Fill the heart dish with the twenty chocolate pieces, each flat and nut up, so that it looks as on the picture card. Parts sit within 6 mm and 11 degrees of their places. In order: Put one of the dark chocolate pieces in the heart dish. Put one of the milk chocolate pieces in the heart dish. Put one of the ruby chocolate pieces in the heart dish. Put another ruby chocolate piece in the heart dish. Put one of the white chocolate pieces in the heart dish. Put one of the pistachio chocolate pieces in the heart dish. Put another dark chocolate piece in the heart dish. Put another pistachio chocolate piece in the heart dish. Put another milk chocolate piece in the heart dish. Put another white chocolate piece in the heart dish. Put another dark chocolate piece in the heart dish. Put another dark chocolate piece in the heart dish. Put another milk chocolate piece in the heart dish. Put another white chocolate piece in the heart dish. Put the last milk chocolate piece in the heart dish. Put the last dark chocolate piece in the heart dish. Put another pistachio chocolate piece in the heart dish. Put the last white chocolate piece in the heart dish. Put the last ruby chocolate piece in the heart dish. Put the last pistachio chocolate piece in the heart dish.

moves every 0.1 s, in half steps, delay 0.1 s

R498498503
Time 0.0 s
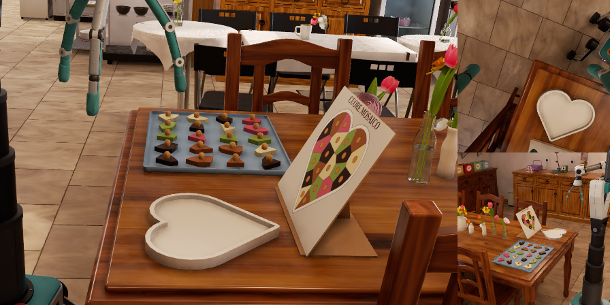C520 R462551450500600500508500600175t500404700i583548700m417548700e373455442

B502505500
B507517500
B513530499
R502492515 B516537499
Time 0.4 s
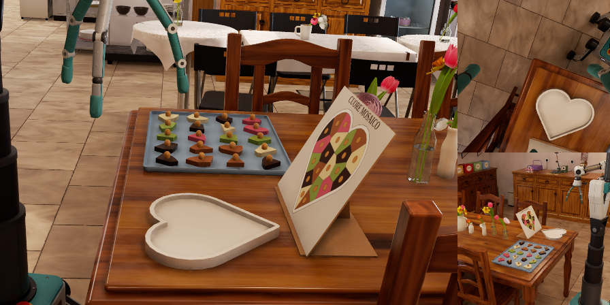C520 R464552454500600501508499600175t500404700i583548700m417548700e376454448

B514533499
B509519500
hold
B500498500
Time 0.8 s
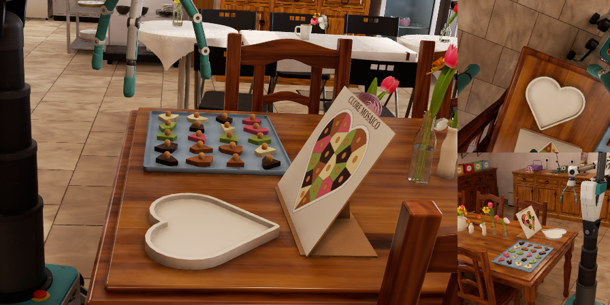C520 R470549468500600499508501600175t500404700i583548700m417548700e380455457

B500498500
B501501500
B501505500
B502507500
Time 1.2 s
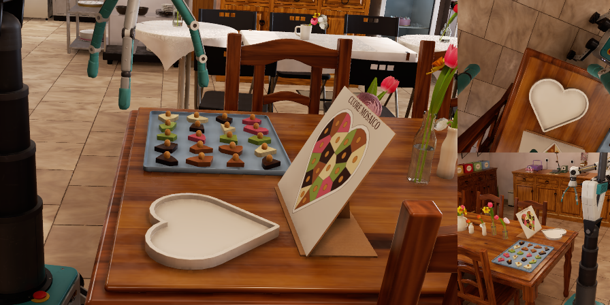C520 R470552463500600501508499600175t500404700i583548700m417548700e380455457

B502508500
B503507500
B503507500
B503506500
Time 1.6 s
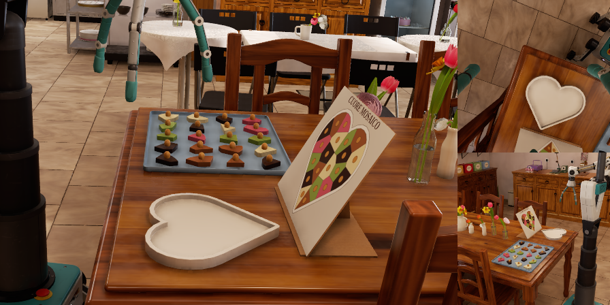C520 R471550468500600500508500600175t500404700i583548700m417548700e382454460

B503507500
B504508500
B504509499
B504509499
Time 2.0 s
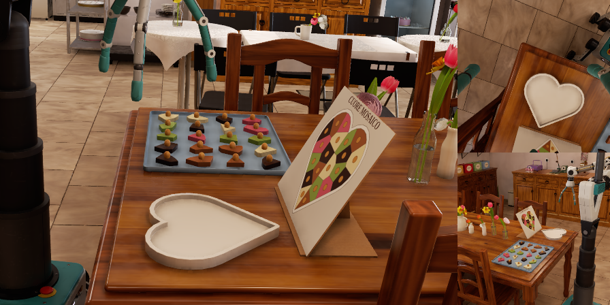C520 R473551471500600500508500600175t500404700i583548700m417548700e384455463

B504510500
B505510500
B505510500
B505510500
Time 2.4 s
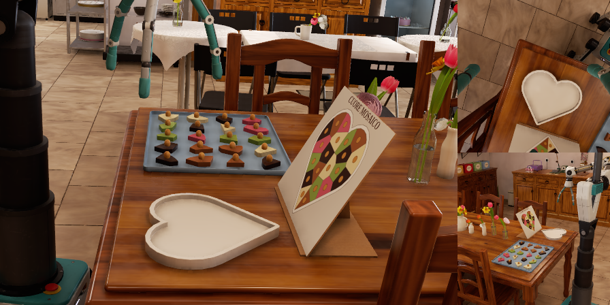C520 R475551475500600500508500600175t500404700i583548700m417548700e386455467

B504511500
B504510500
B504510500
B505510500
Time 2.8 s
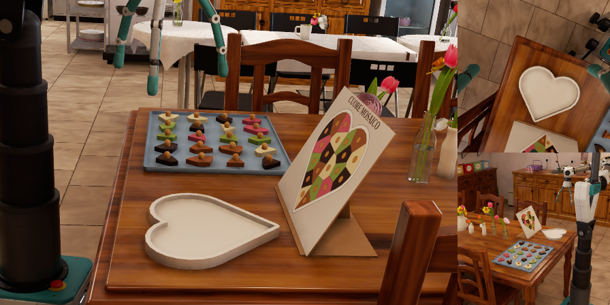C520 R477551479500600500508500600175t500404700i583548700m417548700e388455471

B504510500
B504509499
B504508499
B504508500
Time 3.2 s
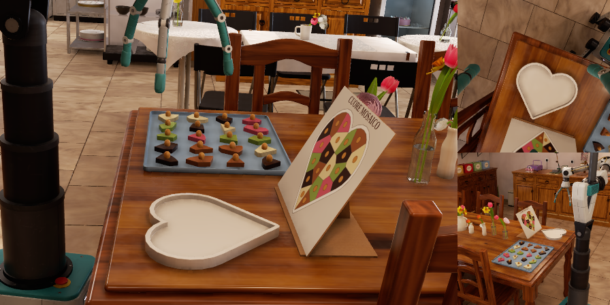C520 R479551483500600500508500600175t500404700i583548700m417548700e390455475

B503508500
B503507500
B503506500
B502506500
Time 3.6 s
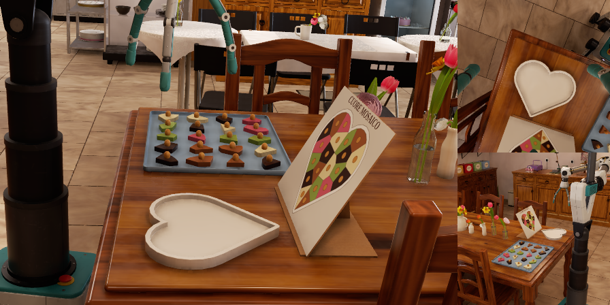C520 R480551485500600500508500600175t500404700i583548700m417548700e391455478

B502505500
B502504500
B502503500
hold
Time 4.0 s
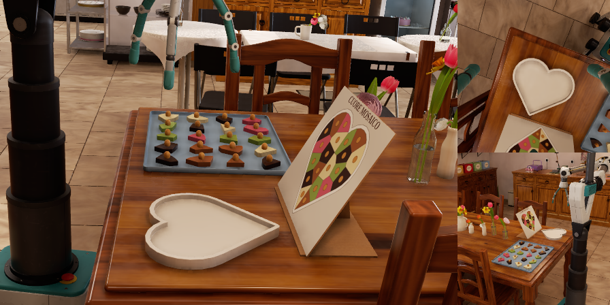C520 R481551487500600500508500600175t500404700i583548700m417548700e392455479

B500501500
hold
hold
R498496503
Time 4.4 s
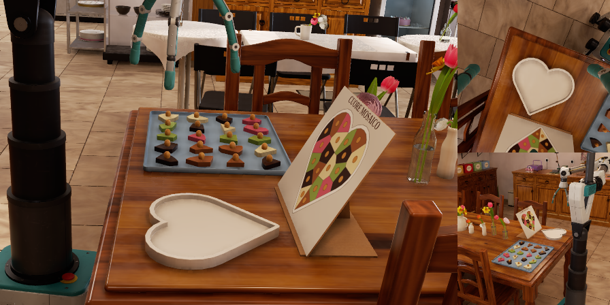C520 R481551487500600500508500600175t500404700i583548700m417548700e392455480

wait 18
R496498502
R494500501500502500500
R489502498500506500500
R486506496503510499500
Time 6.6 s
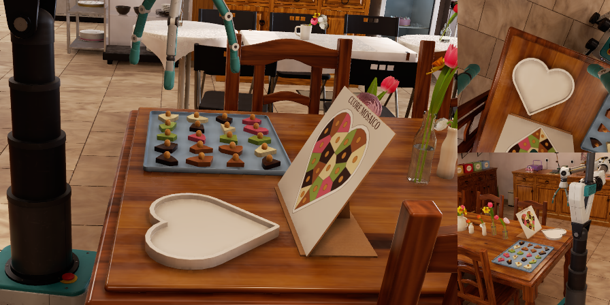C520 R481551487500600500509500600175t500404700i583548700m417548700e392455480

R481512493503514499500
R478516494504516500500
R475522494504520500500
R474526496504522500500
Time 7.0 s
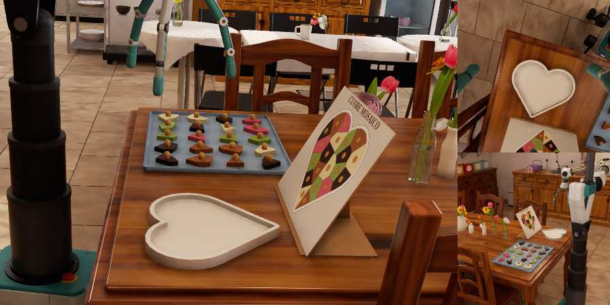C520 R478554486500600502517498598175t500404700i583548700m417548700e388459478

R472532499506524501500
R472538507509526501500e471548489
R474542515511528502500e474560489
R478548524511528502500e478568489
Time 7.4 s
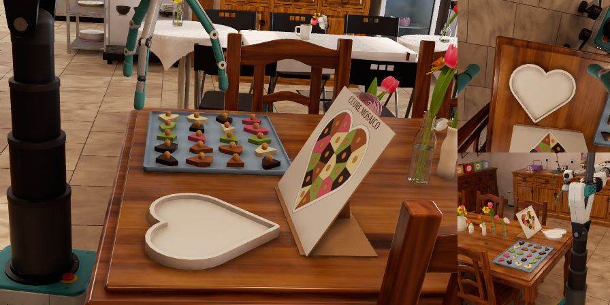C520 R474559486500600507531494595175t500404700i583548700m417548700e384465477

R484552534512528503500e485574491
R489556545512526503500e491578492
R496558556514524504500e501580494
R504556570513522506500
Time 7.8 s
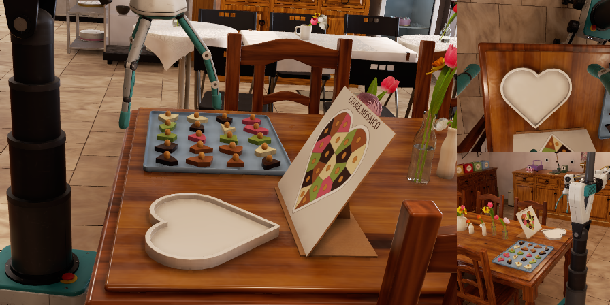C520 R472568492500599513544488589175t500404700i583548700m417548700e382477476

R511556582513522506500e522580499
R518552593513520506500e531576503
R527546601511516505500e541570506
R532540609509512505500e553564509
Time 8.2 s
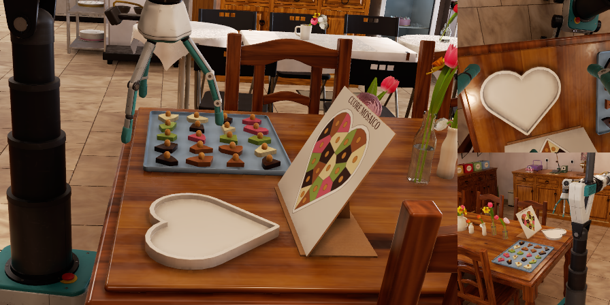C520 R475577506499598521554483582175t500404700i583548700m417548700e386489476

R538532615506510506500e561558512
R538524617504508505500e571548515
R540516618502506504500e576540518
R539510616501502503500e579530520
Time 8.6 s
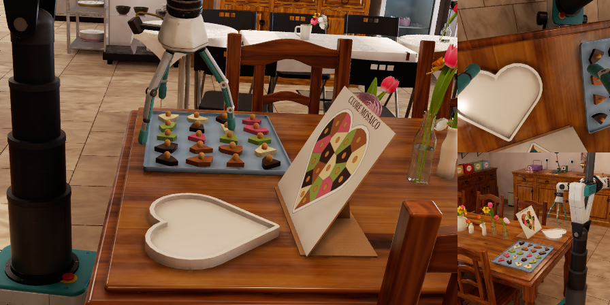C520 R481582523497597523559483579175t500404700i583548700m417548700e397498478

R540504611498500503500e581522521
R538496606494500501500e586510525
R535490599490500501500e588496526
R532486590488498500500e583486525
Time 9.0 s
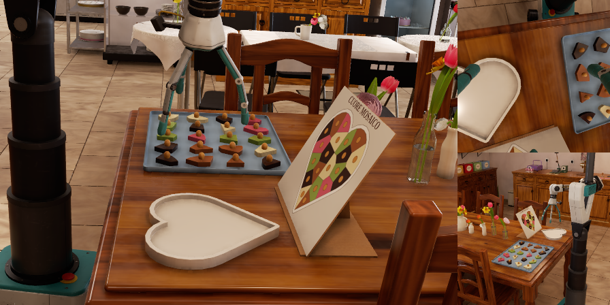C520 R488582539496598521559485579175t500404700i583548700m417548700e410501481

R529484579487498499500e578482527
R528482569485498498500e571476525
R525480558485500498500e568474527
R522480551484500495500e561470526
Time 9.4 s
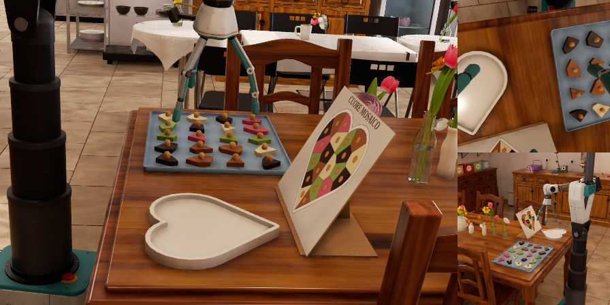C520 R493580550496599514558491581175t500404700i583548700m417548700e423498485

R519480542484500495500e554468524
R517480534484500495500e546468521
R513480524486500496500e540470520
R512482519489500495500e529468513
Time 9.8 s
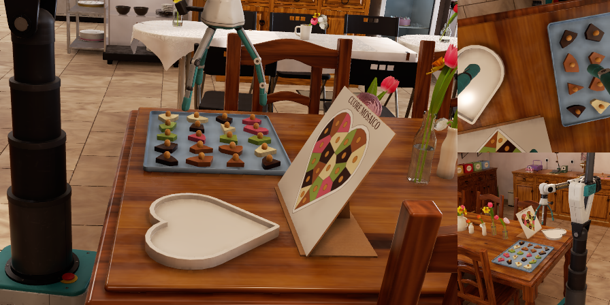C520 R497577555498600506558497581175t500404700i583548700m417548700e431493489

R509486515490500496500e525476513
R507488511492500498500e516478508
R504490509494500499500e512488507
Re507492504
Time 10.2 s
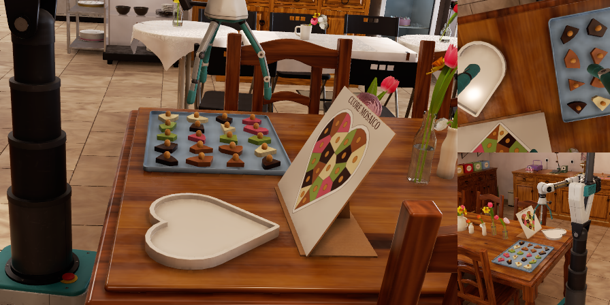C520 R498576556499600501558499581175t500404700i583548700m417548700e435489491

hold
hold
hold
hold
hold
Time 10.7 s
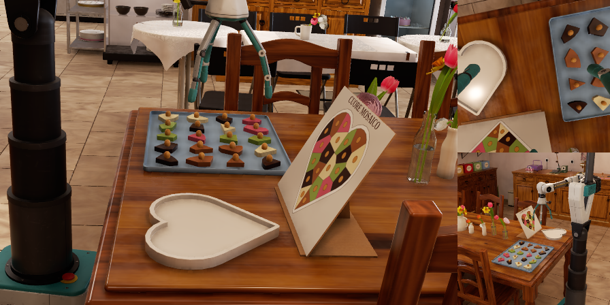C520 R498575556499600500558500581175t500404700i583548700m417548700e436489491

hold
R496496502
hold
hold
R498496503
R498496503
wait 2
R508510514498504499500t500505500i495497500m505497500
R518522528498508499500t500511500i491495500m509495500
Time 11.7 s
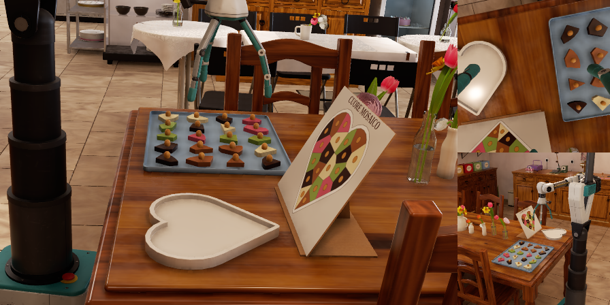C520 R498575556500600500558500581175t500404700i583548700m417548700e436489491

R530540542500512500500t500512500i490494500m510494500
R539548552500514500500t500511500i490495500m510495500
R544556555501516498500t500511500i490495500m510495500
R546558559501518498500t500511500i491495500m509495500
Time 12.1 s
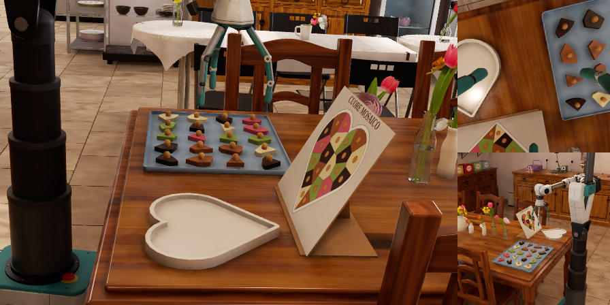C520 R503581562499600500563501578149t500419700i570541700m430541700e444493497

R546558559499520497500t500511500i491494500m509494500
R546558559498520499500t500511500i491494500m509494500e552532557
R547558562499520497500t500511500i491494500m510494500e547532557
R548560560501518498500t500511500i490495500m510495500e547534562
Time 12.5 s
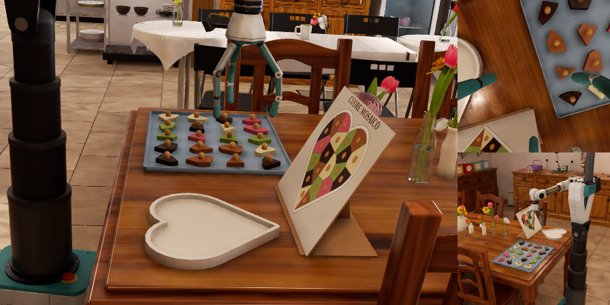C520 R511591571499600500571501571121t500434700i558533700m442533700e452498506

R548560560501518498500t500511500i490495500m510494500
R546560559501518498500t500511500i490495500m510494500
R544560558499518497500t500512500i490494500m510494500
R546558559499518497500t500512500i490494500m510494500
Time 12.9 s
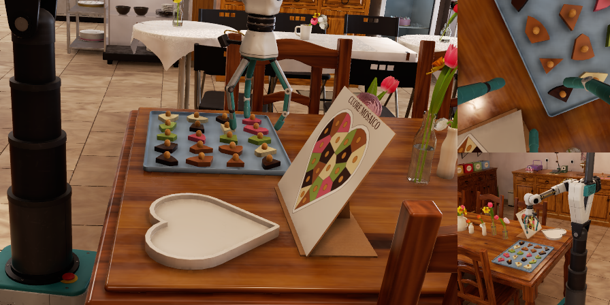C520 R519600579499600500577500563092t500448700i546527700m454526700e459504516

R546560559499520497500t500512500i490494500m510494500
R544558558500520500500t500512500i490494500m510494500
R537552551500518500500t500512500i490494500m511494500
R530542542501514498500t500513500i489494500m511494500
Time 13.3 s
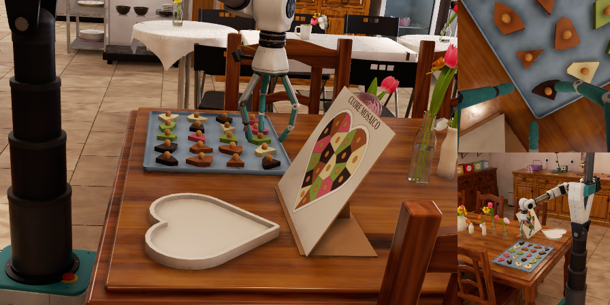C520 R526610588499600500584501555063t500464700i534520700m467519700e465510528

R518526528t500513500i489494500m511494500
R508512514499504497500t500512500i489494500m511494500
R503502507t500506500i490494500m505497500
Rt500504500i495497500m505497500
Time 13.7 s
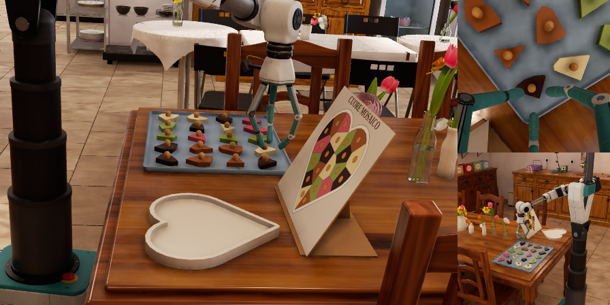C520 R530614592500600500586500551031t500480700i520512700m480511700e466513532

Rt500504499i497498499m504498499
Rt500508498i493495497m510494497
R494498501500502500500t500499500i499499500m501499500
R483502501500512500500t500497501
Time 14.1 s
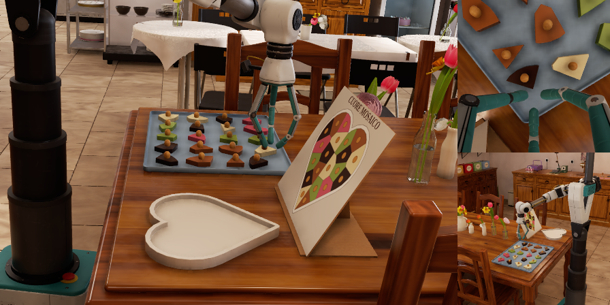C520 R530615592500600500586500551015t500487698i513507698m488507698e466513532

R468506499500524500500e490504482
R456510499500532500500t500499500e485508474
R451514500500534500500e483510473
R462522500500526500500
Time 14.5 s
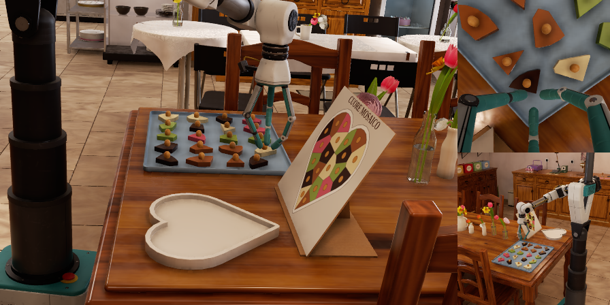C520 R526616592500600500592500540022t500482700i515508700m484509700e464514529

R478530501500516500500
R490534501
R496532502
R496524502
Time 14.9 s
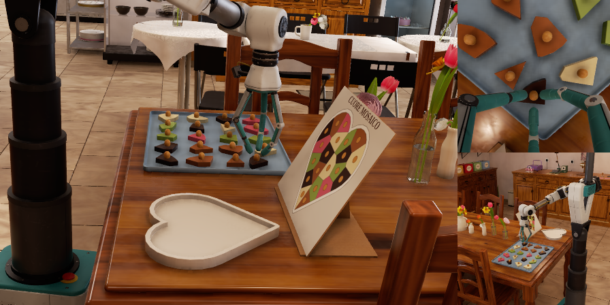C520 R522620592500600500595500532022t500482699i515508700m484509700e463516529

R498516503
hold
R499502502
hold
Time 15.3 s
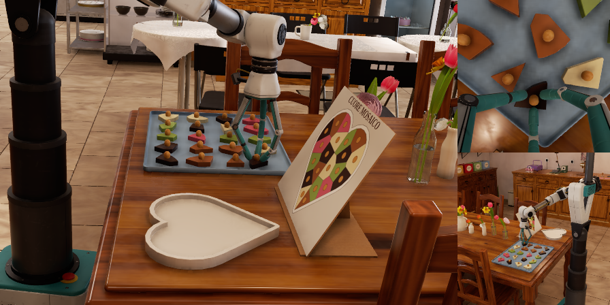C520 R522623592500600500595500532022t500482699i515508700m484509700e463518530

hold
Rt500503500i497499500m503499500
Rt500505500i495498500m505498500
Rm505497500
Rt500505500i496497500m504497500
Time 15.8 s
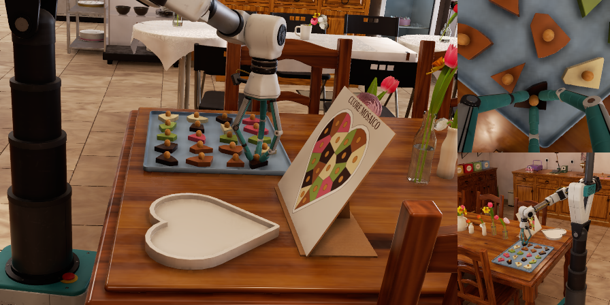C520 R522623592500600500595500532014t500487699i511507700m488507700e463518529

Rt500501500i499499500m501499500
Rt500504498i494496497m506496497
Rt500508497i489494495m511494495
hold
R499496502
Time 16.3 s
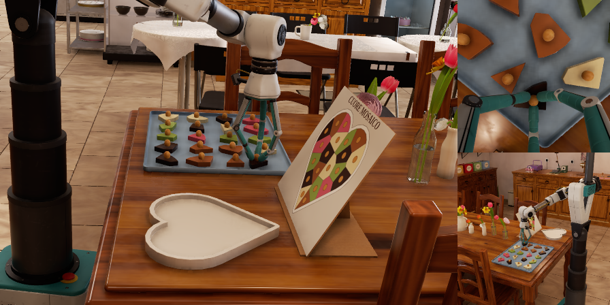C520 R522623592500600500595500532010t500488699i510506699m490506699e463518529

R499486502
R499472502500498500500
R497452501500492500500
R496438495500482500500
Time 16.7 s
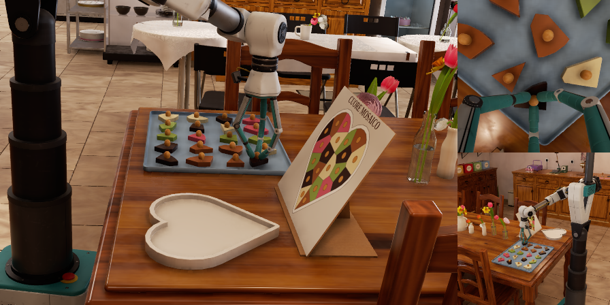C520 R522620592500600500595500533010t500488699i510506699m490506699e463516528

R488432474500470500500
R482438445500460500500e483452440
R473454411500454500500
R465474385499452502500
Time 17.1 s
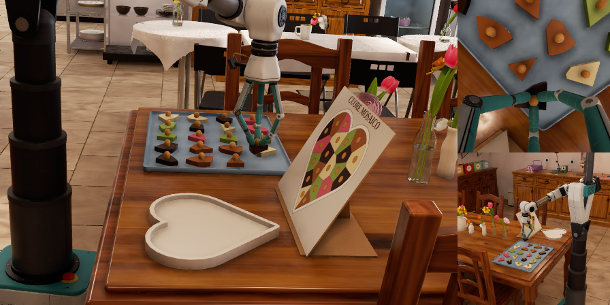C520 R520611585501600500587499549010t500488699i510506699m490506699e460510520

R463488369499452502500
R462494364499450502500
R461496361500450500500e430472412
R458496362500450500500e426468415
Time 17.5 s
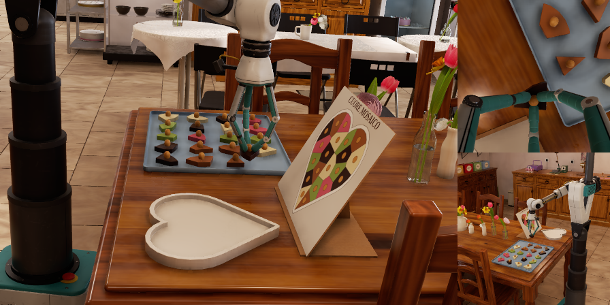C520 R514610564500600500571500570010t500488699i510506699m490506699e450506506

R458498362500452500500e424468421
R458498362499452502500e423468427
R458498362499452502500
R461496361499450502500
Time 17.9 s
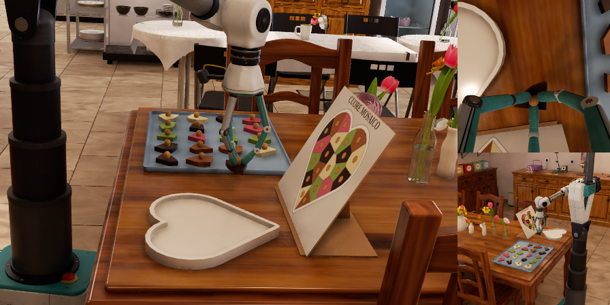C520 R507610543500600500550500586010t500488699i510506699m490506699e438501494

R461496361498450499500
R459496360498450499500
R459498360498450499500
R459498360500450500500
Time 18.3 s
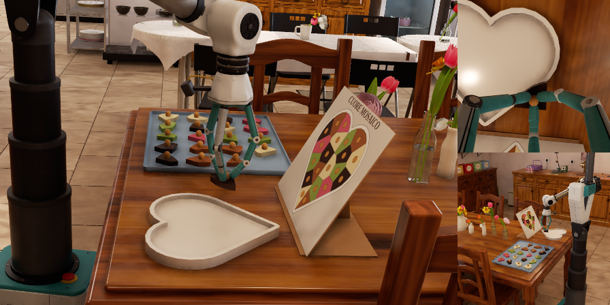C520 R501610521500600500526500597010t500488699i510506699m490506699e425497486

R461498361500450500500e434478466
R459498360497450501500e438478471
R458500362497452501500e446482476
R460504363498452499500e447484479
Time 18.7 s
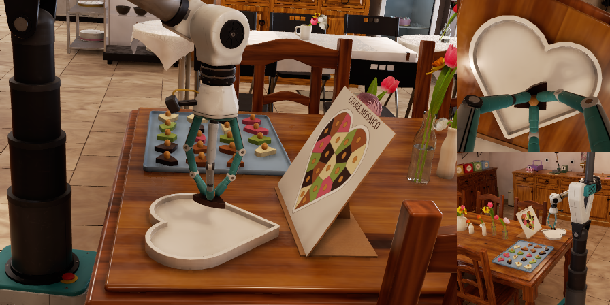C520 R495610499500600500499500600010t500488699i510506699m490506699e415494481

R461508373500452500500
R467510386500450500500
R473510411498456499500
R479508435498462499500
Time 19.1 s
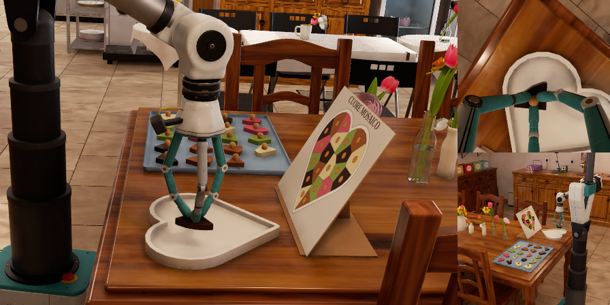C520 R489612480500600500474500597010t500488699i510506699m490506699e409493479

R488504462
hold
hold
R497498501
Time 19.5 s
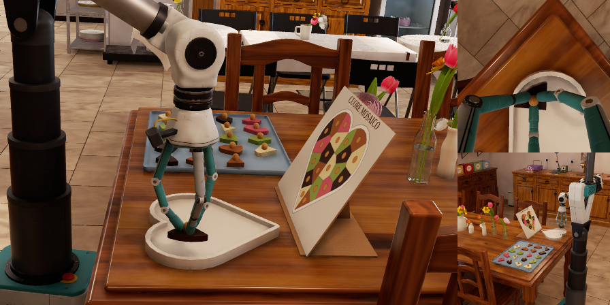C520 R488613475501600500464500593010t500488699i510506699m490506699e408493479

hold
R496498502500498500500
hold
hold
hold
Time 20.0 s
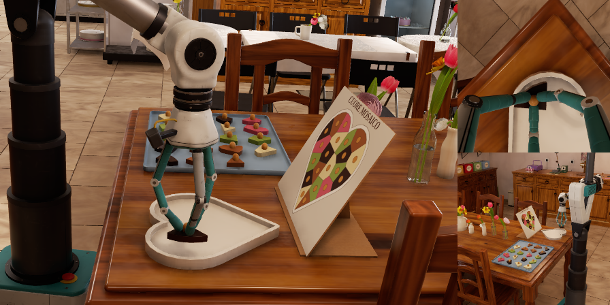C520 R488613475500600500463500593010t500488699i510506699m490506699e408493479

R500512504
R499528506497502501500
R499538506
R500536504
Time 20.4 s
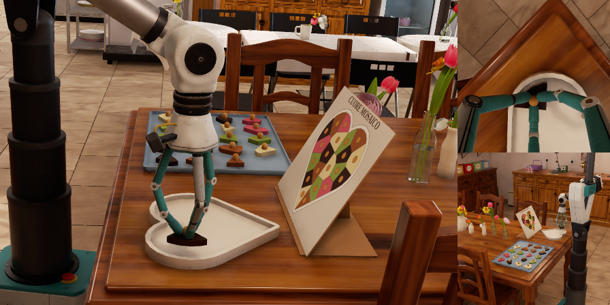C520 R488617476500600499464501593010t500488699i510506699m490506699e409494480

R499528502
R497520498
R498512499
R497508501
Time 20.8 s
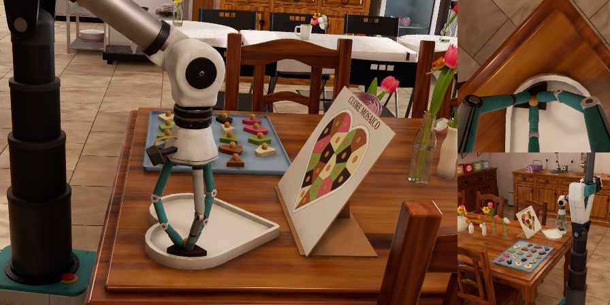C520 R488621475500600499464501593010t500488699i510506699m490506699e411496480

hold
hold
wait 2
Rt500504499i495498499m504497499
R499494502t500501500i500500501m500500501
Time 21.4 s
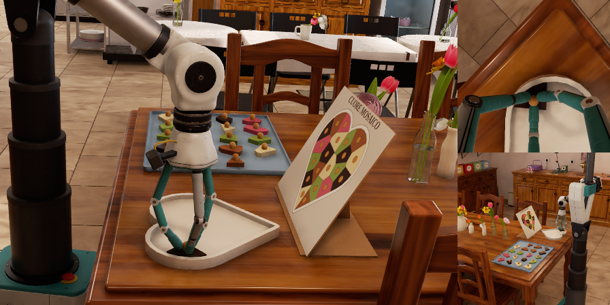C520 R488622475500600499464501593010t500488699i510506699m490506699e411496481

R499492502t500499500i501500500m499501500
R499488502t500498500i501501500m499501500
R498476503t500497500i502501499m498501499
R499462506t500497500
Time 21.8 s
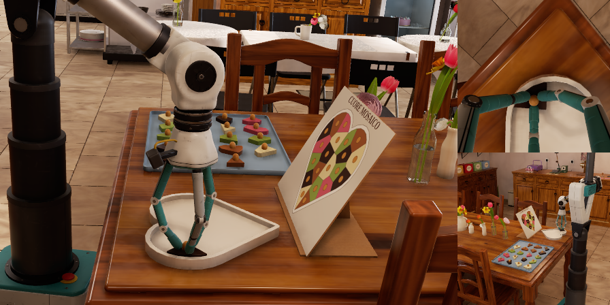C520 R488621475500600499464501593014t500486699i511507700m488507700e411496480

R500444523i503501500m497501500
R503434549t500498500i503501500
R509444585m498501500
R511464619m499501500e514492504
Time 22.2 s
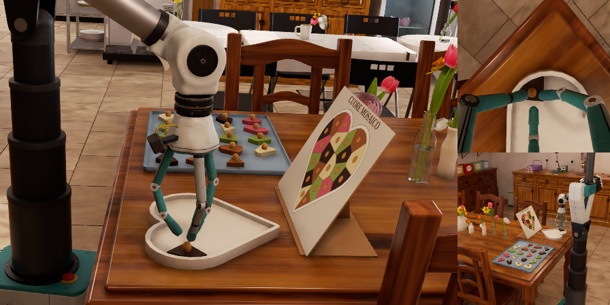C520 R488613479500600499464501593021t500483699i515508699m485508699e408493479

R515482640t500499500e531498510
R517492651
R515496655502500501500
R515498655
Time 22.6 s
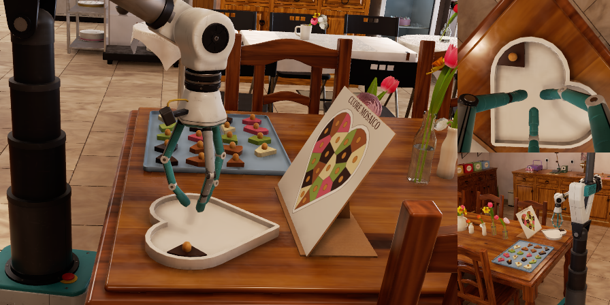C520 R491611499500600499464501593022t500482699i515509699m485509699e414494481

R515498655
R515498655
R517498656e573518538
R515498655
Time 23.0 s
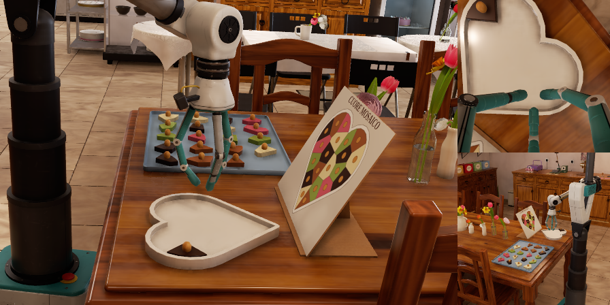C520 R495611523500600499464501593022t500482699i515509699m485509699e424497486

R517496656
R515498655
R515498655
R515498655
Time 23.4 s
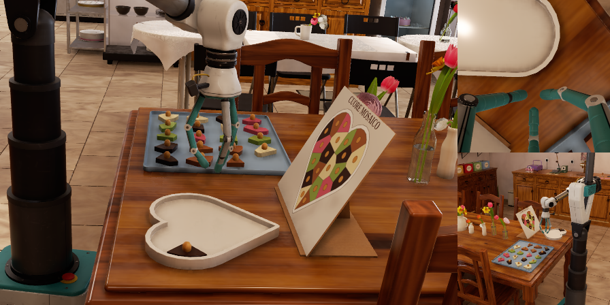C520 R498611547500600499464501593022t500482699i515509699m485509699e437501494

R517496656e581526575
R517498656e583522583
R515498655e579522589
R515502655e575524593
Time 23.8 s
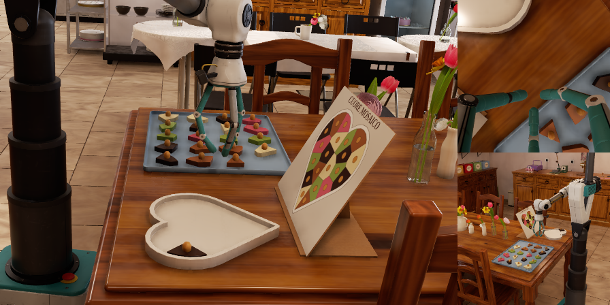C520 R502611570500600499464501593022t500482699i515509699m485509699e450505506

R515504655e570528599
R516506653e564528603
R515510643e557528603
R513512628e546526597
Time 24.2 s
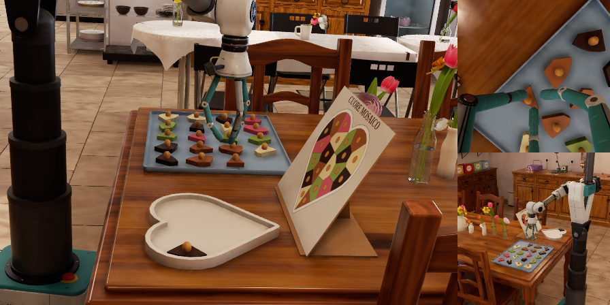C520 R505612594500600499464501593022t500482699i515509699m485509699e462509522

R510514602e534522579
R507514577501500498500
R502510546
hold
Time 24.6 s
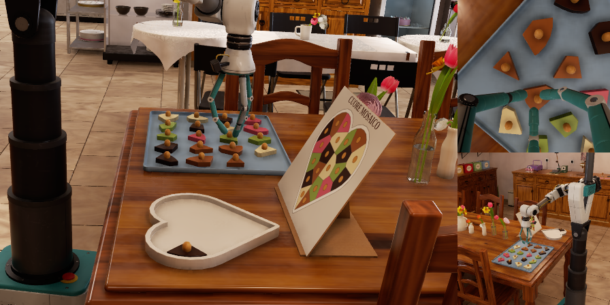C520 R507614609500600499464501593022t500482699i515509699m485509699e467512534

R499500509
hold
R498498503
hold
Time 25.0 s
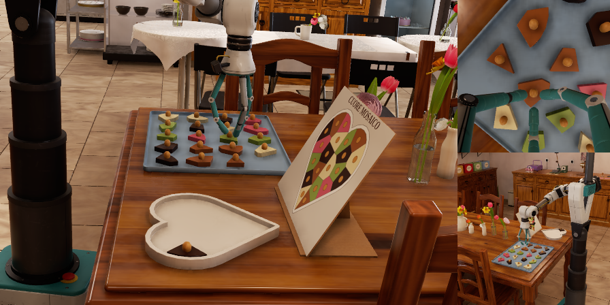C520 R507615611500600500464500593022t500482699i515509699m485509699e467512534

R498502503
R499516502
R499534502
R499542502
R499540502
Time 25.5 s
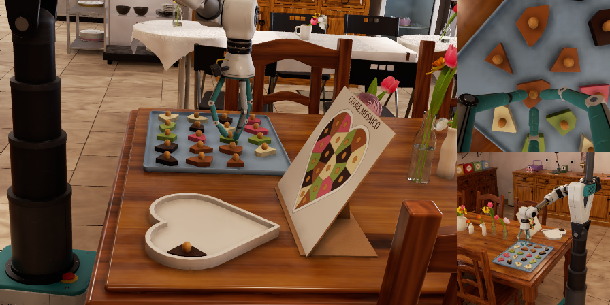C520 R507619611500600500464500593022t500482699i515509699m485509699e467515535

R499530502
R499520502
R499510502
hold
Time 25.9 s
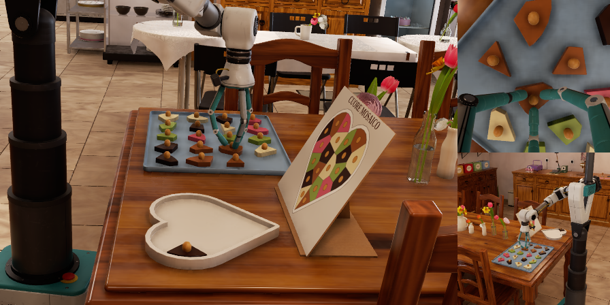C520 R508623611500600500464500593022t500482699i515509699m485509699e466517536

hold
hold
Rt500502500i498499500m502499500
Rt500504500i496498500m504498500
Rt500504500
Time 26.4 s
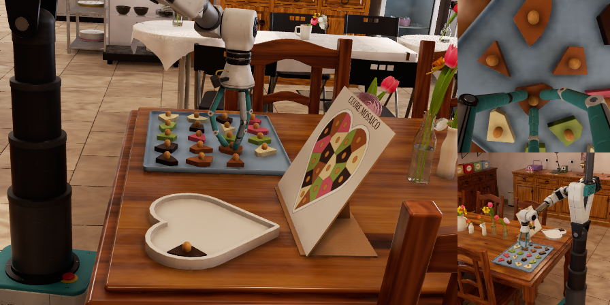C520 R507623611500600500464500593019t500484699i514508699m486508699e466517536

Rt500504500i496498500m504498500
Rt500504500i496498500m504498500
Rt500504500m504497500
Rt500503499i497498499m504497499
Rt500506497i492495496m509495496
R499496502t500507496i490494495m510494495
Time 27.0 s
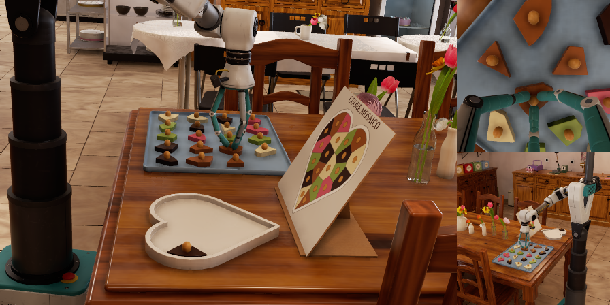C520 R507623611500600500464500593012t500488700i510506700m489506700e466517536

R499486502t500507497
R499472502500502500500i491495497
R497454501500510500500
R497440493500520500500
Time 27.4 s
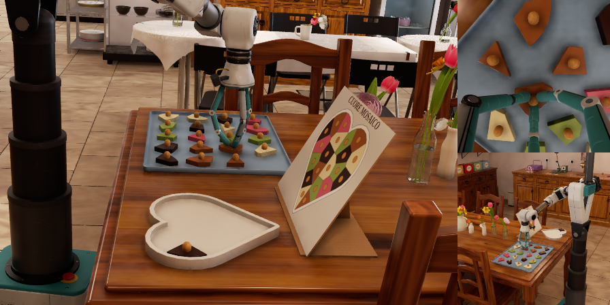C520 R507621611500600500465500594010t500488698i510505699m490506699e466516535

R493434472500534500500
R487438448500544500500e482468437
R482454423500550500500
R479472405500552500500
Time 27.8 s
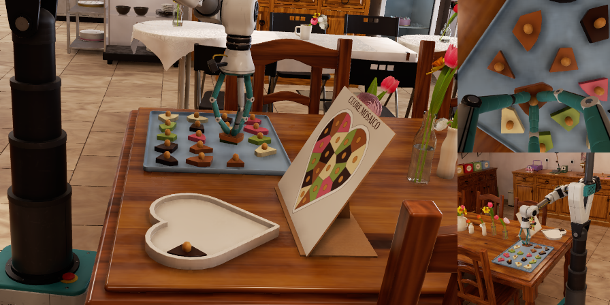C520 R506612606500600500482500598010t500488698i510506699m490506699e464512527

R477488397499552502500
R477496392499554502500
R477496392499554502500
R477496392500554500500
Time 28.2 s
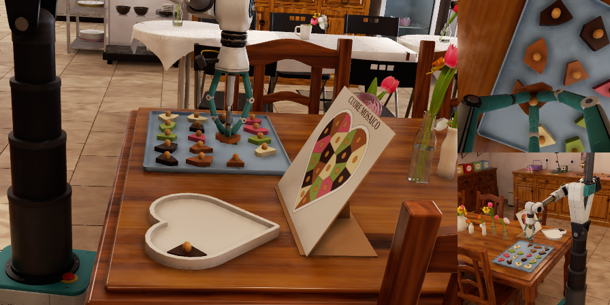C520 R503610590500600500510500600010t500488698i510506699m490506699e455511514

R477498392500552500500e436486421
R477498392500552500500
R477498392497554501500
R476496394499554502500
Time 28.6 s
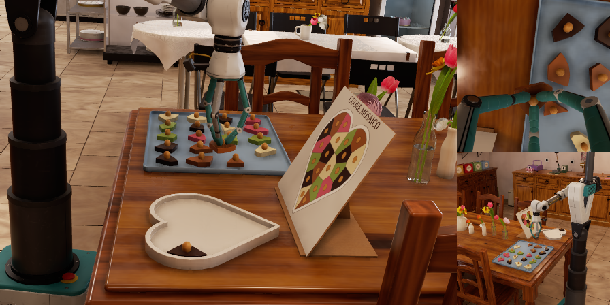C520 R499610573500600500537500593010t500488698i510506699m490506699e445509503

R477498392500554500500
R477496392500554500500
R475498391498554499500
R477496392498554499500
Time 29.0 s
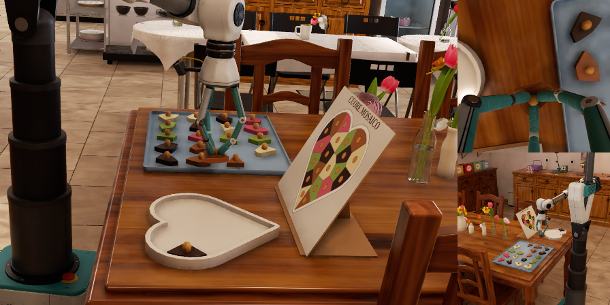C520 R496610556500600500563500578010t500488698i510506699m490506699e434507493

R477496392498554499500e431476453
R477498392500552500500e431474455
R475498391500552500500e434472459
R475498391500552500500
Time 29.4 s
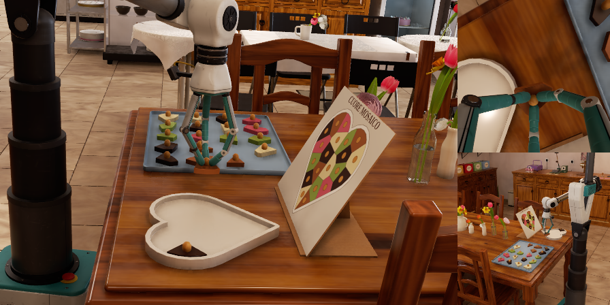C520 R492610539500600500582500557010t500488698i510506699m490506699e423503487

R477496392500554500500
R477496392500554500500
R477496392500554500500
R477498392498554499500
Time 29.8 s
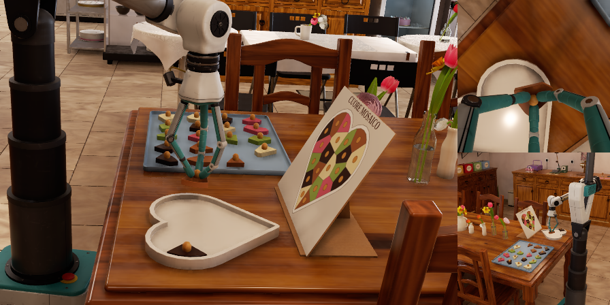C520 R488610522500600500595500531010t500488698i510506699m490506699e413500482

R475498391498554499500
R475500391500554500500
R477502392500554500500
R477504392500554500500
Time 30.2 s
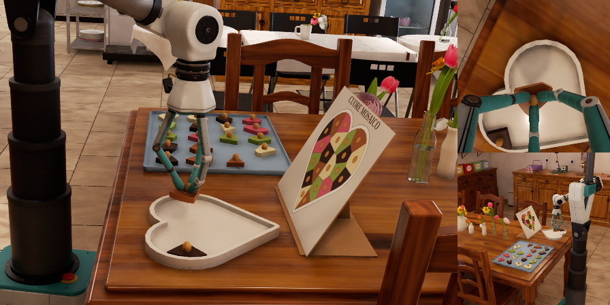C520 R485610505500600500600500503010t500488698i510506699m490506699e405497479

R477506392498554499500
R478508398498552499500t500506499i490494496m508493496
R482508414498546499500
R485508437500538500500
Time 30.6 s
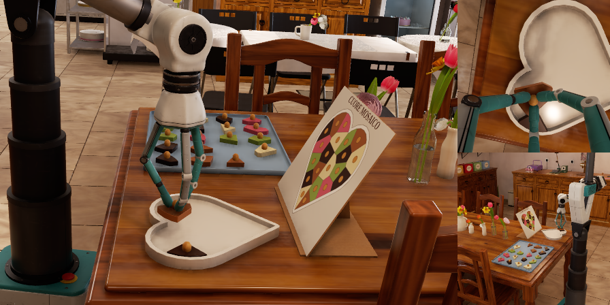C520 R481612489500600500597500475010t500487699i510505699m490505699e400495478

R489506460500526500500
Ri492495497m509495497
hold
hold
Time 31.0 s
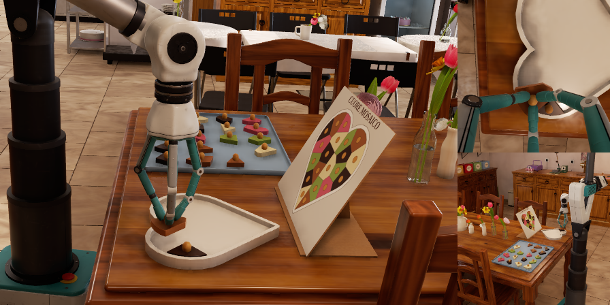C520 R479613482500600500592500461010t500487699i509505699m490505699e398495478

hold
R501514506
R503532507e522510506
R503540507
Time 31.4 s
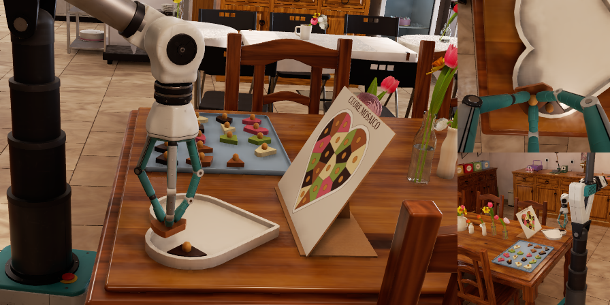C520 R480615482500600500592500461010t500487699i510505699m490505699e400496478

R502536504
R499528502
R497520498
R495514497
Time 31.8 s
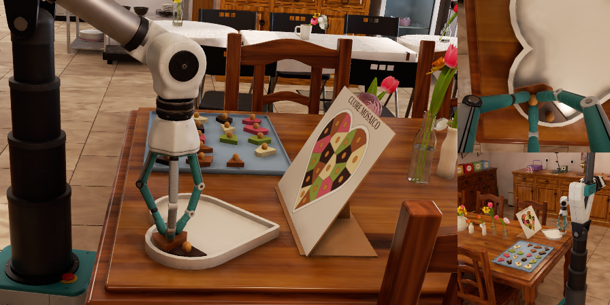C520 R480621482500600500592500461010t500487699i510505699m490505699e402498479

hold
R497504501
hold
hold
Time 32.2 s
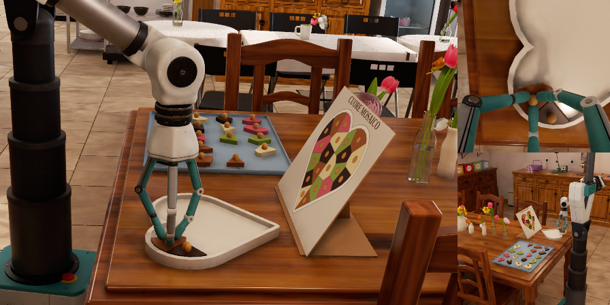C520 R480622482500600500592500461010t500487699i510505699m490505699e403498479

hold
R496496502t500505498i494496497m507496497
Rt500502499i498499499m502499499
R496492502t500499500i501500500m499500500
R498488503t500498500i501501500m499500500
R499476502t500498500i501501500m498501500
R499462506t500498500i502501500m498501500
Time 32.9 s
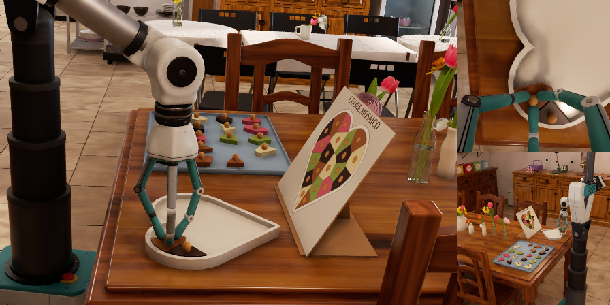C520 R480621482500600500592500461014t500485699i511506699m488506699e402498479

R498444522500502500500t500497500i503502500m497502500
R498434548500504500500i503502500
R500444587500508500500i503502500m498502500
R499464619500510500500
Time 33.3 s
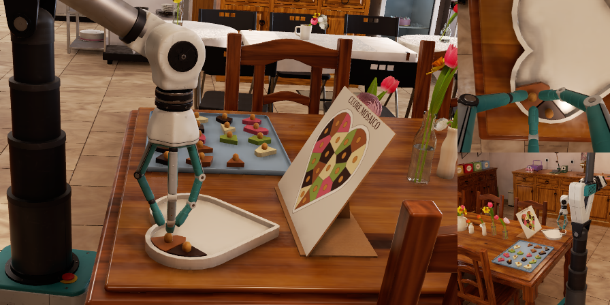C520 R480614486501600500592499460021t500482699i514508699m486508699e399495478

R500484641499512502500
R501492651499514502500
R501496655500514500500e547522515
R501496655500514500500
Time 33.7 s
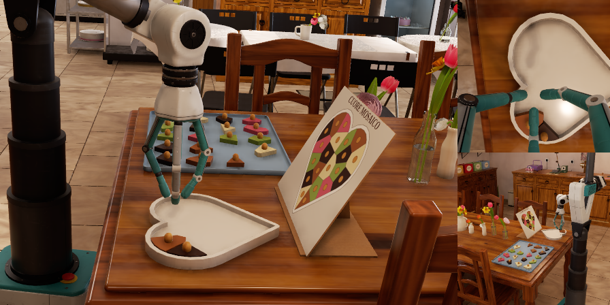C520 R481611506500600499589500454023t500482699i515509699m485509699e404498479

R501496655501514498500
R499498654502514501500
R499498654502514501500
R501498655500514500500
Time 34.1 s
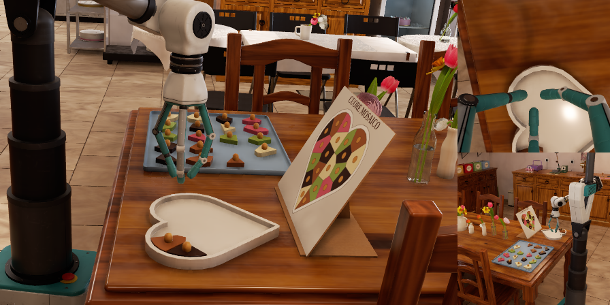C520 R482611530500600500585500447023t500482699i515509699m485509699e414503483

R500498657500514500500e576542544
R500498657501514498500e579542551
R498496656501514498500
R499498654500514500500
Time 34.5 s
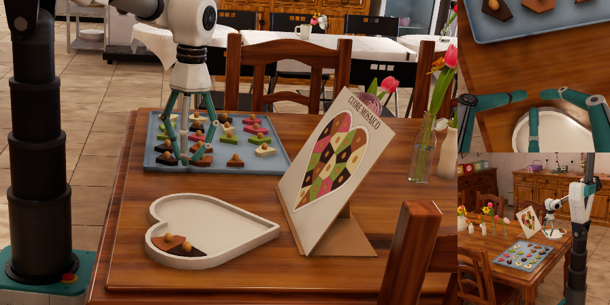C520 R483611554500600500581500441023t500482699i515509699m485509699e427510491

R499498654500514500500
R501498655500514500500e580548580
R501498655500514500500e579546589
R501498655500514500500e577546596
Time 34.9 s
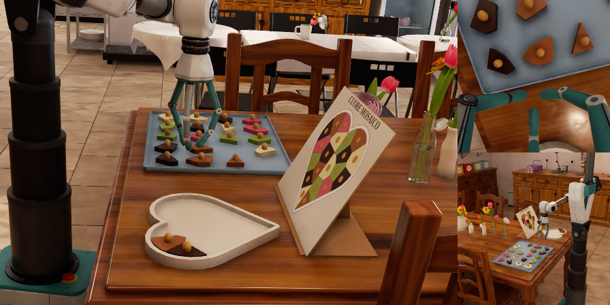C520 R484611577500600500576500435023t500482699i515509699m485509699e440518503

R499498654500512500500e573544603
R498500656501512498500e567544609
R498502656501514498500e563542616
R499506654501514498500e555540621
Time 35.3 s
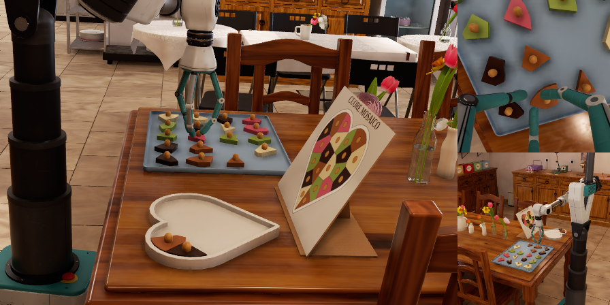C520 R485611601500600500572500430023t500482699i515509699m485509699e452525520

R501510644501514498500e545538617
R500514629500514500500e535534608
R500514603500512500500
R500514577501510498500
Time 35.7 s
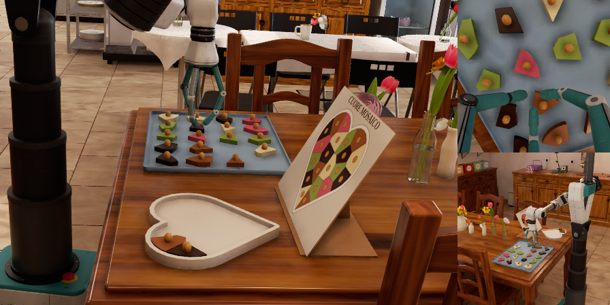C520 R485613623500600499566500425023t500482699i515509699m485509699e459531538

R500508547501506498500
R497504524
hold
hold
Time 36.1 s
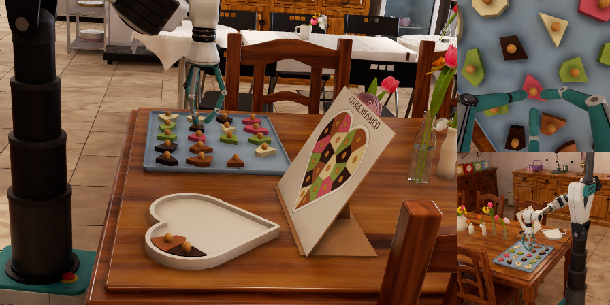C520 R486615630500600500563500423023t500482699i515509699m485509699e460533543

hold
R499518502
R499536502
R499546502
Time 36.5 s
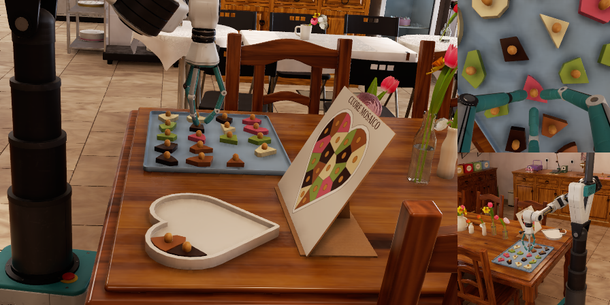C520 R485617630500600500563500423023t500482699i515509699m485509699e460534543

R499542502
R499530502
R497520501
R499510502
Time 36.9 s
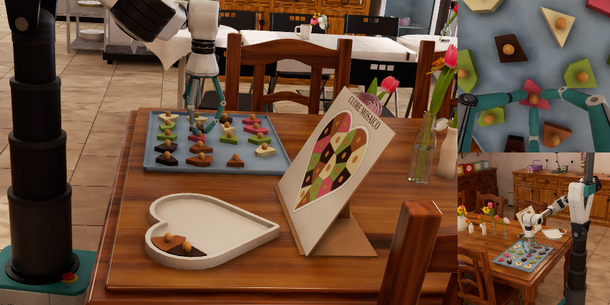C520 R486623630500600500563500423023t500482699i515509699m485509699e458536544

hold
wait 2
Rt500502500i499499500m502499500
Rt500504500i494497500m504498500
Ri492496500
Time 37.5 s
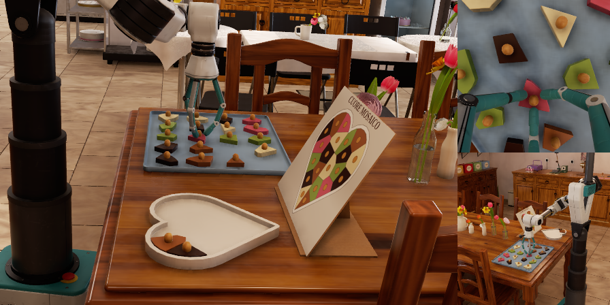C520 R486623630500600500563500423021t500483699i515508699m486509699e458537544

Rt500504500i497498500m504498500
Rt500504500i497498500m504498500
Rt500500501i501500500m500499500
Rt500503499i494497498m504497498
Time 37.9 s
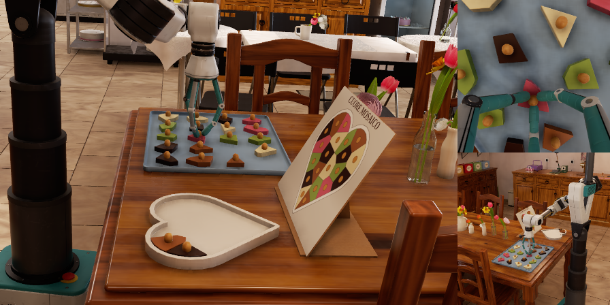C520 R486623630500600500563500423013t500487700i510506700m489507700e458537544

Rt500507497i489494496m510494496
R498498503i489494496
R498488503
R496474502t500504499i494497498m506496498e510484495
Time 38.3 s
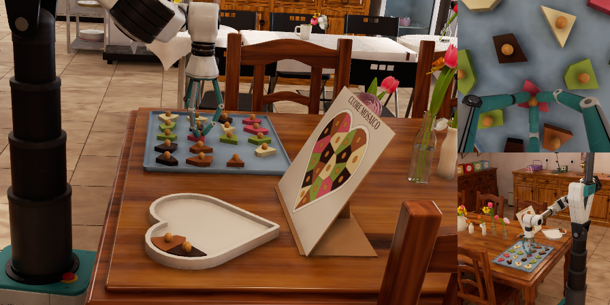C520 R486623630500600500563500423010t500488699i509505699m489506699e458537544

R497454501500490500500
R499440494500480500500
R497434475500468500500
R497436451500458500500
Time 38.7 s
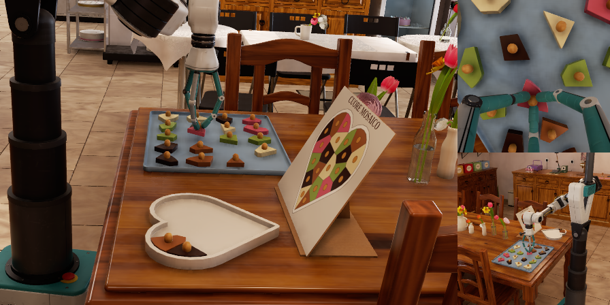C520 R486615629501600500569500428011t500487699i509505699m489506699e460532542

R494456426499452502500
R493474411499448502500
R491488403499448502500e479456412
R493494400499448502500e473456411
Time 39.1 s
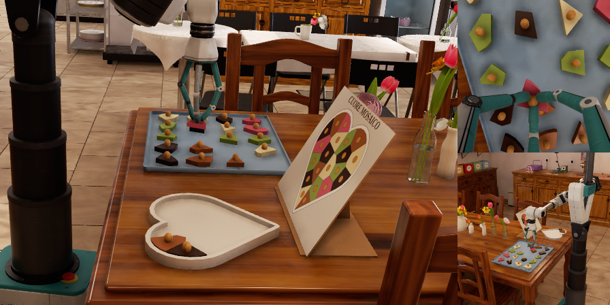C520 R485610617500600500586500449011t500487699i509505699m489506699e459526530

R493496400500448500500e468456410
R495498398500448500500e463458414
R493498400500446500500e459458414
R493498397497446501500e458458420
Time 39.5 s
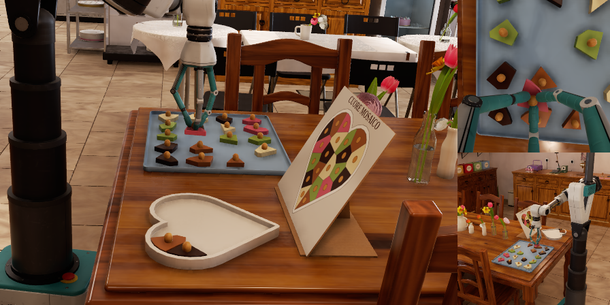C520 R484610601500600500597500475011t500487699i509505699m489506699e453519516

R493498397497448501500e453458420
R492498399499448502500e450460425
R493498400500448500500e446458424
R493496400500448500500e442460429
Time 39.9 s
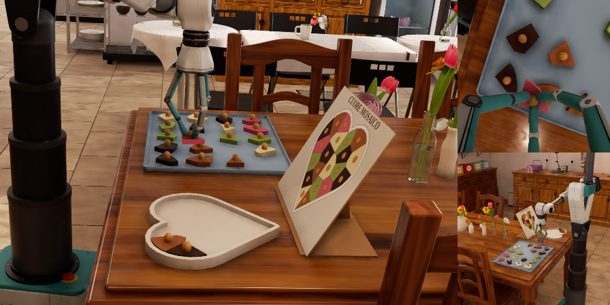C520 R483610585500600500600500503011t500487699i509505699m489506699e446513505

R492498399500448500500i495496498m507497497e440458433
R495496398500448500500
R495496398497448501500
R493498397497446501500
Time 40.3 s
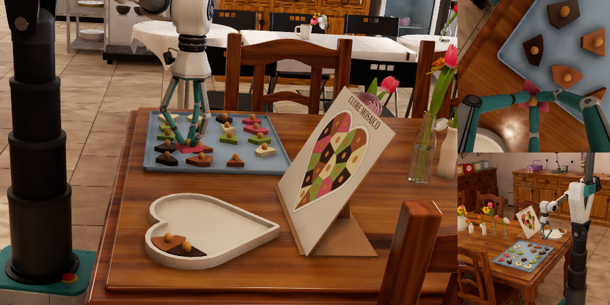C520 R481610569500600500595500530011t500487699i509505699m490507699e437507495

R493498397498446499500
R493498397500446500500
R492496399500448500500
R493496400500448500500
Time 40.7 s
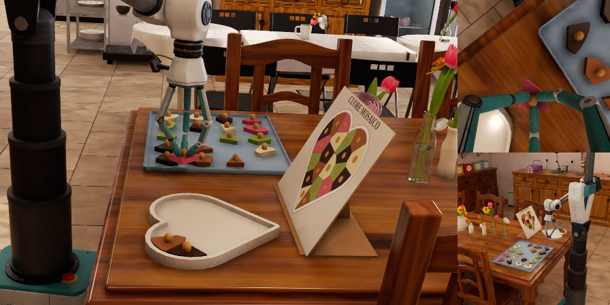C520 R480610553500600500583500556011t500487699i509505699m490507699e426502488

R495496398498448499500t500505498i493498498m505496498e439462462
R495498398498448499500e441464466
R493498397497448501500
R493498397499448502500
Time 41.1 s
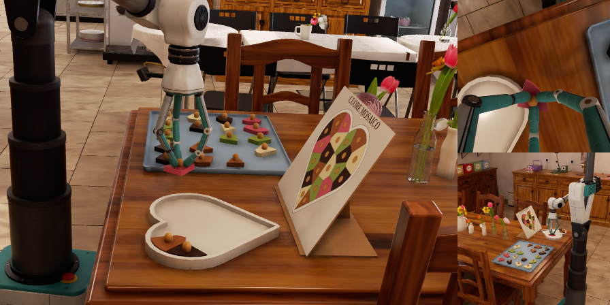C520 R479610536500600500564500577011t500488699i509506699m489507699e417496483

R493496400499446502500
R495498398500446500500
R492500399500446500500
R493500397498448499500
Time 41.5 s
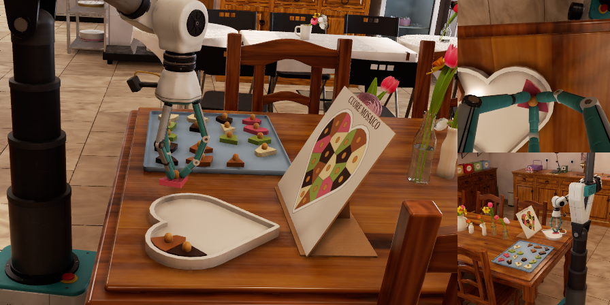C520 R478610520500600500540500592011t500488699i509506699m489507699e409493479

R492502399498448499500t500504499i494496498m507496498
R495502398498448499500
R493506400500446500500
R494508403500448500500
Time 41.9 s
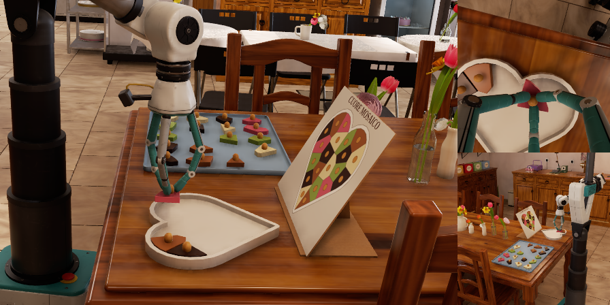C520 R477611504500600500513500599011t500487699i509505699m489507699e402491478

R495510417498452499500
R495508436498460499500
R495506462
hold
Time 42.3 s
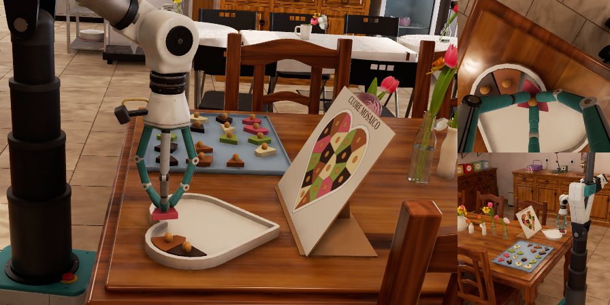C520 R476613493500600500490500600011t500487699i509505699m489507699e399491477

R499498494
hold
R499496502500498500500
hold
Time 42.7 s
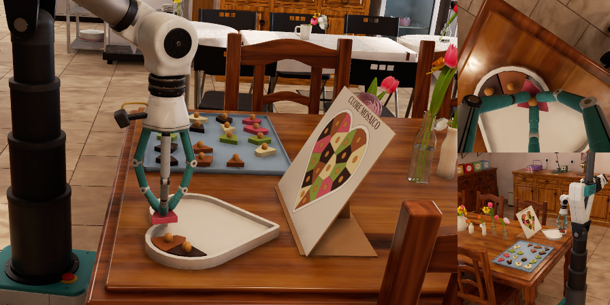C520 R476613492500600500488500599011t500487699i509505699m489507699e399491477

hold
hold
R501514506500502500500
R503532507501504503500e531508507
R503540507
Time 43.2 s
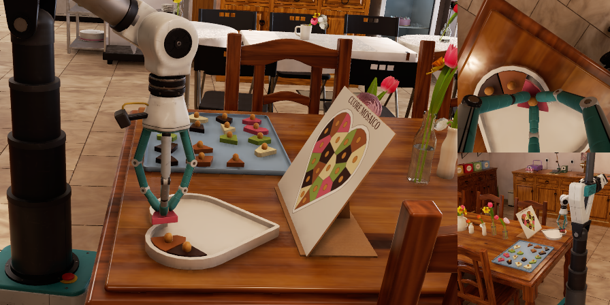C520 R476614492500600500488500599011t500487699i509505699m489507699e401492477

R501538506
R496528502500500500500
R491520499
R489512498500498500500
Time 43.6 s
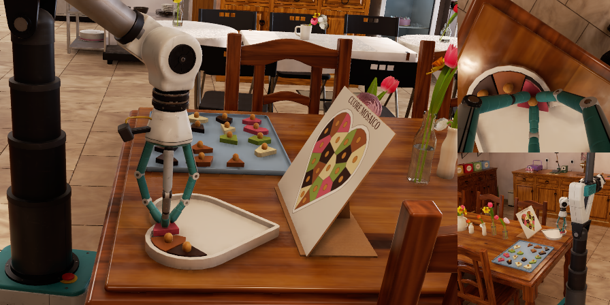C520 R477620493499600500489499599011t500487699i509505699m489507699e404493478

R494508499
hold
hold
hold
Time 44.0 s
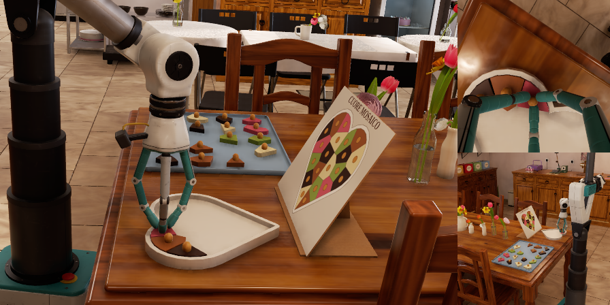C520 R476622492499600501488499599011t500487699i509505699m489507699e404493478

hold
Rt500502499i497498499m503498499
R498496503t500501500i500500501m501500500
R498494503t500499500i501501500m499501500
R498488503t500498500i501501500m498501500
R499476502t500498500i502501499m498501500
R500460504t500497500i503501500m498501500
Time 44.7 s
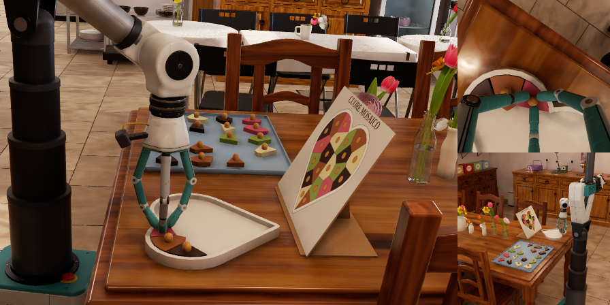C520 R476621492499600501488499599015t500485699i511506699m487508699e404493478

R503444523499508497500t500498500i505502500m498501500
R508436547500518500500i504502500m498501500
R519446584500532500500t500499500
R530466612500540500500
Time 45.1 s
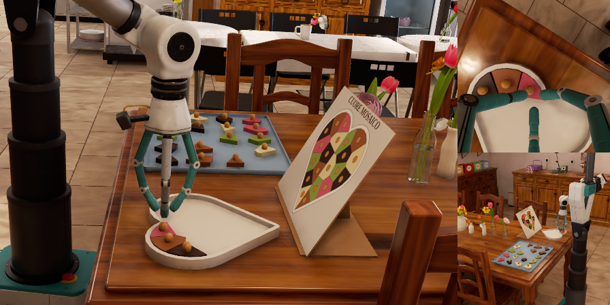C520 R477612497500600501496499600022t500483699i515508699m485509699e402491478

R535484634500546500500e564512518
R539492643500548500500e579516525
R537496647500550500500e589516531
R538496648500550500500e588522536
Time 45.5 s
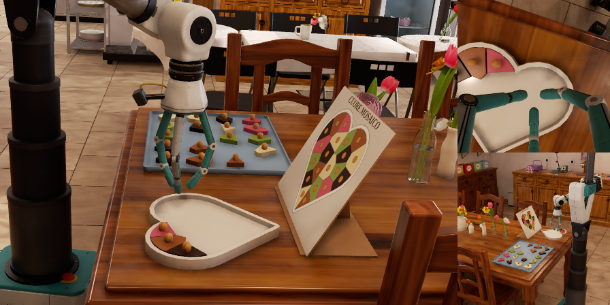C520 R484611518500600500521500598022t500482699i516508699m485509700e413493481

R536498649500550500500e590524541
R537498647500550500500
R536498649500550500500
R537496650500550500500
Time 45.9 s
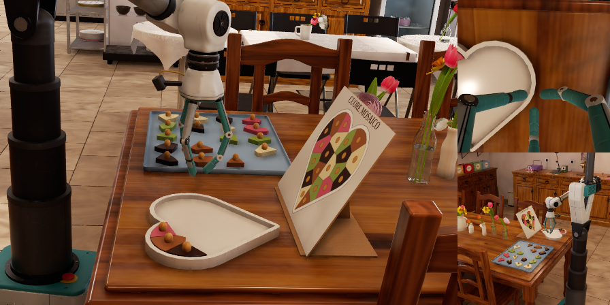C520 R490611540499600500546500589023t500482699i516508699m485509700e428497488

R537496650500550500500
R537498647500548500500
R537498647500548500500e587532579
R537498647501550498500e584530585
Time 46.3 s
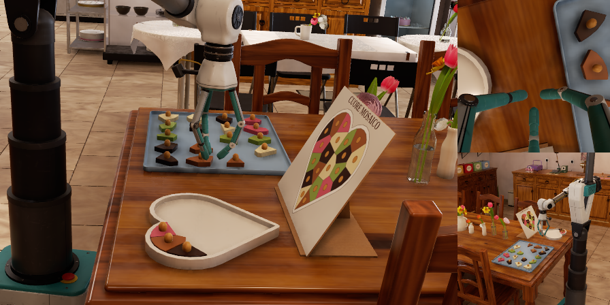C520 R497611563499600500567501574023t500482699i516508699m485509700e442503498

R536498649501550498500
R537498647499550497500
R538496648500550500500
R537496647500550500500e569532610
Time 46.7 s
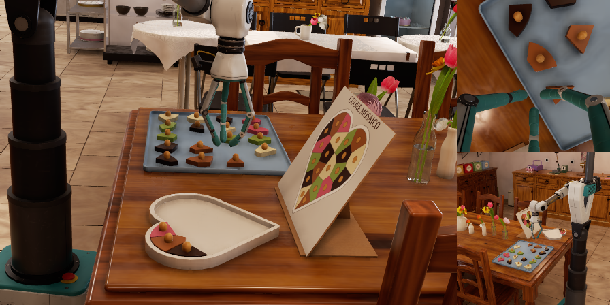C520 R504611585500600500585500553023t500482699i516508699m485509700e456508513

R537498650500550500500e562530613
R536498649501548498500e557528617
R536498649499548497500e551528623
R537496647499550497500e544526628
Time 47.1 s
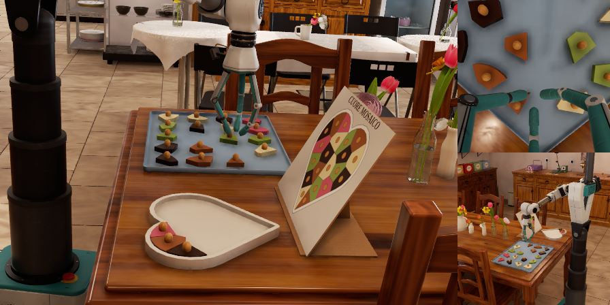C520 R510611607499600500596501529023t500482699i516508699m485509700e466513532

R537498647499550497500e538524633
R537500647501550498500e530522638
R537504647501548498500
R535506646501548498500
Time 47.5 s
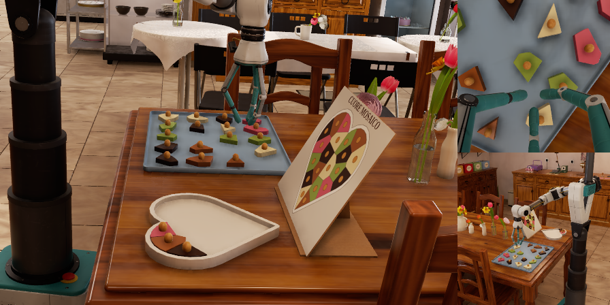C520 R517611630499600500600501503023t500482699i516508699m485509700e472516553

R533510638501550498500
R530512624501548498500
R524516599499544497500
R518512574499536497500
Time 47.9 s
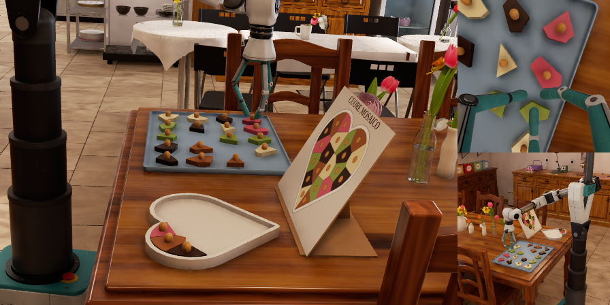C520 R523613649499600500597501477023t500482699i516508699m485509700e472520575

R509510546499524497500
R503504523
R499500509501506498500
hold
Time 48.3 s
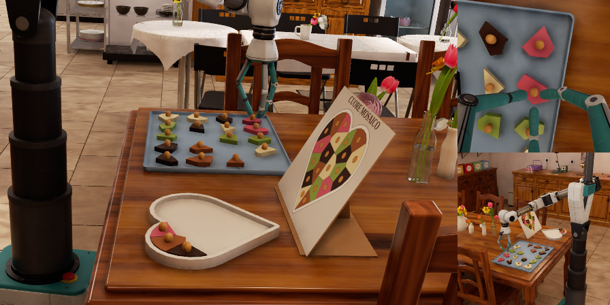C520 R524615655500600500595500467023t500482699i516508699m485509700e471521582

R499498502
hold
R499502502
R497516501e499502509
R497534501
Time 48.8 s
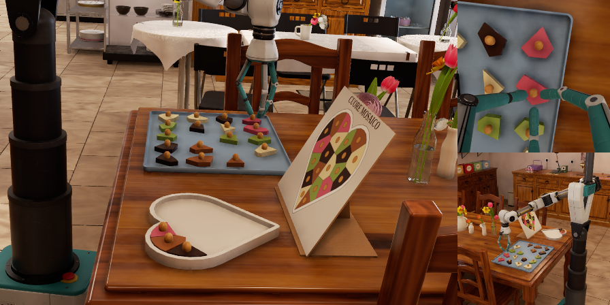C520 R524615655500600500594500467023t500482699i516508699m485509700e471521582

R497542501
R497540501
R500530500
R499520502
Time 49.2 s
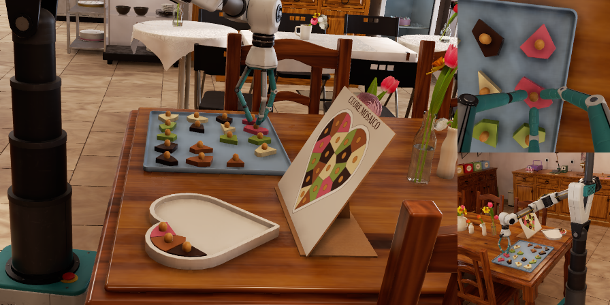C520 R524621655500600500594500467023t500482699i516508699m485509700e470523584

R499512502
hold
hold
R497498501
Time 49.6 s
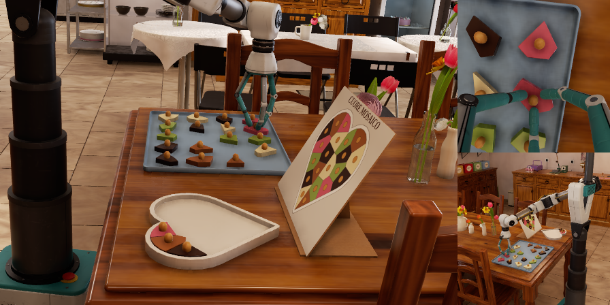C520 R524623655500600500594500467023t500482699i516508699m485509700e469524585

hold
hold
Rt500502500i498499500m502498500
Rt500504500i496498500m504497500
Ri496498500
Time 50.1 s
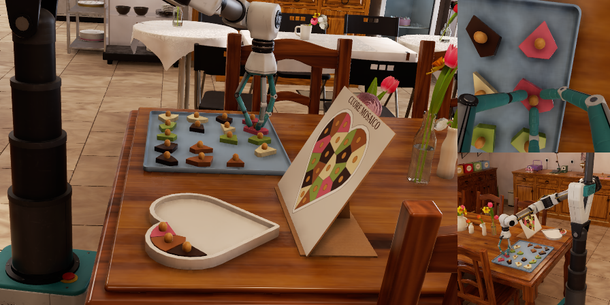C520 R524623655500600500594500467020t500483699i515508699m486508699e469524585

Rt500504500i496498500m504498500
Rt500504500i496498500m504498500
Rt500504500i496498500m501500500
Rt500502499i496498498m505497498
Rt500506497i491495496m510494495
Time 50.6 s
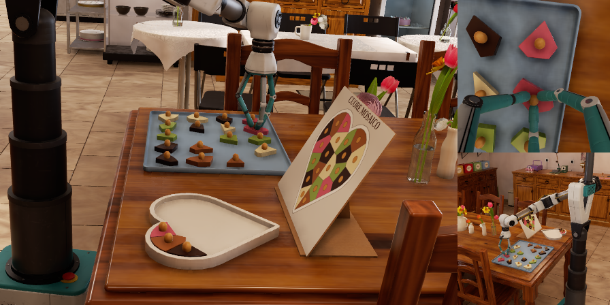C520 R524623655500600500594500467012t500488700i511506700m489507700e469524585

R499496502t500504498i493496497m508495497
R499486502t500505498
R497472501500498500500
R498454499500490500500
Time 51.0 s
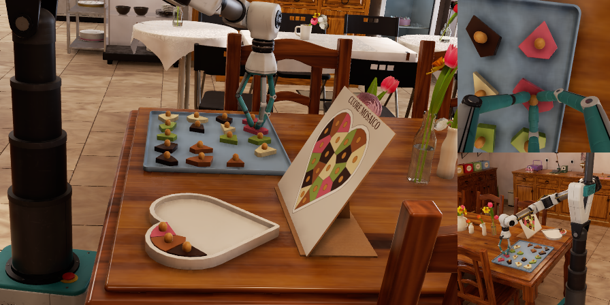C520 R524623655500600500594500467011t500488699i510506699m490506699e470523585

R497440493500480500500
R493434472500468500500e522464448
R490438444499458502500e521462419
R485454413499452502500e519468397
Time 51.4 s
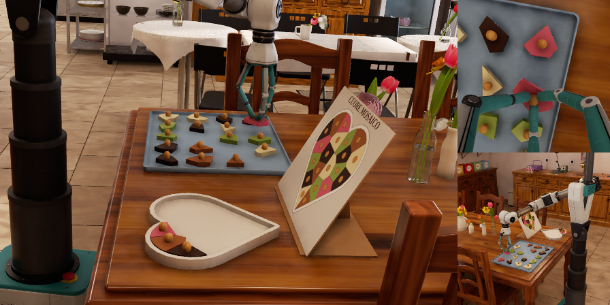C520 R524614653501600500597500478011t500488699i510506699m490506699e473519577

R482474392499448502500e508478383
R479488381499448502500e500484378
R478494379500446500500e493484378
R478496379500448500500e488484382
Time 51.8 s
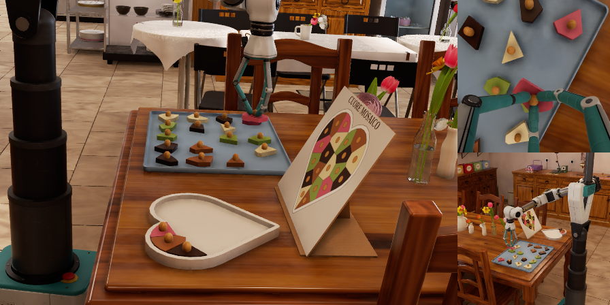C520 R521610637500600500600500505011t500488699i510506699m490506699e473516558

R478498379499448502500e481482385
R479498377499448502500e478480390
R479498377499448502500e473478392
R479498377499446502500e469476394
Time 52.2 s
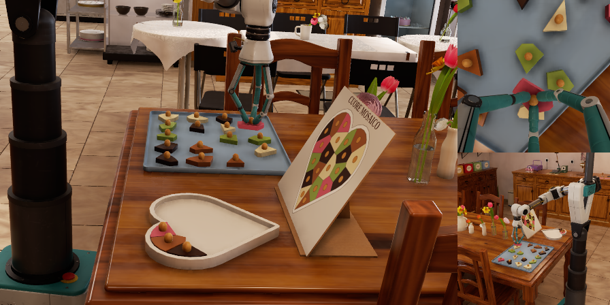C520 R518610617500600500595500532011t500488699i510506699m490506699e469513540

R478498379499446502500e464474398
R477498378499446502500e460474400
R477498378500448500500e456474403
R479496377500448500500e451474404
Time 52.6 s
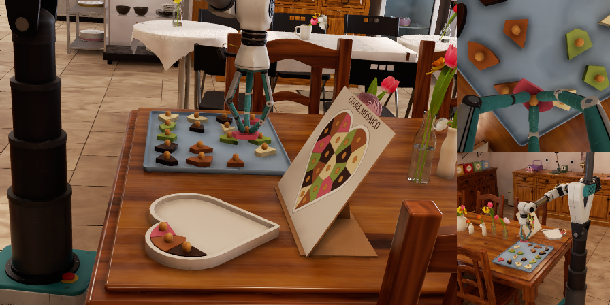C520 R514610598500600500581500558011t500488699i510506699m490506699e463509524

R479496377499448502500e449472410
R479498377499448502500e448472416
R479498377497448501500e444470419
R479498377498448499500
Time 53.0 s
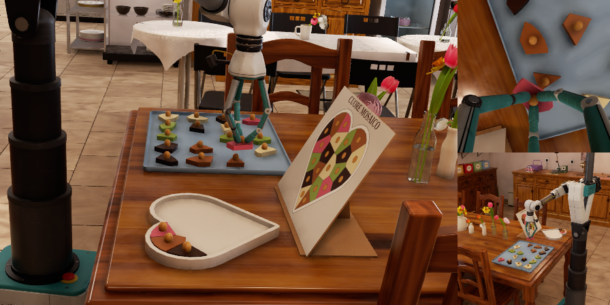C520 R511610579500600500562500578011t500488699i510506699m490506699e455504511

R479496377498448499500
R478496379499448502500
R478498379499446502500
R480498380499446502500
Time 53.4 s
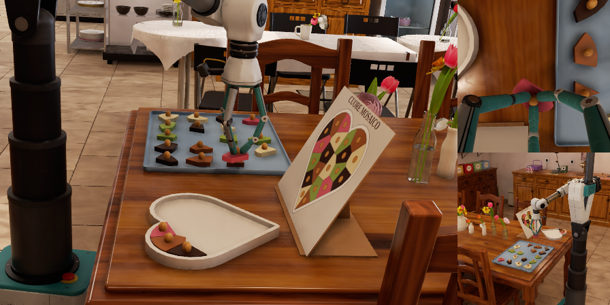C520 R508610560500600500538500592011t500488699i510506699m490506699e445501500

R479498377500446500500e437472442
R479496377500448500500
R479496377500448500500
R479496377498448499500
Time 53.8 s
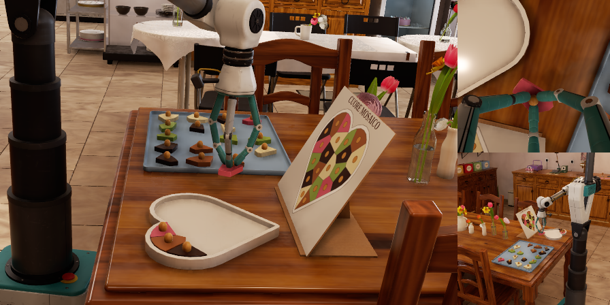C520 R504610540500600500510500599011t500488699i510506699m490506699e435497492

R481496378498448499500
R479496377498448499500
R479498377500446500500
R479498377500446500500e451482472
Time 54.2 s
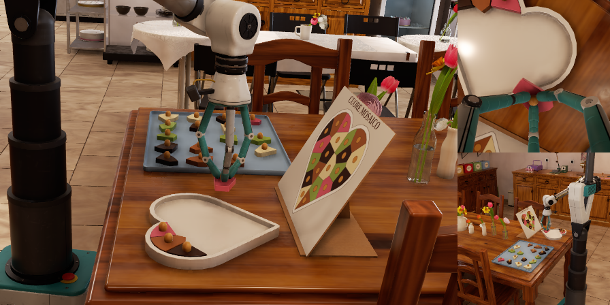C520 R501610521500600500483500598011t500488699i510506699m490506699e426495486

R479500377500446500500t500504499i494495497m507495497
R478502379498446499500
R480504380498448499500
R478506383498448499500
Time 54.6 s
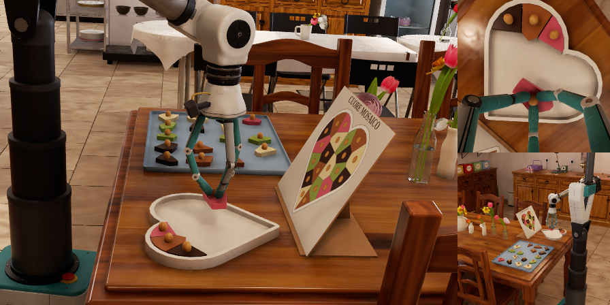C520 R498611502500600500455500589011t500487699i510505699m490505699e419492483

R481508390497448501500
R484510411498452499500
R489508434498460499500
R491506461498474499500
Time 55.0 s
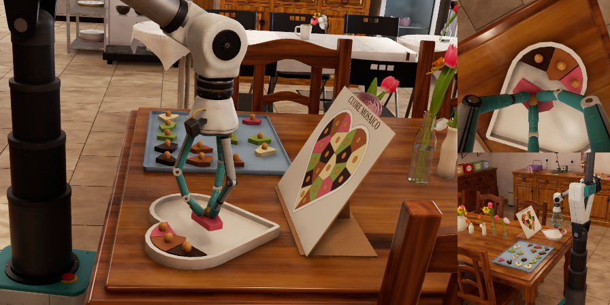C520 R495612485500600500433500574011t500487699i510505699m490505699e415493481

hold
R496498495
R498496499500498500500i494497498m506496498
hold
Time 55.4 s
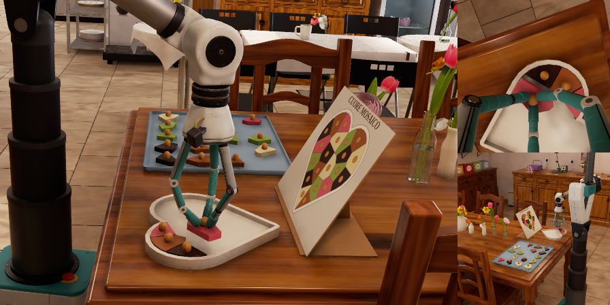C520 R494613482500600500427501568011t500487699i510505699m490505699e414493481

hold
R498496503
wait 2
R498496503
hold
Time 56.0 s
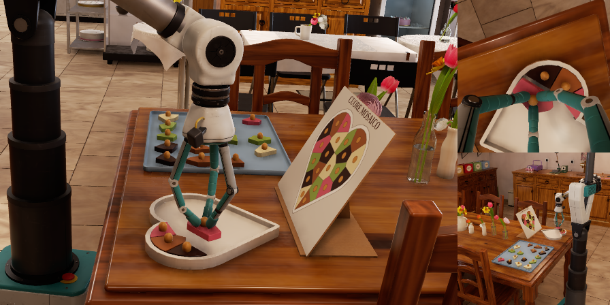C520 R494613482500600500427500568011t500487699i510505699m490505699e414493481

hold
R498514508500498500500
R496530510
R496540510e522512511
R499536506
R497528501501500498500
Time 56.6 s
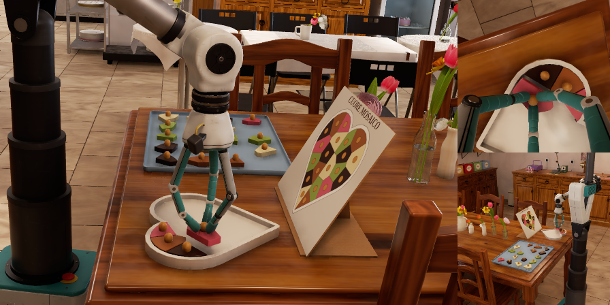C520 R494618483500600500426500568011t500487699i510505699m490505699e417494482

R498520496
R498512496
R497506498
R497502501500500500500
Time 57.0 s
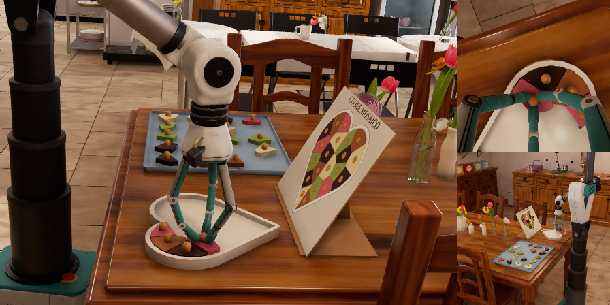C520 R494621482501600501426500568011t500487699i510505699m490505699e418495483

hold
hold
hold
Rt500504499i496497499m505497498
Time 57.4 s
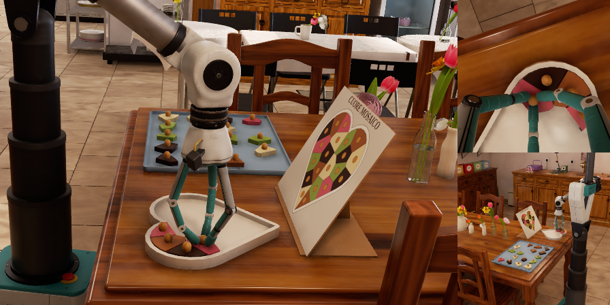C520 R494622482501600501426500568011t500487699i510505699m490505699e418495483

R498494503t500501500i499499500m502499500
R498492503t500499500i501500500m499500500
R499488502t500499500i501501500m499501500
R497476501t500498500i501501500m498501500
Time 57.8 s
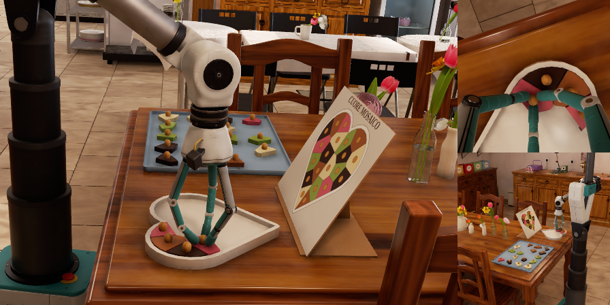C520 R494621482501600501426500568014t500486699i512506699m488506700e418495483

R499462506t500497500i502501500m498501500
R503444523500508500500i503502500m496502500
R508434547500516500500i503502500
R517446583499526502500t500499500
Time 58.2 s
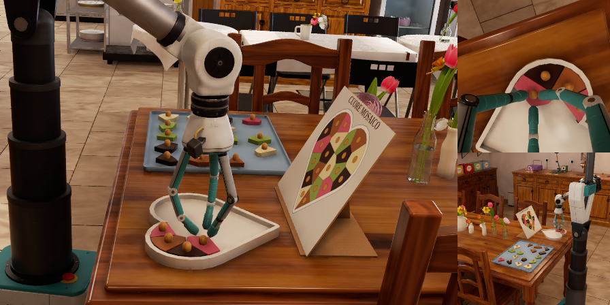C520 R495615484501600501428500570021t500483699i514508699m485508700e415493481

R523464615499534502500i501501500
R530482638499538502500e550502521
R532492646500542500500e559506527
R531496648500542500500e563512532
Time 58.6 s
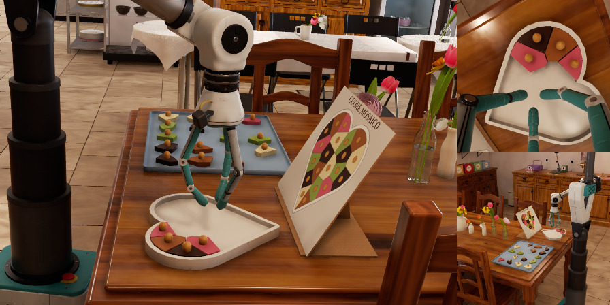C520 R500611502500600500443500582022t500482699i515508699m484508700e421493484

R530498650500542500500e567514536
R532498651500542500500e573514542
R532498651500542500500
R532496651500544500500
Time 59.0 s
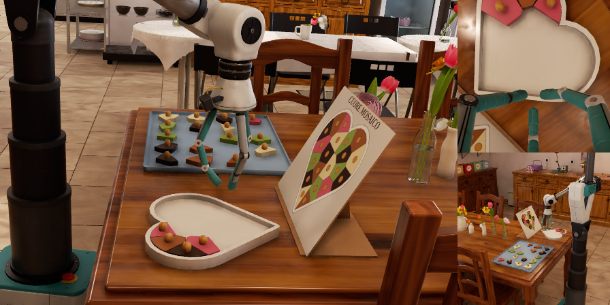C520 R505611525500600500463500593022t500482699i515508699m484508700e432495490

R532496651500544500500
R532498651503544499500
R531498648501542498500e574522567
R533498649501542498500
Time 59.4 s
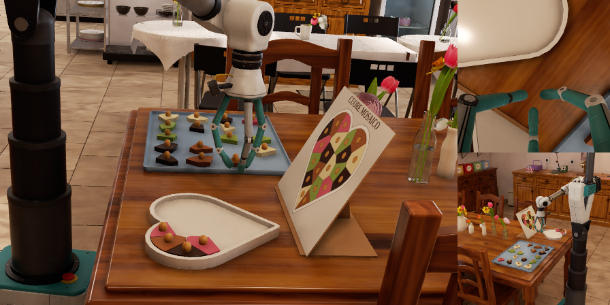C520 R511611548500600500485500599022t500482699i515508699m484508700e444498499

R533496649500542500500
R532498651500542500500
R530498650500542500500
R530498650500542500500e568524600
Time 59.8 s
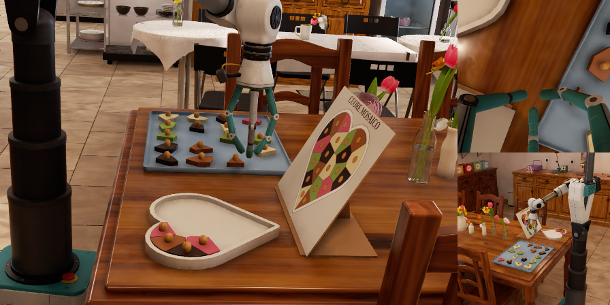C520 R517611571500600500508500600022t500482699i515508699m484508700e456502512

R530500650500542500500e563522604
R532502651501542498500e560524612
R531506648501542498500e552528614
R530510638501542498500e543530613
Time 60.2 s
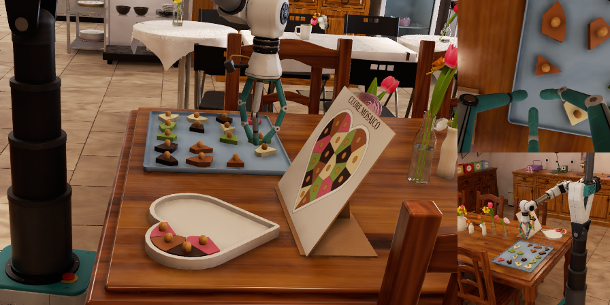C520 R523611593500600500530500595022t500482699i515508699m484508700e466506529

R527514624500542500500e533530607
R520514601500538500500e523526589
R515512575501532498500
R507508546501522498500
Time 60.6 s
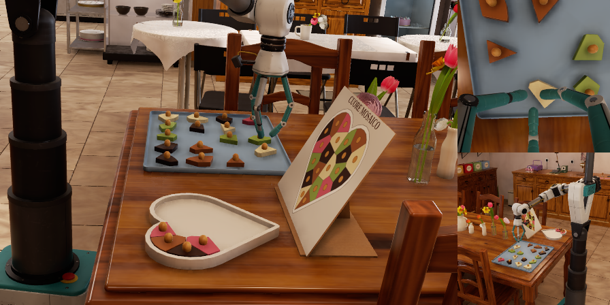C520 R527614610500600500549500587022t500482699i515508699m484508700e472510544

hold
hold
hold
hold
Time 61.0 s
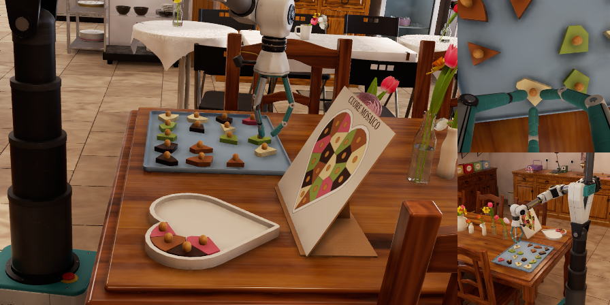C520 R528615613500600500554500584022t500482699i515508699m484508700e472511546

hold
hold
hold
R498500499
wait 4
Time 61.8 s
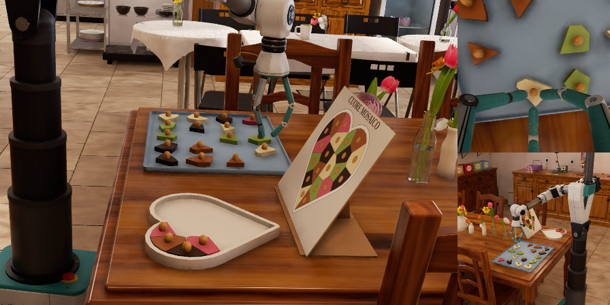C520 R528615613500600500554500584022t500482699i515508699m484508700e472511546

R499516502
R499532502
R498544503
R499542502
R496532502
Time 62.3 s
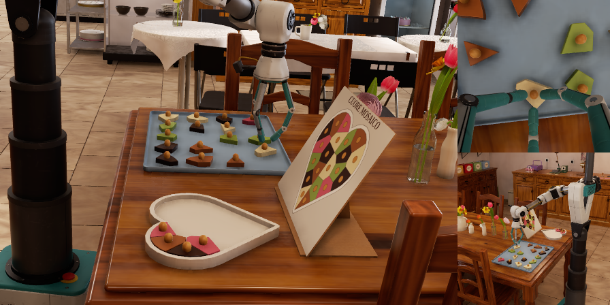C520 R528620613500600500554500584022t500482699i515508699m484508700e471514548

R497520501
hold
hold
hold
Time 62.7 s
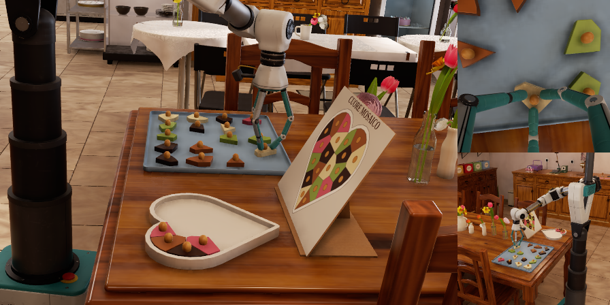C520 R528623613500600500554500584022t500482699i515508699m484508700e471516549

hold
Rt500502500i498499500m503499500
Rt500505500i496498500m505498500
Ri496498500
Rt500505500i496498500m505497500
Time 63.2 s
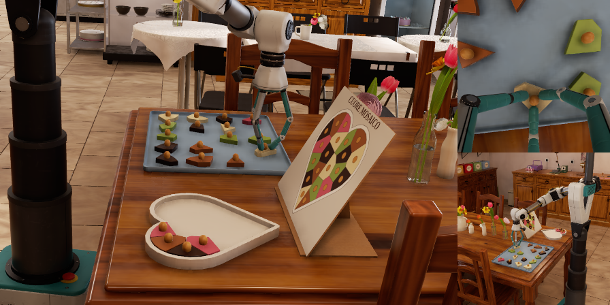C520 R528623613500600500554500584014t500487699i512507699m488507700e471516549

Rt500504500i496498500m504498500
Rt500503499i495497498m505497498
Rt500507497i490495496m510494496
Ri489494495m511494495
R498496503i490495496
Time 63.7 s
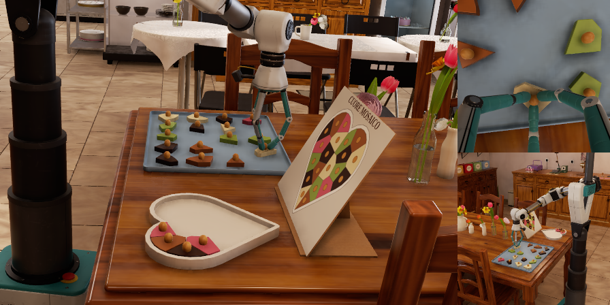C520 R528623613500600500554500584011t500489699i510506699m490506700e471516549

R498486503
R499472502m510495496
R498454499500496500500i491495496
R496440495500490500500e508462479
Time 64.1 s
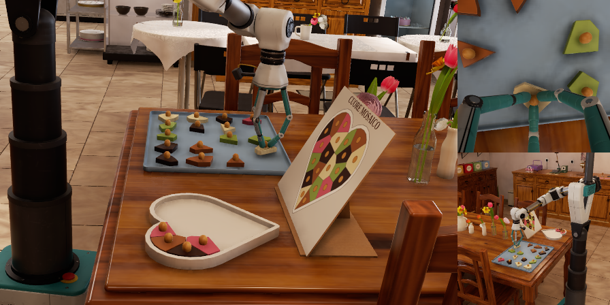C520 R528620613500600500553500585010t500489699i510506699m490506699e471515548

R489434472500484500500
R480436445499478502500
R466454411499476502500
R458472385499476502500
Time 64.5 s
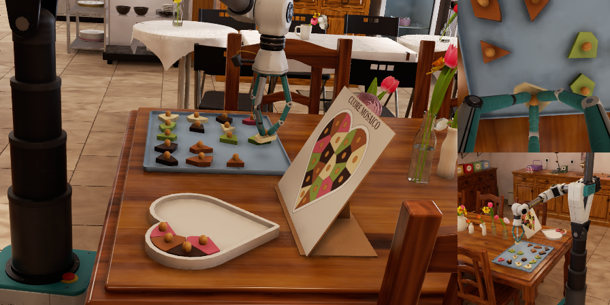C520 R526611606500600500545500589010t500489699i511506699m490506699e470508538

R452488367500476500500
R449494361500474500500e442476377
R448496360500474500500e439474385
R448496360499474502500
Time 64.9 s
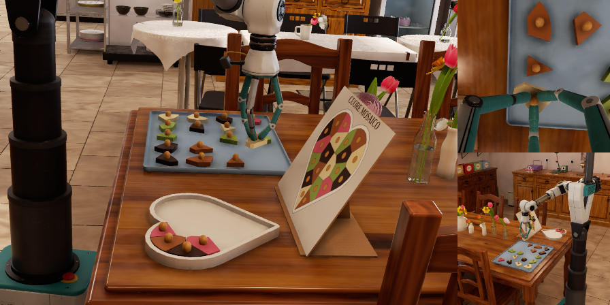C520 R518610585501600500532499595010t500489699i511506699m490506699e461505520

R448498360499476502500
R449498361499476502500
R448498360500474500500
R448498360499474502500e413476412
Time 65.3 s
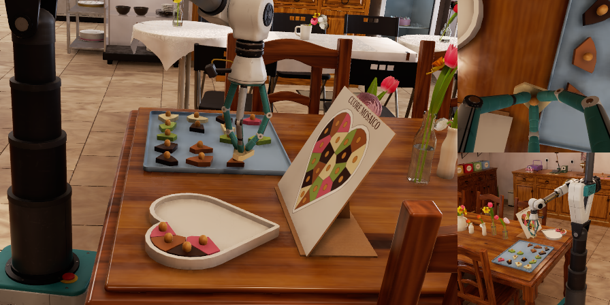C520 R510610563500600500519500598010t500489699i511506699m490506699e449501504

R449496358499474502500e412472418
R450496359497476501500e411470424
R449496361500476500500e407472429
R448498360500476500500m509494496e408474436
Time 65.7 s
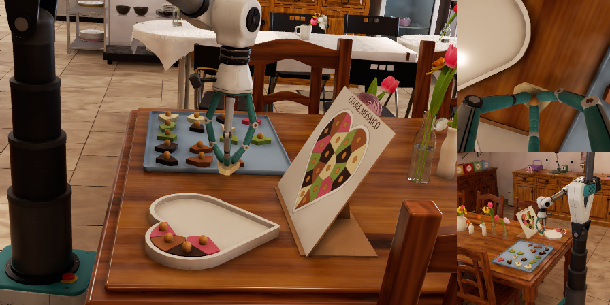C520 R502610541500600500506500600010t500489699i511506699m490506699e435497492

R448498360500474500500
R448500360497474501500
R449502358497474501500
R449504361498474499500
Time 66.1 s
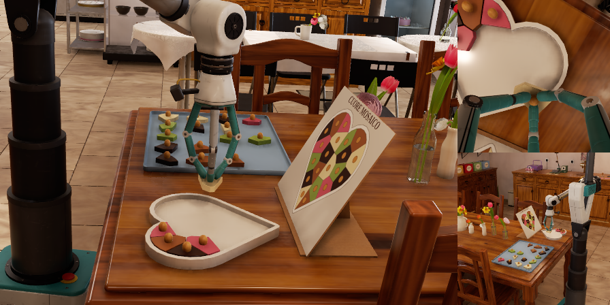C520 R493610519500600500492500600010t500489699i510506699m490506699e421494484

R453508370500476500500
R457510387500476500500
R466510411500478500500
R474510435498482499500
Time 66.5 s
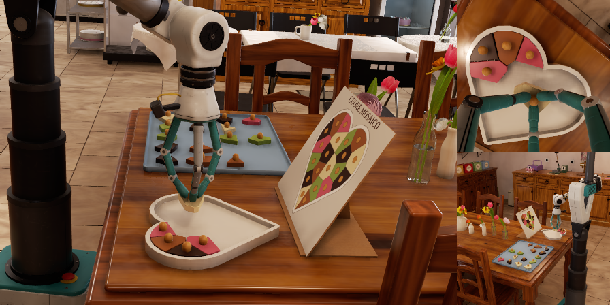C520 R486612501500600500479500598010t500489699i510506699m490506699e410492480

R484506462498488499500
R492502483
hold
hold
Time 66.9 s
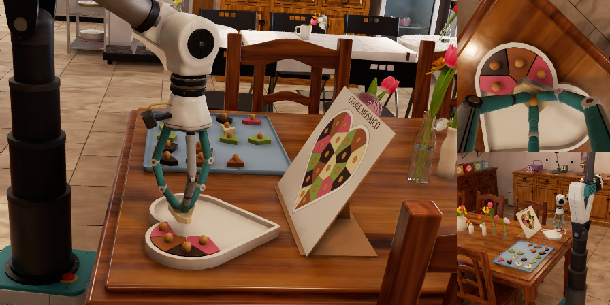C520 R485613496500600500474500597010t500489699i510506699m490506699e407492479

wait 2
R500498507
R503504511
R503516511
R502528508501498498500
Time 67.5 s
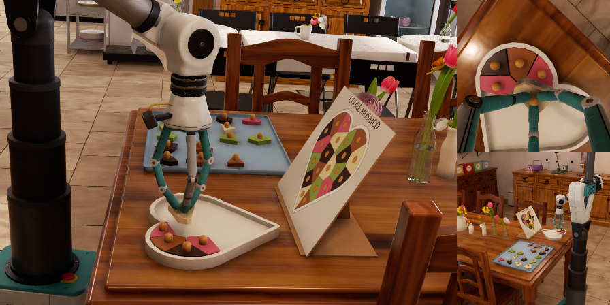C520 R485614496500600500474500597010t500489699i510506699m490506699e408493479

R500534504e517508506
R497532501
R494526499
R493520496
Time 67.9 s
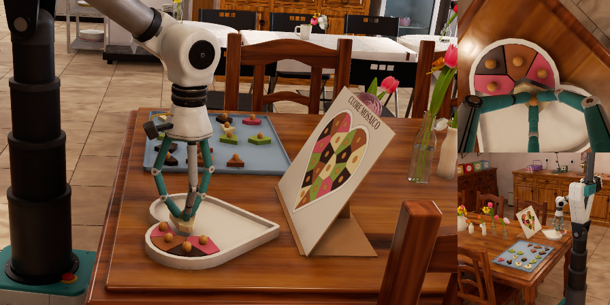C520 R485619497501600500473500596010t500489699i510506699m490506699e410494480

R493514496
R495508497
R497502501500498500500
hold
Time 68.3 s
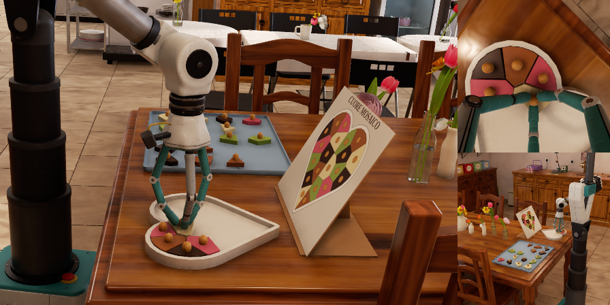C520 R485622496501600500473500596010t500489699i510506699m490506699e411494480

hold
hold
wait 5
R498496503t500503499i496497499m505497498
R498494503t500501500i500500501m500500501
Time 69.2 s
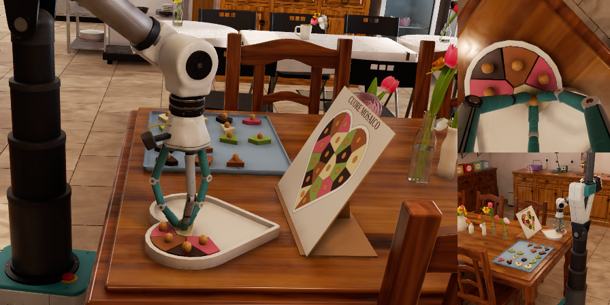C520 R485622496501600500472500596011t500488699i511506699m490506699e411495480

R498492503t500499500i501501500m499500500
R496488502t500498500i501501500m499501500
R496476502t500497500i502501499m498501499
R499462506t500497500
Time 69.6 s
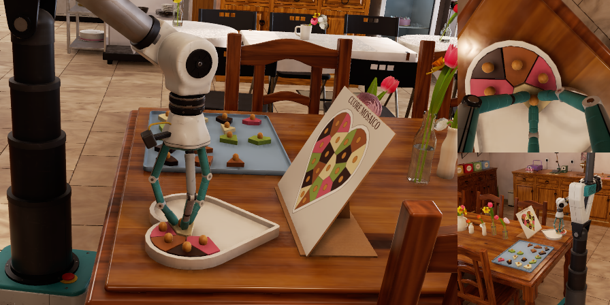C520 R484621496501600500472500596015t500486699i512507699m488507700e410494480

R501444524i502501500m496502500
R504436547t500498500i502501500
R510446586
R514466619
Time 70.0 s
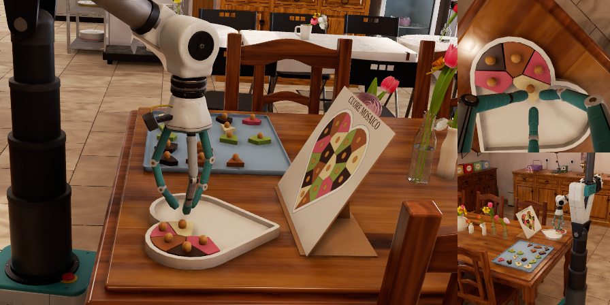C520 R485612501501600500472500596021t500483699i515508699m485509700e409492479

R515484643t500499500e562506522
R517494651e572510528
R517496656e578516534
R517496656e581522540
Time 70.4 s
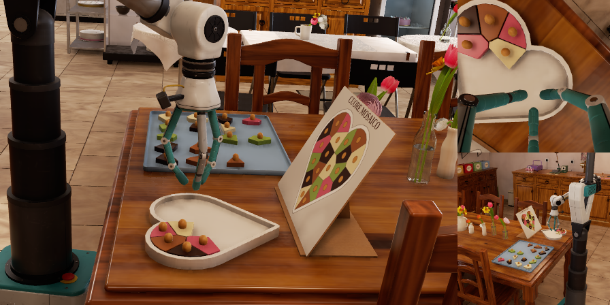C520 R489611523501600500472500596022t500482699i515508699m484509700e419493483

R517498656e586526548
R517498656e587528553
R520498655500500500500e590528560
R517498656e590524564
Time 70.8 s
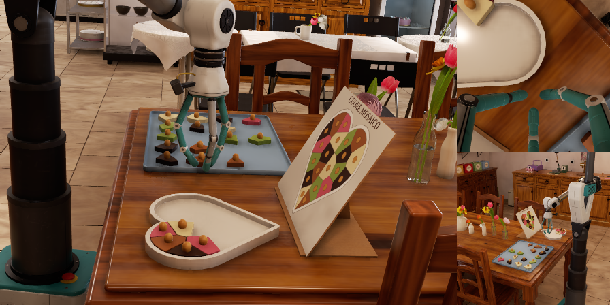C520 R493611547500600500472500596022t500482699i515508699m484509700e433497490

R517496656
R517496656
R517498656
R519498657
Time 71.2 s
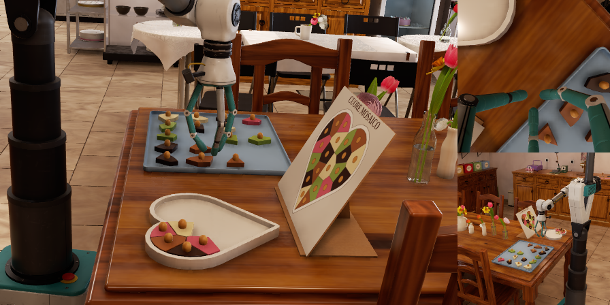C520 R496611570500600500472500596022t500482699i515508699m484509700e447502502

R520498655e581526601
R517498656e576522605
R517498656
R517500656
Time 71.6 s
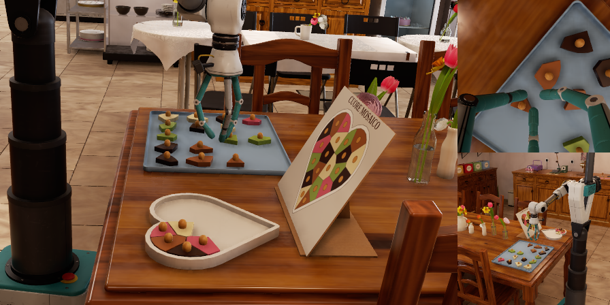C520 R500611594500600500472500596022t500482699i515508699m484509700e460505519

R518504654
R519506652
R517510644e542522622
R512512629
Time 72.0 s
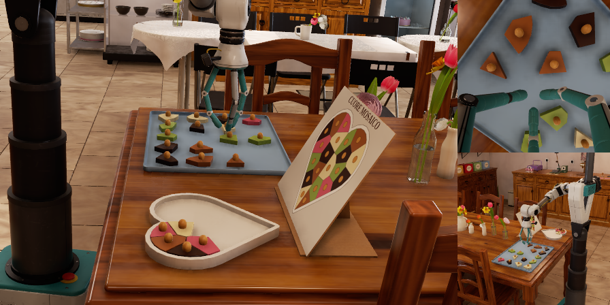C520 R504612617500600500472500596022t500482699i515508699m484509700e469510538

R510514602
R507514577
R504510547
hold
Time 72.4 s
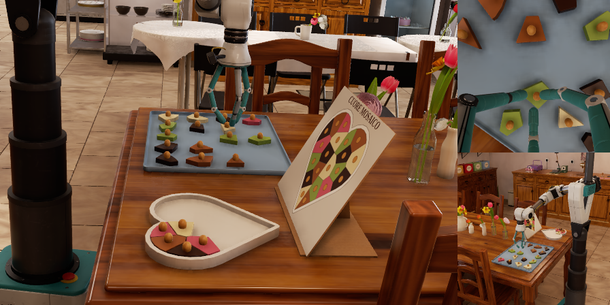C520 R506614631500600500472500596022t500482699i515508699m484509700e473512551

hold
R498498503500500500500
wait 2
R499516502
R499534502
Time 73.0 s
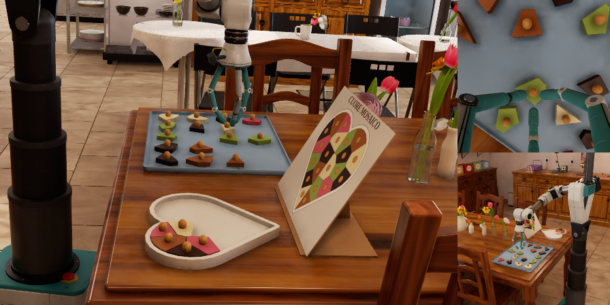C520 R506615632500600500472500596022t500482699i515508699m484509700e473513552

R497544501
R499542502
R499530502
R497520501
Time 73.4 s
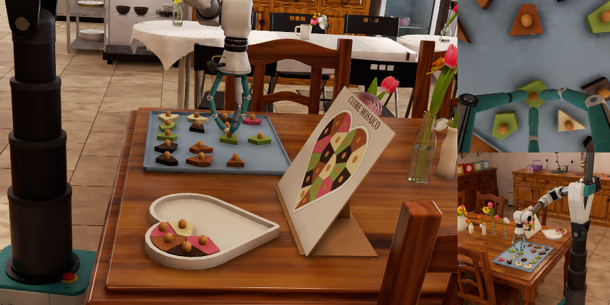C520 R506621632500600500472500596022t500482699i515508699m484509700e472517553

R499510502
R499504502
hold
hold
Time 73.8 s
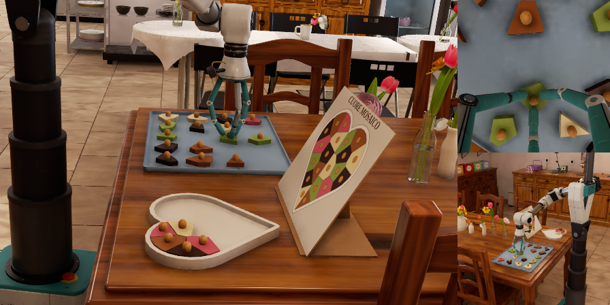C520 R506623632500600500472500596022t500482699i515508699m484509700e471518554

hold
Rt500504501i497498501m505498500
hold
Rt500505500i496498500m505498500
Rt500506500i495497500m504497500
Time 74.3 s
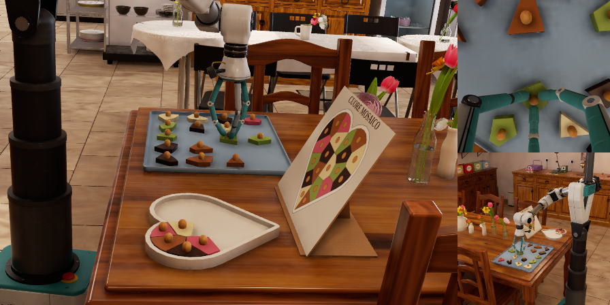C520 R506623632500600500472500596014t500487700i512507700m489507700e471518554

Rt500505498i494497498m505497498
Rt500508497i490494496m510494496
R499492502t500508496i489494495m511494495
R499480502
R497464501500502500500
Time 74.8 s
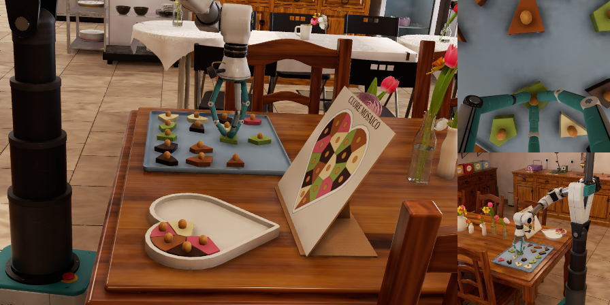C520 R506623632500600500472500596010t500489699i510506699m490506699e471517553

R498446499500506500500
R497436482500512500500e507464469
R497434458500516500500
R498446423500518500500
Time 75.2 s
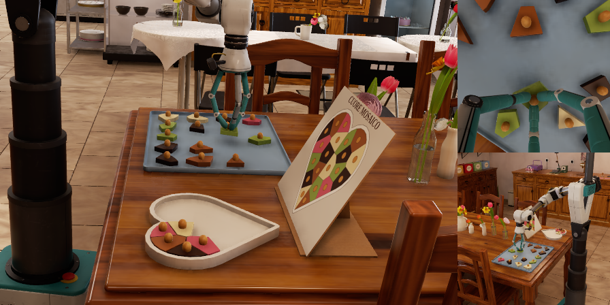C520 R506615631500600500476500597010t500489699i510506699m490506699e472513549

R499466391500520500500
R500482371499520502500
R500492359499520502500e458482385
R497496355499520502500e452480386
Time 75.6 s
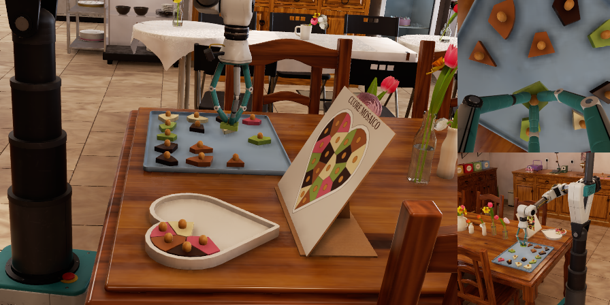C520 R506610615500600500486500599010t500489699i510506699m490506699e468509533

R498498354500522500500e445478387
R498498354500522500500
R498496354500522500500
R497496355497520501500
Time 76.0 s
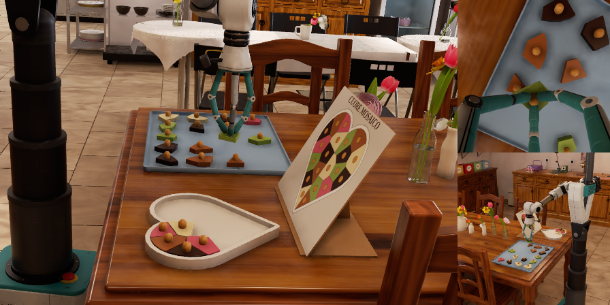C520 R505610592500600500497500600010t500489699i510506699m490506699e458506516

R498496354497520501500
R497498355497520501500e431480418
R498498354500520500500e429476421
R498498354500522500500e429478428
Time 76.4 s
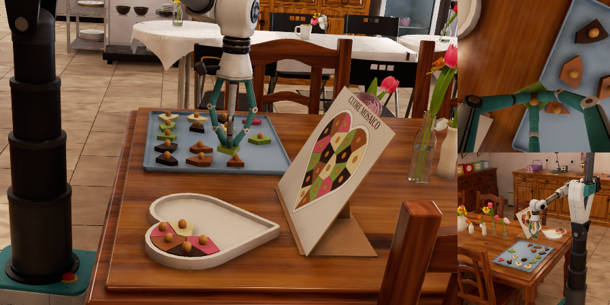C520 R505610569500600500508500600010t500489699i510506699m490506699e447503503

R498496354500522500500e429476433
R498496354498522499500e431480441
R498496354498520499500e430482445
R498496354498520499500e435484453
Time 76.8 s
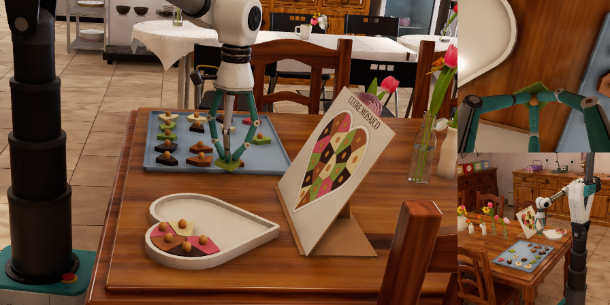C520 R504610546500600500520500598010t500489699i510506699m490506699e436500493

R498498354500520500500e439484458
R498498354500520500500e445484464
R498498354498520499500e449488469
R498500354498522499500e459486475
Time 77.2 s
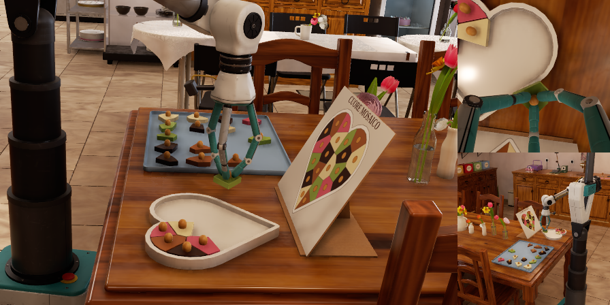C520 R504610523500600500530500595010t500489699i510506699m490506699e427497487

R498502354498522499500e463490480
R498506358498522499500
R499508372500520500500
R498510393500520500500
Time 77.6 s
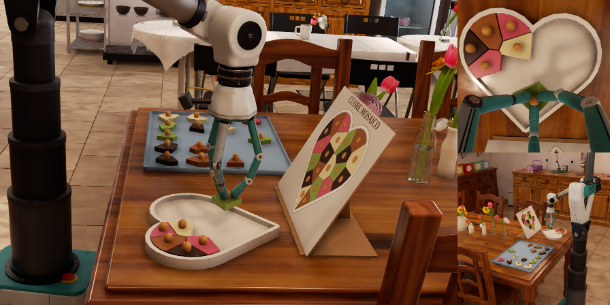C520 R504611500500600500541500591010t500489699i510506699m490506699e422496485

R498510419498516499500t500506498i489493495
R497506447498514499500
hold
R497498489
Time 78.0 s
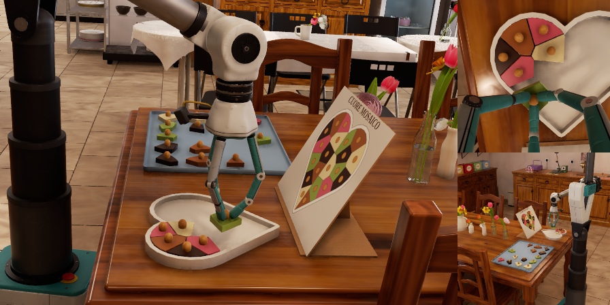C520 R503613487500600500549500587010t500488699i510505699m490506699e421497484

hold
hold
hold
R499514506500498500500
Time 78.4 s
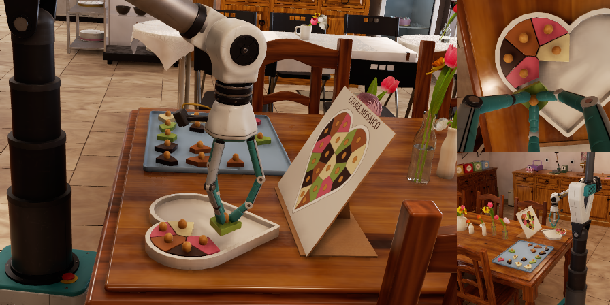C520 R503613486500600500550500587010t500488699i510505699m490506699e421497484

R499532509
R501540510
R501538506
R499528502
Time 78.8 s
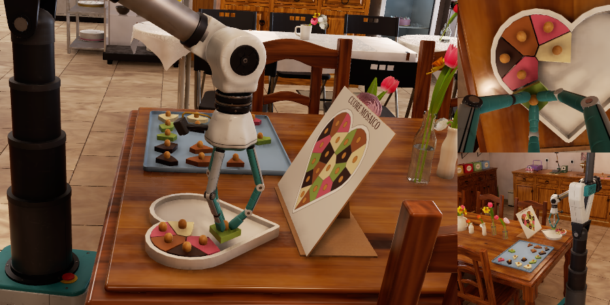C520 R504618487500600500549500587010t500488699i510505699m490506699e423499486

R498520496
R498512496
hold
R497502501
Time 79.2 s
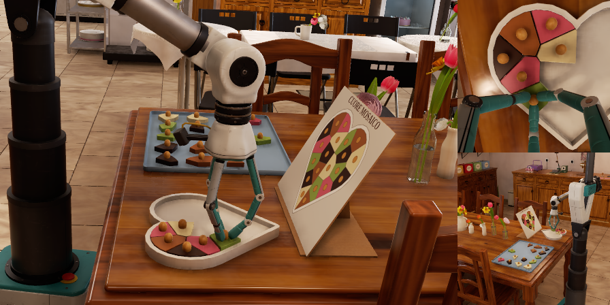C520 R504621486500600500549500587010t500488699i510505699m490506699e424501486

hold
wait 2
Rt500505499i492496497m508496497
R498494503t500502500i497499499m503499499
R498492503t500499500i501500500m499500500
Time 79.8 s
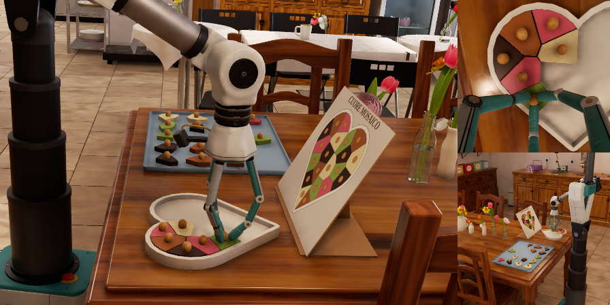C520 R503622486500600500549500587011t500488699i510505699m490506699e424501486

R498488503i501501500m499501500
R498476503t500498500i501501500m498501500
R497462505t500498500i502501500m498501500
R491444523500502500500t500497500i502501500m498501500e488474488
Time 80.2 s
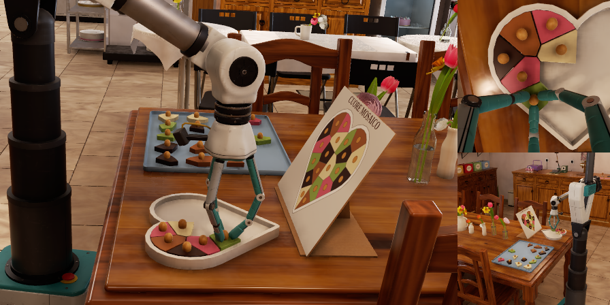C520 R504620486500600500549500587015t500486699i512507699m488507699e423500486

R483434546500506500500i503502500m497502500
R472446584500510500500t500498500
R462466615500514500500m498501500
R454484636502516501500
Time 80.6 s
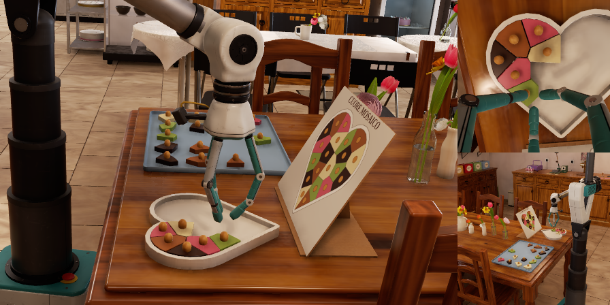C520 R501612494501600500552500585021t500483699i515509699m485509699e419496483

R451492646502516501500
R450496650502516501500
R449498652502516501500e514512508
R449498652500516500500e525510513
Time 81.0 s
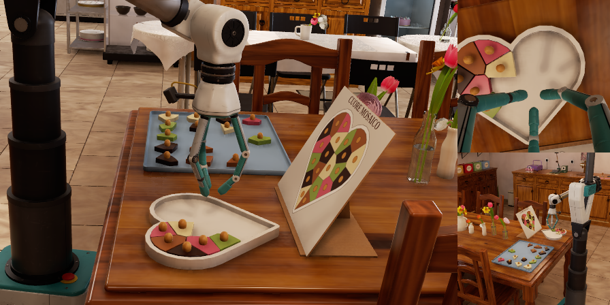C520 R495611516500600500559500581022t500483699i515509699m485509699e419497483

R450498650500516500500
R450498650500516500500
R450498650502516501500
R447498651502516501500
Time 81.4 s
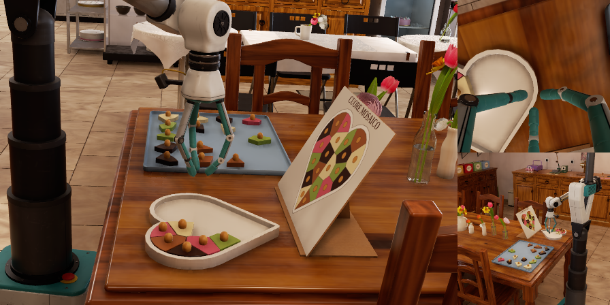C520 R488611539500600499566500575022t500483699i515509699m485509699e425500487

R449498652502516501500
R449496652500516500500e557538544
R450498650500516500500e562540552
R450498650500516500500e563542558
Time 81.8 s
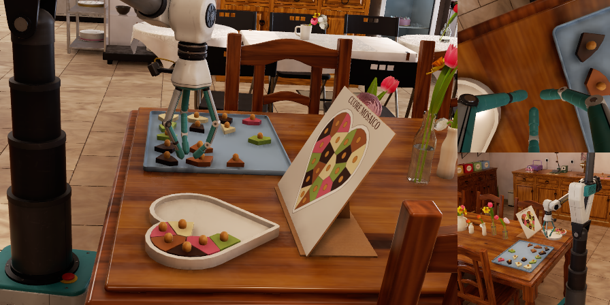C520 R481611562500600500572500569022t500483699i515509699m485509699e434506493

R450500650500516500500e566548569
R448504649500516500500e565554577
R451506648500516500500e564556584
R453510638502516501500e554558587
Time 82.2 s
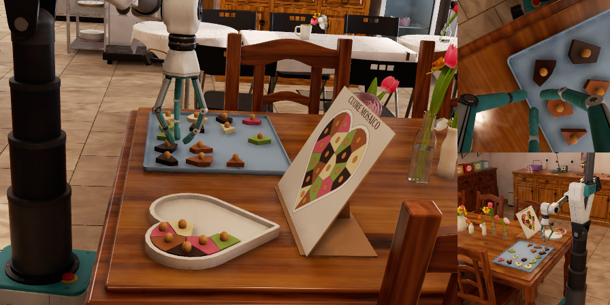C520 R474611585500600499578500563022t500483699i515509699m485509699e445514505

R459514625503516499500e544554581
R465514598500514500500
R474514573501512498500
R484508544500508500500
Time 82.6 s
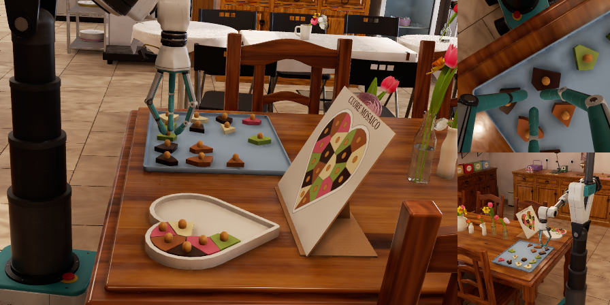C520 R469614604500600500583500556022t500483699i515509699m485509699e452522518

R490504524
hold
hold
hold
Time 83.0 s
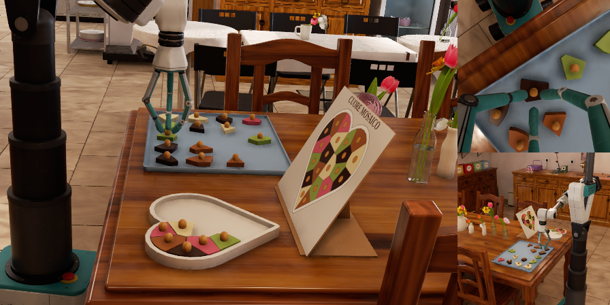C520 R467615608500600500584500554022t500483699i515509699m485509699e453524520

hold
hold
R499500502
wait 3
R497518501
R497534501
R497544501
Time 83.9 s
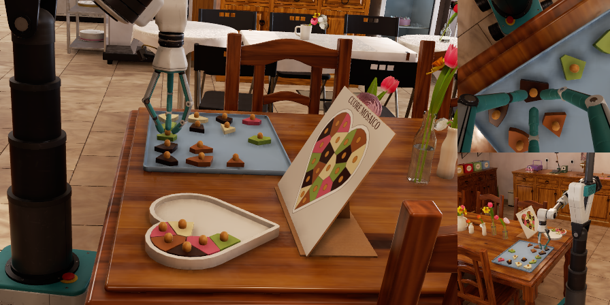C520 R467616608500600500584500554022t500483699i515509699m485509699e453525520

R499542502
R499532502
R499520502
R499510502
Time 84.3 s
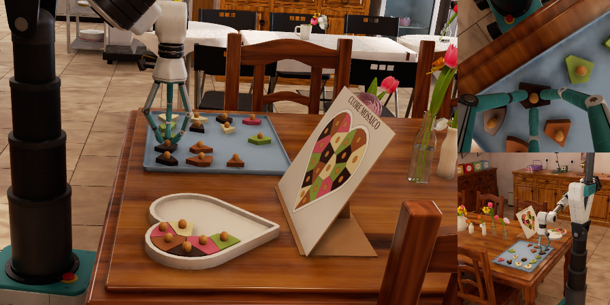C520 R467622607500600500584500554022t500483699i515509699m485509699e452528521

hold
hold
hold
Rt500502500i498499500m502499500
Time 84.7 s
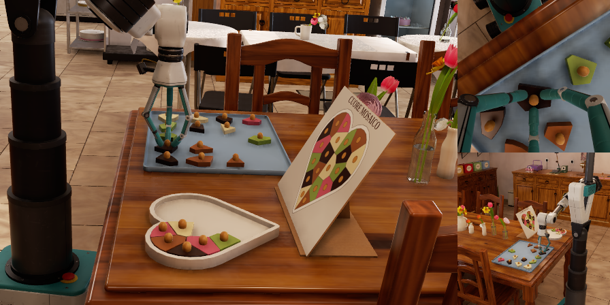C520 R467623607500600500584500554022t500483699i515509699m485509699e451528521

Rt500505500i496498500m504498500
hold
Rt500504500i496498500m504498500
Rt500504500i496498500m504497500
Rt500502499i498498499m502499499
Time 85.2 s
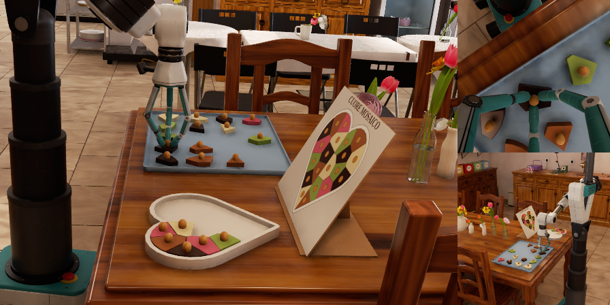C520 R467623607500600500584500554013t500488700i511507700m489507700e451528521

Rt500506498i493496497m507496497
Rt500508497i490494496m510494496
R498496503i490494496
R496486502
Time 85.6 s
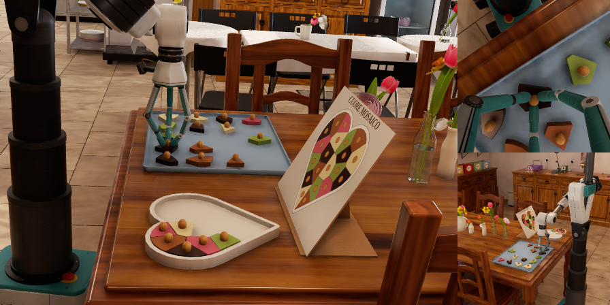C520 R467623607500600500584500554011t500489699i510506699m490506699e451528521

R496474502
R498454499500496500500
R500440496500494500500
R507434474500488500500e501450463
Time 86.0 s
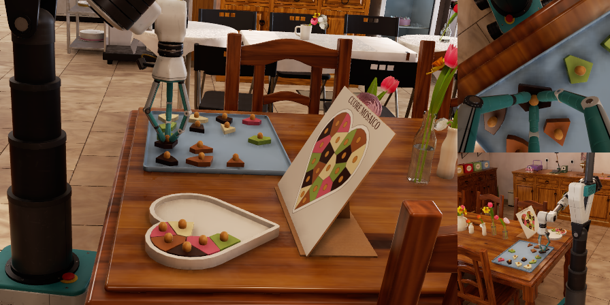C520 R467618607500600500583500555010t500489699i510506699m490506699e452526520

R513438445500484500500e490440444
R523456409500482500500e468436419
R529474380500482500500e446436404
R534488361500482500500
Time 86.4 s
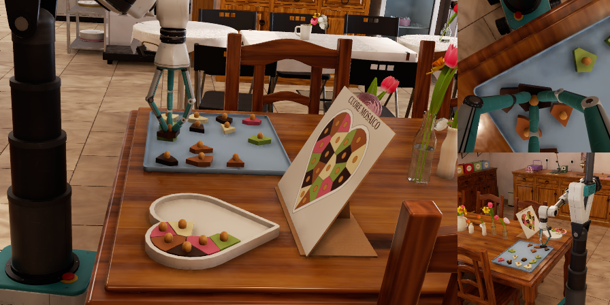C520 R470611596500600500578500562010t500489699i510506699m490506699e448517510

R535494355500480500500
R537496352498480499500
R537498352498480499500
R537498352497482501500
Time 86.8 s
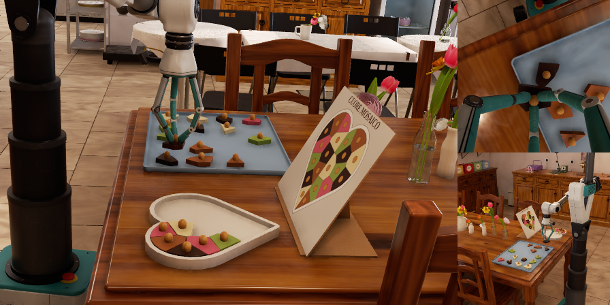C520 R476610573500600500571500570010t500489699i510506699m490506699e436508495

R539496353498482499500e426448438
R537496352498482499500e429448444
R537496352498480499500
R537496352500480500500
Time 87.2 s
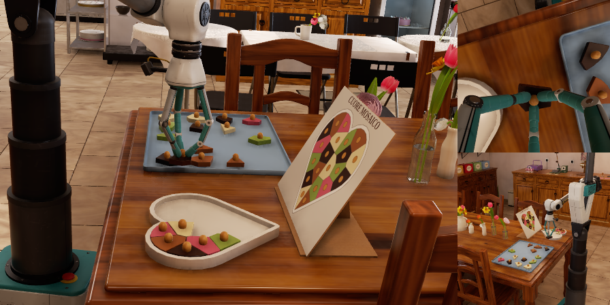C520 R481610549500600500564500577010t500489699i510506699m490506699e425501487

R537496352500480500500
R537498352500480500500
R537498352498482499500
R539500353498482499500
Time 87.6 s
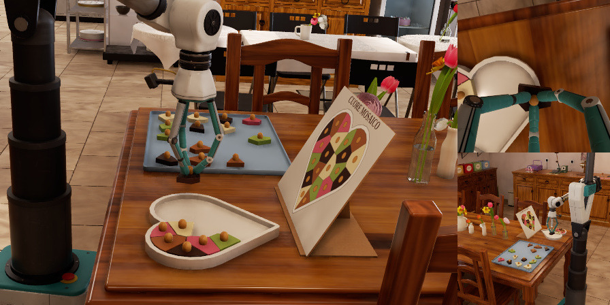C520 R487610526500600500555500583010t500489699i510506699m490506699e417496483

R538504354498482499500
R534508364498480499500e491488495
R528510381498480499500
R523510409498482499500
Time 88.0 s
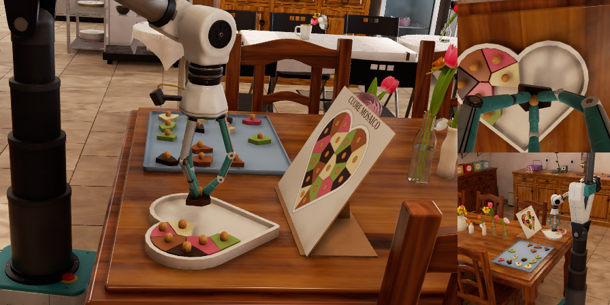C520 R492612504500600500547500588010t500489699i510506699m490506699e414495481

R516508435498486499500
R510504461498490499500
hold
hold
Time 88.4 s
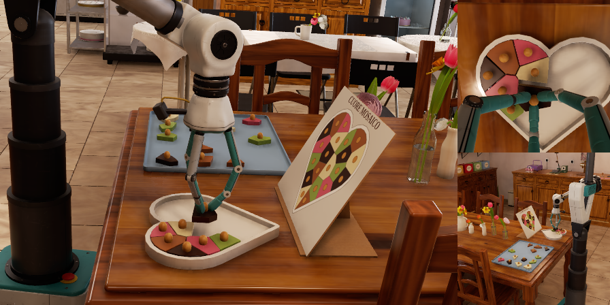C520 R494613495500600500541500591010t500489699i510506699m490506699e415495481

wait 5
R498496503
hold
hold
R500514507502502501500
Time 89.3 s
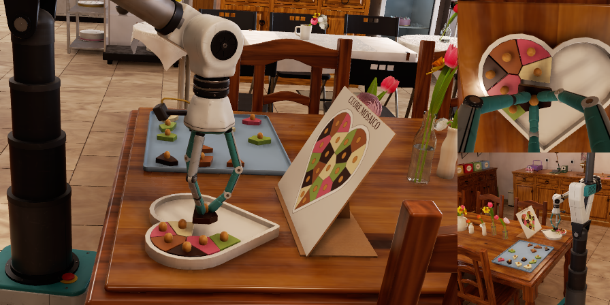C520 R494613495500600500540500591010t500489699i510506699m490506699e415495481

R501530510501502503500
R501538510
R500536507
R497528501
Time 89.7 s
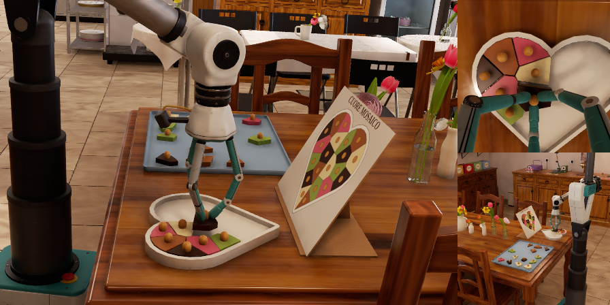C520 R495618496499600500541500591010t500489699i510506699m490506699e418497483

R495520497i491493496m508494496
R496512495
R497508498
hold
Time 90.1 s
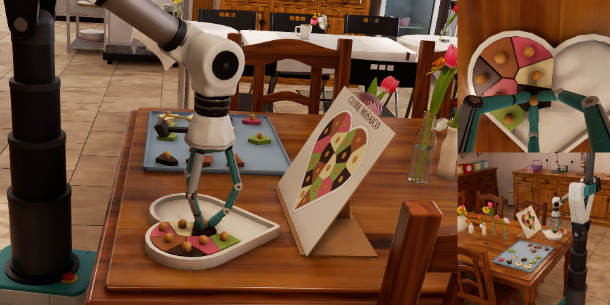C520 R494621495499600500541500591010t500488699i511506699m490506699e418498483

hold
hold
hold
Rt500504499i496497499m504497499
R497494501t500499500i500500501m501500500
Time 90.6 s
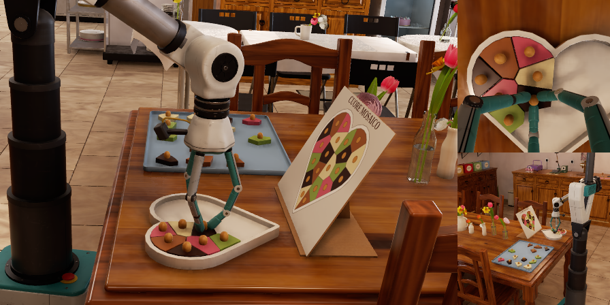C520 R494622495499600500541500591011t500488699i511506699m490506699e418498483

R497492501i501500500m499500500
R497488501t500498500i501501500m499501500
R498476503t500498500i502501499m498501500
R498462508t500497500m498501500
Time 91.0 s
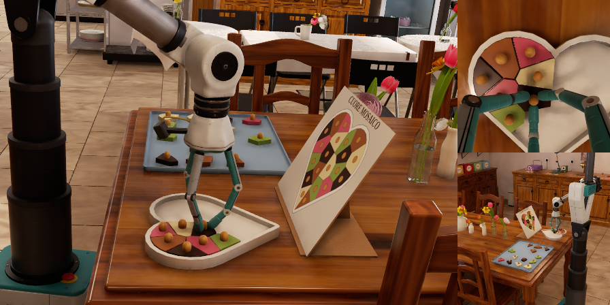C520 R494621495499600500541500591015t500486699i512507699m488507699e418498483

R494444525500504500500t500497500i503501500m497501500
R488434547500508500500i502501500m498501500
R479446583500514500500i502501500m498501500
R472466614500518500500t500499500i501501500e497492498
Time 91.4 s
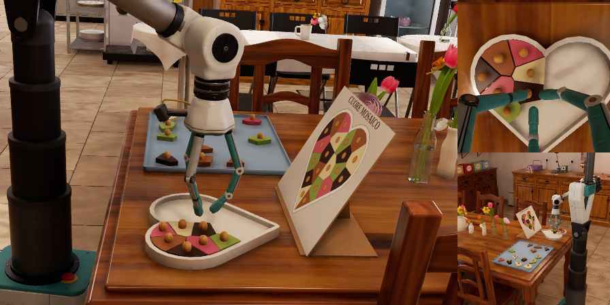C520 R493612501499600500544500590021t500483699i515508699m486508699e415495482

R469484634500520500500m499501500e513502506
R468492644500522500500e526506511
R466496648500522500500
R465496650500522500500
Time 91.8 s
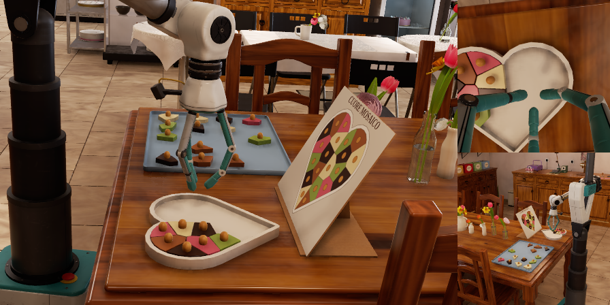C520 R489611522499600500554501584022t500482699i515508699m485509699e418496483

R465498650500522500500
R465498650500522500500
R466498648500522500500
R466496648501522498500e557530537
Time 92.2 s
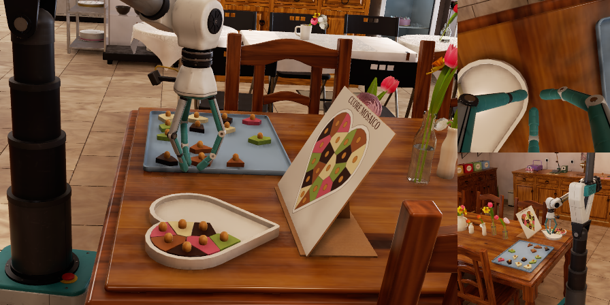C520 R484611544499600499563501577022t500482699i515508699m485509699e425500487

R466498648501522498500
R465498650503522499500
R465498650502522501500
R465498650502522501500
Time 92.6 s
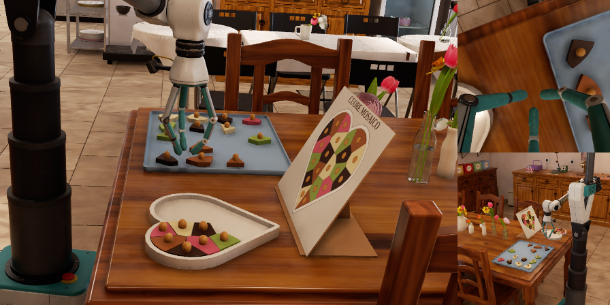C520 R480611567500600500572500569022t500482699i515508699m485509699e436506494

R465498650500522500500e570546573
R466498648500522500500e569546582
R464498647500522500500e568546591
R466498648500522500500e564550598
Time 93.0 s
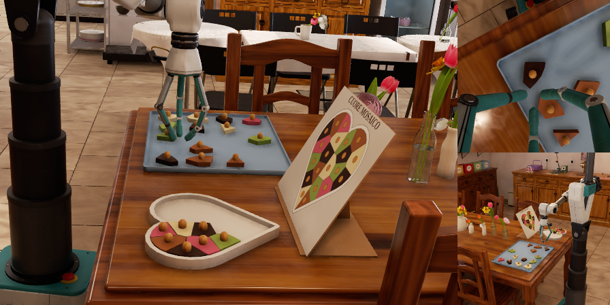C520 R475611590499600500580501560022t500482699i515509699m485509699e448514507

R466498648501522498500e560550605
R466498648501522498500
R466498648501522498500
R465500650500522500500
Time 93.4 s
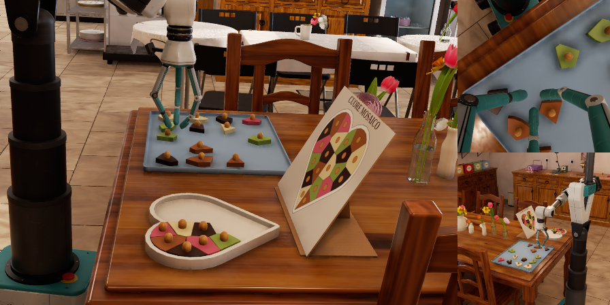C520 R471611613500600500586500550022t500482699i515509699m485509699e458522525

R465504650500522500500
R465506645500522500500e528546630
R467510637501522498500e519540622
R469512624501520498500
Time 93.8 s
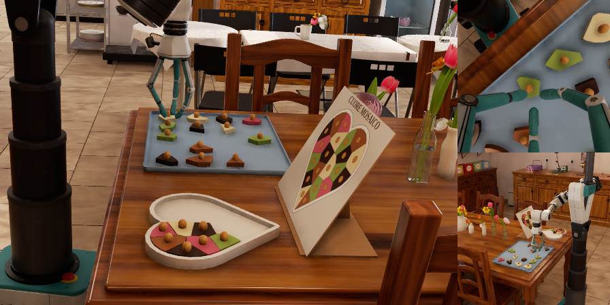C520 R467612635500600499592501540022t500482699i515509699m485509699e463530545

R476514600501518498500
R482514576501516498500
R488510547
hold
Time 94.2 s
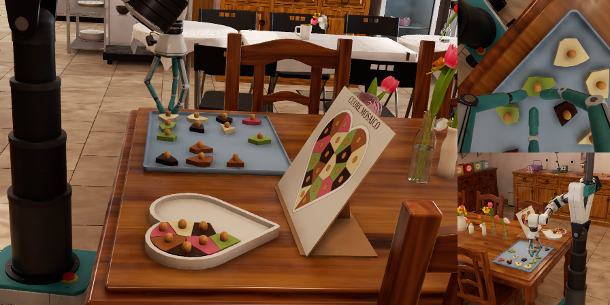C520 R464614649500600500595500531022t500482699i515509699m485509699e463534558

hold
hold
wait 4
R499500502
hold
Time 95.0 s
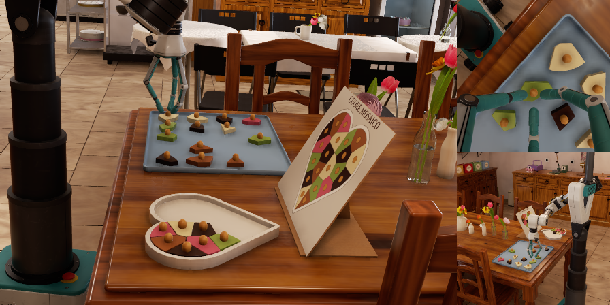C520 R464615650500600500595500531022t500482699i515509699m485509699e463535559

hold
R499518502
R499536502
R497546501
R499542502500500500500
R499530502
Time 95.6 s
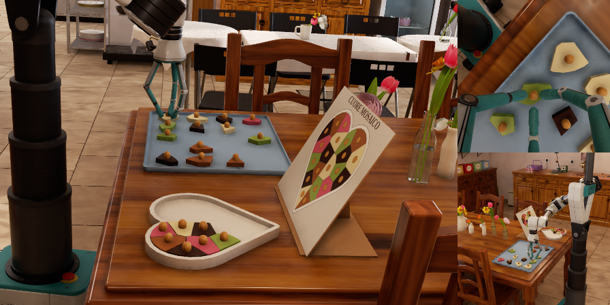C520 R464620649500600500595500531022t500482699i515509699m485509699e462537559

R499520502
hold
hold
hold
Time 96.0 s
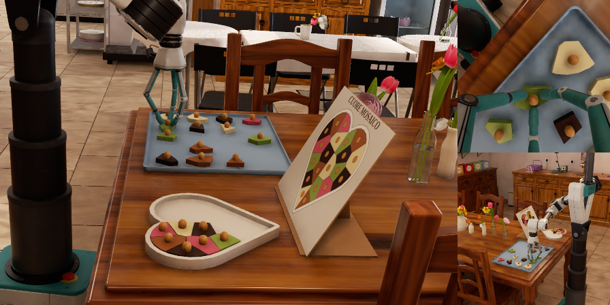C520 R464623650500600500595500530022t500482699i515509699m485509699e461538559

hold
Rt500503500i498499500m502499500
Rt500505500i496498500m504498500
hold
Rt500505500i496498500m504498500
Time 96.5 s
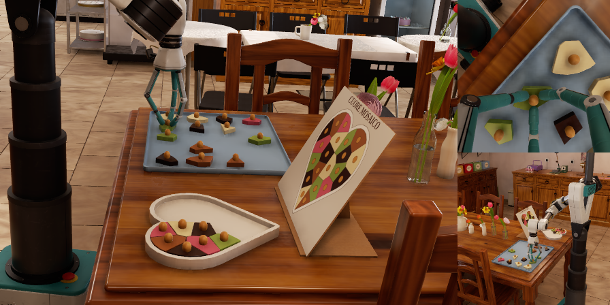C520 R464623649500600500595500530015t500486699i512507699m488507699e461538559

Rt500505500i496498500m504498500
Rt500501500m504498500
R499500502t500504498i495497498m505497498
Rt500508497i490494496m510494496
R499498502t500509497
R497488501t500508497m509494496
R497474501500502500500
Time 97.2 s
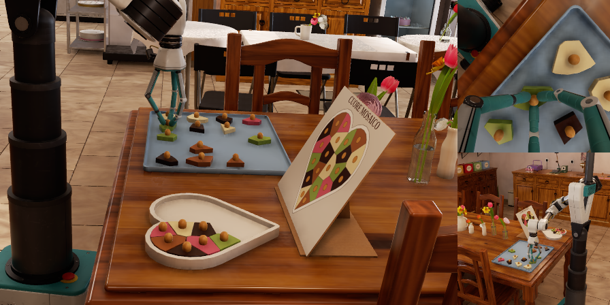C520 R464623649500600500595500530010t500489699i510506699m490506699e461538559

R498454499500506500500e513482494
R500440496500514500500i491494496e515478488
R502434473500522500500
R508438444500528500500
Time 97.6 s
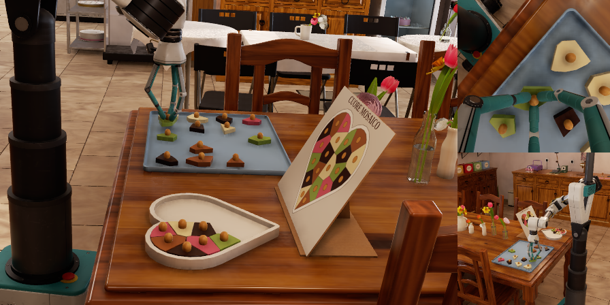C520 R464617649500600500596500527010t500489699i510506699m490506699e463536557

R512456409499532502500
R516474383499534502500
R517490365499536502500e463484369
R519496359498536499500e454478364
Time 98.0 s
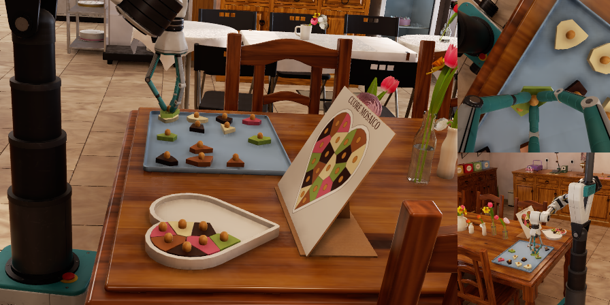C520 R465610635500600500599500510010t500489699i510506699m490506699e459533541

R520498357498536499500e447474364
R520498357498536499500e440470369
R520498357497536501500e433468372
R520498357498536499500e427464378
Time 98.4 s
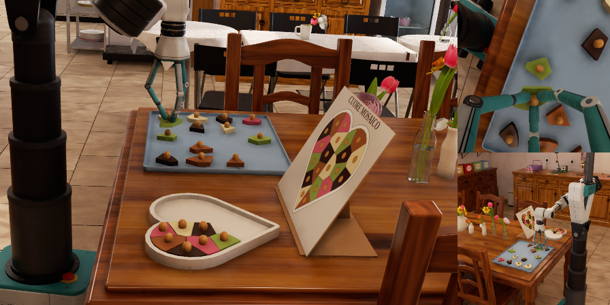C520 R468610612500600500600500491010t500489699i510506699m490506699e450529521

R518498356498536499500e422460382
R518498356498536499500e419454387
R518496356500534500500
R520496357499534502500
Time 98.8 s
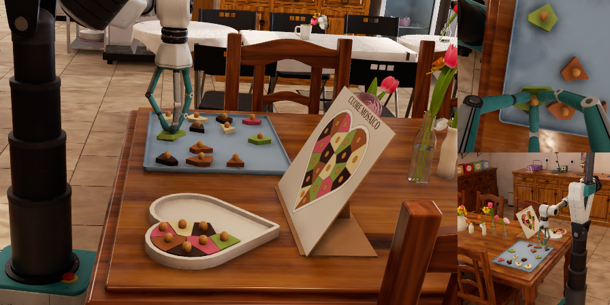C520 R471610590500600500596500472010t500489699i510506699m490506699e438523504

R518498356499534502500
R520498357498536499500
R518498356498536499500
R520496357498536499500
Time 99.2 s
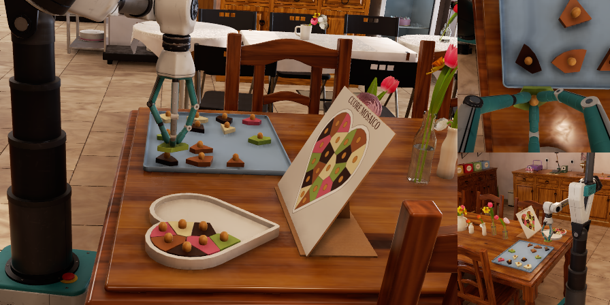C520 R474610567500600500589500454010t500489699i510506699m490506699e424516491

R520496357500536500500e424442444
R520496357500536500500e429442452
R519498354498536499500
R519500354498536499500
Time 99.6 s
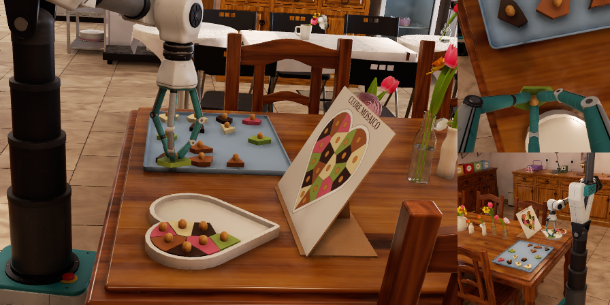C520 R476610545500600500579500438010t500489699i510506699m490506699e413507484

R520502357498536499500
R521504358500534500500
R518508368500534500500
R517508381498534499500
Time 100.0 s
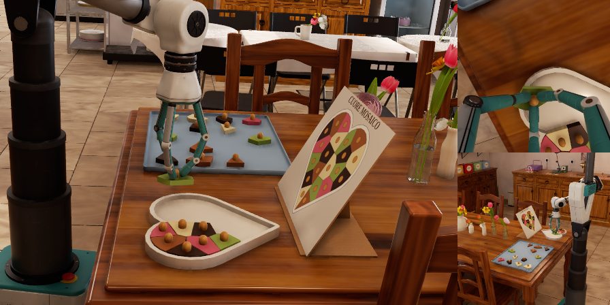C520 R479611522500600500565500424010t500489699i510506699m490506699e405502480

R510510407498532499500t500506498m509493496
R508508434498526499500
R502506462498518499500
hold
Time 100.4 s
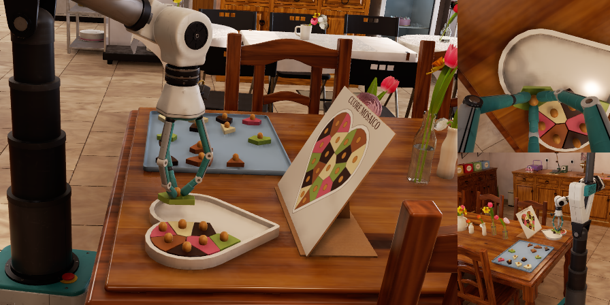C520 R481613508500600500552500415010t500488699i510505699m490506699e403501479

R500498493
hold
hold
hold
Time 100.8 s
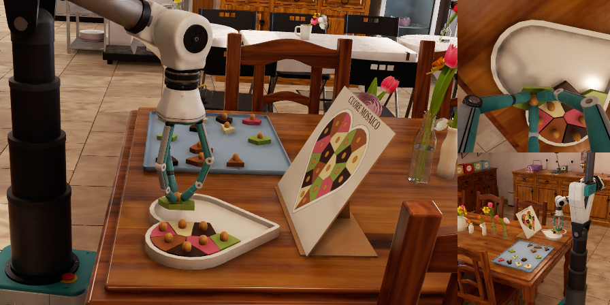C520 R481613506500600499550499413010t500488699i510505699m490506699e403501479

hold
hold
R498496503
hold
R498496503
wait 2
R500514504502498501500
R500530507502496501500
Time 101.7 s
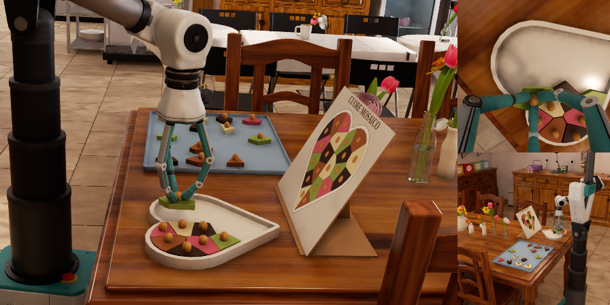C520 R481614506500600499550499413010t500488699i510505699m490506699e403501479

R500540507
R499538506
R496528502498498499500
R496520500
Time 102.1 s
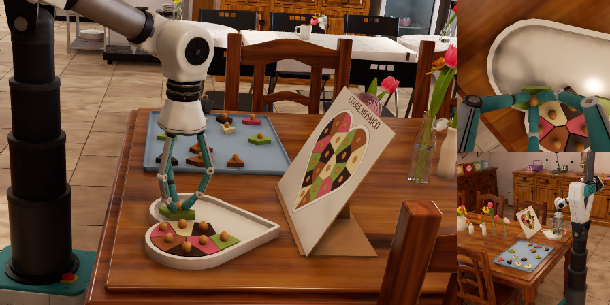C520 R481620507499600500551500414010t500488699i510505699m490506699e405504480

R497512498e504500500
R498508499
hold
hold
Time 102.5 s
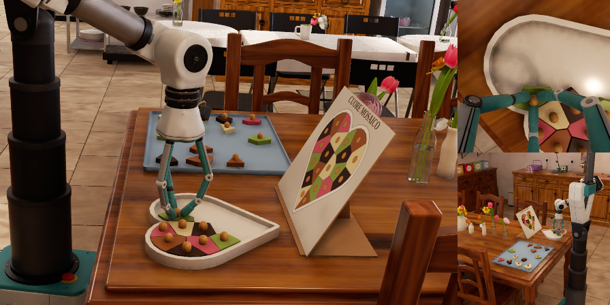C520 R481622506500600499552500414010t500488699i510505699m490506699e405504481

hold
Ri492494496m510495496
hold
hold
Rt500503499i495497498m505497498
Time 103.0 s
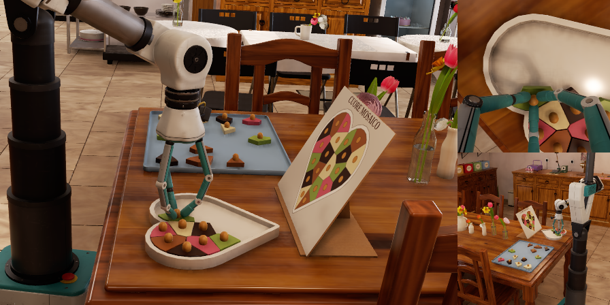C520 R481622506500600499552500414010t500488699i510505699m490506699e405504481

Rt500499500i499500500m499500500
R497494501i500501500
R497488501t500499500i501501500m498501500
R498476503t500498500i502501500m498501500
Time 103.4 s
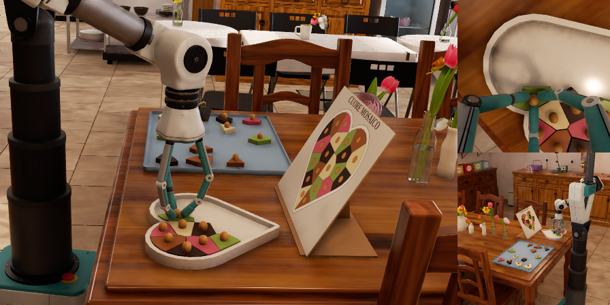C520 R481622506500600499552500414014t500486699i511506699m488507699e405504480

R499460506t500497500i502501500m498501500
R500444523500502500500t500497500i503502500m497501500
R501436548t500498500m498501500
R504446582500504500500m498501500
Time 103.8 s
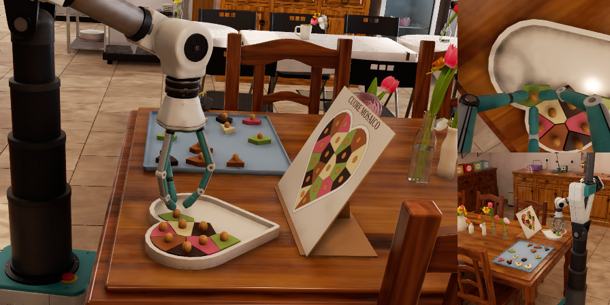C520 R481615508500600499551499414020t500483699i514508699m485508699e404502480

R506466612500506500500t500499500
R509484630
R510492637500506500500i501501500e559532527
R508496641502506501500
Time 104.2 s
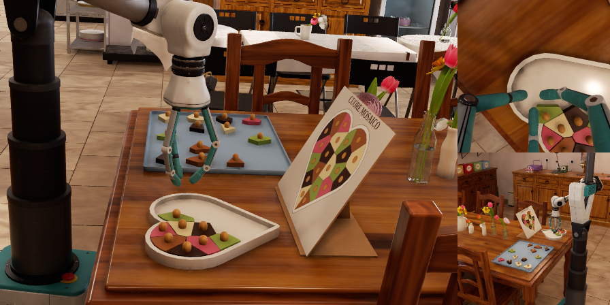C520 R483611526500600499549500413022t500482699i515508699m485509699e410505482

R508496641500506500500
R506498642500506500500
R508498641500506500500
R508498641500506500500
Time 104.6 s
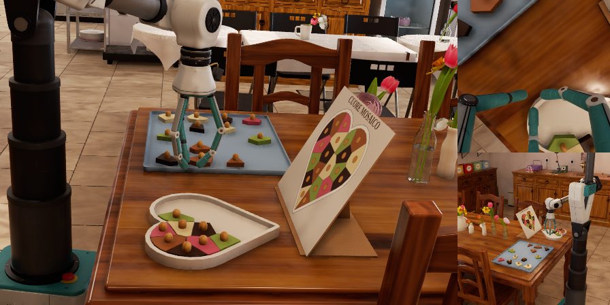C520 R485611547500600499546500411023t500482699i516509699m485509699e421512488

R509500642501506498500e572544558
R509504642501506498500
R509506639500508500500
R507510634
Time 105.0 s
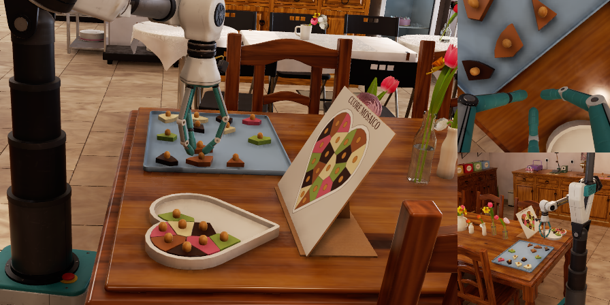C520 R488611569500600500543500410023t500482699i516509699m485509699e433520498

R506514624500506500500
R504514601501506498500
R502514577e533524546
R501508548e519512526
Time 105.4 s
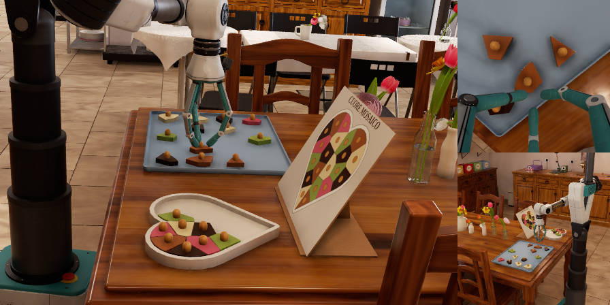C520 R489614586500600500540500408023t500482699i516509699m485509699e442526509

hold
hold
hold
hold
R499516502
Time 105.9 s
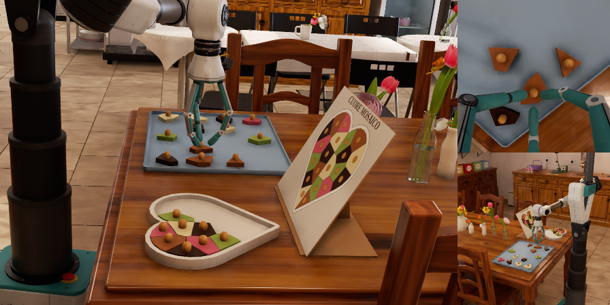C520 R489615589500600500539500408023t500482699i516509699m485509699e444527511

R499534502
R497544501
R497542501500500500500
R497532501
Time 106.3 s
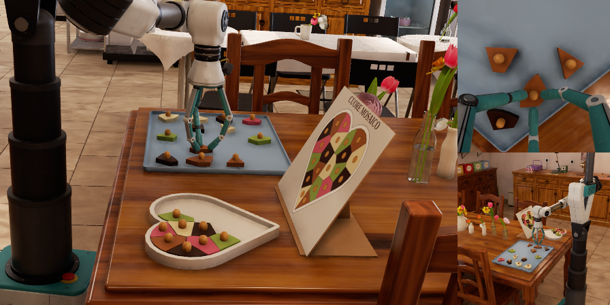C520 R489619588500600500539500408023t500482699i516509699m485509699e443529512

R498520503
R499510502
R499504502
hold
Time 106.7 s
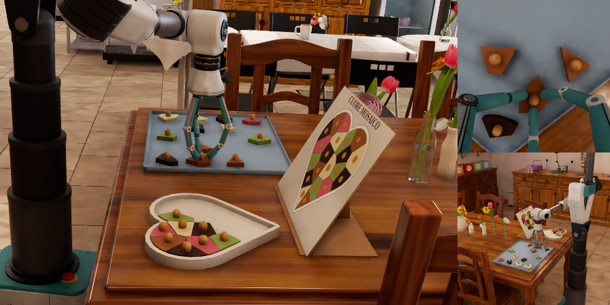C520 R489623589500600500539500408023t500482699i516509699m485509699e442531513

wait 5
R497498501
hold
hold
R499498502t500504500i496498500m504498500
Ri492495500
Rt500504500i497498500m504498500
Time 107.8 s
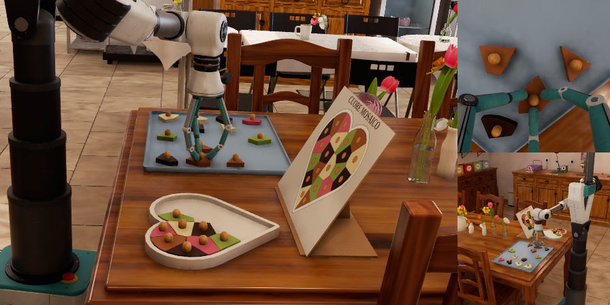C520 R489623588500600500539500408019t500484699i514508699m486508699e442531513

Rt500504500i497498500m504498500
Rt500504500i501500500m504498500
Rt500501499i498499499m502499499
Rt500504498i493496498m507496497
Rt500505498i492495497m507495497
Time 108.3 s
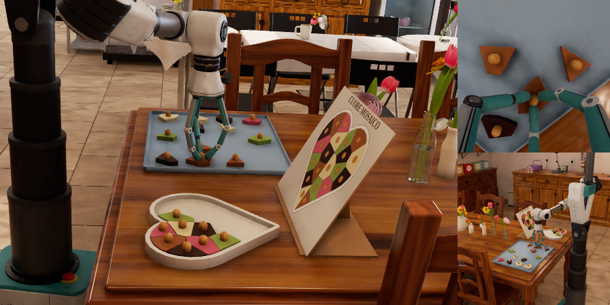C520 R489623588500600500539500408013t500487699i511506699m489507700e442531513

R499492502m507495497
R497480501i494497498
R497462501500496500500
R498446499500488500500
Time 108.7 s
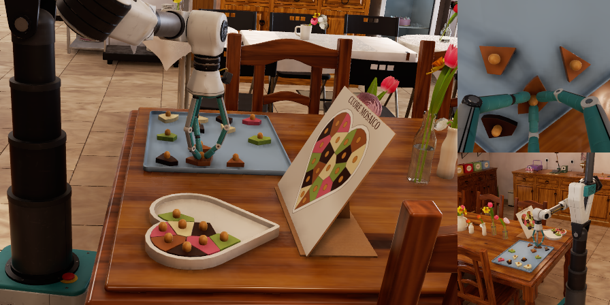C520 R489622588500600500539500408011t500487699i510506699m490506699e442530512

R495436485500476500500e503456472
R492434460500464500500
R484446427499456502500
R478466398499452502500
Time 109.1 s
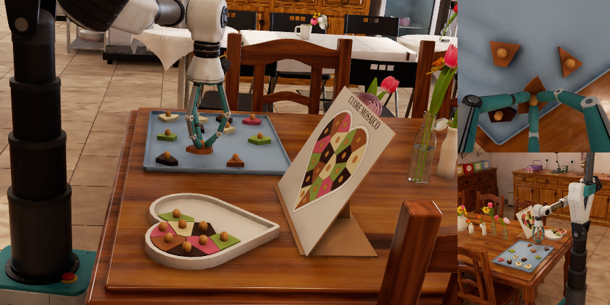C520 R489613585500600500551500414011t500487699i510506699m490506699e441523506

R477482378499452502500
R475492369500452500500
R474496367500452500500
R473496364500450500500e414440426
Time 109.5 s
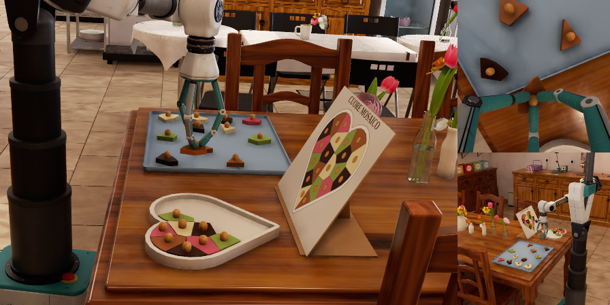C520 R485610566500600500571500430011t500487699i510506699m490506699e430515494

R473498364500450500500e416440434
R475498365500450500500e416440442
R474500367500452500500
R475502365498452499500
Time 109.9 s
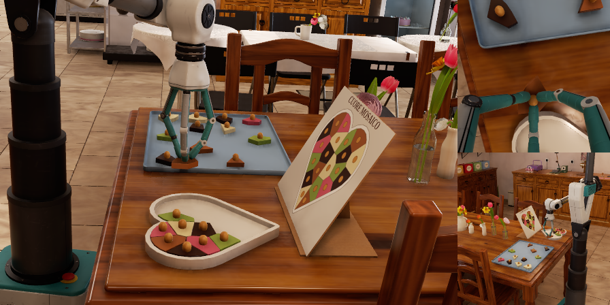C520 R481610545500600501587500451011t500488699i510506699m490506699e417506485

R475506369498452499500
R475510377497450501500
R479510396499454502500
R484510422500458500500
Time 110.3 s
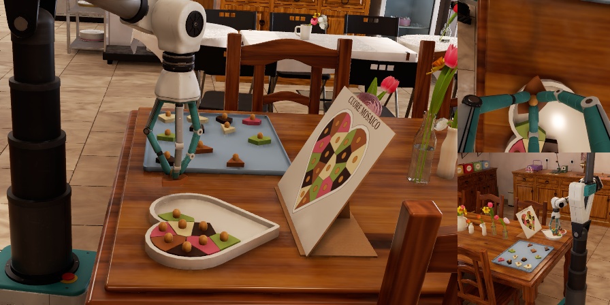C520 R477612525500600500597500475011t500488699i510506699m490506699e406500480

R489508449500470500500
R493504472
R496500488498492499500
hold
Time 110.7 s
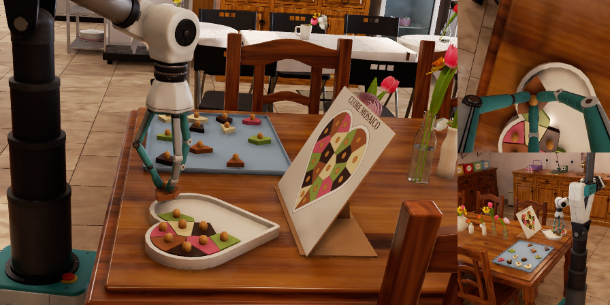C520 R475613517500600500600500491011t500488699i510506699m490506699e402499479

hold
Ri494496498m506495498
hold
R500498504
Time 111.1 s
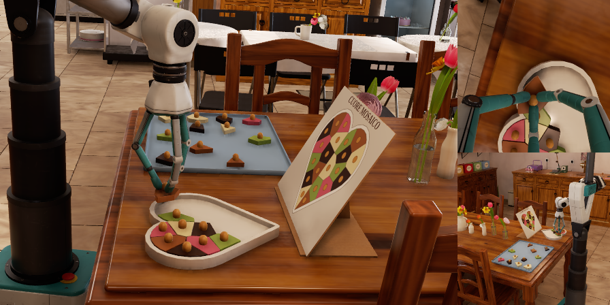C520 R475613516500600500600500492011t500487699i510506699m489506699e402499479

R504500509500502500500
R505510510
R504522509
R501532506
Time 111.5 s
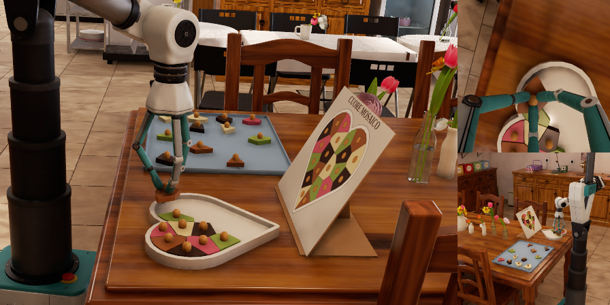C520 R476614517500600500600500491011t500487699i510505699m489506699e404500479

R498534503
R497530501
R496524500
R494516499501498498500
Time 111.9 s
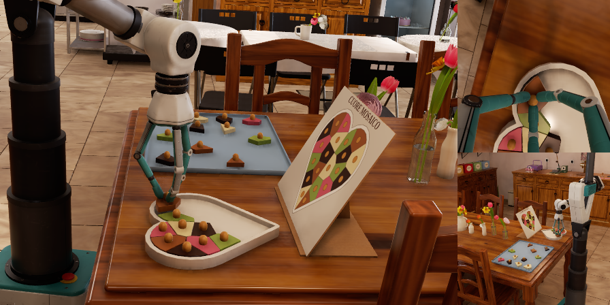C520 R476620517500600500600500491011t500487699i510505699m489505699e405502480

R493510496
R495506497
hold
hold
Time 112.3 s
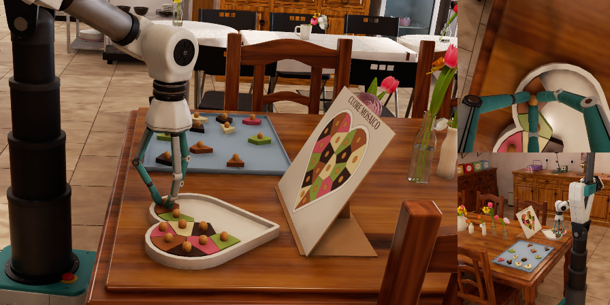C520 R475622516500600500600500491011t500487699i510505699m489505699e404502480

hold
R498496503t500504499i496497499m505497498
Rt500501500i499499500m502499500
R498494503t500499500i501500500m499500500
R498488503t500499500i501501500m499501500
R499476502t500498500i502501500m498501500
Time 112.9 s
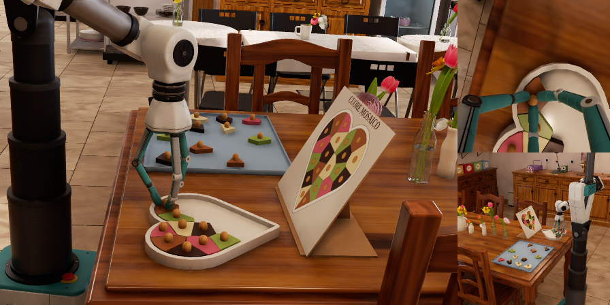C520 R475621517500600500600500492014t500486699i511506699m488506700e404502480

R499462506t500498500i502501500m498501500
R497446524499502502500t500497500i503502500m497502500
R493436550499506502500i503502500
R488448589499510502500e517498503
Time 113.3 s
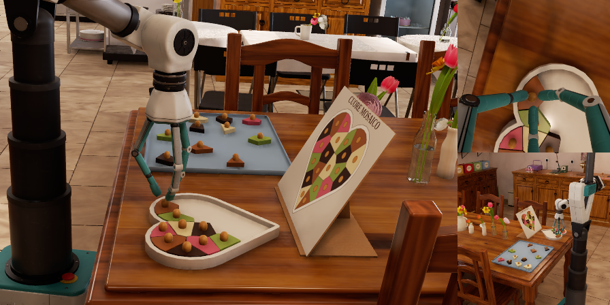C520 R475615519500600500600500491020t500483699i514508699m485508700e403500479

R484466622500512500500m499501500e537514513
R481484646500514500500i501501500e555528522
R481494657500516500500
R482496660500516500500
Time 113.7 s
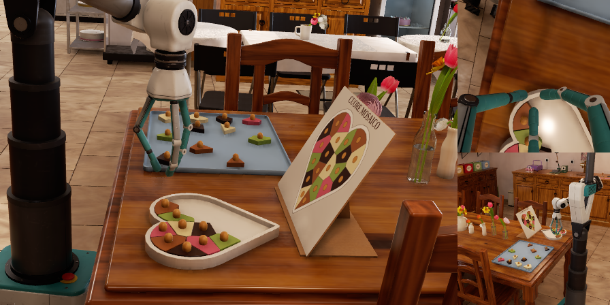C520 R473611539500600500599500484022t500483699i515509700m484509700e411504482

R481496662500516500500
R479496661500516500500
R479498661500516500500e583560563
R482498660500516500500
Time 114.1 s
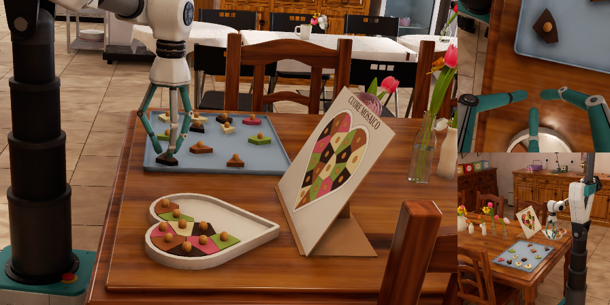C520 R471611563500600500597500475023t500483699i515509700m484509700e424514490

R481498662500516500500
R481498662500516500500
R479498661500516500500e579564600
R479498661500514500500e576562610
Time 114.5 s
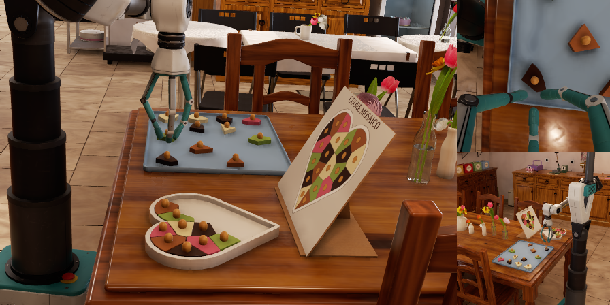C520 R469611588500600500594500467023t500483699i515509700m484509700e438524504

R479496661501514498500e570558618
R481496662501516498500e564556626
R481496662501516498500e558554632
R481498662500516500500e549550638
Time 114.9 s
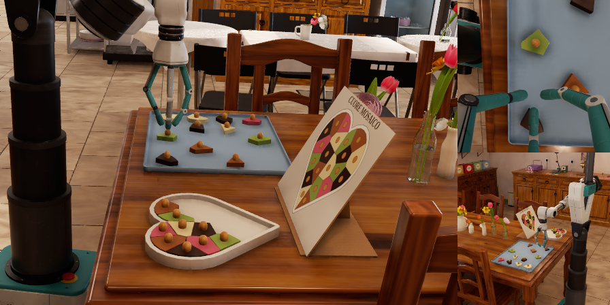C520 R467611613500600500591500459023t500483699i515509700m484509700e450533524

R479498661500516500500e541546643
R480500659500516500500e533540645
R480500659500516500500e525536647
R479504661501516498500e517530649
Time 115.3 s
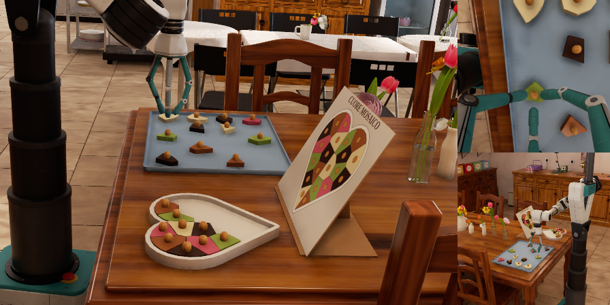C520 R465611637500600499587500451023t500483699i515509700m484509700e456540547

R480506659501514498500
R480510647501514498500
R483512631501514498500
R487514602501514498500
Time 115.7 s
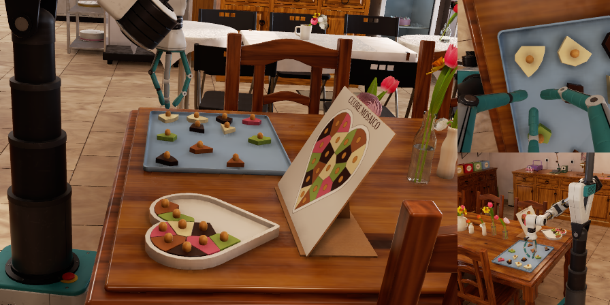C520 R463613661500600499583500445023t500483699i515509700m484509700e457544570

R489514575501512498500
R492510547
hold
hold
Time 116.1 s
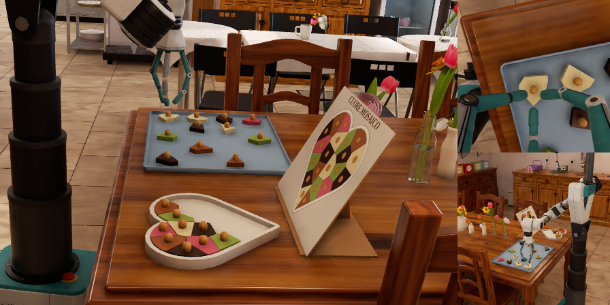C520 R462615670500600499580499441023t500483699i515509700m484509700e456546579

hold
hold
R499516502e501500498
R499534502e497504498
R500544500
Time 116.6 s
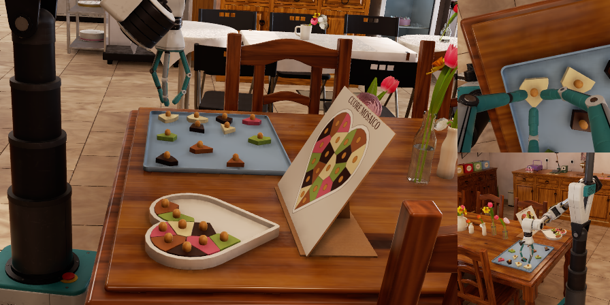C520 R462616670500600500580500441023t500483699i515509700m484509700e456546579

R500542500
R499532502
R499522502
hold
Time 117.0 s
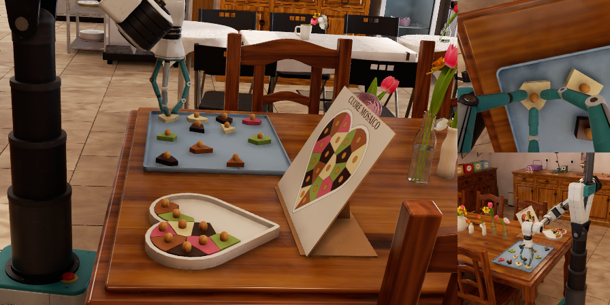C520 R462622670500600500580500441023t500483699i515509700m484509700e454547579

hold
hold
hold
Rt500503500i498498500m503498500
Rt500505500i496497500m505497500
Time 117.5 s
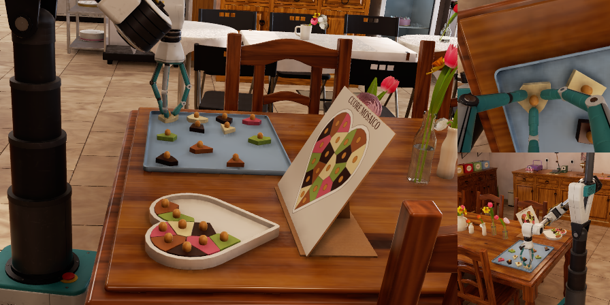C520 R462623670500600500580500441022t500483699i515509699m485509700e454548579

hold
Rt500505500i496498500m505497500
Rt500504500i496498500
Rt500504499i495497498m506497498
R499498502t500505497i493496496m508495496
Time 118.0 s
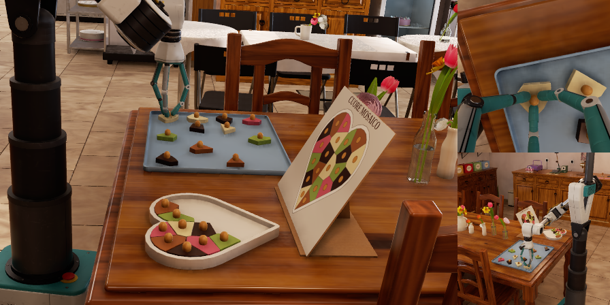C520 R462623670500600500580500441012t500488700i511506700m489506700e454548579

R499488502
R499474502i493496498m507496497
R500454500500492500500
R500440496500480500500t500504499
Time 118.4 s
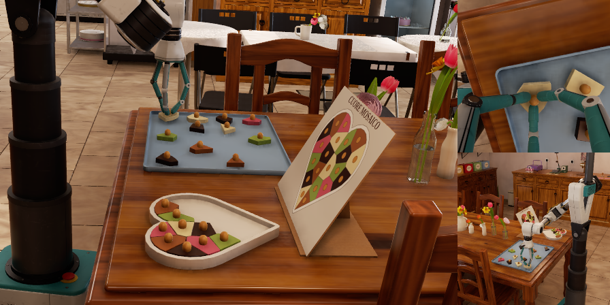C520 R462620670500600500581500441011t500488698i511506699m490506699e455547579

R504434474500468500500e534464472
R505438449499458502500e538458446
R510456422499452502500
R513474407499448502500
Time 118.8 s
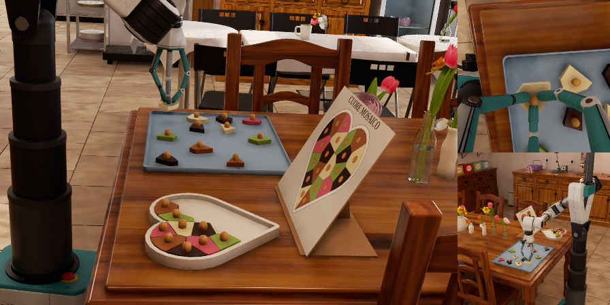C520 R463611664500600500591500458011t500488699i511506700m490506699e460541573

R515488399499448502500
R515494395500448500500
R515498395500448500500e512460392
R517498393500448500500
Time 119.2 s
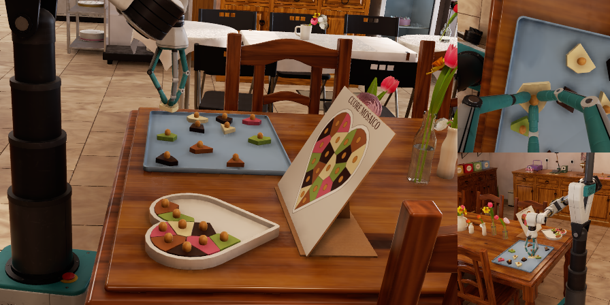C520 R465610648500600500599500484011t500488699i511506699m490506699e462537556

R515498395497448501500
R515498395497448501500
R513498395499448502500
R515498395499448502500
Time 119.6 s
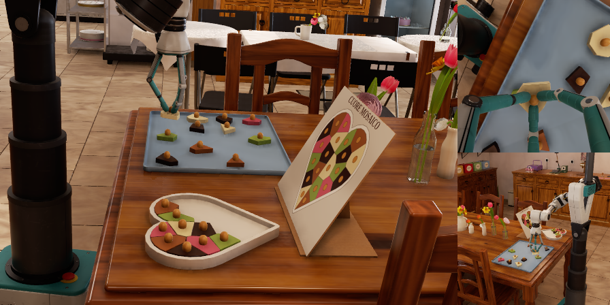C520 R467610631500600500599500513011t500488699i511506699m490506699e461530540

R515498395499448502500e483448398
R515498395500448500500e478446402
R515498395500448500500
R515498395500448500500
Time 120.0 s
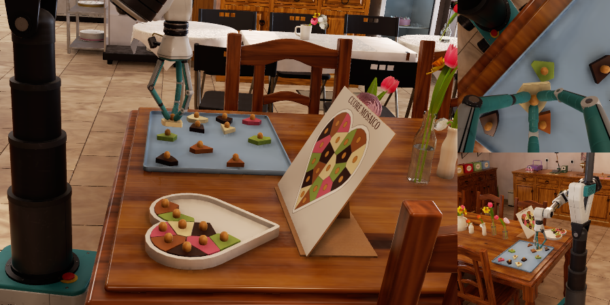C520 R470610614500600500592500540011t500488699i511506699m490506699e458522525

R515496395497448501500
R515498395497448501500
R515496395500448500500
R515498395500448500500e452444417
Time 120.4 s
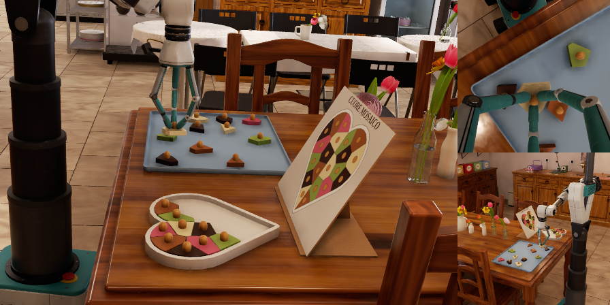C520 R472610598500600500577500563011t500488699i511506700m490506699e452515512

R515498395500448500500
R515496395500446500500
R515498395500446500500
R515498395498446499500
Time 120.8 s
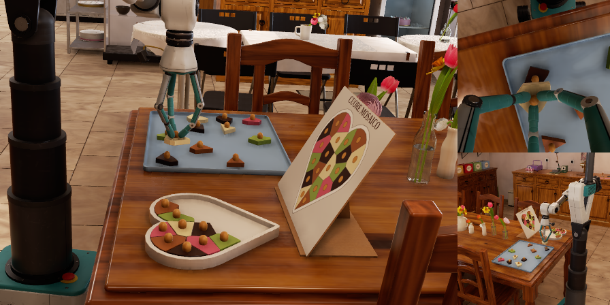C520 R474610581500600500556500583011t500488699i511506700m490506699e443507500

R515496395498448499500
R515498395498448499500
R515498395497448501500
R515498395500448500500e441462454
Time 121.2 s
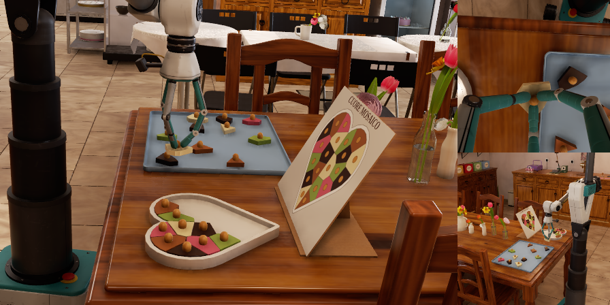C520 R477610564500600500531500595011t500488699i511506700m490506699e434501492

R515498395500448500500e443460458
R517500393500448500500i492496497m506496498
R515502395500448500500
R515504395498448499500
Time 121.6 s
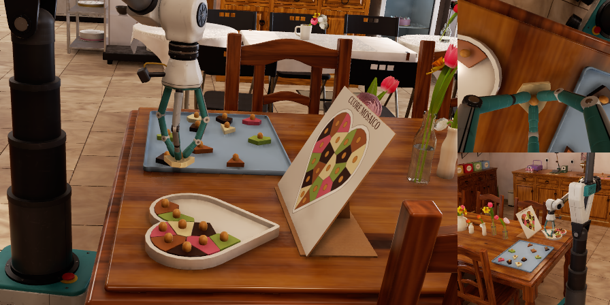C520 R479610547500600500504500600011t500488699i510506699m489505700e426496486

R515506395498448499500
R516510397498448499500
R513510414498452499500
R509510435498460499500
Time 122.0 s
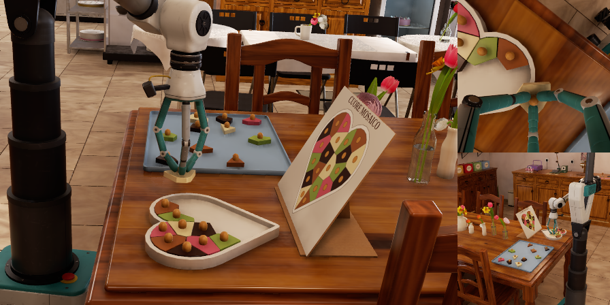C520 R481612531500600500477500597011t500488699i510506699m489505700e419493483

R504504463500474500500
hold
hold
R500498500498498499500
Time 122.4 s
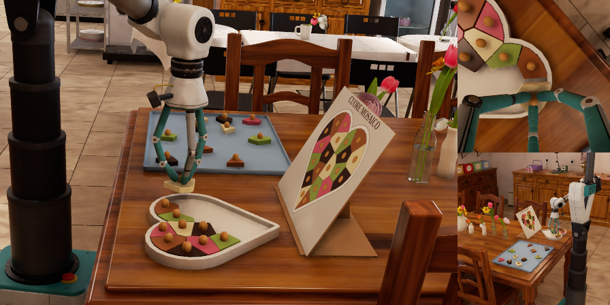C520 R482613526500600500466500594011t500488699i510506699m489505700e417493482

R499498502
hold
hold
R502514501502496501500
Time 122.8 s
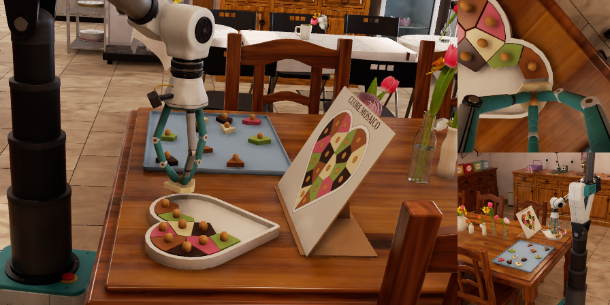C520 R482613526500600500465501594011t500488699i510506699m489505700e417493482

R504530500502494501500
R504540500
R502538501e516508508
R496528502501498498500e507508504
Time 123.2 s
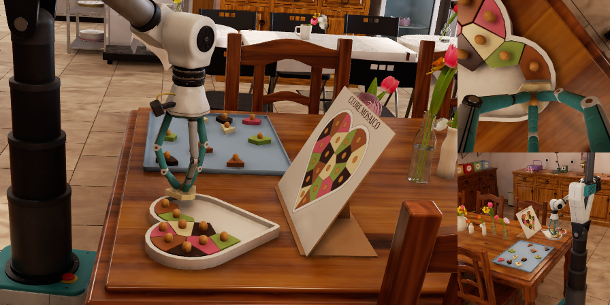C520 R483618526499600500463499593011t500488699i510506699m489505700e419495483

R492520505501498498500e503504502
R491512504
R492508505
hold
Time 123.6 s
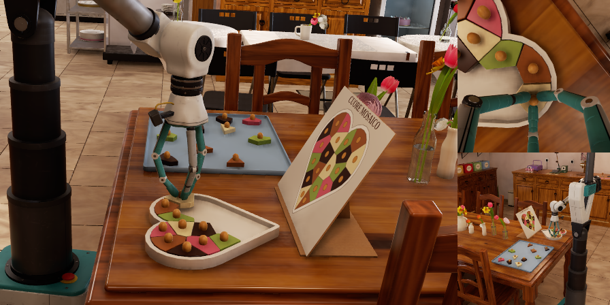C520 R482621526500600501462499593011t500488699i510506699m489505700e420495484

R496502502t500504499i494495497m508497497
hold
hold
hold
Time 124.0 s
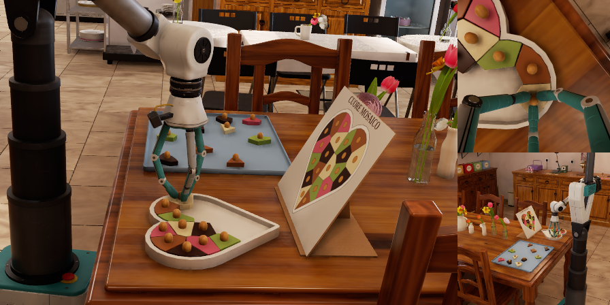C520 R482622526500600501462499593011t500488699i511505699m490505699e420495484

R497496501t500503499i495497498m505498498
R497494501t500501500i498499500m502499500
R499492502t500499500i501500500m499500500
R498488503t500499500i501501500m499501500
R498476503t500498500i502501500m498501500
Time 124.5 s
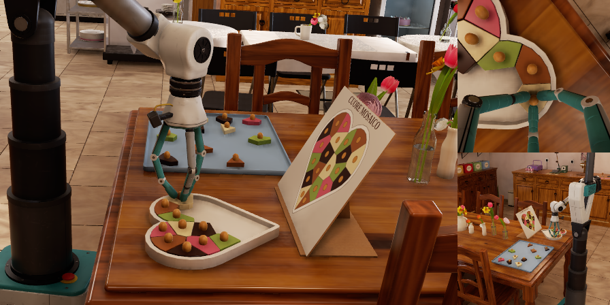C520 R482622526500600501462499593013t500487699i512506699m489506700e420495484

R498462508t500497500i502501500m498501500
R494444525500508500500t500497500i503502500m497502500
R488436547500518500500m497502500
R480448579499528502500t500499500
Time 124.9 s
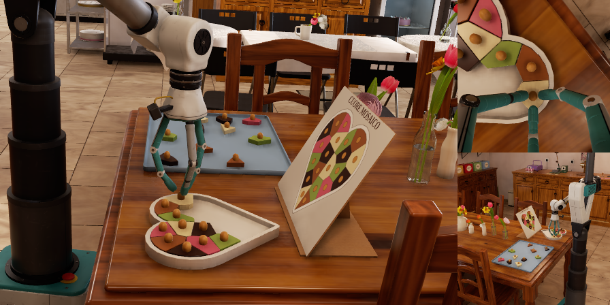C520 R482616528500600501464499593019t500483699i514507699m486507700e418493483

R472466607499536502500t500499500i501501500m499501500
R469484627499542502500e548520525
R468494636500544500500i500501500e557522530
R466498639500546500500
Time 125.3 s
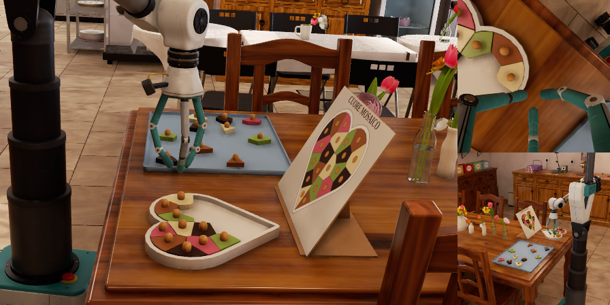C520 R478611544500600500482499598023t500482699i516508699m484509700e424495485

R465500638500546500500
R465502638500546500500
R465506638500546500500
R468510633500546500500
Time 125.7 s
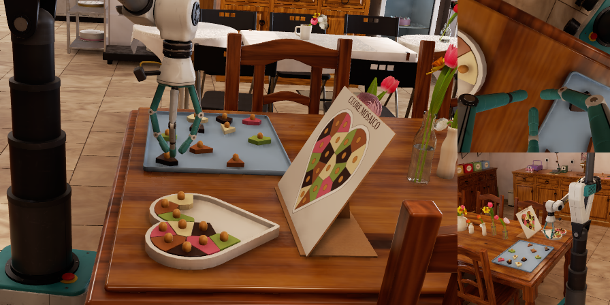C520 R474611565500600500507500600023t500482699i515509699m484509700e435502493

R470514622500546500500
R474516599500542500500e546546554
R480514575500536500500
R488510547
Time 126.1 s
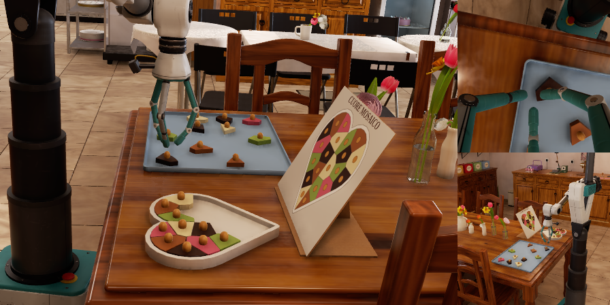C520 R470614583500600500530500595023t500482699i515509699m484509700e445510503

hold
hold
hold
hold
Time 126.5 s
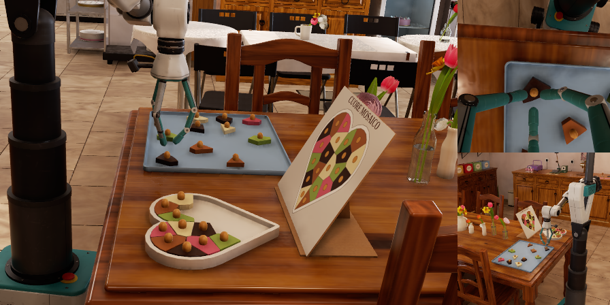C520 R469615587500600500537500593023t500482699i515509699m484509700e446511504

hold
R497516501
R497534501
R496544502
R498542503
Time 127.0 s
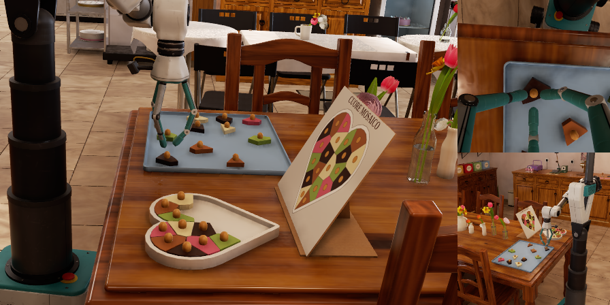C520 R469618587500600500537500593023t500482699i515509699m484509700e446513505

R499530502
R496520502
R499510502
hold
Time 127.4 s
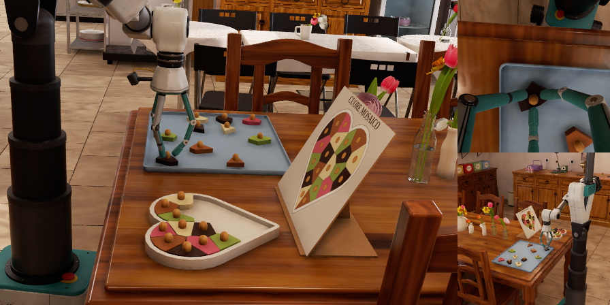C520 R469623587500600500537500593023t500482699i515509699m484509700e445516506

hold
hold
Rt500502500i498499500m503499500
Rt500504500i496498500m505497500
Rt500504500
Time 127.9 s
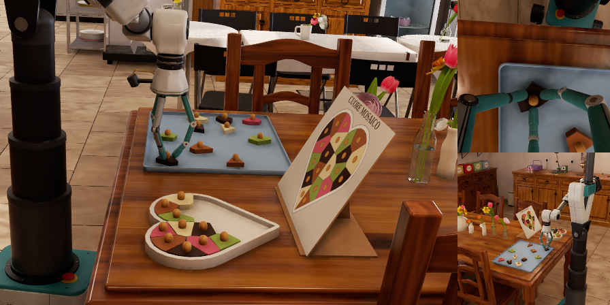C520 R469623587500600500537500593018t500484699i514508699m487508700e445516506

Rt500504500i496498500m505497500
Rt500504500i496498500m504498500
Rt500500501i500499500m502499499
Rt500504499i495497498m507496497
Rt500507497i491495496m510494495
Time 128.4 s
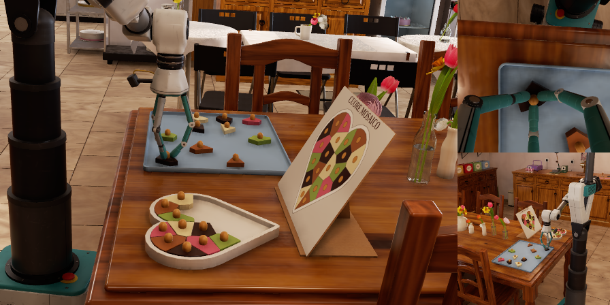C520 R469623587500600500537500593013t500487700i511506700m489506700e445516506

R497496501
R497486501
R497474501m508495497
R499454502500498500500
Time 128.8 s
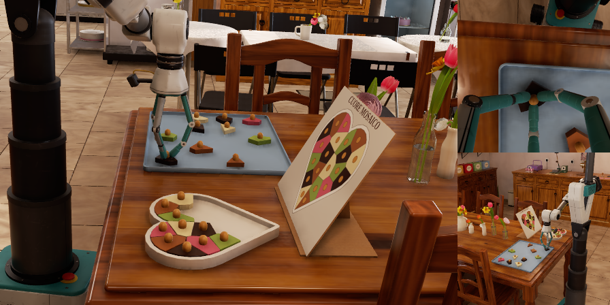C520 R469622587500600500537500593011t500488699i511506699m491505699e445515506

R503440495500494500500
R511434474500488500500e489448468
R522438448500482500500e476440455
R535456416500480500500e460436443
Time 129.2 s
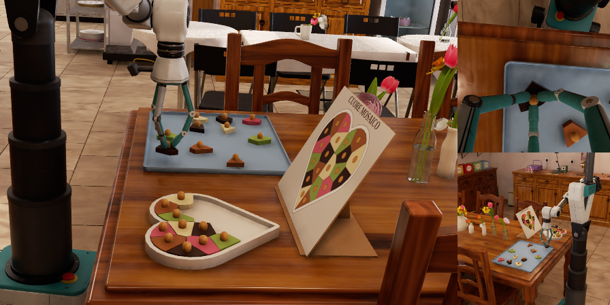C520 R470614585500600500533500594011t500488699i510506699m491505699e444509502

R545474392500480500500
R552488377500480500500
R556494370498480499500
R557498369498478499500
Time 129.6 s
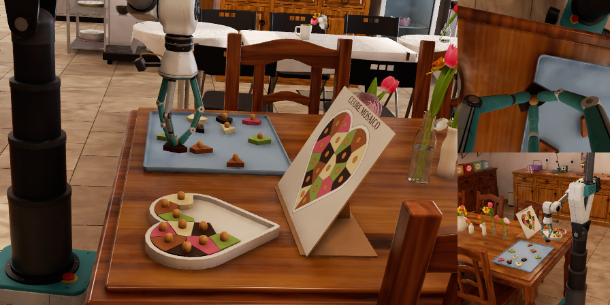C520 R477610568500600500523500597011t500488699i510506699m491505699e436501493

R557498369498478499500
R557502369498480499500
R556504370500480500500e462474474
R554508378498480499500e472476481
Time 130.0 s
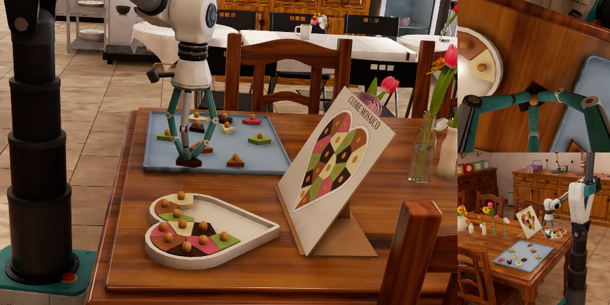C520 R485611547500600500512500599011t500488699i510506699m491505699e428497488

R546510390498480499500
R536510414498482499500
R526508439498484499500
R515504464
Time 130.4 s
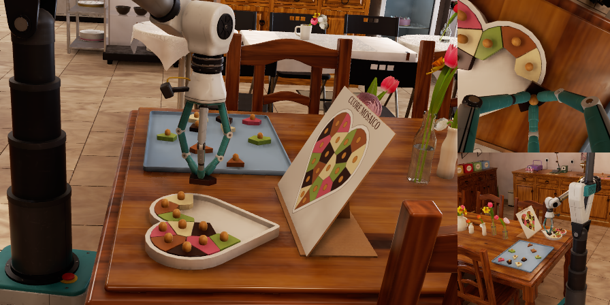C520 R492612530500600500501500600011t500488699i510506699m491505699e426494486

hold
hold
hold
hold
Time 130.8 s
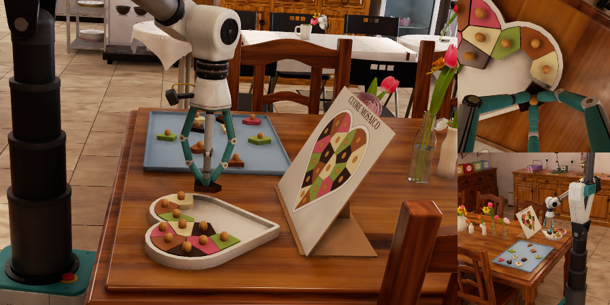C520 R494613527500600500498500600011t500488699i510506699m491505699e425494486

R500516500500498500500
R501532498
R501540498
R501536498500498500500
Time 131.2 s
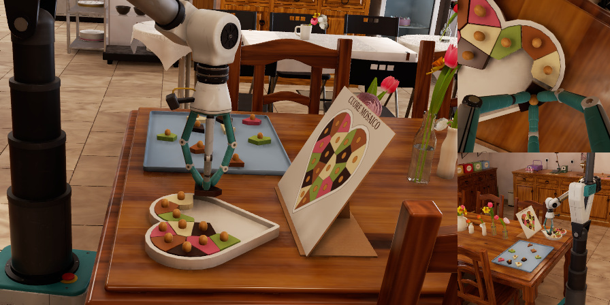C520 R494617527500600500497500600011t500488699i510506699m491505699e427496487

R498528503
R496520507
R495514509
R496508507500500500500
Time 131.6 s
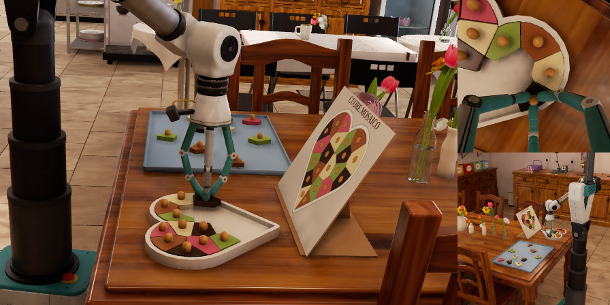C520 R494621527500600500496500600011t500488699i510506699m491505699e428498488

hold
Ri492494497
hold
R499498502
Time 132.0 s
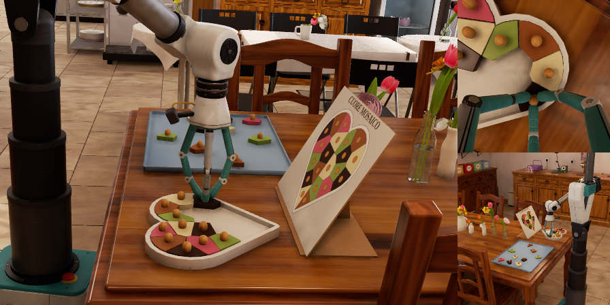C520 R494622527500600500496500600011t500488699i511506699m491505699e428498488

hold
Rt500505498i493496497m506497498
Rt500504499i495497498m504498499
Rt500501500i498499500m502499500
R499496502t500499500i501500500m499500500
R499494502t500499500
R499490502t500498500i502501500m498501500
R498476503t500498500i502501500m498501500
R496460507t500497500i503502500m497502500
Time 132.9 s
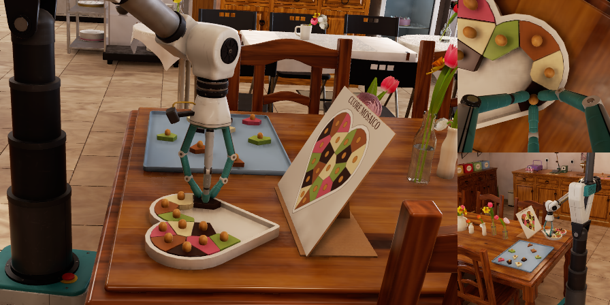C520 R494621527500600500496500600016t500485699i513507699m488506700e428498488

R494444525500508500500m497502500
R494434548500520500500m497502500e504476498
R490446585500532500500
R487466616499542502500
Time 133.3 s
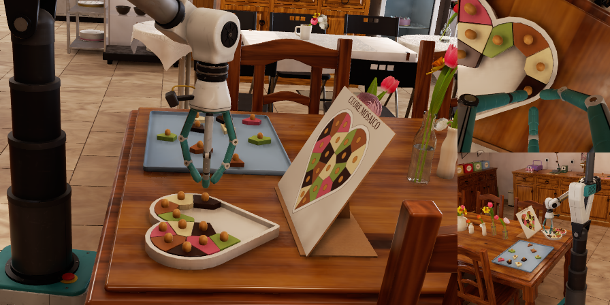C520 R493612533500600500504500600022t500483699i515508699m485508700e428495487

R484484640499546502500
R483494649500550500500t500499500
R481498653500550500500
R480498655500550500500e568532558
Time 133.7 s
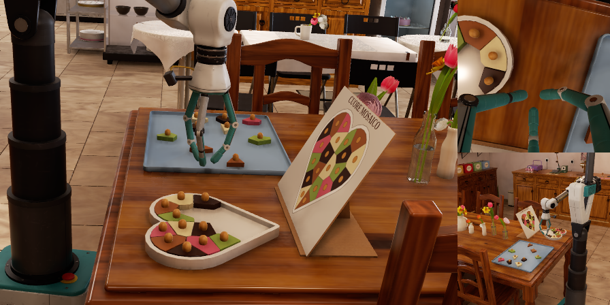C520 R492611554500600500529500596023t500482699i515508699m484509700e437499493

R480496655500550500500e570534566
R482496656500552500500e570536573
R483498654501552498500e567542579
R481498653501552498500e565542585
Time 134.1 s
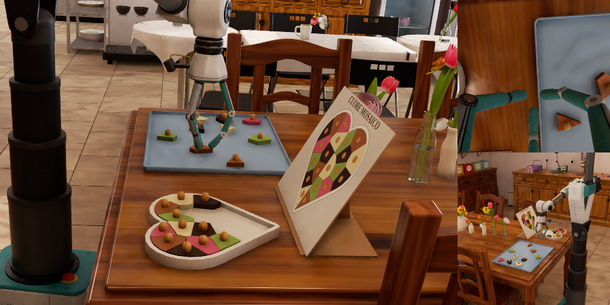C520 R490611578499600499554501584023t500482699i515508699m484509700e449504504

R481498653501552498500
R481498653500552500500
R483498654500552500500
R482498656500550500500
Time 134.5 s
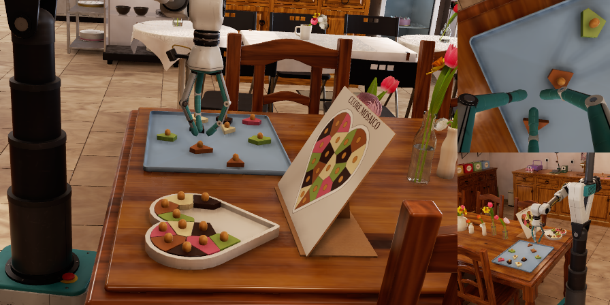C520 R488611601500600499575501566023t500482699i515508699m484509700e459512520

R482498656501550498500e545544614
R480500655501550498500
R481504653501552498500
R482508651501552498500
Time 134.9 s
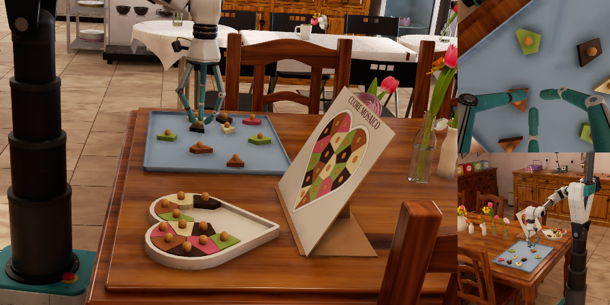C520 R486611625500600499590500544023t500482699i515508699m484509700e466519539

R483510642501552498500
R483514628500550500500e506540612
R487514602500544500500e500532592
R489514575501536498500e497524566
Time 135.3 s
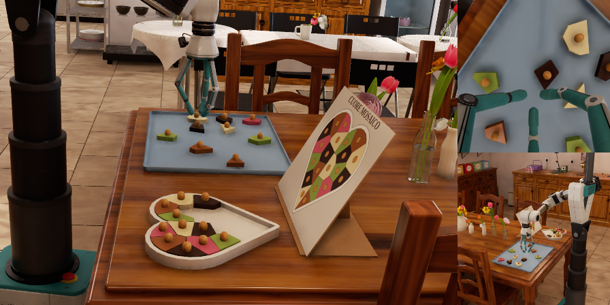C520 R484613646499600499598501518023t500482699i515508699m484509700e468526557

R493508545501524498500
R495504523501514498500
hold
hold
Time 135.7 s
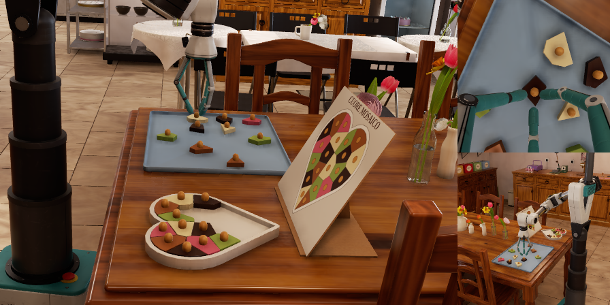C520 R484615651500600500600500508023t500482699i515508699m484509700e468528562

hold
hold
R499518502
R499534502
R499544502
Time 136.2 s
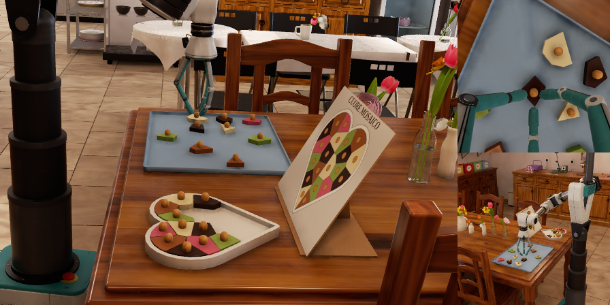C520 R484617651500600500600500507023t500482699i515508699m484509700e467529562

R498542503
R498532503
R499522502
hold
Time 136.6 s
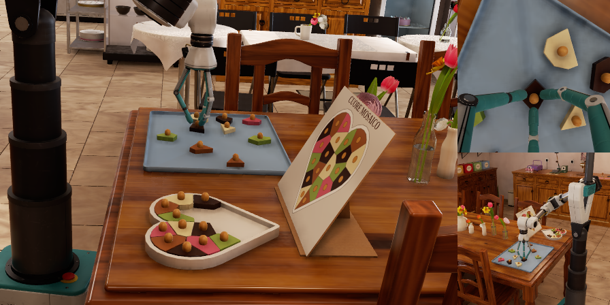C520 R484622651500600500600500507023t500482699i515508699m484509700e466532563

hold
hold
hold
Rt500502500i498499500m503499500
Rt500504500i496498500m505497500
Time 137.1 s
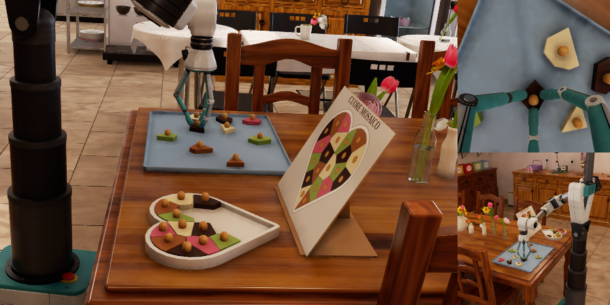C520 R484623651500600500600500507022t500482699i515508699m485509700e466532564

Rt500504500i496498500
Rt500504500i496498500m505497500
Rt500504500i496498500m504498500
Rt500505500m501500499
Rt500502499i496498498m505497498
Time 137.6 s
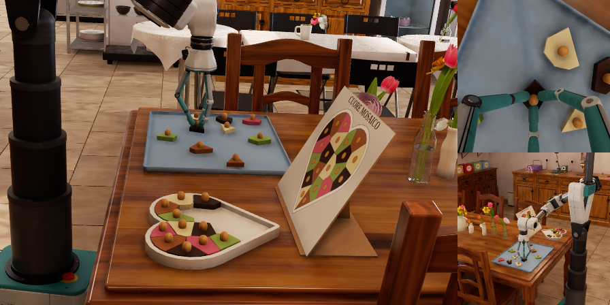C520 R484623651500600500600500507012t500487700i511506700m489506700e466532563

Rt500506497i491495496m510494495
R498496503i491494496m511493496
R498486503t500505498i493496497m508496497
R498474503500498500500
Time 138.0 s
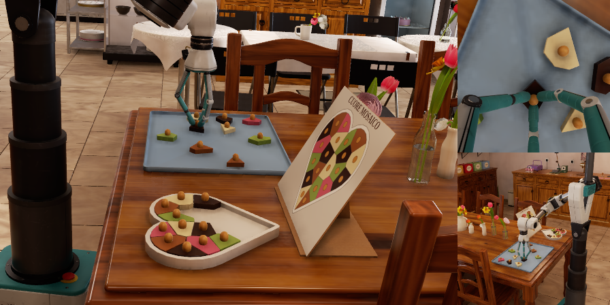C520 R484623651500600500600500507011t500488699i510506699m490505699e466532564

R498454499500490500500
R500440493500480500500
R504434470500468500500e523452463
R510440445500458500500e521446440
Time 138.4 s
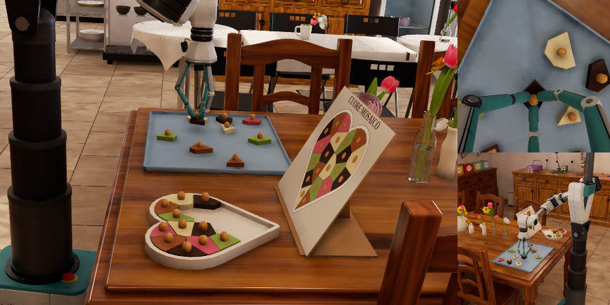C520 R484615650500600500599500516011t500488699i510506699m490505699e468528561

R515456418499452502500e512446418
R520474399499448502500e502454405
R520488388499448502500e493458400
R522494384500448500500e487460398
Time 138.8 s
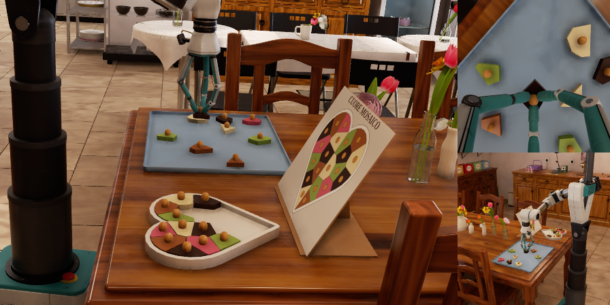C520 R487610636500600500591500541011t500488699i510506699m490505699e469520548

R522496384500448500500e484460401
R522498384499448502500e478460402
R522498384499448502500e475462407
R522498384497448501500e471460409
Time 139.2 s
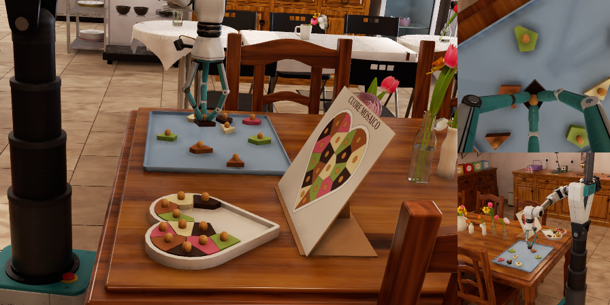C520 R490610618500600500576500565011t500488699i510506699m490505699e465514532

R520498383498448499500e467460412
R522498384498448499500e463462414
R522498384500448500500e461460418
R522498384499446502500
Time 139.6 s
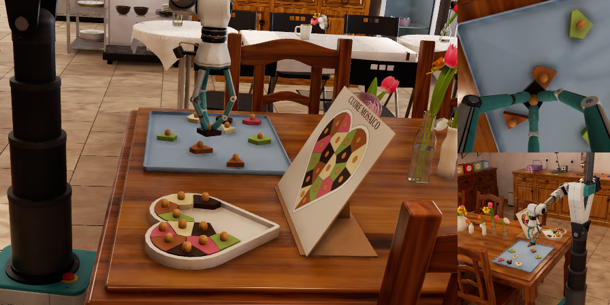C520 R493610599500600500556500583011t500488699i510506699m490505699e460508519

R522496384500446500500
R522498384500446500500
R522496384500448500500
R522498384500448500500
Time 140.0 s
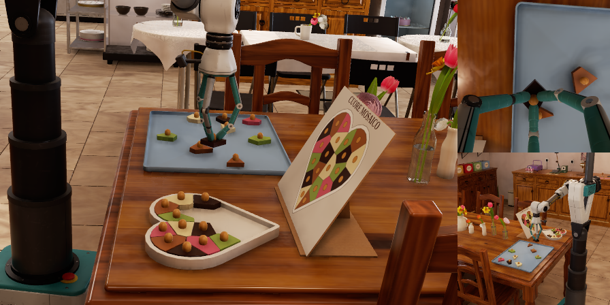C520 R496610581500600500530500596011t500488699i510506699m490505699e453503508

R520498383498448499500e455466444
R522498384498448499500
R522496384498448499500
R522496384500448500500
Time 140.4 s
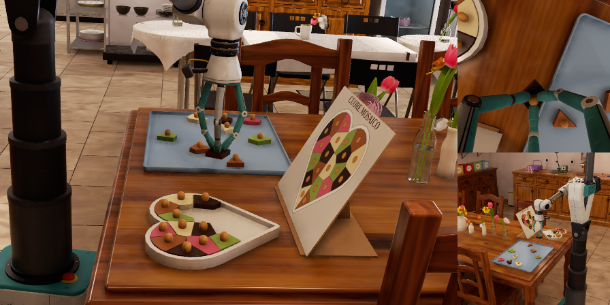C520 R499610563500600500502500600011t500488699i510506699m490505699e446498500

R523496383500446500500
R520496383500446500500
R522496384498446499500e462478467
R520498383498448499500e466480472
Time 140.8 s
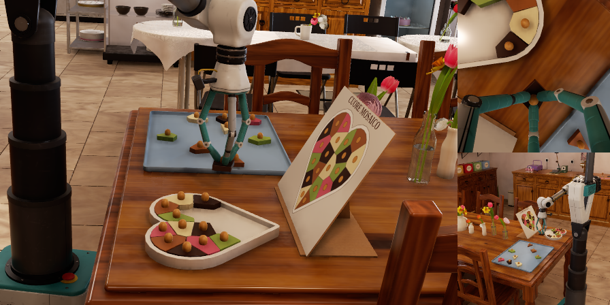C520 R503610544500600500474500597011t500488699i510506699m490505699e439495494

R522498384498448499500e468484476
R523498383498448499500e473484479
R522498384498446499500e474490482
R522500384498446499500e481494486
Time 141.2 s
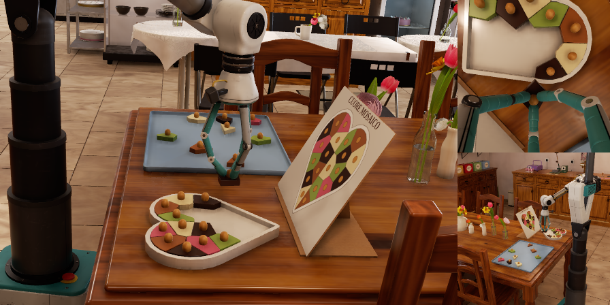C520 R506610526500600500448500586011t500488699i510506699m490505699e434492490

R522500384500448500500
R522502384500448500500
R521506386498448499500
R518508394498448499500
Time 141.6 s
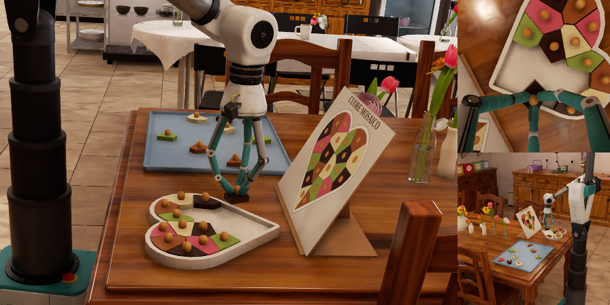C520 R509611507500600500427500568011t500488699i510506699m490505699e431492489

R516510413498452499500
R511508436498460499500
R507506462498472499500
R502502482
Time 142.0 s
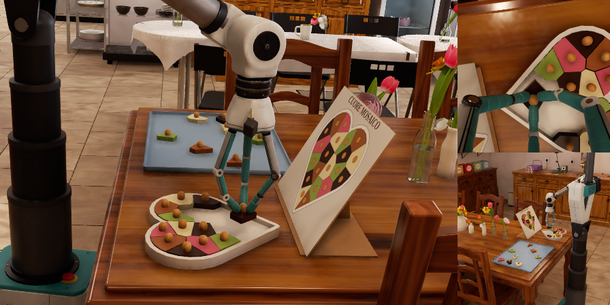C520 R511613495500600500413500550011t500488699i510506699m490505699e431493489

hold
hold
hold
hold
R497514505e514508508
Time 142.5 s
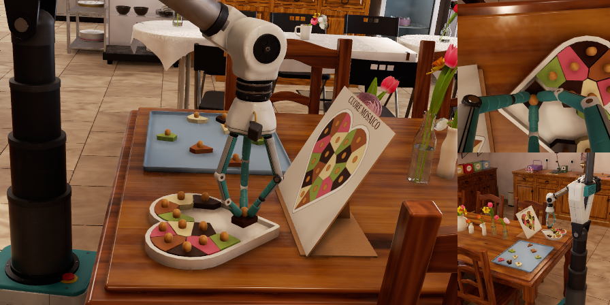C520 R511613494500600500412500547011t500488699i510506699m490505699e431493489

R496530510e518510513
R496538510i492496497m506495498e521518515
R496536507
R496528502
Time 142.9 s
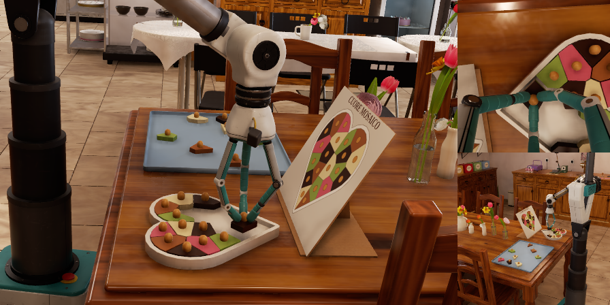C520 R511618495500600500412500547011t500488699i510506699m490505699e434495490

R497520498500500500500
R499512497i493496498m508496498
R498506499
hold
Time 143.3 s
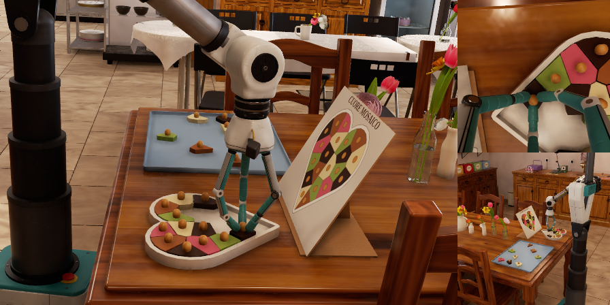C520 R511621495500600500412500547011t500488699i510506699m490505700e435496491

hold
hold
Rt500502499i496498498m504498498
Rt500501500i499500500m500500501
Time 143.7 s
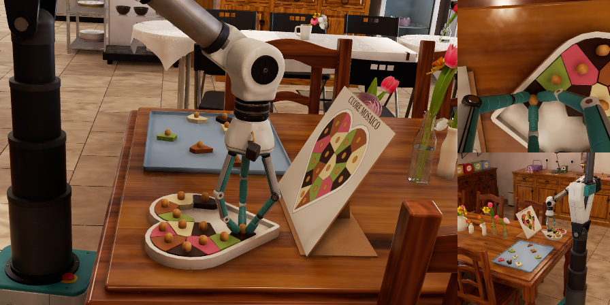C520 R511622495500600500412500547011t500487699i510506699m490505700e435496491

R496494502t500499500i501501500m499501500
R496488502t500498500i502501500m498501500
R498476503t500498500i502501500m498501500
R497460505500502500500t500497500i502501500m498501500
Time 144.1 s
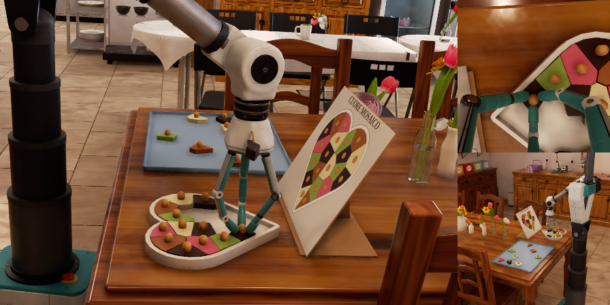C520 R511621495500600500412500547015t500485699i512507699m488506700e434496491

R493444524500510500500i503502500m495503500
R487434548500520500500m496503499
R480446586500534500500i502501500m498502499
R471466620500544500500e499484497
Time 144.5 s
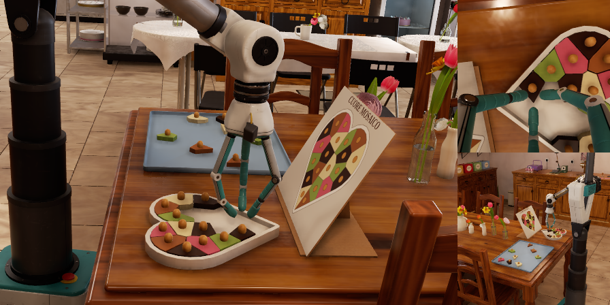C520 R510612500500600500416500554022t500483699i515509700m484509699e431492488

R466484643500550500500t500499500
R462492653499552502500
R462496657500552500500
R461496659500554500500
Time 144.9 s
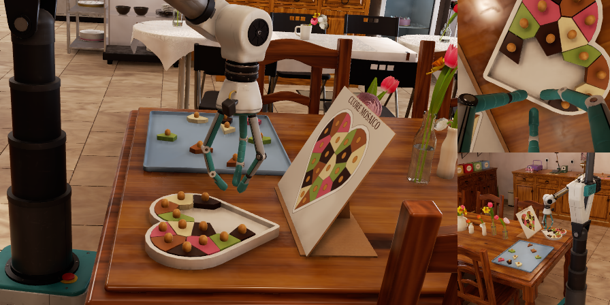C520 R506611522500600499434501575023t500482699i515509700m484509699e433492490

R462498657502554501500e539516529
R461498659502554501500e545518534
R462498657502554501500e549520539
R460498656500554500500e549522542
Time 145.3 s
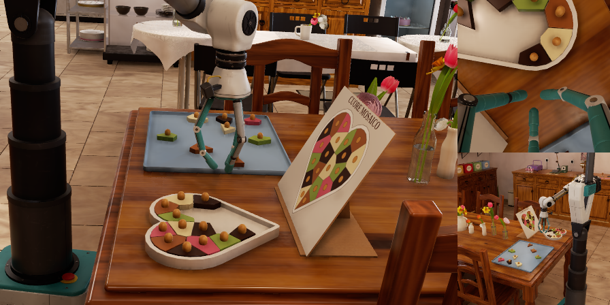C520 R501611547500600499457500590023t500482699i515509700m484509699e440494494

R462496657501554498500
R459498658501554498500
R461498659500554500500
R461500659500554500500
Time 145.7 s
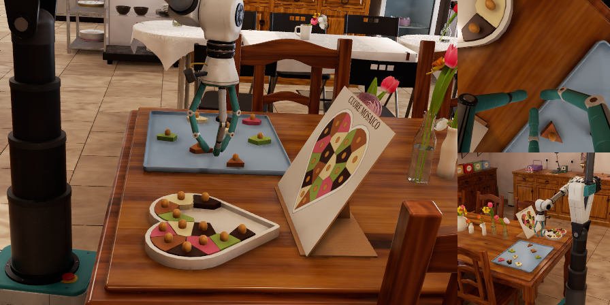C520 R495611571500600499485501599023t500482699i515509700m484509699e449499503

R462504657502554501500e559544581
R463506656501554498500e555546586
R464510642501554498500e548548586
R468514628501552498500e538548580
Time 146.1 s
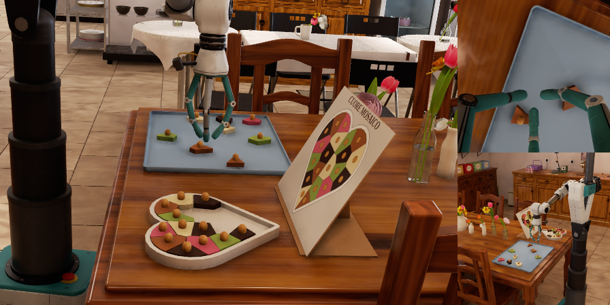C520 R490612595500600499513501599023t500482699i515509700m484509699e458507516

R475514602500548500500
R479514576502540501500
R488510547
R493504524501514498500
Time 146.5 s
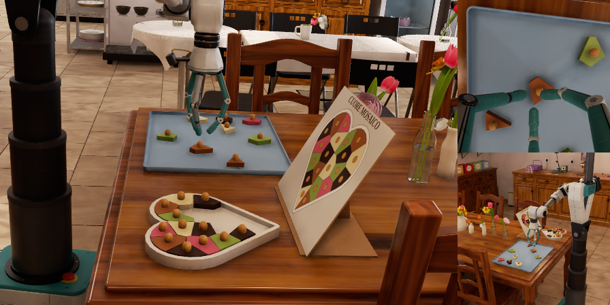C520 R488614608499600499535501593023t500482699i515509700m484509699e462513526

R496500510501506498500
hold
hold
hold
R498518503
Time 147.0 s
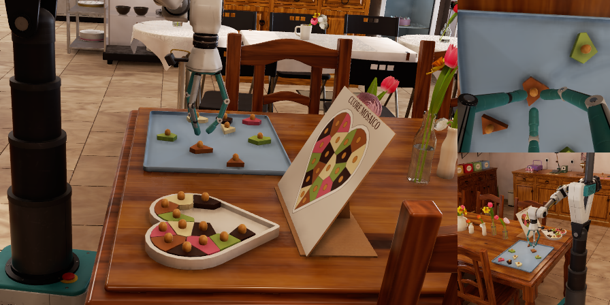C520 R487615609500600500538500592023t500482699i515509700m484509699e462513526

R496534502
R496544502
R499540502
R500530500
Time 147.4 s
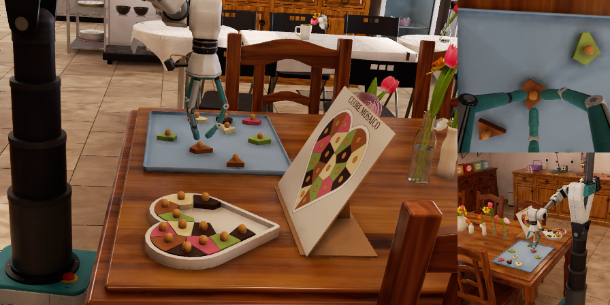C520 R487620609500600500538500593023t500482699i515509700m484509699e462517527

R499522502
hold
hold
hold
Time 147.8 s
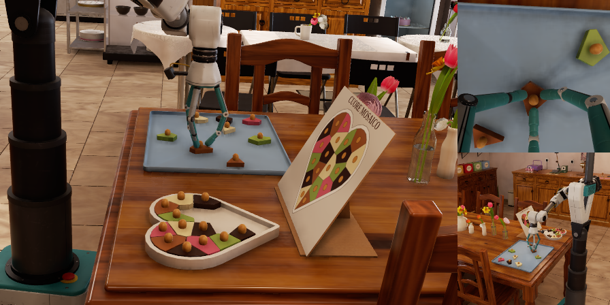C520 R487623609500600500538500593023t500482699i515509700m484509699e461518528

hold
Rt500502500i498498500m502499500
Rt500507500i496497500m504498500
Rt500509500i496497500
Rt500504500i495498500m504498500
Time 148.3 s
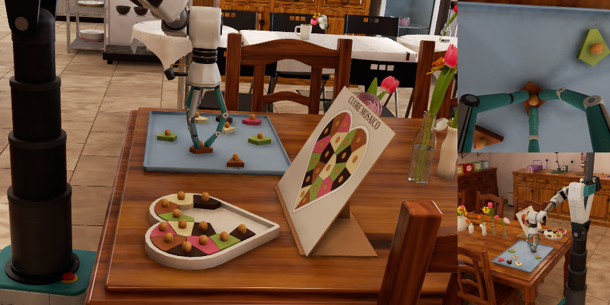C520 R487623609500600500538500593014t500488699i512507700m487508699e461518528

Rt500503500i496498500m504498500
Rt500501500i498499499m501499499
Rt500506498i494496497m506496497
Rt500509497i489494495m510494496
R497496501t500508497i490494496
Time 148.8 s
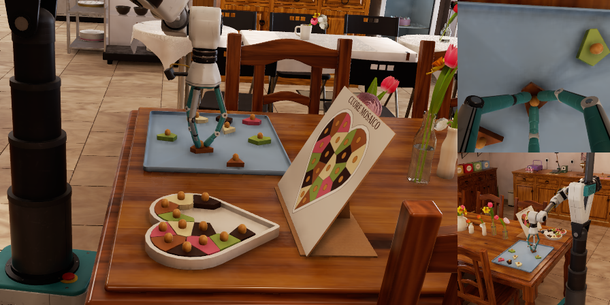C520 R487623609500600500538500593011t500490699i511506699m488507699e461518528

R497486501
R497472501
R500454500500496500500
R500440496500490500500
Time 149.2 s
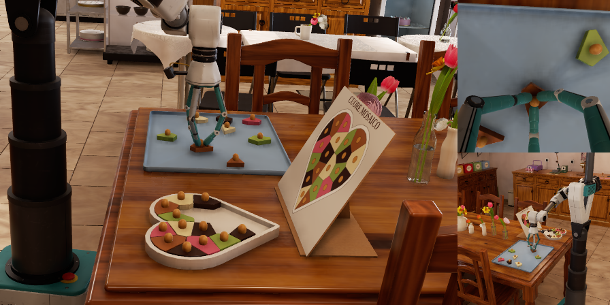C520 R487621609500600500538500593010t500491699i510506699m489507699e461517527

R503434472500484500500e500450465
R507438443499480502500
R514456408499478502500
R518474382499476502500
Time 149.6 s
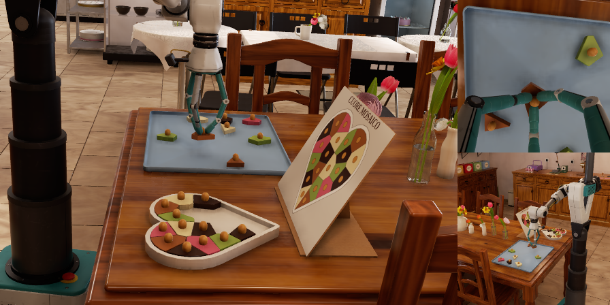C520 R488612604500600500530500595010t500491699i510506699m489507699e460509520

R520488364500476500500
R521494358500476500500e437458407
R522496357500476500500
R523496355498476499500
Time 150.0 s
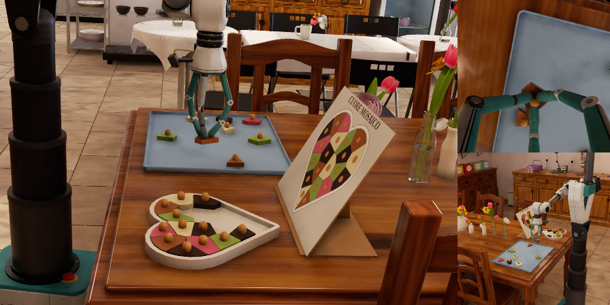C520 R491610583500600500518500598010t500491699i510506699m489507699e451503506

R522498354497476501500
R522496354498474499500
R522496354500474500500
R522498354500476500500e438472448
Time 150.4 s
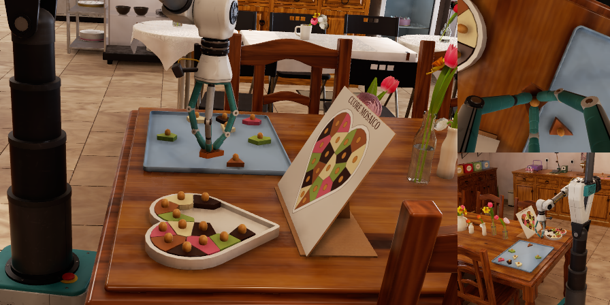C520 R494610561500600500504500600010t500491699i510506699m489507699e440498495

R523498355500476500500e441474454
R523498355498476499500e447474460
R523498355498476499500e453476466
R522498354498476499500e458482472
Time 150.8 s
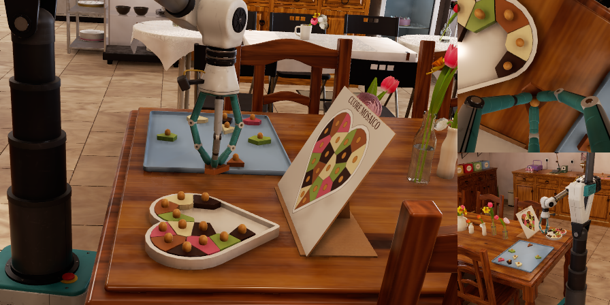C520 R498610538500600500491500600010t500491699i510506699m489507699e431494489

R522500354498476499500
R522504357498476499500
R521506367498474499500
R519510380498476499500
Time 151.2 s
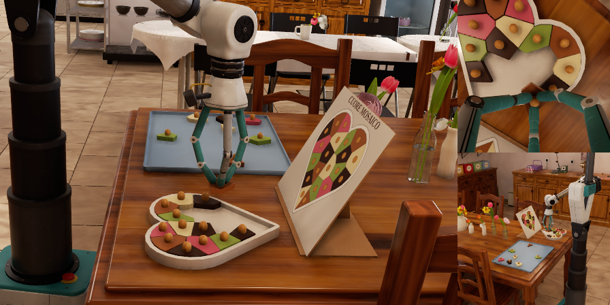C520 R501611515500600500479500598010t500491699i510506699m489507699e426492486

R513510407498478499500
R509508433498482499500
R505504461
hold
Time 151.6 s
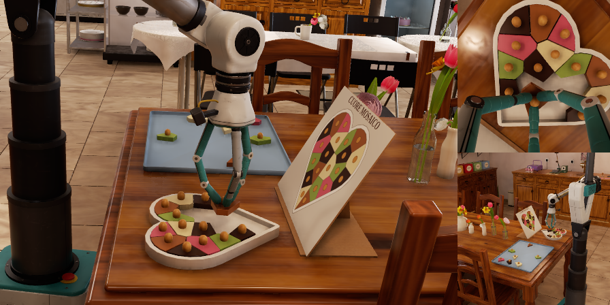C520 R503613500500600500467500595010t500491699i510506699m489507699e424493485

R499498494500496500500
hold
hold
hold
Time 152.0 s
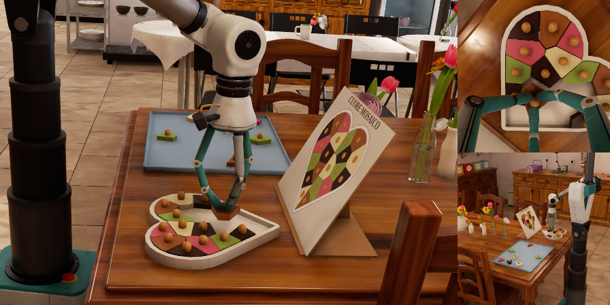C520 R503613498500600500465500594010t500491699i510506699m489507699e424493485

R499514502
R501532503m510493496
R500540504
R498538503
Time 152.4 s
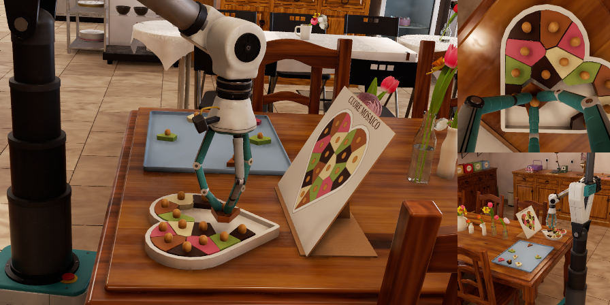C520 R503616498500600500465500594010t500491699i510506699m489507699e426495486

R497528501501502498500e514510508
R497520498
R498512496
R498508499500500500500
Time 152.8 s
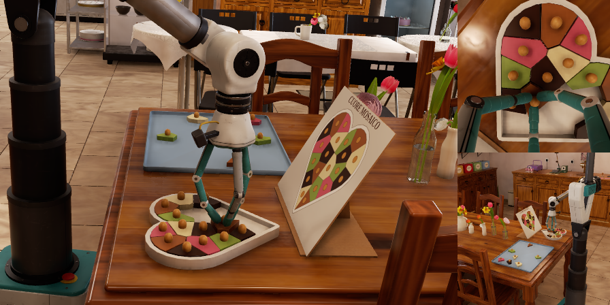C520 R503621498500600500466500594010t500491699i510506699m489507699e427496487

hold
hold
hold
hold
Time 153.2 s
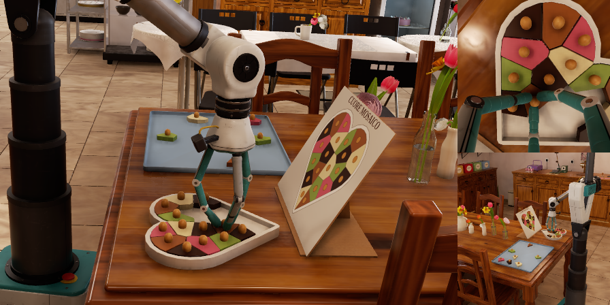C520 R503622498500600500466500594010t500490699i510506699m489507699e428496487

Rt500503499i495497498m505497498
R499494502t500501500i500500501m501500500
R499492502t500499500i501501500m499501500
R499488502t500498500i501501500m499501500
R496476502t500498500i502501500m498501500
R497462505t500497500i502501500m498501500
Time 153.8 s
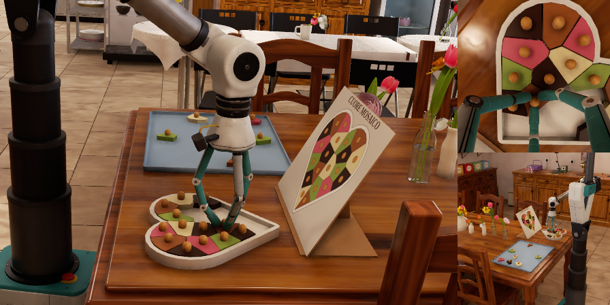C520 R504621498500600501466500594015t500488699i512507700m487508699e427496487

R497444524t500496500i503501500m497501500
R497434547t500496500i502501500m499500500
R495446584500502500500t500497500i502501500
R495464615t500498500
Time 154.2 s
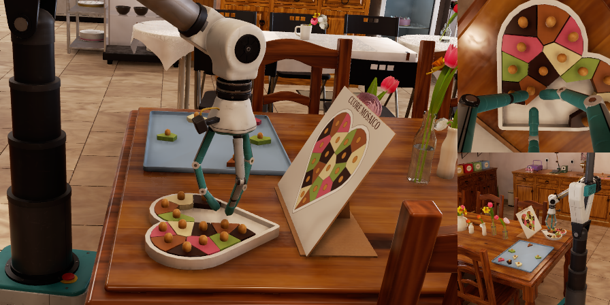C520 R504612503501600500466500594021t500484699i515508700m485509699e425493486

R496484636499504502500e535500519
R497492646e549504528
R495496650500504500500m499500500
R494496651500504500500
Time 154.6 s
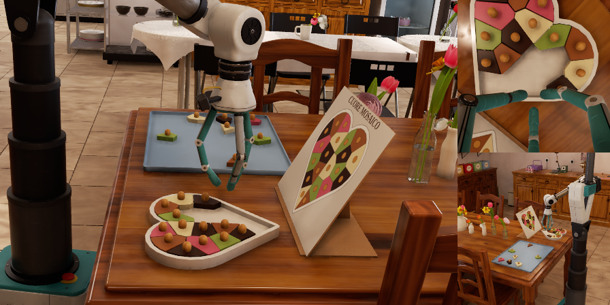C520 R504611524500600500468500595022t500482699i516509700m485509699e431493489

R494498651
R495498650500504500500
R493498648e561514549
R495498650502504501500e564516556
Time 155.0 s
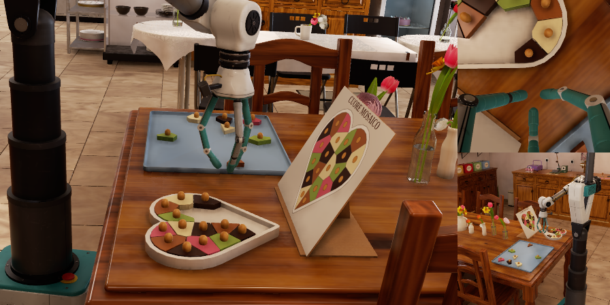C520 R504611547500600500469500595023t500482699i516509700m484509699e441496495

R495496650e566516561
R495498650500504500500e568520570
R495498650500504500500e564522572
R495498650e564522579
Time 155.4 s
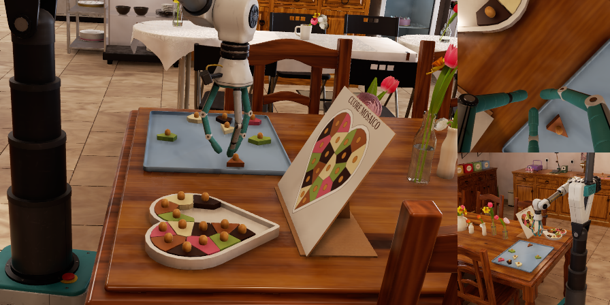C520 R504611570500600500471500596023t500482699i516509700m484509699e452499506

R495498650500504500500e563524585
R494498651500504500500e561522592
R494498651e558522597
R495498650501504498500e555520602
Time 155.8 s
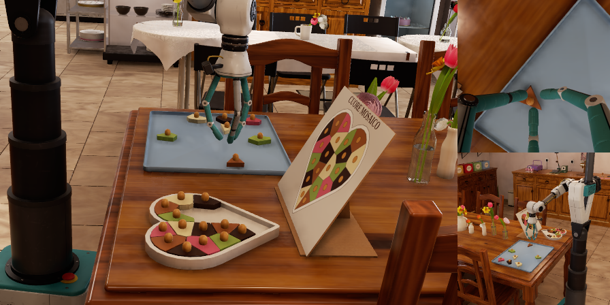C520 R504611593500600500473500596023t500482699i516509700m484509699e462502520

R495498650501504498500e548524605
R493498648e543524609
R493498648500504500500e539524613
R493500648500504500500e534524620
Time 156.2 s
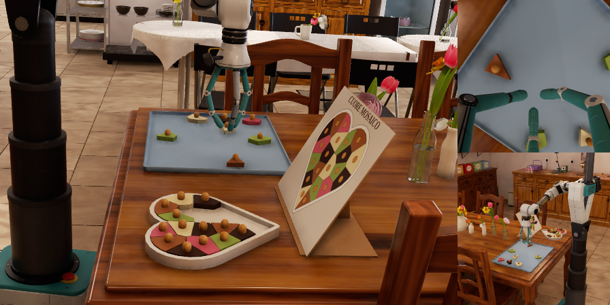C520 R504611616500600500475500597023t500482699i516509700m484509699e470506537

R495502650e529524625
R495506650500504500500e520526625
R494510640e514526623
R494514628501504498500e507522615
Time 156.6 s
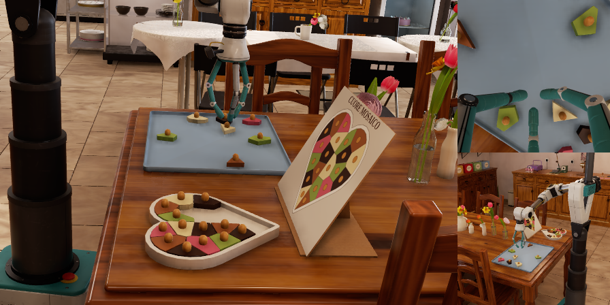C520 R504612638499600500477500597023t500482699i516509700m484509699e475510557

R496514603e501522594
R497514578501502498500e497518571
R497510547
hold
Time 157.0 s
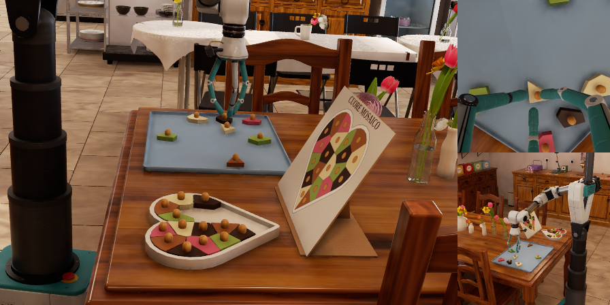C520 R504615652500600500478500598023t500482699i516509700m484509699e475512570

hold
hold
hold
R499516502
R497534501
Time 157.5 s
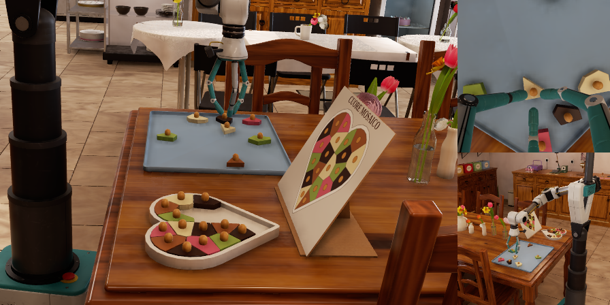C520 R504615653500600500478500598023t500482699i516509700m484509699e475513571

R497544501
R497542501
R499530502
R499520502
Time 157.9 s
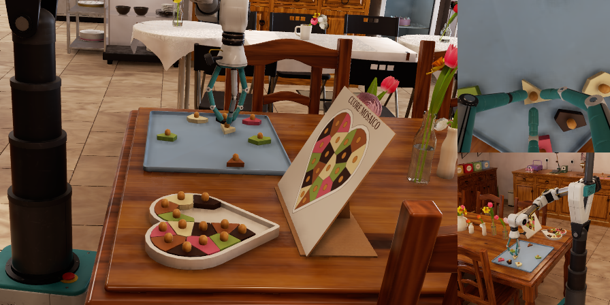C520 R504621653500600500479500598023t500482699i516509700m484509699e474517572

hold
hold
hold
hold
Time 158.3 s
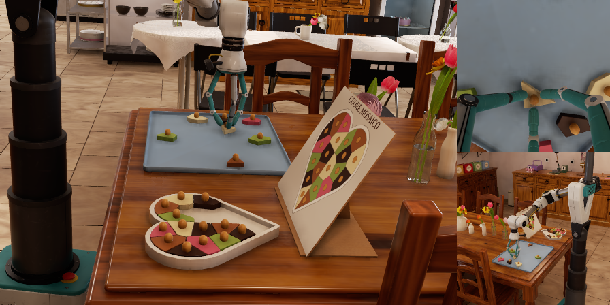C520 R504623653500600500478500598023t500482699i516509700m484509699e473517573

Rt500502500i497499500m502499500
Rt500504500i495497500m504498500
Rm504498500
Rt500504500i495497500m504498500
Rt500504500m504498500
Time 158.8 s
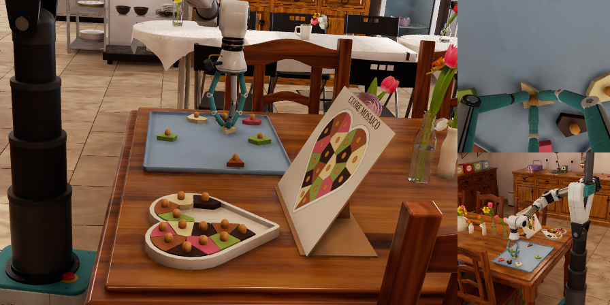C520 R504623653500600500478500598013t500487699i511506700m489506700e473518573

Rt500500501i499500499m504498500
Rt500503499i494497497m505497498
Rt500505498i491495496m507496497
hold
R497488501
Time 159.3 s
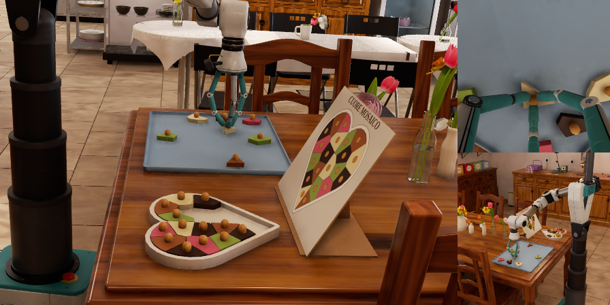C520 R504623653500600500478500598011t500487699i510506699m490506699e473517573

R497474501500502500500i493495497
R497454501500510500500
R499440494500518500500
R501434472500528500500e513462459
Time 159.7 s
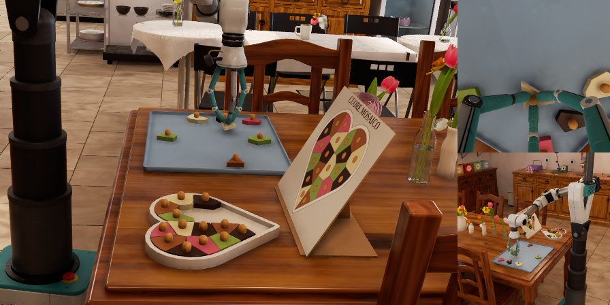C520 R504618653500600500482500598011t500487699i510505699m490506699e474515571

R507438443500534500500e510464434
R509456405500540500500e503470403
R514474375499542502500
R513488356499544502500
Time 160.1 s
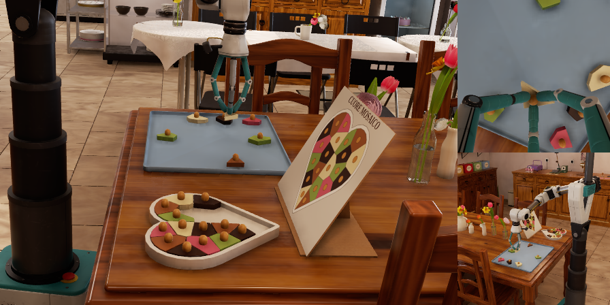C520 R505610641500600500502500600011t500487699i510505699m490506699e475510558

R516494348499544502500
R514498347500544500500
R517498346498544499500e460488374
R514498347498544499500e456486381
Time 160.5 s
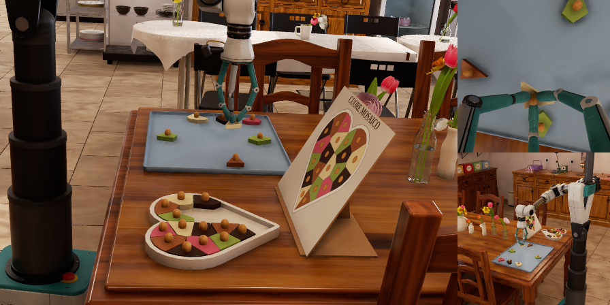C520 R508610617500600501525499597011t500487699i510505699m490506699e469509538

R514498347497544501500e451484388
R514498347499544502500t500505498i493496498e447484392
R517498346499544502500e443484397
R517498346500544500500e440484402
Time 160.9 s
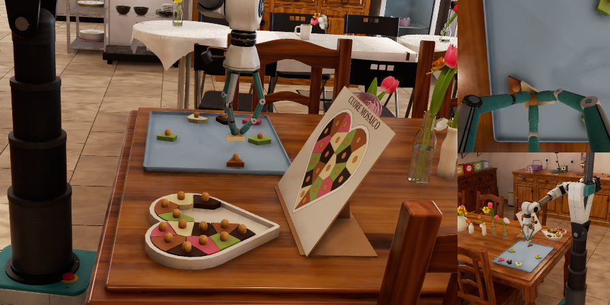C520 R510610593500600500547500588011t500488699i510506699m490506699e461507521

R517496346500544500500e437484407
R515496345498544499500e438486417
R515496345498544499500e440486426
R515498345498544499500e438482429
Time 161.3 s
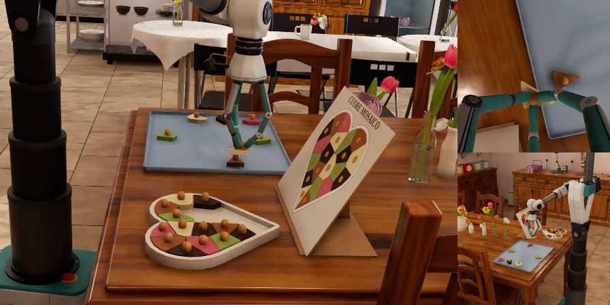C520 R512610568500600500567500575011t500488699i510506700m490506699e452504507

R517498346500544500500
R515498345500544500500
R515496345500544500500
R514498347498544499500
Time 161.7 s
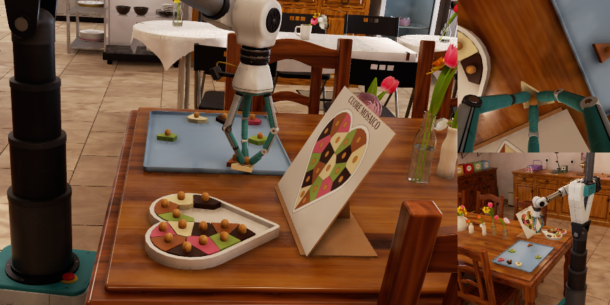C520 R514610544500600500582500557011t500488699i510506700m490506699e442502498

R516498348498544499500e458488465
R515502345498544499500e466490472
R516504348498544499500e473494479
R513508360498544499500e481500486
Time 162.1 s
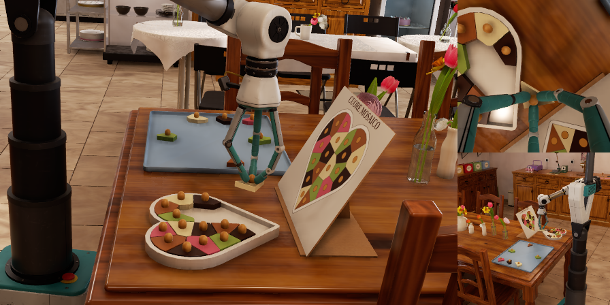C520 R517611520500600500593500536011t500488699i510506700m490506699e436501493

R512510378498544499500
R508510406500538500500
R506508433500532500500
R503504460500522500500
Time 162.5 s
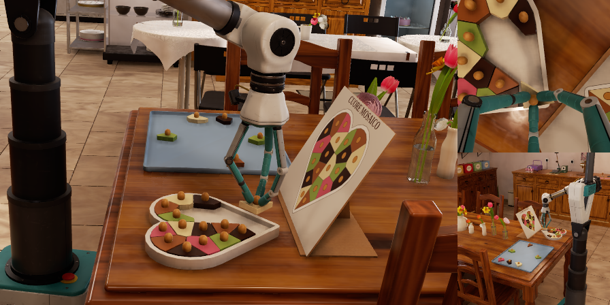C520 R518613503500600500599500515011t500488699i510506700m490506699e434501492

R500500481498512499500
R499498494
hold
Ri494495497
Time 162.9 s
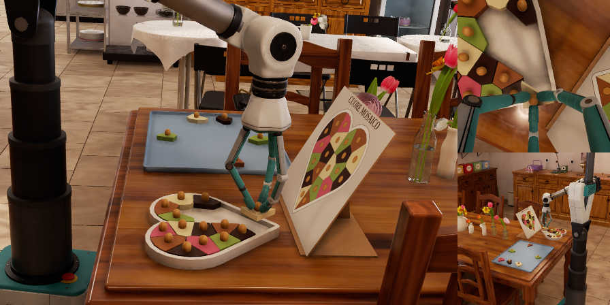C520 R518613500500600500599500510011t500488699i510506700m490506699e434501492

hold
R498500503
R500512504500504500500
R500524504503508499500
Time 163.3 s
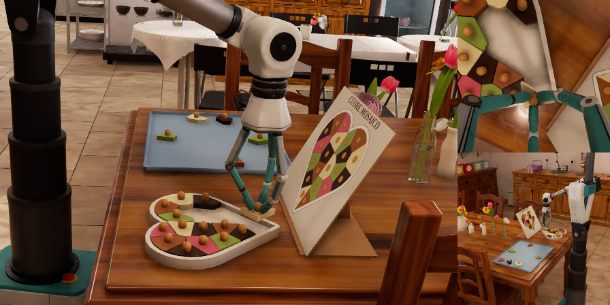C520 R518614500500600500600500510011t500487699i510505699m490506699e434502492

R500530504
R500526504
R498520503
R498516503
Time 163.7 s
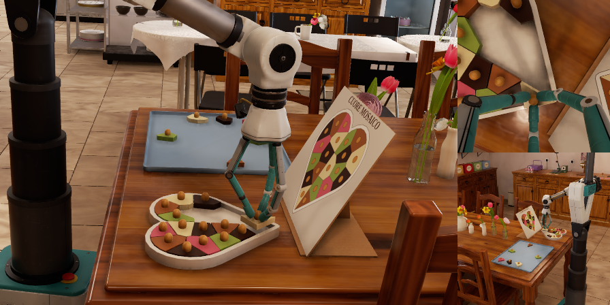C520 R519618501500600501600500507011t500487699i510505699m490506699e435504494

R499514502500498500500
R500512500500494500500
R498510499
R497506501
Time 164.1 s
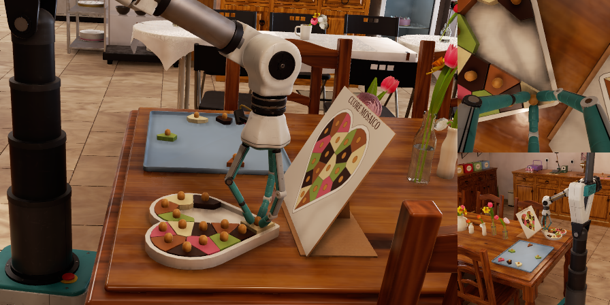C520 R519621500500600501600500509011t500487699i510505699m490506699e436506495

R497504501
hold
hold
hold
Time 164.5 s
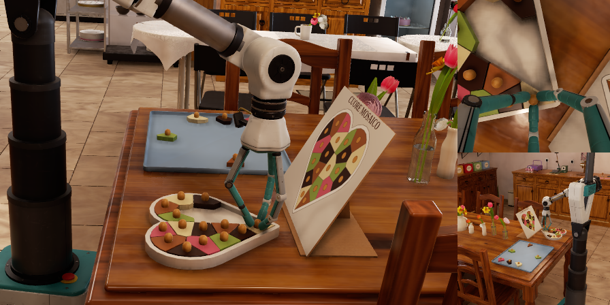C520 R519622500500600501600500509011t500487699i511505699m490505699e436506495

R498496503t500504499i495497499m504497498
Rt500501500i498499500m501499500
R498492503t500499500i501500500m499500500
R499488502t500499500i501501500m499501500
R497476501t500498500i502501500m499501500
R497462505t500498500i502501500m498501500
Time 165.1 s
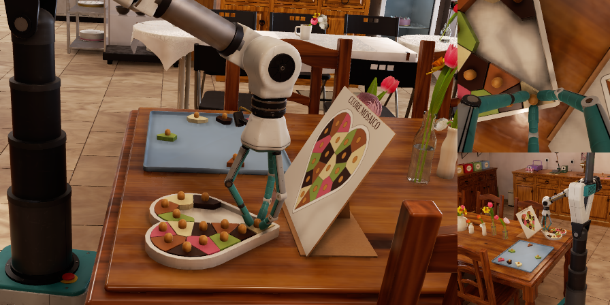C520 R519621500500600501600500509015t500486699i512506700m488506699e436505494

R494444525498498499500t500497500i503502500m497502500e494472487
R493434550498496499500m497502500
R486446588499494502500i502502500
R483466619499492502500m499501500
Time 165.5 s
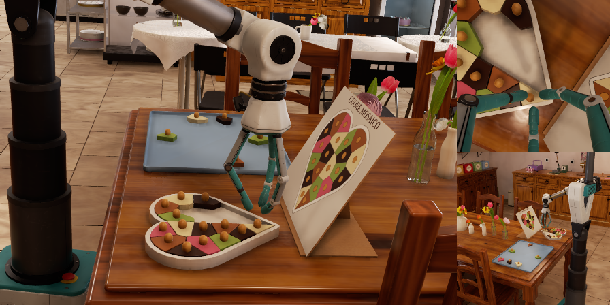C520 R518612506501600501599499511021t500483699i515508700m485508699e434501492

R480484643499490502500
R480492652500490500500e527508521
R478496655500490500500e529510525
R478498655500490500500e537512532
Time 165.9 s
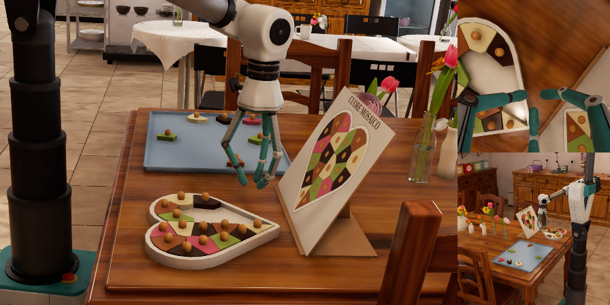C520 R516611528500600500599500516022t500483699i515509700m485509699e438502495

R479498656500490500500e542514538
R478498655500490500500e547516543
R478498655500492500500
R478500655500492500500
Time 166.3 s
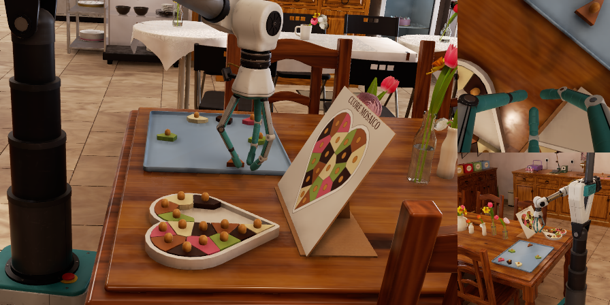C520 R513611552500600500598500521022t500483699i515509700m485509699e445504501

R478502655500490500500
R479506653502490501500e554526568
R480510643500490500500e550524568
R480514628500490500500e545524568
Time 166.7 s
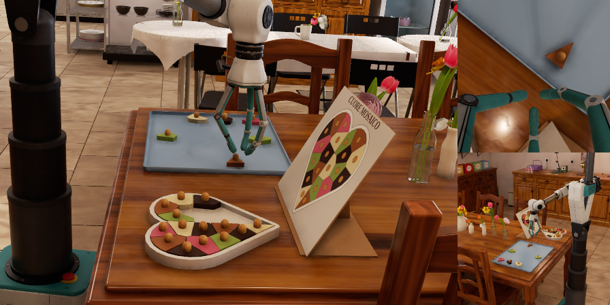C520 R511612575500600500597500526022t500483699i515509700m485509699e454508511

R484514603500492500500e534522556
R488514577500494500500e523518542
R492510547
hold
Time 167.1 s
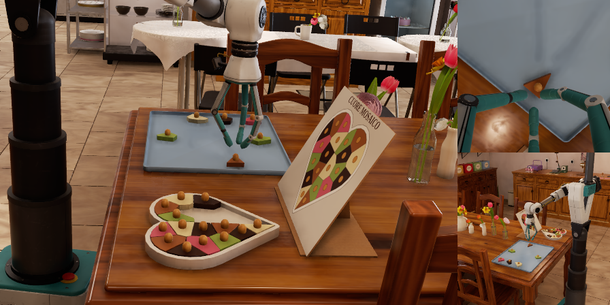C520 R509614589500600499596500529022t500483699i515509700m485509699e459511519

hold
R498498503
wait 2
R499516502
R499534502
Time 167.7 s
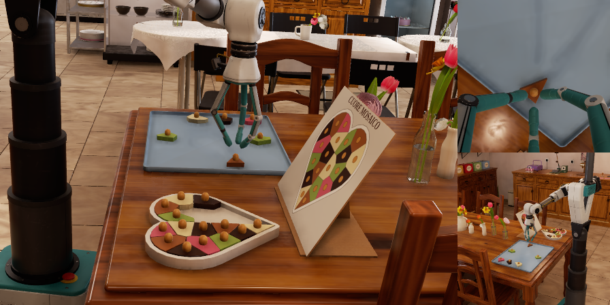C520 R509615590500600500596500530022t500483699i515509700m485509699e459512520

R498544503
R498540503
R498530503
R499520502
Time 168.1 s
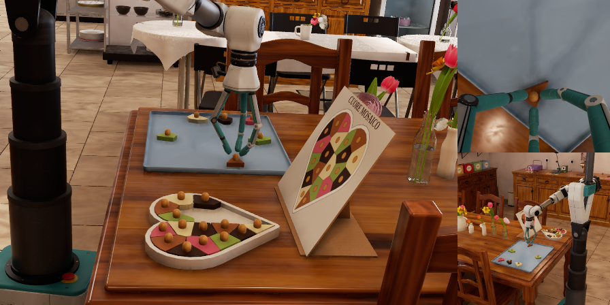C520 R509621590500600500595500530022t500483699i515509700m485509699e459515522

hold
R499504502
hold
hold
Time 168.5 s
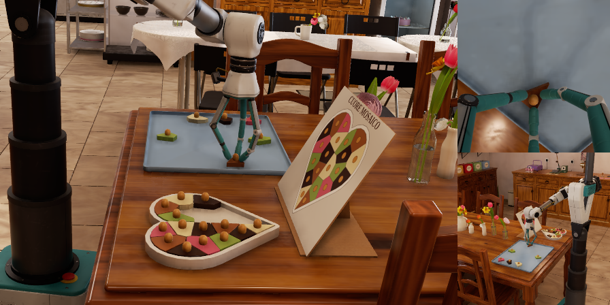C520 R509623590500600500596500530022t500483699i515509700m485509699e459516522

hold
Rt500504500i495497500m504498500
hold
Rt500504500i495497500m504498500
Rt500504500i496498500m504497500
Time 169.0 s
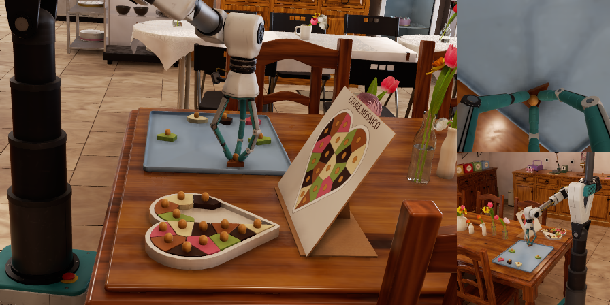C520 R509623590500600500596500530013t500487699i511506700m489507700e459516522

Rt500504500
Rt500502499i495497498m504498498
Rt500506497i490494495m509495496
Rt500507497i488493495m511494495
R497492501t500508497i490494495m510494496
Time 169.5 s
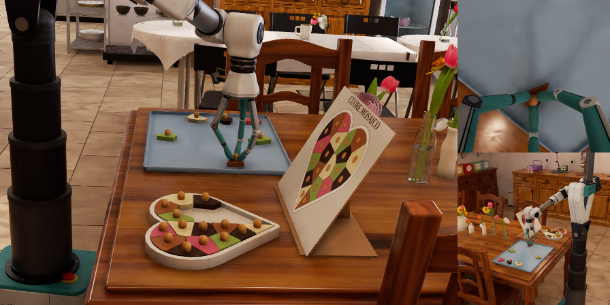C520 R510623590500600500596500530010t500488699i509505699m490506699e459516522

R497480501i490495496
R497462501500504500500
R498444499500514500500t500507498i490494496
R500436488500526500500e495468474
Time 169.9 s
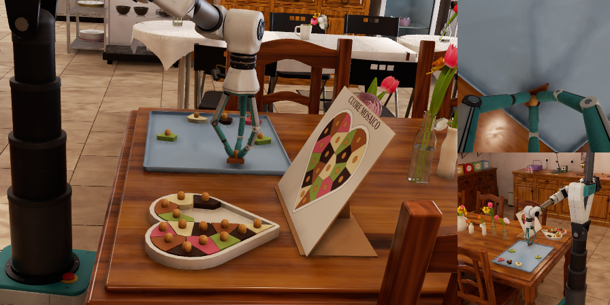C520 R509619590500600500596500528010t500488699i509505699m490506699e459514521

R502436471500538500500
R506446452500548500500
R508466434500552500500
R508482423500554500500
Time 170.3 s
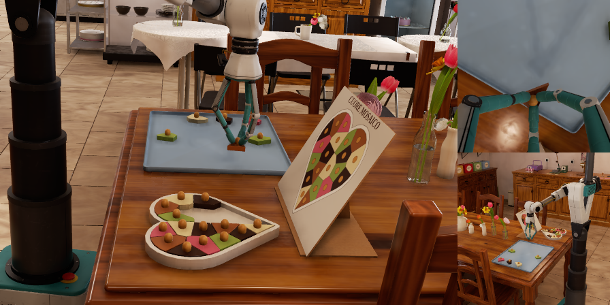C520 R510611584500600500600500505010t500488699i509505699m490506699e456510515

R508492418500554500500
R510496415500554500500
R510496415500554500500e465490457
R510496415500554500500
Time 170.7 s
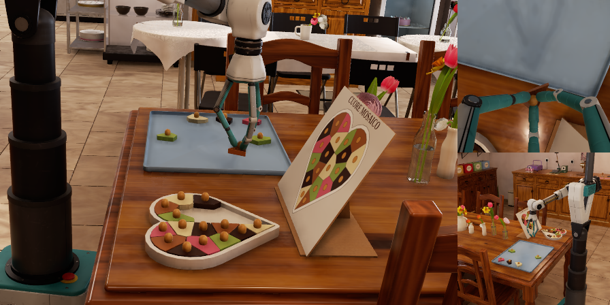C520 R512610571500600500597500477010t500488699i509505699m490506699e450510508

R510496415500554500500
R508498414500554500500
R508498414498554499500
R510498415498554499500
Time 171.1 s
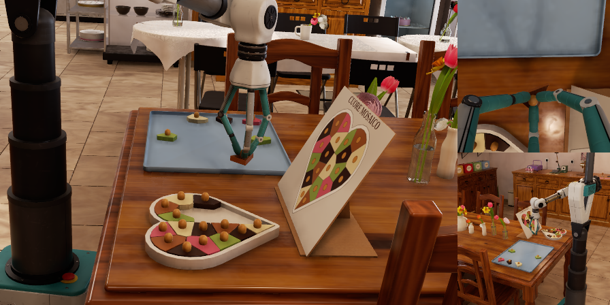C520 R513610557500600500586500450010t500488699i509505699m490506699e445508502

R509496416498554499500
R509498416500554500500e472492473
R510498415500554500500e475490475
R510498415500554500500
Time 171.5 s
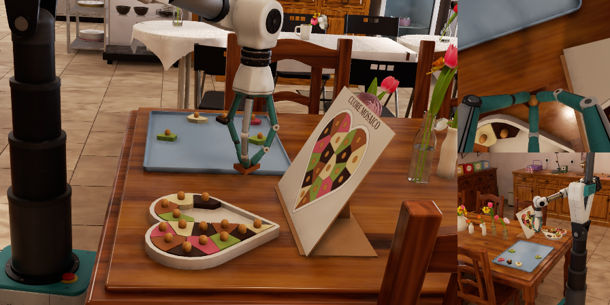C520 R515610544500600500568500427010t500488699i509505699m490506699e440507498

R510498415500554500500
R507498415500554500500
R508500414498554499500
R509502416498554499500
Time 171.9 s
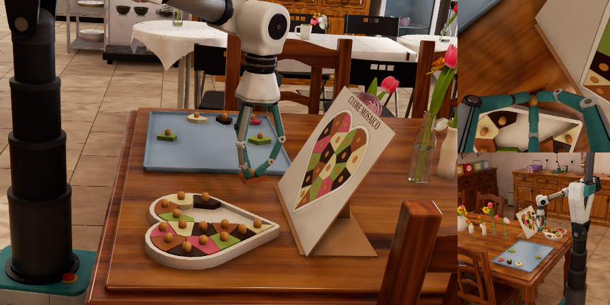C520 R516610530500600500545500410010t500488699i509505699m490506699e436507495

R510502415498554499500
R509506416500554500500
R509506416500554500500e494496494
R508508423500550500500
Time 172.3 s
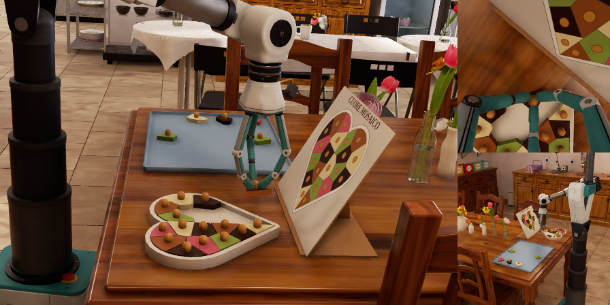C520 R517612517500600500517500401010t500488699i509505699m490506699e434507493

R506508433498544499500
R503506453498534499500
hold
R499500490
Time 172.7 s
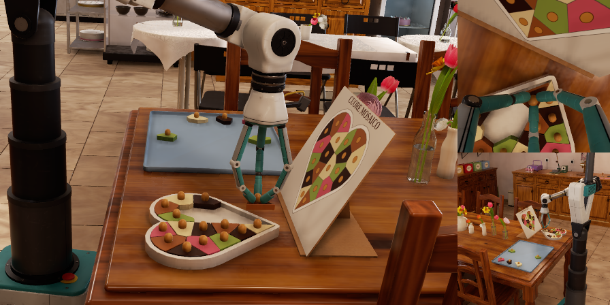C520 R518613508500600500497500400010t500488699i509505699m490506699e433506493

hold
hold
hold
R496514502
R495530504503500499500i491494497
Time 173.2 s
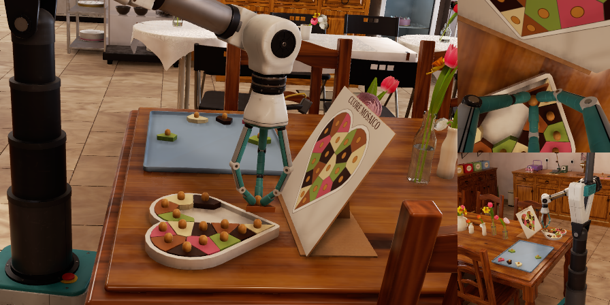C520 R518613507500600500495500400010t500488699i509505699m490506699e433507493

R493538503
R496534502
R499526502
R503520502
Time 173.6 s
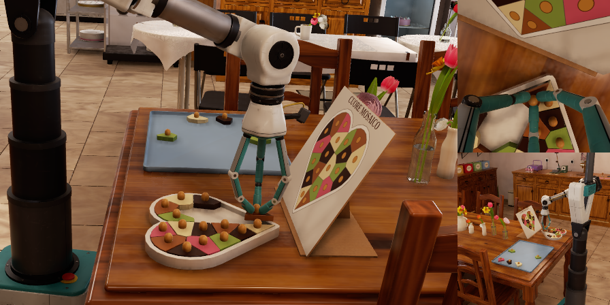C520 R518619507500600501495501400010t500488699i510505700m490506699e434509494

R504514500
hold
hold
R499500502
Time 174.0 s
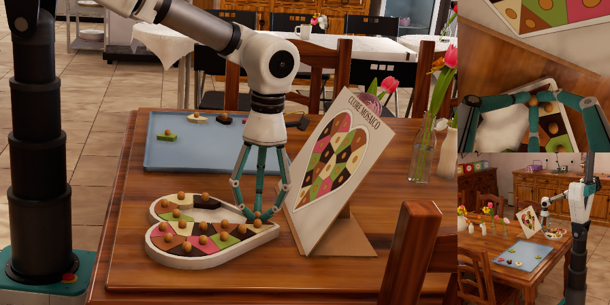C520 R519622507500600501495501400010t500488699i510505700m490506699e435511495

hold
hold
hold
R498496503t500505498i493496497m508496497
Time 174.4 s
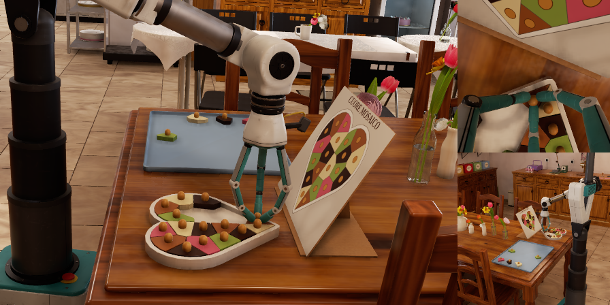C520 R519622507500600501495501400010t500488699i509505700m490506699e435511495

R498494503t500502499i498498499m503499499
R498492503t500499500i501500500m499500500
R499488502t500499500i501500500m499500500
R497476501t500498500i502501500m498501500
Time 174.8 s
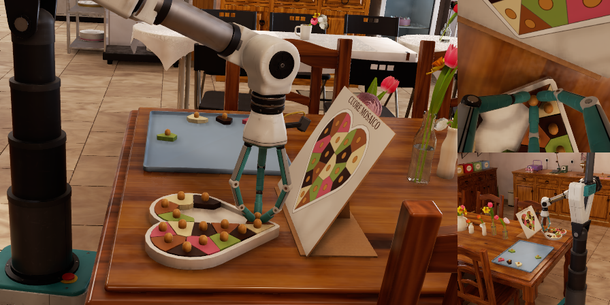C520 R519621507500600501495501400013t500486699i511506700m488507699e435510495

R497460505t500498500i502501500m498501500
R494444525500498500500t500497500i503502500m497502500
R493434550500494500500i504502500
R489446587499490502500i503502500e506482499
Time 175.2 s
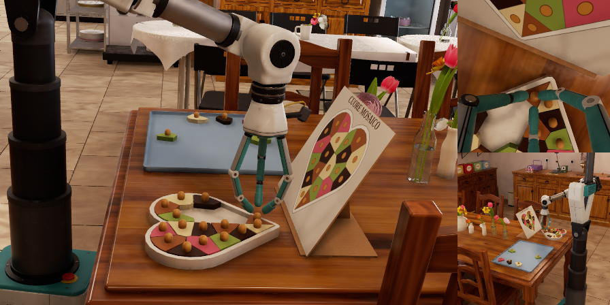C520 R519615510501600501496501400020t500483699i514508700m485508699e433508493

R485466615499488502500t500499501e514494508
R482484637499486502500e525500517
R481494646500486500500
R479496649500484500500
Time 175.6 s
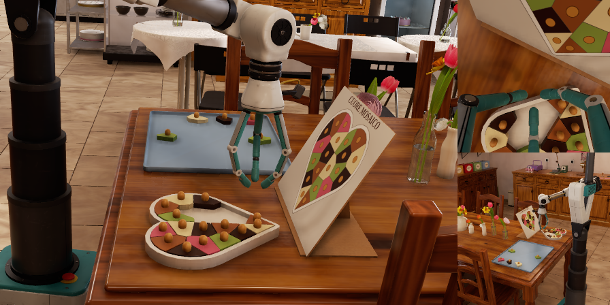C520 R517611528500600501503501400022t500482700i516509700m485509699e436507495

R479496649500484500500
R479498649500484500500
R479498649500486500500e544520546
R479498649500486500500e547518550
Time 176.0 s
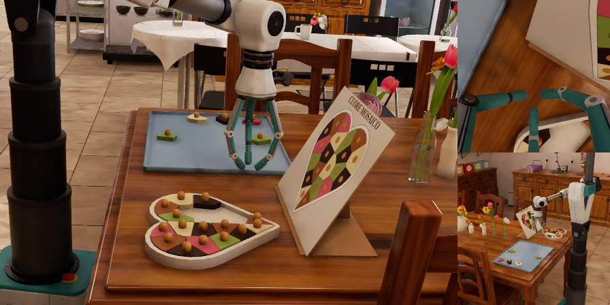C520 R515611551500600500511500401022t500482700i516509700m485509699e442511501

R479496649500484500500
R481496650500484500500
R478498651500484500500
R478498651500486500500e551524574
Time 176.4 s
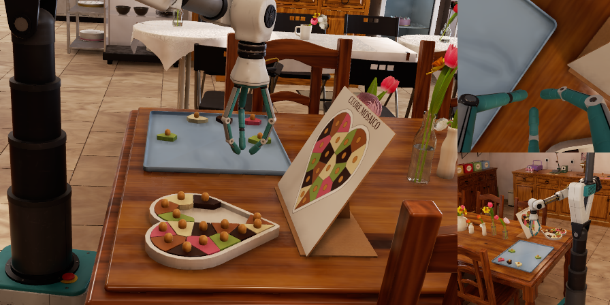C520 R512611574500600500519500402022t500482700i516509700m485509699e451514510

R479498649500486500500e552518579
R481496650500484500500
R481498650500484500500
R481498650500484500500
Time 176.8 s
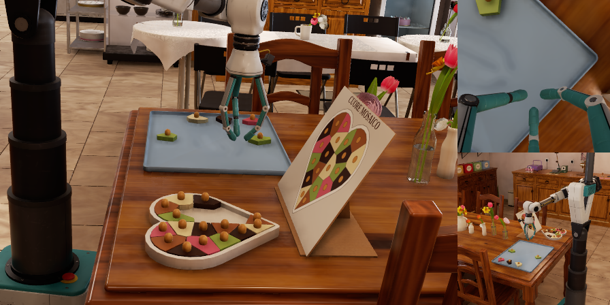C520 R510611597500600500527500404022t500482700i516509700m485509699e459517524

R480498647500484500500e542520601
R479496649501484498500e539516604
R480496647501486498500e536512609
R479498649501486498500e532512616
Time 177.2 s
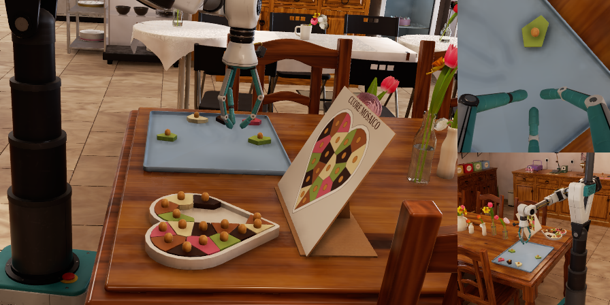C520 R508611620500600500535500406022t500482700i516509700m485509699e466520540

R481498650500486500500e526512622
R481500650500484500500e521510626
R481500650500484500500e515508629
R479502649501484498500e508506632
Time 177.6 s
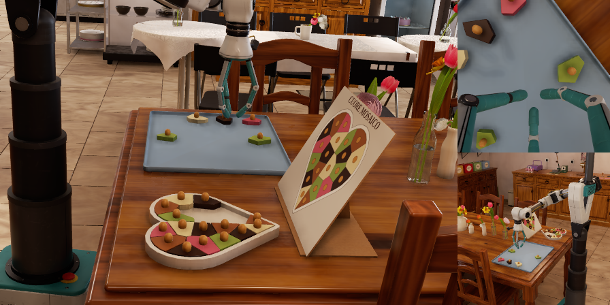C520 R506611642499600500543500410022t500482700i516509700m485509699e471522560

R478506646501484498500e500506634
R481510638501484498500e493506630
R482514625501486498500e487508624
R485514601501486498500e486504599
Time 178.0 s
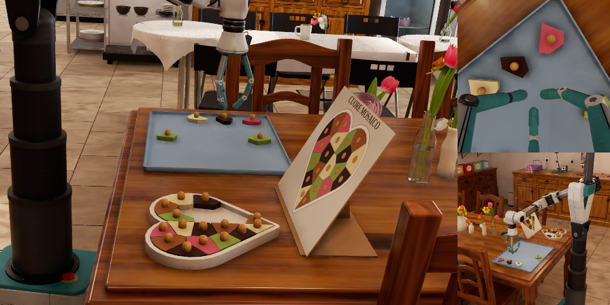C520 R503613664500600500550500413022t500482700i516509700m485509699e471522580

R488514577
R492508547500492500500
hold
hold
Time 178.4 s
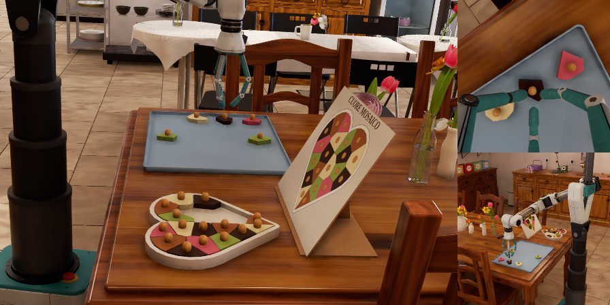C520 R502614674499600500554500416022t500482700i516509700m485509699e469523590

hold
R497498501501500498500
hold
hold
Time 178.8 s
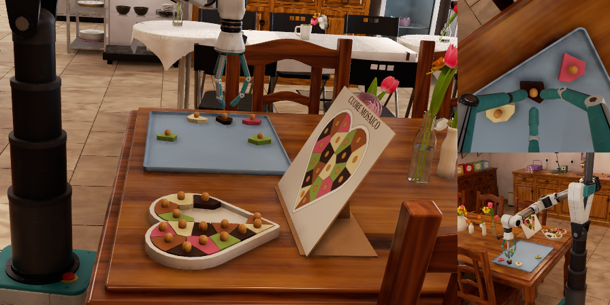C520 R502614674500600500554500416022t500482700i516509700m485509699e469523590

hold
hold
hold
R497518501
R497536501
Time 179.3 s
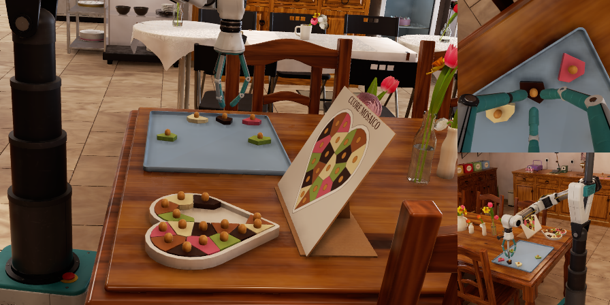C520 R502615674500600500554500416022t500482700i516509700m485509699e469523590

R497546501
R499542502
R499530502
R499520502
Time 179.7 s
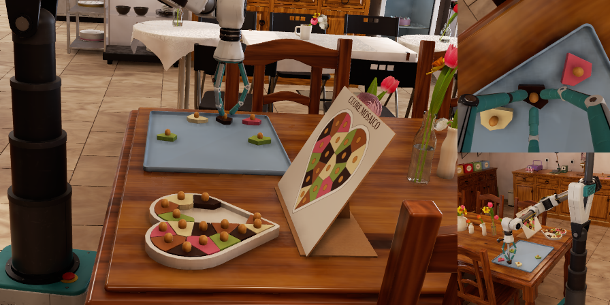C520 R502622674500600500554500416022t500482700i516509700m485509699e467526592

hold
hold
hold
hold
hold
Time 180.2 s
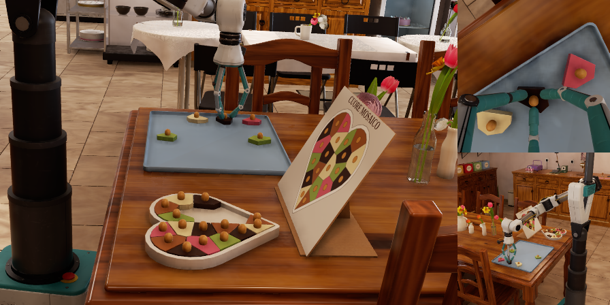C520 R502623674500600500554500416022t500482700i516509700m485509699e466527592

hold
Rt500506500i495497500m504498500
hold
Rt500506500i495497500m504498500
Rt500504500i496498500m504497500
Rt500503499i496498499m503498499
Rt500507497i491495496m508495496
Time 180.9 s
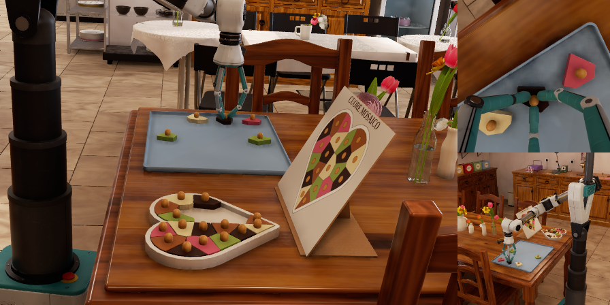C520 R502623674500600500554500416012t500488700i511506700m488507700e466527592

Rt500509496i489494495m511493495
hold
R497492501
R497482501t500507498
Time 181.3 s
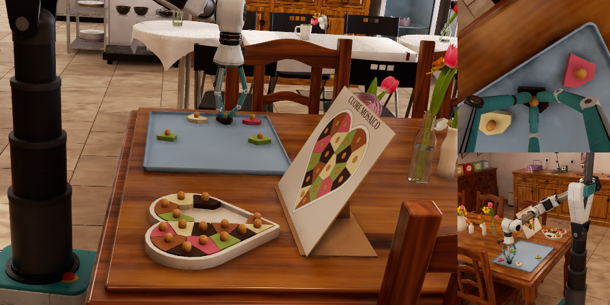C520 R502623674500600500554500416010t500490699i510506699m489507699e466527592

R498464499500494500500m510494496
R497446498500486500500
R498434485500472500500e526462469
R494434464500460500500e531458446
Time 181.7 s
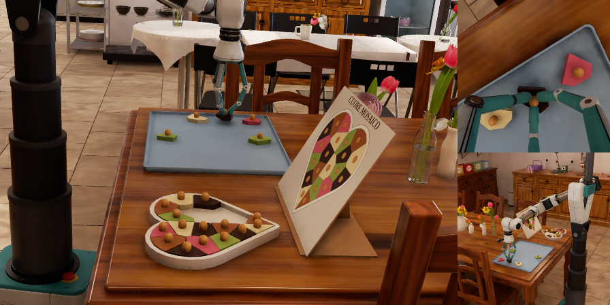C520 R502618674500600500558500418010t500489699i509505699m489507699e468524590

R494446438500452500500
R492466418499448502500
R490482405499446502500
R489492399499446502500
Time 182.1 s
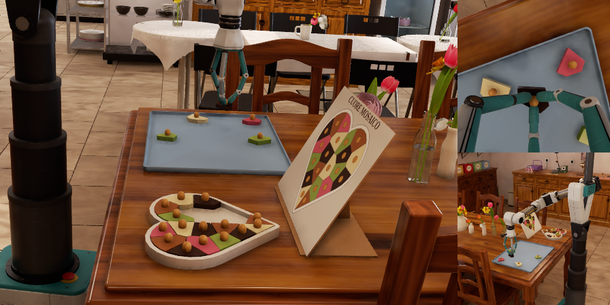C520 R501610665500600500576500435010t500489699i509505699m489507699e472519577

R489496399499446502500e510478400
R490498398500446500500
R489498399500446500500
R489498399499446502500
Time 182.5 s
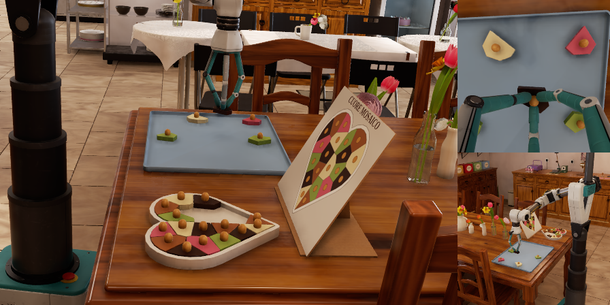C520 R500610649500600500591500460010t500489699i509505699m489507699e473516561

R489498399499446502500
R489498399497446501500e490472409
R489498399498446499500e487470410
R491498400500446500500e484468411
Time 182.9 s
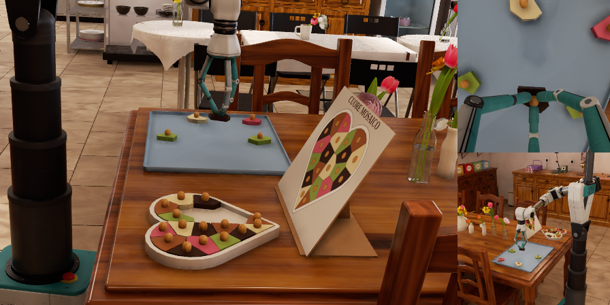C520 R498610633500600500599500488010t500489699i509505699m489507699e471513546

R489500399499446502500
R491498400499446502500
R489498399499446502500
R489498399499446502500
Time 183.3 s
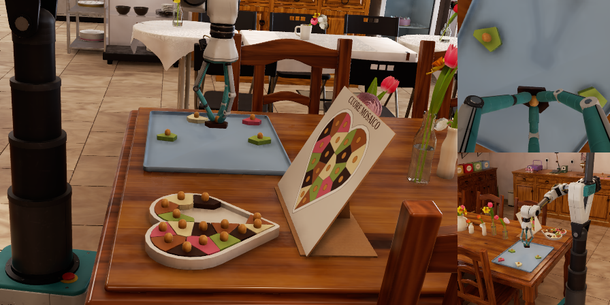C520 R496610617500600500599500517010t500489699i509505699m489507699e468508533

R489498399499446502500e467468416
R491498400500446500500e465466420
R491498400500446500500e463466423
R489498399498446499500e458466423
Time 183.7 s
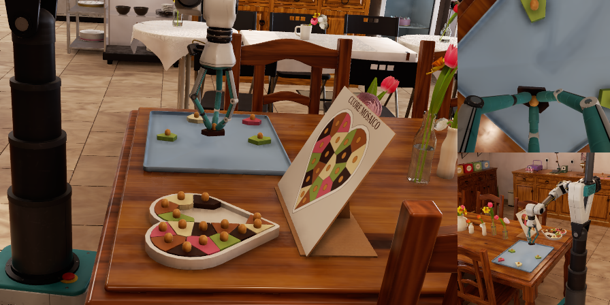C520 R495610601500600500590500544010t500489699i509505699m489507699e462504520

R489496399498446499500
R489498399499446502500
R491496400499446502500
R491498400499446502500
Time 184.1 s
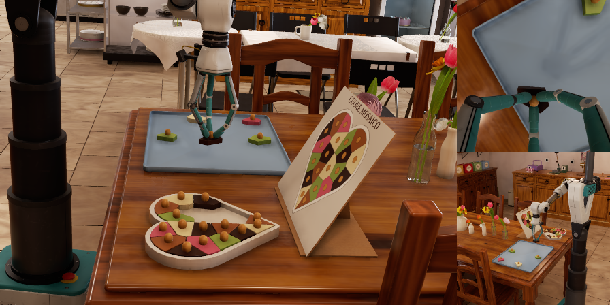C520 R493610585500600500573500568010t500489699i509505699m489507699e455499509

R491498400500446500500
R489498399500446500500e444470438
R489496399500446500500e444470442
R489498399498446499500m511495496e441470443
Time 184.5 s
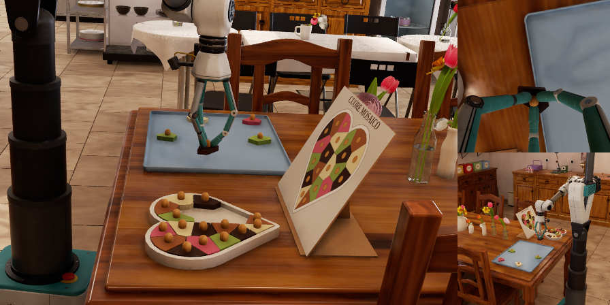C520 R492610569500600500550500586010t500489699i509505699m489507699e446495500

R491496400498446499500e441474447
R489498399498446499500e442478453
R491496400500446500500e439476453
R489498399499446502500e438478455
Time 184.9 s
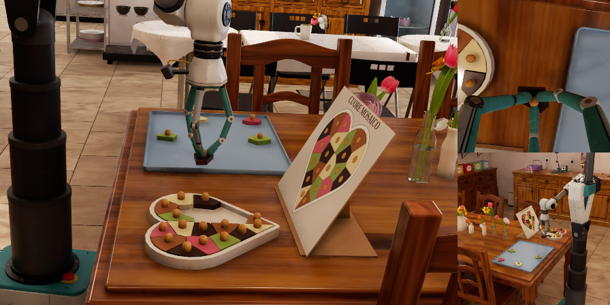C520 R490610554500600500524500597010t500489699i510505699m489507699e437491492

R491500400500446500500e436490459
R489500399498446499500e429502459
R489502399498444499500
R489504399498444499500
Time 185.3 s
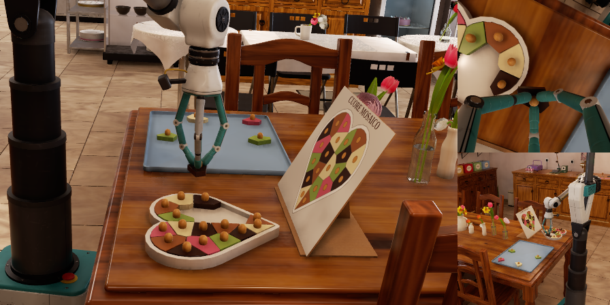C520 R488610538500600500495500600010t500489699i510505699m489507699e427490486

R491506400500444500500
R491508400500446500500
R492508410498450499500
R491510427498456499500
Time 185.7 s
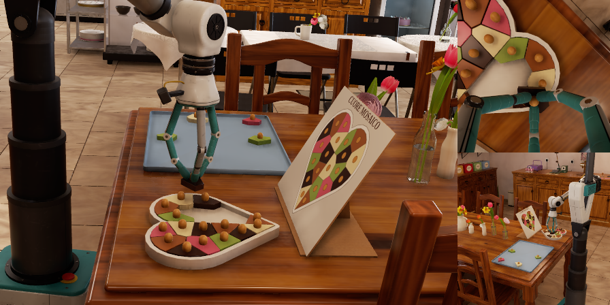C520 R487612522500600500466500594010t500489699i510505699m489507699e419489482

R494508449498466499500
hold
R497500489
hold
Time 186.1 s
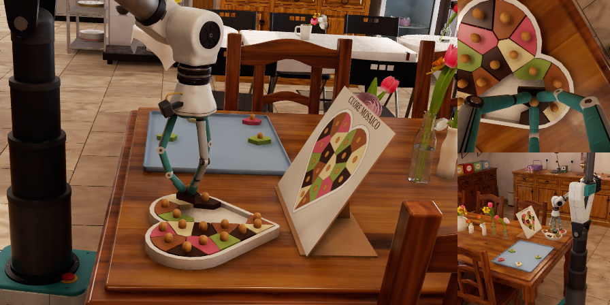C520 R486613514500600500450500587010t500489699i510505699m489507699e416489481

hold
Rm511493496
hold
R499506502499498502500
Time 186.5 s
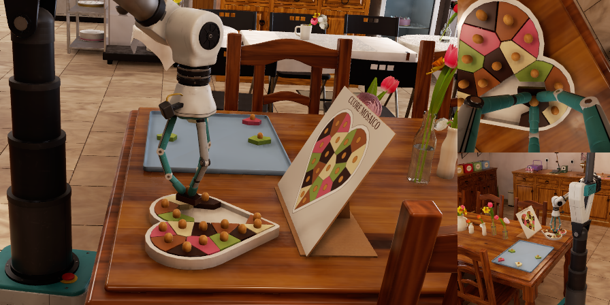C520 R486613513500600500450500586010t500489699i510505699m489507699e416489481

R502522501499496502500
R504534500499494502500
R502538501
R499532502
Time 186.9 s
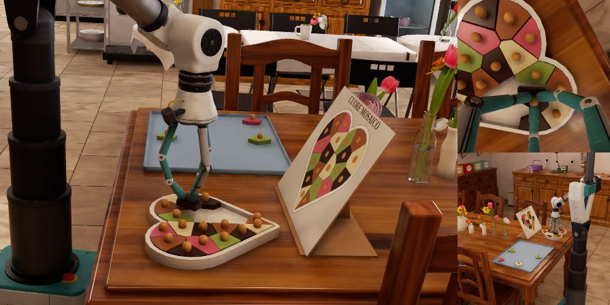C520 R487618513499600499448500585010t500489699i510505699m489507699e419491483

R494524501
R492516502
R493510503
R496506502
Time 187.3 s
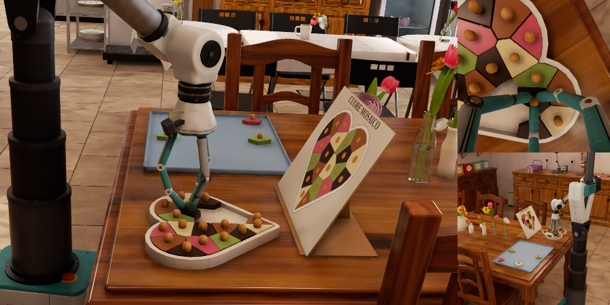C520 R486621513499600499447500585010t500489699i510505699m489507699e420492483

R496502502
hold
hold
hold
hold
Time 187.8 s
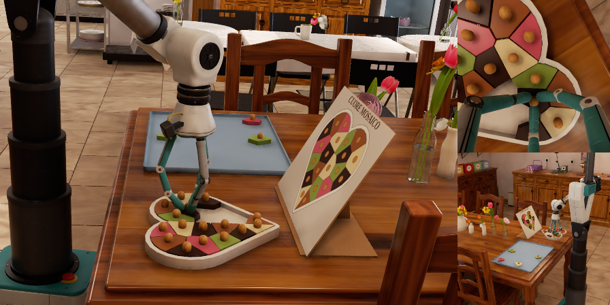C520 R486622513499600499447500585011t500489699i510505700m488507699e420492483

Rt500503499i495497498m506497498
R498496503t500501500i500500501m500500501
R498494503t500499500i501501500m499501500
R499488502t500498500i501501500m499501500
R499476502i502501499m498501499
R497462505t500497500i502501500m498501500
R493444524t500496500i504502500m497502500
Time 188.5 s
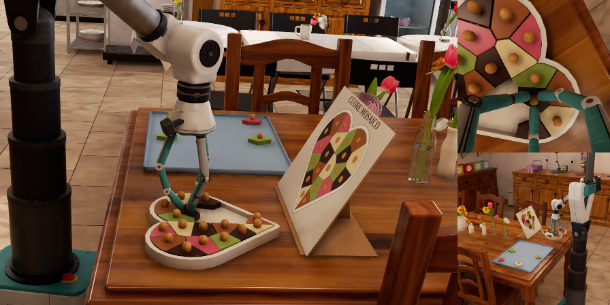C520 R486619513499600499447500585016t500486699i512507699m486508699e419491483

R489436549t500496500m499501500
R480446586m499500500
R475466621i501501500
R470484644e546510521
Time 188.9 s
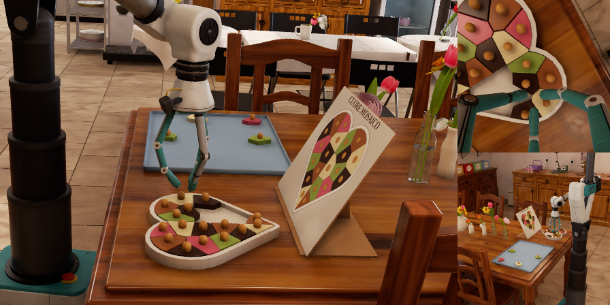C520 R484611524500600499447500585022t500482699i515509700m485509699e418490482

R469494654e559516529
R468496656e566516534
R467496658e573524542
R465498659e579528551
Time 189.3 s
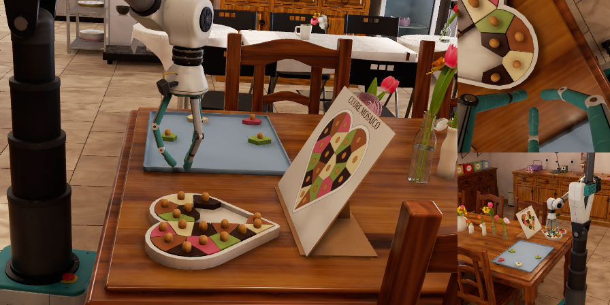C520 R480611547500600499447501585023t500482699i515509700m485509699e429493487

R465498659e582528557
R465498659
R467498658
R465498659
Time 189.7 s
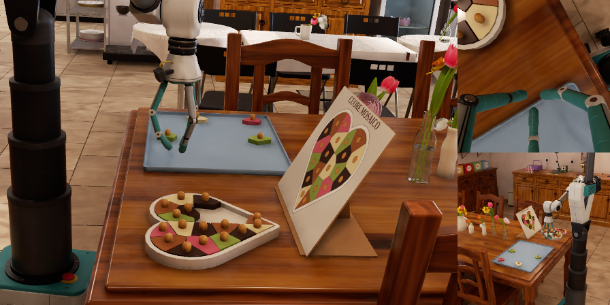C520 R475611572499600499447501585023t500482699i515509700m485509699e443498498

R467498658
R465498659e581540601
R467500658e577540608
R465504659503500499500e570544618
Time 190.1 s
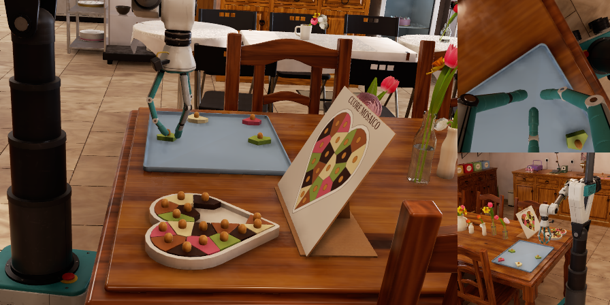C520 R471611596499600499447500585023t500482699i515509700m485509699e457504513

R468506656e563544623
R468512644
R471514628
R477514603
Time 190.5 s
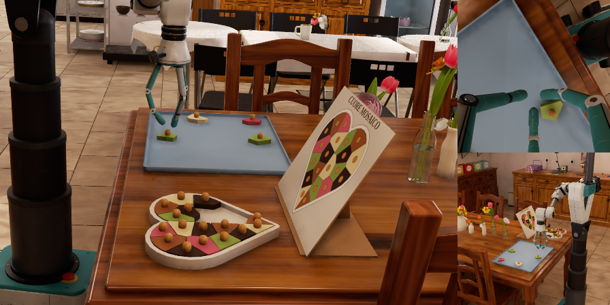C520 R467613619500600500447500585023t500482699i515509700m485509699e467511533

R482514576
R491510546
R493506524
hold
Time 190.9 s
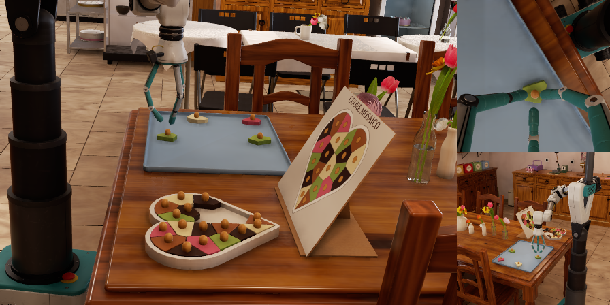C520 R465615628500600500447500585023t500482699i515509700m485509699e469515541

hold
hold
R499516502
R499532502
R499542502
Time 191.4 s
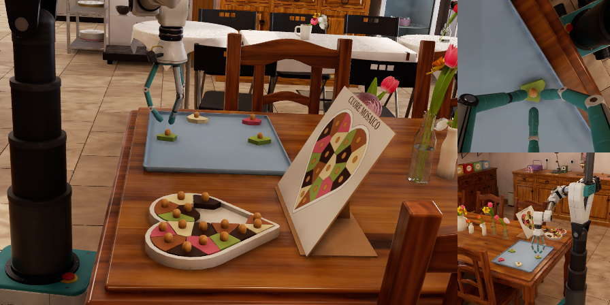C520 R465616628500600500447500585023t500482699i515509700m485509699e468516541

R499540502
R498532503
R499520502
R499512502
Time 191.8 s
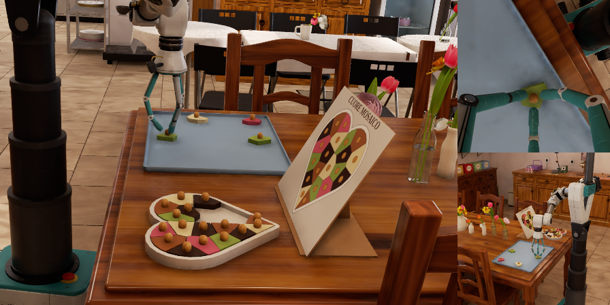C520 R465622628499600500447500585023t500482699i515509700m485509699e467520542

hold
hold
hold
hold
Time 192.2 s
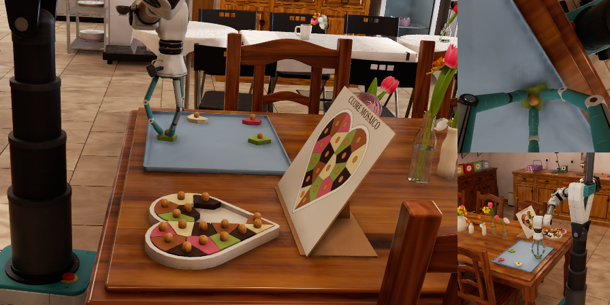C520 R465623628500600500447500585023t500482699i515509700m485509699e467520542

Rt500505500i495497500m504498500
hold
Rt500505500m504498500
Rt500505500i496498500m504498500
Rt500501500i499499500m501500500
Rt500504498i494496497m505497498
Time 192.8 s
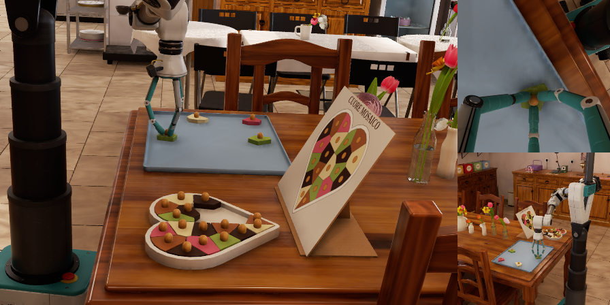C520 R465623628500600500447500585012t500488700i511506700m489507700e467520542

Rt500508497i488493495m510494496
Rt500508497m510494496
R498492503i490494496
R498480503m510494496
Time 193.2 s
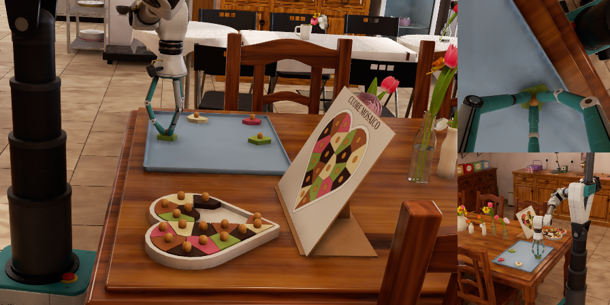C520 R465623628500600500447500585010t500489699i509506699m489506699e467520542

R499462502498502499500
R498446499498508499500
R505436484500514500500
R511434460500520500500e497456444
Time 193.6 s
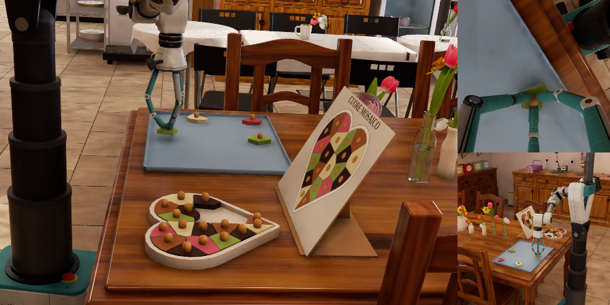C520 R465616628500600500450500587010t500489699i510506699m489506699e468517541

R520448425500524500500e483456417
R527466395500528500500e465458392
R534482373500528500500
R536492360500528500500
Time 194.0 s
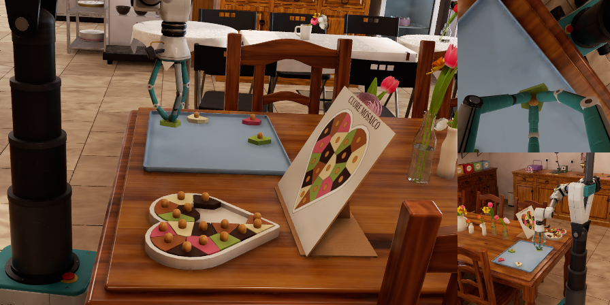C520 R469610614500600500462500593010t500489699i510506699m489506699e464511527

R538496354500528500500
R538498354497528501500
R538498354497528501500
R540498355497528501500e421460400
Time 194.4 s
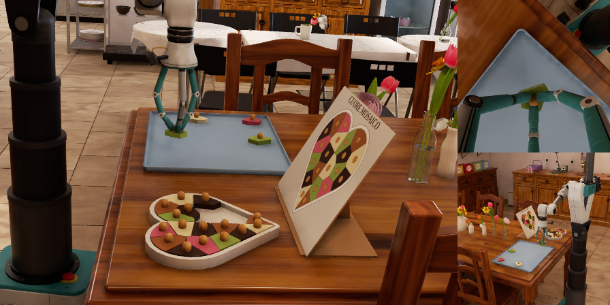C520 R475610591500600500476500597010t500489699i510506699m489506699e452506509

R540498355498528499500e418462408
R538498354498528499500e417462417
R538496354498528499500e417468425
R538496354498528499500e419470434
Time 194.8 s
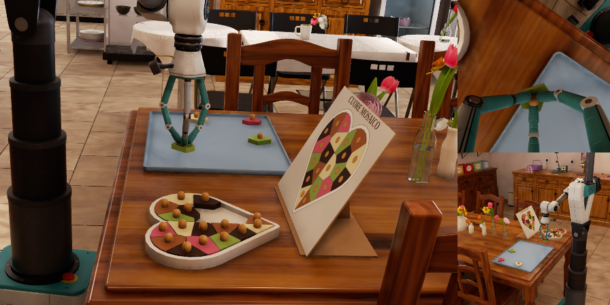C520 R480610568500600500491500600010t500489699i510506699m489506699e440500496

R540498355500528500500e423468441
R538498354500528500500
R538500354500528500500
R538504354498528499500
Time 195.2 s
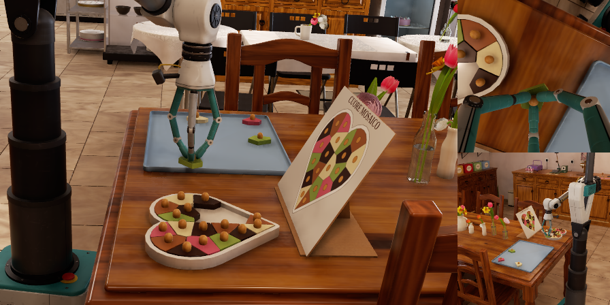C520 R486610545500600500506500600010t500489699i510506699m489506699e428496488

R536506360498530499500
R532510374498530499500
R528510397498526499500
R520510421498522499500
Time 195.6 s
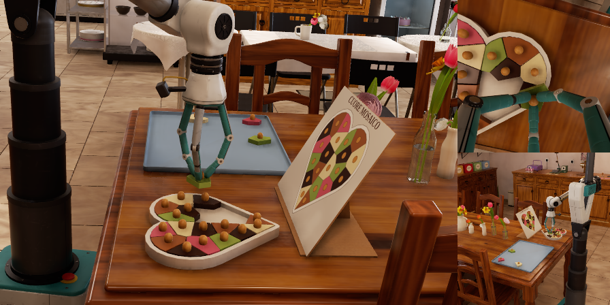C520 R492612525500600500522500598010t500489699i510506699m489506699e422495484

R513506449498518499500
R506502471
R502500489i490495497
hold
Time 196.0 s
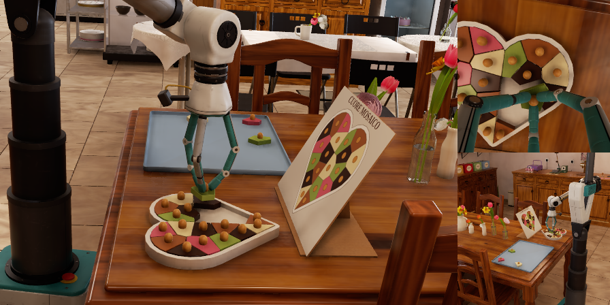C520 R493613518500600500529500596010t500489699i510506699m489506699e421495484

hold
hold
R499514502500498500500e511498505
R502530501e518506509
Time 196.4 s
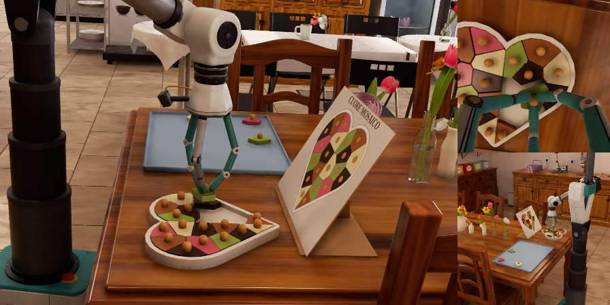C520 R493614518500600500529500596010t500489699i509506700m489506699e421495484

R502538501e515514509
R499536502e515514509
R495528504e506516506
R492520505500498500500e502512504
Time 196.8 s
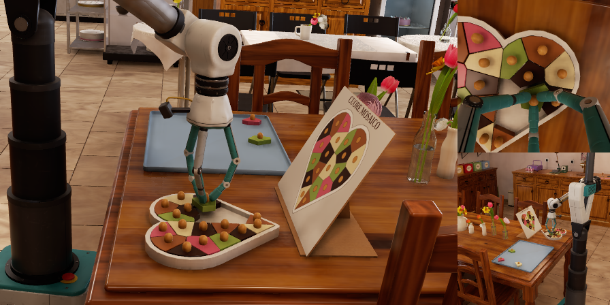C520 R494620518500600500528500596010t500489699i509506700m489506699e423497485

R492514505e499510502
Re503504502
R498504503
hold
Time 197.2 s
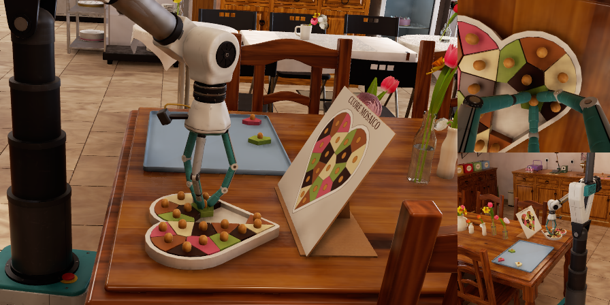C520 R493622518500600500528500596010t500489699i509506700m489506699e424498486

hold
hold
Rt500503499i495497498m505497498
R497496501t500501500i500500501m500500501
R497494501t500499500i501501500m499501500
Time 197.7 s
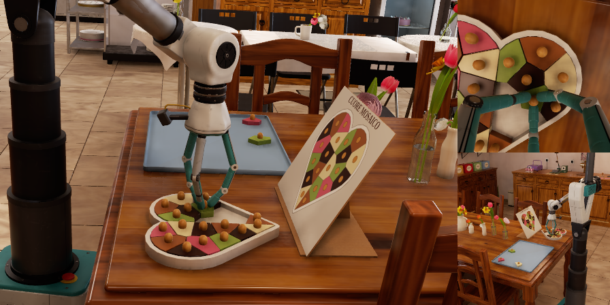C520 R493622518500600500528500596011t500488699i510506700m489506699e424497486

R497488501t500499500i501501500m499501500
R498476503t500498499i502501499m498501499
R499462506t500497500i502501500m498501500
R496444526500498500500t500497500i504502500m497502500
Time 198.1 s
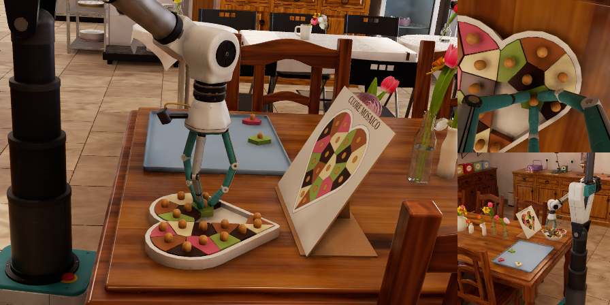C520 R493620518500600500528500596015t500486699i512507700m487507699e423496485

R494436548500496500500t500497500m498501500
R491446584500492500500t500498500
R488466615500488500500
R487484635500486500500
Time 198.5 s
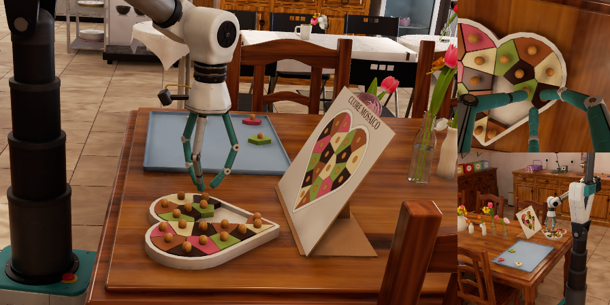C520 R492612526500600500525500597022t500483699i515509700m485509699e424495485

R484492645500486500500e559512534
R484496648500486500500
R482496648500486500500
R483496649500484500500
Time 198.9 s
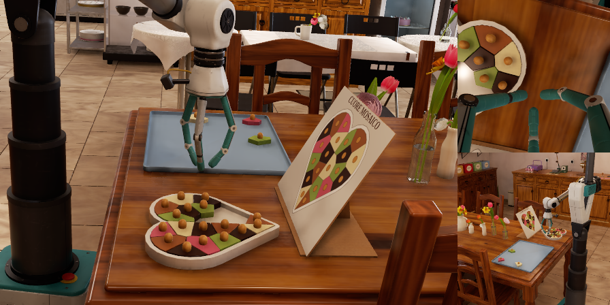C520 R491611547500600500518500598022t500483699i515509700m485509699e434497491

R483498649500484500500
R484498648500484500500e574524567
R484498648502486501500e574524574
R484498648502486501500e574520578
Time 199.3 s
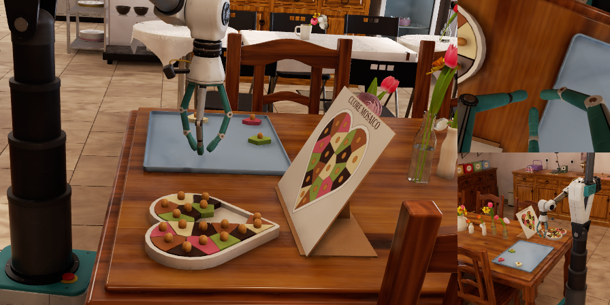C520 R489611570500600499510501600022t500483699i515509700m485509699e446501501

R484498648502486501500
R484498648500486500500
R484498648500486500500
R483498649501486498500
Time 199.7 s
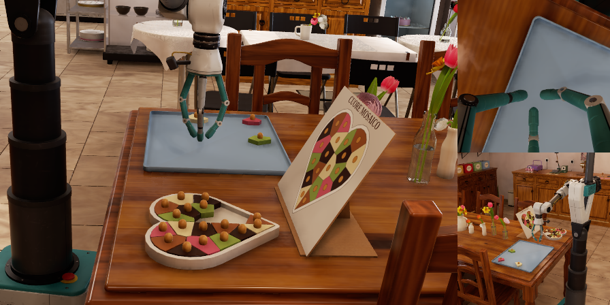C520 R488611593499600500502500600022t500483699i515509700m485509699e458506516

R482498648501484498500
R483496649501484498500e554520615
R484496648500484500500e549518619
R484498648500486500500e544514623
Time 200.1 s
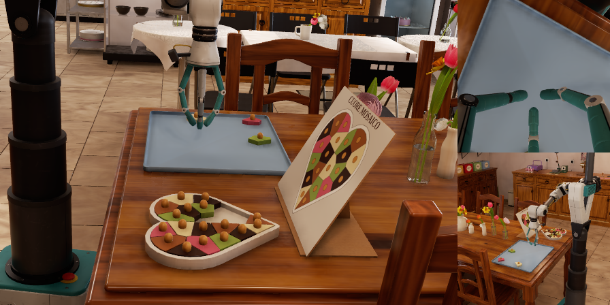C520 R486611615500600500494500600022t500483699i515509700m485509699e468509534

R484498648500486500500
R482500648500486500500
R482500648501486498500
R482504648501486498500
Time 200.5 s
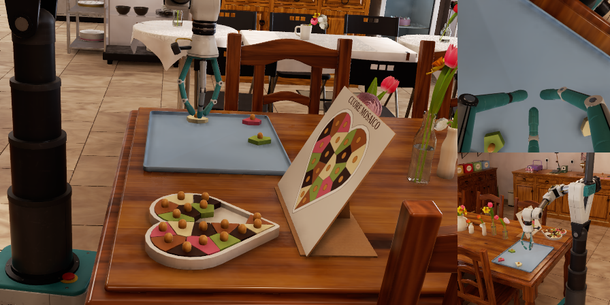C520 R485611638499600499486501599022t500483699i515509700m485509699e473512554

R484506645501486498500
R485510639501486498500
R486514625501486498500e492512620
R489514601501486498500
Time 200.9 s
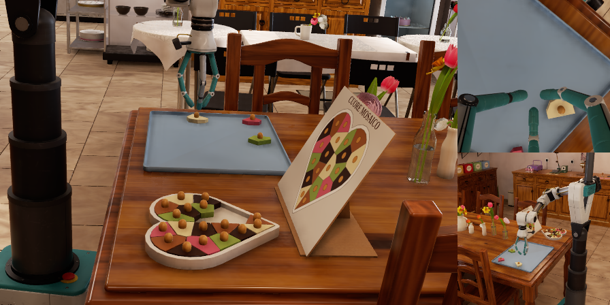C520 R483612660500600500479500598022t500483699i515509700m485509699e474516575

R492512575500488500500
R493508545
R494504525
hold
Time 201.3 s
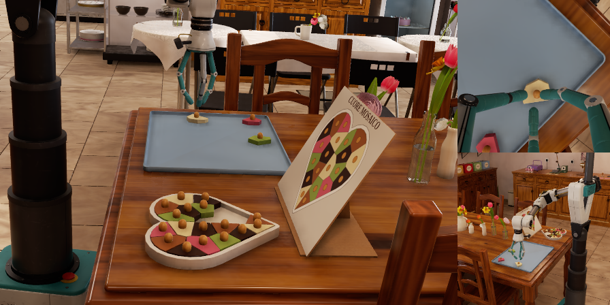C520 R482614671500600499473501596022t500483699i515509700m485509699e473516584

hold
hold
hold
R500518500
R500536500
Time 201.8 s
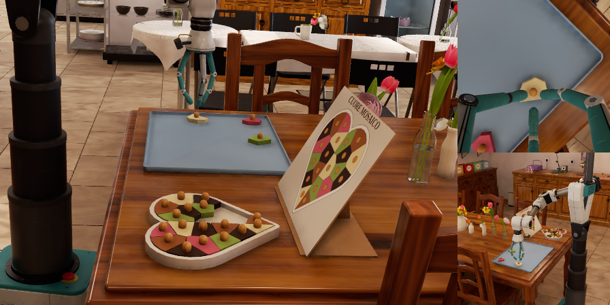C520 R482614672500600500473500596022t500483699i515509700m485509699e473517585

R500546500
R499542502
R497532501
R497520501
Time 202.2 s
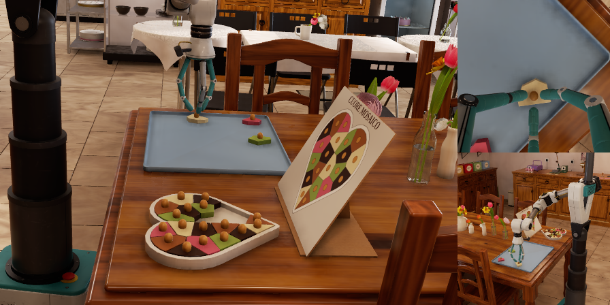C520 R482621672499600499473500596022t500483699i515509700m485509699e471520586

R499510502501500498500
hold
hold
hold
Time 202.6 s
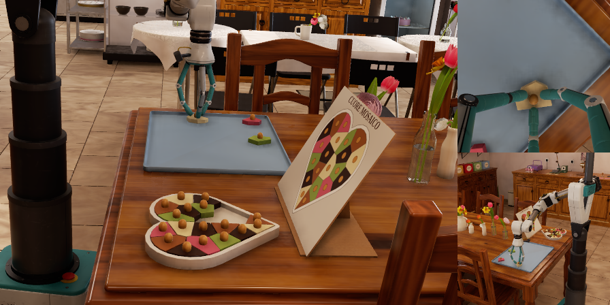C520 R482623672500600500473500596022t500483699i515509700m485509699e471521586

Rt500502500i497498499m502499500
Rt500504500i495497499m504498500
Ri495497500
Rt500504500i496498500m504498500
Rt500504500i501500500m504498500
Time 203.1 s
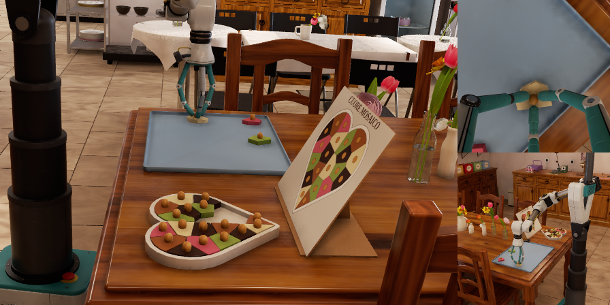C520 R482623672500600500473500596014t500486699i511507700m489507699e471521586

Rt500500501i498499499m501500500
Rt500503499i493495498m505497498
Rt500504498i490494497m506496497
R497498501t500507497m507496497
R497488501
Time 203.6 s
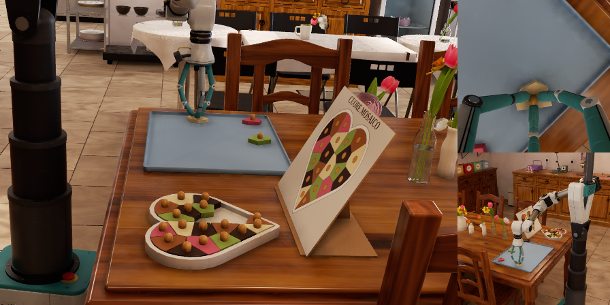C520 R482623672500600500473500596011t500487699i510506699m490505699e471521586

R498474499500502500500
R498454499500510500500
R500440493500520500500
R502434471500532500500e518470459
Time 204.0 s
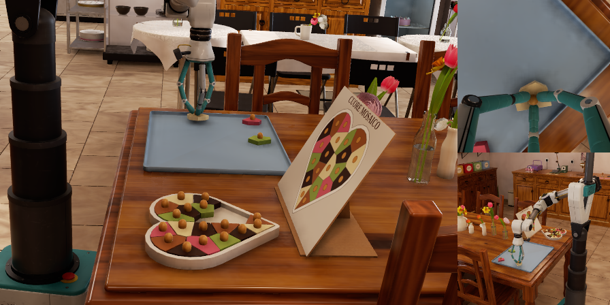C520 R482619672500600500475500597011t500487699i510506699m490506699e472519584

R504438444500542500500
R509456412500548500500
R511474390500552500500
R514488375499554502500
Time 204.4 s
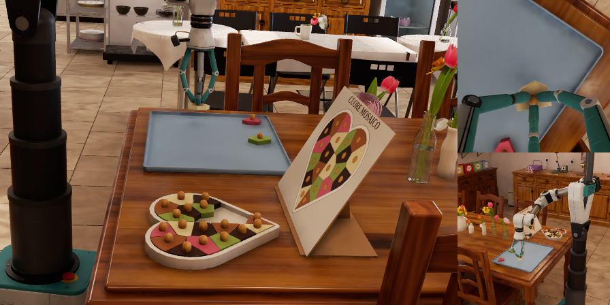C520 R483611663500600500497500600011t500487699i510506699m490506699e474516572

R512494369499554502500
R512498366499554502500e484500373
R513498367500552500500e479496374
R512498369498552499500e473494376
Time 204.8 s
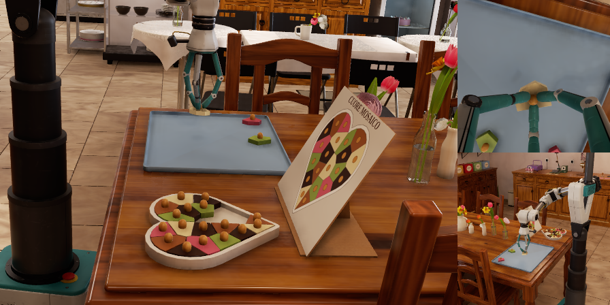C520 R485610643500600500525500597011t500487699i510506699m490506699e471516551

R512498369498552499500e467494379
R512498369497554501500e458496381
R513498367499554502500e453492382
R513498367499554502500e446490385
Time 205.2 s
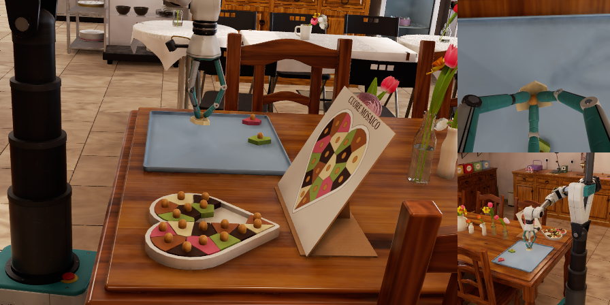C520 R487610622500600500551500586011t500487699i510506699m490506699e465516533

R513498367500552500500i493494497m506496498e441490389
R512498369498552499500e438488394
R512498369498552499500e437484400
R512498369497554501500e434484405
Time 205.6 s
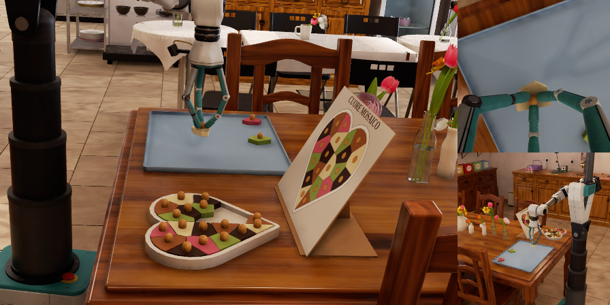C520 R489610601500600500573500568011t500487699i510506699m490506699e456514516

R512498369499554502500e430480408
R513498367500554500500e427478413
R513496367500552500500e426474417
R513496367498552499500i492494497m507495497
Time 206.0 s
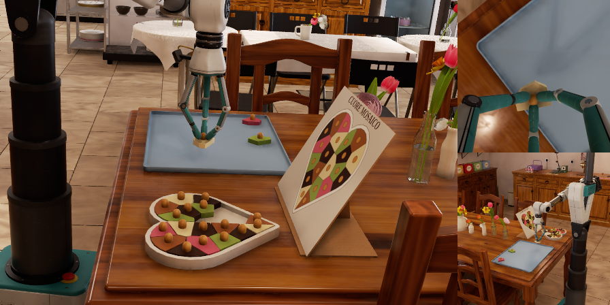C520 R490610580500600500590500544011t500487699i510506699m490506699e445511503

R513496367498552499500
R513498367498554499500t500507498i491494497m508495497
R513498367500554500500
R512498369500554500500
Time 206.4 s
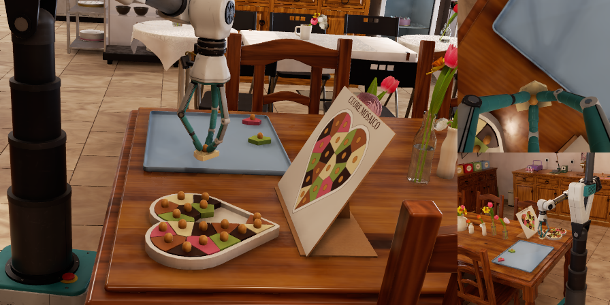C520 R492610559500600500599500517011t500487699i510506700m490505699e434508493

R513498367500552500500e438472455
R512498369498552499500
R513498367498552499500
R512502369498554499500
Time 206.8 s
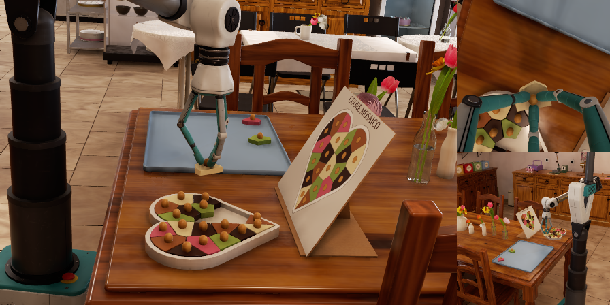C520 R494610539500600500599500489010t500487699i510506700m490505699e424504487

R512504369500554500500
R511508375500554500500
R512508385498552499500
R509510409498546499500
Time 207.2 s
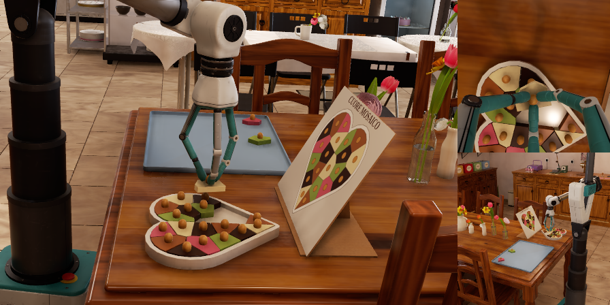C520 R496611519500600500592500461010t500487699i510506700m490505699e418502484

R506508433498538499500
R502506462498526499500e495494497
hold
hold
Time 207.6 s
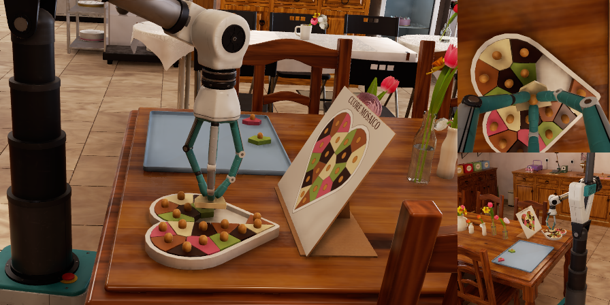C520 R497613508500600500583500444011t500487699i510506700m490505699e417501483

hold
hold
R499496502500500500500
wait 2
R503498502501504498500
R506504501501508498500
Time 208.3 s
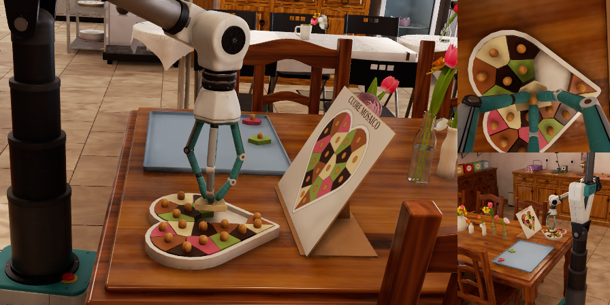C520 R497613507500600500582500442011t500487699i510506700m490505699e417501483

R505516503
R502528504
R501534503501502498500
R499532502
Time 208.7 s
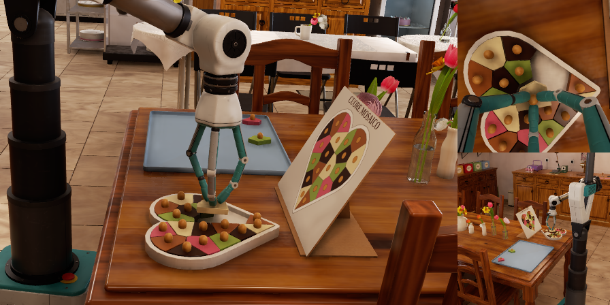C520 R498616507501600500580500440011t500487699i510506700m490505699e418503484

R496526500
R491520499
R488514500
hold
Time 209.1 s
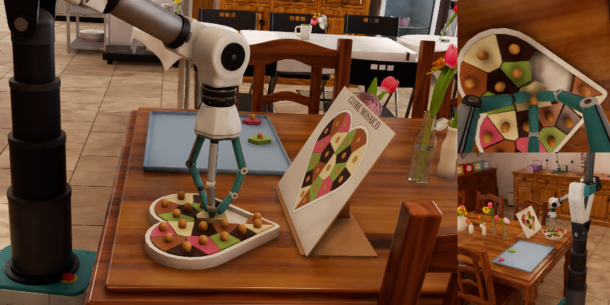C520 R498621507501600501580499439011t500487699i510506700m490505699e418505485

R494502501
hold
hold
R499498502
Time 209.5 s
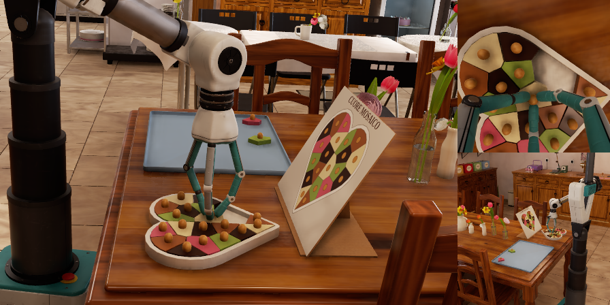C520 R497622507501600501580499439010t500487699i510505700m490505699e418505485

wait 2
Rt500504499i495497498m503498499
R499496502t500501500i500500501m500501500
R499492502t500499500i501501500m499501500
R499488502t500498500i502501500m499501500
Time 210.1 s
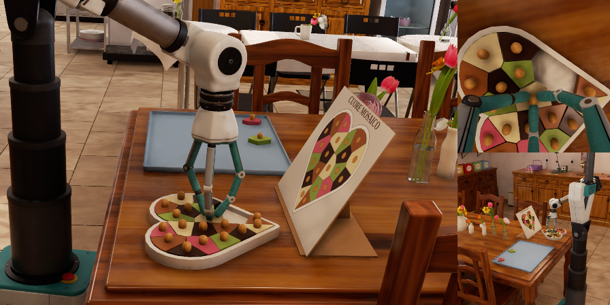C520 R497622507501600501580499439012t500487699i511506700m490506699e418505485

R498476503t500498500i502501499m498501500
R498460503t500497500i502501500m498501500
R496434502499498502500i504502500m497502500
R498408503499494502500m497501500
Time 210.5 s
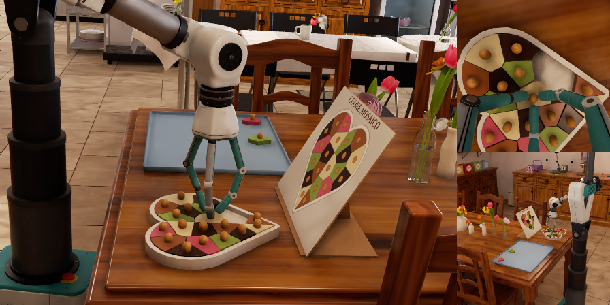C520 R497618507502600501580499439018t500484699i513507700m487507699e417503484

R498384511499488502500m498501500
R501372524500486500500
R506392560500484500500e505468496
R509426600500482500500e530486509
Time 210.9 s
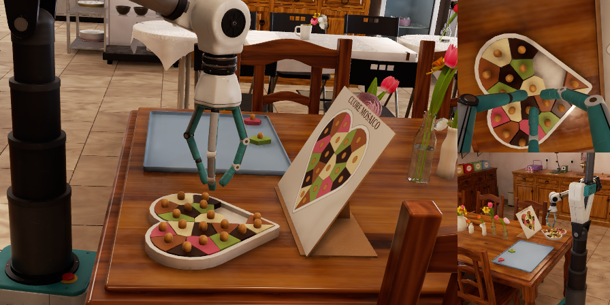C520 R497601509501600500583499444022t500483699i516509700m485509699e414497482

R515460632499482502500e556502523
R517480649499482502500e567516532
R518490654499482502500e576520540
R517494656500482500500e579524546
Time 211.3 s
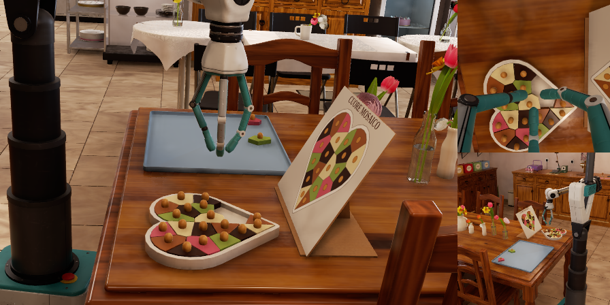C520 R500595528501600500588499452022t500483699i516509700m485509699e424498486

R517496656500482500500e582526553
R517496656500482500500e584524558
R517496656500482500500e587526568
R517496656500482500500e587520572
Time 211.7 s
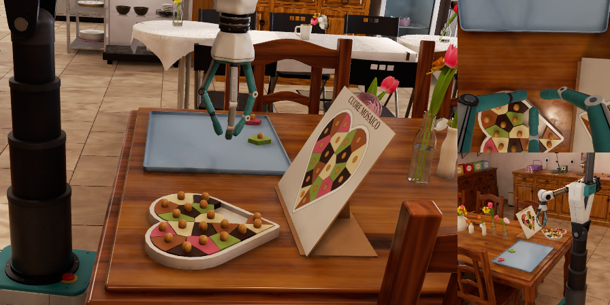C520 R504594551501600500592499461022t500483699i516509700m485509699e437502494

R517496656500484500500
R517496656500484500500
R517496656500484500500
R517496656500482500500
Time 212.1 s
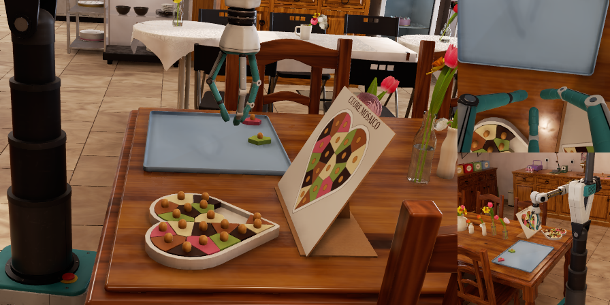C520 R507594575500600500595500469022t500483699i516509700m485509699e452505508

R517496656500482500500e574514604
R517496656501482498500e570512611
R519496657501482498500e565510615
R517496656501482498500e559510621
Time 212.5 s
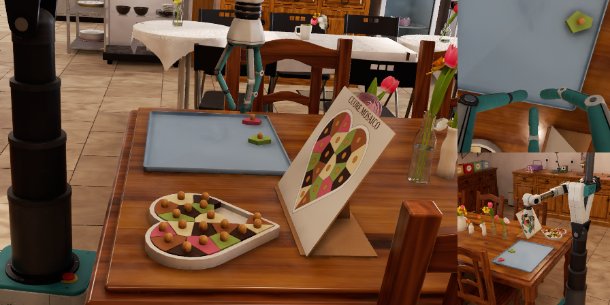C520 R511594599500600500598500478022t500483699i516509700m485509699e464508525

R517496656500482500500e554508627
R517496656500482500500e546506631
R517496656500482500500e540504637
R517496656501482498500e532504639
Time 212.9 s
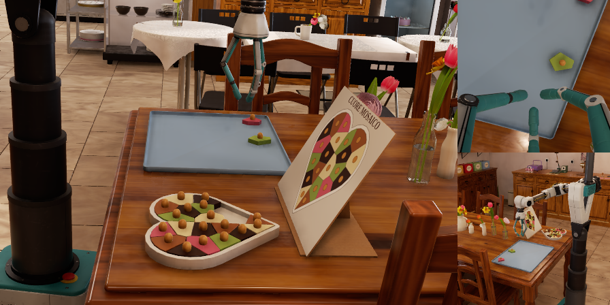C520 R515594622500600500599500488022t500483699i516509700m485509699e472509546

R517496656501484498500e524502644
R517498656501482498500e515500648
R517498656501482498500e506498654
R516500653501482498500e498496661
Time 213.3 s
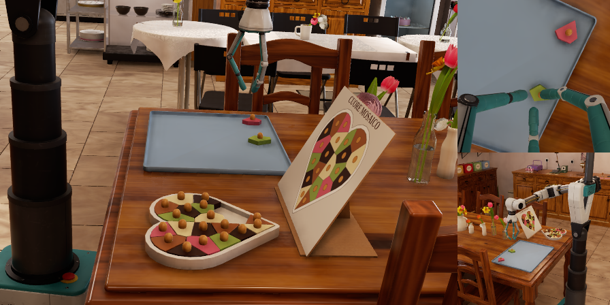C520 R518594646500600500600500497022t500483699i516509700m485509699e476509569

R514500645501482498500
R512502629501484498500
R509502604501486498500
R507502577501488498500
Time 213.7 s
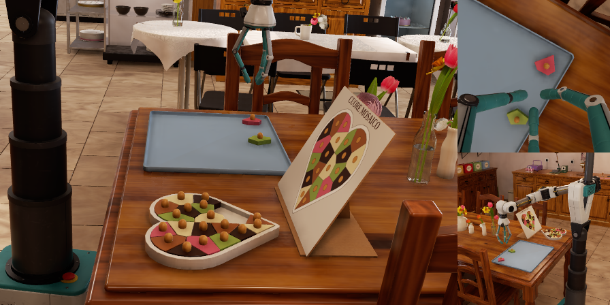C520 R522594668499600500600501507022t500483699i516509700m485509699e474508592

R504500547
hold
hold
hold
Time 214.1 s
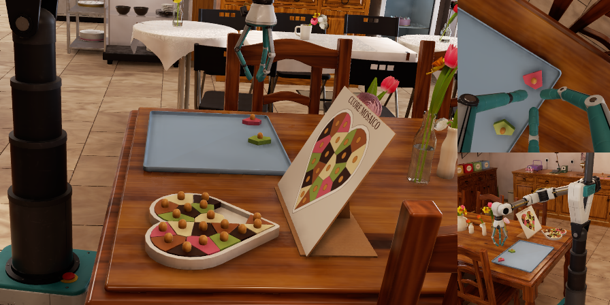C520 R523595675500600500599500511022t500483699i516509700m485509699e472508599

R497498501500498500500
hold
hold
hold
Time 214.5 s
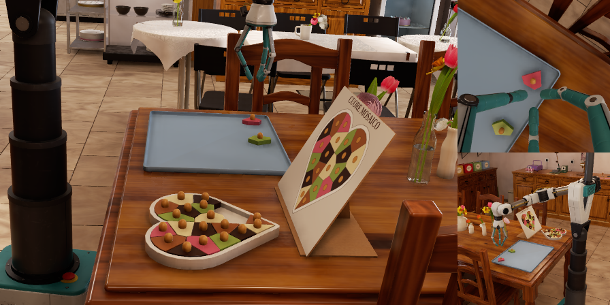C520 R523595676500600500599500512022t500483699i516509700m485509699e472508599

R497498501
R497506501e492528505
R497522501e483566508
R497544501e476600513
R497562501e470618519
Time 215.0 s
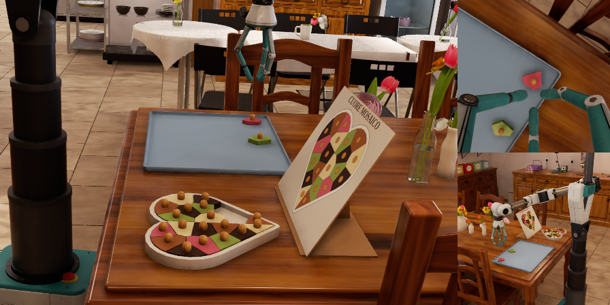C520 R523596676500600500599500512022t500483699i516509700m485509699e471515600

R498568499e471618520
R498568499e471612520
R498562499e474602519
R497556501e475596522
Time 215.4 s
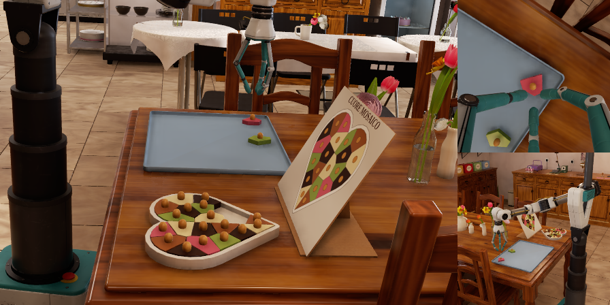C520 R523607676499600500599501512022t500483699i516509700m485509699e466533603

R497548501e476592523
R498532499e475582525
Re480556521
hold
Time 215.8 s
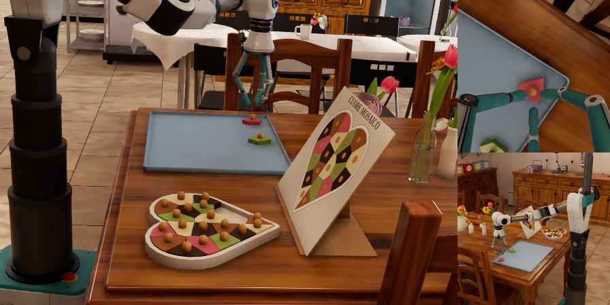C520 R523614676499600500599501512022t500483699i516509700m485509699e463547606

hold
hold
hold
hold
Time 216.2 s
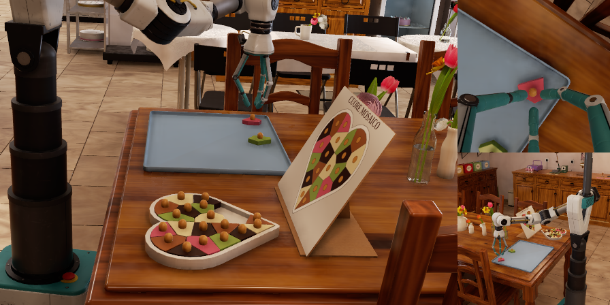C520 R523615676500600500599500512022t500483699i516509700m485509699e462548607

R497502501
R496518500e502498497
R496536500499500497500e502500492
R497544498e501502494
R497542498
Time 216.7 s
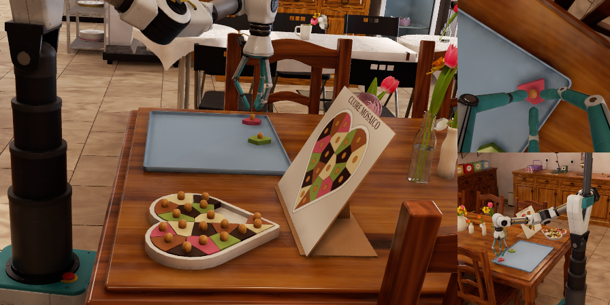C520 R523618676500600500599500512022t500483699i516509700m485509699e462548606

R497530498
R497520501
hold
R497504501
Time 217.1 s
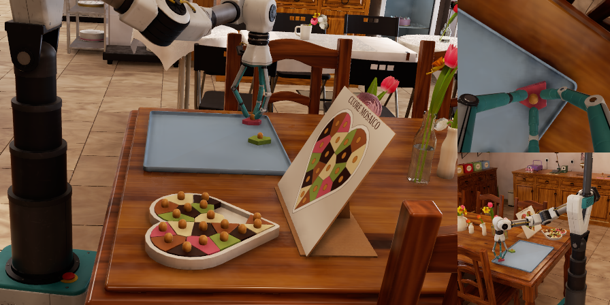C520 R523623675501600500599499512022t500483699i516509700m485509699e462549606

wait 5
R498498499
hold
hold
Rt500505500i495497499m504498500
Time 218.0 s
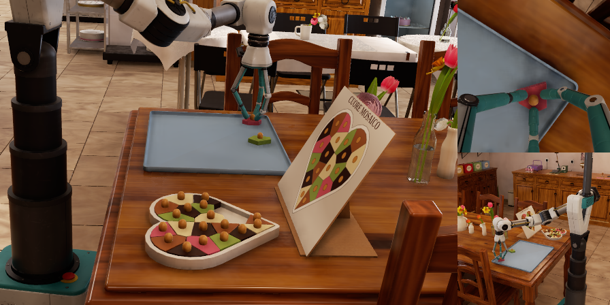C520 R522623675501600500599499512022t500483699i516509700m485509699e462549606

hold
Ri495497500
Rt500505500i496498500m504498500
Rt500501500i499500500m500499500
Rt500504498i495497497m505497498
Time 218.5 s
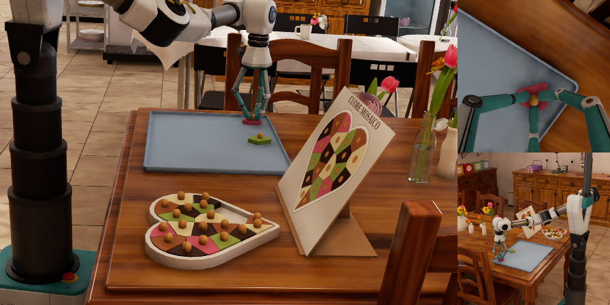C520 R522623675501600500599499512012t500488700i511506700m489507700e462549606

Rt500505498i493496497m507496497
Rt500506498i492495497m508496497
R496492500
R496480500
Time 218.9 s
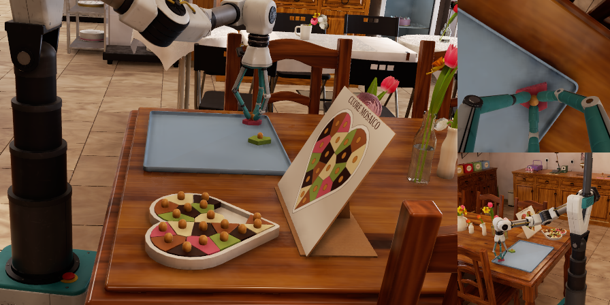C520 R523623675501600500599499512011t500488699i510506699m489506699e462549606

R497462498500504500500e512486491
R498444496500512500500e521476485
R497434482500520500500e528478466
R494434456500530500500e533486435
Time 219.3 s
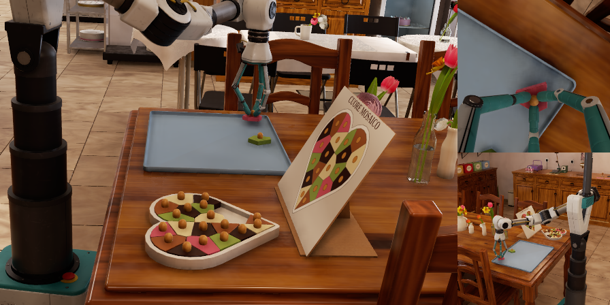C520 R522618675501600500600499509011t500488699i510506699m490506699e464547603

R490448421499536502500e532502402
R488466389499538502500e522522380
R486484367501540503500t500506498i492495497m508495497e506540368
R483492356502540501500t500507498i491494497m509494497e494548365
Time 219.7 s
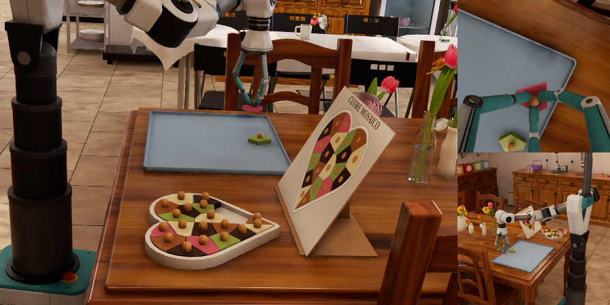C520 R521610663501600500600499490011t500488699i510506699m490506699e467550586

R483496351500540500500t500508497i490494496m510494496e491534358
R483496351499540502500e499506349
R483498351499540502500e498490346
R483498351499540502500e489488353
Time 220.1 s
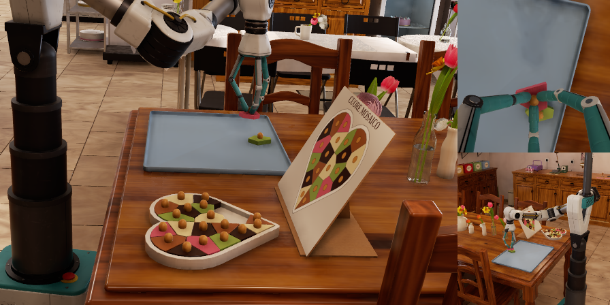C520 R518610641501600500595499469010t500489699i510506699m490506699e466553563

R482498353499540502500e482480353
R482496353499540502500e473482361
R482496353499540502500e463488369
R482498353499540502500e450496378
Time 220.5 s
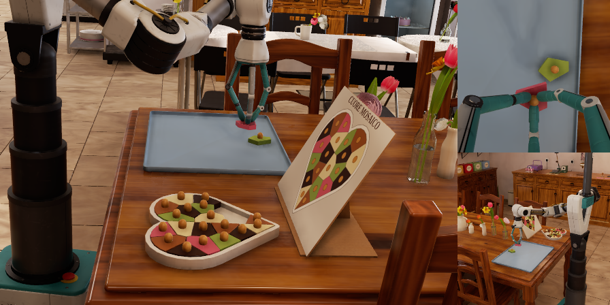C520 R516610617501600500586499450010t500489699i510506699m490506699e462551541

R482498353499540502500e443500383
R482498353499540502500e439496390
R482498353499540502500e435494392
R482498353500540500500e432490397
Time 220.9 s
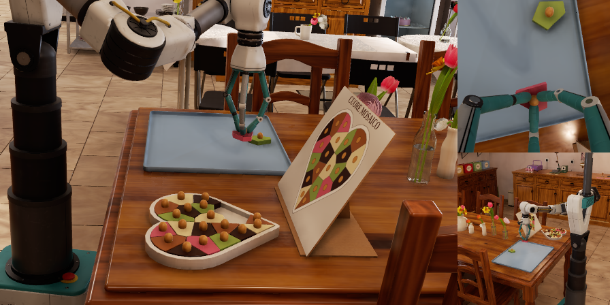C520 R513610594500600500573500432010t500489699i510506699m490506699e452551523

R484496354500540500500e429486402
R482496353500540500500e427482406
R482496353497540501500e425476412
R482498353497540501500e425472416
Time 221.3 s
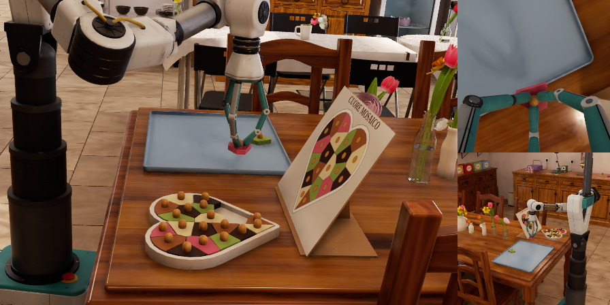C520 R510610572501600501557500418010t500489699i510506699m490506699e440549508

R484498354497540501500
R484500354500540500500
R483500351500540500500
R483502351500540500500
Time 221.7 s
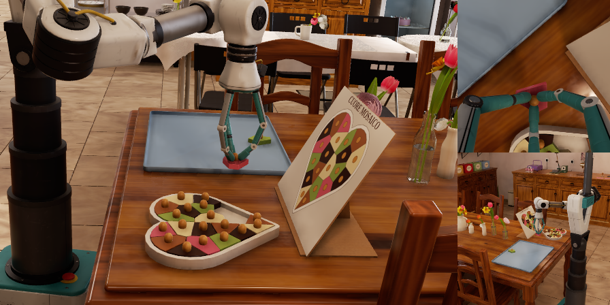C520 R507610549500600500538500408010t500489699i510506699m490506699e429544497

R484504359498540499500
R485508371498540499500
R488510394498538499500
R491510419500534500500
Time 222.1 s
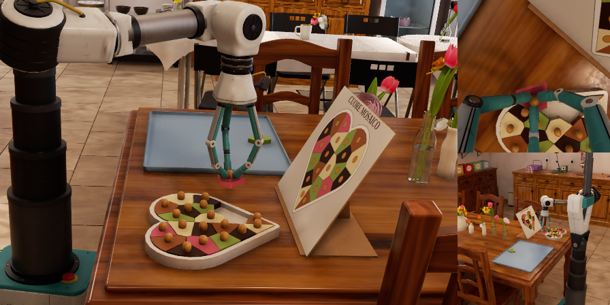C520 R504612527500600500518500402010t500489699i510506699m490506699e419539490

R492508448500526500500
R495504474t500507498i489494496m511494496
hold
R498498496
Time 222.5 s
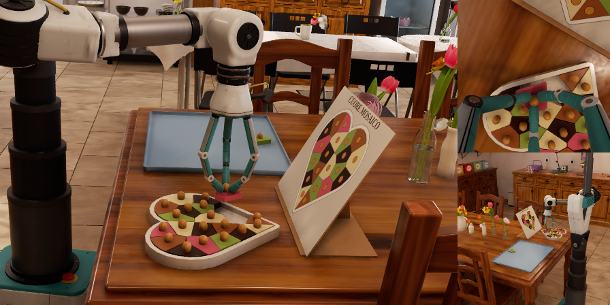C520 R503613518500600500504500400010t500489699i510506699m490506699e416538488

hold
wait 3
R498496503
R499496506
hold
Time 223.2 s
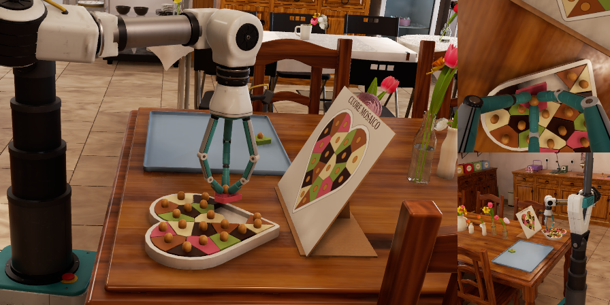C520 R503613518500600500504500400010t500489699i510506699m490506699e416538488

hold
hold
hold
R502512501
R504528500499500502500e507506504
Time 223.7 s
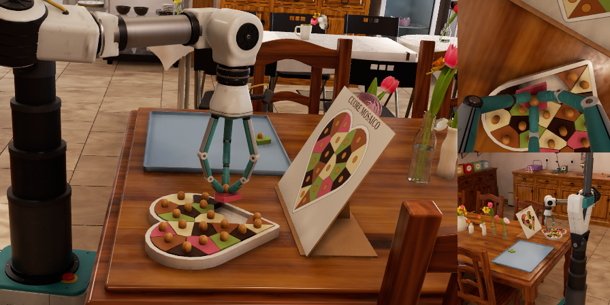C520 R503613518501600500504500400010t500489699i510506699m490506699e416539488

R502534501
R502528501
R499520502
R499516502
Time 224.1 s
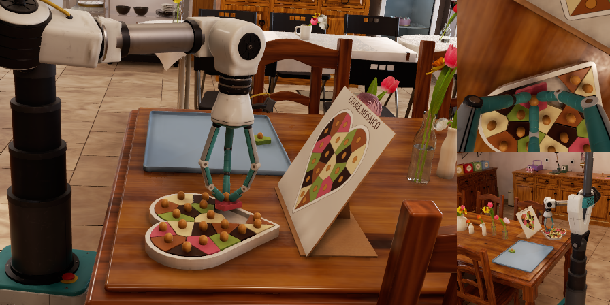C520 R504618518500600500504500400010t500489699i510506699m490506699e417540489

R498514503
R497514505
R496512507
R497508505
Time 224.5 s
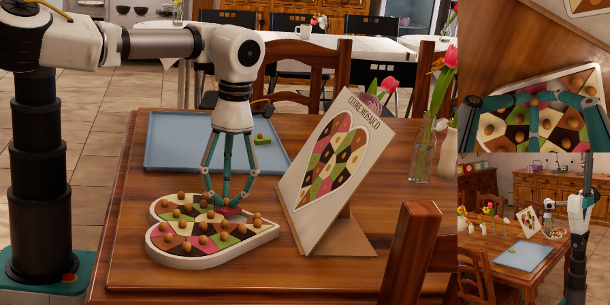C520 R504621518500600500504500400010t500489699i510506699m490506699e417541490

R498504503
hold
hold
hold
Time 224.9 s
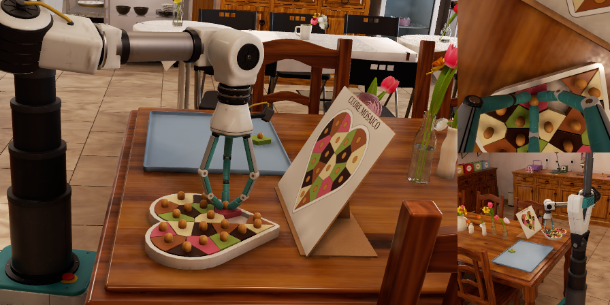C520 R504622518500600500504500400010t500489699i510506699m490506699e417541490

Rt500505499i492495497m508496497
R498496503t500502500i497498499m503499499
R498492503t500499500i501500500m499500500
R498488503i501501500m499501500
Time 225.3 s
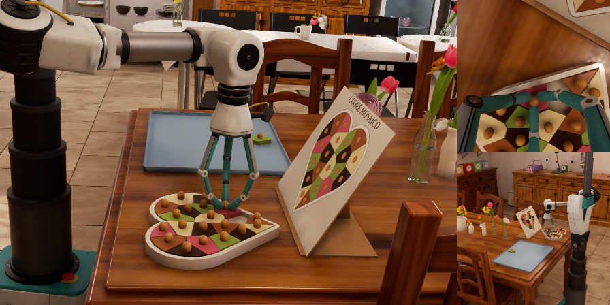C520 R504622518500600500504500400011t500488699i511506699m489507699e417541490

R499476502t500498500i502501500m498501500
R499462506t500498500i502501500m498501500
R503444523t500497500i503502500m497501500
R506434548500496500500t500497500
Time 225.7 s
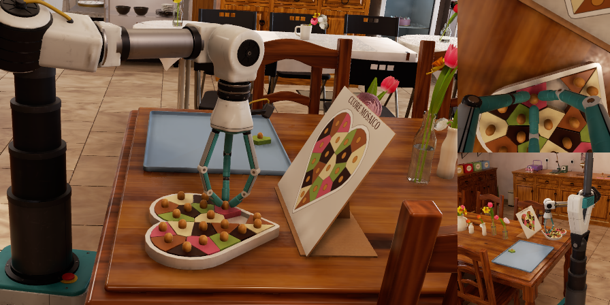C520 R504618519500600500504500400017t500486699i513507699m487508699e417540489

R511446582500494500500t500497500i502501500m498501500
R516464611500490500500
R519484629500490500500
R523492638500488500500
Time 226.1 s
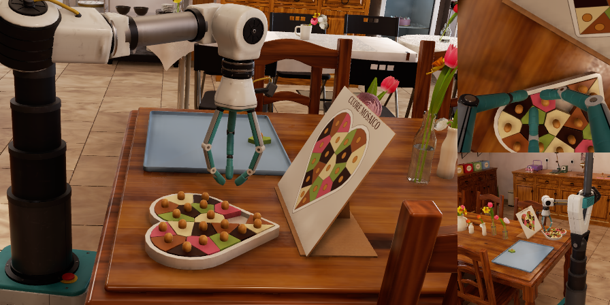C520 R506611531500600500507500400022t500482699i515509699m485509699e424542494

R522496640500488500500e569534563
R521498642500488500500e571530567
R523496643500488500500
R523498643500488500500
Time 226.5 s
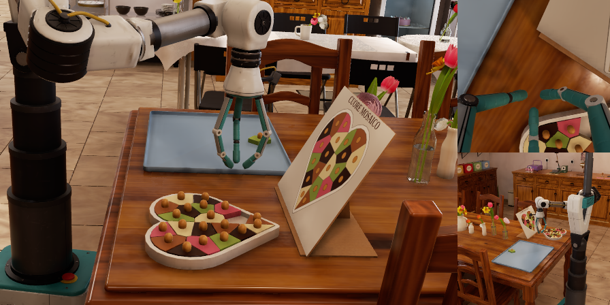C520 R510611552500600500514500401022t500482699i515509699m485509699e436548504

R523496643500488500500
R521496642500490500500
R521496642501490498500
R521498642501490498500e563512593
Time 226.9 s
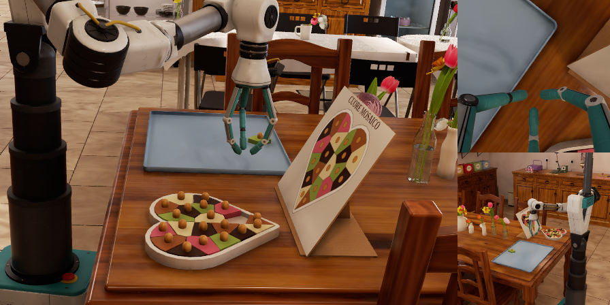C520 R514611574499600500519500402022t500482699i515509699m485509699e447552518

R523498643501488498500
R523498643501488498500
R522500645500488500500
R523500643500488500500
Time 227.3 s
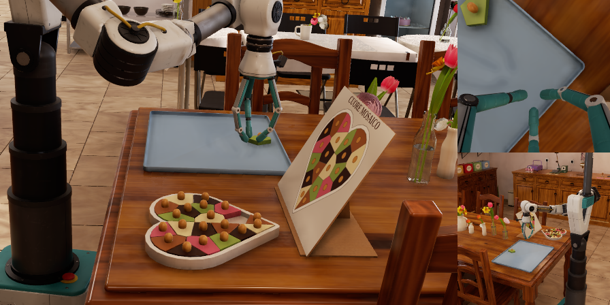C520 R519611595499600500525500403022t500482699i515509699m485509699e457553533

R521502642498488499500e549494612
R522504640499488497500e542490611
R519510634501488498500e536488606
R518514624501488498500
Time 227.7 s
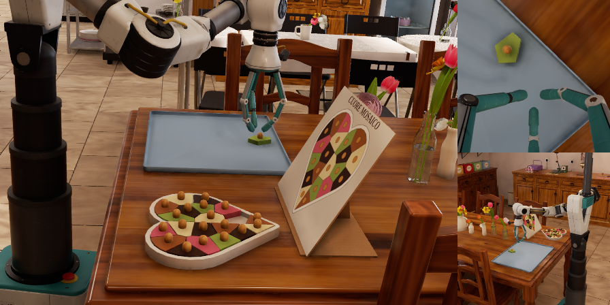C520 R523612617499600499531500405022t500482699i515509699m485509699e464552551

R514514600501490498500
R511512575501492498500
R505508545
hold
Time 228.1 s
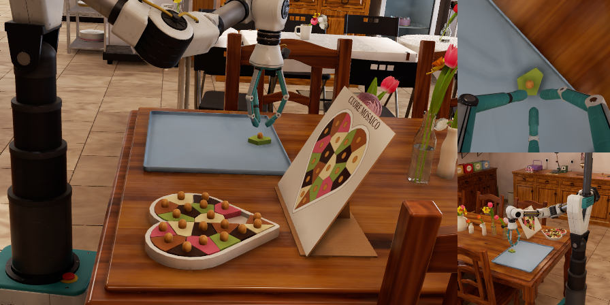C520 R526614632499600500536500407022t500482699i515509699m485509699e467551563

hold
hold
hold
R498516503
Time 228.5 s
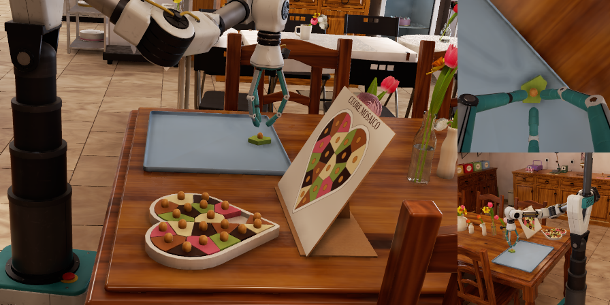C520 R526615634500600500537500407022t500482699i515509699m485509699e467551564

R498534503
R498544503
R497542501
R497532501
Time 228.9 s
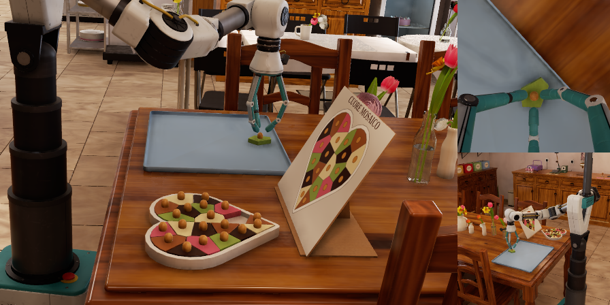C520 R526620634500600500537500407022t500482699i515509699m485509699e466553565

R497522501
hold
hold
hold
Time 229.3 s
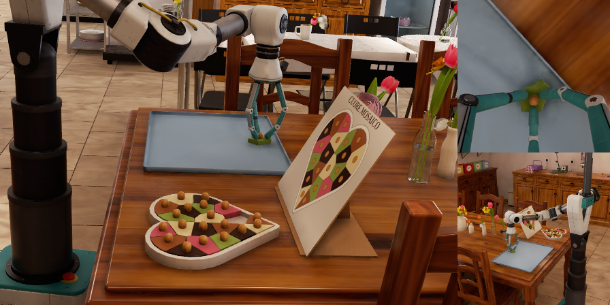C520 R526623634500600500537500407022t500482699i515509699m485509699e465554565

hold
R499498502
hold
Rt500505500i496498500m504498500
hold
Ri496498500m504498500
Rt500505500i496498500m504498500
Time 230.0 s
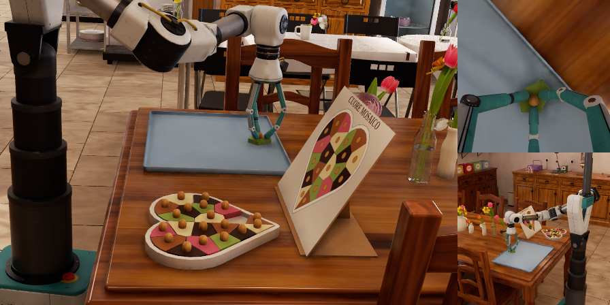C520 R526623634500600500537500407015t500487699i512507699m488507699e465554565

Ri496498500m504497500
Rt500502499i496498498m504498498
Rt500506497i491495496m509495496
Rt500507496i490494495m510494495
R499492502t500507497
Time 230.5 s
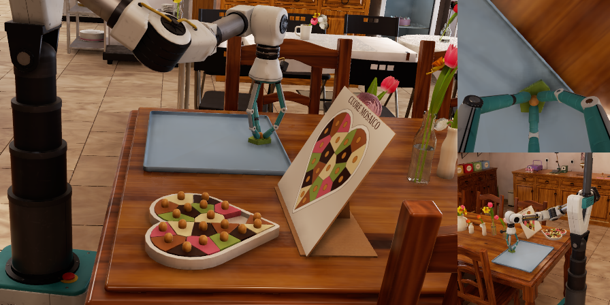C520 R526623634500600500537500407011t500489699i510506699m489506699e465554565

R497480501
R497462501500496500500
R498446499500492500500e513476490
R496436483500488500500e514472473
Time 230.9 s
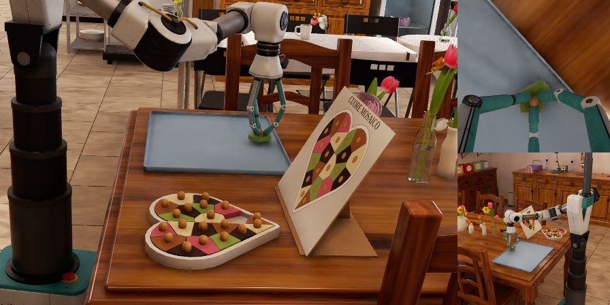C520 R526619634500600500538500408010t500489698i510506699m489506699e466553564

R495434459498484499500
R488446424500480500500
R487464391500478500500
R483482367500478500500
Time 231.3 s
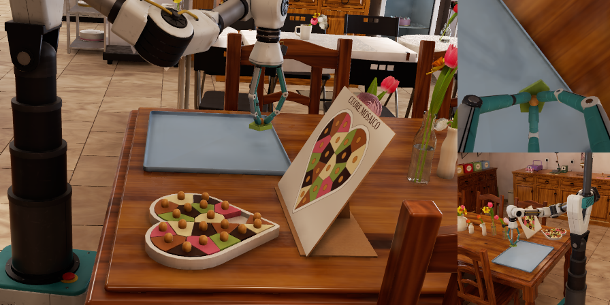C520 R525611624501600500547500412010t500489698i510506699m489506699e466550554

R480492356499478502500e467494374
R481496352499478502500e461490373
R481496352499478502500e456484377
R481498352499478502500e448484381
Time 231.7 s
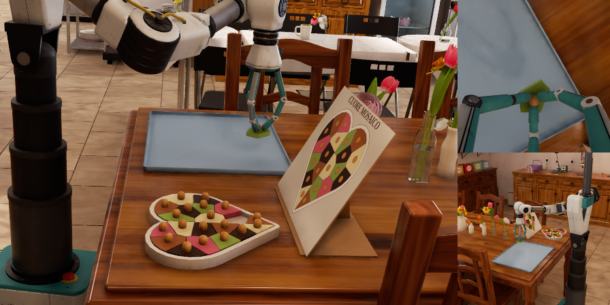C520 R522610602500600500557500418010t500489698i510506699m489506699e460549534

R481498352499478502500e444480386
R481498352499478502500e440478391
R482496350500478500500e438474394
R482496350500478500500e435470399
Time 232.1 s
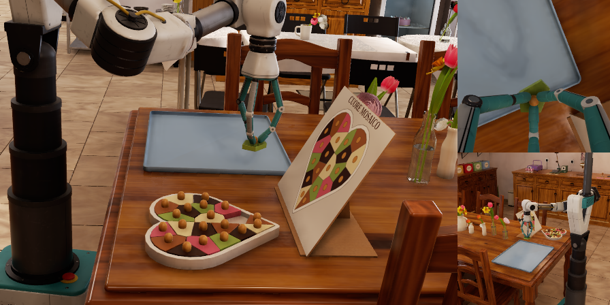C520 R519610578500600500566500425010t500489698i510506699m489506699e451546517

R481496352499476502500
R481498352497476501500
R481498352497478501500
R482498350498478499500
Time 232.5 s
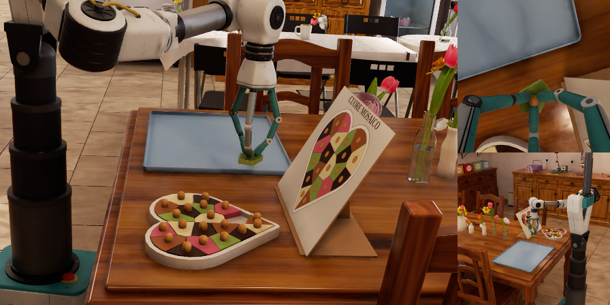C520 R515610555500600500575500434010t500489698i510506699m489506699e440542503

R482498350500478500500
R482500350500478500500
R482502350500478500500e433458440
R482506357500478500500
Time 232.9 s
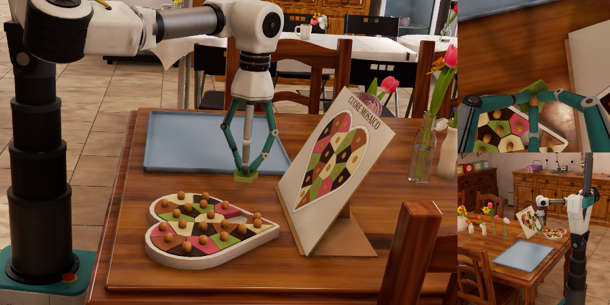C520 R512611532500600500582500443010t500489698i510506699m489506699e429536493

R483508370498478499500
R486510393498478499500
R488510420498482499500
R490506447498486499500
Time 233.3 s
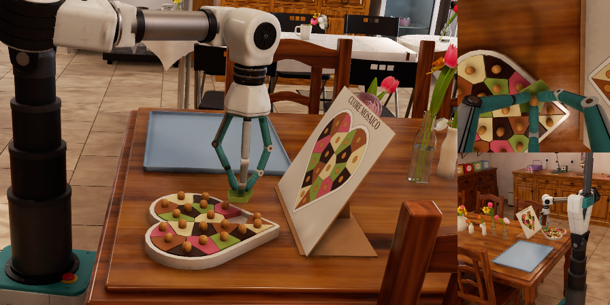C520 R510613513500600500589500453010t500489698i510506699m489506699e422532488

hold
R497500489
hold
hold
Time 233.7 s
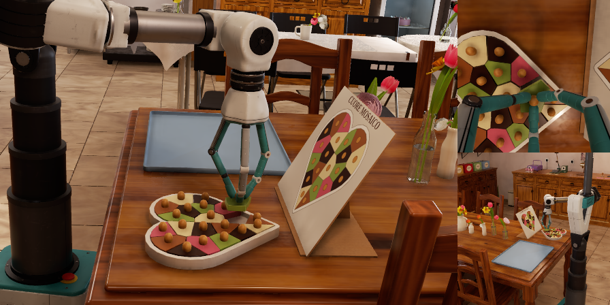C520 R509613510500600500590499457010t500489698i510506699m489506699e420531487

hold
R496512502500498500500
R496526502
R496532502
R496528502
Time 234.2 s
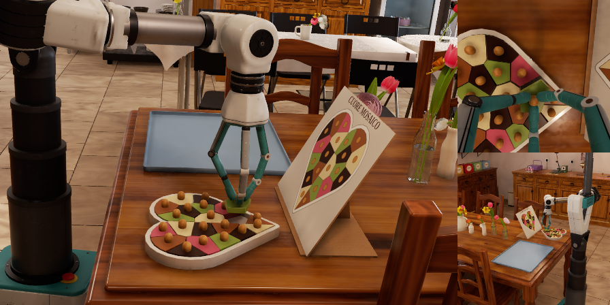C520 R509616510500600500590500457010t500489698i510506699m489506699e420532487

R498520503
R498516503
R498514503
R499514502
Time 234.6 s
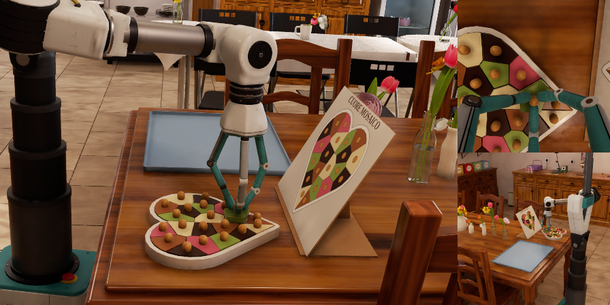C520 R509619510500600500590500457010t500489698i510506699m489506699e420534488

R499512502
R499508502
hold
hold
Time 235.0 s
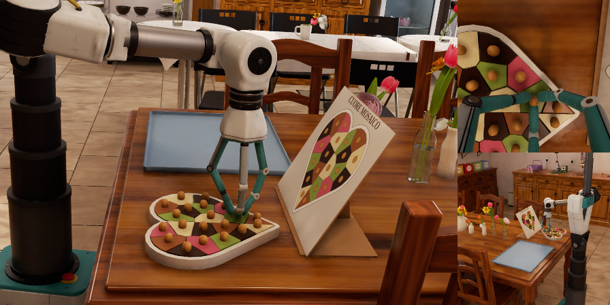C520 R509622510500600500590500457010t500489698i510506699m489506699e420534488

hold
Rt500504499i493495497m507496497
Rt500501500i498498499m502499499
R497492501t500499500i501500500m499500500
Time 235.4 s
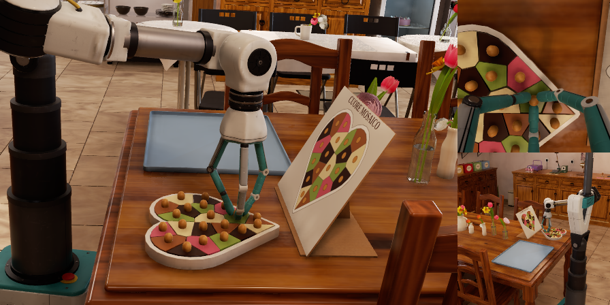C520 R509622510500600500590500457011t500488699i510506699m489506699e420534488

R497488501t500499500i501501500m499501500
R499476502t500498500i501501500m498501500
R498462503t500498500i502502500m498501500
R498444503i502502500m498501500
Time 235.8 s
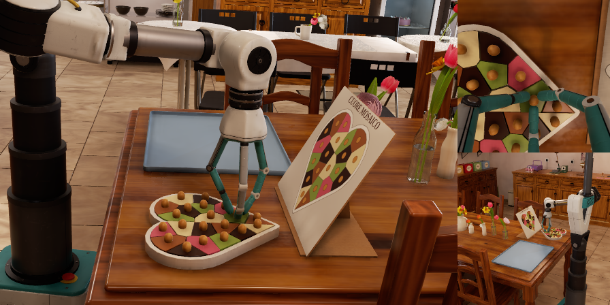C520 R509620509500600500590500457015t500486699i512507699m487507699e420534488

R498434503t500498500i503502500m498501500
R499444502t500498500
R499464502t500498500
hold
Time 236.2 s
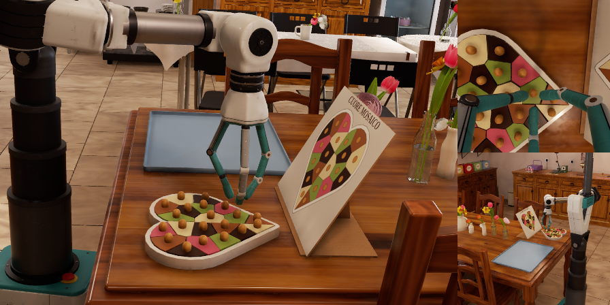C520 R509612510501600500590499457021t500484699i515509699m485508699e420531487

hold
Rt500499501
hold
R496492502t500496500i504502500m496502500
R492468505t500491500i508505501m491505501
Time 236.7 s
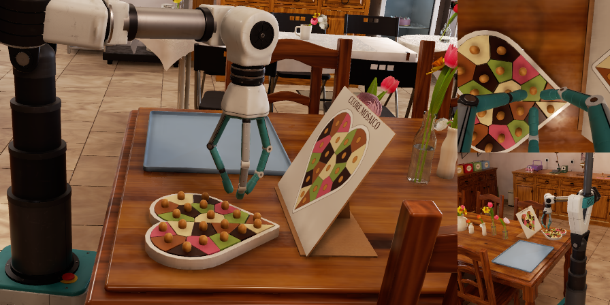C520 R509611510500600500590500457023t500481700i516509699m485509699e420531487

R486440508t500486500i513507501m487508501
R477416511t500484500i515508500m485509500e489464484
R468402518t500483500i515509500m485509500
R460396520t500483500i515509500m485509500
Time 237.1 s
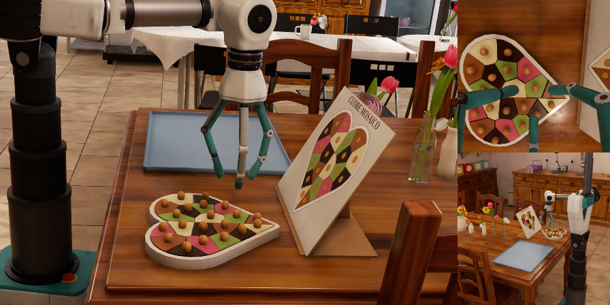C520 R507601511501600500590499457062t500462700i532519700m468519700e418526485

R455396524t500483500i515509500m485509500
R451402522501500503500t500483500i516509500m485509500
R454410521t500488500m488506500
R467436515t500493500
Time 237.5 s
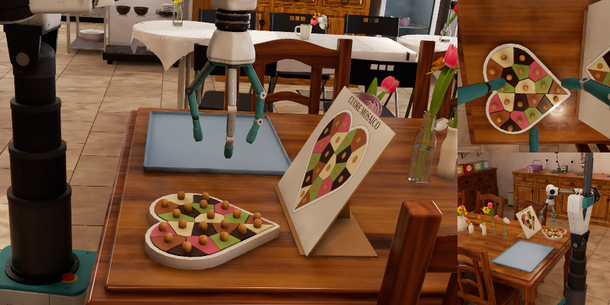C520 R500585514501600500590499457105t500441700i551529700m449529700e414520482

hold
R491484506
hold
hold
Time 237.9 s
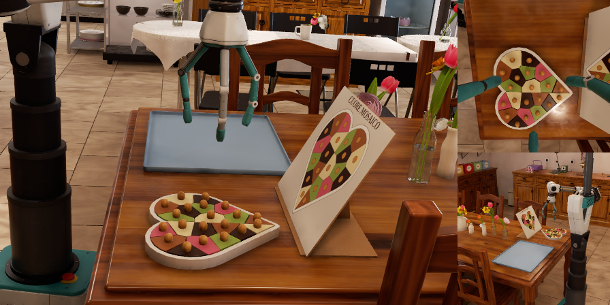C520 R498581515500600500590500457109t500439700i552530700m447530700e413519481

hold
hold
hold
hold
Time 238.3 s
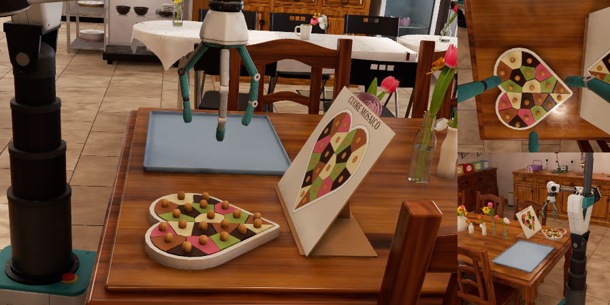C520 R498581515500600500590500457109t500439700i552530700m447530700e413519481

hold
hold
hold
hold
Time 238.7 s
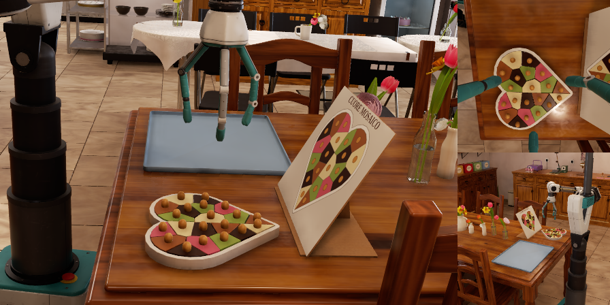C520 R498581515500600500590500457109t500439700i552530700m447530700e413519481

done
